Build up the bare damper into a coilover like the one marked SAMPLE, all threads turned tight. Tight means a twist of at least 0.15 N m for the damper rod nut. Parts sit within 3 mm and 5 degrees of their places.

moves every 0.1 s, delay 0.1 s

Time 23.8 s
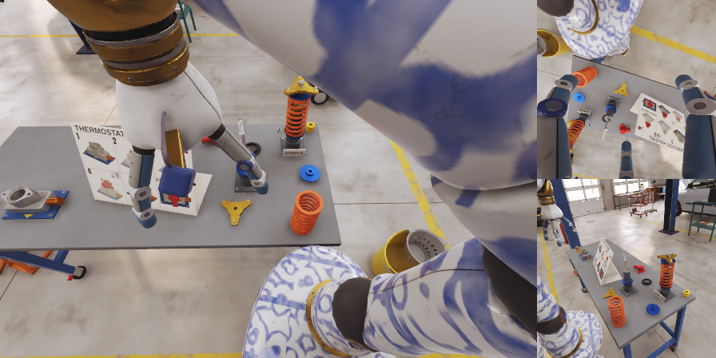C556 R483556291500600500402500519142t500418647i571541647m429541647e547525254

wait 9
R502501502500502500500
R509505510501510501500t500506500i495497500m505497500
R519510520502520503500t500512500i490494500m510494500
R529516531503531504500t500511500i490494500m510494500
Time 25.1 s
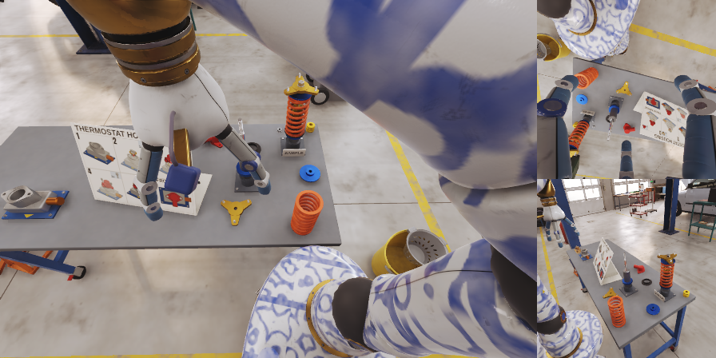C556 R485558293499600501404499529140t500422647i568539647m432539647e548525254

R535519538504538505500t500509499i491495499m509495499
R537521541505542506500t500506500i491495500m509495500
R538522541505543506500t500505500i490495500m510495500
R539522542505543506500t500506500i490494500m510494500
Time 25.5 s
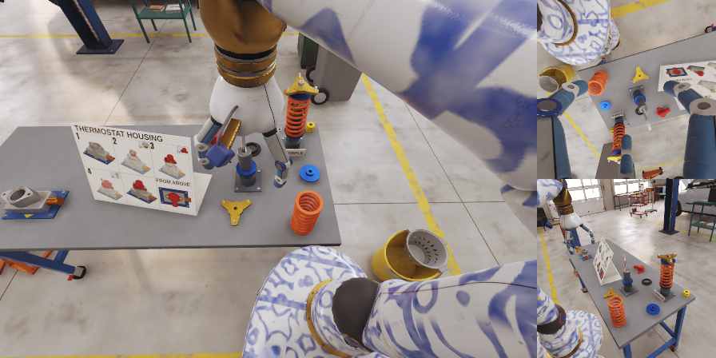C556 R499566309494599508434490575113t500434647i555532647m445532647e556526249

R539522543505542507500t500507500i490494500m510494500
R539522543504542509500t500508500i490494500m510494500
R539522542503542511500t500508500i490494500m510494500
R539523542503542512500t500508500i496498500m504498500e499500500
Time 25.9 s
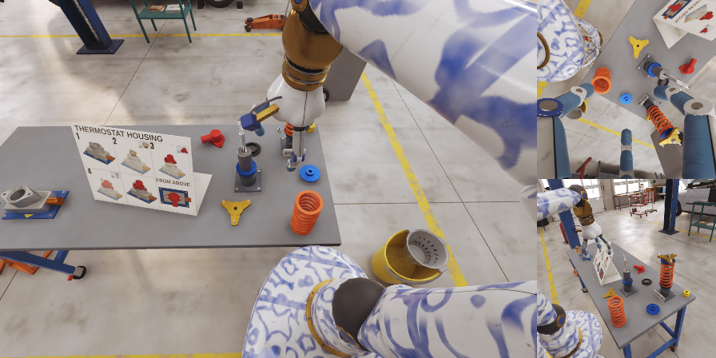C556 R515576327490598518491482598089t500443647i543525647m457525647e558526246

R539523543504542512500t500508500i496498500m504498500e497499504
R538524543504542512500t500508500i497498500m503498500e493498508
R537525543503542512500t500501500i499499500m501499500
R536526543503540515500t500508499i488493498m512493498
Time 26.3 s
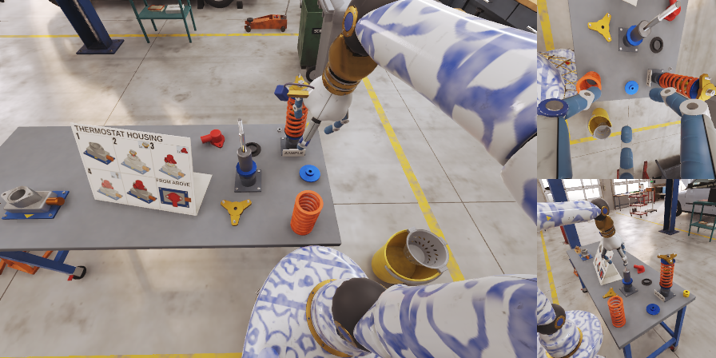C556 R531586345487595528552483584074t500452647i538522647m462522647e556526248

R536527543503538517500t500502500i499499500m501499500
R535528543502537519500t500505500
R534529543502537519500
R533531544503537519500
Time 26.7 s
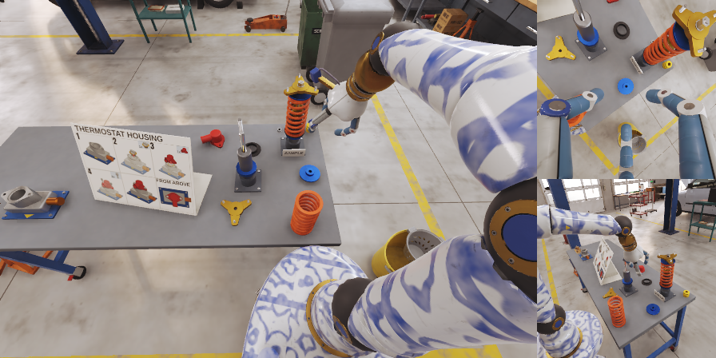C556 R545598363481591538590501543067t500456647i536520647m465520647e550525258

R532532544503537520500i501501500m499501500
R531532544501536521500
R530533544501534522500
R529533544501531523500
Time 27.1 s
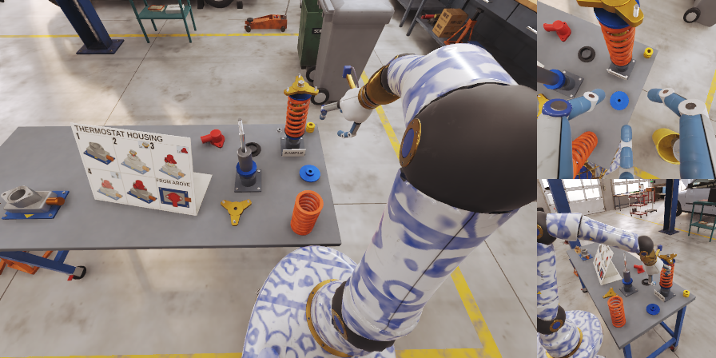C556 R558611381479585549595529492069t500458647i537521647m463521647e544528277

R527534544500530524500
R524535545500530525500e506530552
R520536545500530524500
R514536543501527522500
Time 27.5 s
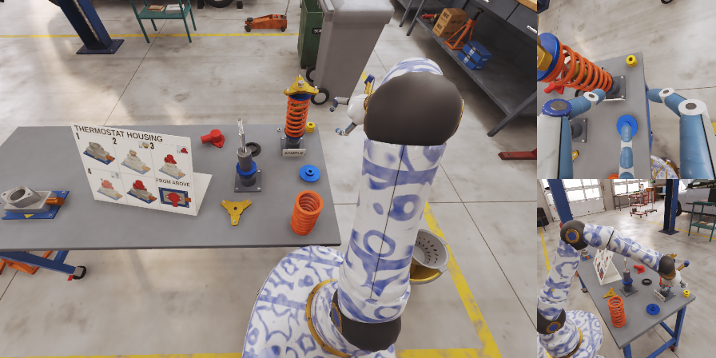C556 R569624400475577558568557453069t500458647i537521647m463521647e545539300

R507535541501523519500
R501533538502515514500
R495531536502508508500
R490530534502505505500
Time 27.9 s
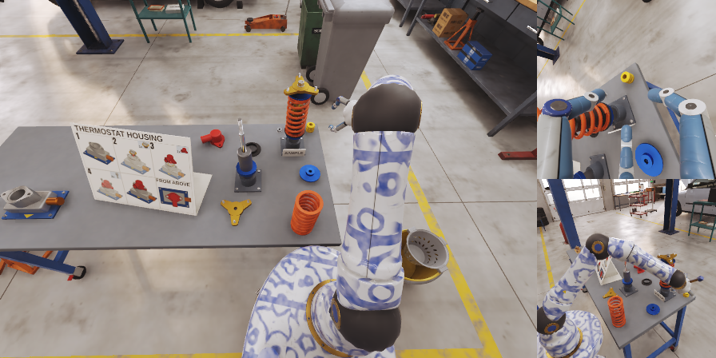C556 R572639417474571565537569438069t500458647i537521647m463521647e549552316

R487530533502504505500
R484530532502504505500
R483529530502504505500
R484525526502503504500
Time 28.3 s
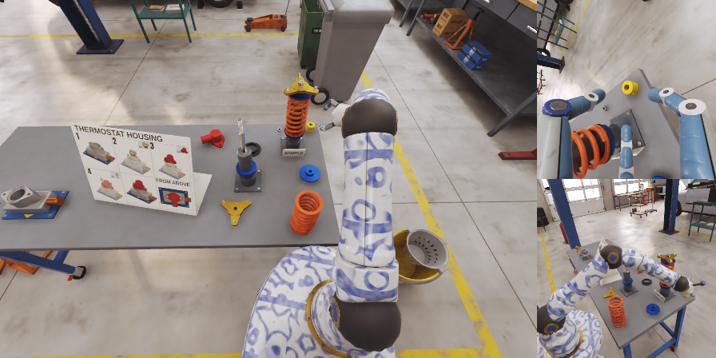C556 R567651430474569567528572437069t500458647i537521647m463521647e550566326

R488520521502503503500e496525513
R492511513
hold
hold
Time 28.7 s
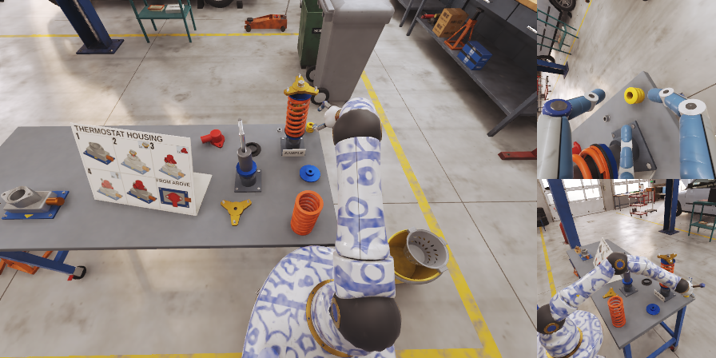C556 R564658437474567569523574437069t500458647i537521647m463521647e549576331

hold
hold
hold
R494509506
R488519512
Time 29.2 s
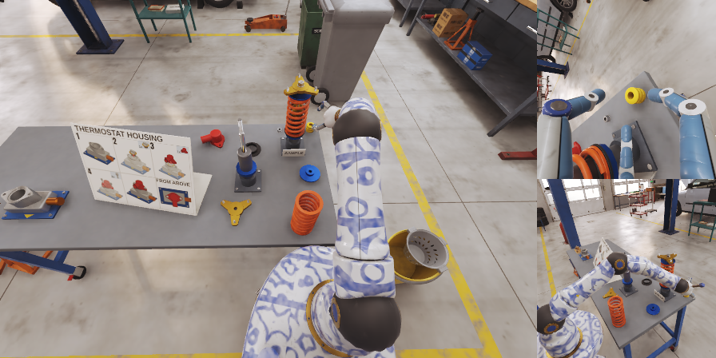C556 R563658438474567570524574437069t500458647i537521647m463521647e549576331

R486523515
R487521515
R490518514
R493516513
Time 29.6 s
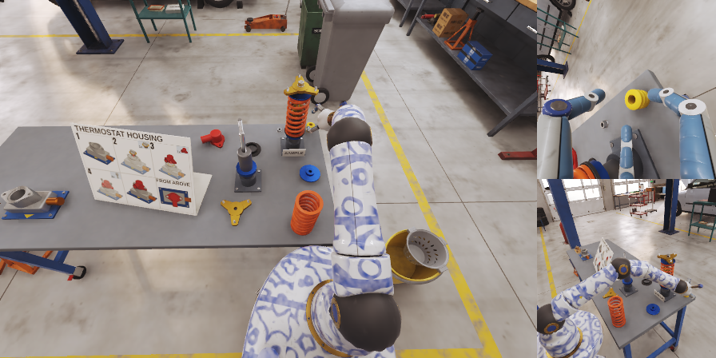C556 R558666443474567569524574437069t500458647i537521647m463521647e548585335

R495515513
R495513512
R497508508
hold
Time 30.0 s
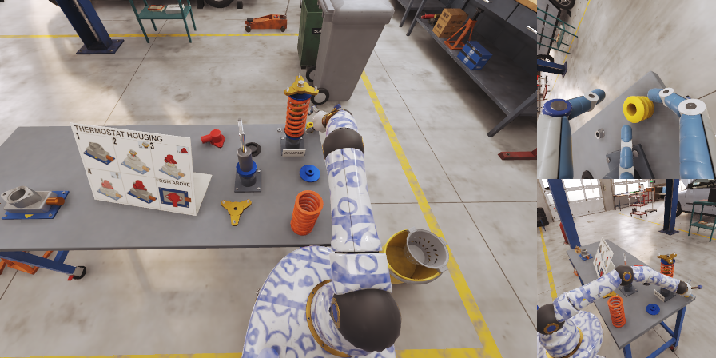C556 R556673449474567569524574437069t500458647i537521647m463521647e549595337

R500500500
Rt500503500i497499500m503498500
Rt500508500i493496500m507496500
R500499500t500512500i489494500m511494500
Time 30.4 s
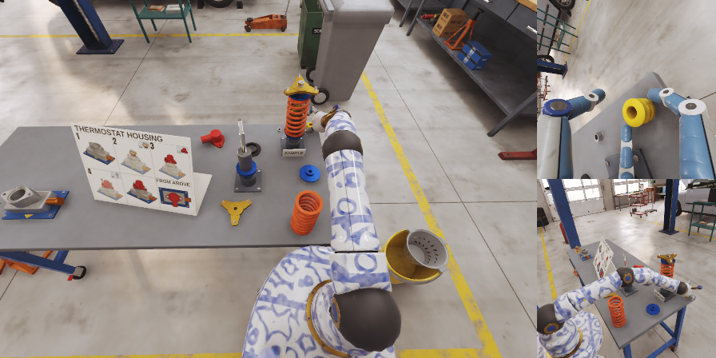C556 R555674450474567570524574437069t500458647i537521647m463521647e549596337

Rt500512500i489494500m511494500
Rt500502499i497498499m503498499
Rt500505499i493496498m507496498
Rt500507498i490494496m510494496
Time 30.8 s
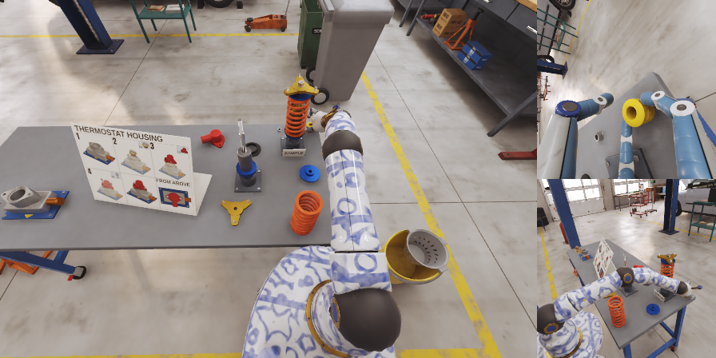C556 R555674450474567570524574438045t500470647i527516647m473515647e549596337

Rt500509498i489494496m511494496
hold
Rt500502499i490497497
hold
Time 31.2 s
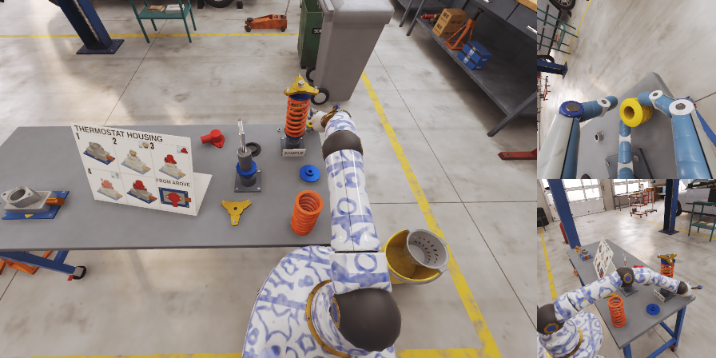C556 R555674450474567570524574438036t500477645i526512646m474512646e549596337

hold
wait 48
R503489495
R508478489499499500500
R514474478499498498500
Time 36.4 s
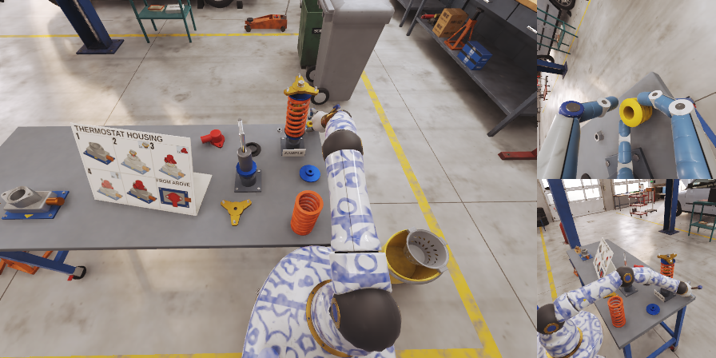C556 R556673449474567570524574437035t500478644i525511645m474511645e549594337

R519476468498496496500e501460489
R518478460497494496500e500459485
R515480455497492496500e501460483
R508485451498488498500e505464483
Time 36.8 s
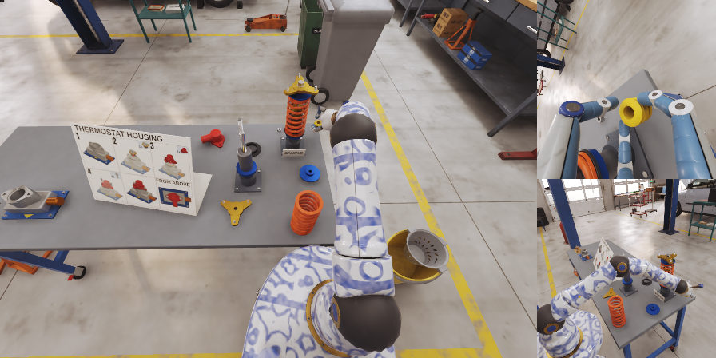C556 R562662437473569567530572438035t500478644i525511645m474511645e549578332

R500489449499484499500
R491493450499482500500
R484496452499481500500
R475499456499479500500
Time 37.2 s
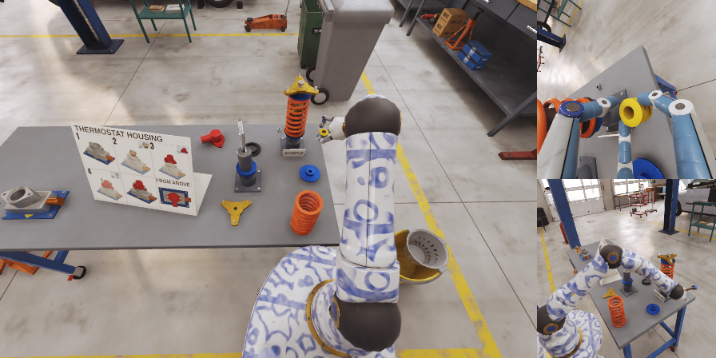C556 R563657418464570562542571443035t500478644i525511645m474511645e551564324

R468501460499476500500
R463502465499475501500e493495497
R459504468499476501500
R456505471499476500500
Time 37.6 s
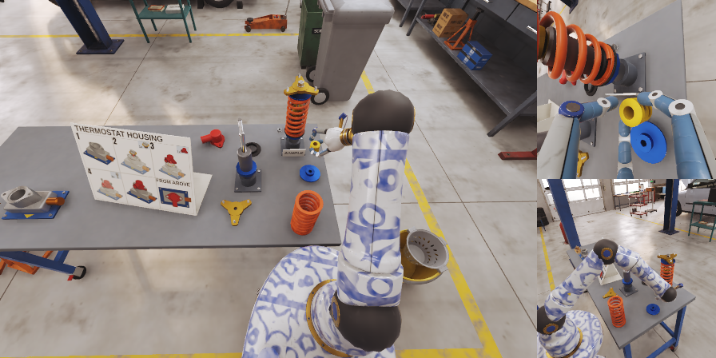C556 R549657398445570546559571461035t500478644i525511645m474511645e551558321

R456507472499477500500
R454510476499478501500
R455513481499481501500
R463515487499485500500
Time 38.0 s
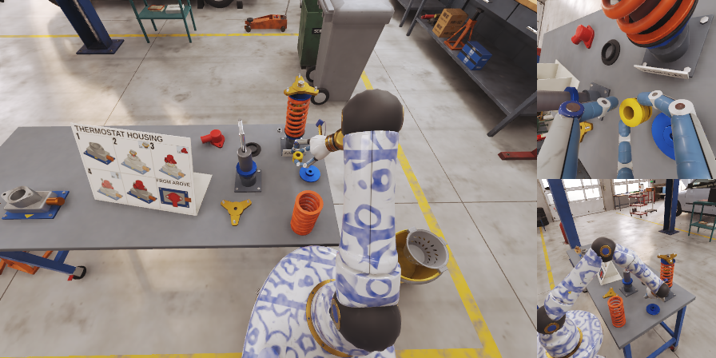C556 R530660387434570526568571481035t500478644i525511645m474511645e546558321

R474518491499490500500
R485520495500495500500
R493520497
R498513498
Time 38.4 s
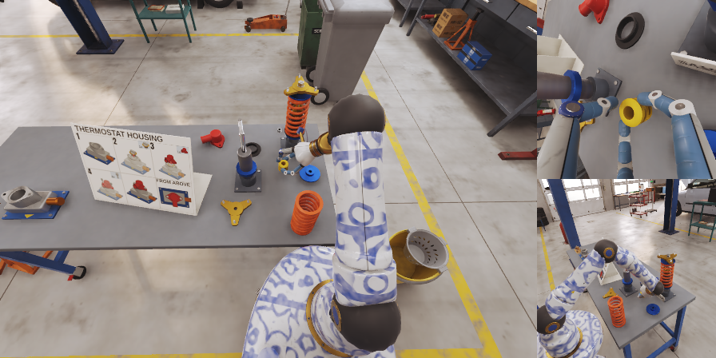C556 R518668382431571514570571492035t500478644i525511645m474511645e542563324

R500505499
hold
hold
hold
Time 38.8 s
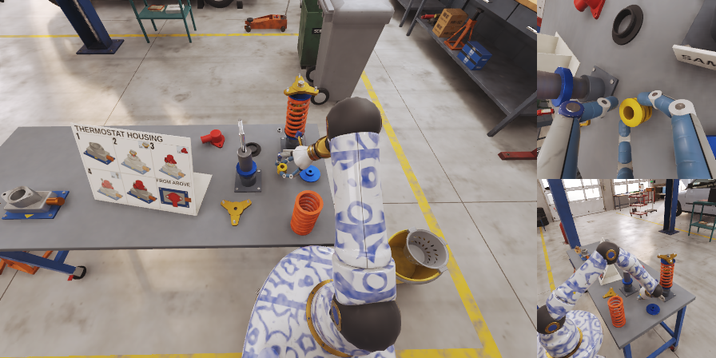C556 R518671382431571514570571492035t500478644i525511645m474511645e542565325

R500501500
R500503500
R500504500
R500505500
R500505500
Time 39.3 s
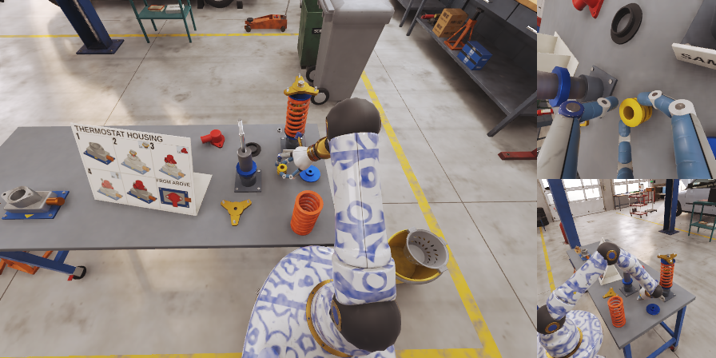C556 R518672382431571514570571492035t500478644i525511645m474511645e542565326

R500506500
R500505500
R500505500
R500505500e497505502
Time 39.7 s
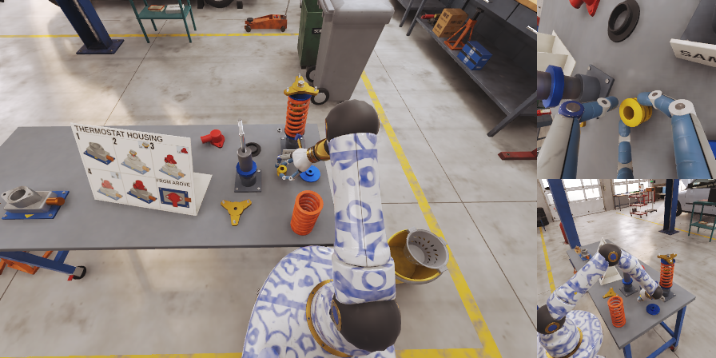C556 R518675382431571514570571492035t500478644i525511645m474511645e543567327

R500506499
R499499500t500498501i492499498m507500499
R499497500t500491502i500504500m499505501
Rt500483502i508509501m490509502
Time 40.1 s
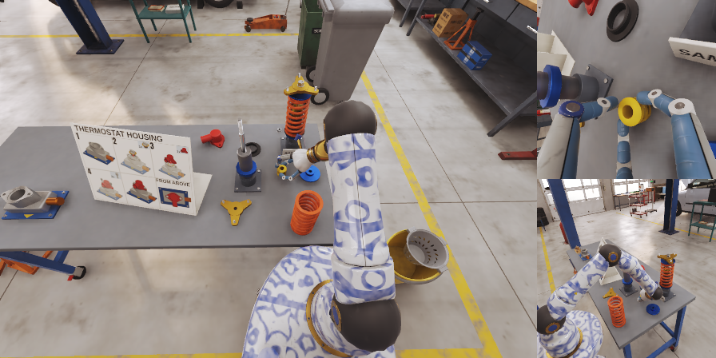C556 R518675382431571515570571492035t500477644i526510645m475509645e542568327

Rt500482502i511510501m488511501
Ri510509501m489510501
Ri505505500m495506500
hold
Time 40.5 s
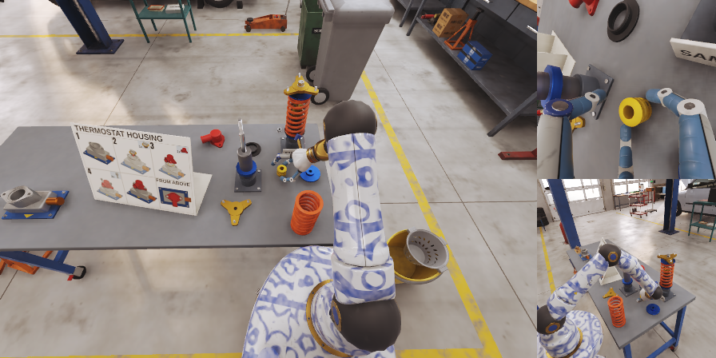C556 R517675382431571514570571492067t500459647i536520647m464520646e542567327

hold
R500499499
hold
R500498500
hold
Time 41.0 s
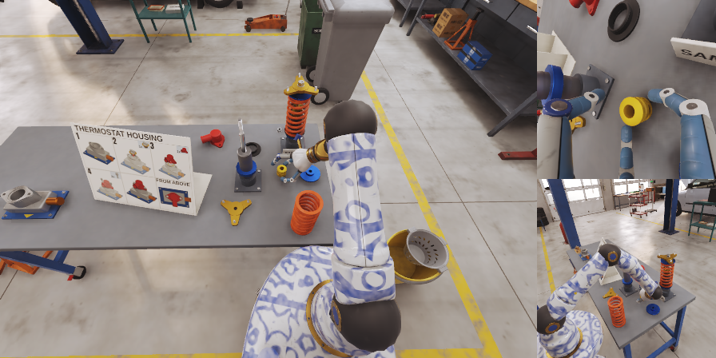C556 R517675382431571514570571492069t500458647i537521646m463521646e542567327

hold
R500499500
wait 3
R500498500
R500492500e504492501
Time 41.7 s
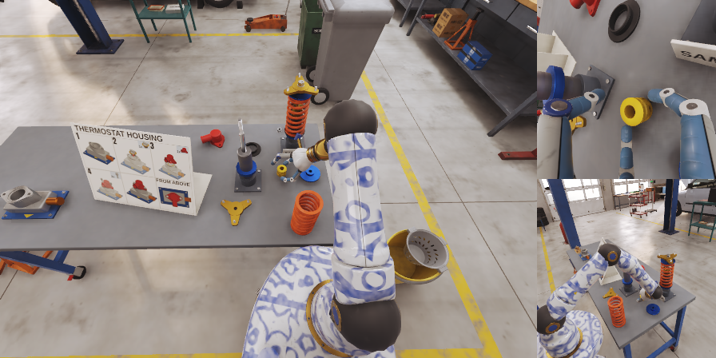C556 R517674382431571514570571492069t500458647i537521646m463521646e542567326

R500484499e504484501
R501477500e502478500
R500473500e500476498
R500475500e500477499
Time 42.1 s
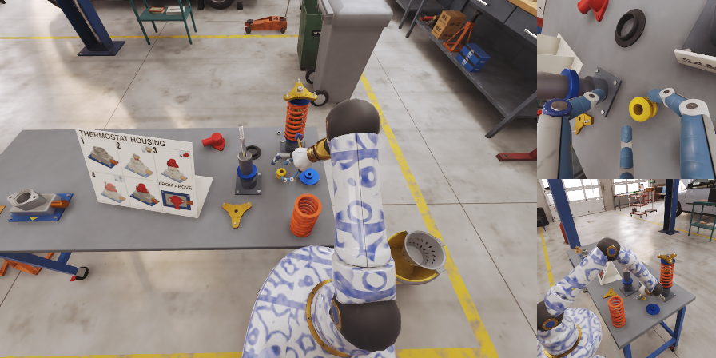C556 R517674382431571514570571492069t500458647i537521646m463521646e543566326

R500479499e500479500
R500480500e500481501
R500480500e500481501
R500481500e500481501
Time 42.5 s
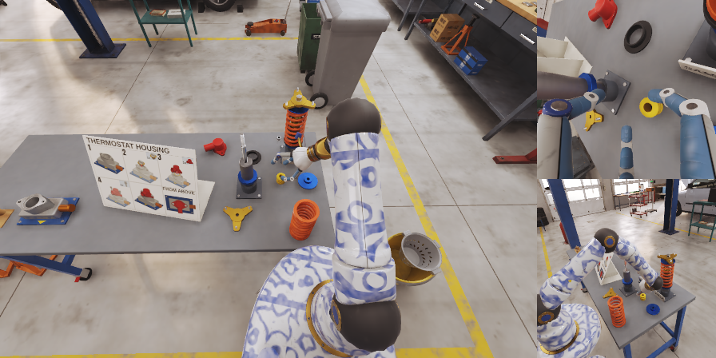C556 R518673382431571514570571492069t500458647i537521646m463521646e543566326

R500486500e501484503
R500493500e501492503
hold
hold
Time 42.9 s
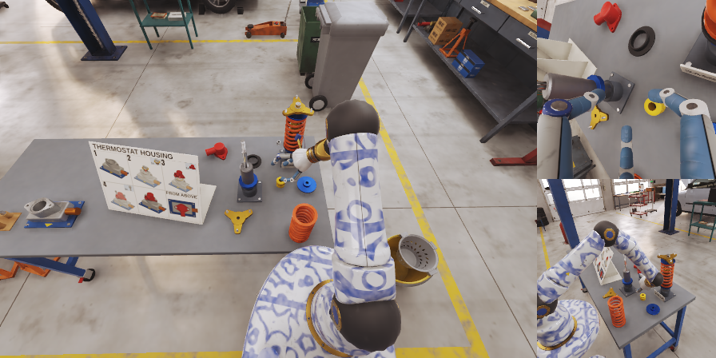C556 R518675382431571514570571492069t500458647i537521646m463521646e543567327

hold
hold
R507488491499499498500t500497500i502501501m498501501
R514476482499499496500t500495500i504502501m496502501
R521466475498498494500i504502500m496502500
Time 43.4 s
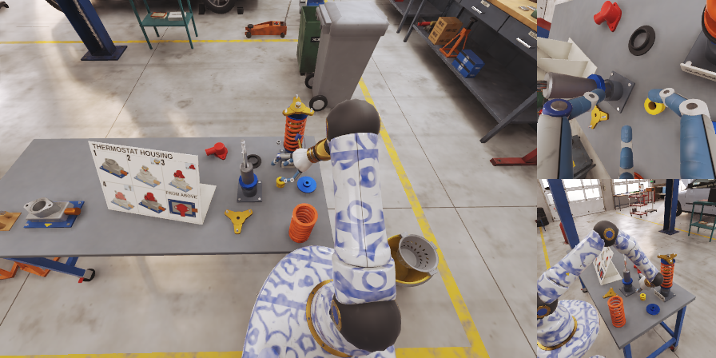C557 R519673380431571514571570492070t500457647i537522646m463522646e543565325

R525460474497497492500
R528455477496497490500
R529451481496497490500
R530450490496497489500
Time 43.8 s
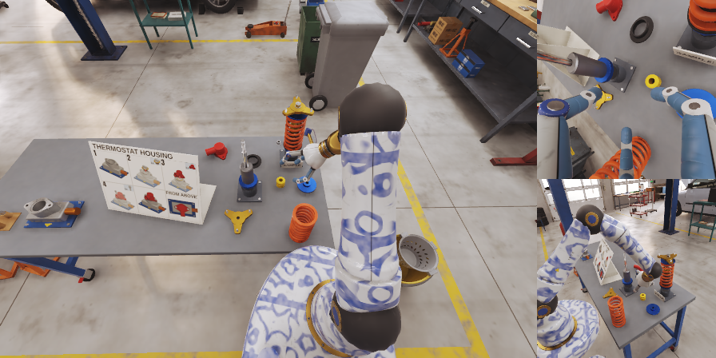C556 R528657370439579510578562492078t500453647i541524647m459524647e542550314

R530449500497496489500e495482478
R529450511497496489500
R527451519498497489500
R525455527499497490500
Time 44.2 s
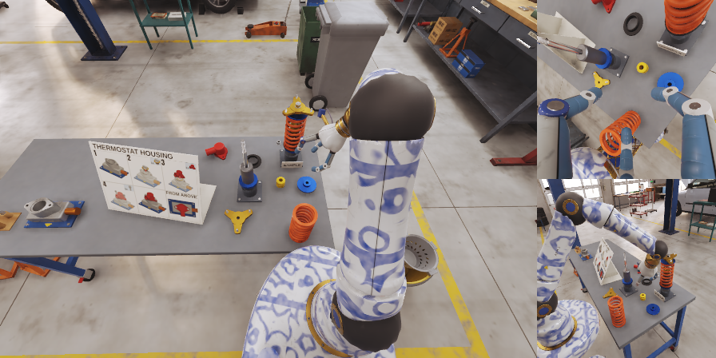C556 R540639368449586506586551493078t500453647i541524646m459524646e541542304

R523458534499497490500
R521462538499497491500
R519465539499498492500
R515472533500498493500
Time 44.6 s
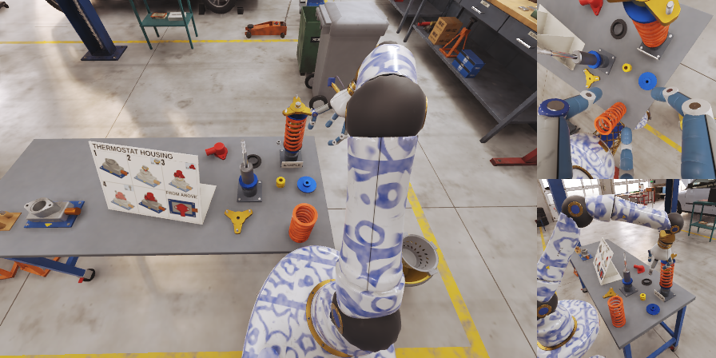C556 R551619382464593502593536496078t500453647i541524646m459524646e542545309

R511480525500498495500
R506489514
hold
hold
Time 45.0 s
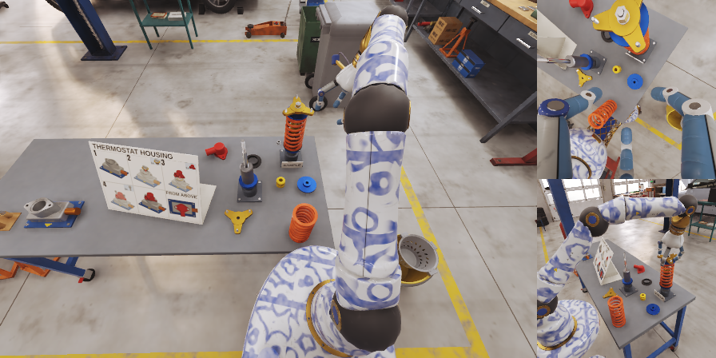C556 R556610393471596500596529498078t500453647i541524646m459524646e546554317

hold
R500499500 B500501500
B500505500
B499511500
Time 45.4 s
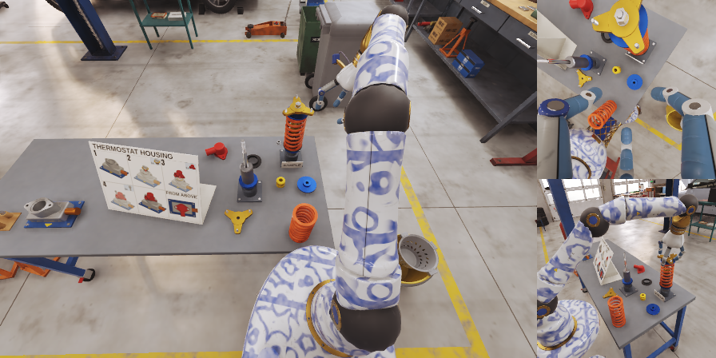C556 R556610393471596500596529498078t500453647i541524646m459524646e546554317

B499517500
B499523500
B499528500
B498533499
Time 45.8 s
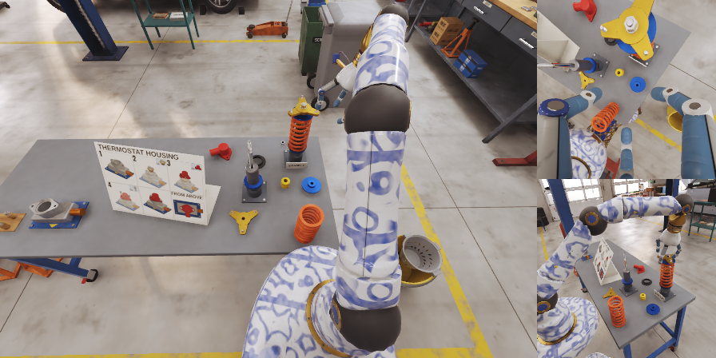C556 R556610393470596501596530498078t500453647i541524646m459524646e546554317

B498537499
B498542500
B498546500
B498549500
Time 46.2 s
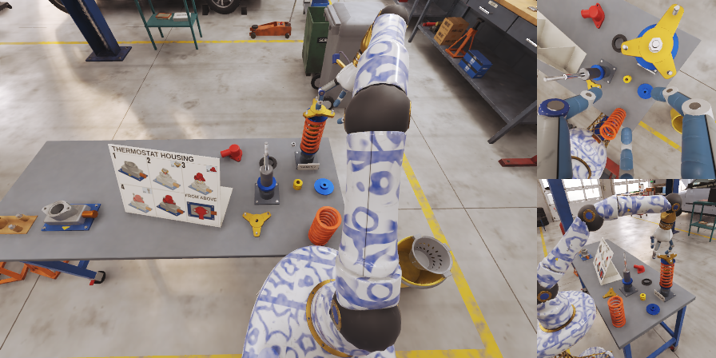C556 R556610393470596501595530498078t500453647i541524646m459524646e546554317

B498551500
B497553499
B497555499
B497556500
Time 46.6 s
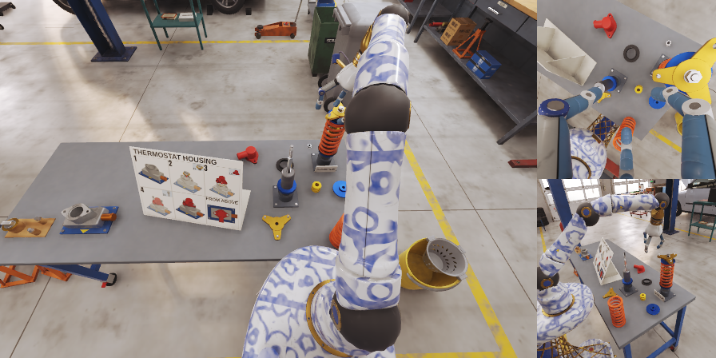C556 R556610393470596501596530498078t500453647i541524646m459524646e546554317

B498556500
B498555499
B497553499
B497552500
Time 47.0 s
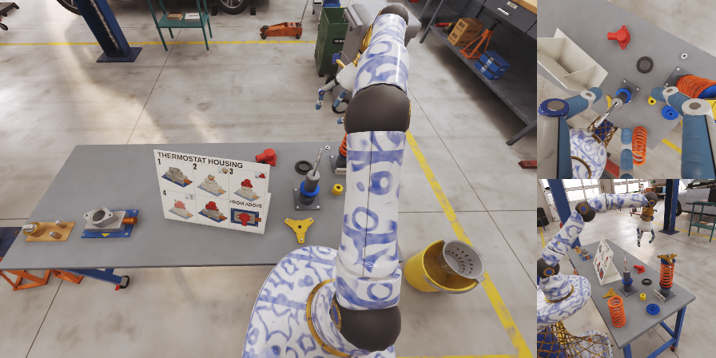C556 R556610393471596501596529498078t500453647i541524646m459524646e547554317

B498549500
B498546500
B498542500
B498538500
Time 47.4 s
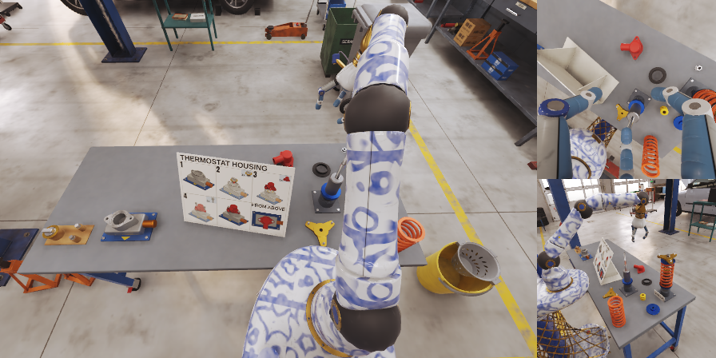C556 R556610393471596500596529498078t500453647i541524646m459524646e547554317

B498533500
B499528499
B499523499
B499517500
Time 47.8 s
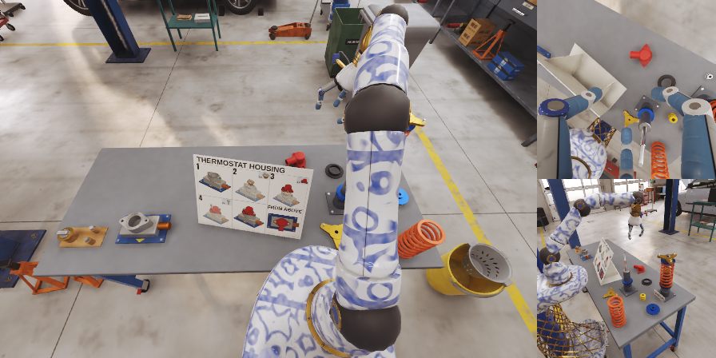C556 R557610393471596501596529498078t500453647i541524646m459524646e547554317

B499511500
B500505500
hold
hold
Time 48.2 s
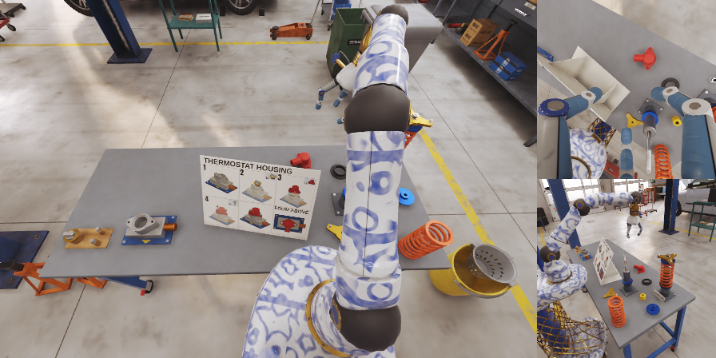C556 R557610393471596501596529498078t500453647i541524646m459524646e547554317

hold
hold
hold
R505514501500500498500
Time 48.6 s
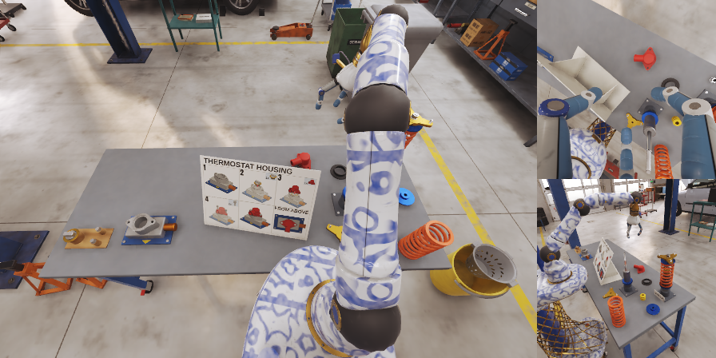C556 R556610393471596501596529498078t500453647i541524646m459524646e547554317

R510529503500499497500
R514543504500499495500
R516550505500498494500
R517553505500498493500
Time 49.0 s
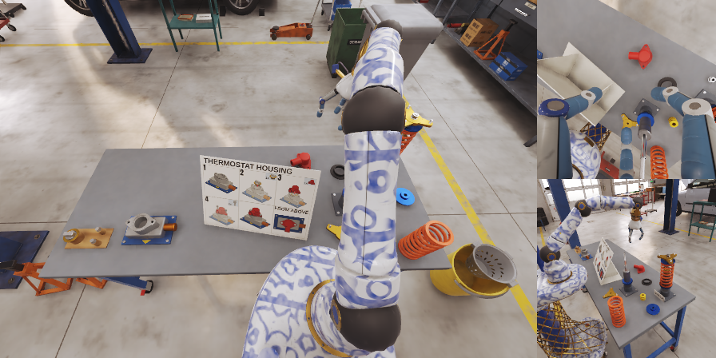C556 R560621394474597500597526499078t500453647i541524646m459524646e546556319

R518554505501499493500
R518554505501499493500
R517554505501498493500
R517555505501498493500
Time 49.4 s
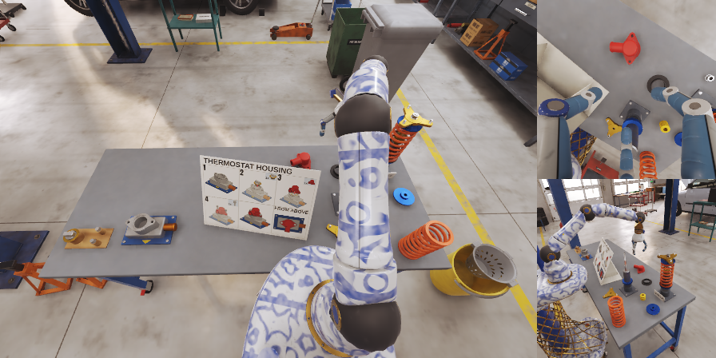C556 R567641396482598499598518501078t500453647i541524646m459524646e546564325

R518555505501498493500e498528515
R518554505501499493500
R518554505501499493500
R517553505501499494500
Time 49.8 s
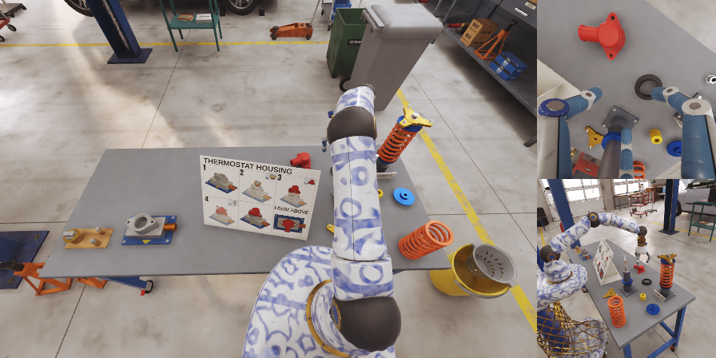C556 R575666398493600499600507504078t500453647i541524646m459524646e546576331

R517551504501498494500
R514543504502498495500
R510531503502499496500
R505516501501500497500
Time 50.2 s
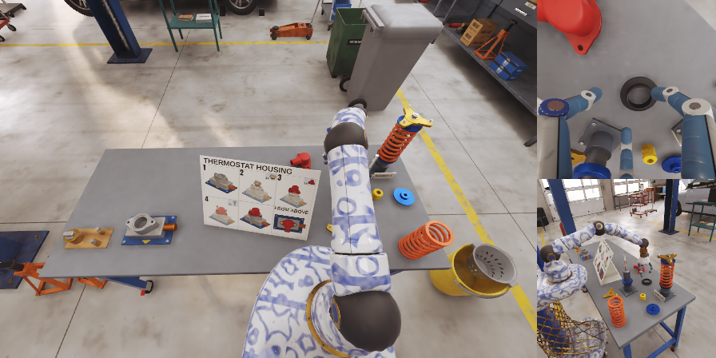C556 R582687400501600499600499507078t500453647i541524646m459524646e549590336

R502505501
hold
hold
hold
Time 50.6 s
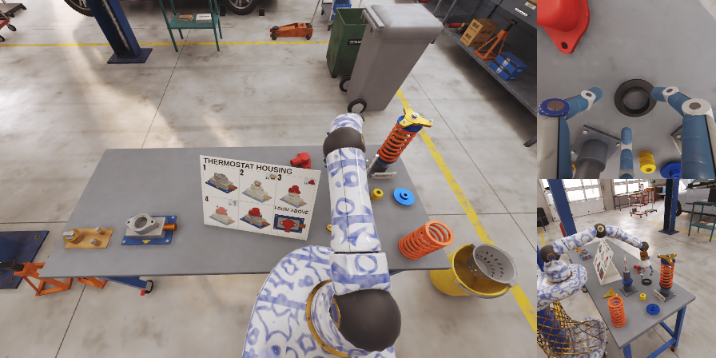C556 R584692401504600500600496507078t500453647i541524646m459524646e549593337

hold
R501510498
R503520497
R502523497
R501519498
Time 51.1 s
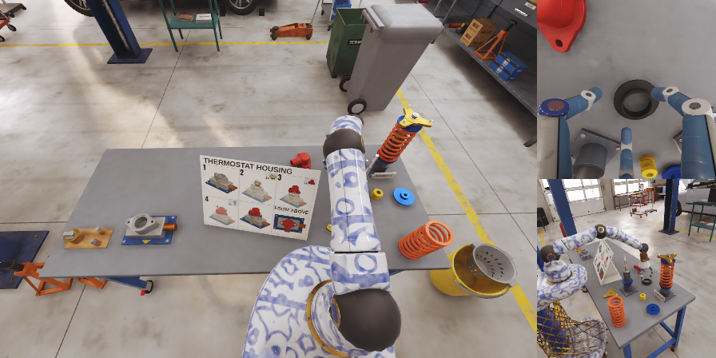C556 R584696400504600500600496507078t500453647i541524646m459524646e549595337

R500513500
R500508500
hold
hold
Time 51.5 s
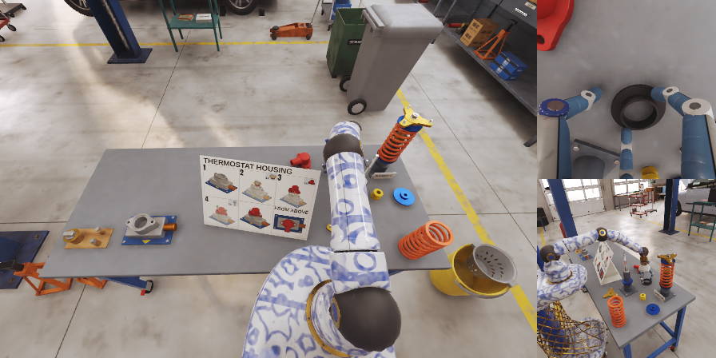C556 R585702400504600500600496507078t500453647i541523646m459524646e550599337

R500502500
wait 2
R499500500t500506500i495497501m505497501
R499499500t500510500i491495501m510495501
R499499500t500503500i495497500m505498500
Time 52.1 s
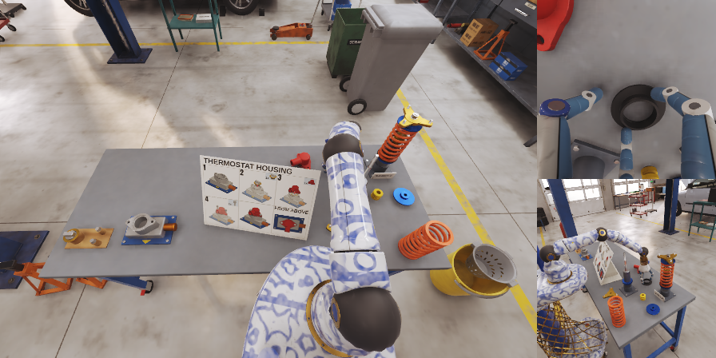C556 R585702400504600500600496507074t500456647i539523647m460523647e550599338

Rt500505499i493496499m507496499
hold
Rt500505499i492496499m508496499
R500501500i493497499
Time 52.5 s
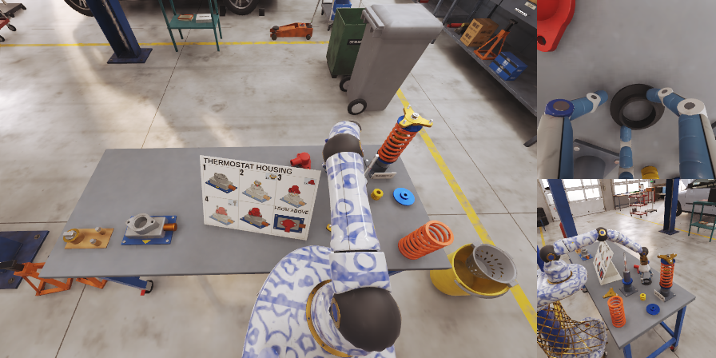C556 R584702400504600500600496507064t500462646i536519647m464519647e550599337

hold
Rt500501500m507498499
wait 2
R499489500
R499475500500498500500
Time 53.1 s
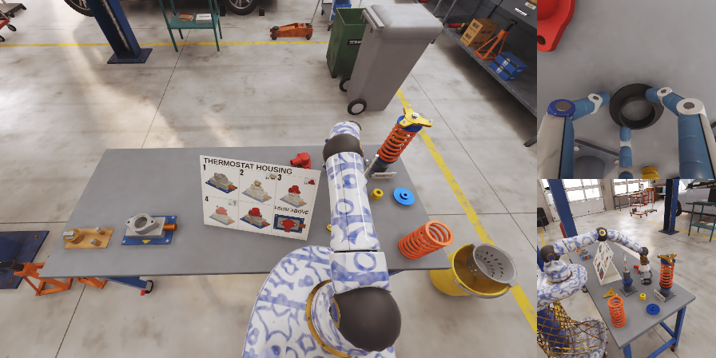C556 R584702400504600500600496507061t500465646i536518647m464519647e550599338

R500460500501492499500
R501452500502485497500
R500446500502480496500e488459488
R499442500502478496500e488459485
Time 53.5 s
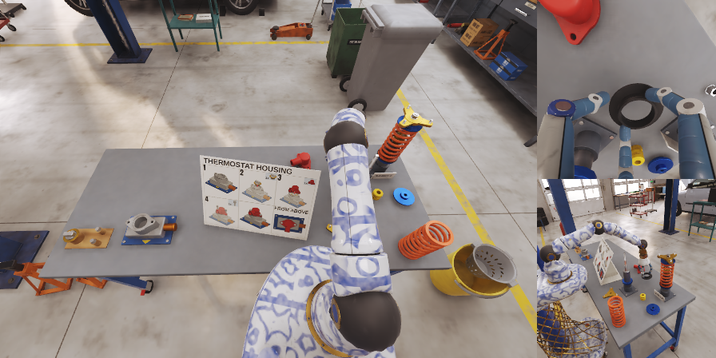C556 R584684400506600503597493522061t500465646i536518647m464518647e548587335

R500440500502478496500
R501440500502477495500
R501440500502477495500
R500440500502478496500
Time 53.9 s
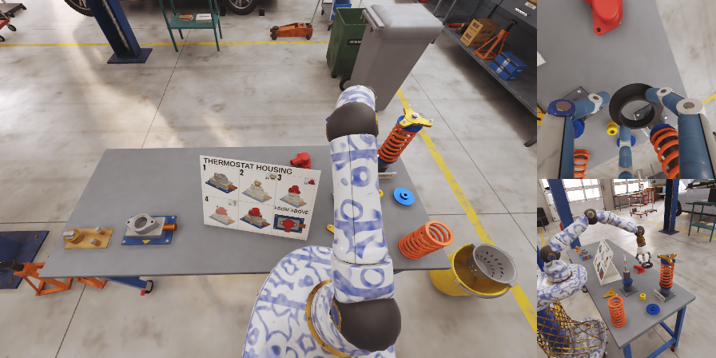C556 R584663400510599509587487548061t500465646i536518647m464518647e544570328

R500440500502478496500
R500441498502477496500
R501442494503477495500
R502444486503476495500
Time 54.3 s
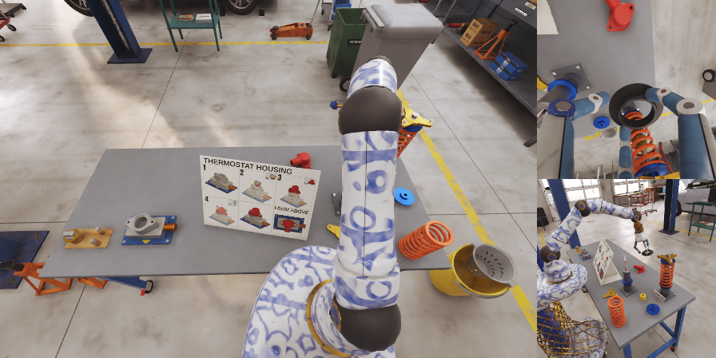C556 R584638400512598516565480573061t500465646i536518647m464518647e545556319

R504452472504475496500
R507462459504475498500
R509471450504476498500
R509477446504477498500
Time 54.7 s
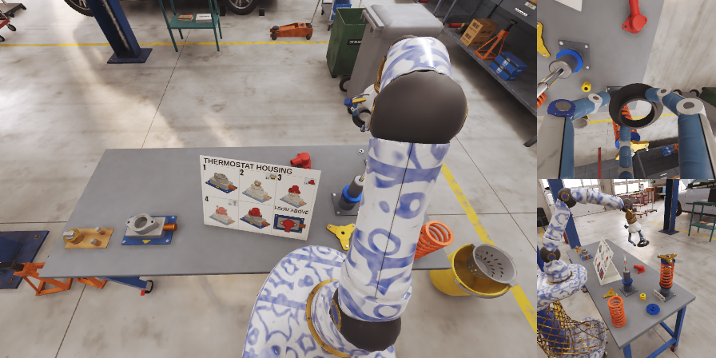C556 R586618389509596526534472590061t500465646i536518647m464518647e547540301

R509480444504478499500
R509481444503478500500
R509487445503476501500
R509496449504475501500
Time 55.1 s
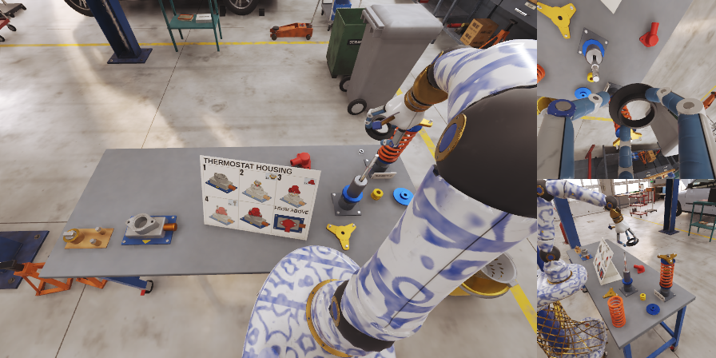C556 R589608364499593536497464593061t500465646i536518647m464518647e551528276

R507510465504478501500
R504521483502483501500
R502517496500491501500
R501507500500497500500
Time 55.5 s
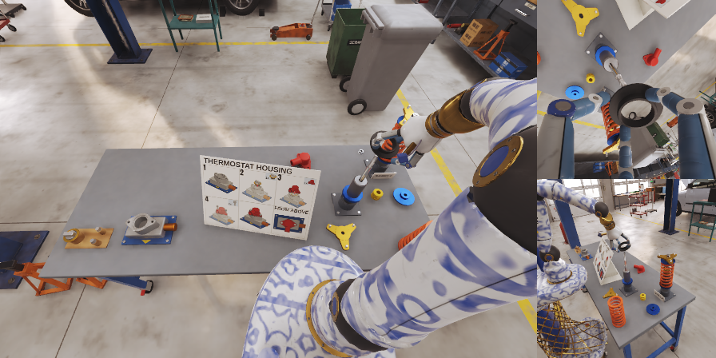C556 R591613351488591539471459587061t500465646i536518647m464518647e553526267

hold
hold
hold
hold
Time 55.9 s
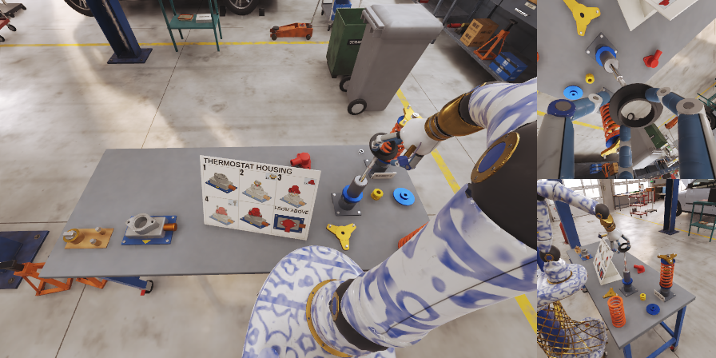C556 R591613351487591539470459586061t500465646i536518647m464518647e553526268

hold
R498513500500500501500
R496526501
R497536502
R498541501
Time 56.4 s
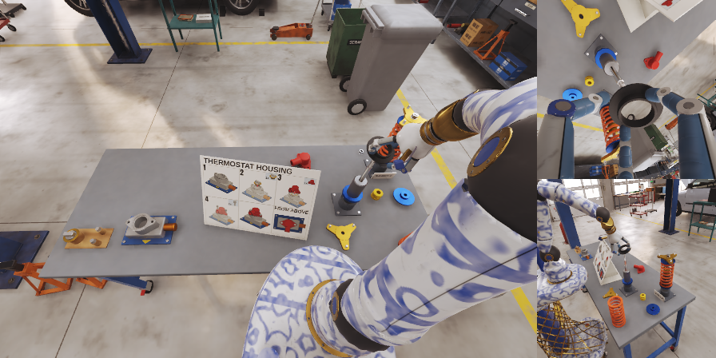C556 R590617351486591539471459586061t500465646i536518647m464518647e554527270

R499543500e503507525
R500542500
R500542500
R500540500
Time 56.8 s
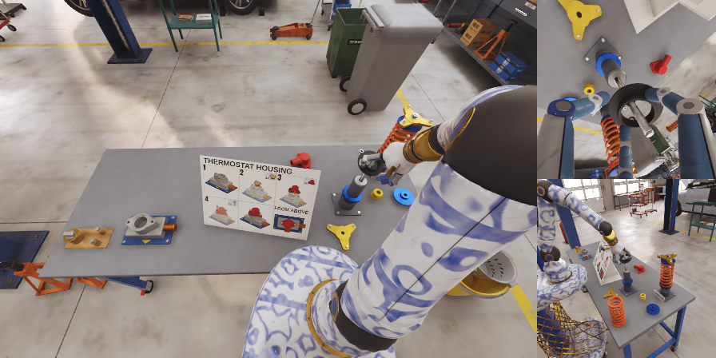C556 R590634352486591539471459586061t500465646i536518647m464518647e556530280

R500532500
R500523500
R500515499
R499509499
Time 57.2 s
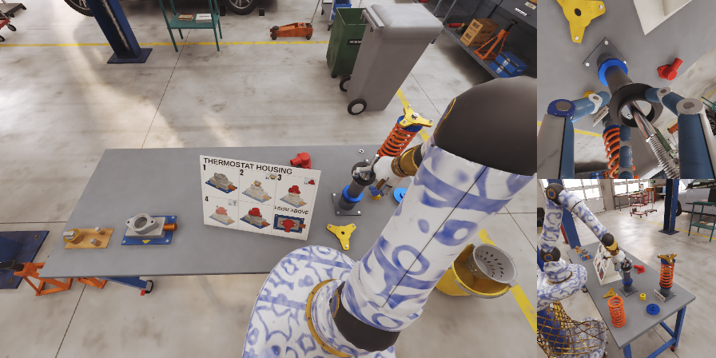C556 R590650352486591538471459586061t500465646i536518647m464518647e560534289

R499507500
R500506500
R501504500
hold
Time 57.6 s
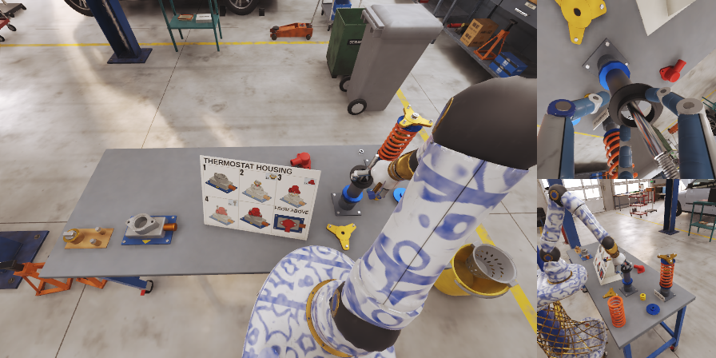C556 R589654352487591538471459586061t500465646i536518647m464518647e561535291

hold
hold
hold
R499503501
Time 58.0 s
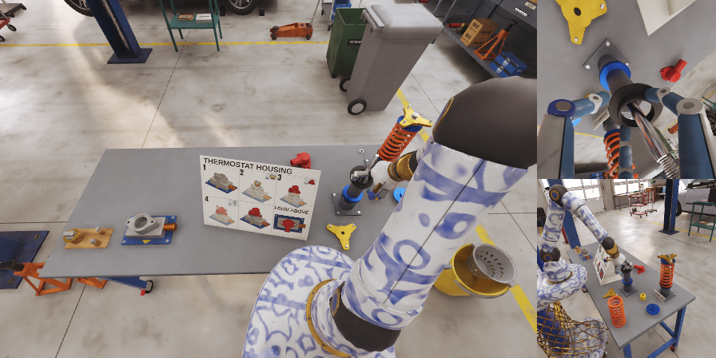C556 R590654352487591539471459586061t500465646i536518647m464518647e561535291

R498506502
R498505501
R499502500
R501501498
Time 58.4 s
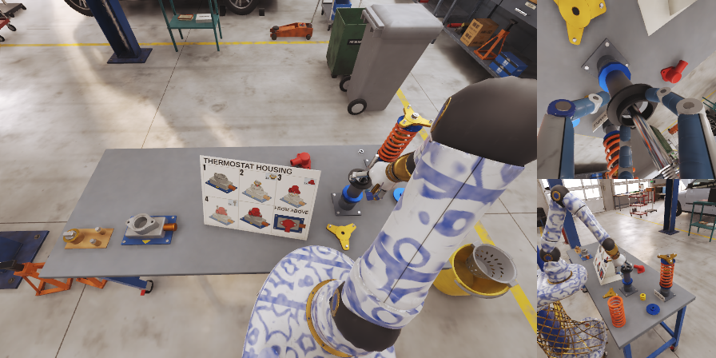C556 R589656352487591538471459586061t500465646i536518647m464518647e562536292

R501501497
R501501497
R501501497
R501502498
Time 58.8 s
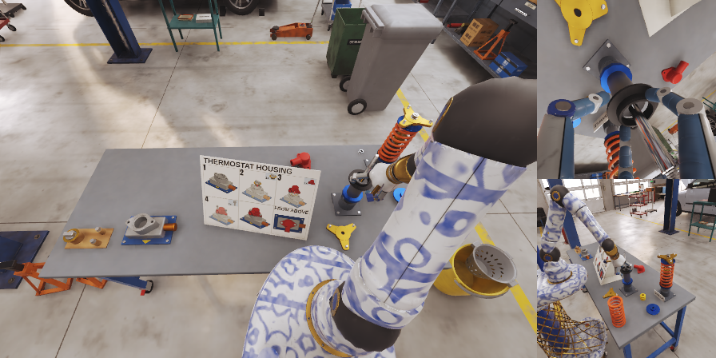C556 R589657351487591539470459586061t500465646i536518647m464518647e562536292

hold
hold
R500500500
hold
hold
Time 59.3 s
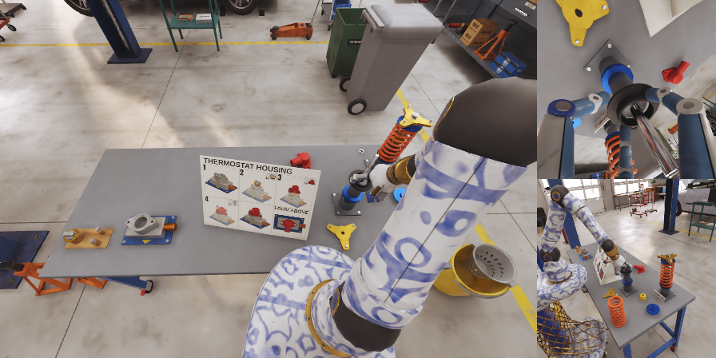C556 R589657351487591539471459586061t500465646i536518647m464518647e563536292

hold
R499500501
R499500502
hold
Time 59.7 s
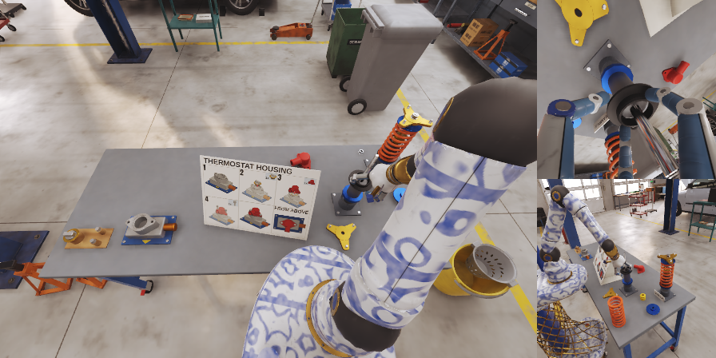C556 R589657351487591539471459586061t500465646i536517647m464518647e563536293

hold
hold
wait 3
R500501500
R500502500
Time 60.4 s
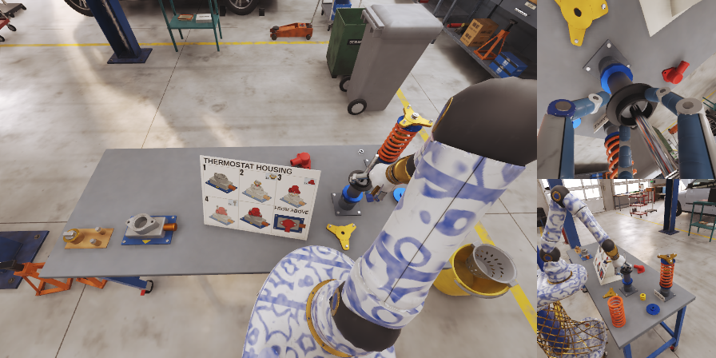C556 R589657352487591538471459586060t500465646i536517647m464517647e563536293

R500503500
R500504500
R500505500
hold
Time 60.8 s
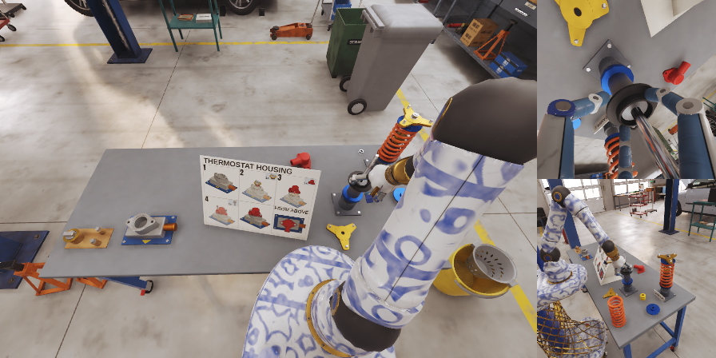C556 R589659352487591538471459586060t500465646i536517647m464517647e563537294

R500501500
hold
hold
hold
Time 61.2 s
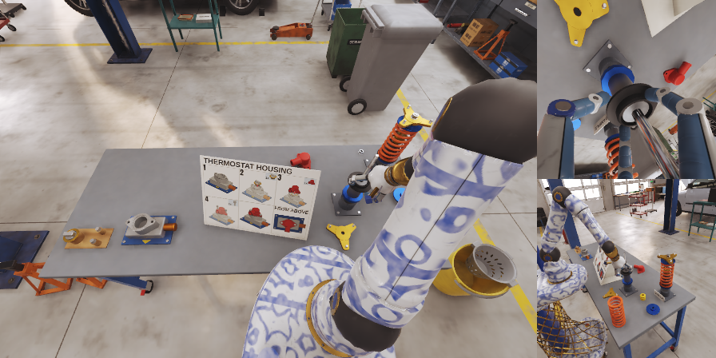C556 R589660352487591538471459586060t500465646i536517647m464517647e564537294

R500501501
R501503501
R501505501
R500504500
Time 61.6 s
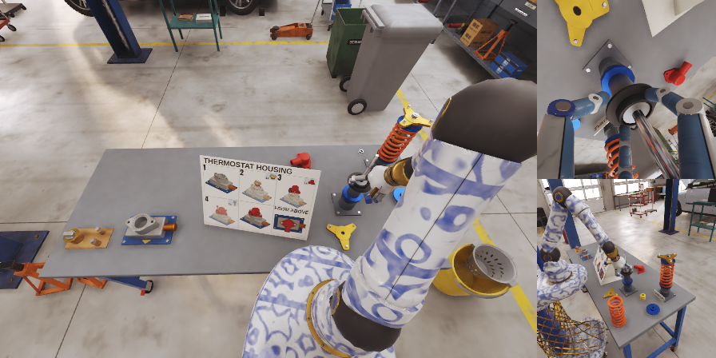C556 R589660352487591538470459586060t500465646i536517647m464517647e564538295

R500502500
hold
hold
R500511500
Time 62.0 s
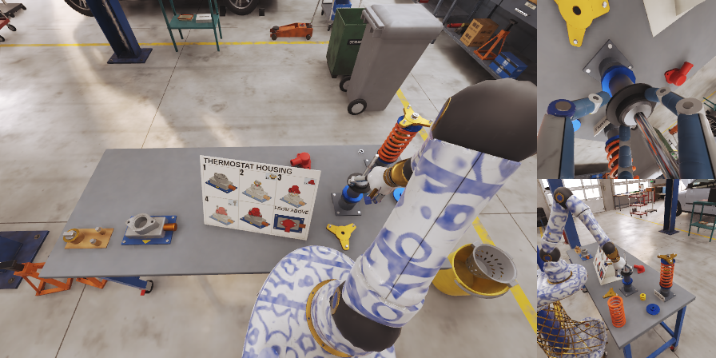C556 R589661352487591538471459586060t500465646i536517647m464517647e565538295

R500523500
R500528500
R500527500
R500523500
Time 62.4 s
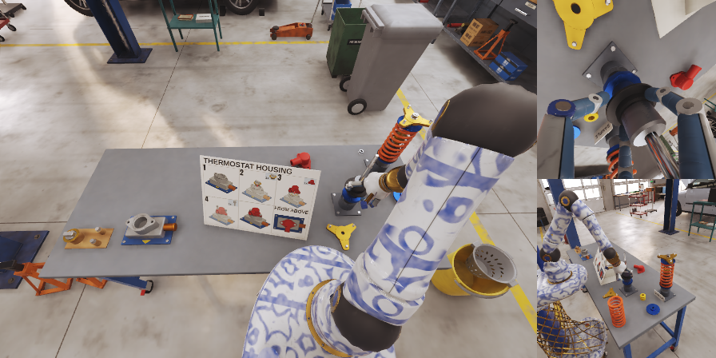C556 R589670352487591538470459586060t500465646i536517647m464517647e569542299

R500519500
R500513500
R500509500
R500505500
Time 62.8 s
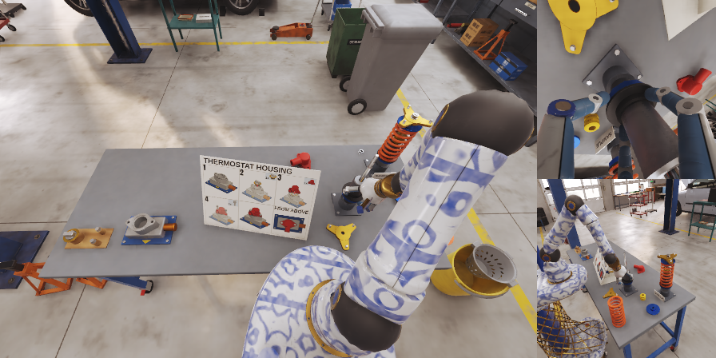C556 R589678352487591538470459586060t500465646i536517647m464517647e574547304

hold
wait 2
Rt500499500i494500499m506500499
R500499500t500494501i499503500m501503500
Rt500489501i504506500m496506500
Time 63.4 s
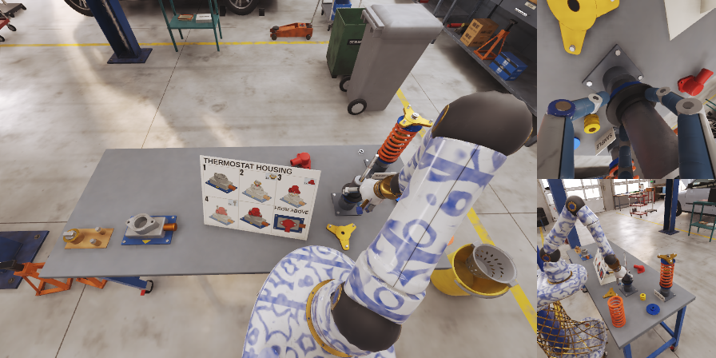C556 R589679352487591538470459586061t500464646i536517647m464517647e575548304

Rt500489501i506507500m495506500
Rt500493500i506506500m494506500
Ri503503500m497502500
Ri501501500
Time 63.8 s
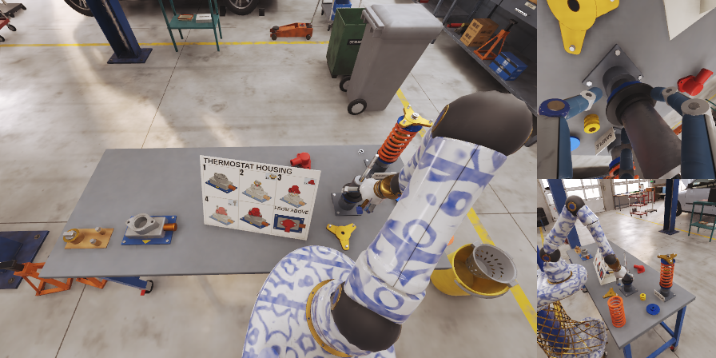C556 R589678352487591538470459586077t500453647i541523647m460523647e574548304

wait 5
R501488497
R503474493
R505462487
R506456482
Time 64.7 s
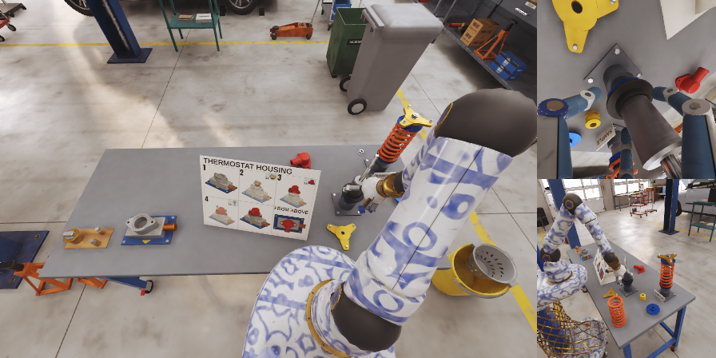C556 R590673350487591539470459586080t500452647i542524647m458524647e572544301

R507451479
R507449479t500503500i498498500m502499500
R506448483499500500500t500508500i493496500m507496500
R507453488t500503500i496498500m504498500
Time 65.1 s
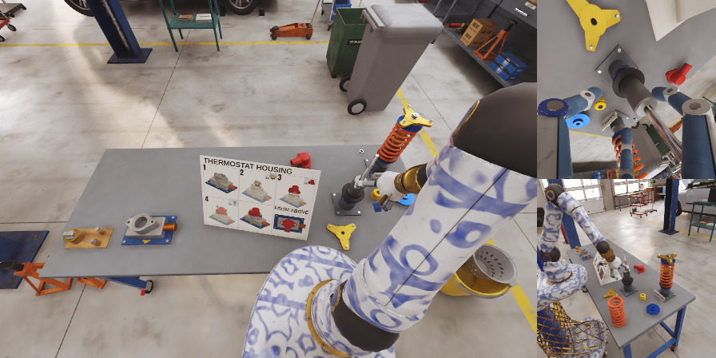C556 R593654343487591539471459586079t500453647i541524647m459524647e564533285

R517478493498500499500t500513497i483490496m517490496
R529507498497500499500t500504500i497498500m503498500
R536522513497500500500t500502500i499499500
R537522526498500500500t500510498i488493497m512493497e522523544
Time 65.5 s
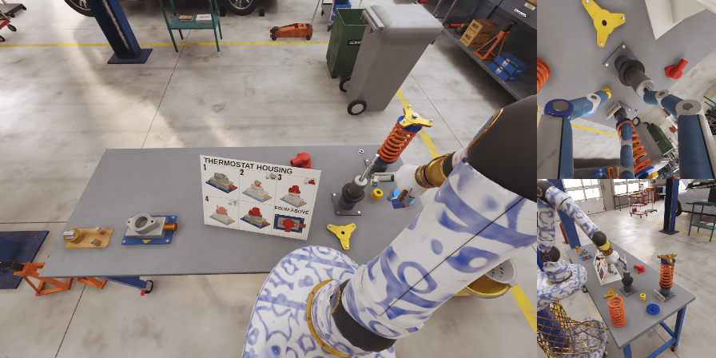C556 R600644339488592537470461587053t500464645i530517645m471517645e562530280

R535520533498500499500t500501501i500500501m500500501
R534520536t500499501
R532526534499500499500i507504502
R528534530499500499500
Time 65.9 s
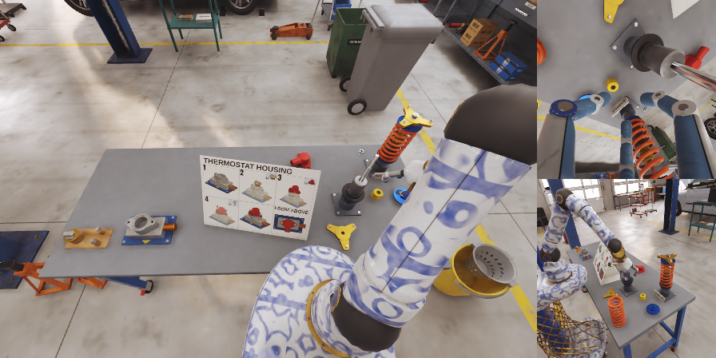C556 R615653351488593534470464588051t500465646i529516646m471517646e571541297

R520543522499500498500
R512549514499501498500
R506551507499501499500
R501550503
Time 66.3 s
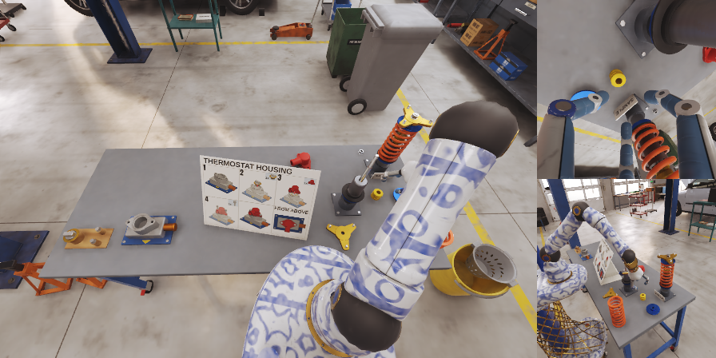C556 R624670361489595531469467589057t500463647i532518647m468518647e581556310

R500542501500500499500e511524512
R499530500
R499516500500501499500
R500505499500501499500
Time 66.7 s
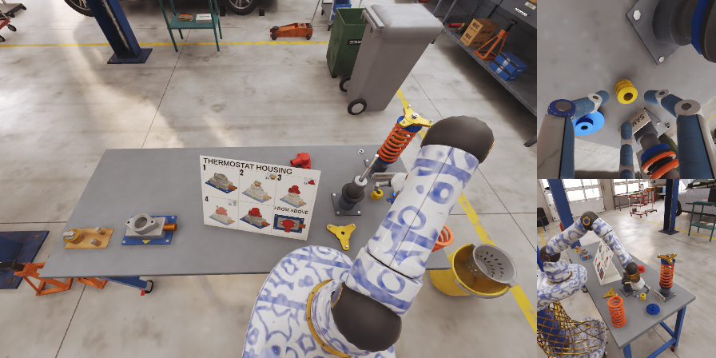C556 R624687361489595529469469590057t500463647i532518647m468518647e586567315

hold
hold
hold
R500510500
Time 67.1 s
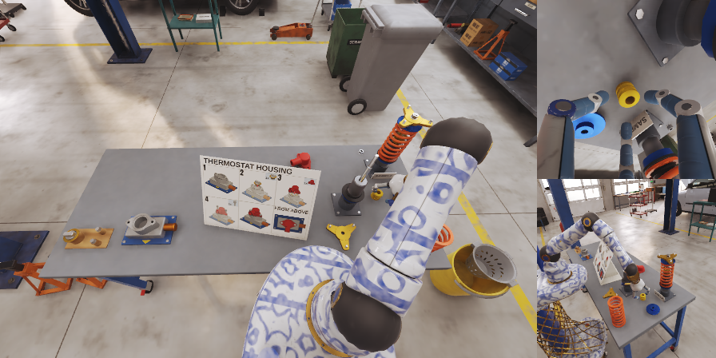C556 R624689361490595529469469590057t500463647i532518647m468518647e586568316

R499520500
R500524500
R499521500t500503500i497499500m503498500
R499513500t500509500i492496500m508495500
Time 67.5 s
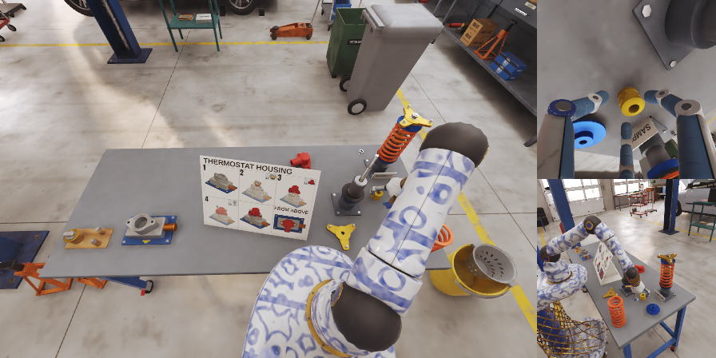C556 R624694361490595529469469590057t500463647i532518647m468518647e589572317

R500505500t500504500i498499500m502499500
R500501500t500505499i494496498m507496498
Rt500507497i490494496m511494496
Rt500509497i487493496m513493495
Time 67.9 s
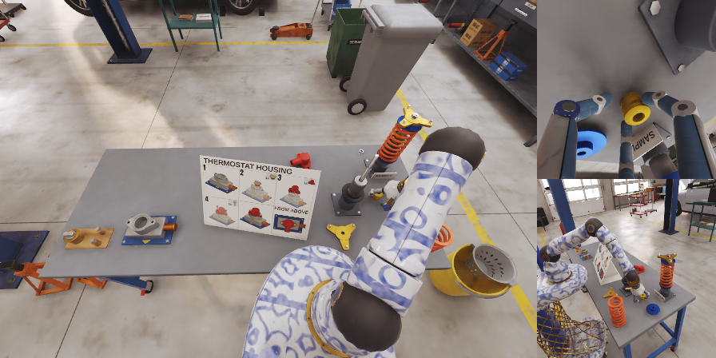C556 R624699361490595529469469590046t500470646i528516647m473515647e590575317

R500500500
Ri489496497
R500501500t500501500
hold
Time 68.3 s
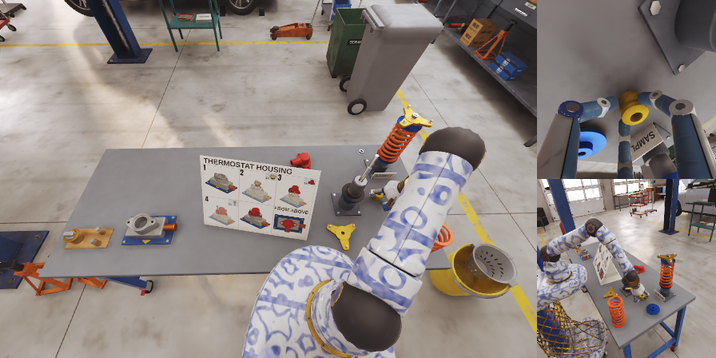C556 R624699362490595530469469590035t500478644i526512646m475511645e590575317

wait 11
R500489500
R500476500
R500463500m511498497
R500456500e482473493
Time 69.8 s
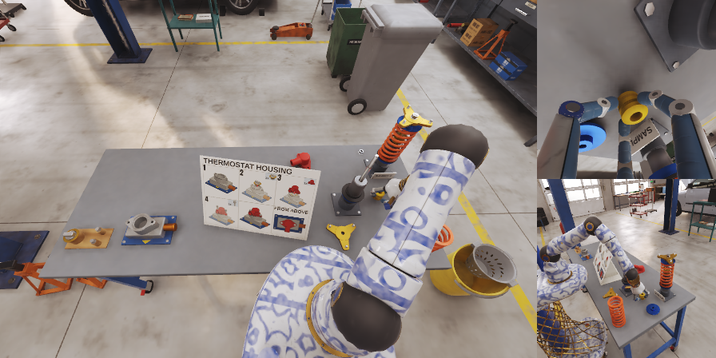C556 R624695362490595530469469590035t500478644i526511646m475510645e589571316

R500450501e480471491
R500446500501499501500e481470488
R501444500e482471485
R501443500
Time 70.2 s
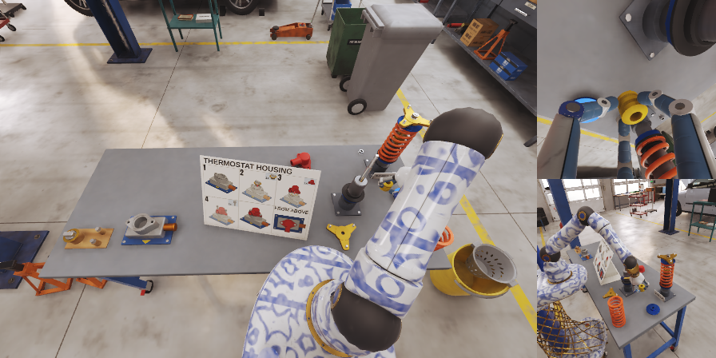C556 R624675361490595531469468590035t500478644i526511646m475510645e581559312

R500444500500500500500
R499443500
R497444500501500501500
R494444499
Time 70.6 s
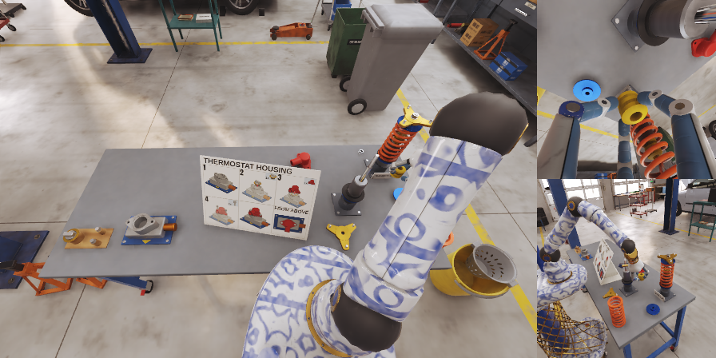C556 R624654361490594531469467589035t500478644i526511646m475510645e574548304

R485448496
R476452493
R467456492501499501500
R461460491
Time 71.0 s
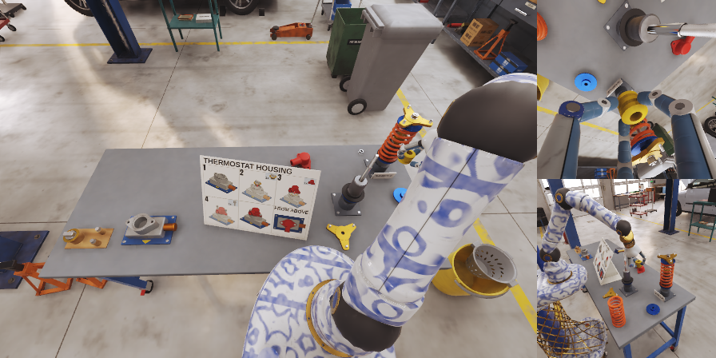C556 R619632360490594533470466589035t500478644i526511646m475510645e566538294

R459463490
R458464490500500501500
R457469490501500501500
R459477490
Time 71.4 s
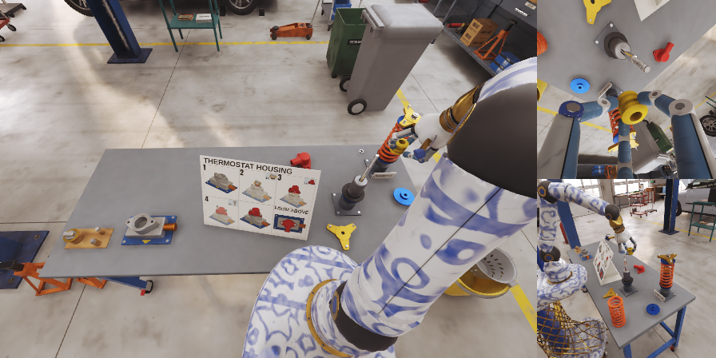C556 R604615356489593534470464588035t500478644i526511646m475510645e556529279

R472497493
R487514497500500501500
R496515499
hold
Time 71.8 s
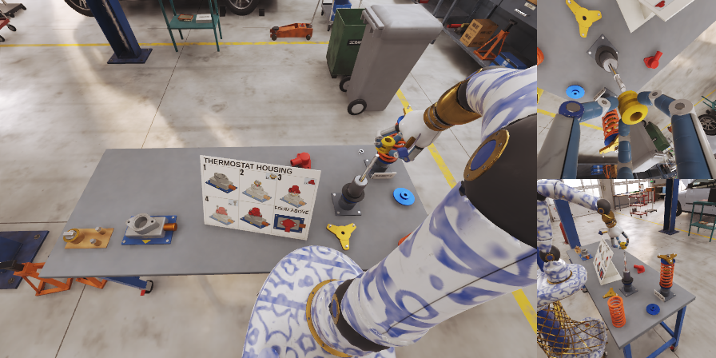C556 R590611353488593535470463588035t500478644i526511646m475510645e553527269

hold
hold
R500500501
hold
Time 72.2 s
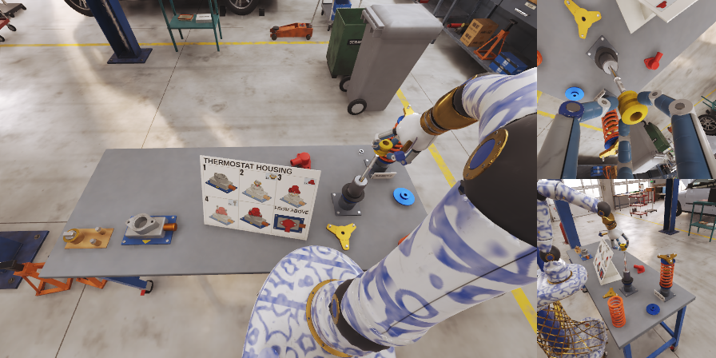C556 R589613353488593535470463588035t500478644i526511646m475510645e553527269

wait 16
R500500500
R500503500
R500505500501500500500
R500505500
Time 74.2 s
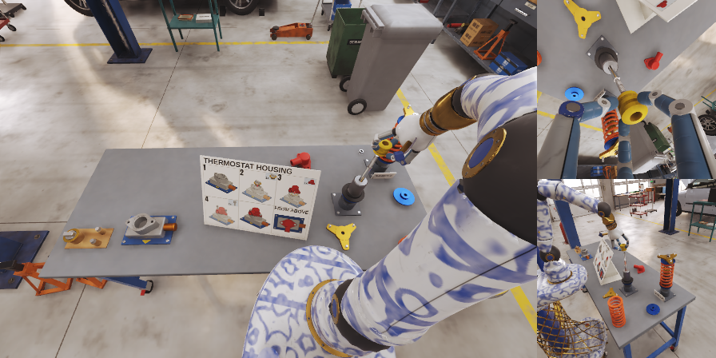C556 R589613353488593535470463588035t500478644i526511646m475510645e553527269

R501505499
R501504500
R500503500
R500502500
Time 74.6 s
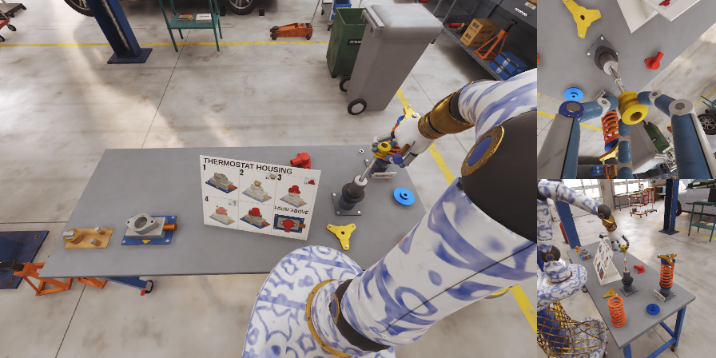C556 R589615353488593536470462588035t500478644i526511646m475510645e553527270

R500502500
R500502500
R500502500
R500502500
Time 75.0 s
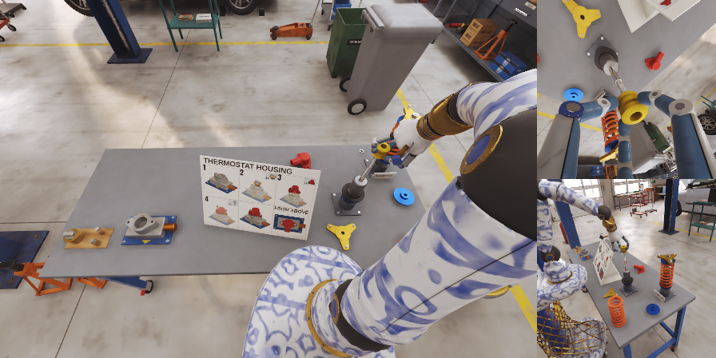C556 R589616353488593536470462588035t500478644i526511646m475510645e553527270

R500502500
R500502499
R500503499
R500503500
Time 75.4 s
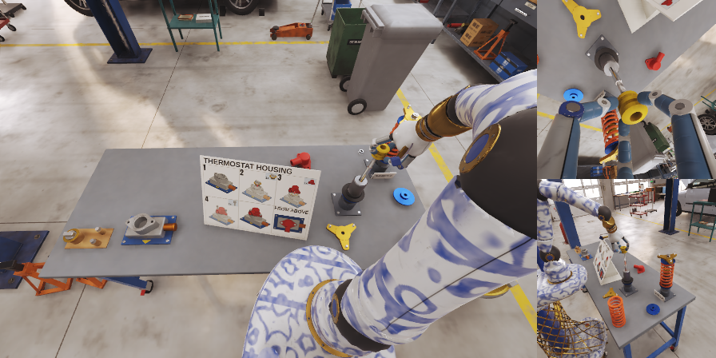C556 R589617353488593536470462588035t500478644i526511646m475510645e553527271

hold
R500501500
hold
hold
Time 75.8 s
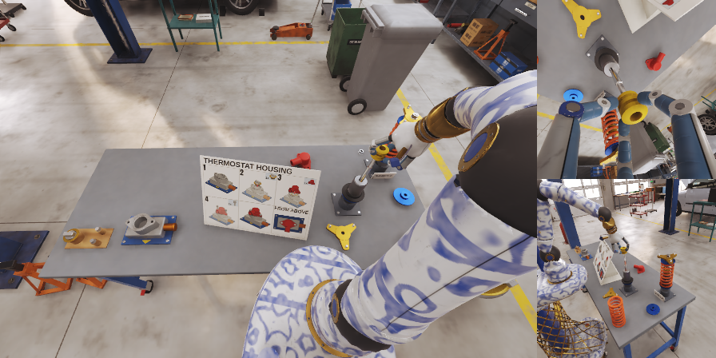C556 R589618353488593536470462588035t500478644i526511646m475510645e553527271

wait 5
R500504500
R500509500501500500500
R500511500
R501511500502500501500
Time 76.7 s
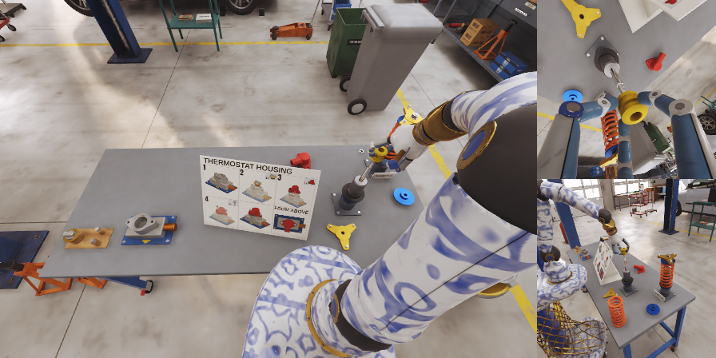C556 R589620353488592536470462587035t500478644i526511646m475510645e553527272

R501511500
R500511500
R500511500502500500500
R500511499
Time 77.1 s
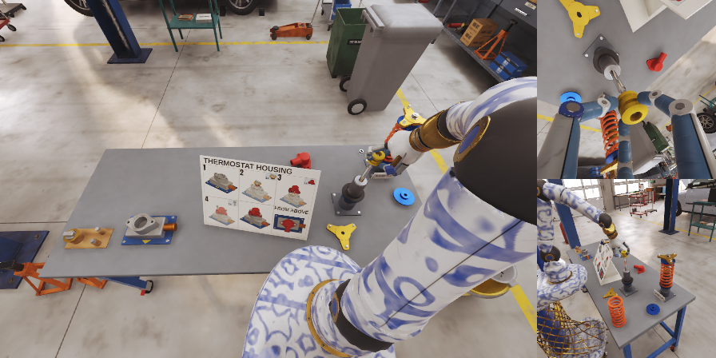C556 R589626353487592538470460587035t500478644i526511646m475510645e554528274

R501511499502500500500
R500511500501500501500
R500511500502500501500
R500512500e500502508
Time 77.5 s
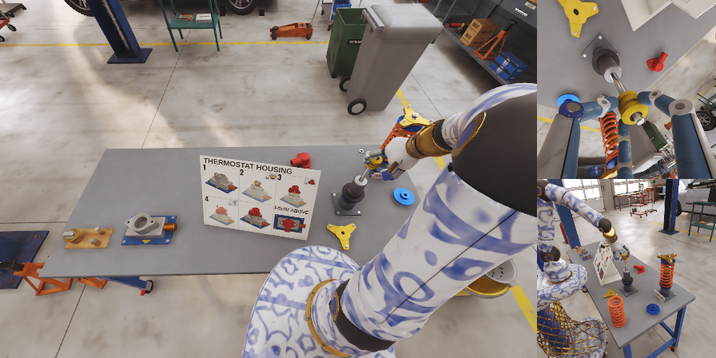C556 R589630353486590540471457586035t500478644i526511646m475510645e555528276

R500517499e500503512
R500522500
R500526500
R500528500
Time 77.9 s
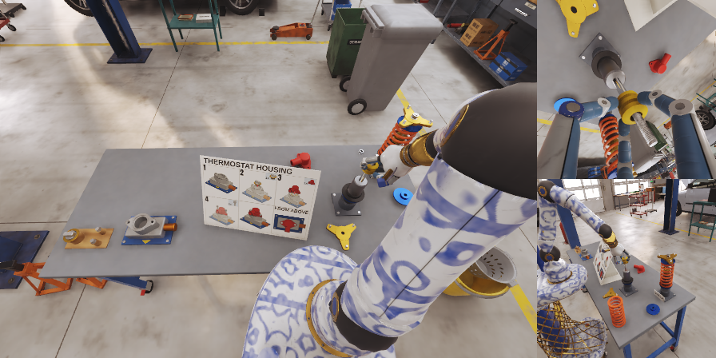C556 R589638353486590541471456585035t500478644i526511646m475510645e556530281

R500528500
R500525500
R500519499
R500512499
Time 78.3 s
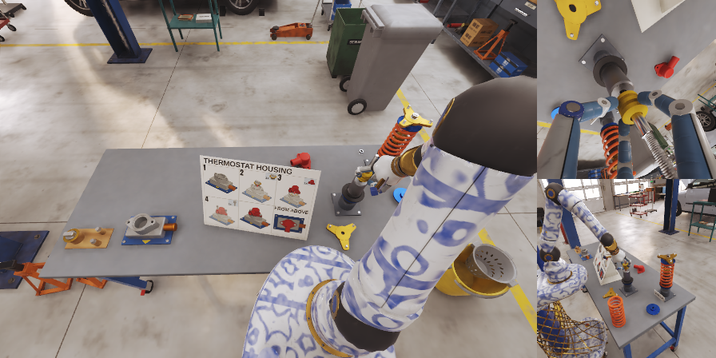C556 R589650353486590541471456585035t500478644i526511646m475510645e559533288

hold
R500501500
hold
hold
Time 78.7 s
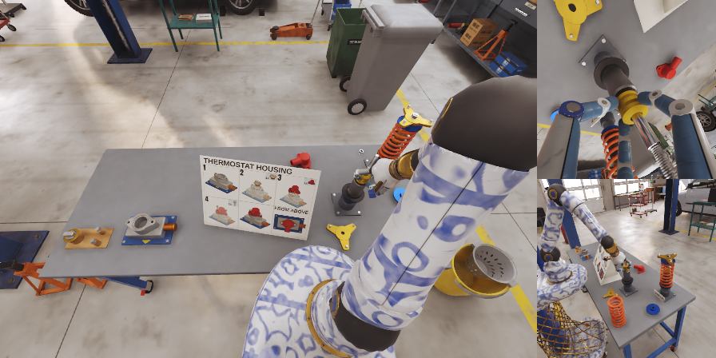C556 R589652353486590541471456585035t500478644i526511646m475510645e560534290

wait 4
Rt500498500i491498497m509499497
Rt500492501i497502499m501503499
Rt500485503i505507501m494507501
Rt500485503i508508501m491509501
Ri508508501m491509501
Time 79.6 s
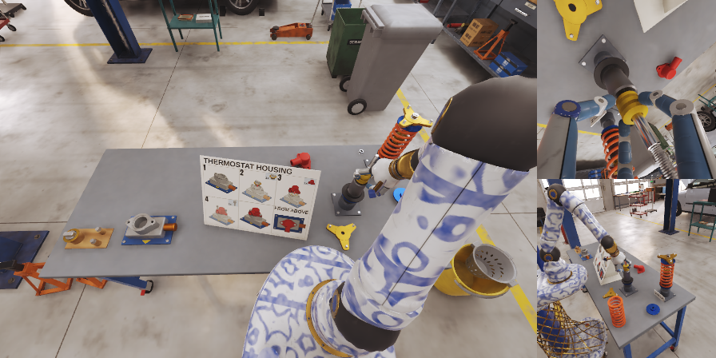C556 R589652353486590541471456585040t500474644i526512646m474511645e560534290

Rt500496500i505504500m495505500
Ri502501500m498502500
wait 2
R500499500
hold
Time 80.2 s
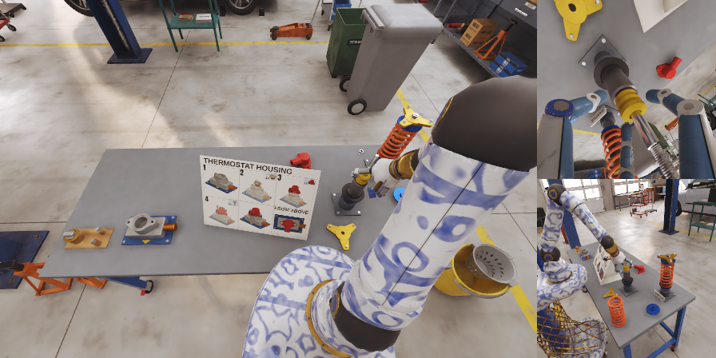C556 R589652353486590541471456585062t500461646i534520647m466520646e560534290

hold
hold
R502487496
R504474491
R507463484
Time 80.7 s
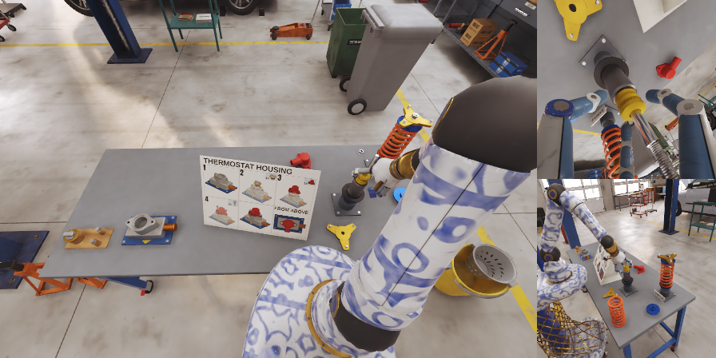C556 R589650352486590542471456585062t500461646i534520647m466520646e559533288

R513460478t500497500i502502500m498501500
R525470473496504499500t500491500i507504500m493504500
R536484469493508499500t500486500i512507500m488507500
R543494469491510498500t500483500i515508500m485509500
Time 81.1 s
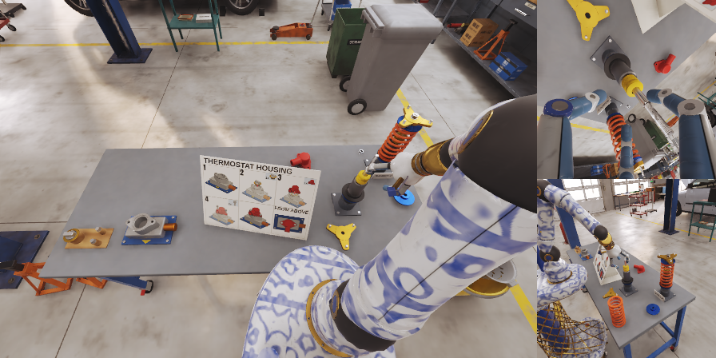C556 R595635344488590541472457586068t500458646i536521647m464521646e557528276

R546499468490510498500t500487500i512507500m488507500
R547501469490510498500
R547502469490511498500
R547502469490511499500e512509519
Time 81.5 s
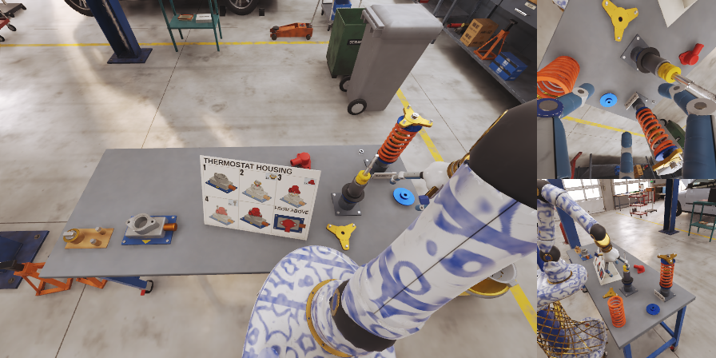C556 R614634331495595530484469594102t500441647i551529647m449530647e560529277

R546503469490511499500e515511522
R545510471490511499500e519514525
R542519473489512499500
R532532479489513500500
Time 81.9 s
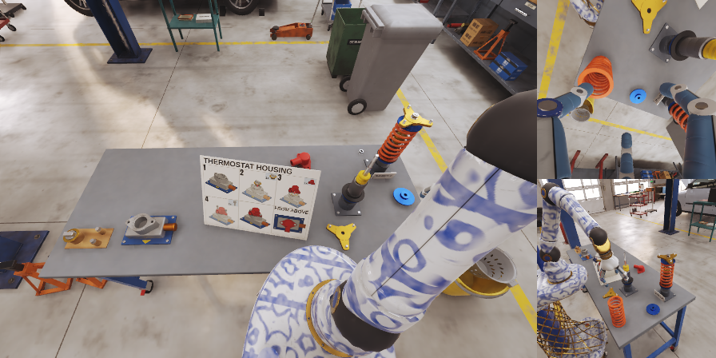C556 R633635317499598518500482598103t500440647i552530647m448530646e567534285

R520542487489512500500
R509540494491509500500
R502532499494506500500
R500518500
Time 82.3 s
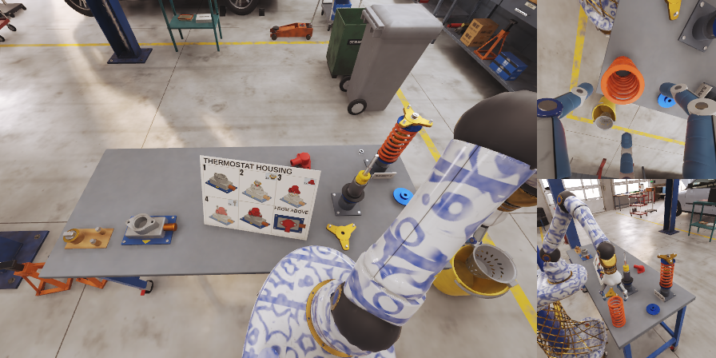C556 R642650311500600503516497599103t500440647i552530647m448530646e576544298

hold
R500500500500501499500
hold
R500500500500500500500
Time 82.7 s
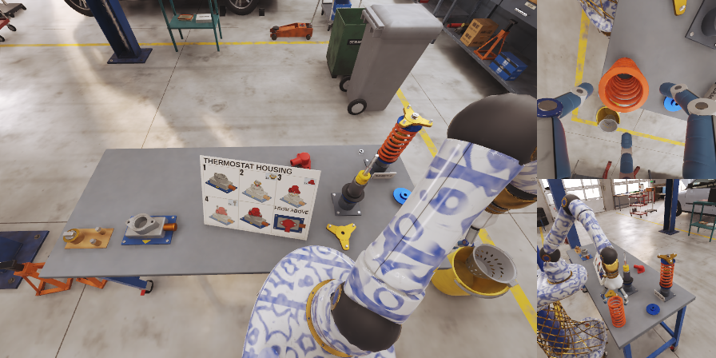C556 R643655311500600500519500598103t500440647i552530647m448530646e577546301

hold
hold
R494507496
R490514492
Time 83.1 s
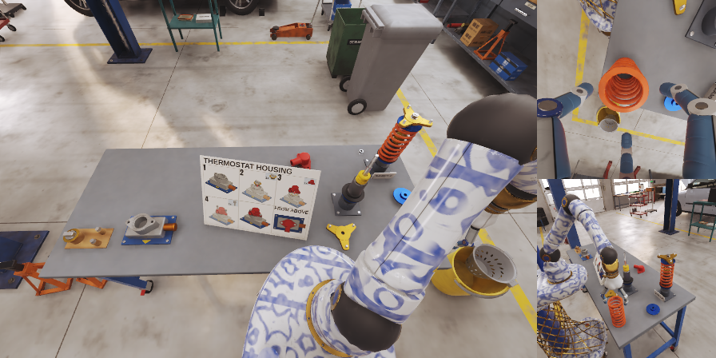C556 R643655311500600500519500598103t500440647i552530647m448530646e577546300

R492519494
R497520498e505509508
R499514500
R500505500
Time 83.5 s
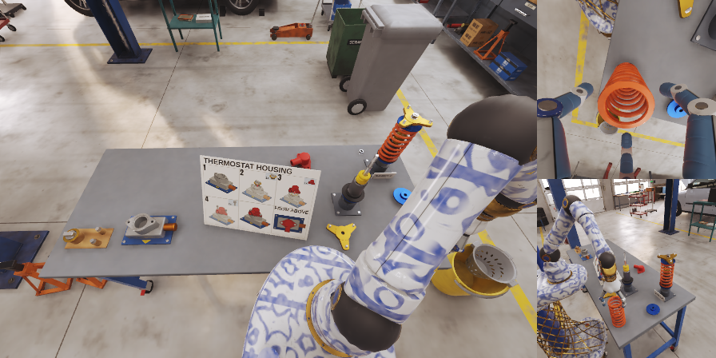C556 R640661309500600500519500598103t500440647i552530647m448530646e578548302

hold
Rt500505500i498499500m503498500
Rt500511500i493496500m507495500
Rt500513500i490494500m511494500
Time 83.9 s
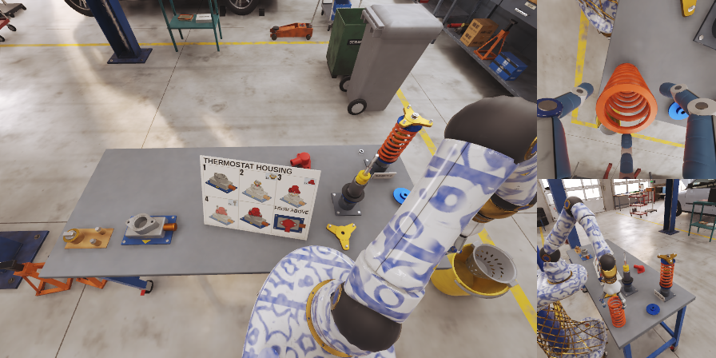C556 R640663309500600500519500598102t500441647i552530647m449530646e579548302

R500500500i490494500m511494500
Ri490494500m511494500
Rt500491500i490494500m509494500
Rt500507499i492495499m509495499
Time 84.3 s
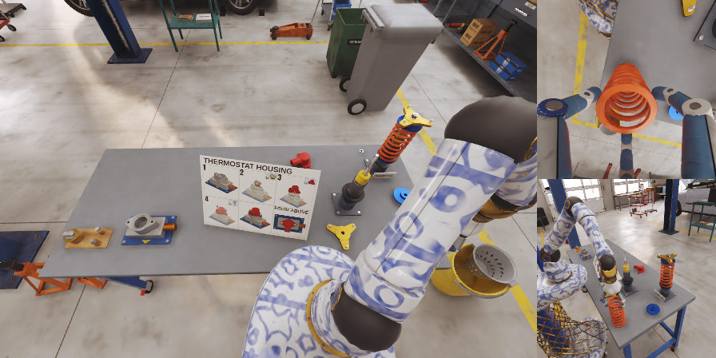C556 R640663309500600500519500598079t500452647i541524647m460524647e579548302

Rt500517497i481490495m519489495
Rt500527495i473485491m527485491
Rt500523495m527484490
hold
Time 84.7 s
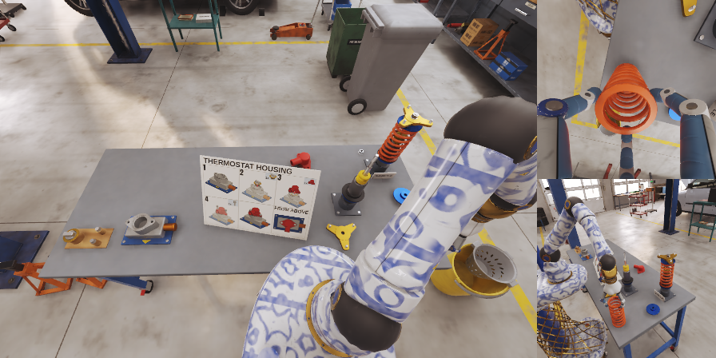C556 R640664309500600500519500598073t500453646i537522646m463522646e579549303

Rm524485491
R500499501
hold
R500499500
hold
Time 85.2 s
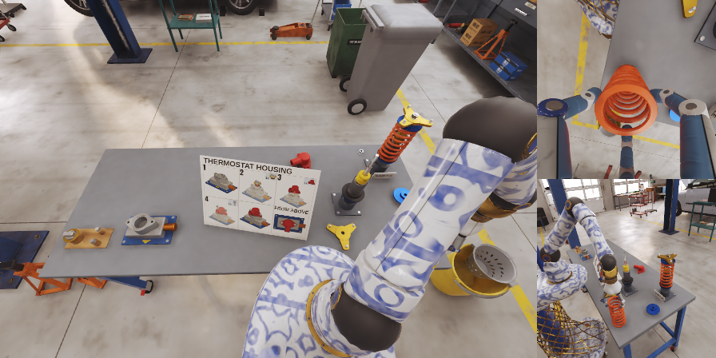C556 R640664309499600499519501598071t500453646i536521646m465521646e579549303

hold
R500500501
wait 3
R500487502
R499474507i477484492
R497463516
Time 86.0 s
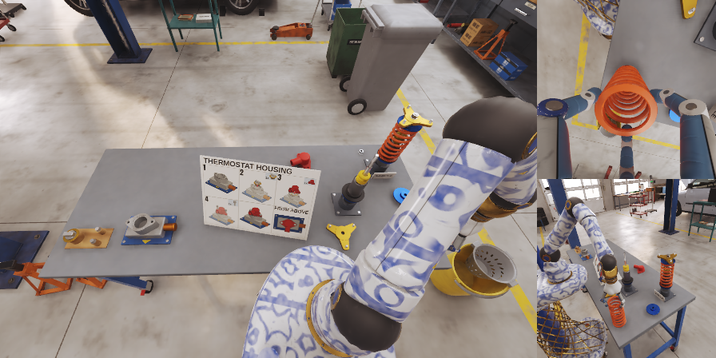C556 R639663309499600499519501598069t500453646i536522646m466520646e578548303

R493455525m521486493
R491455532i477487492m519484493
R491457535500500500500m519482492
R490459535
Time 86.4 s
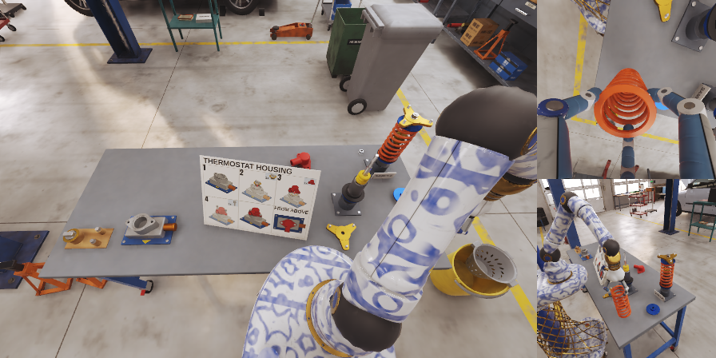C556 R637647318500600500519500598068t500453646i536518646m467523646e570543300

R490459534
R488458533e487499504
R487458532e488499504
R484458531i478489492m520481492
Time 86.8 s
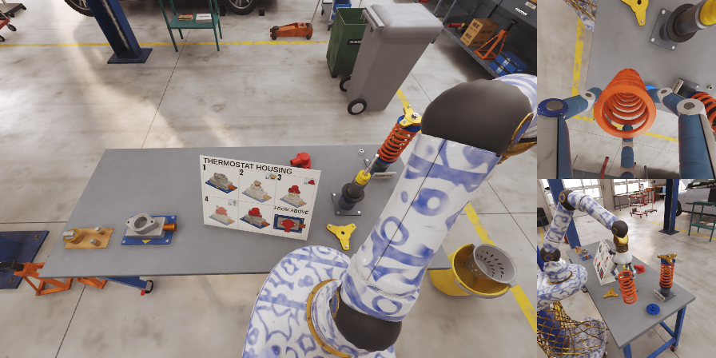C556 R633631333500600500519500598068t500453646i535519646m466522646e564541301

R483457528
R481456525
R479456523
R476456522
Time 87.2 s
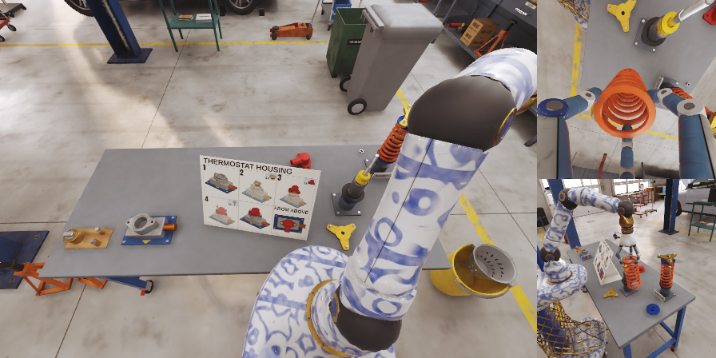C556 R626614345500600500519500598068t500453646i534519646m465521646e560540300

R474456519
R472457517
R471456515m520480492
R471456514
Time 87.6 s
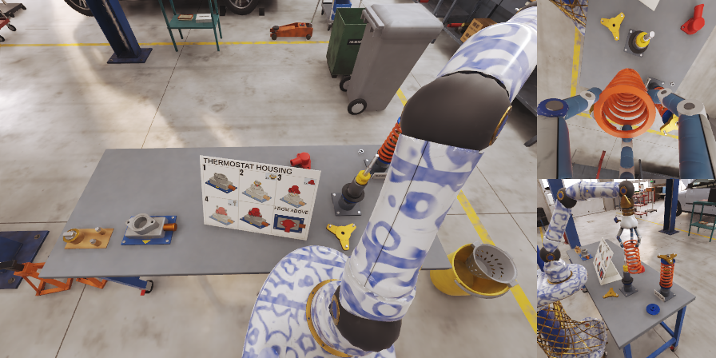C556 R616596353500600500519500598068t500453646i534519646m465521646e556539299

R472458513
R476464511
R481472508
R490483504
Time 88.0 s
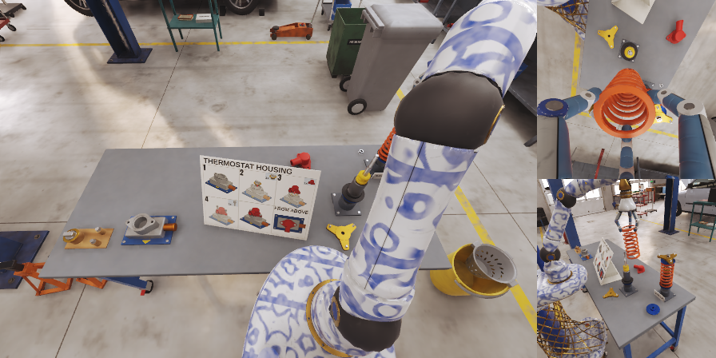C556 R605580359500600500519500598068t500453646i534519646m465521646e555539299

hold
hold
hold
hold
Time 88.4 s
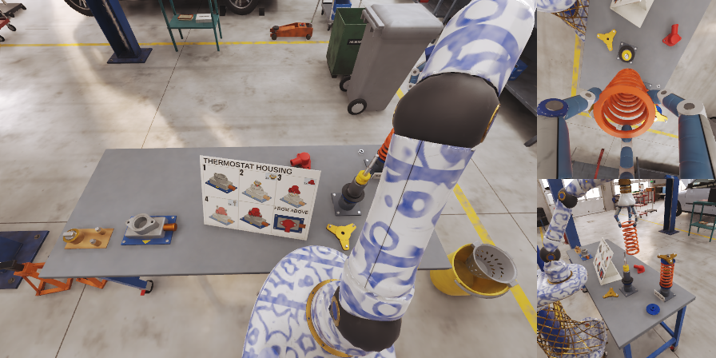C556 R602576361500600500519500598068t500453646i534519646m465521646e555540300

hold
Ri480489493m520479492
hold
hold
R486497496498500501500
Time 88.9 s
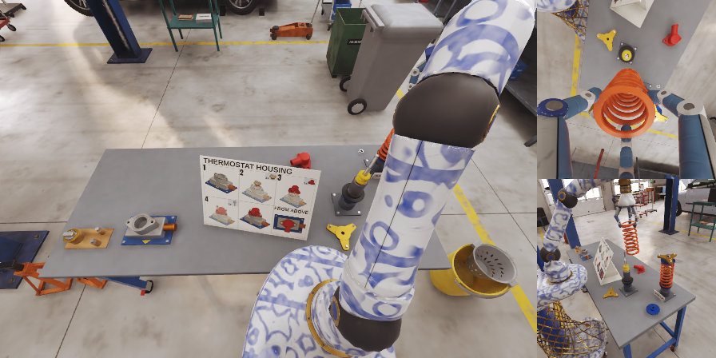C556 R602577361500600500519500598068t500453646i533519646m464520646e555540300

R472500492497500503500e483494493
R465506490496500504500e480492489
R469514491496500503500
R483528495497500502500
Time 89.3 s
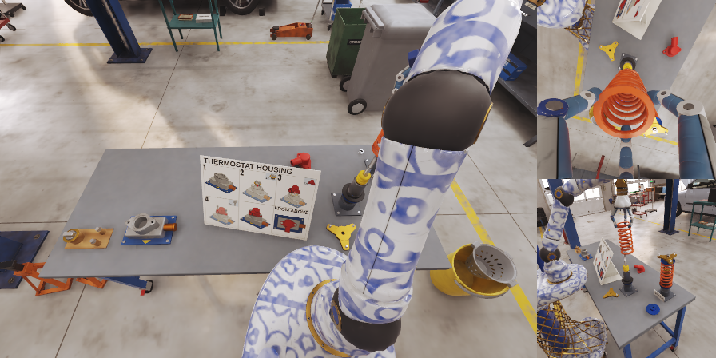C556 R591580358495600495519505598068t500453646i533520646m463520646e550537297

R494537498
R500541499
R500540499i482488493m522481491
R500538499
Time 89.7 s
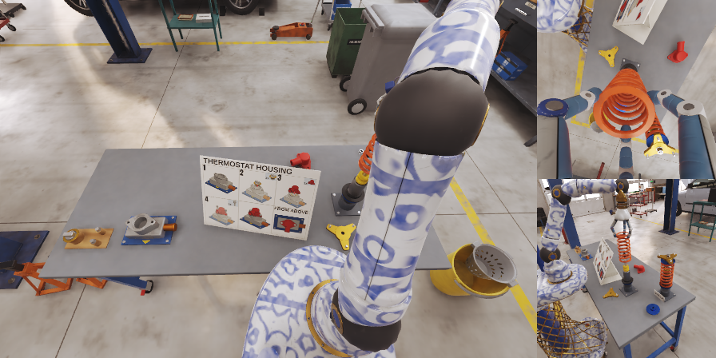C556 R588595357494600493519508598068t500453646i533520646m463520646e546536295

R500536500
R501535499
R501534499
R500534499e496507510
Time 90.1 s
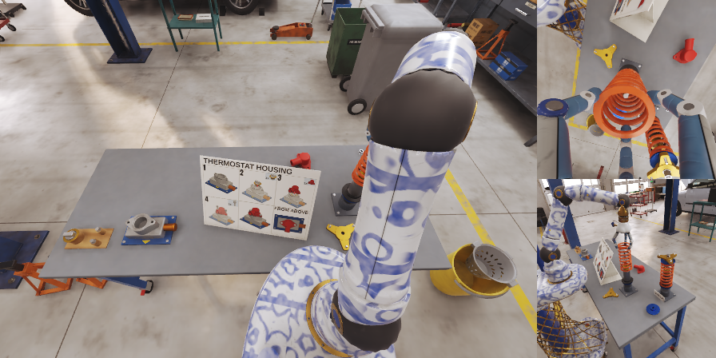C556 R588612357494600493519508598068t500453646i533520646m463520646e545537297

R500533500
R500530499
R500524499i483488493
R500512499
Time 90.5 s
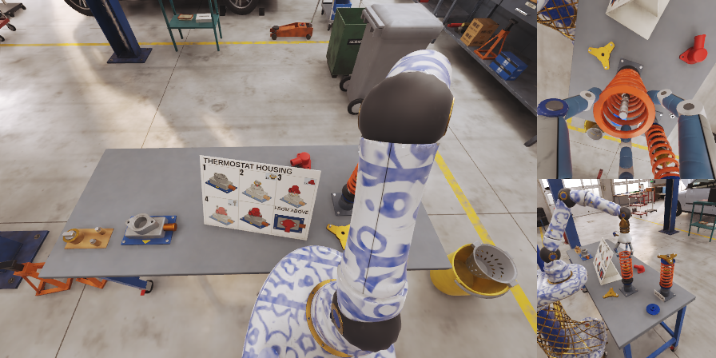C556 R588628357494600493519508598068t500453646i533520646m463520646e544540301

hold
R500496499
hold
hold
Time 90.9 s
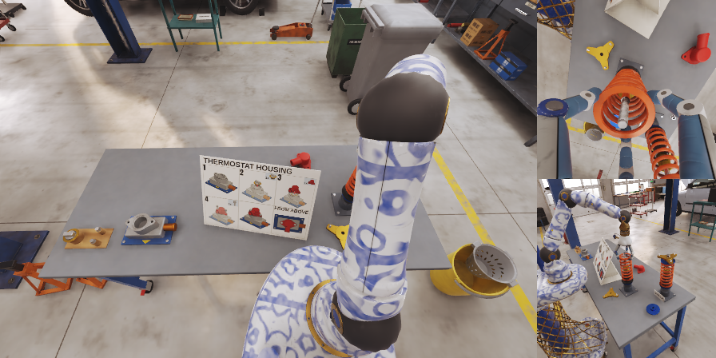C556 R588632357494600494519507598068t500453646i533519646m464520646e544541302

hold
Ri484488494
hold
R500495499
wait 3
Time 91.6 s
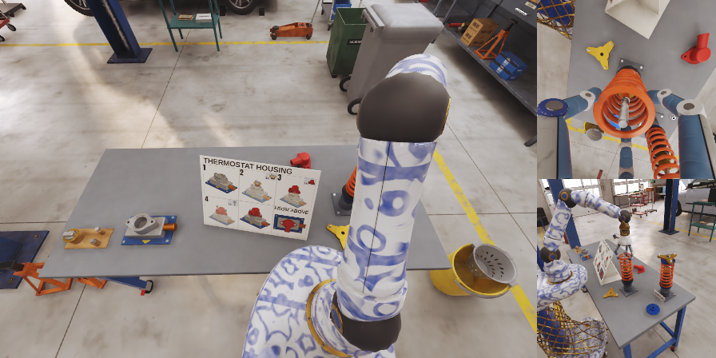C556 R588631357494600494519507598068t500453646i533519646m464520646e544540302

hold
R498498499
R497499499
R498500499
R500501499
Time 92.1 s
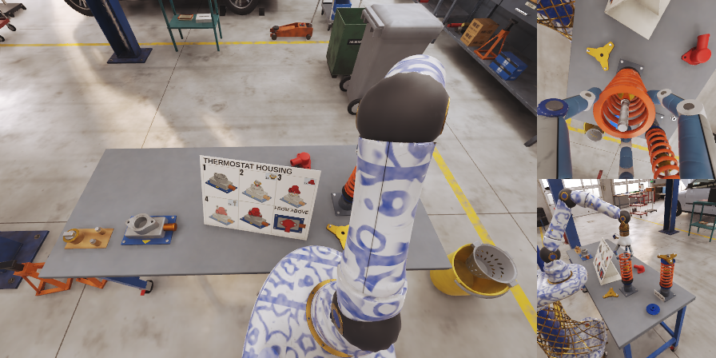C556 R588632357494600494519507598068t500453646i533519646m464520646e544540302

R500502499
R500502500
R500501500i485488495
R500501499
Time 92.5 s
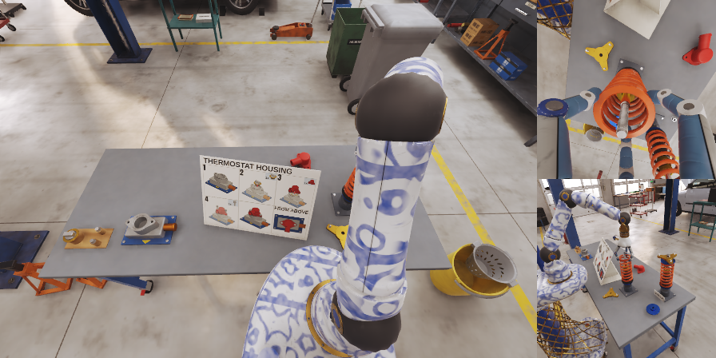C556 R588635357494600494519507598068t500453646i533519646m464520646e544541303

R500501499
R500502499
R500502500
R500502500
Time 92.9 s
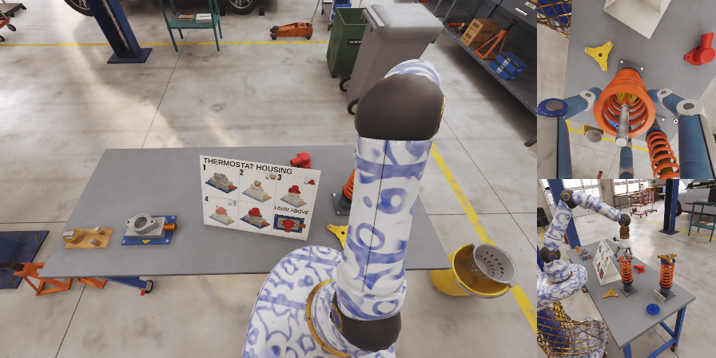C556 R588636356494600494519507598068t500453646i534519646m464520646e544542304

R500501500
R500501499
hold
R500496500
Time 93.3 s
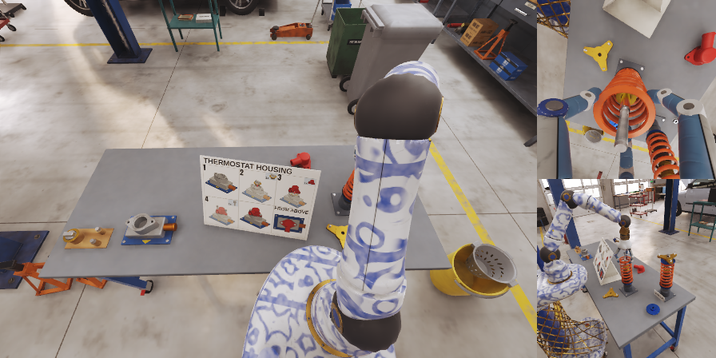C556 R588638357494600494519507598068t500453646i534519646m464520646e544542304

hold
R500497500
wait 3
R499500499t499516497i490492497m516487495
Rt500505499i497498499m505496499
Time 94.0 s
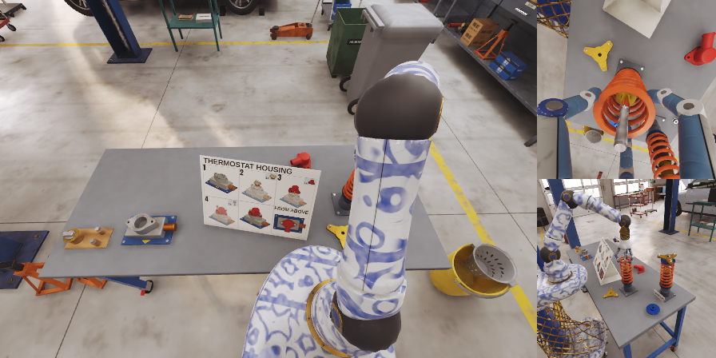C556 R588638357494600494519507598068t500453646i534519646m464520646e544542304

R499499499t500499500i501500500m499500500
Rt500498500i501500500m499500500
Rt500498500i501501500m499500500
Rt500498500i502501500m499500500
Rt500495500i507504500m493503500
Rt500489500i516509500m487507500
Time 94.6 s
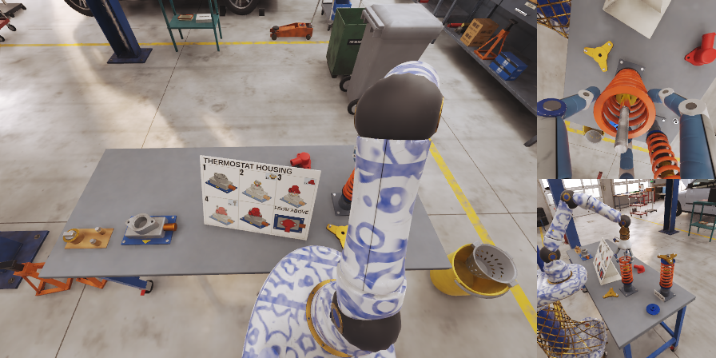C556 R588638357494600493519507598075t500450646i537521646m461523646e544542304

Rt500491500i514508500m485508499
Rt500496500i508505500m492504500
Rm498501500
Rm502499500
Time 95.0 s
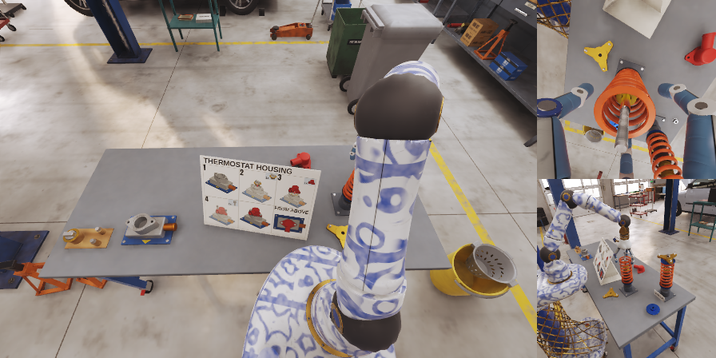C556 R588638357495600494519507598101t500441646i550529647m449529646e544542304

hold
hold
hold
hold
R500499500
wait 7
R500486500
R500470500
R500455500
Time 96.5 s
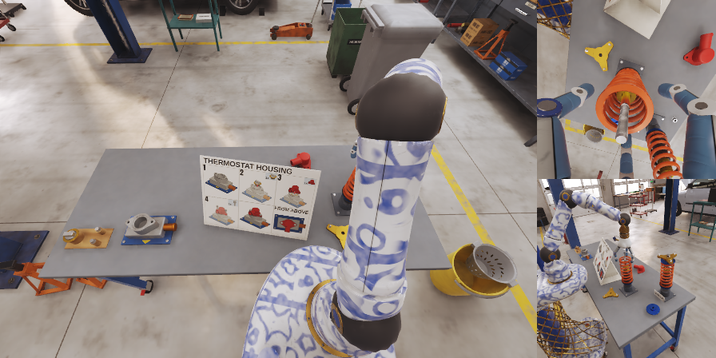C556 R588634357495600494519507598100t500441646i550529647m450529646e544541303

R501448500t500503500i497499500m503498500
R504447501500499498500t500508500i492496500m508495500
R510455501500497496500t500512500i489494500m511494500
R524485503500497496500i490494500m511494500
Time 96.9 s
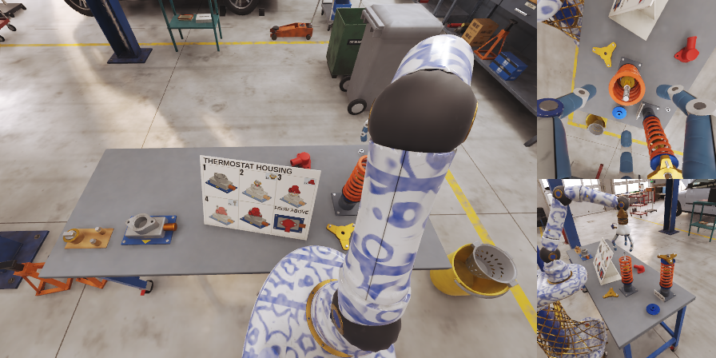C556 R589613357497600494518506598090t500447646i546527647m454526646e545537296

R537517506500497498500t500506500i490494500m511494500
R545534507500497500500t500508500i490494500m510494500e517520530
R546536506501496500500t500511500i496497500m504498500
R545536505501496500500t500510500i496497500m504498500
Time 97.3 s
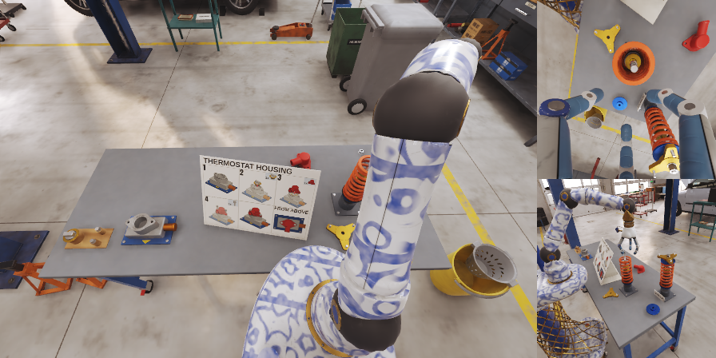C556 R602617359499600494514506599067t500455646i535520647m465520646e549541303

R545536506501497499500t500504500i497498500m503498500
R545537506502497499500t500502500i495498499m504498500
R545536506502496499500t500510497i485492495m514492495
R544536505502496500500t500503499i496498499m503498499
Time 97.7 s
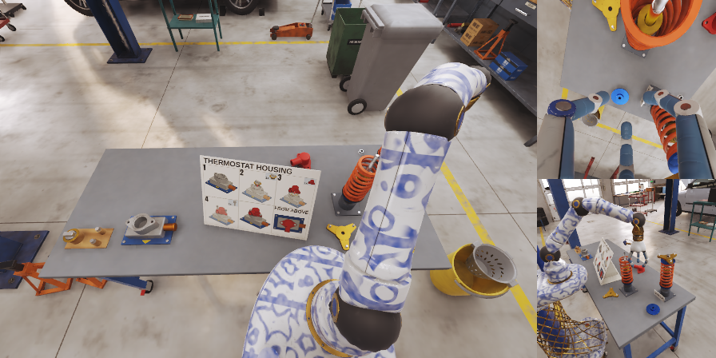C556 R623634361499600495509505600053t500465646i529517646m471517646e561551313

R544537506502497500500t500499501i503501501m497501501
R543538506502497500500m493504503
R542539505502497499500
R537543505503497499500
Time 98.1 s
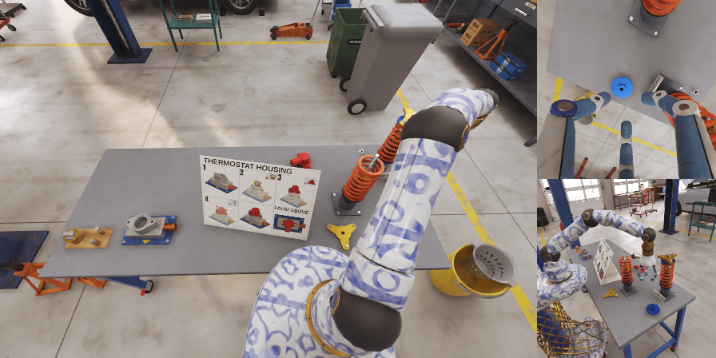C556 R641649364499600496503504600051t500466646i529516646m471517646e577565319

R531548504503496499500e527539506
R524552503502496499500e522539505
R518554502502497499500e518537504
R510555501502497500500
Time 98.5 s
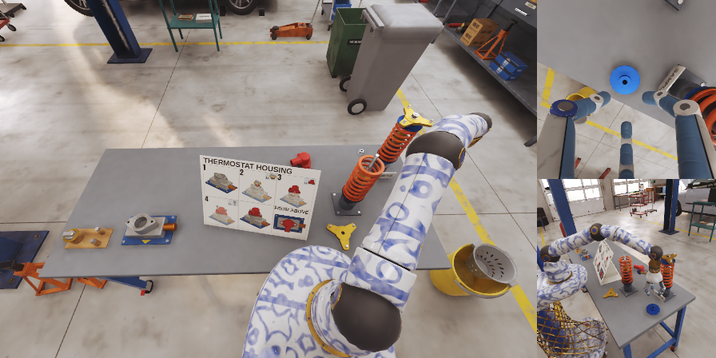C556 R653669366500600498498502600052t500466647i530517646m470517647e589582321

R504554500502497500500
R501545500502497499500
R500533500
R500518500
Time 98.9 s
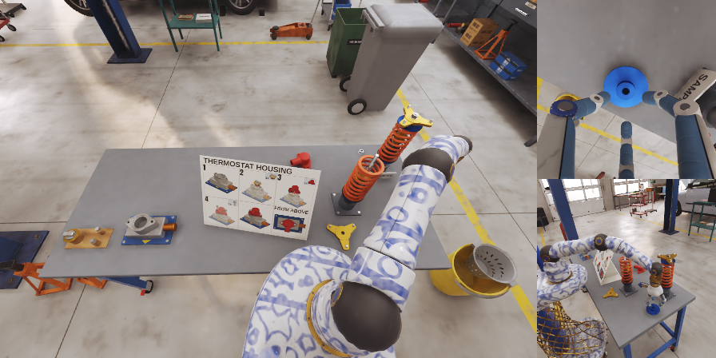C556 R655689366500600500494500600052t500466647i530517646m470517647e594595322

hold
hold
hold
hold
R499500500
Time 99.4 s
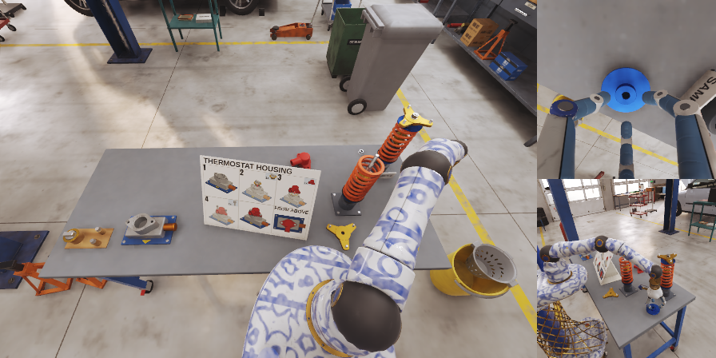C556 R655692366500600500494500600052t500466647i530517646m470517647e594597322

R497502498
R497503497
R497504497
R498504498
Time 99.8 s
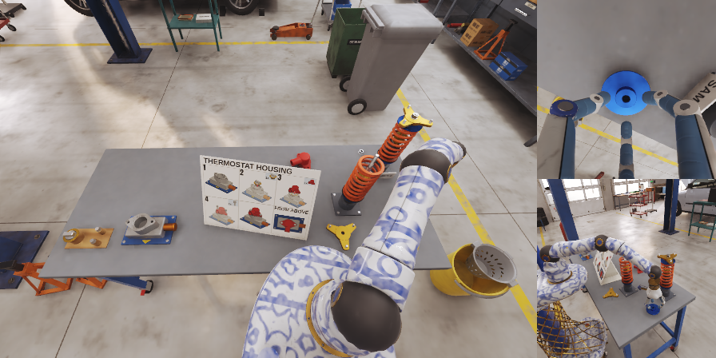C556 R654693365500600500494500600052t500466647i530517646m470517647e594597323

R498505499
R499505499
R500505499
R500506499
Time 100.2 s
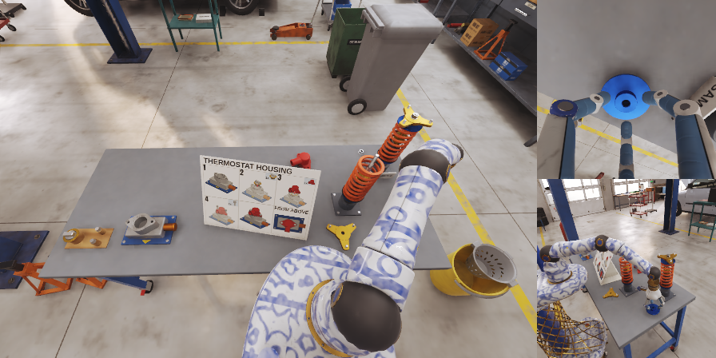C556 R653695365500600500494500600052t500466647i530517646m470517647e593597323

R500506500
R500506500
R500506500
R500505500
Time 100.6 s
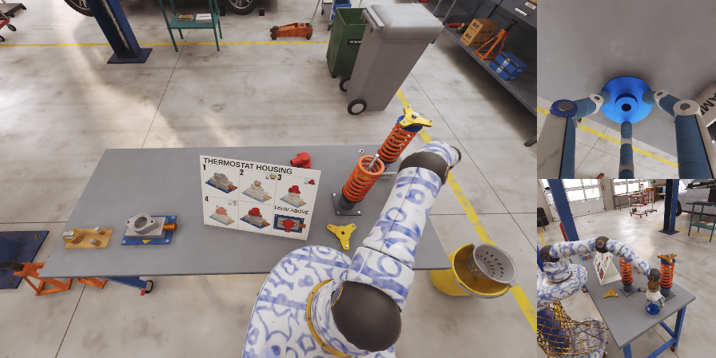C556 R653697365500600500494500600052t500466647i530517646m470517647e594599323

R500505500
R500506500
R500500500
hold
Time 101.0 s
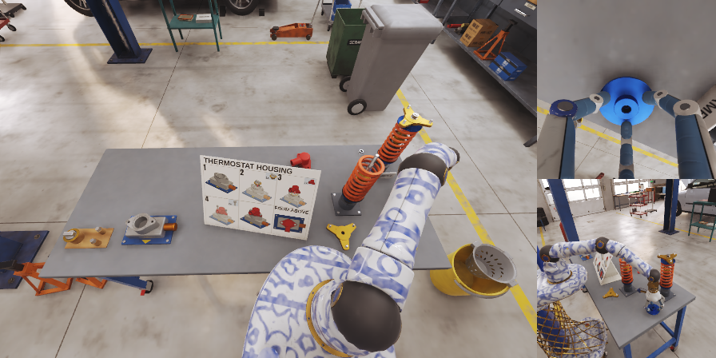C556 R654699365501600500494500600052t500466646i530517646m470517646e594600323

hold
hold
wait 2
R500500500500500501500t500504500i497499500m503498500
R500501500t500510500i492496500m508495500
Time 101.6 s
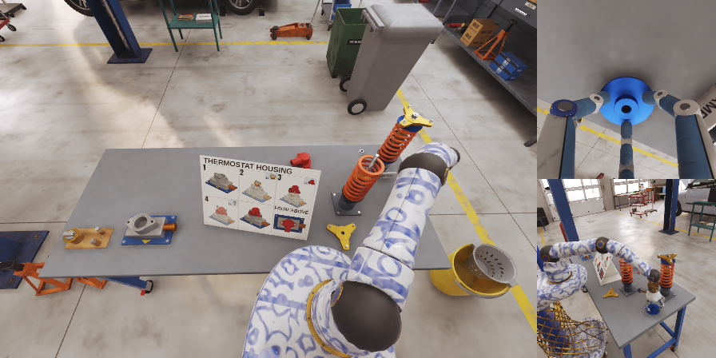C556 R654699365500600500494500600053t500466647i530517646m470517647e594600323

Rt500512500i490495500m510494500
Rt500511500i490494500m510494500
Rt500505500i496498500m505498500
Rt500499500i501500500m502499500
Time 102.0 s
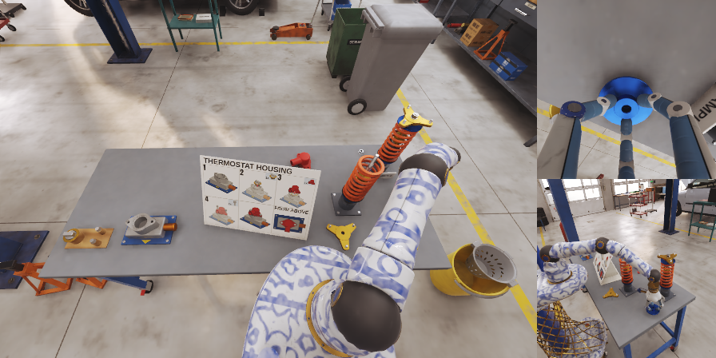C556 R654699365500600500494500600033t500476647i521513647m479512647e595600323

Rt500507497i493495497m507496497
R499502500t500513495i485491493m514492493
Rt500517492i480488489m519489489
Rt500516493i481489490m519489490
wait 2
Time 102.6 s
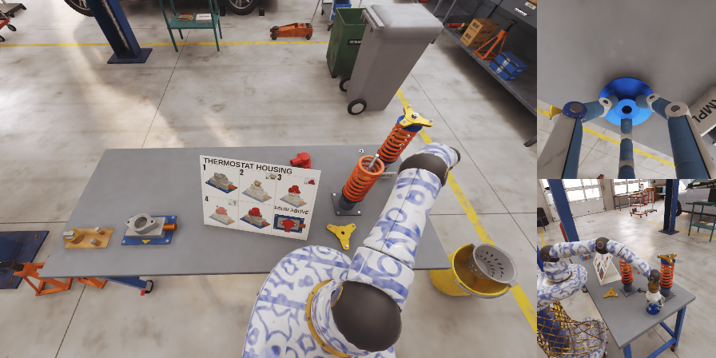C556 R653699365500600500494500600029t500478646i520512646m480511646e594600323

R500488500
R500474500
R501459501500503500500
R500451500500505500500
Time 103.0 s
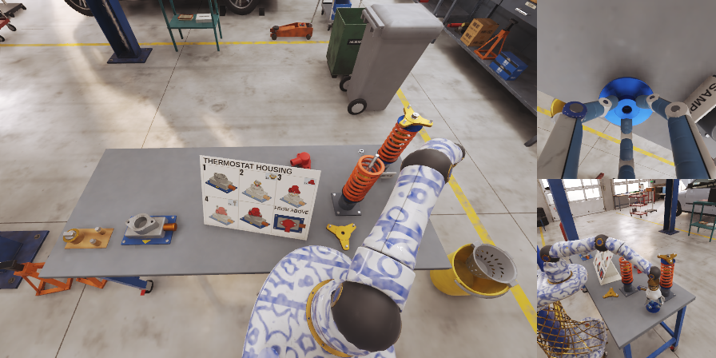C556 R653692364500600500494500600029t500478646i520512646m480511646e594596323

R500444500500507500500
R500440499500508500500
R499439499500508500500
R496440500499508500500e488473495
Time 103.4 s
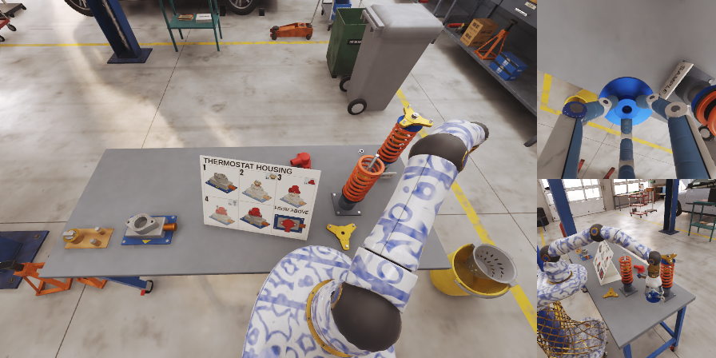C556 R653672364500600501503499600029t500478646i520512646m480511646e590582321

R488442499499509500500e482471496
R479445497500509500500e476466494
R468451495500509500500
R459457493499509501500
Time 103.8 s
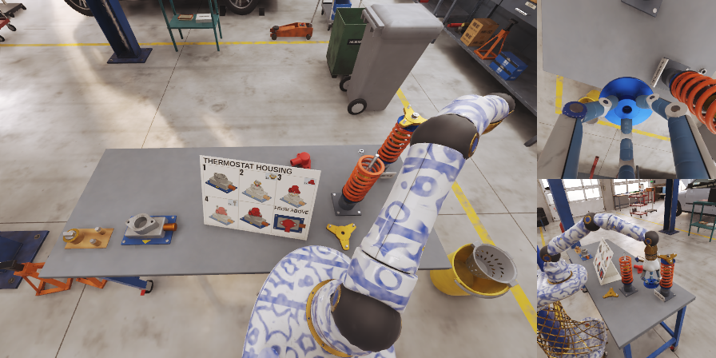C556 R647645363501600501518499598029t500478646i520512646m480511646e583568318

R453462493499509501500
R451464493499508500500
R451465493499508500500
R451465493499508501500
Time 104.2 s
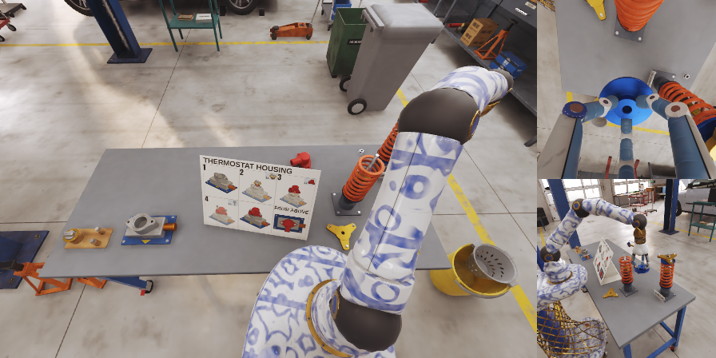C556 R630631361501600501528499596029t500478646i520512646m480511646e567552312

R452466493499508501500
R453467493499508500500e469477477
R461472494499507500500i482488490e475483480
R471479495499505501500
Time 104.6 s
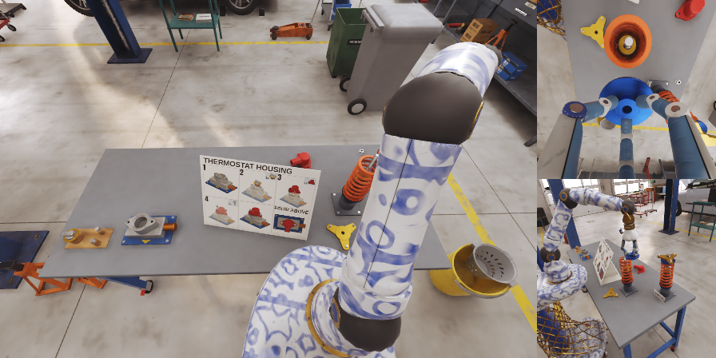C556 R608616358501600501541499591029t500478646i520512646m480511646e553541302

R485489497
R495496499
R499499501500500500500
hold
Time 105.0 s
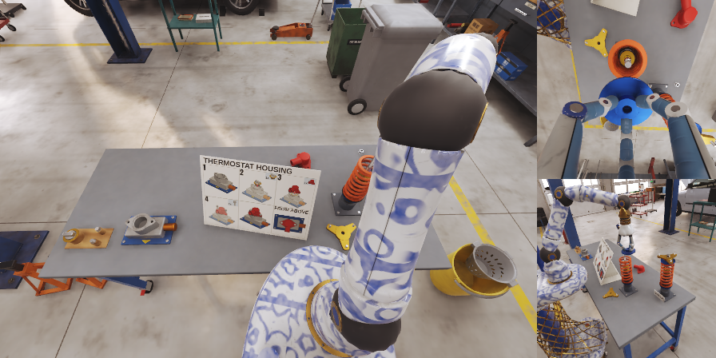C556 R602613356500600500543500590029t500478646i520512646m481511646e548537297

hold
hold
hold
R489500499
R478500498500500501500
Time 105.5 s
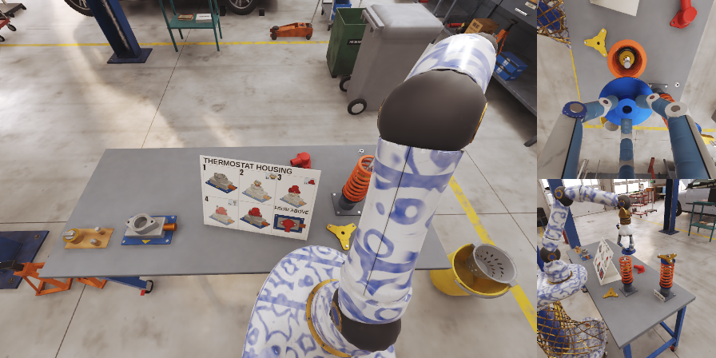C556 R602613357500600501544499590029t500478646i520512646m480511646e548537297

R471501498
R472501499500500501500
R479503499
R487505499
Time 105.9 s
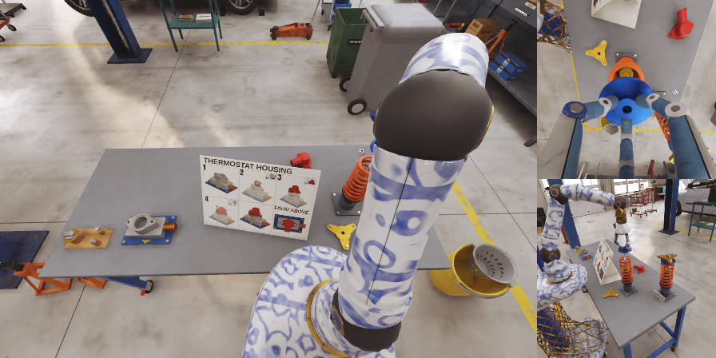C556 R592613356499600501543500590029t500478646i520512646m481511646e544535293

R494504499500500501500
hold
hold
hold
R500500500
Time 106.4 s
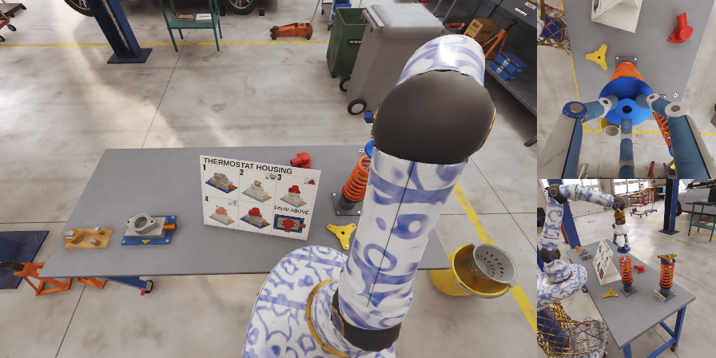C556 R588615356498600501543500590029t500478646i520512646m481511646e543534291

R500501500
R500502500
R500502500
R500502500
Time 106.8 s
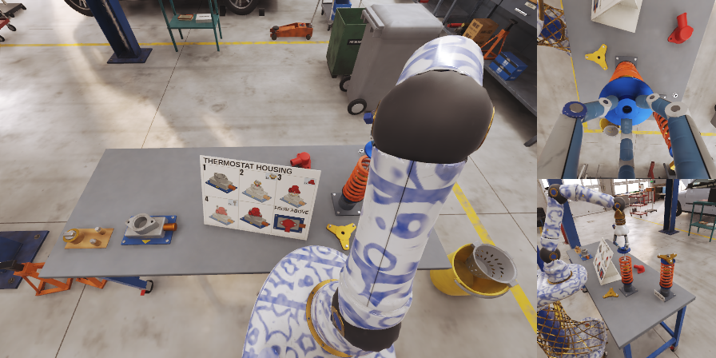C556 R588616356498600501543500590029t500478646i520512646m481511646e543534292

R500502500
R500502500
R500502499
R500503499
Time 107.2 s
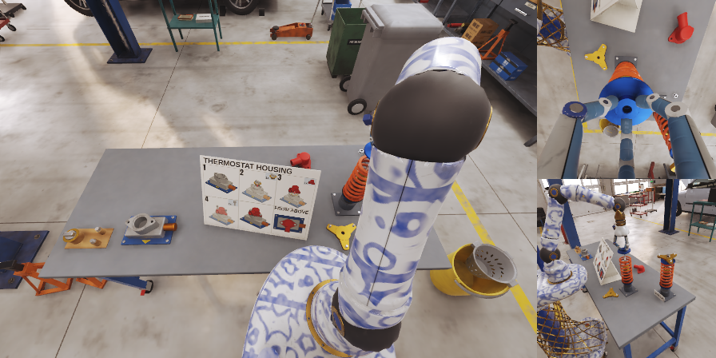C556 R588617356498600501543500590029t500478646i520512646m481511646e543534292

R500504500
R500505500
R500505500
R500505500
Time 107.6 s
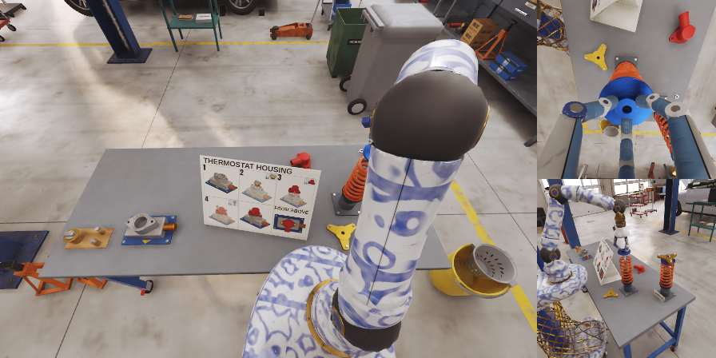C556 R588619356498600501543500590029t500478646i520512646m481511646e543535292

R500505500
R500504500
R500504499
R500505499
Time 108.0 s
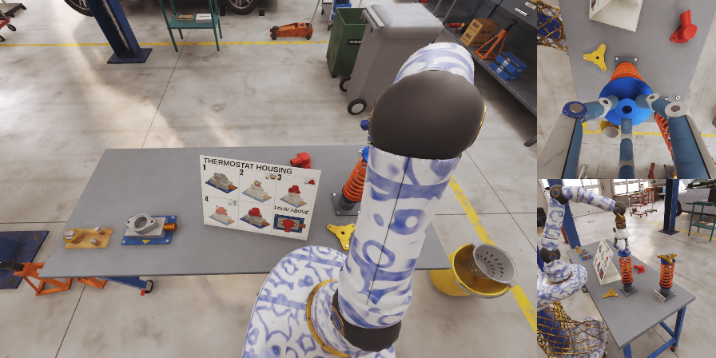C556 R588621356498600501543500590029t500478646i520512646m481511646e543535293

R500505500
R500505500
R500504500
R500504500
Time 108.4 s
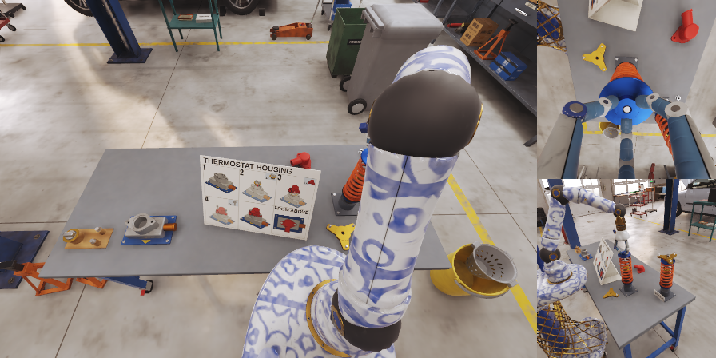C556 R588624356498600501543500590029t500478646i520512646m481511646e543535294

R500505500
R500505500
R500505500
R500505499
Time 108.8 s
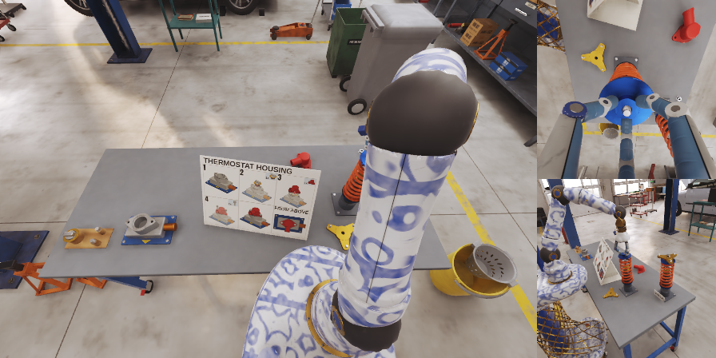C556 R588626356498600501543500590029t500478646i520512646m481511646e543536295

R500505499
R500504500
R500504500
R500505500
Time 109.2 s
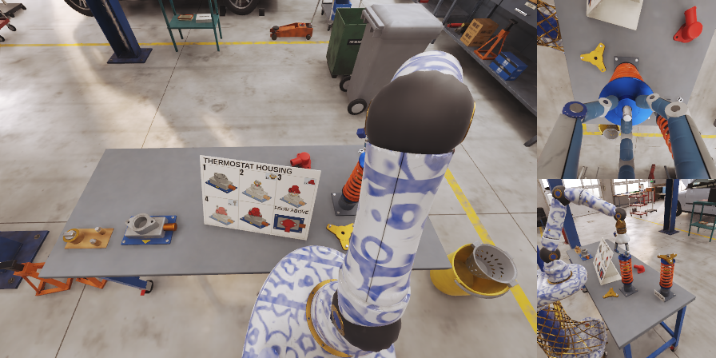C556 R588628356498600501543500590029t500478646i520512646m481511646e543536296

R500505500
R500505500
R500504500
R500502500
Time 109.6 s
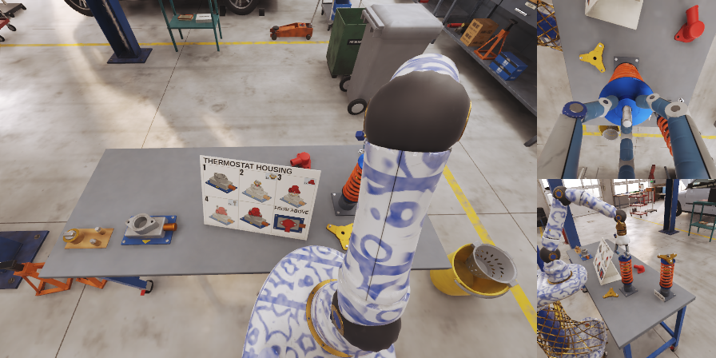C556 R588631356498600501543500590029t500478646i520512646m481511646e543537297

hold
R500499500
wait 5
R500500499t500509497i489492495m511493495
Rt500502499i498499499m502499499
Rt500499500i501500500m499500500
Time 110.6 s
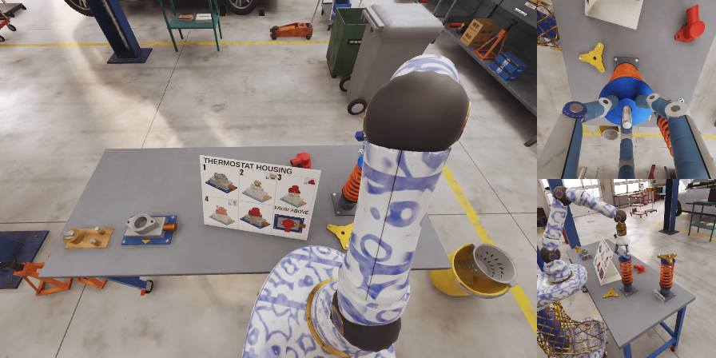C556 R588631356498600501543500590029t500478646i520512646m480511646e543537297

Rt500499500i501501500m499501500
R500500500t500498500i501501500m498501500
Rt500498500i502501500m498501500
Rt500492500i506503500m493504500
Rt500488500i507504500m490505500
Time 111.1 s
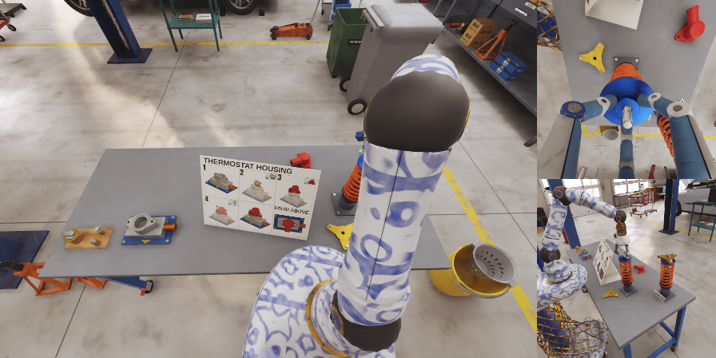C556 R588631356498600501543500590035t500475647i522513647m478513646e544537297

Rt500488499m491505500
Rt500493500m493504500
Rt500501500
R500499500
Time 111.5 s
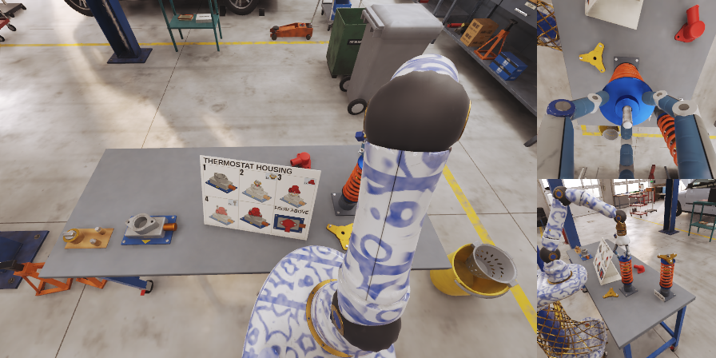C556 R588631356499600501543500590055t500463646i529517647m469518646e544537297

hold
Rm501499501
Rm503498500
Rm503498500
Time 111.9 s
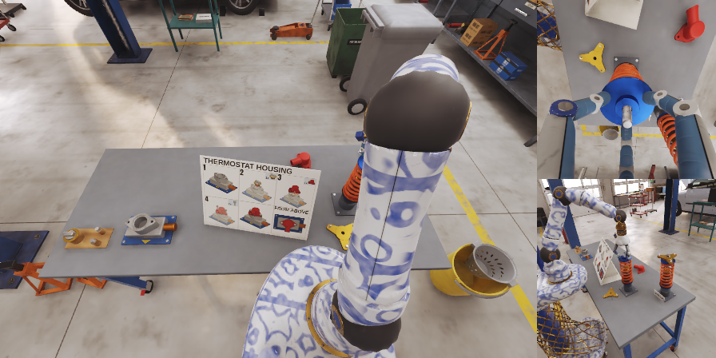C556 R588631356498600501543500590054t500466646i529517647m467519647e543537297

hold
R500494500
R500479500
R498469495500501500500t500495500i504502500m496502500
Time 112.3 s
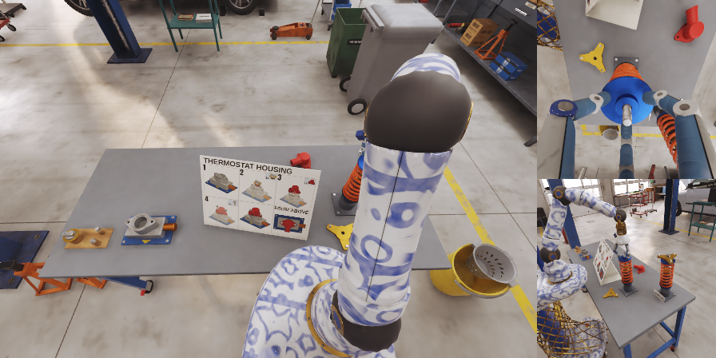C556 R588629356498600501543500590052t500466646i529517647m470517646e544537296

R494469483500503499500t500490500i509505500m492505500
R489479470500505499500
R486495458499508499500
R484510450499510499500
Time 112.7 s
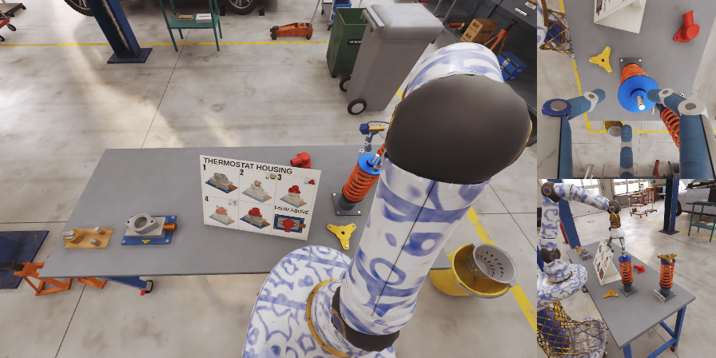C556 R586619349499600501547499588067t500458646i536521647m464521646e544531285

R483519448499511500500
R486527452499511500500
R492540464499510500500
R496552479499509500500
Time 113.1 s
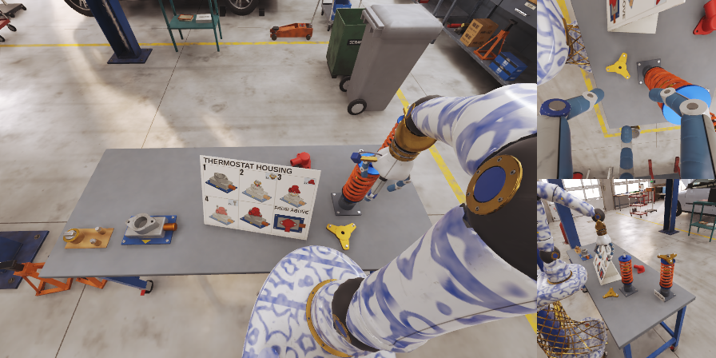C556 R579629327500600501561499579072t500456646i538522647m462522646e549526264

R499558491499509501500
R500559497500509500500
R501559500500510500500
R501560500500510500500
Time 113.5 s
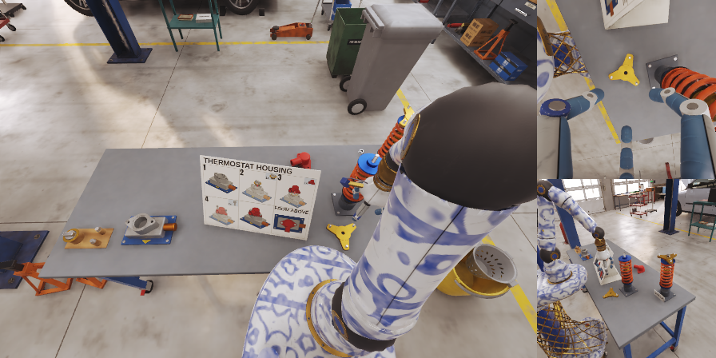C556 R578650323500600500570500572072t500456646i538522647m462522646e544529278

R501561500501509500500
R500559500501509500500e520530550
R500558500501509501500e530532544
R499554500502509501500e539532535
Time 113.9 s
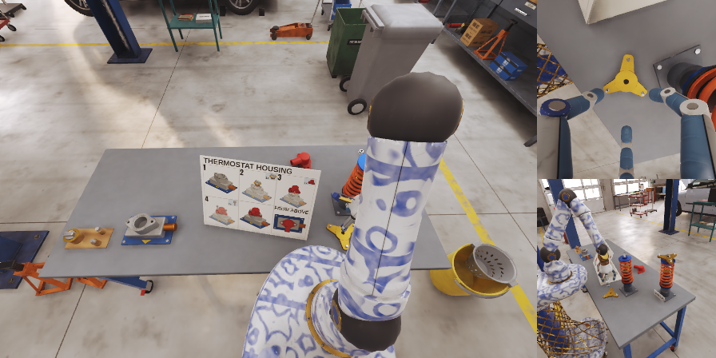C556 R578675323501600499579500561072t500456646i538522647m462522646e547540302

R499543500502507501500e541526522
R499528500501505501500e535518511
R499513501e522508503
Re510502499
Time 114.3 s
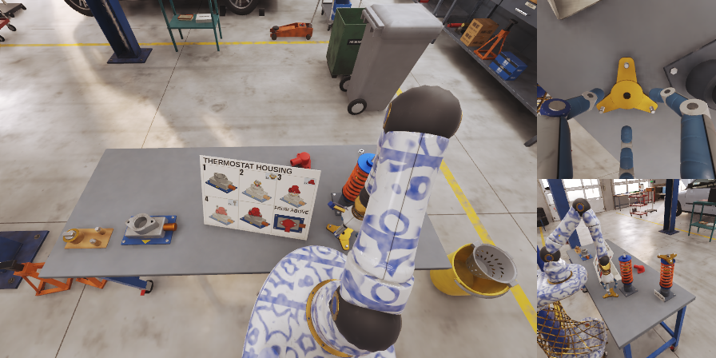C556 R578693323500600499585500552072t500456646i538522647m462522646e561552314

R500499502501500500500
hold
hold
R500500500
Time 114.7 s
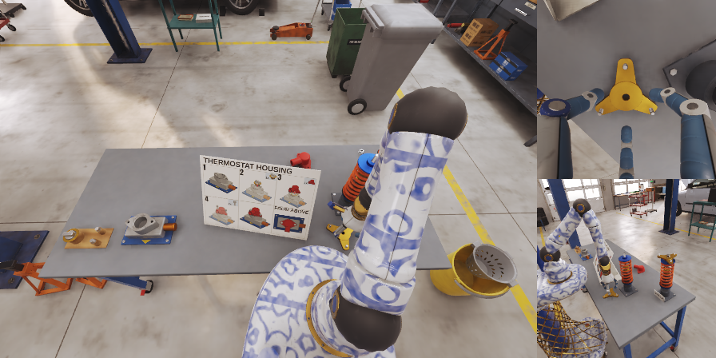C556 R578694323500600500585500552072t500456646i538522647m462522646e563552314

hold
hold
R500501500
R499503500500499500500
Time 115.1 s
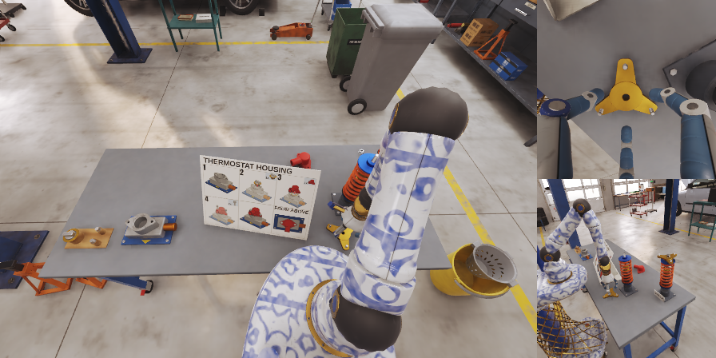C556 R578694323500600500585500552072t500456646i538522647m462522646e564552314

R499505500500498500500
R499505500500498500500
R499505500
R499506500
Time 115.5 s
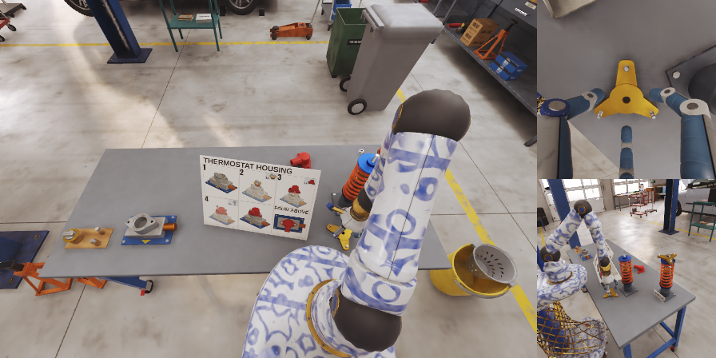C556 R578696323500600500584500554072t500456646i538522647m462522646e566554314

R500506500
R500505500
R500505500
R500506500
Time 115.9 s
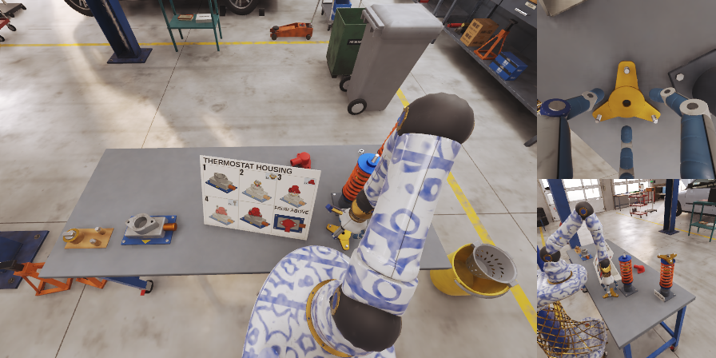C556 R578698323500600500584500554072t500456646i538522647m462522646e569556315

R500506500
R500505500
R500505500
R500506500
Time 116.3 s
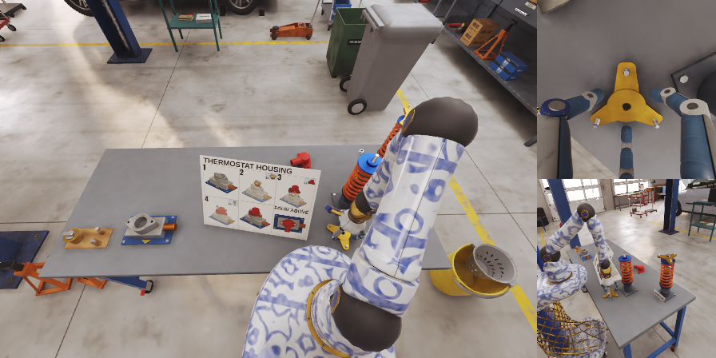C556 R578701323500600500584500554072t500456646i538522647m462522646e572558315

R500506500
R500505500
R500505500
R500500500
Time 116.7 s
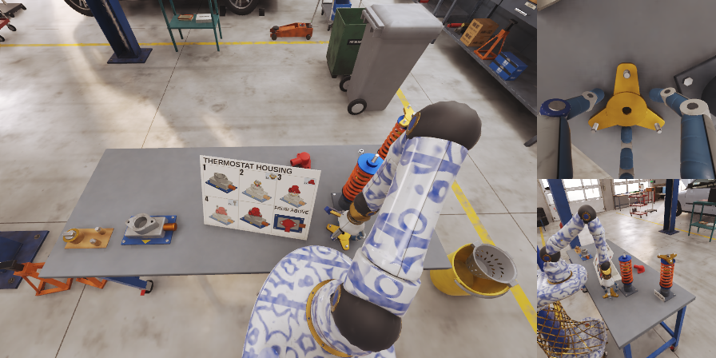C556 R578703323500600500584500554072t500456646i538522646m462522646e575560316

Rm500500501
hold
hold
hold
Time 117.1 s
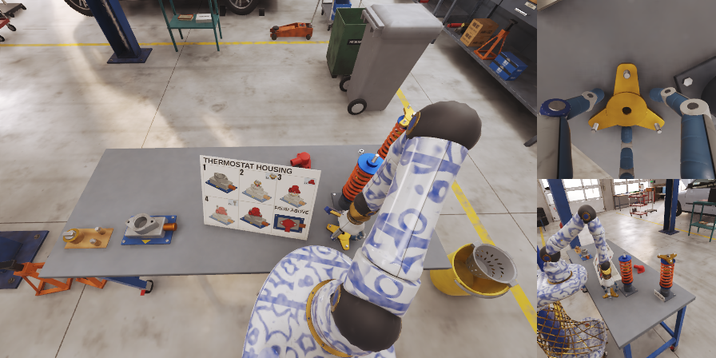C556 R578703323500600500584500554072t500456646i539522647m462522647e575560316

hold
R500501500t500503500i497498500m503498500
R500502500t500509500i492496500m507495500
R500503500t500512500i490494500m510494500
Rt500507500i490494500m510494500
Rt500502499i495497499m505497499
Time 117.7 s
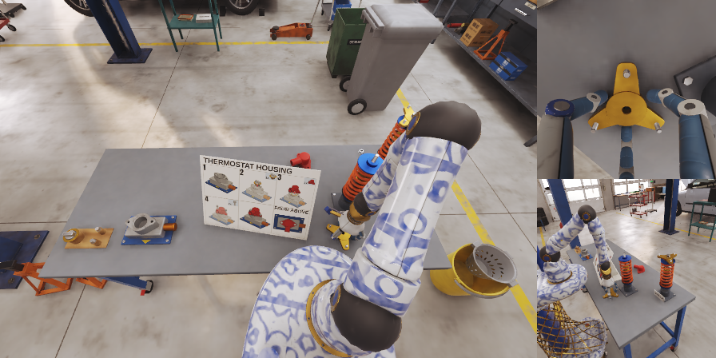C556 R578703323501600500584500554064t500462646i535520647m464521646e576560316

Rt500506498i491495497m510494497
Rt500511496i485492494m516491494
Rt500511497i485492495m516491495
hold
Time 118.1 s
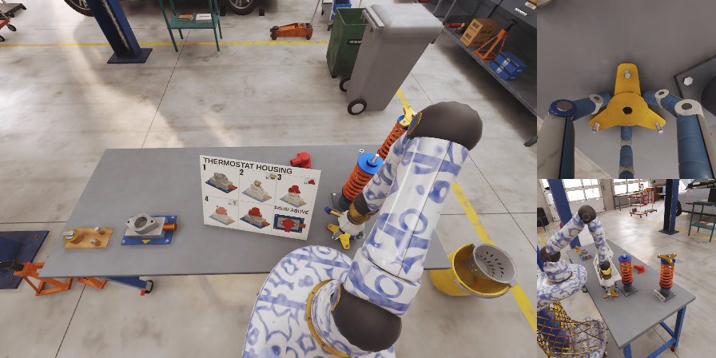C556 R578703323501600500584499554055t500466646i531518646m468518646e576560316

hold
R500489500
R500476499
R500462497500504500500
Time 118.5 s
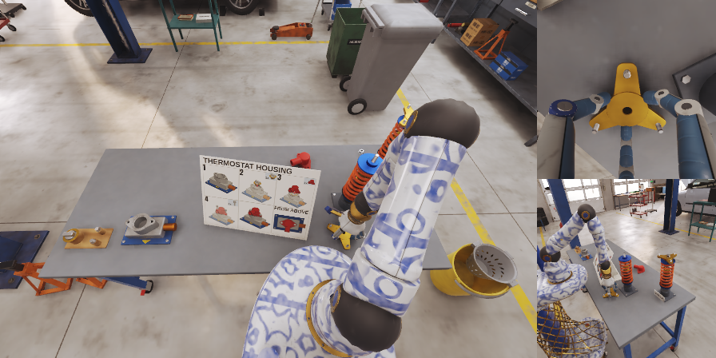C556 R578700323500600500584500554054t500467646i531517646m468518646e574559315

R500454496500508500500
R500447496500510500500
R500443495500511499500
R500441494499512499500
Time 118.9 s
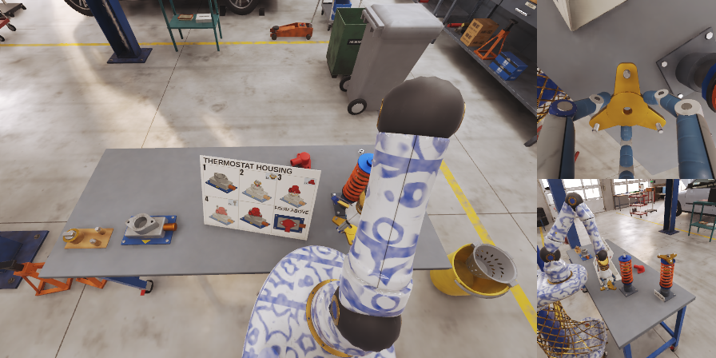C556 R578680321500600501590500544054t500466646i531517646m468518646e554545308

R500442493499512500500
R500442494499512500500
R500441495499512499500
R501440499499512499500
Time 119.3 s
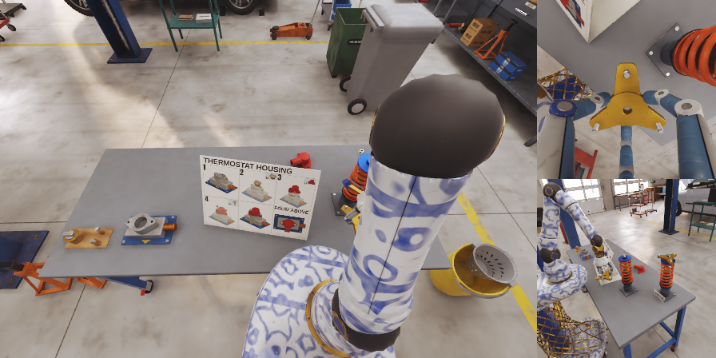C556 R577656319499600501596500528054t500466646i531517646m468518646e541532287

R503442503499512500500
R507444508499512500500e549493443
R510445513499513500500e539500462
R511444518499513500500e517501482
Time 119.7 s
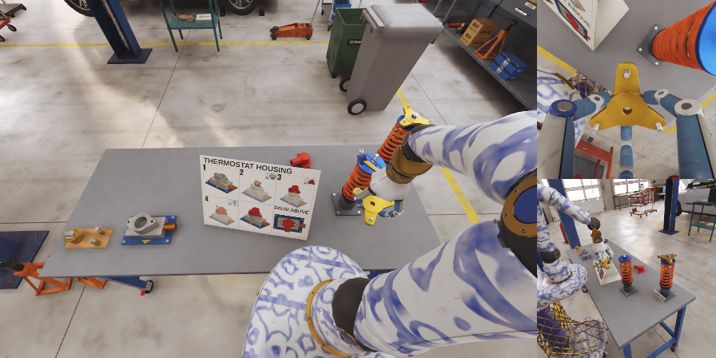C556 R578636320499600501599501514054t500466646i531517646m468518646e553525260

R510446521499512500500
R510447521500511500500
R510447520500512500500i485494496
R509446519500512500500
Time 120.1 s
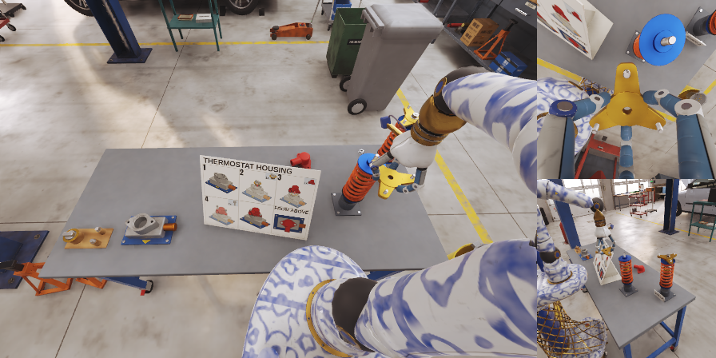C556 R584611329499600501600501494054t500466646i531517646m468518646e557526255

R508450519500513500500
R508476518500517500500
R508506516499521500500e468505539
R505533511499519500500e475507533
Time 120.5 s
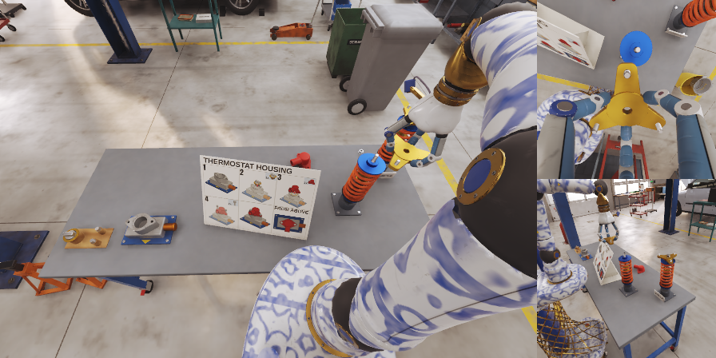C556 R588596336499600501596501472054t500467646i531517646m468518646e549526265

R503545505500514499500e484506523
R502542500501509499500e490505516
R501532499501506500500
R500518500500503500500
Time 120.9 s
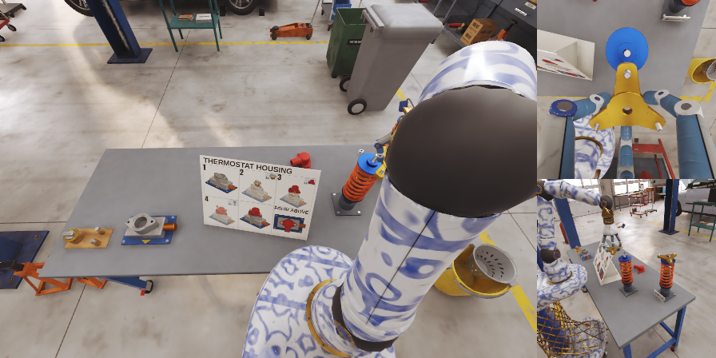C556 R589613338499600500589501454054t500467646i531517646m468518646e540528277

hold
hold
hold
hold
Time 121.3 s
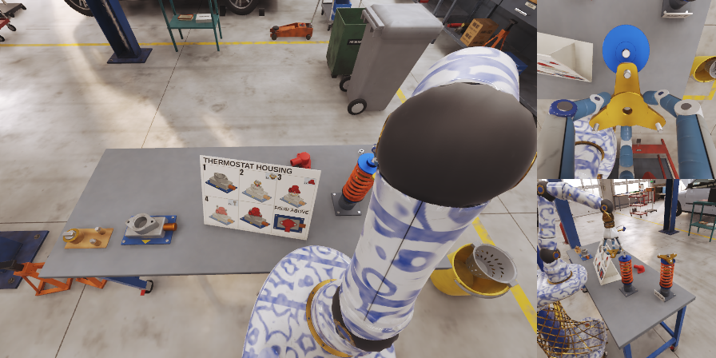C556 R589616338499600500588501453054t500467646i531517646m468518646e539529279

hold
hold
R499501514
R498503528500499499500
R497505537
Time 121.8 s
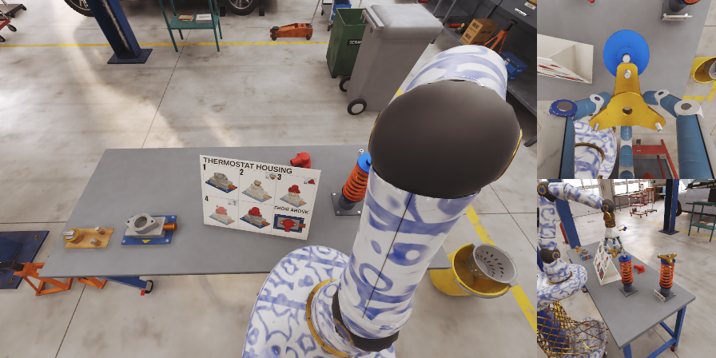C556 R588616340499600500588501453054t500467646i531517646m468518646e538530282

R497505536501498500500
R498506528
R499507520
R499504510
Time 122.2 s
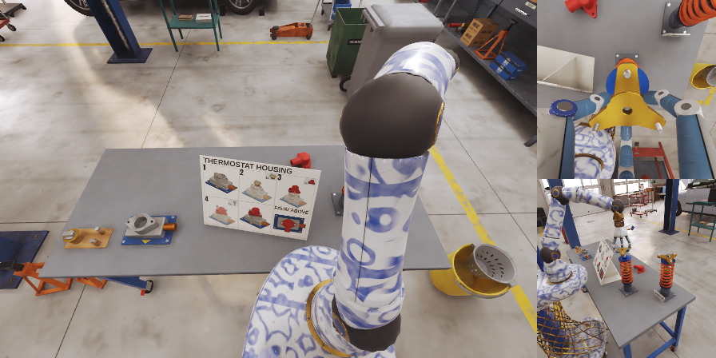C556 R588619355500600500589500454054t500467646i531517646m468518646e536536294

R500501503
hold
hold
hold
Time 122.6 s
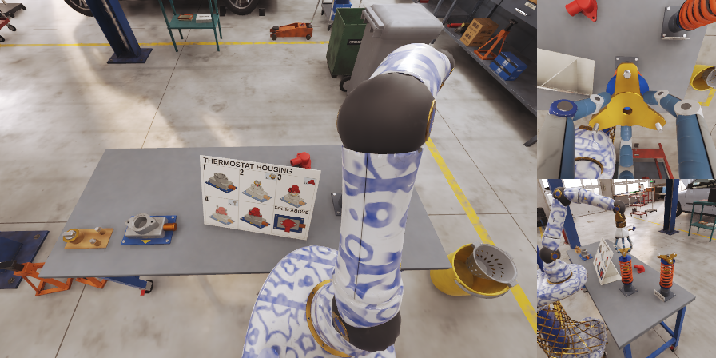C556 R588620357500600501589500454054t500467646i531517646m468518646e536538297

R500500500
R500501500
R500502500
R500502500
R500502499
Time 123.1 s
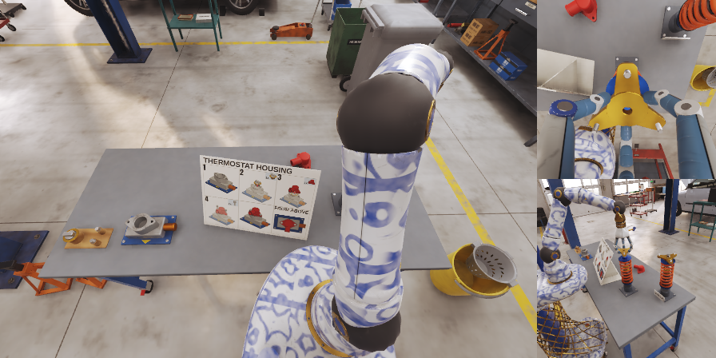C556 R588620357500600501589500454054t500467646i531517646m468518646e536538297

R500502499
R500502500
R500503500
R500504500
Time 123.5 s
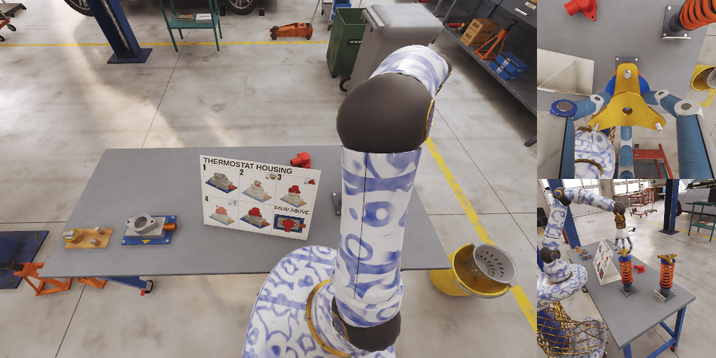C556 R588621357500600501589500454054t500467646i531517646m468518646e536538297

R500505500
R500505500
R500505500
R500505500
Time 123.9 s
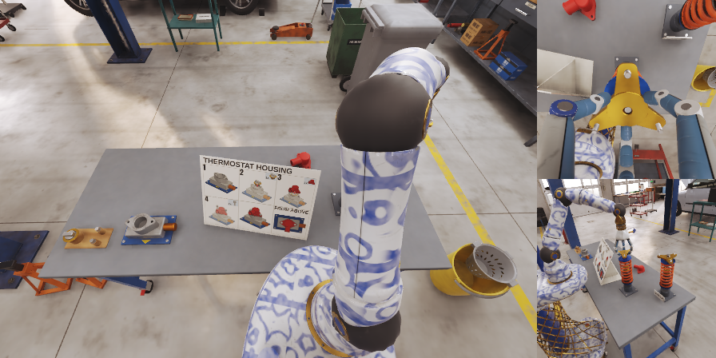C556 R588623357500600501589500454054t500467646i531517646m468518646e536538298

R500504500
R500504500
R500505500
R499505500
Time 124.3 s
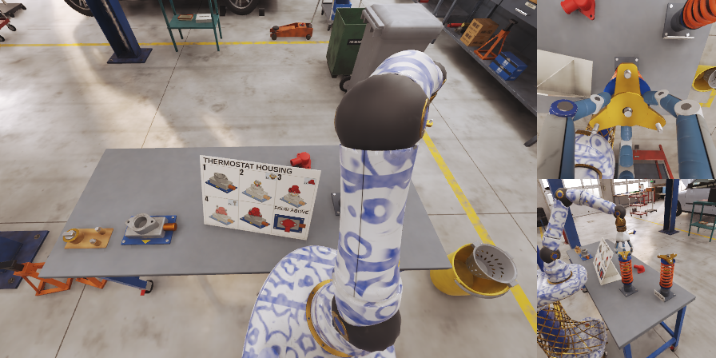C556 R588626357500600501589500454054t500467646i531517646m468518646e536539299

R499505500
R500505500
R500504500
R500499500
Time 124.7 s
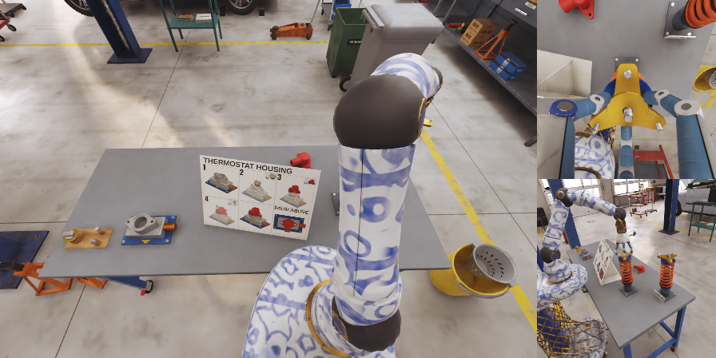C556 R588628357500600501589500454054t500467646i531517646m468518646e536540300

hold
hold
hold
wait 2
Rm515492496
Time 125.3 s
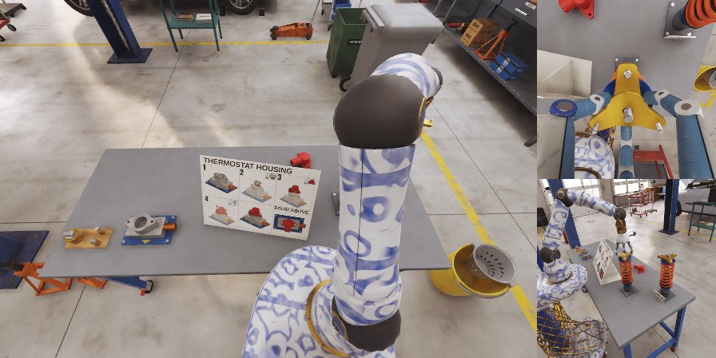C556 R588628357500600501589500454054t500467646i531517646m468518646e536540300

R500500500t500504499i493497499m507496499
Rt500499500i500500501m500500501
Ri501500500m499500500
Rt500498500i501501500m499501500
Rt500498500i502501499m499501499
Rt500497500i503502500m498502500
Rt500491500i507504500m493504500
Rt500491500
Rm496502500
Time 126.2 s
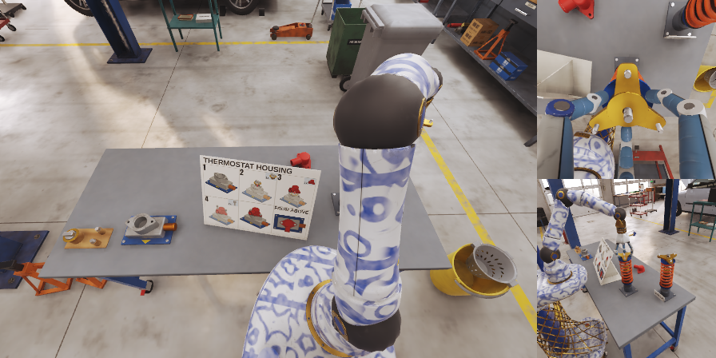C556 R588628357500600501589500454065t500461646i535520646m464521646e536540300

Rm499501500
Ri501501500
hold
hold
R500499500
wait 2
R500498500
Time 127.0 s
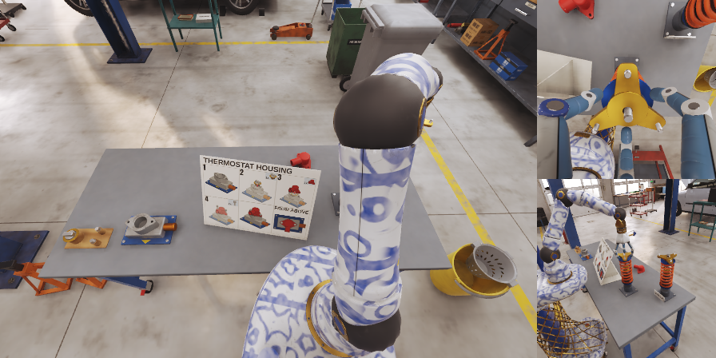C556 R588628357500600501589500454075t500455646i540523646m460523646e536539300

R500490500
R500481500
R500473499
R500470500
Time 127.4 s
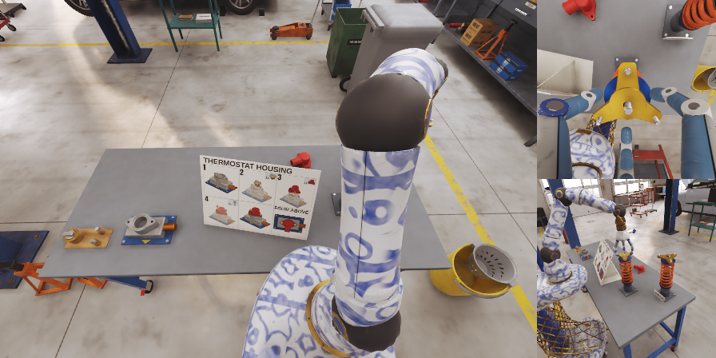C556 R588623357500600501589500455075t500455646i540523646m460523646e536538298

R500473500
R499480500
R500489500
hold
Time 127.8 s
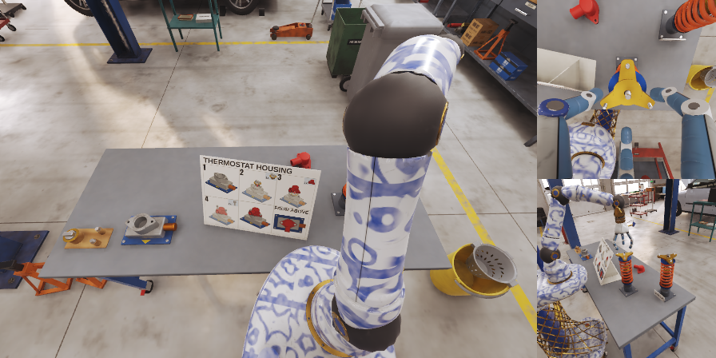C556 R588612357500600501589500454075t500455646i540523646m460523646e537536295

hold
hold
B501499501
B505494505
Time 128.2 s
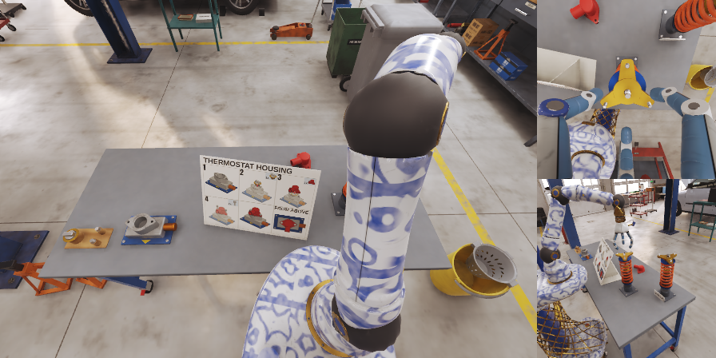C556 R588612357500600501589500454075t500455646i540523646m460523646e537536295

B514484514
B524473524
B532464533
B537459537
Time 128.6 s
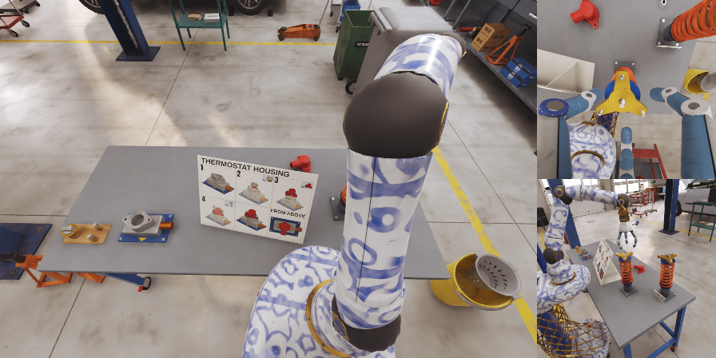C556 R588612357500600501589500454075t500455646i540523646m460523646e537536295

B539457539
B538458538
B533463534
B525471526
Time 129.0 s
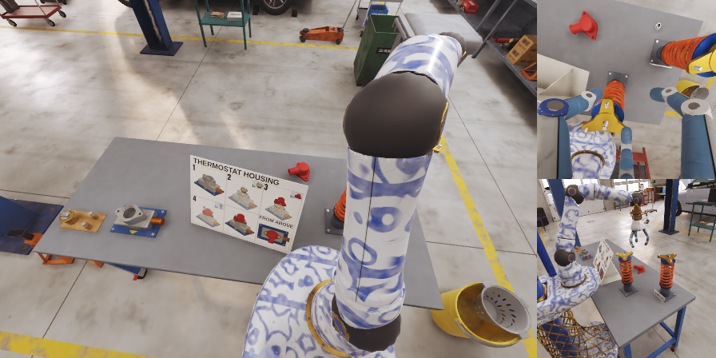C556 R588612357500600501589500454075t500455646i540523646m460523646e535536293

R498499499 B515482515
hold
hold
hold
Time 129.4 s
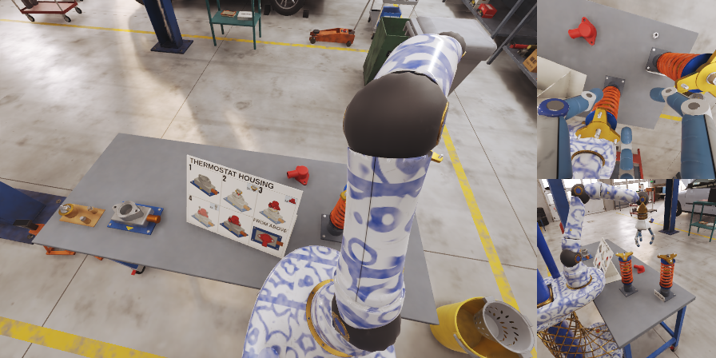C556 R588612357500600501589500454075t500455646i540523646m460523646e537536295

hold
R503501514500491500500t500501500i499499500m501499500
R504502528500480499500t500507500i494497500m506496500
R508507542499470498500t500511500i490494500m510494500
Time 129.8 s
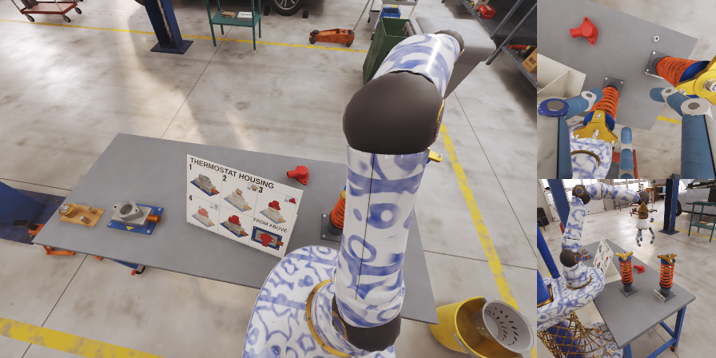C556 R588612359500600501591500459075t500455646i539523646m460523646e537537297

R511512548499464498500t500511500i490494500m510494500
R513520547500461498500t500511500i490494500m510495500
R514528543500460498500t500511500i490494500m510495500
R515536536500461497500t500502500i496498499m504498499
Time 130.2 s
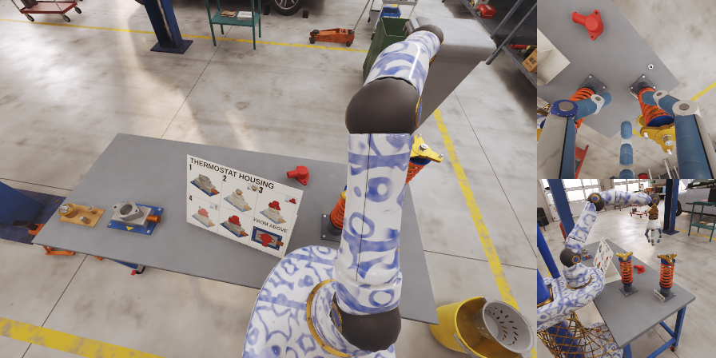C556 R592617377503600500600497507050t500467646i529517646m471517646e544548311

R517543530500462497500t500511496i484491494m516491494
R517547524500464497500t500503500i497499500m502498500
R518549519500466497500t500502501i499500501m501499501
R517551514500470497500t500501500i497498500m503498500
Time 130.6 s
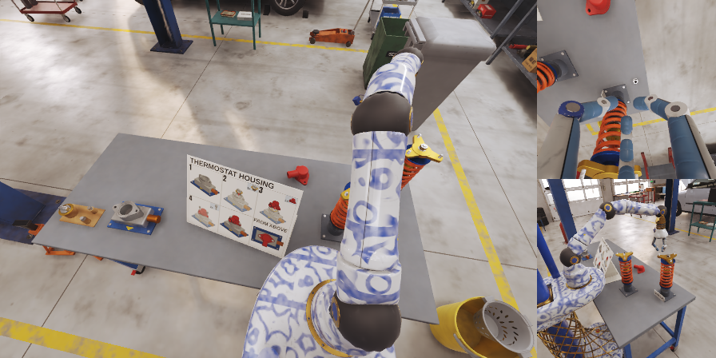C556 R599634390507600500581494558025t500478644i517510644m482510644e553561322

R517552510500474497500t500514494i482489490m519490491e511525514
R517552505500479498500t500502500i498499500m502499500e510525512
R518552502500483498500t500496503i507504504m493504504
R518552499500485498500i512507506
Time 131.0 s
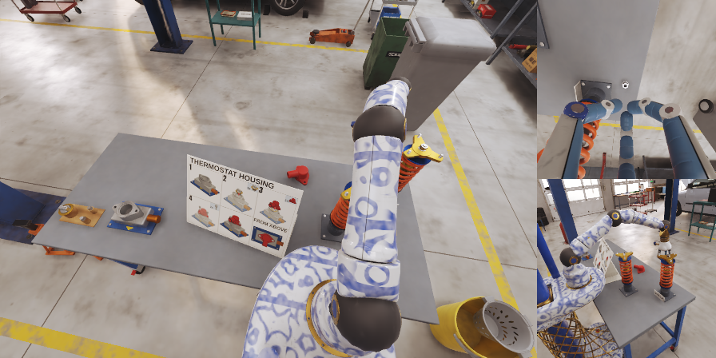C556 R607658395510599502551493586012t500483644i511506642m489507642e558572328

R517552497499486499500
R515549496499487499500m498501500
R514545497500488499500t500499500
R512539498501493499500
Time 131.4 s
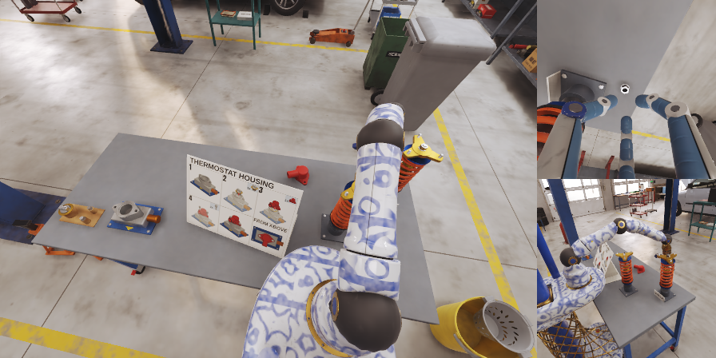C556 R614679394511599502532495595031t500477647i520512647m479512647e565583332

R511534498
R508530498
R507524498
R504514498
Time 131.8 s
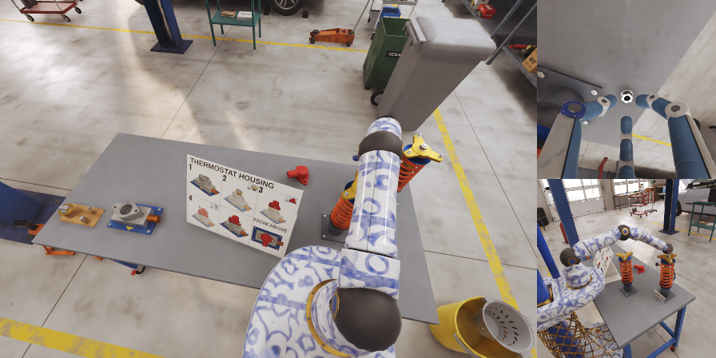C556 R618693394511599503528494596031t500476647i520512647m480512646e569593333

hold
hold
R500500500
hold
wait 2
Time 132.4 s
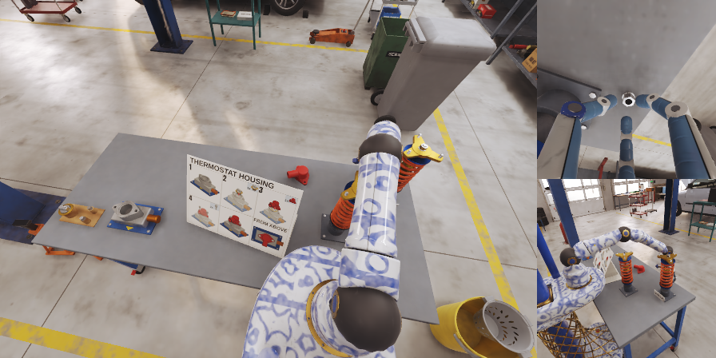C556 R619695394512599503528494596031t500476647i520512647m480512646e570595333

R500500501499496500500
R501502502499489499500
R502504502499485499500
R501505502498486500500
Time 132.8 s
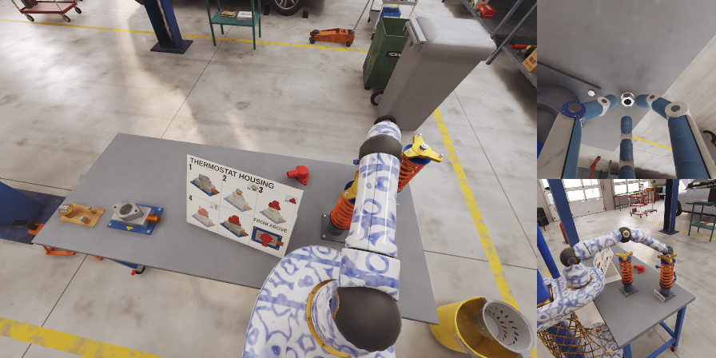C556 R619696394512599503519495598031t500476647i521512647m480512646e571596333

R501505502498489500500
R500506501500494500500
R500506500
R500505500
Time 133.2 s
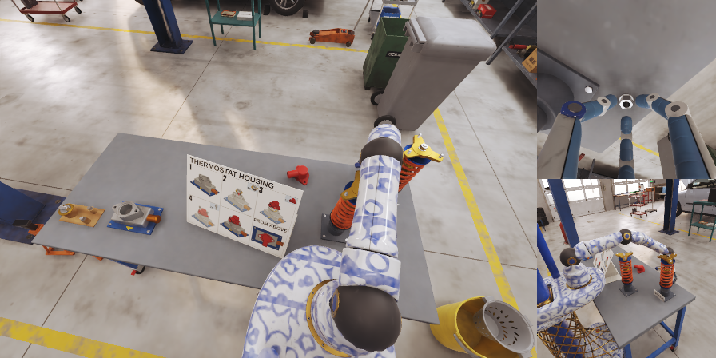C556 R620699395512599503506496600031t500476647i521512647m480512646e573598333

R500505500
R500506500
R501506500
R501506500
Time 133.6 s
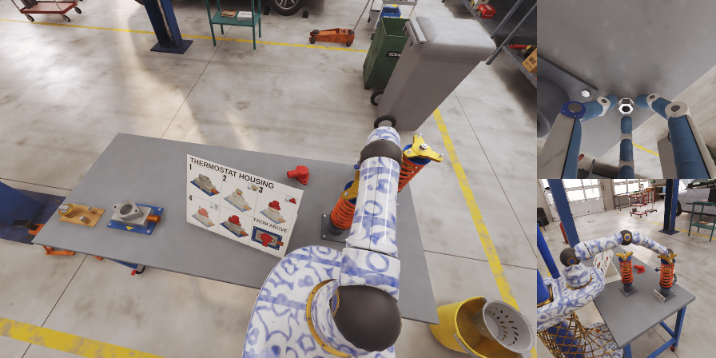C556 R620701395512599503506496600031t500476647i521512647m480512646e573600334

R500506499
R500500500
hold
hold
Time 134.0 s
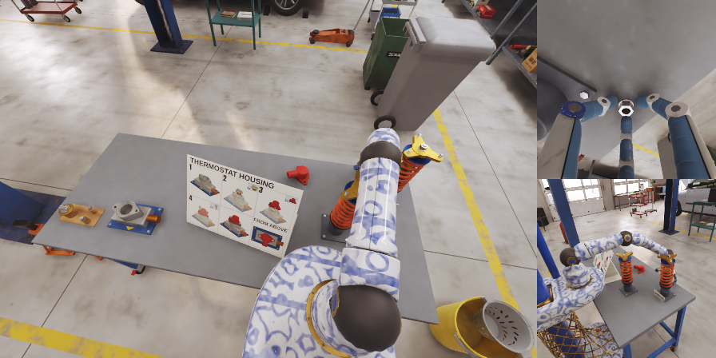C556 R620702395511599503506496600031t500476647i520512646m480512646e573601333

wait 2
Ri501500501
Rt500501500
Rt500507500i495497500m505497500
R500501500t500509500i493496500m507496500
R500502500t500503499i495497498m505497499
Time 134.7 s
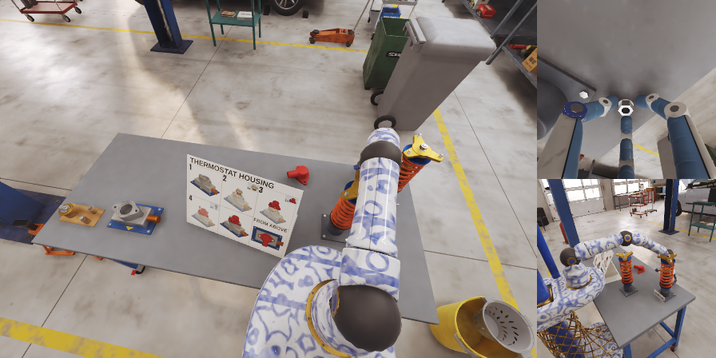C556 R620702395511599503506496600026t500480647i518511647m481511646e573601334

Rt500506497i490494496m509495496
Rt500508496i488493494m511493494
Rm510494495
Rt500505498i493497497m507497497
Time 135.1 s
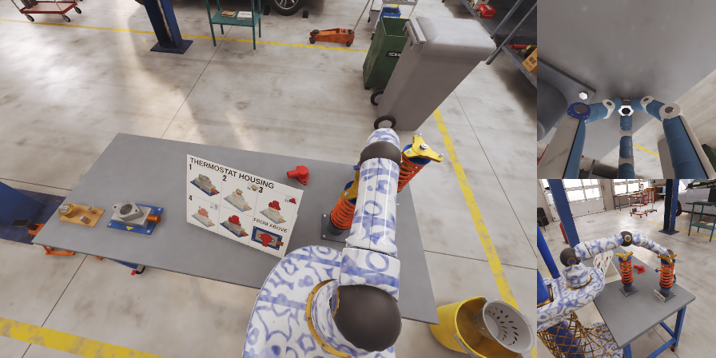C556 R620702395511599503506496600014t500484645i513507645m486507645e573602334

Rt500505499i495497498m506497498
hold
Rt500505498i494497497
Rt500506497i492496496m508496496
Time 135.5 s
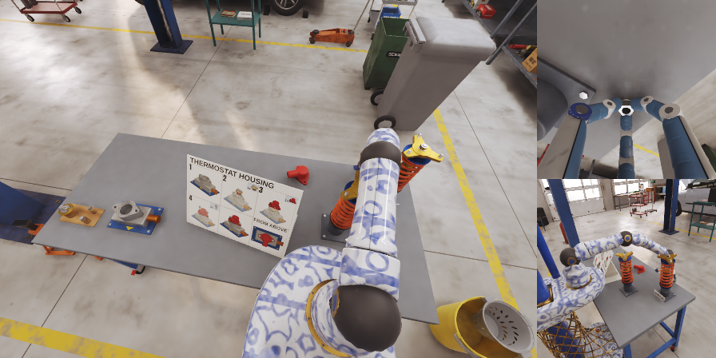C556 R620702395512599503506496600015t500484646i513507646m486508646e573602334

hold
Rt500504498i494496497m506496497
R499492500
R497480501
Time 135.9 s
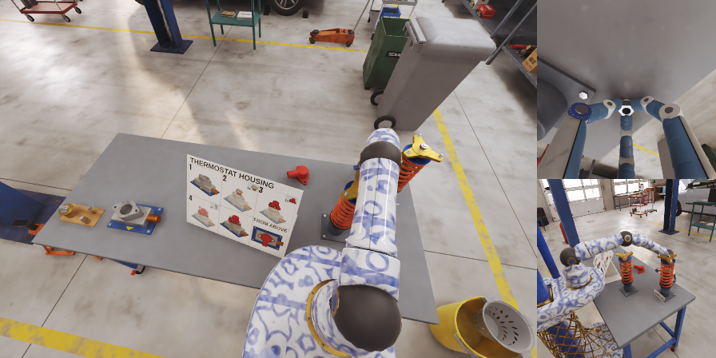C556 R620702395512599503506496600015t500485646i513508645m486508646e573602334

R493467502m506497497
R490458502
R486452502499497499500
R484448501499494499500t500506497i492496496m508496496
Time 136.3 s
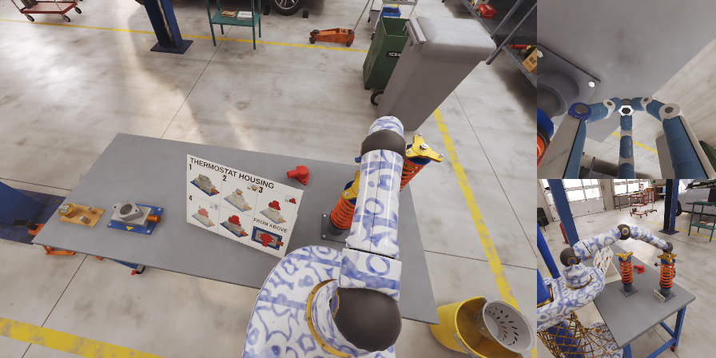C556 R616688396512599504505495600015t500484646i513507646m486508646e570591333

R483446500499489500500t500507497i491495496m509495496
R483446499499485500500i490495495
R482446497499482500500t500507497
R482446496500481500500m509495495
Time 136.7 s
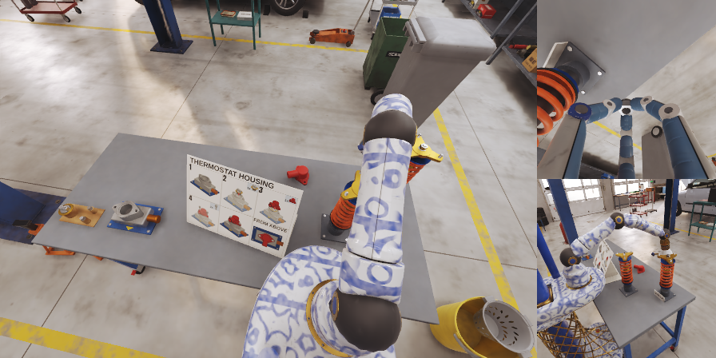C556 R609665395512599505488496599014t500485646i513507646m486508646e565575329

R481447493499480501500
R481448490499479501500
R481449485499477500500e489465475
R481450481499473500500
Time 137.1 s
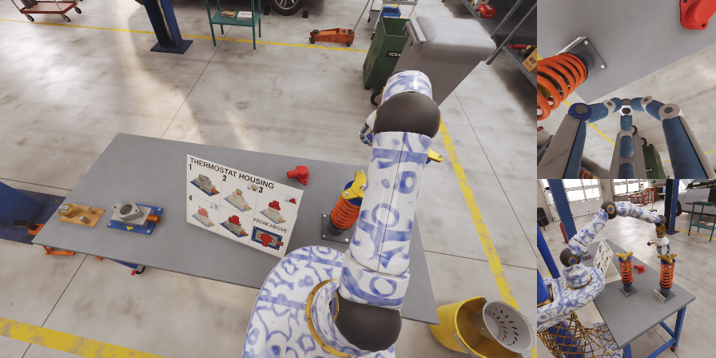C556 R602646393510599508463496593014t500485646i513507646m487508646e561559320

R480452476499471500500
R480454473499470500500
R480459467499469500500
R480464462499468501500
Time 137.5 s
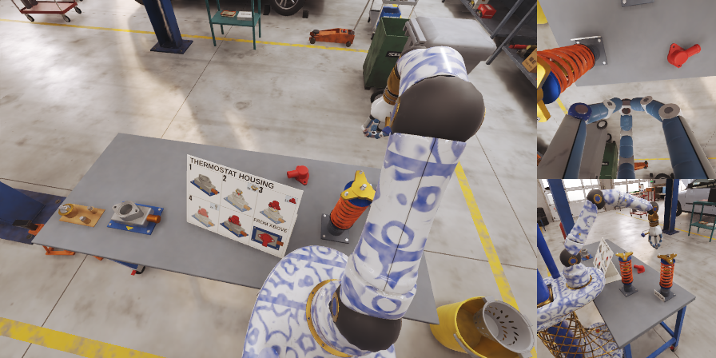C556 R594626383506599511430496571014t500485646i513507646m487508646e557544305

R480471458499464501500
R481479456499459500500
R482488452499456500500
R482494449499455500500
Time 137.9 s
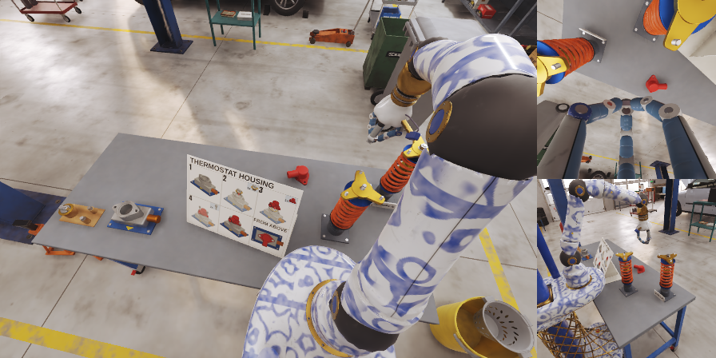C556 R584614364499599513402497519014t500485646i513507646m487508646e556532286

R483498448499456500500
R483500449499457500500
R484502455498464500500
R486504462498474500500
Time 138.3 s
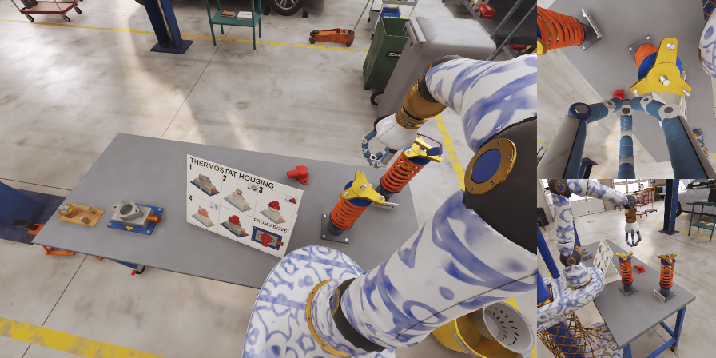C556 R577613342493599510409497459014t500485646i513507646m487508646e552526268

R488505469499482501500
R490505473499488501500
R494504482499493500500
hold
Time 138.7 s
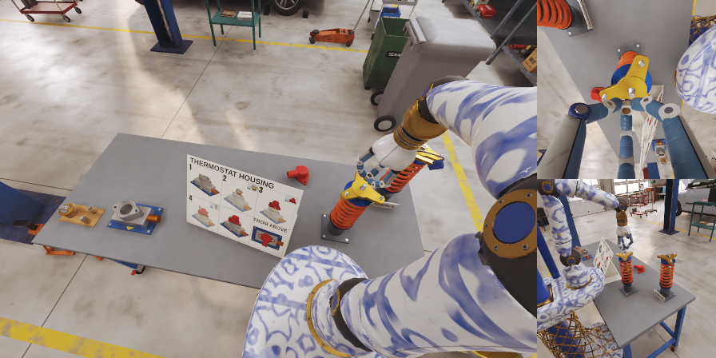C556 R572616329490599507421497438014t500485646i513507646m487508646e548525257

R499500499t500505498i493495496m506496497
Ri494496497m505497498
Rt500504498
Rt500505498
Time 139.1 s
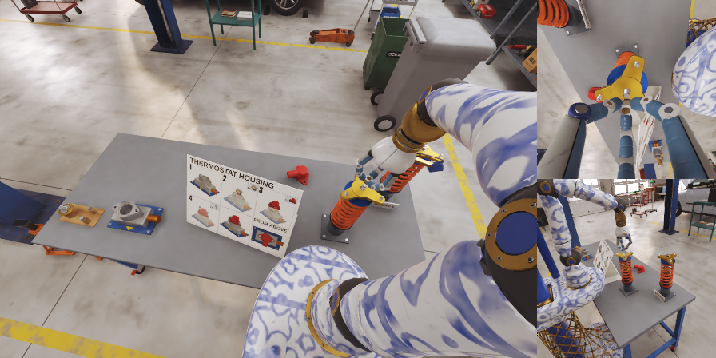C556 R571616329490599506422497437015t500484646i513507646m486508646e548525255

Rm506497497
hold
hold
R502507500500500501500
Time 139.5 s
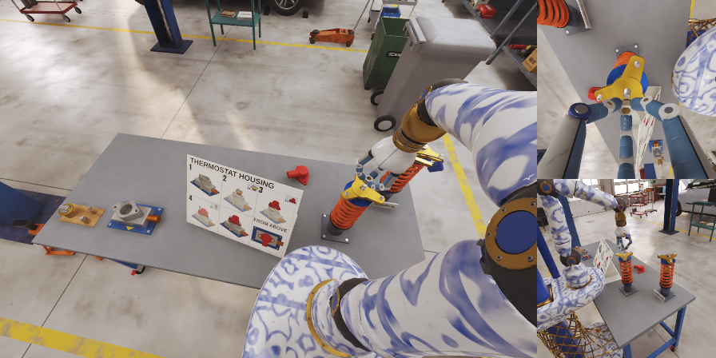C556 R571616329490599506422496437015t500484646i513507646m486508646e548525255

R503512500
R502510500
R500503499500501500500
R500500499
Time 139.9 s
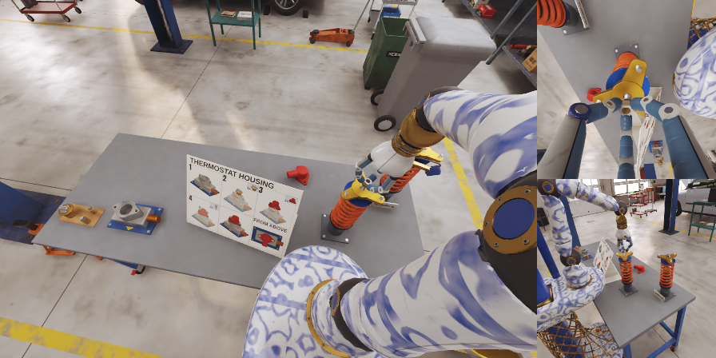C556 R572619328489599506422495437015t500484646i513507646m486508646e549525257

hold
hold
R500500500
R500501500
R500502500
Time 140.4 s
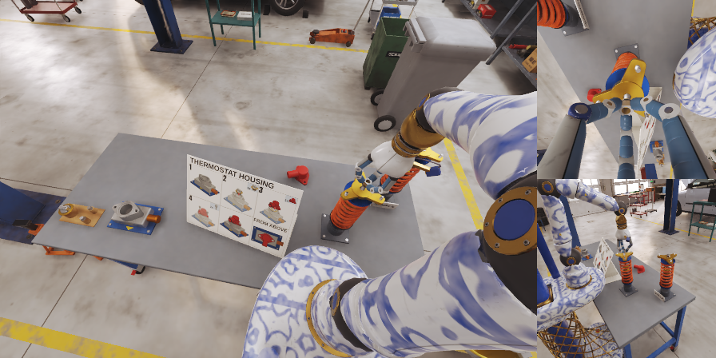C556 R572619328489599506422496438015t500484646i513507646m486508646e549525257

R500502500
R500502500
R500502500
R500502500
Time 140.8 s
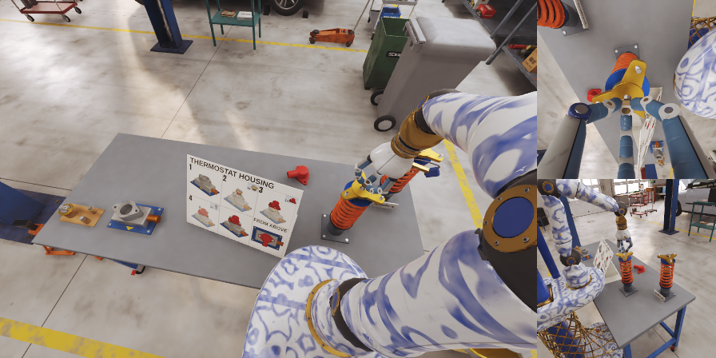C556 R572620328489599506422496438015t500484646i513507646m486508646e549525257

R500502500
R500503500
R500504500
R500504500
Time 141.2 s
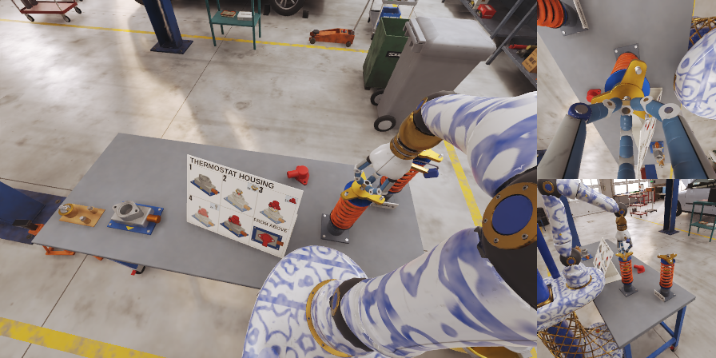C556 R572621328489599506422496438015t500484646i513507646m486508646e549525258

R500504500
R500505500
R500505500
Rt500505498i493495496m507495497
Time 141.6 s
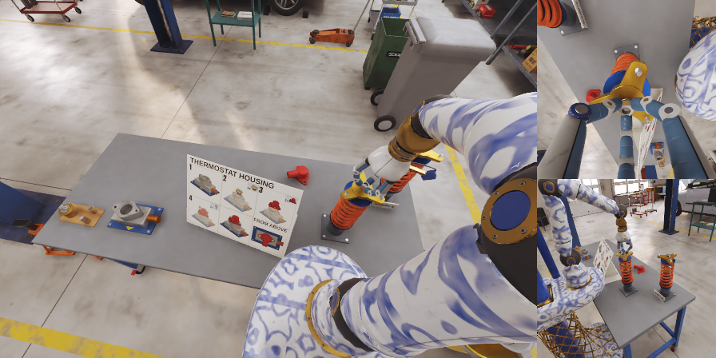C556 R572623328489599506422496438015t500485646i513507646m486508646e549525259

R501499500t500506498i492494496m508494496
hold
Ri492495496
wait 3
R500500501t500503499i496497498m504497498
R500500501499500499500t500500499i500499500m501500500
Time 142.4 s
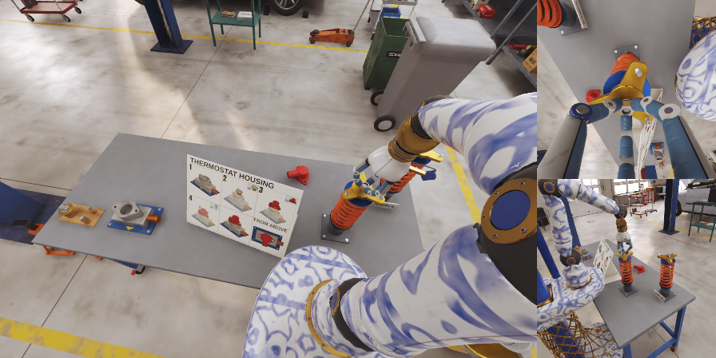C556 R572623328490599506422496438014t500485646i512508646m486508646e549525259

R499501501498500496500t500499500i501500500m499500500
R499501501497500494500t500498500i501501500m498501500
R499501501496500494500t500498500i501501499
R499500501497500494500t500497500i502501500m497501500
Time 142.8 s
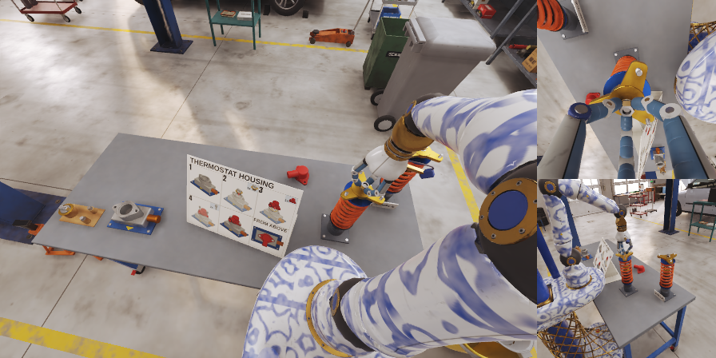C556 R572623329494600504422498438018t500484646i514509646m485509646e549525259

R499500501498500496500i502501500m499501500
Rm499500500
Rt500499500
Rt500501501i499499501m502499501
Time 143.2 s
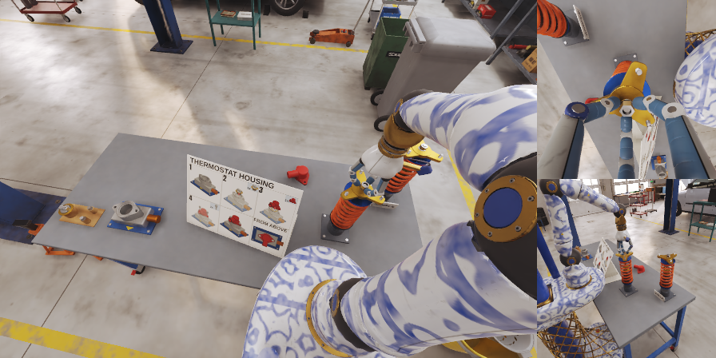C556 R572624329500600500422500438022t500481646i516510646m483510646e549525260

Rt500504501i497498501m504498501
Rm505498500
Rt500501500i499499500m502499499
Rt500503498i495497497m506497497
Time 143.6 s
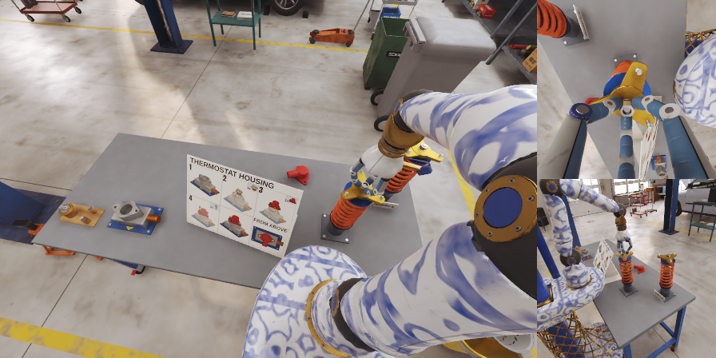C556 R572624329500600500422500438015t500485646i514508646m486508646e549525260

Rt500506497i491495495m509495495
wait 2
R500499500500524500500i492495496
R500499500500549500500
R500500500500560501500t500505497i491495495m508494495
R500500500500561501500t500506497i490496495
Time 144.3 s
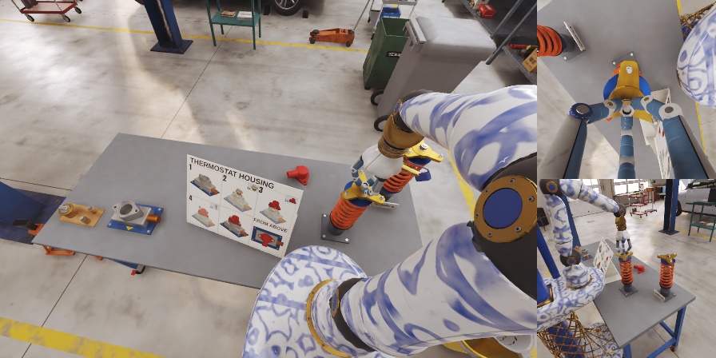C556 R572624329500600500409500457015t500485646i514508646m487508646e549525260

R500499500499561501500
R500499500499561500500
R500499500500561500500
R500499500500561500500
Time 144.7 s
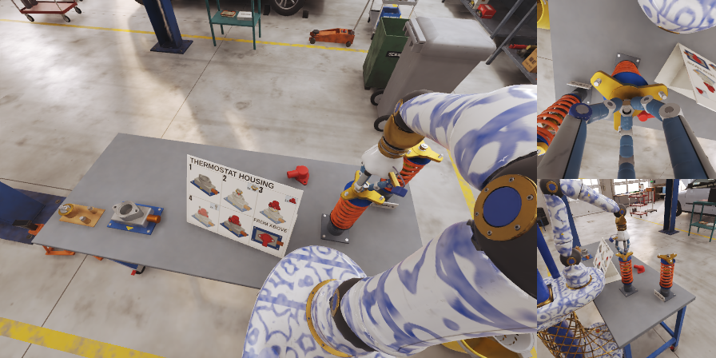C556 R572624329500600500415500553014t500485646i514507646m487507646e549525260

R500499500500561501500
R500499500500562501500
R500499500500562501500
R500499500500561501500
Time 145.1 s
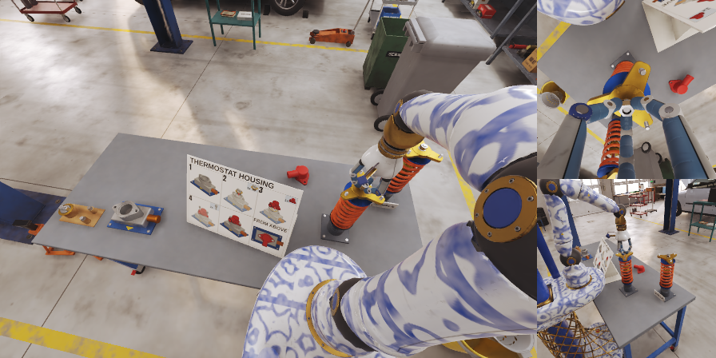C556 R572624329500600500488500599014t500485646i514507646m487507646e549525260

R500499501500561500500
R500499501499561500500
R500499501500561501500
R500500500500561501500
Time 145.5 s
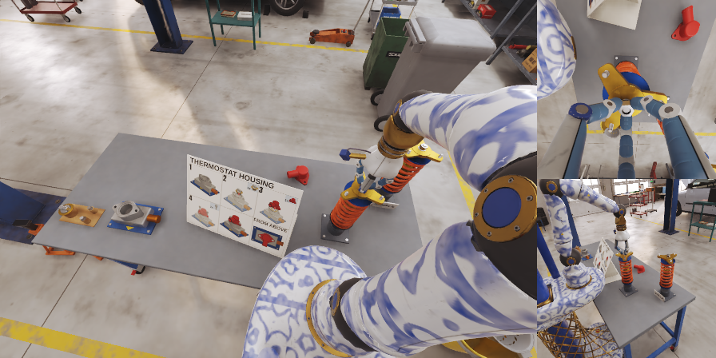C556 R572624329500600500570500572014t500485646i514507646m487507646e549525260

R500499500500561500500i491498496
R500499501499561500500
R500499500500561500500
R500499500500561500500
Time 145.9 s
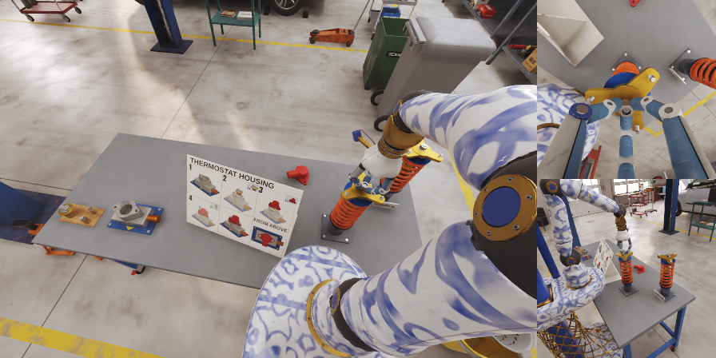C556 R572624329500600500600500491014t500485646i513508646m486507646e549525260

R500499500500561500500
R500500500500561501500
R500499500500561501500
R500499500500557500500t500504498i494497497m507496497
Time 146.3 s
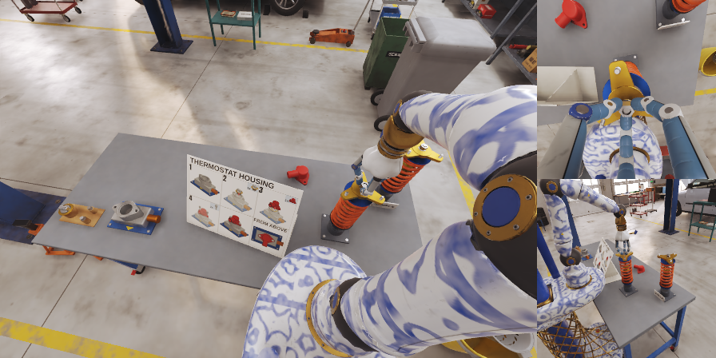C556 R572624329500600500556501417014t500485646i513508646m486507646e549525260

R500499500499536500500t500502499i498499499m502499499
R500499500500514500500t500499500i501500500m499500500
Rt500499500i500501500
Rt500498500i501501500m498500500
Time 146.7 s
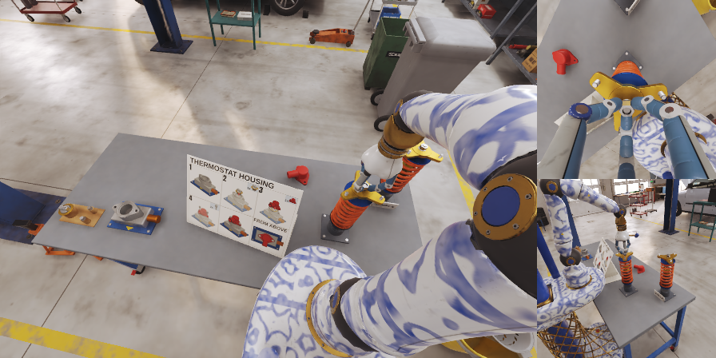C556 R572624329499600500505500400016t500485646i514508646m486508646e549525260

Rt500497500i502502500m498501500
Rm498501500
hold
Rt500499500i501501500m499501500
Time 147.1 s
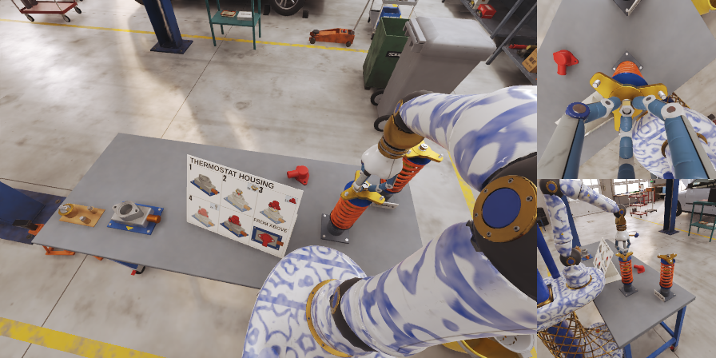C556 R572624329500600501505501400022t500481646i516510646m483509646e549525260

Rt500499500i501500500m499501500
Rt500499500i501500500
Ri501500500
Rt500499500
R500500500500496500500
R500500500500476500500
R500500500500454500500
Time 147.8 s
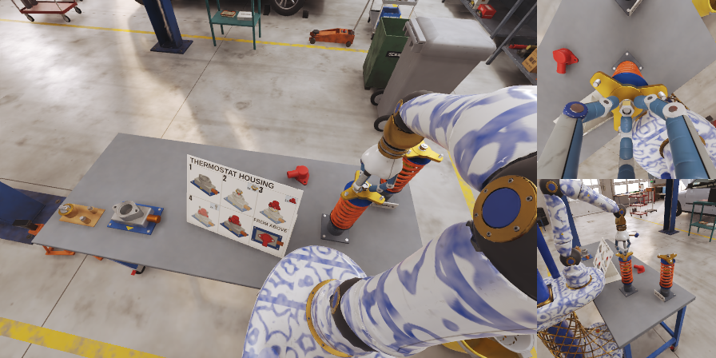C556 R572624329500600501511501401025t500479646i518510647m482510646e549525260

R500500500500443499500
R500500500500441499500
R500500500500440500500
R500500500501440500500
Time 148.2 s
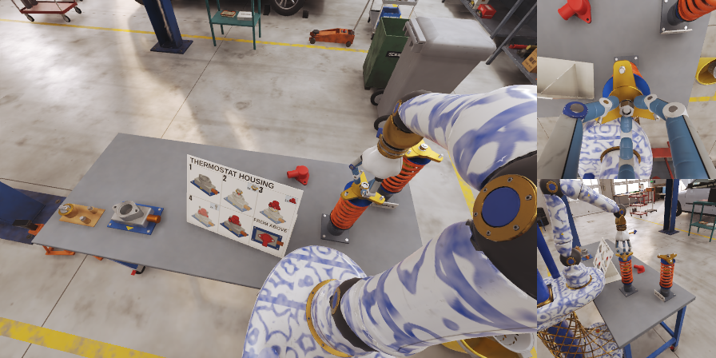C556 R572624329500600500580500440025t500479646i518510647m482510646e549525260

R501500500501440500500
R501499500500440500500
R500499500500440500500
R500500500500440500500
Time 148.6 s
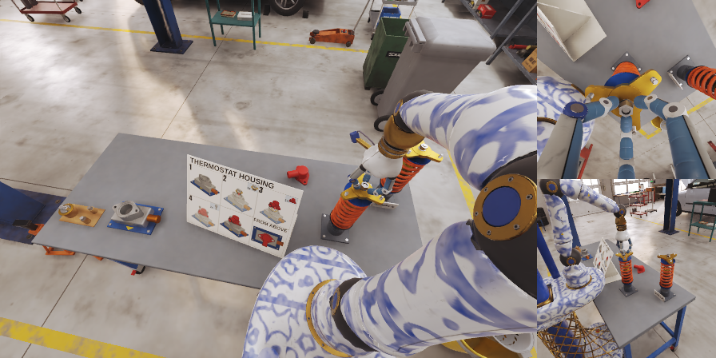C556 R572624329500600500599500512025t500479646i518510647m482510646e549525260

R500500500501441499500
R500500500501441499500
R500500500500440500500
R500500500500440500500
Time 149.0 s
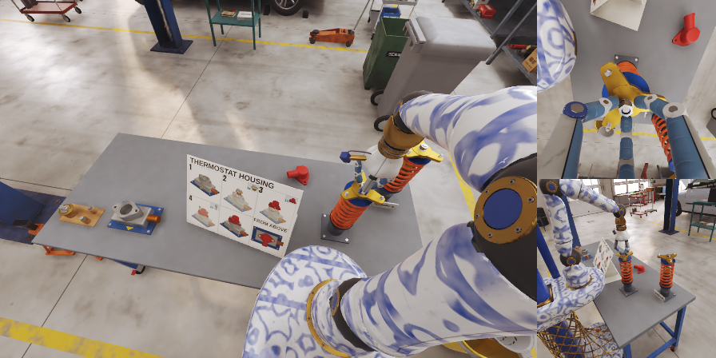C556 R572624329500600501545499589025t500479646i518510647m482510646e549525260

R500500500500440499500
R500500500500440499500
R500500500500441500500
R500500500500440500500
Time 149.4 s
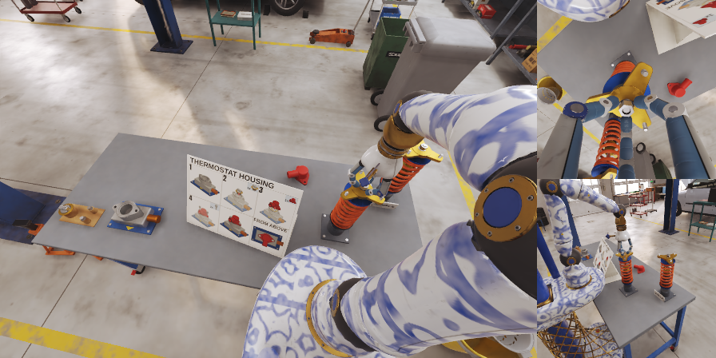C556 R572624329500600500461500592025t500479646i518510647m482510646e549525260

R500499500500440499500
R500499500501440499500
R500500500500441500500
R500500500500441500500t500502500i498499500m502499500
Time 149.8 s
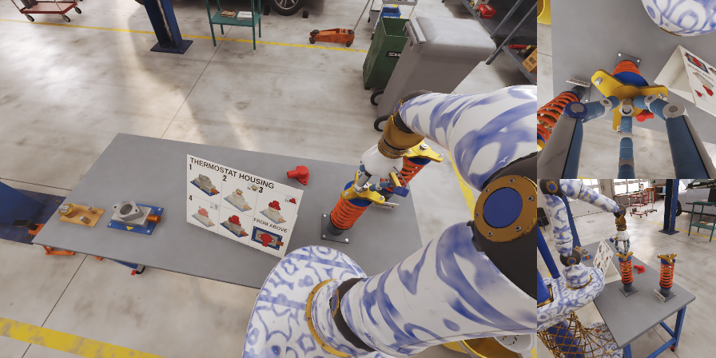C556 R572624329500600501404500529025t500479646i518510647m482510646e549525260

R500500500500440499500t500504500i496498500m504498500
R500500500501444499500
R500500500500464500500t500504500i496497500m504498500
Rt500504501i496498500m503498500
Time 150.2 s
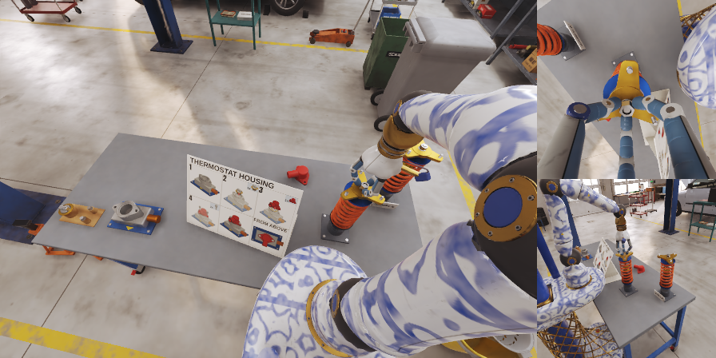C556 R572624329500600500413500450018t500483646i515509647m485508647e549525260

R500500500500498500500t500501500i497498499m503499499
Rt500503498i493496496m507496496
R500500500t500506496i490494494m510495494
R500500500500504500500m509495495
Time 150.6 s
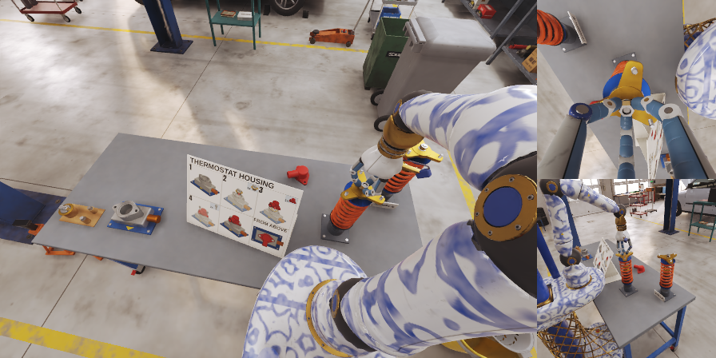C556 R572624329500600500416500446016t500484647i514508647m486508647e549525260

R500499500500525500500t500505497i491495495
R500499500500547500500
R501499500500559500500
R501499500500561501500
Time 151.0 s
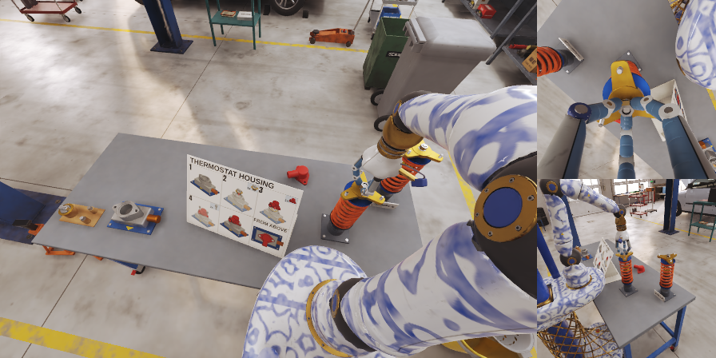C556 R571624329500600500401500488015t500484646i514507646m487507646e549525260

R500499500500561501500
R500499500500561501500
R500499500499561500500
R500499500499561500500
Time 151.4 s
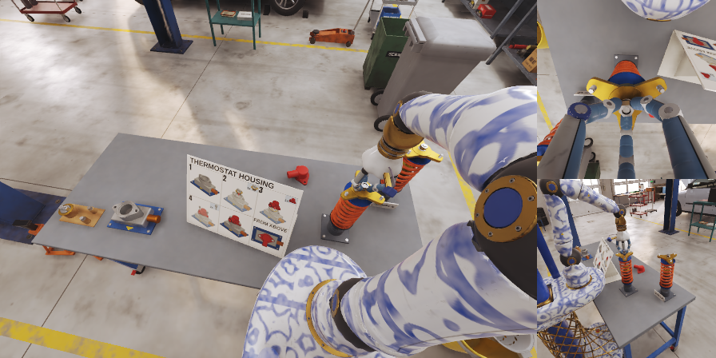C556 R571624329500600501428499570015t500484646i514507646m487507646e549525260

R500499500500561501500
R500499500500561501500
R500499500500561500500
R500499500499561500500
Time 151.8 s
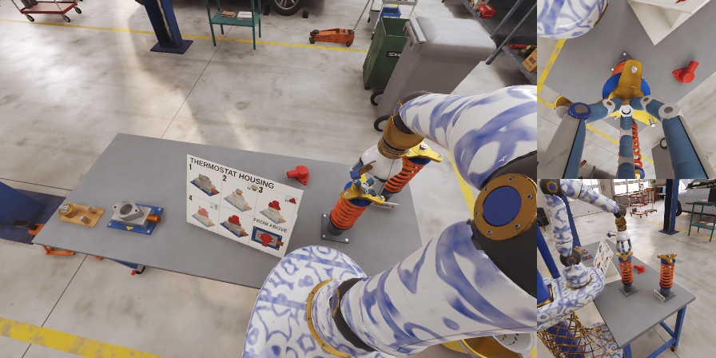C556 R572624329500600500509500600015t500484646i514507646m487507646e549525260

R500499500500561501500
R500499500500562501500
R500499500500562500500
R500499500500561500500
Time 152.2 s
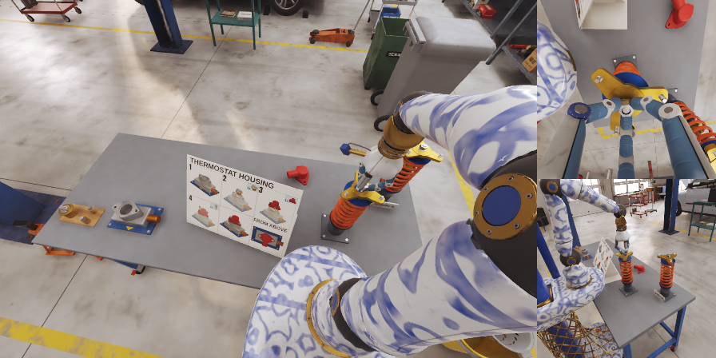C556 R572624329500600500577500564015t500484646i514507646m487507646e549525260

R500499500500561500500i492497496m507495496
R500499500500561501500
R500499501500561501500
R500499501500561500500
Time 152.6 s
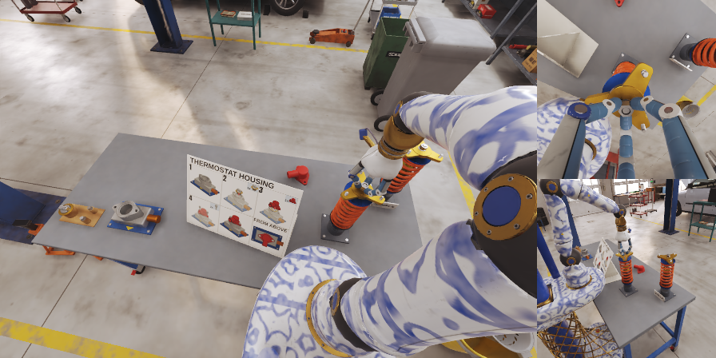C556 R572624328499600500595501470015t500484646i513507646m486507646e549525260

R500499501499561500500
R500499500500561500500
R500499500500561500500
R500499500500557500500t500504498i494497497m506496497
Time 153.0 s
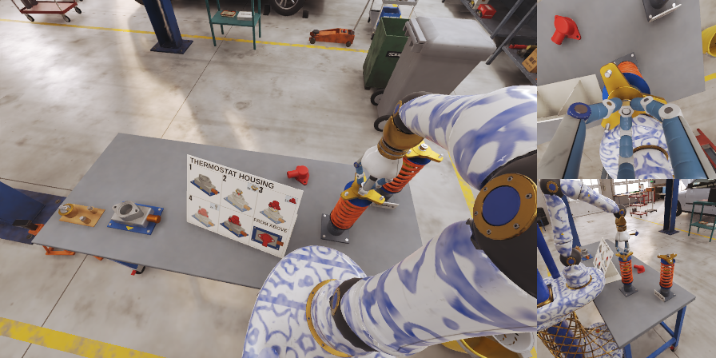C556 R572624328500600500537500407015t500484645i513508646m486507646e549525260

R500499501500536501500t500501499i498499499m502499499
R500499501500514500500t500499500i500501500m499500500
Rt500498500i501501500m499500500
Rt500498500i501501500m498500500
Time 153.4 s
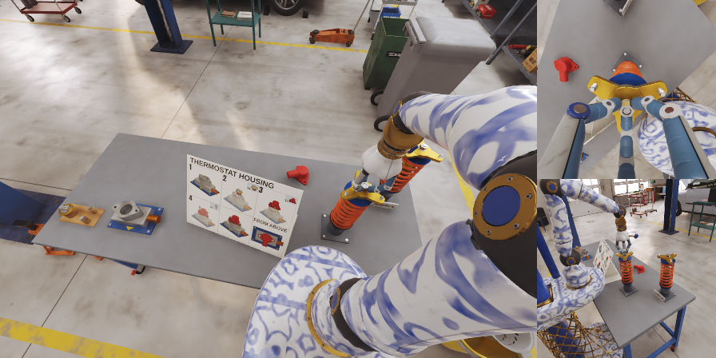C556 R572624329500600500494500400017t500484645i514509647m485509647e549525260

Rt500498500i501501499
Rt500499500
Ri501500500
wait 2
R500500499500476500500i501501500m498501500
R500500499500452500500t500499501i502501500m498502500
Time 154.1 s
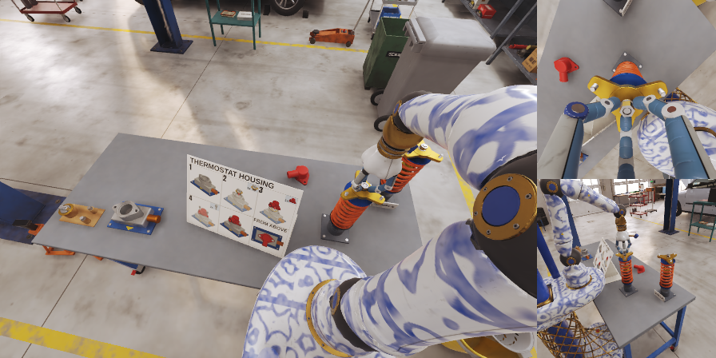C556 R572624329500600500494500400021t500482645i516510646m484508647e549525260

R500500500500441500500t500498501
R500500500500440500500
R500500500501440500500
R500499500501440500500
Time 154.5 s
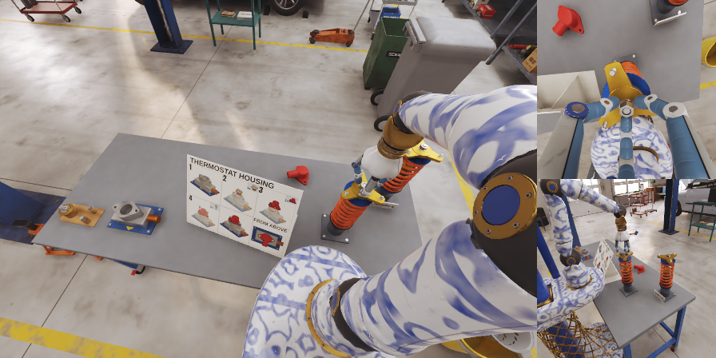C556 R572624329500600500556500417024t500480646i518510646m482510647e549525260

R500499500500440499500
R500500500500440499500
R500500500500440500500
R500500500500440500500
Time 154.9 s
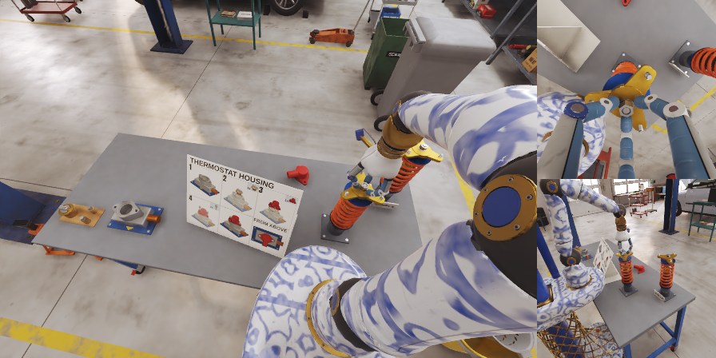C556 R572624329500600500600500502025t500480646i518511646m482510647e549525260

R501500500500440500500
R500500500500441500500
R500500500501441500500
R500500500501440500500
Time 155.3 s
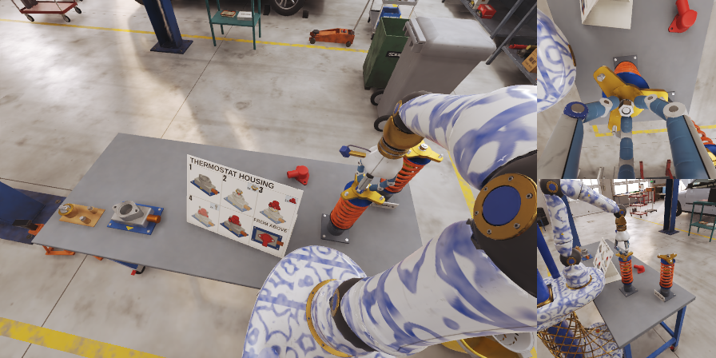C556 R572624329500600500563500577025t500480646i518511646m482510647e549525260

R500500500500440499500
R500500500500440499500
R500499500500440500500
R500499500500440500500
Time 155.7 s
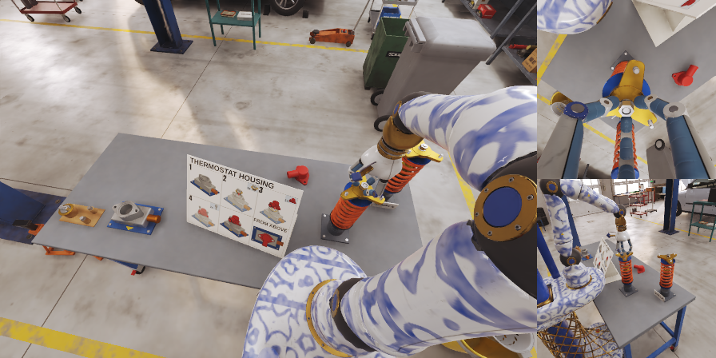C556 R572624329500600501481499598025t500480646i518511646m482510647e549525260

R500500500500440499500
R500500500500440499500
R500500500500441500500
R500500500500441500500t500502500i498499500m502499500
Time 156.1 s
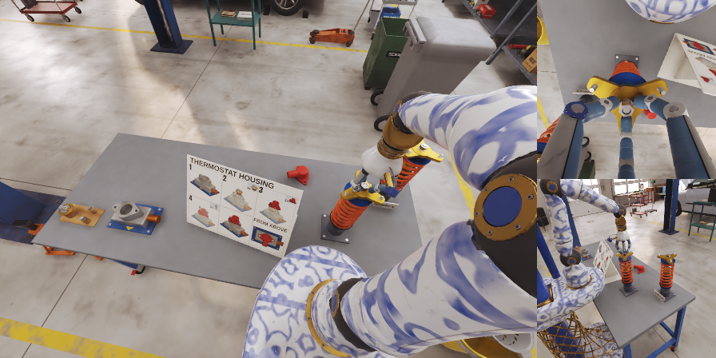C556 R572624329500600500413500548025t500480646i518511646m482510647e549525260

R500500500501440500500t500504500i496498500m504498500
R500500500501444500500m504498500
R500500500500464499500t500504500i496498500m504498500
R500500500500486499500t500501500i500499500m501499500
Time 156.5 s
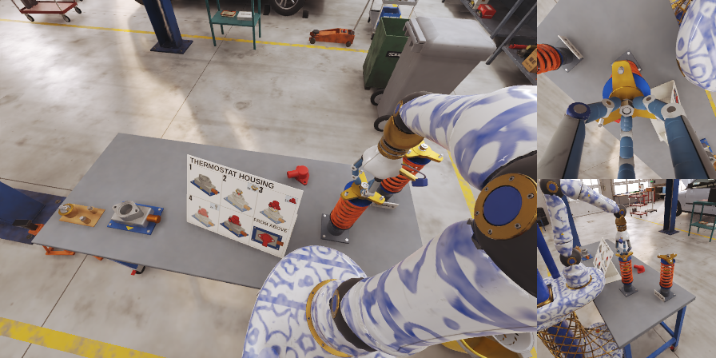C556 R572624329499600500406499466019t500483646i516509647m485509647e549525260

Rt500503499i496497498m504497498
Rt500506497i492495495m508495495
R500499500500505500500t500505497m508496496
R500499500500525500500t500504498i495497497m505498497
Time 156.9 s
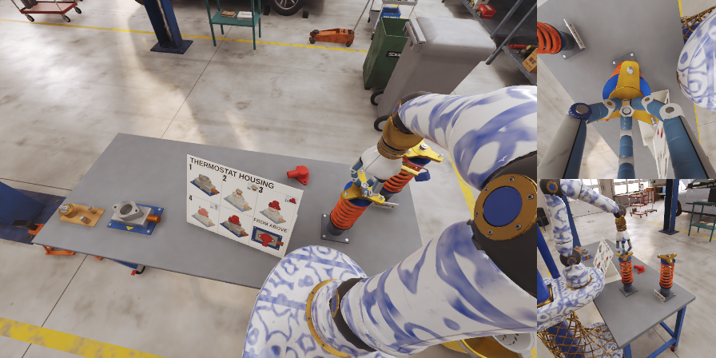C556 R572624329500600500411500455016t500484646i514508646m486508646e549525260

R500499500500546501500
R500499500500557501500m505497497
R500499500500560500500t500505498i493497497m506496497
R500499500499560500500i492497496
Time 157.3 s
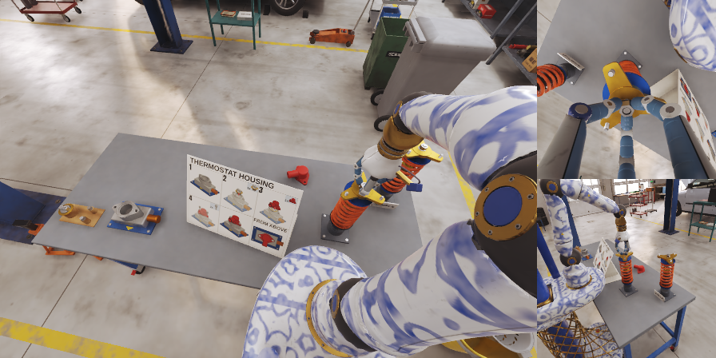C556 R571625329499600501400499509016t500484646i514508646m487508646e549525260

R500499500500560501500t500506497i491496496m507495496
R500499500500560501500
R500499500500560500500
R500499500499560500500i492497496
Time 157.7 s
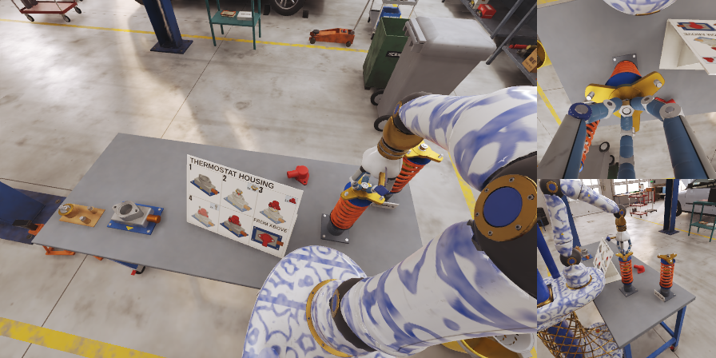C556 R572625329500600501443499582015t500484646i514508646m487508646e549525260

R500499500500560501500
R500499500500560501500
R500499500500560501500
R500499500500559500500
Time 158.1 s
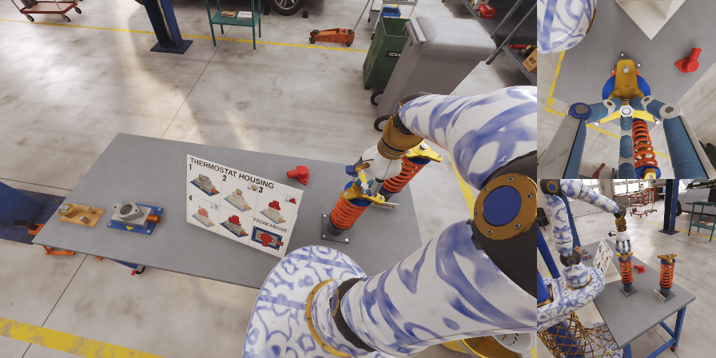C556 R572625329500600500516500599015t500484646i514508646m487507646e549525260

R500499500500559500500
R500499500500560501500
R500499501500560501500
R500499501500560500500
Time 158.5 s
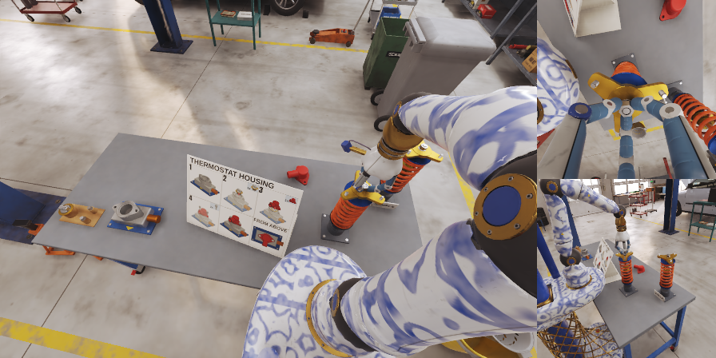C556 R572625328500600500591500542015t500484646i514508646m487507646e549525260

R500499500499560500500
R500499500500560501500
R500499500500560500500
R500499500500560500500
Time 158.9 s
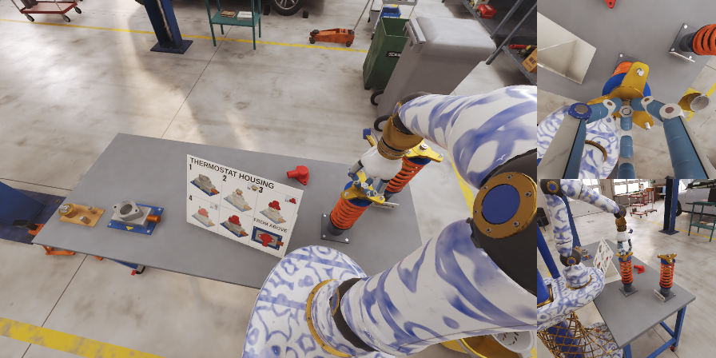C556 R572625328499600500591501457015t500485646i513508646m486508646e549525260

R500499501500560500500
R500499500500560501500
R500499500500556501500t500504498i495497497m505496497
R500499500499536500500t500501499i498499499m502499499
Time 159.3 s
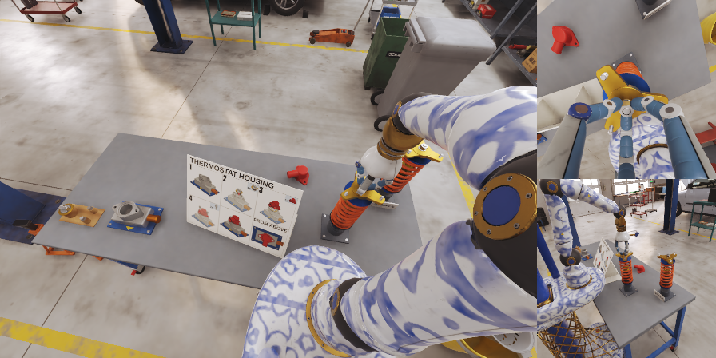C556 R572625329500600501525501403015t500485646i513508646m486508646e549525260

Rt500499500i500501500m499500500
R500499500500502500500t500499500i501501500m499501500
Rt500498500i501501500m498501500
R500500500t500498500i501501500
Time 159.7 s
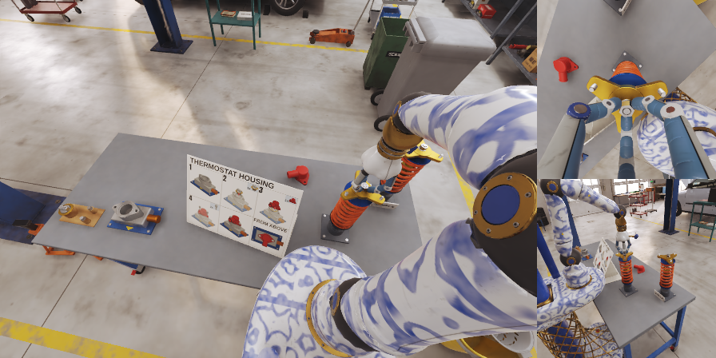C556 R572625329500600500494500400018t500483646i515509646m485509646e549525260

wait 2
Rt500499500i502500500m499501500
Rt500498501m498501501
Ri502501501
hold
Rt500499500
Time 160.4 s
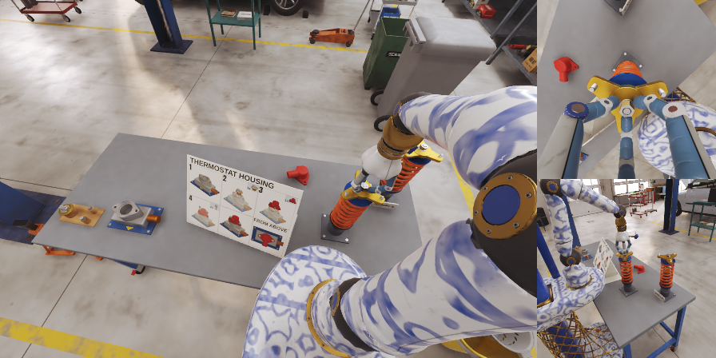C556 R572625329500600500494500400024t500480647i517510646m483510647e549525260

R500500500500496500500
R500500500500476500500
R500499500500454499500
R500499500500443499500
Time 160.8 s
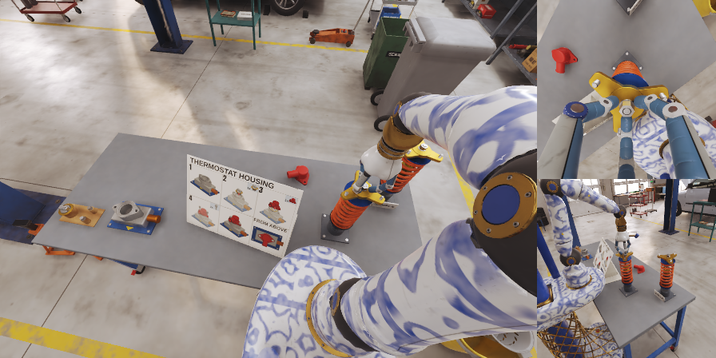C556 R572625329499600500508500400025t500479646i518511647m482510647e549525261

R500500500500440500500
R500500500500440500500
R501500500501440500500
R501500500501440500500
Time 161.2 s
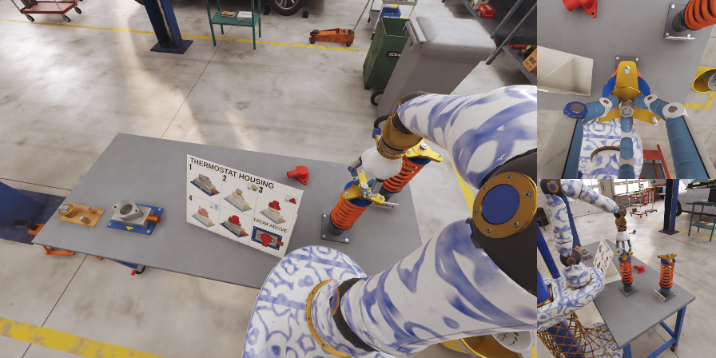C556 R571625329500600500586500449025t500479646i518511647m482510647e549525261

R500500500500441500500
R500500500500441500500
R500500500500440500500
R500500500501440500500
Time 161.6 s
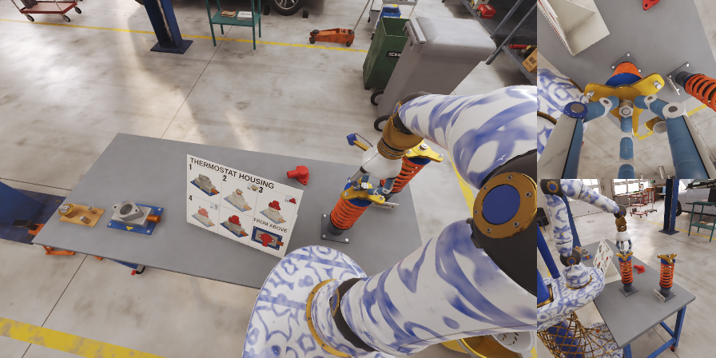C556 R572625329500600500594500533025t500479646i518511647m482510647e549525260

R500499500501440499500
R500499500500440499500
R500500500500440499500
R500500500500440500500
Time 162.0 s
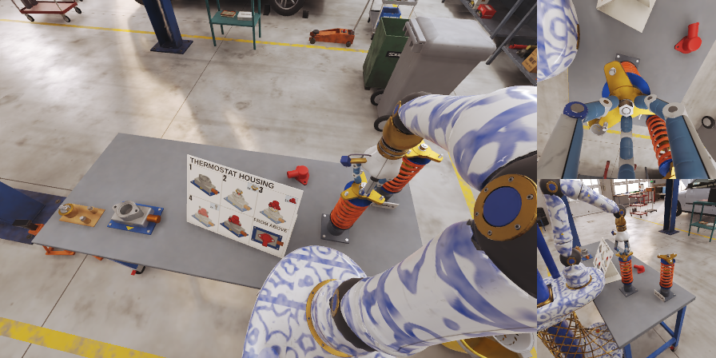C556 R572625329500600500535500594025t500479646i518511647m482510647e549525260

R500500500500440500500
R500500500500441500500
R500500500500441499500
R500500500500440499500
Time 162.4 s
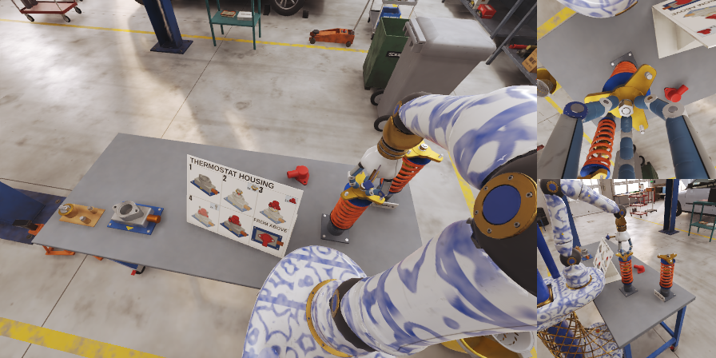C556 R572625329499600500461499592025t500479646i518511647m482510647e549525260

R500500500500440500500
R500500500500440500500
R500499500501440500500t500502500i497498500m503498500
R500499500501440499500t500505500i495497500m505497500
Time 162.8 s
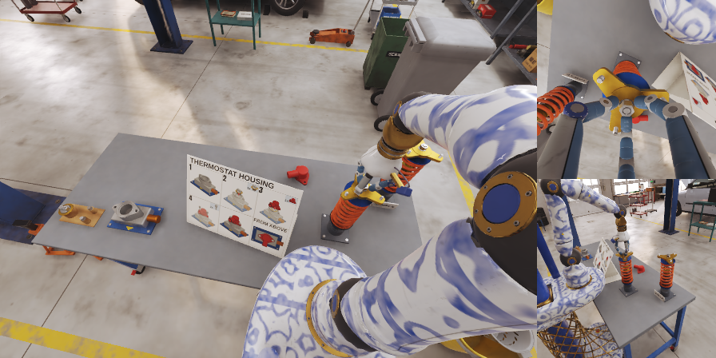C556 R572625329499600500404500529025t500479646i518511647m482510647e549525261

R500500500500444499500
R500500500500465500500t500505500i499499499m504498499
R501500500500487500500t500501499i497498498
Rt500504498i492495496m506496497
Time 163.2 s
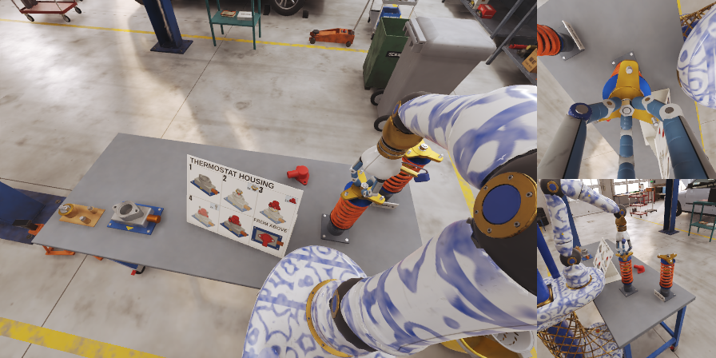C556 R571625329499600500410500456017t500484647i515509647m486508647e549525261

R500500500500500500500m507496496
hold
R500499500500504500500
R500499500500524500500
R501500500500546500500
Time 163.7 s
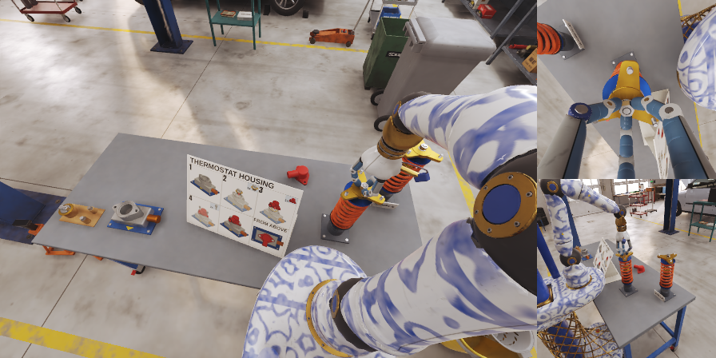C556 R572625329500600500410500457015t500484646i514508647m487507646e549525261

R501500500500558500500t500504498i492497497
R500500500500560500500t500505498i491496496m508495496
R500500500500560501500i490496495m509495495
R500500500500560501500t500506497m509494495
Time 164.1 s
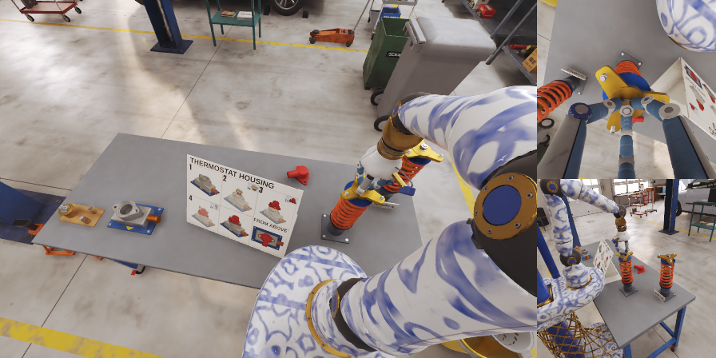C556 R572625329500600500405500530015t500484646i514508647m487508646e549525260

R500500500500560501500
R500499500499560500500m509495495
R500499500499560501500
R500500500500560501500
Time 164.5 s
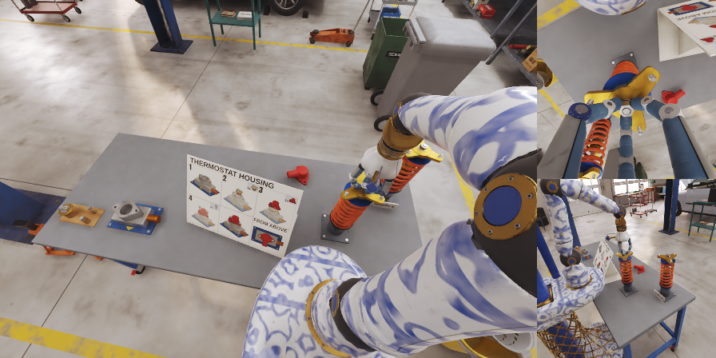C556 R572625329500600500462500593015t500484646i513508646m487507646e549525260

R500499500500560500500
R500499500500560500500
R500499500500560500500
R500499500500559501500
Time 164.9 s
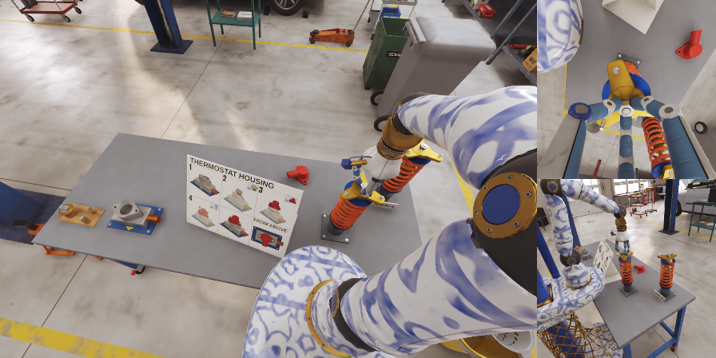C556 R572625328500600500547500588015t500484646i513508646m487507646e549525260

R500500501500559501500
R500499501500560500500
R500499500500560500500
R500499500500560501500
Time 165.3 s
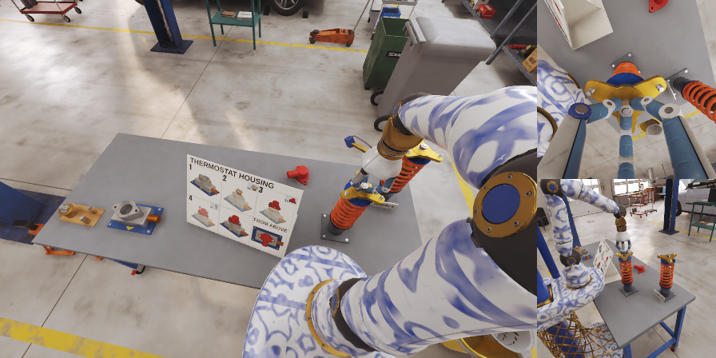C556 R572625329500600500598500521015t500484646i513508646m486507646e549525261

R500499500500560501500
R500500501499560500500
R500499501499560500500
R500499501500560500500
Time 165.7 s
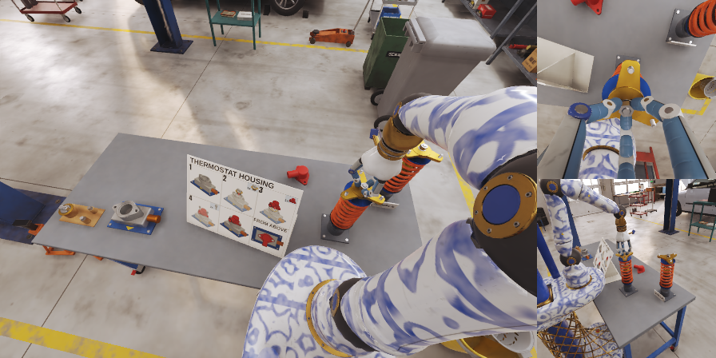C556 R572625328499600500585501448015t500484646i513508646m486507646e549525261

R500500500500560500500
R500500500500556500500t500504498i494497497m508496496
R500500500500536500500t500501499i498499499m502499499
Rt500499500i500501500m499500500
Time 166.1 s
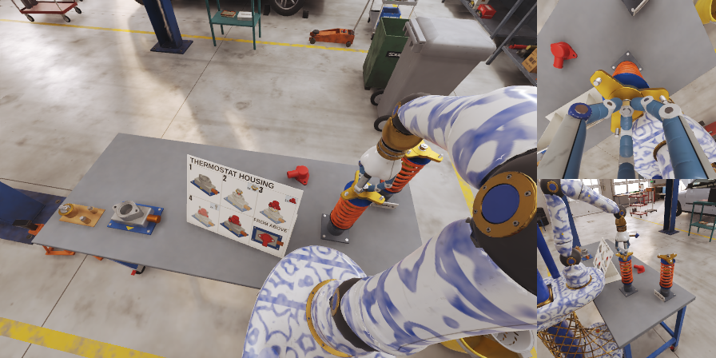C556 R572625329500600500515500401015t500485646i513508646m487508646e549525261

Rt500499500i500501500m498500500
Rt500498500i501502500m498501500
R500500500t500498500i502502500m498501500
Rt500498500m498501500
Rt500499500
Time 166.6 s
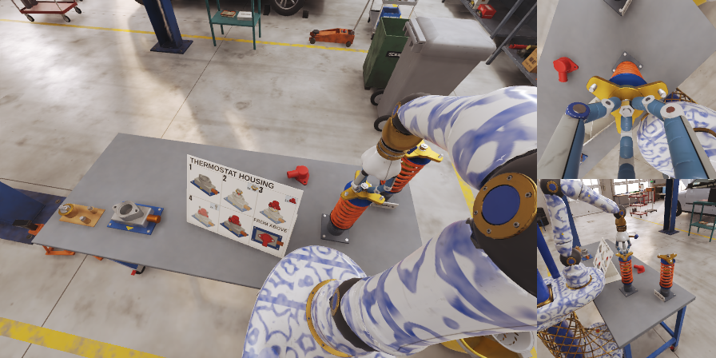C556 R572625329500600500494500400020t500482646i515510646m484509646e549525260

hold
hold
R500500500500476500500
R500500500500452500500
R501500500500441500500
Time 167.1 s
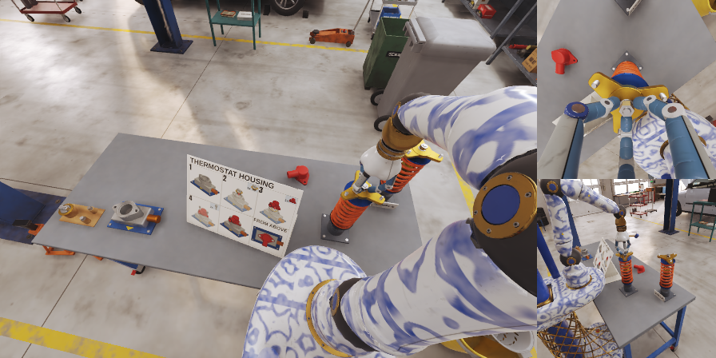C556 R571625329500600500517500401022t500481646i516510646m483510646e549525261

R501500500500440500500
R500500500501440500500
R500500500501441500500
R500500500500440500500
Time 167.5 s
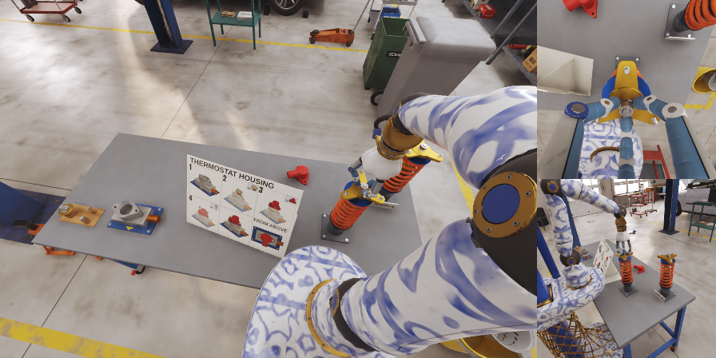C556 R572625329500600500586501449022t500481646i516510646m483509646e549525261

R500500500500440499500
R500500500501440500500
R500500500501440500500
R500500500500440500500
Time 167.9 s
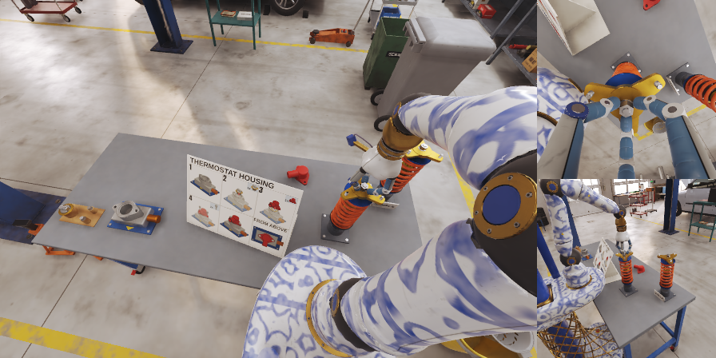C556 R572625329500600500597500523022t500481646i516510646m483509646e549525260

R500500500500440499500
R500500500500441499500
R500500500500441500500
R501500501500440500500i501500500m499501500
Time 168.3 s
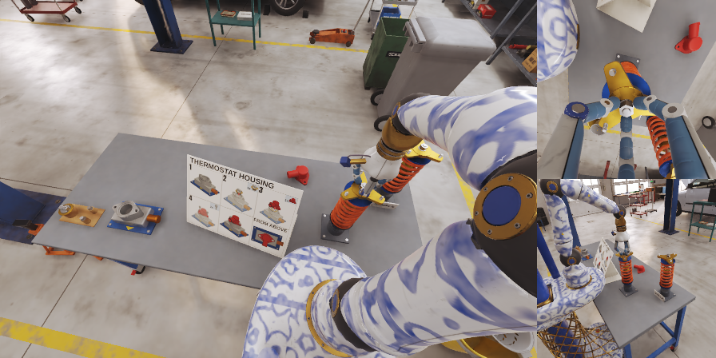C556 R572625329500600500545500589022t500481646i516510646m483509646e549525260

R501500500500440500500
R500500500500440500500
R499500500500440500500
R500500500501440499500
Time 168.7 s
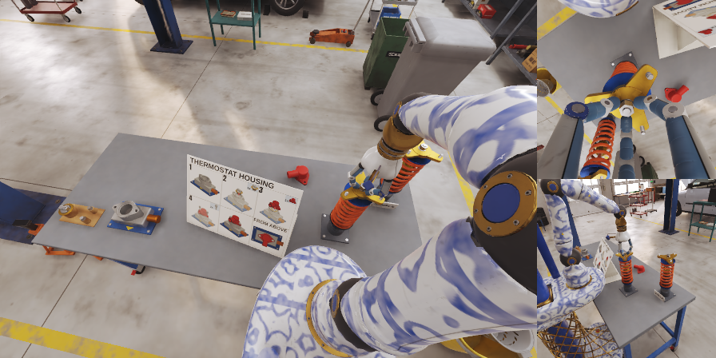C556 R572625329499600500451500587023t500481646i517510646m482510646e549525261

R500500500501440499500
R500500500500440500500
R500500500500440500500t500501501i499499501m501499501
R500500500500441499500t500503501i497498501m503498501
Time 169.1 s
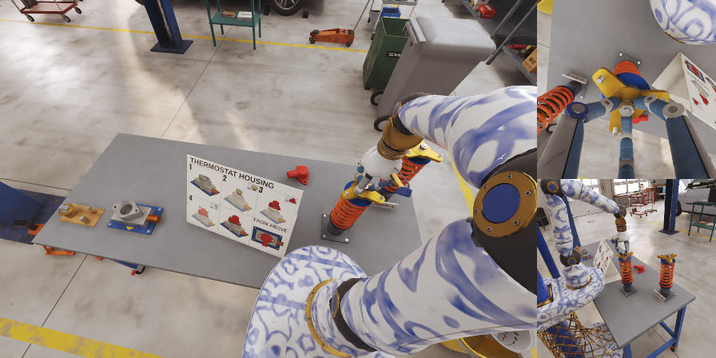C556 R572625329500600500404499528023t500481646i517510646m482510646e549525261

R500500499501445499500m504498500
R500500500500464500500t500501500i500499500m505498500
R501500500500486500500t500503498i498496498m503498498
Rt500506497i493494496m506496496
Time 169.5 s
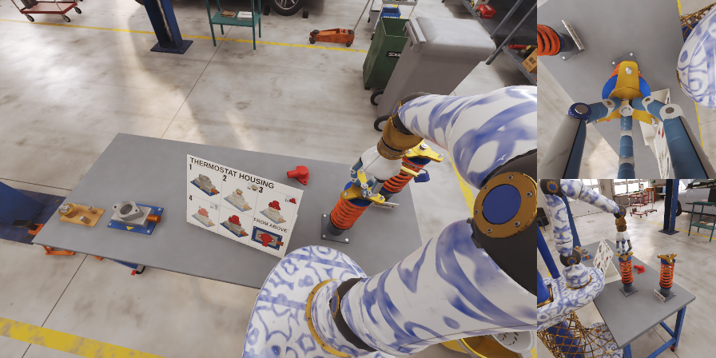C556 R572625329500600500410500457018t500483647i514510647m485508647e549525261

R500500500t500506497m507496495
R500500500500505500500i492496496m508496496
R500500500500524500500t500510496i487493493m513493493
R500500500500546500500t500514493i482491489m517490489
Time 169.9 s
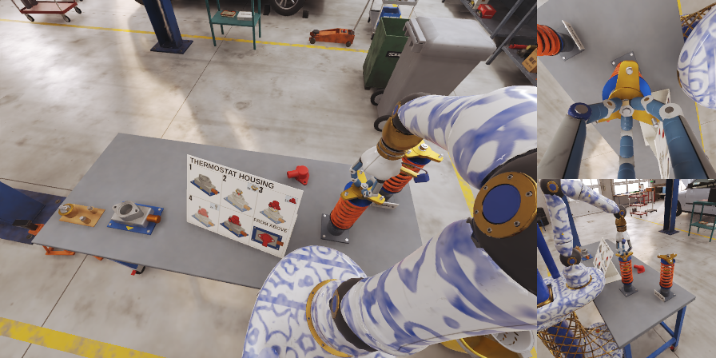C556 R572625329500600500408500461015t500484646i514508646m487508646e549525261

R500500500500557500500t500515492i480490488m518489488
R500499500500559501500t500516491i478488486m520488486
R500499500500559501500t500518490i476487484m523486484
R500499500500560501500
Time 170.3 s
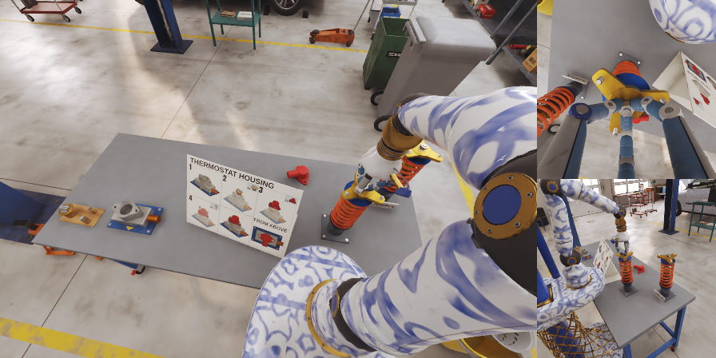C556 R572625328500600500408499540013t500486645i513508645m487507645e549525260

R500499501500560500500
R500499501499559500500
R500499500500559501500
R500499500500560501500
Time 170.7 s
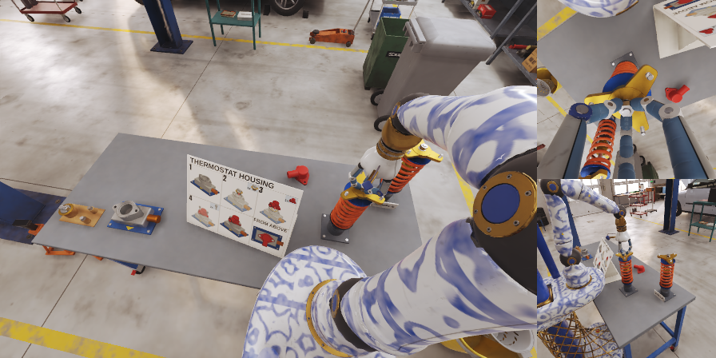C556 R572625329500600500471500596013t500485645i513508645m487507645e549525261

R500499500500560501500
R500500501500559500500
R500500500500559500500
R500500500500560501500
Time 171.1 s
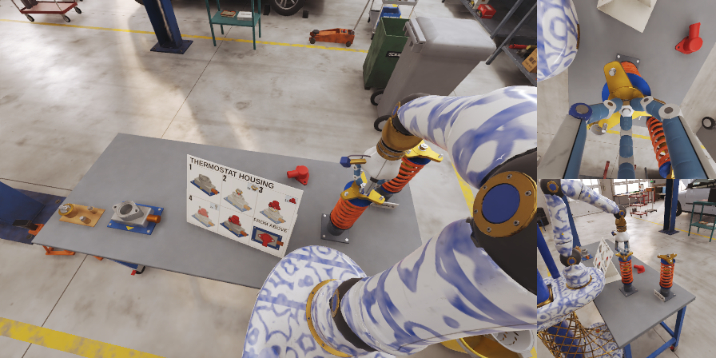C556 R572625329500600500544500590013t500485645i512508645m487507645e549525261

R500500501500560501500
R500500501500559500500
R500500500500559500500
R500500500500560500500
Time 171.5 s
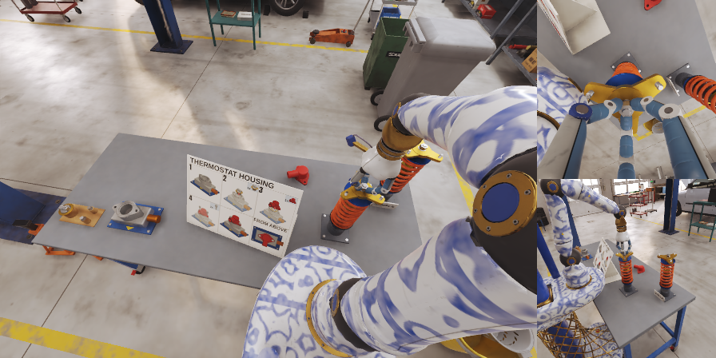C556 R572625329500600500599500514013t500486645i512508645m487507645e549525261

R500500500500560500500
R500500501500556500500
R500500501500540501500
R500500500500523501500
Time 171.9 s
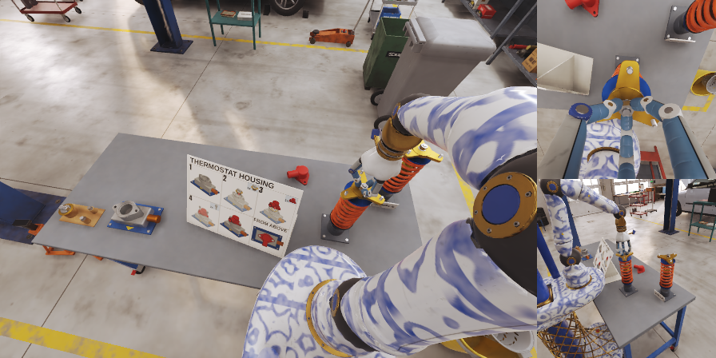C556 R572625329500600501578500437013t500486645i513507645m488508645e549525261

R500500500500514500500i475489484
R500500501500511500500
R501500501500508500500
R501500501500506500500i474491484m521484485
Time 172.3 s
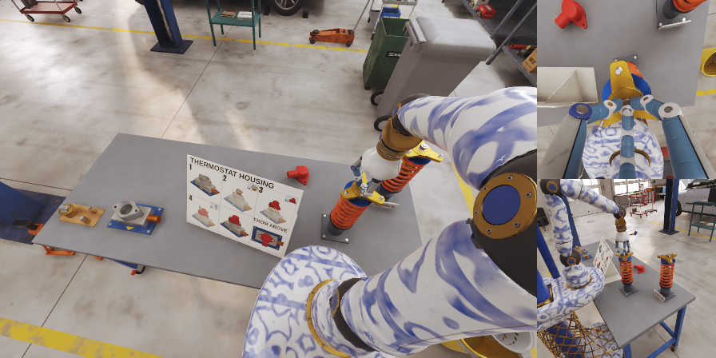C556 R571625329500600501564501423013t500485645i514506645m488509645e549525261

R501500501500504500500
R501500500500504500500i473492484m520483485
R501500500500504500500
R501500501500504500500
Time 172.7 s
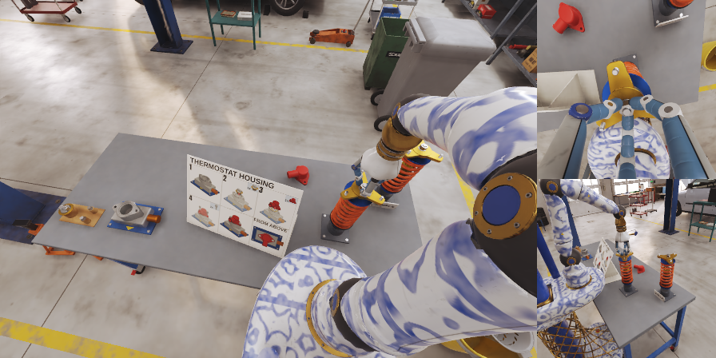C556 R572625329500600501559501419013t500485645i514506645m489509645e549525260

R501500501500504501500
R500500500500499500500t500519489i473493483m519482484
hold
hold
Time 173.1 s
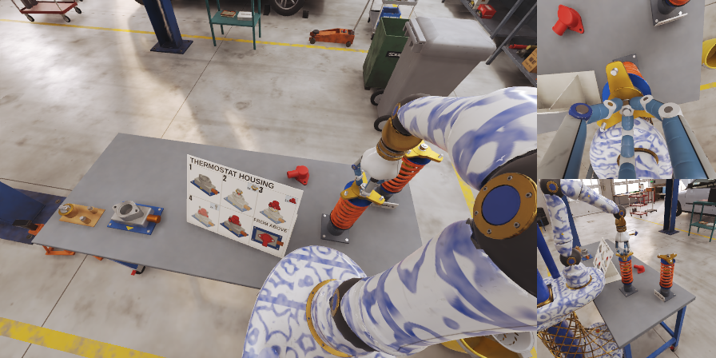C556 R571625329500600501558500419013t500485645i514506645m488509645e549525260

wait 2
R501500500500501500500t500514492i480492488m516487489
Rt500505498i492498497m505495497
Rt500499500i500501500m499500500
Rt500499500i501501500m499501500
R500500500t500498500i501501500m499501500
R500500500t500498500i502501500m498501500
Rt500494500i505504500m495503500
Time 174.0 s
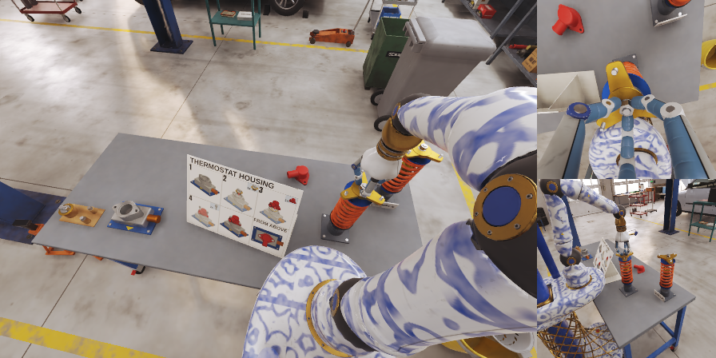C556 R572625328500600501558500418018t500483646i515507646m486510646e549525260

Rt500487500i511508500m487506500
Rm489505501
Rt500493501i507505501
Ri502502501m495502501
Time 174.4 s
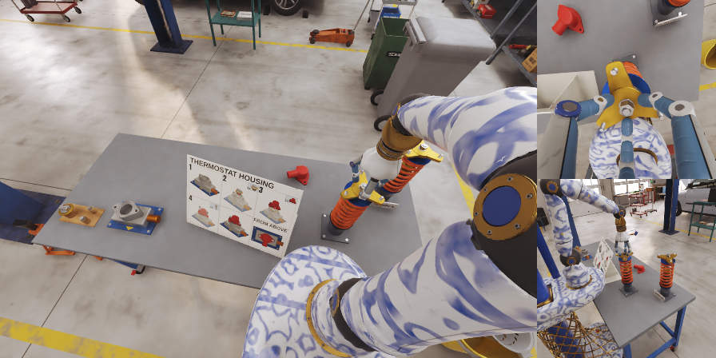C556 R572625329500600501558500418041t500471646i525514646m477515646e549525260

Rm495501501
hold
hold
R500499500m499500501
R500489500m501500500
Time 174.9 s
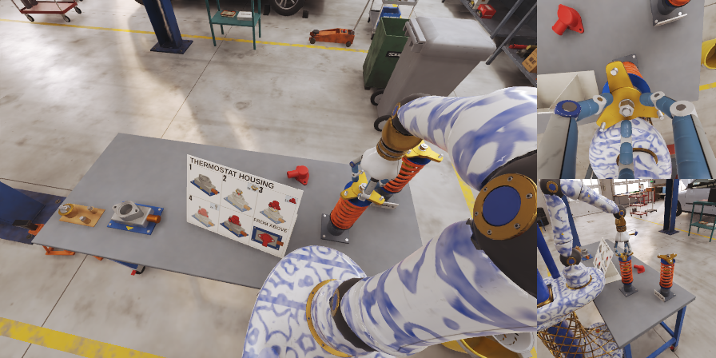C556 R572625328500600501558500418045t500470647i526515647m472515646e549525260

R500478500m502499500
R500470500
R500468500
R500471500m501500500
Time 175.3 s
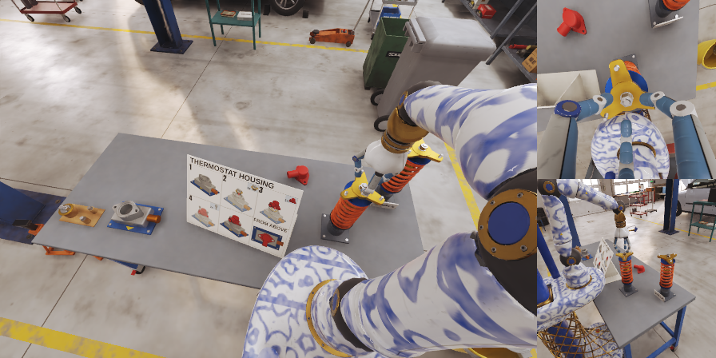C556 R572617329500600501558501418044t500470647i526515647m473515647e548525257

R500477500
R500487500
hold
hold
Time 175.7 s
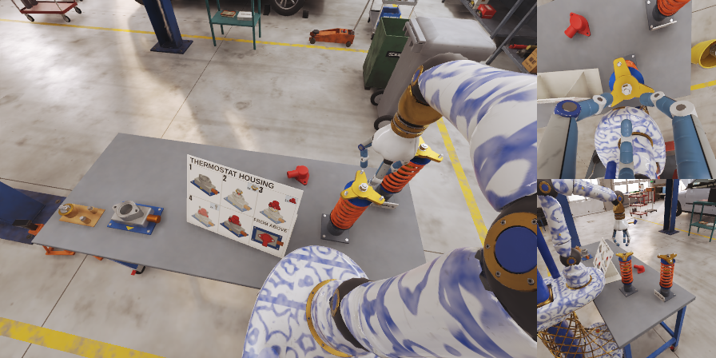C556 R571608328500600501558501418044t500470647i526515647m474515647e547525254

hold
hold
hold
hold
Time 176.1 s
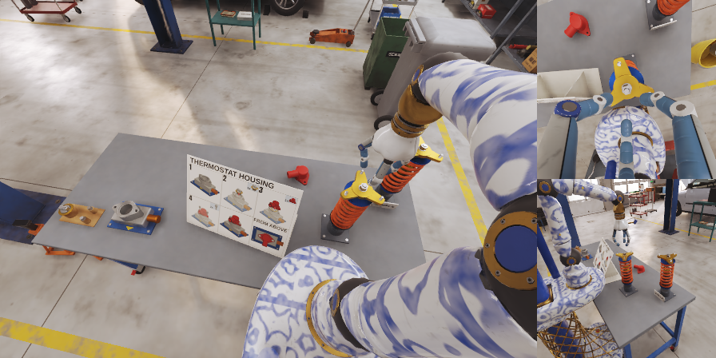C556 R571608328500600501558500418044t500470647i526515647m474515647e547525254

hold
hold
hold
hold
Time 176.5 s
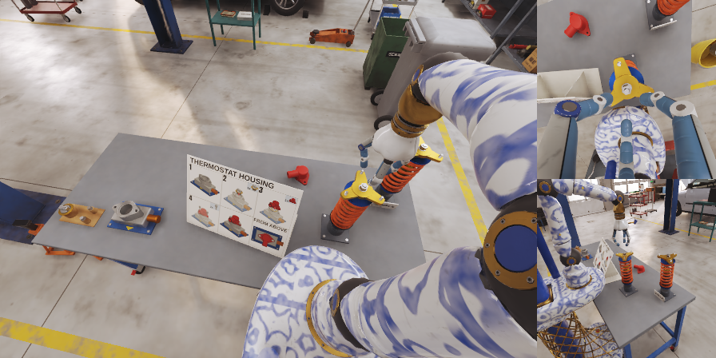C556 R572608328500600501558500418044t500470647i526515647m474515647e547525254

done
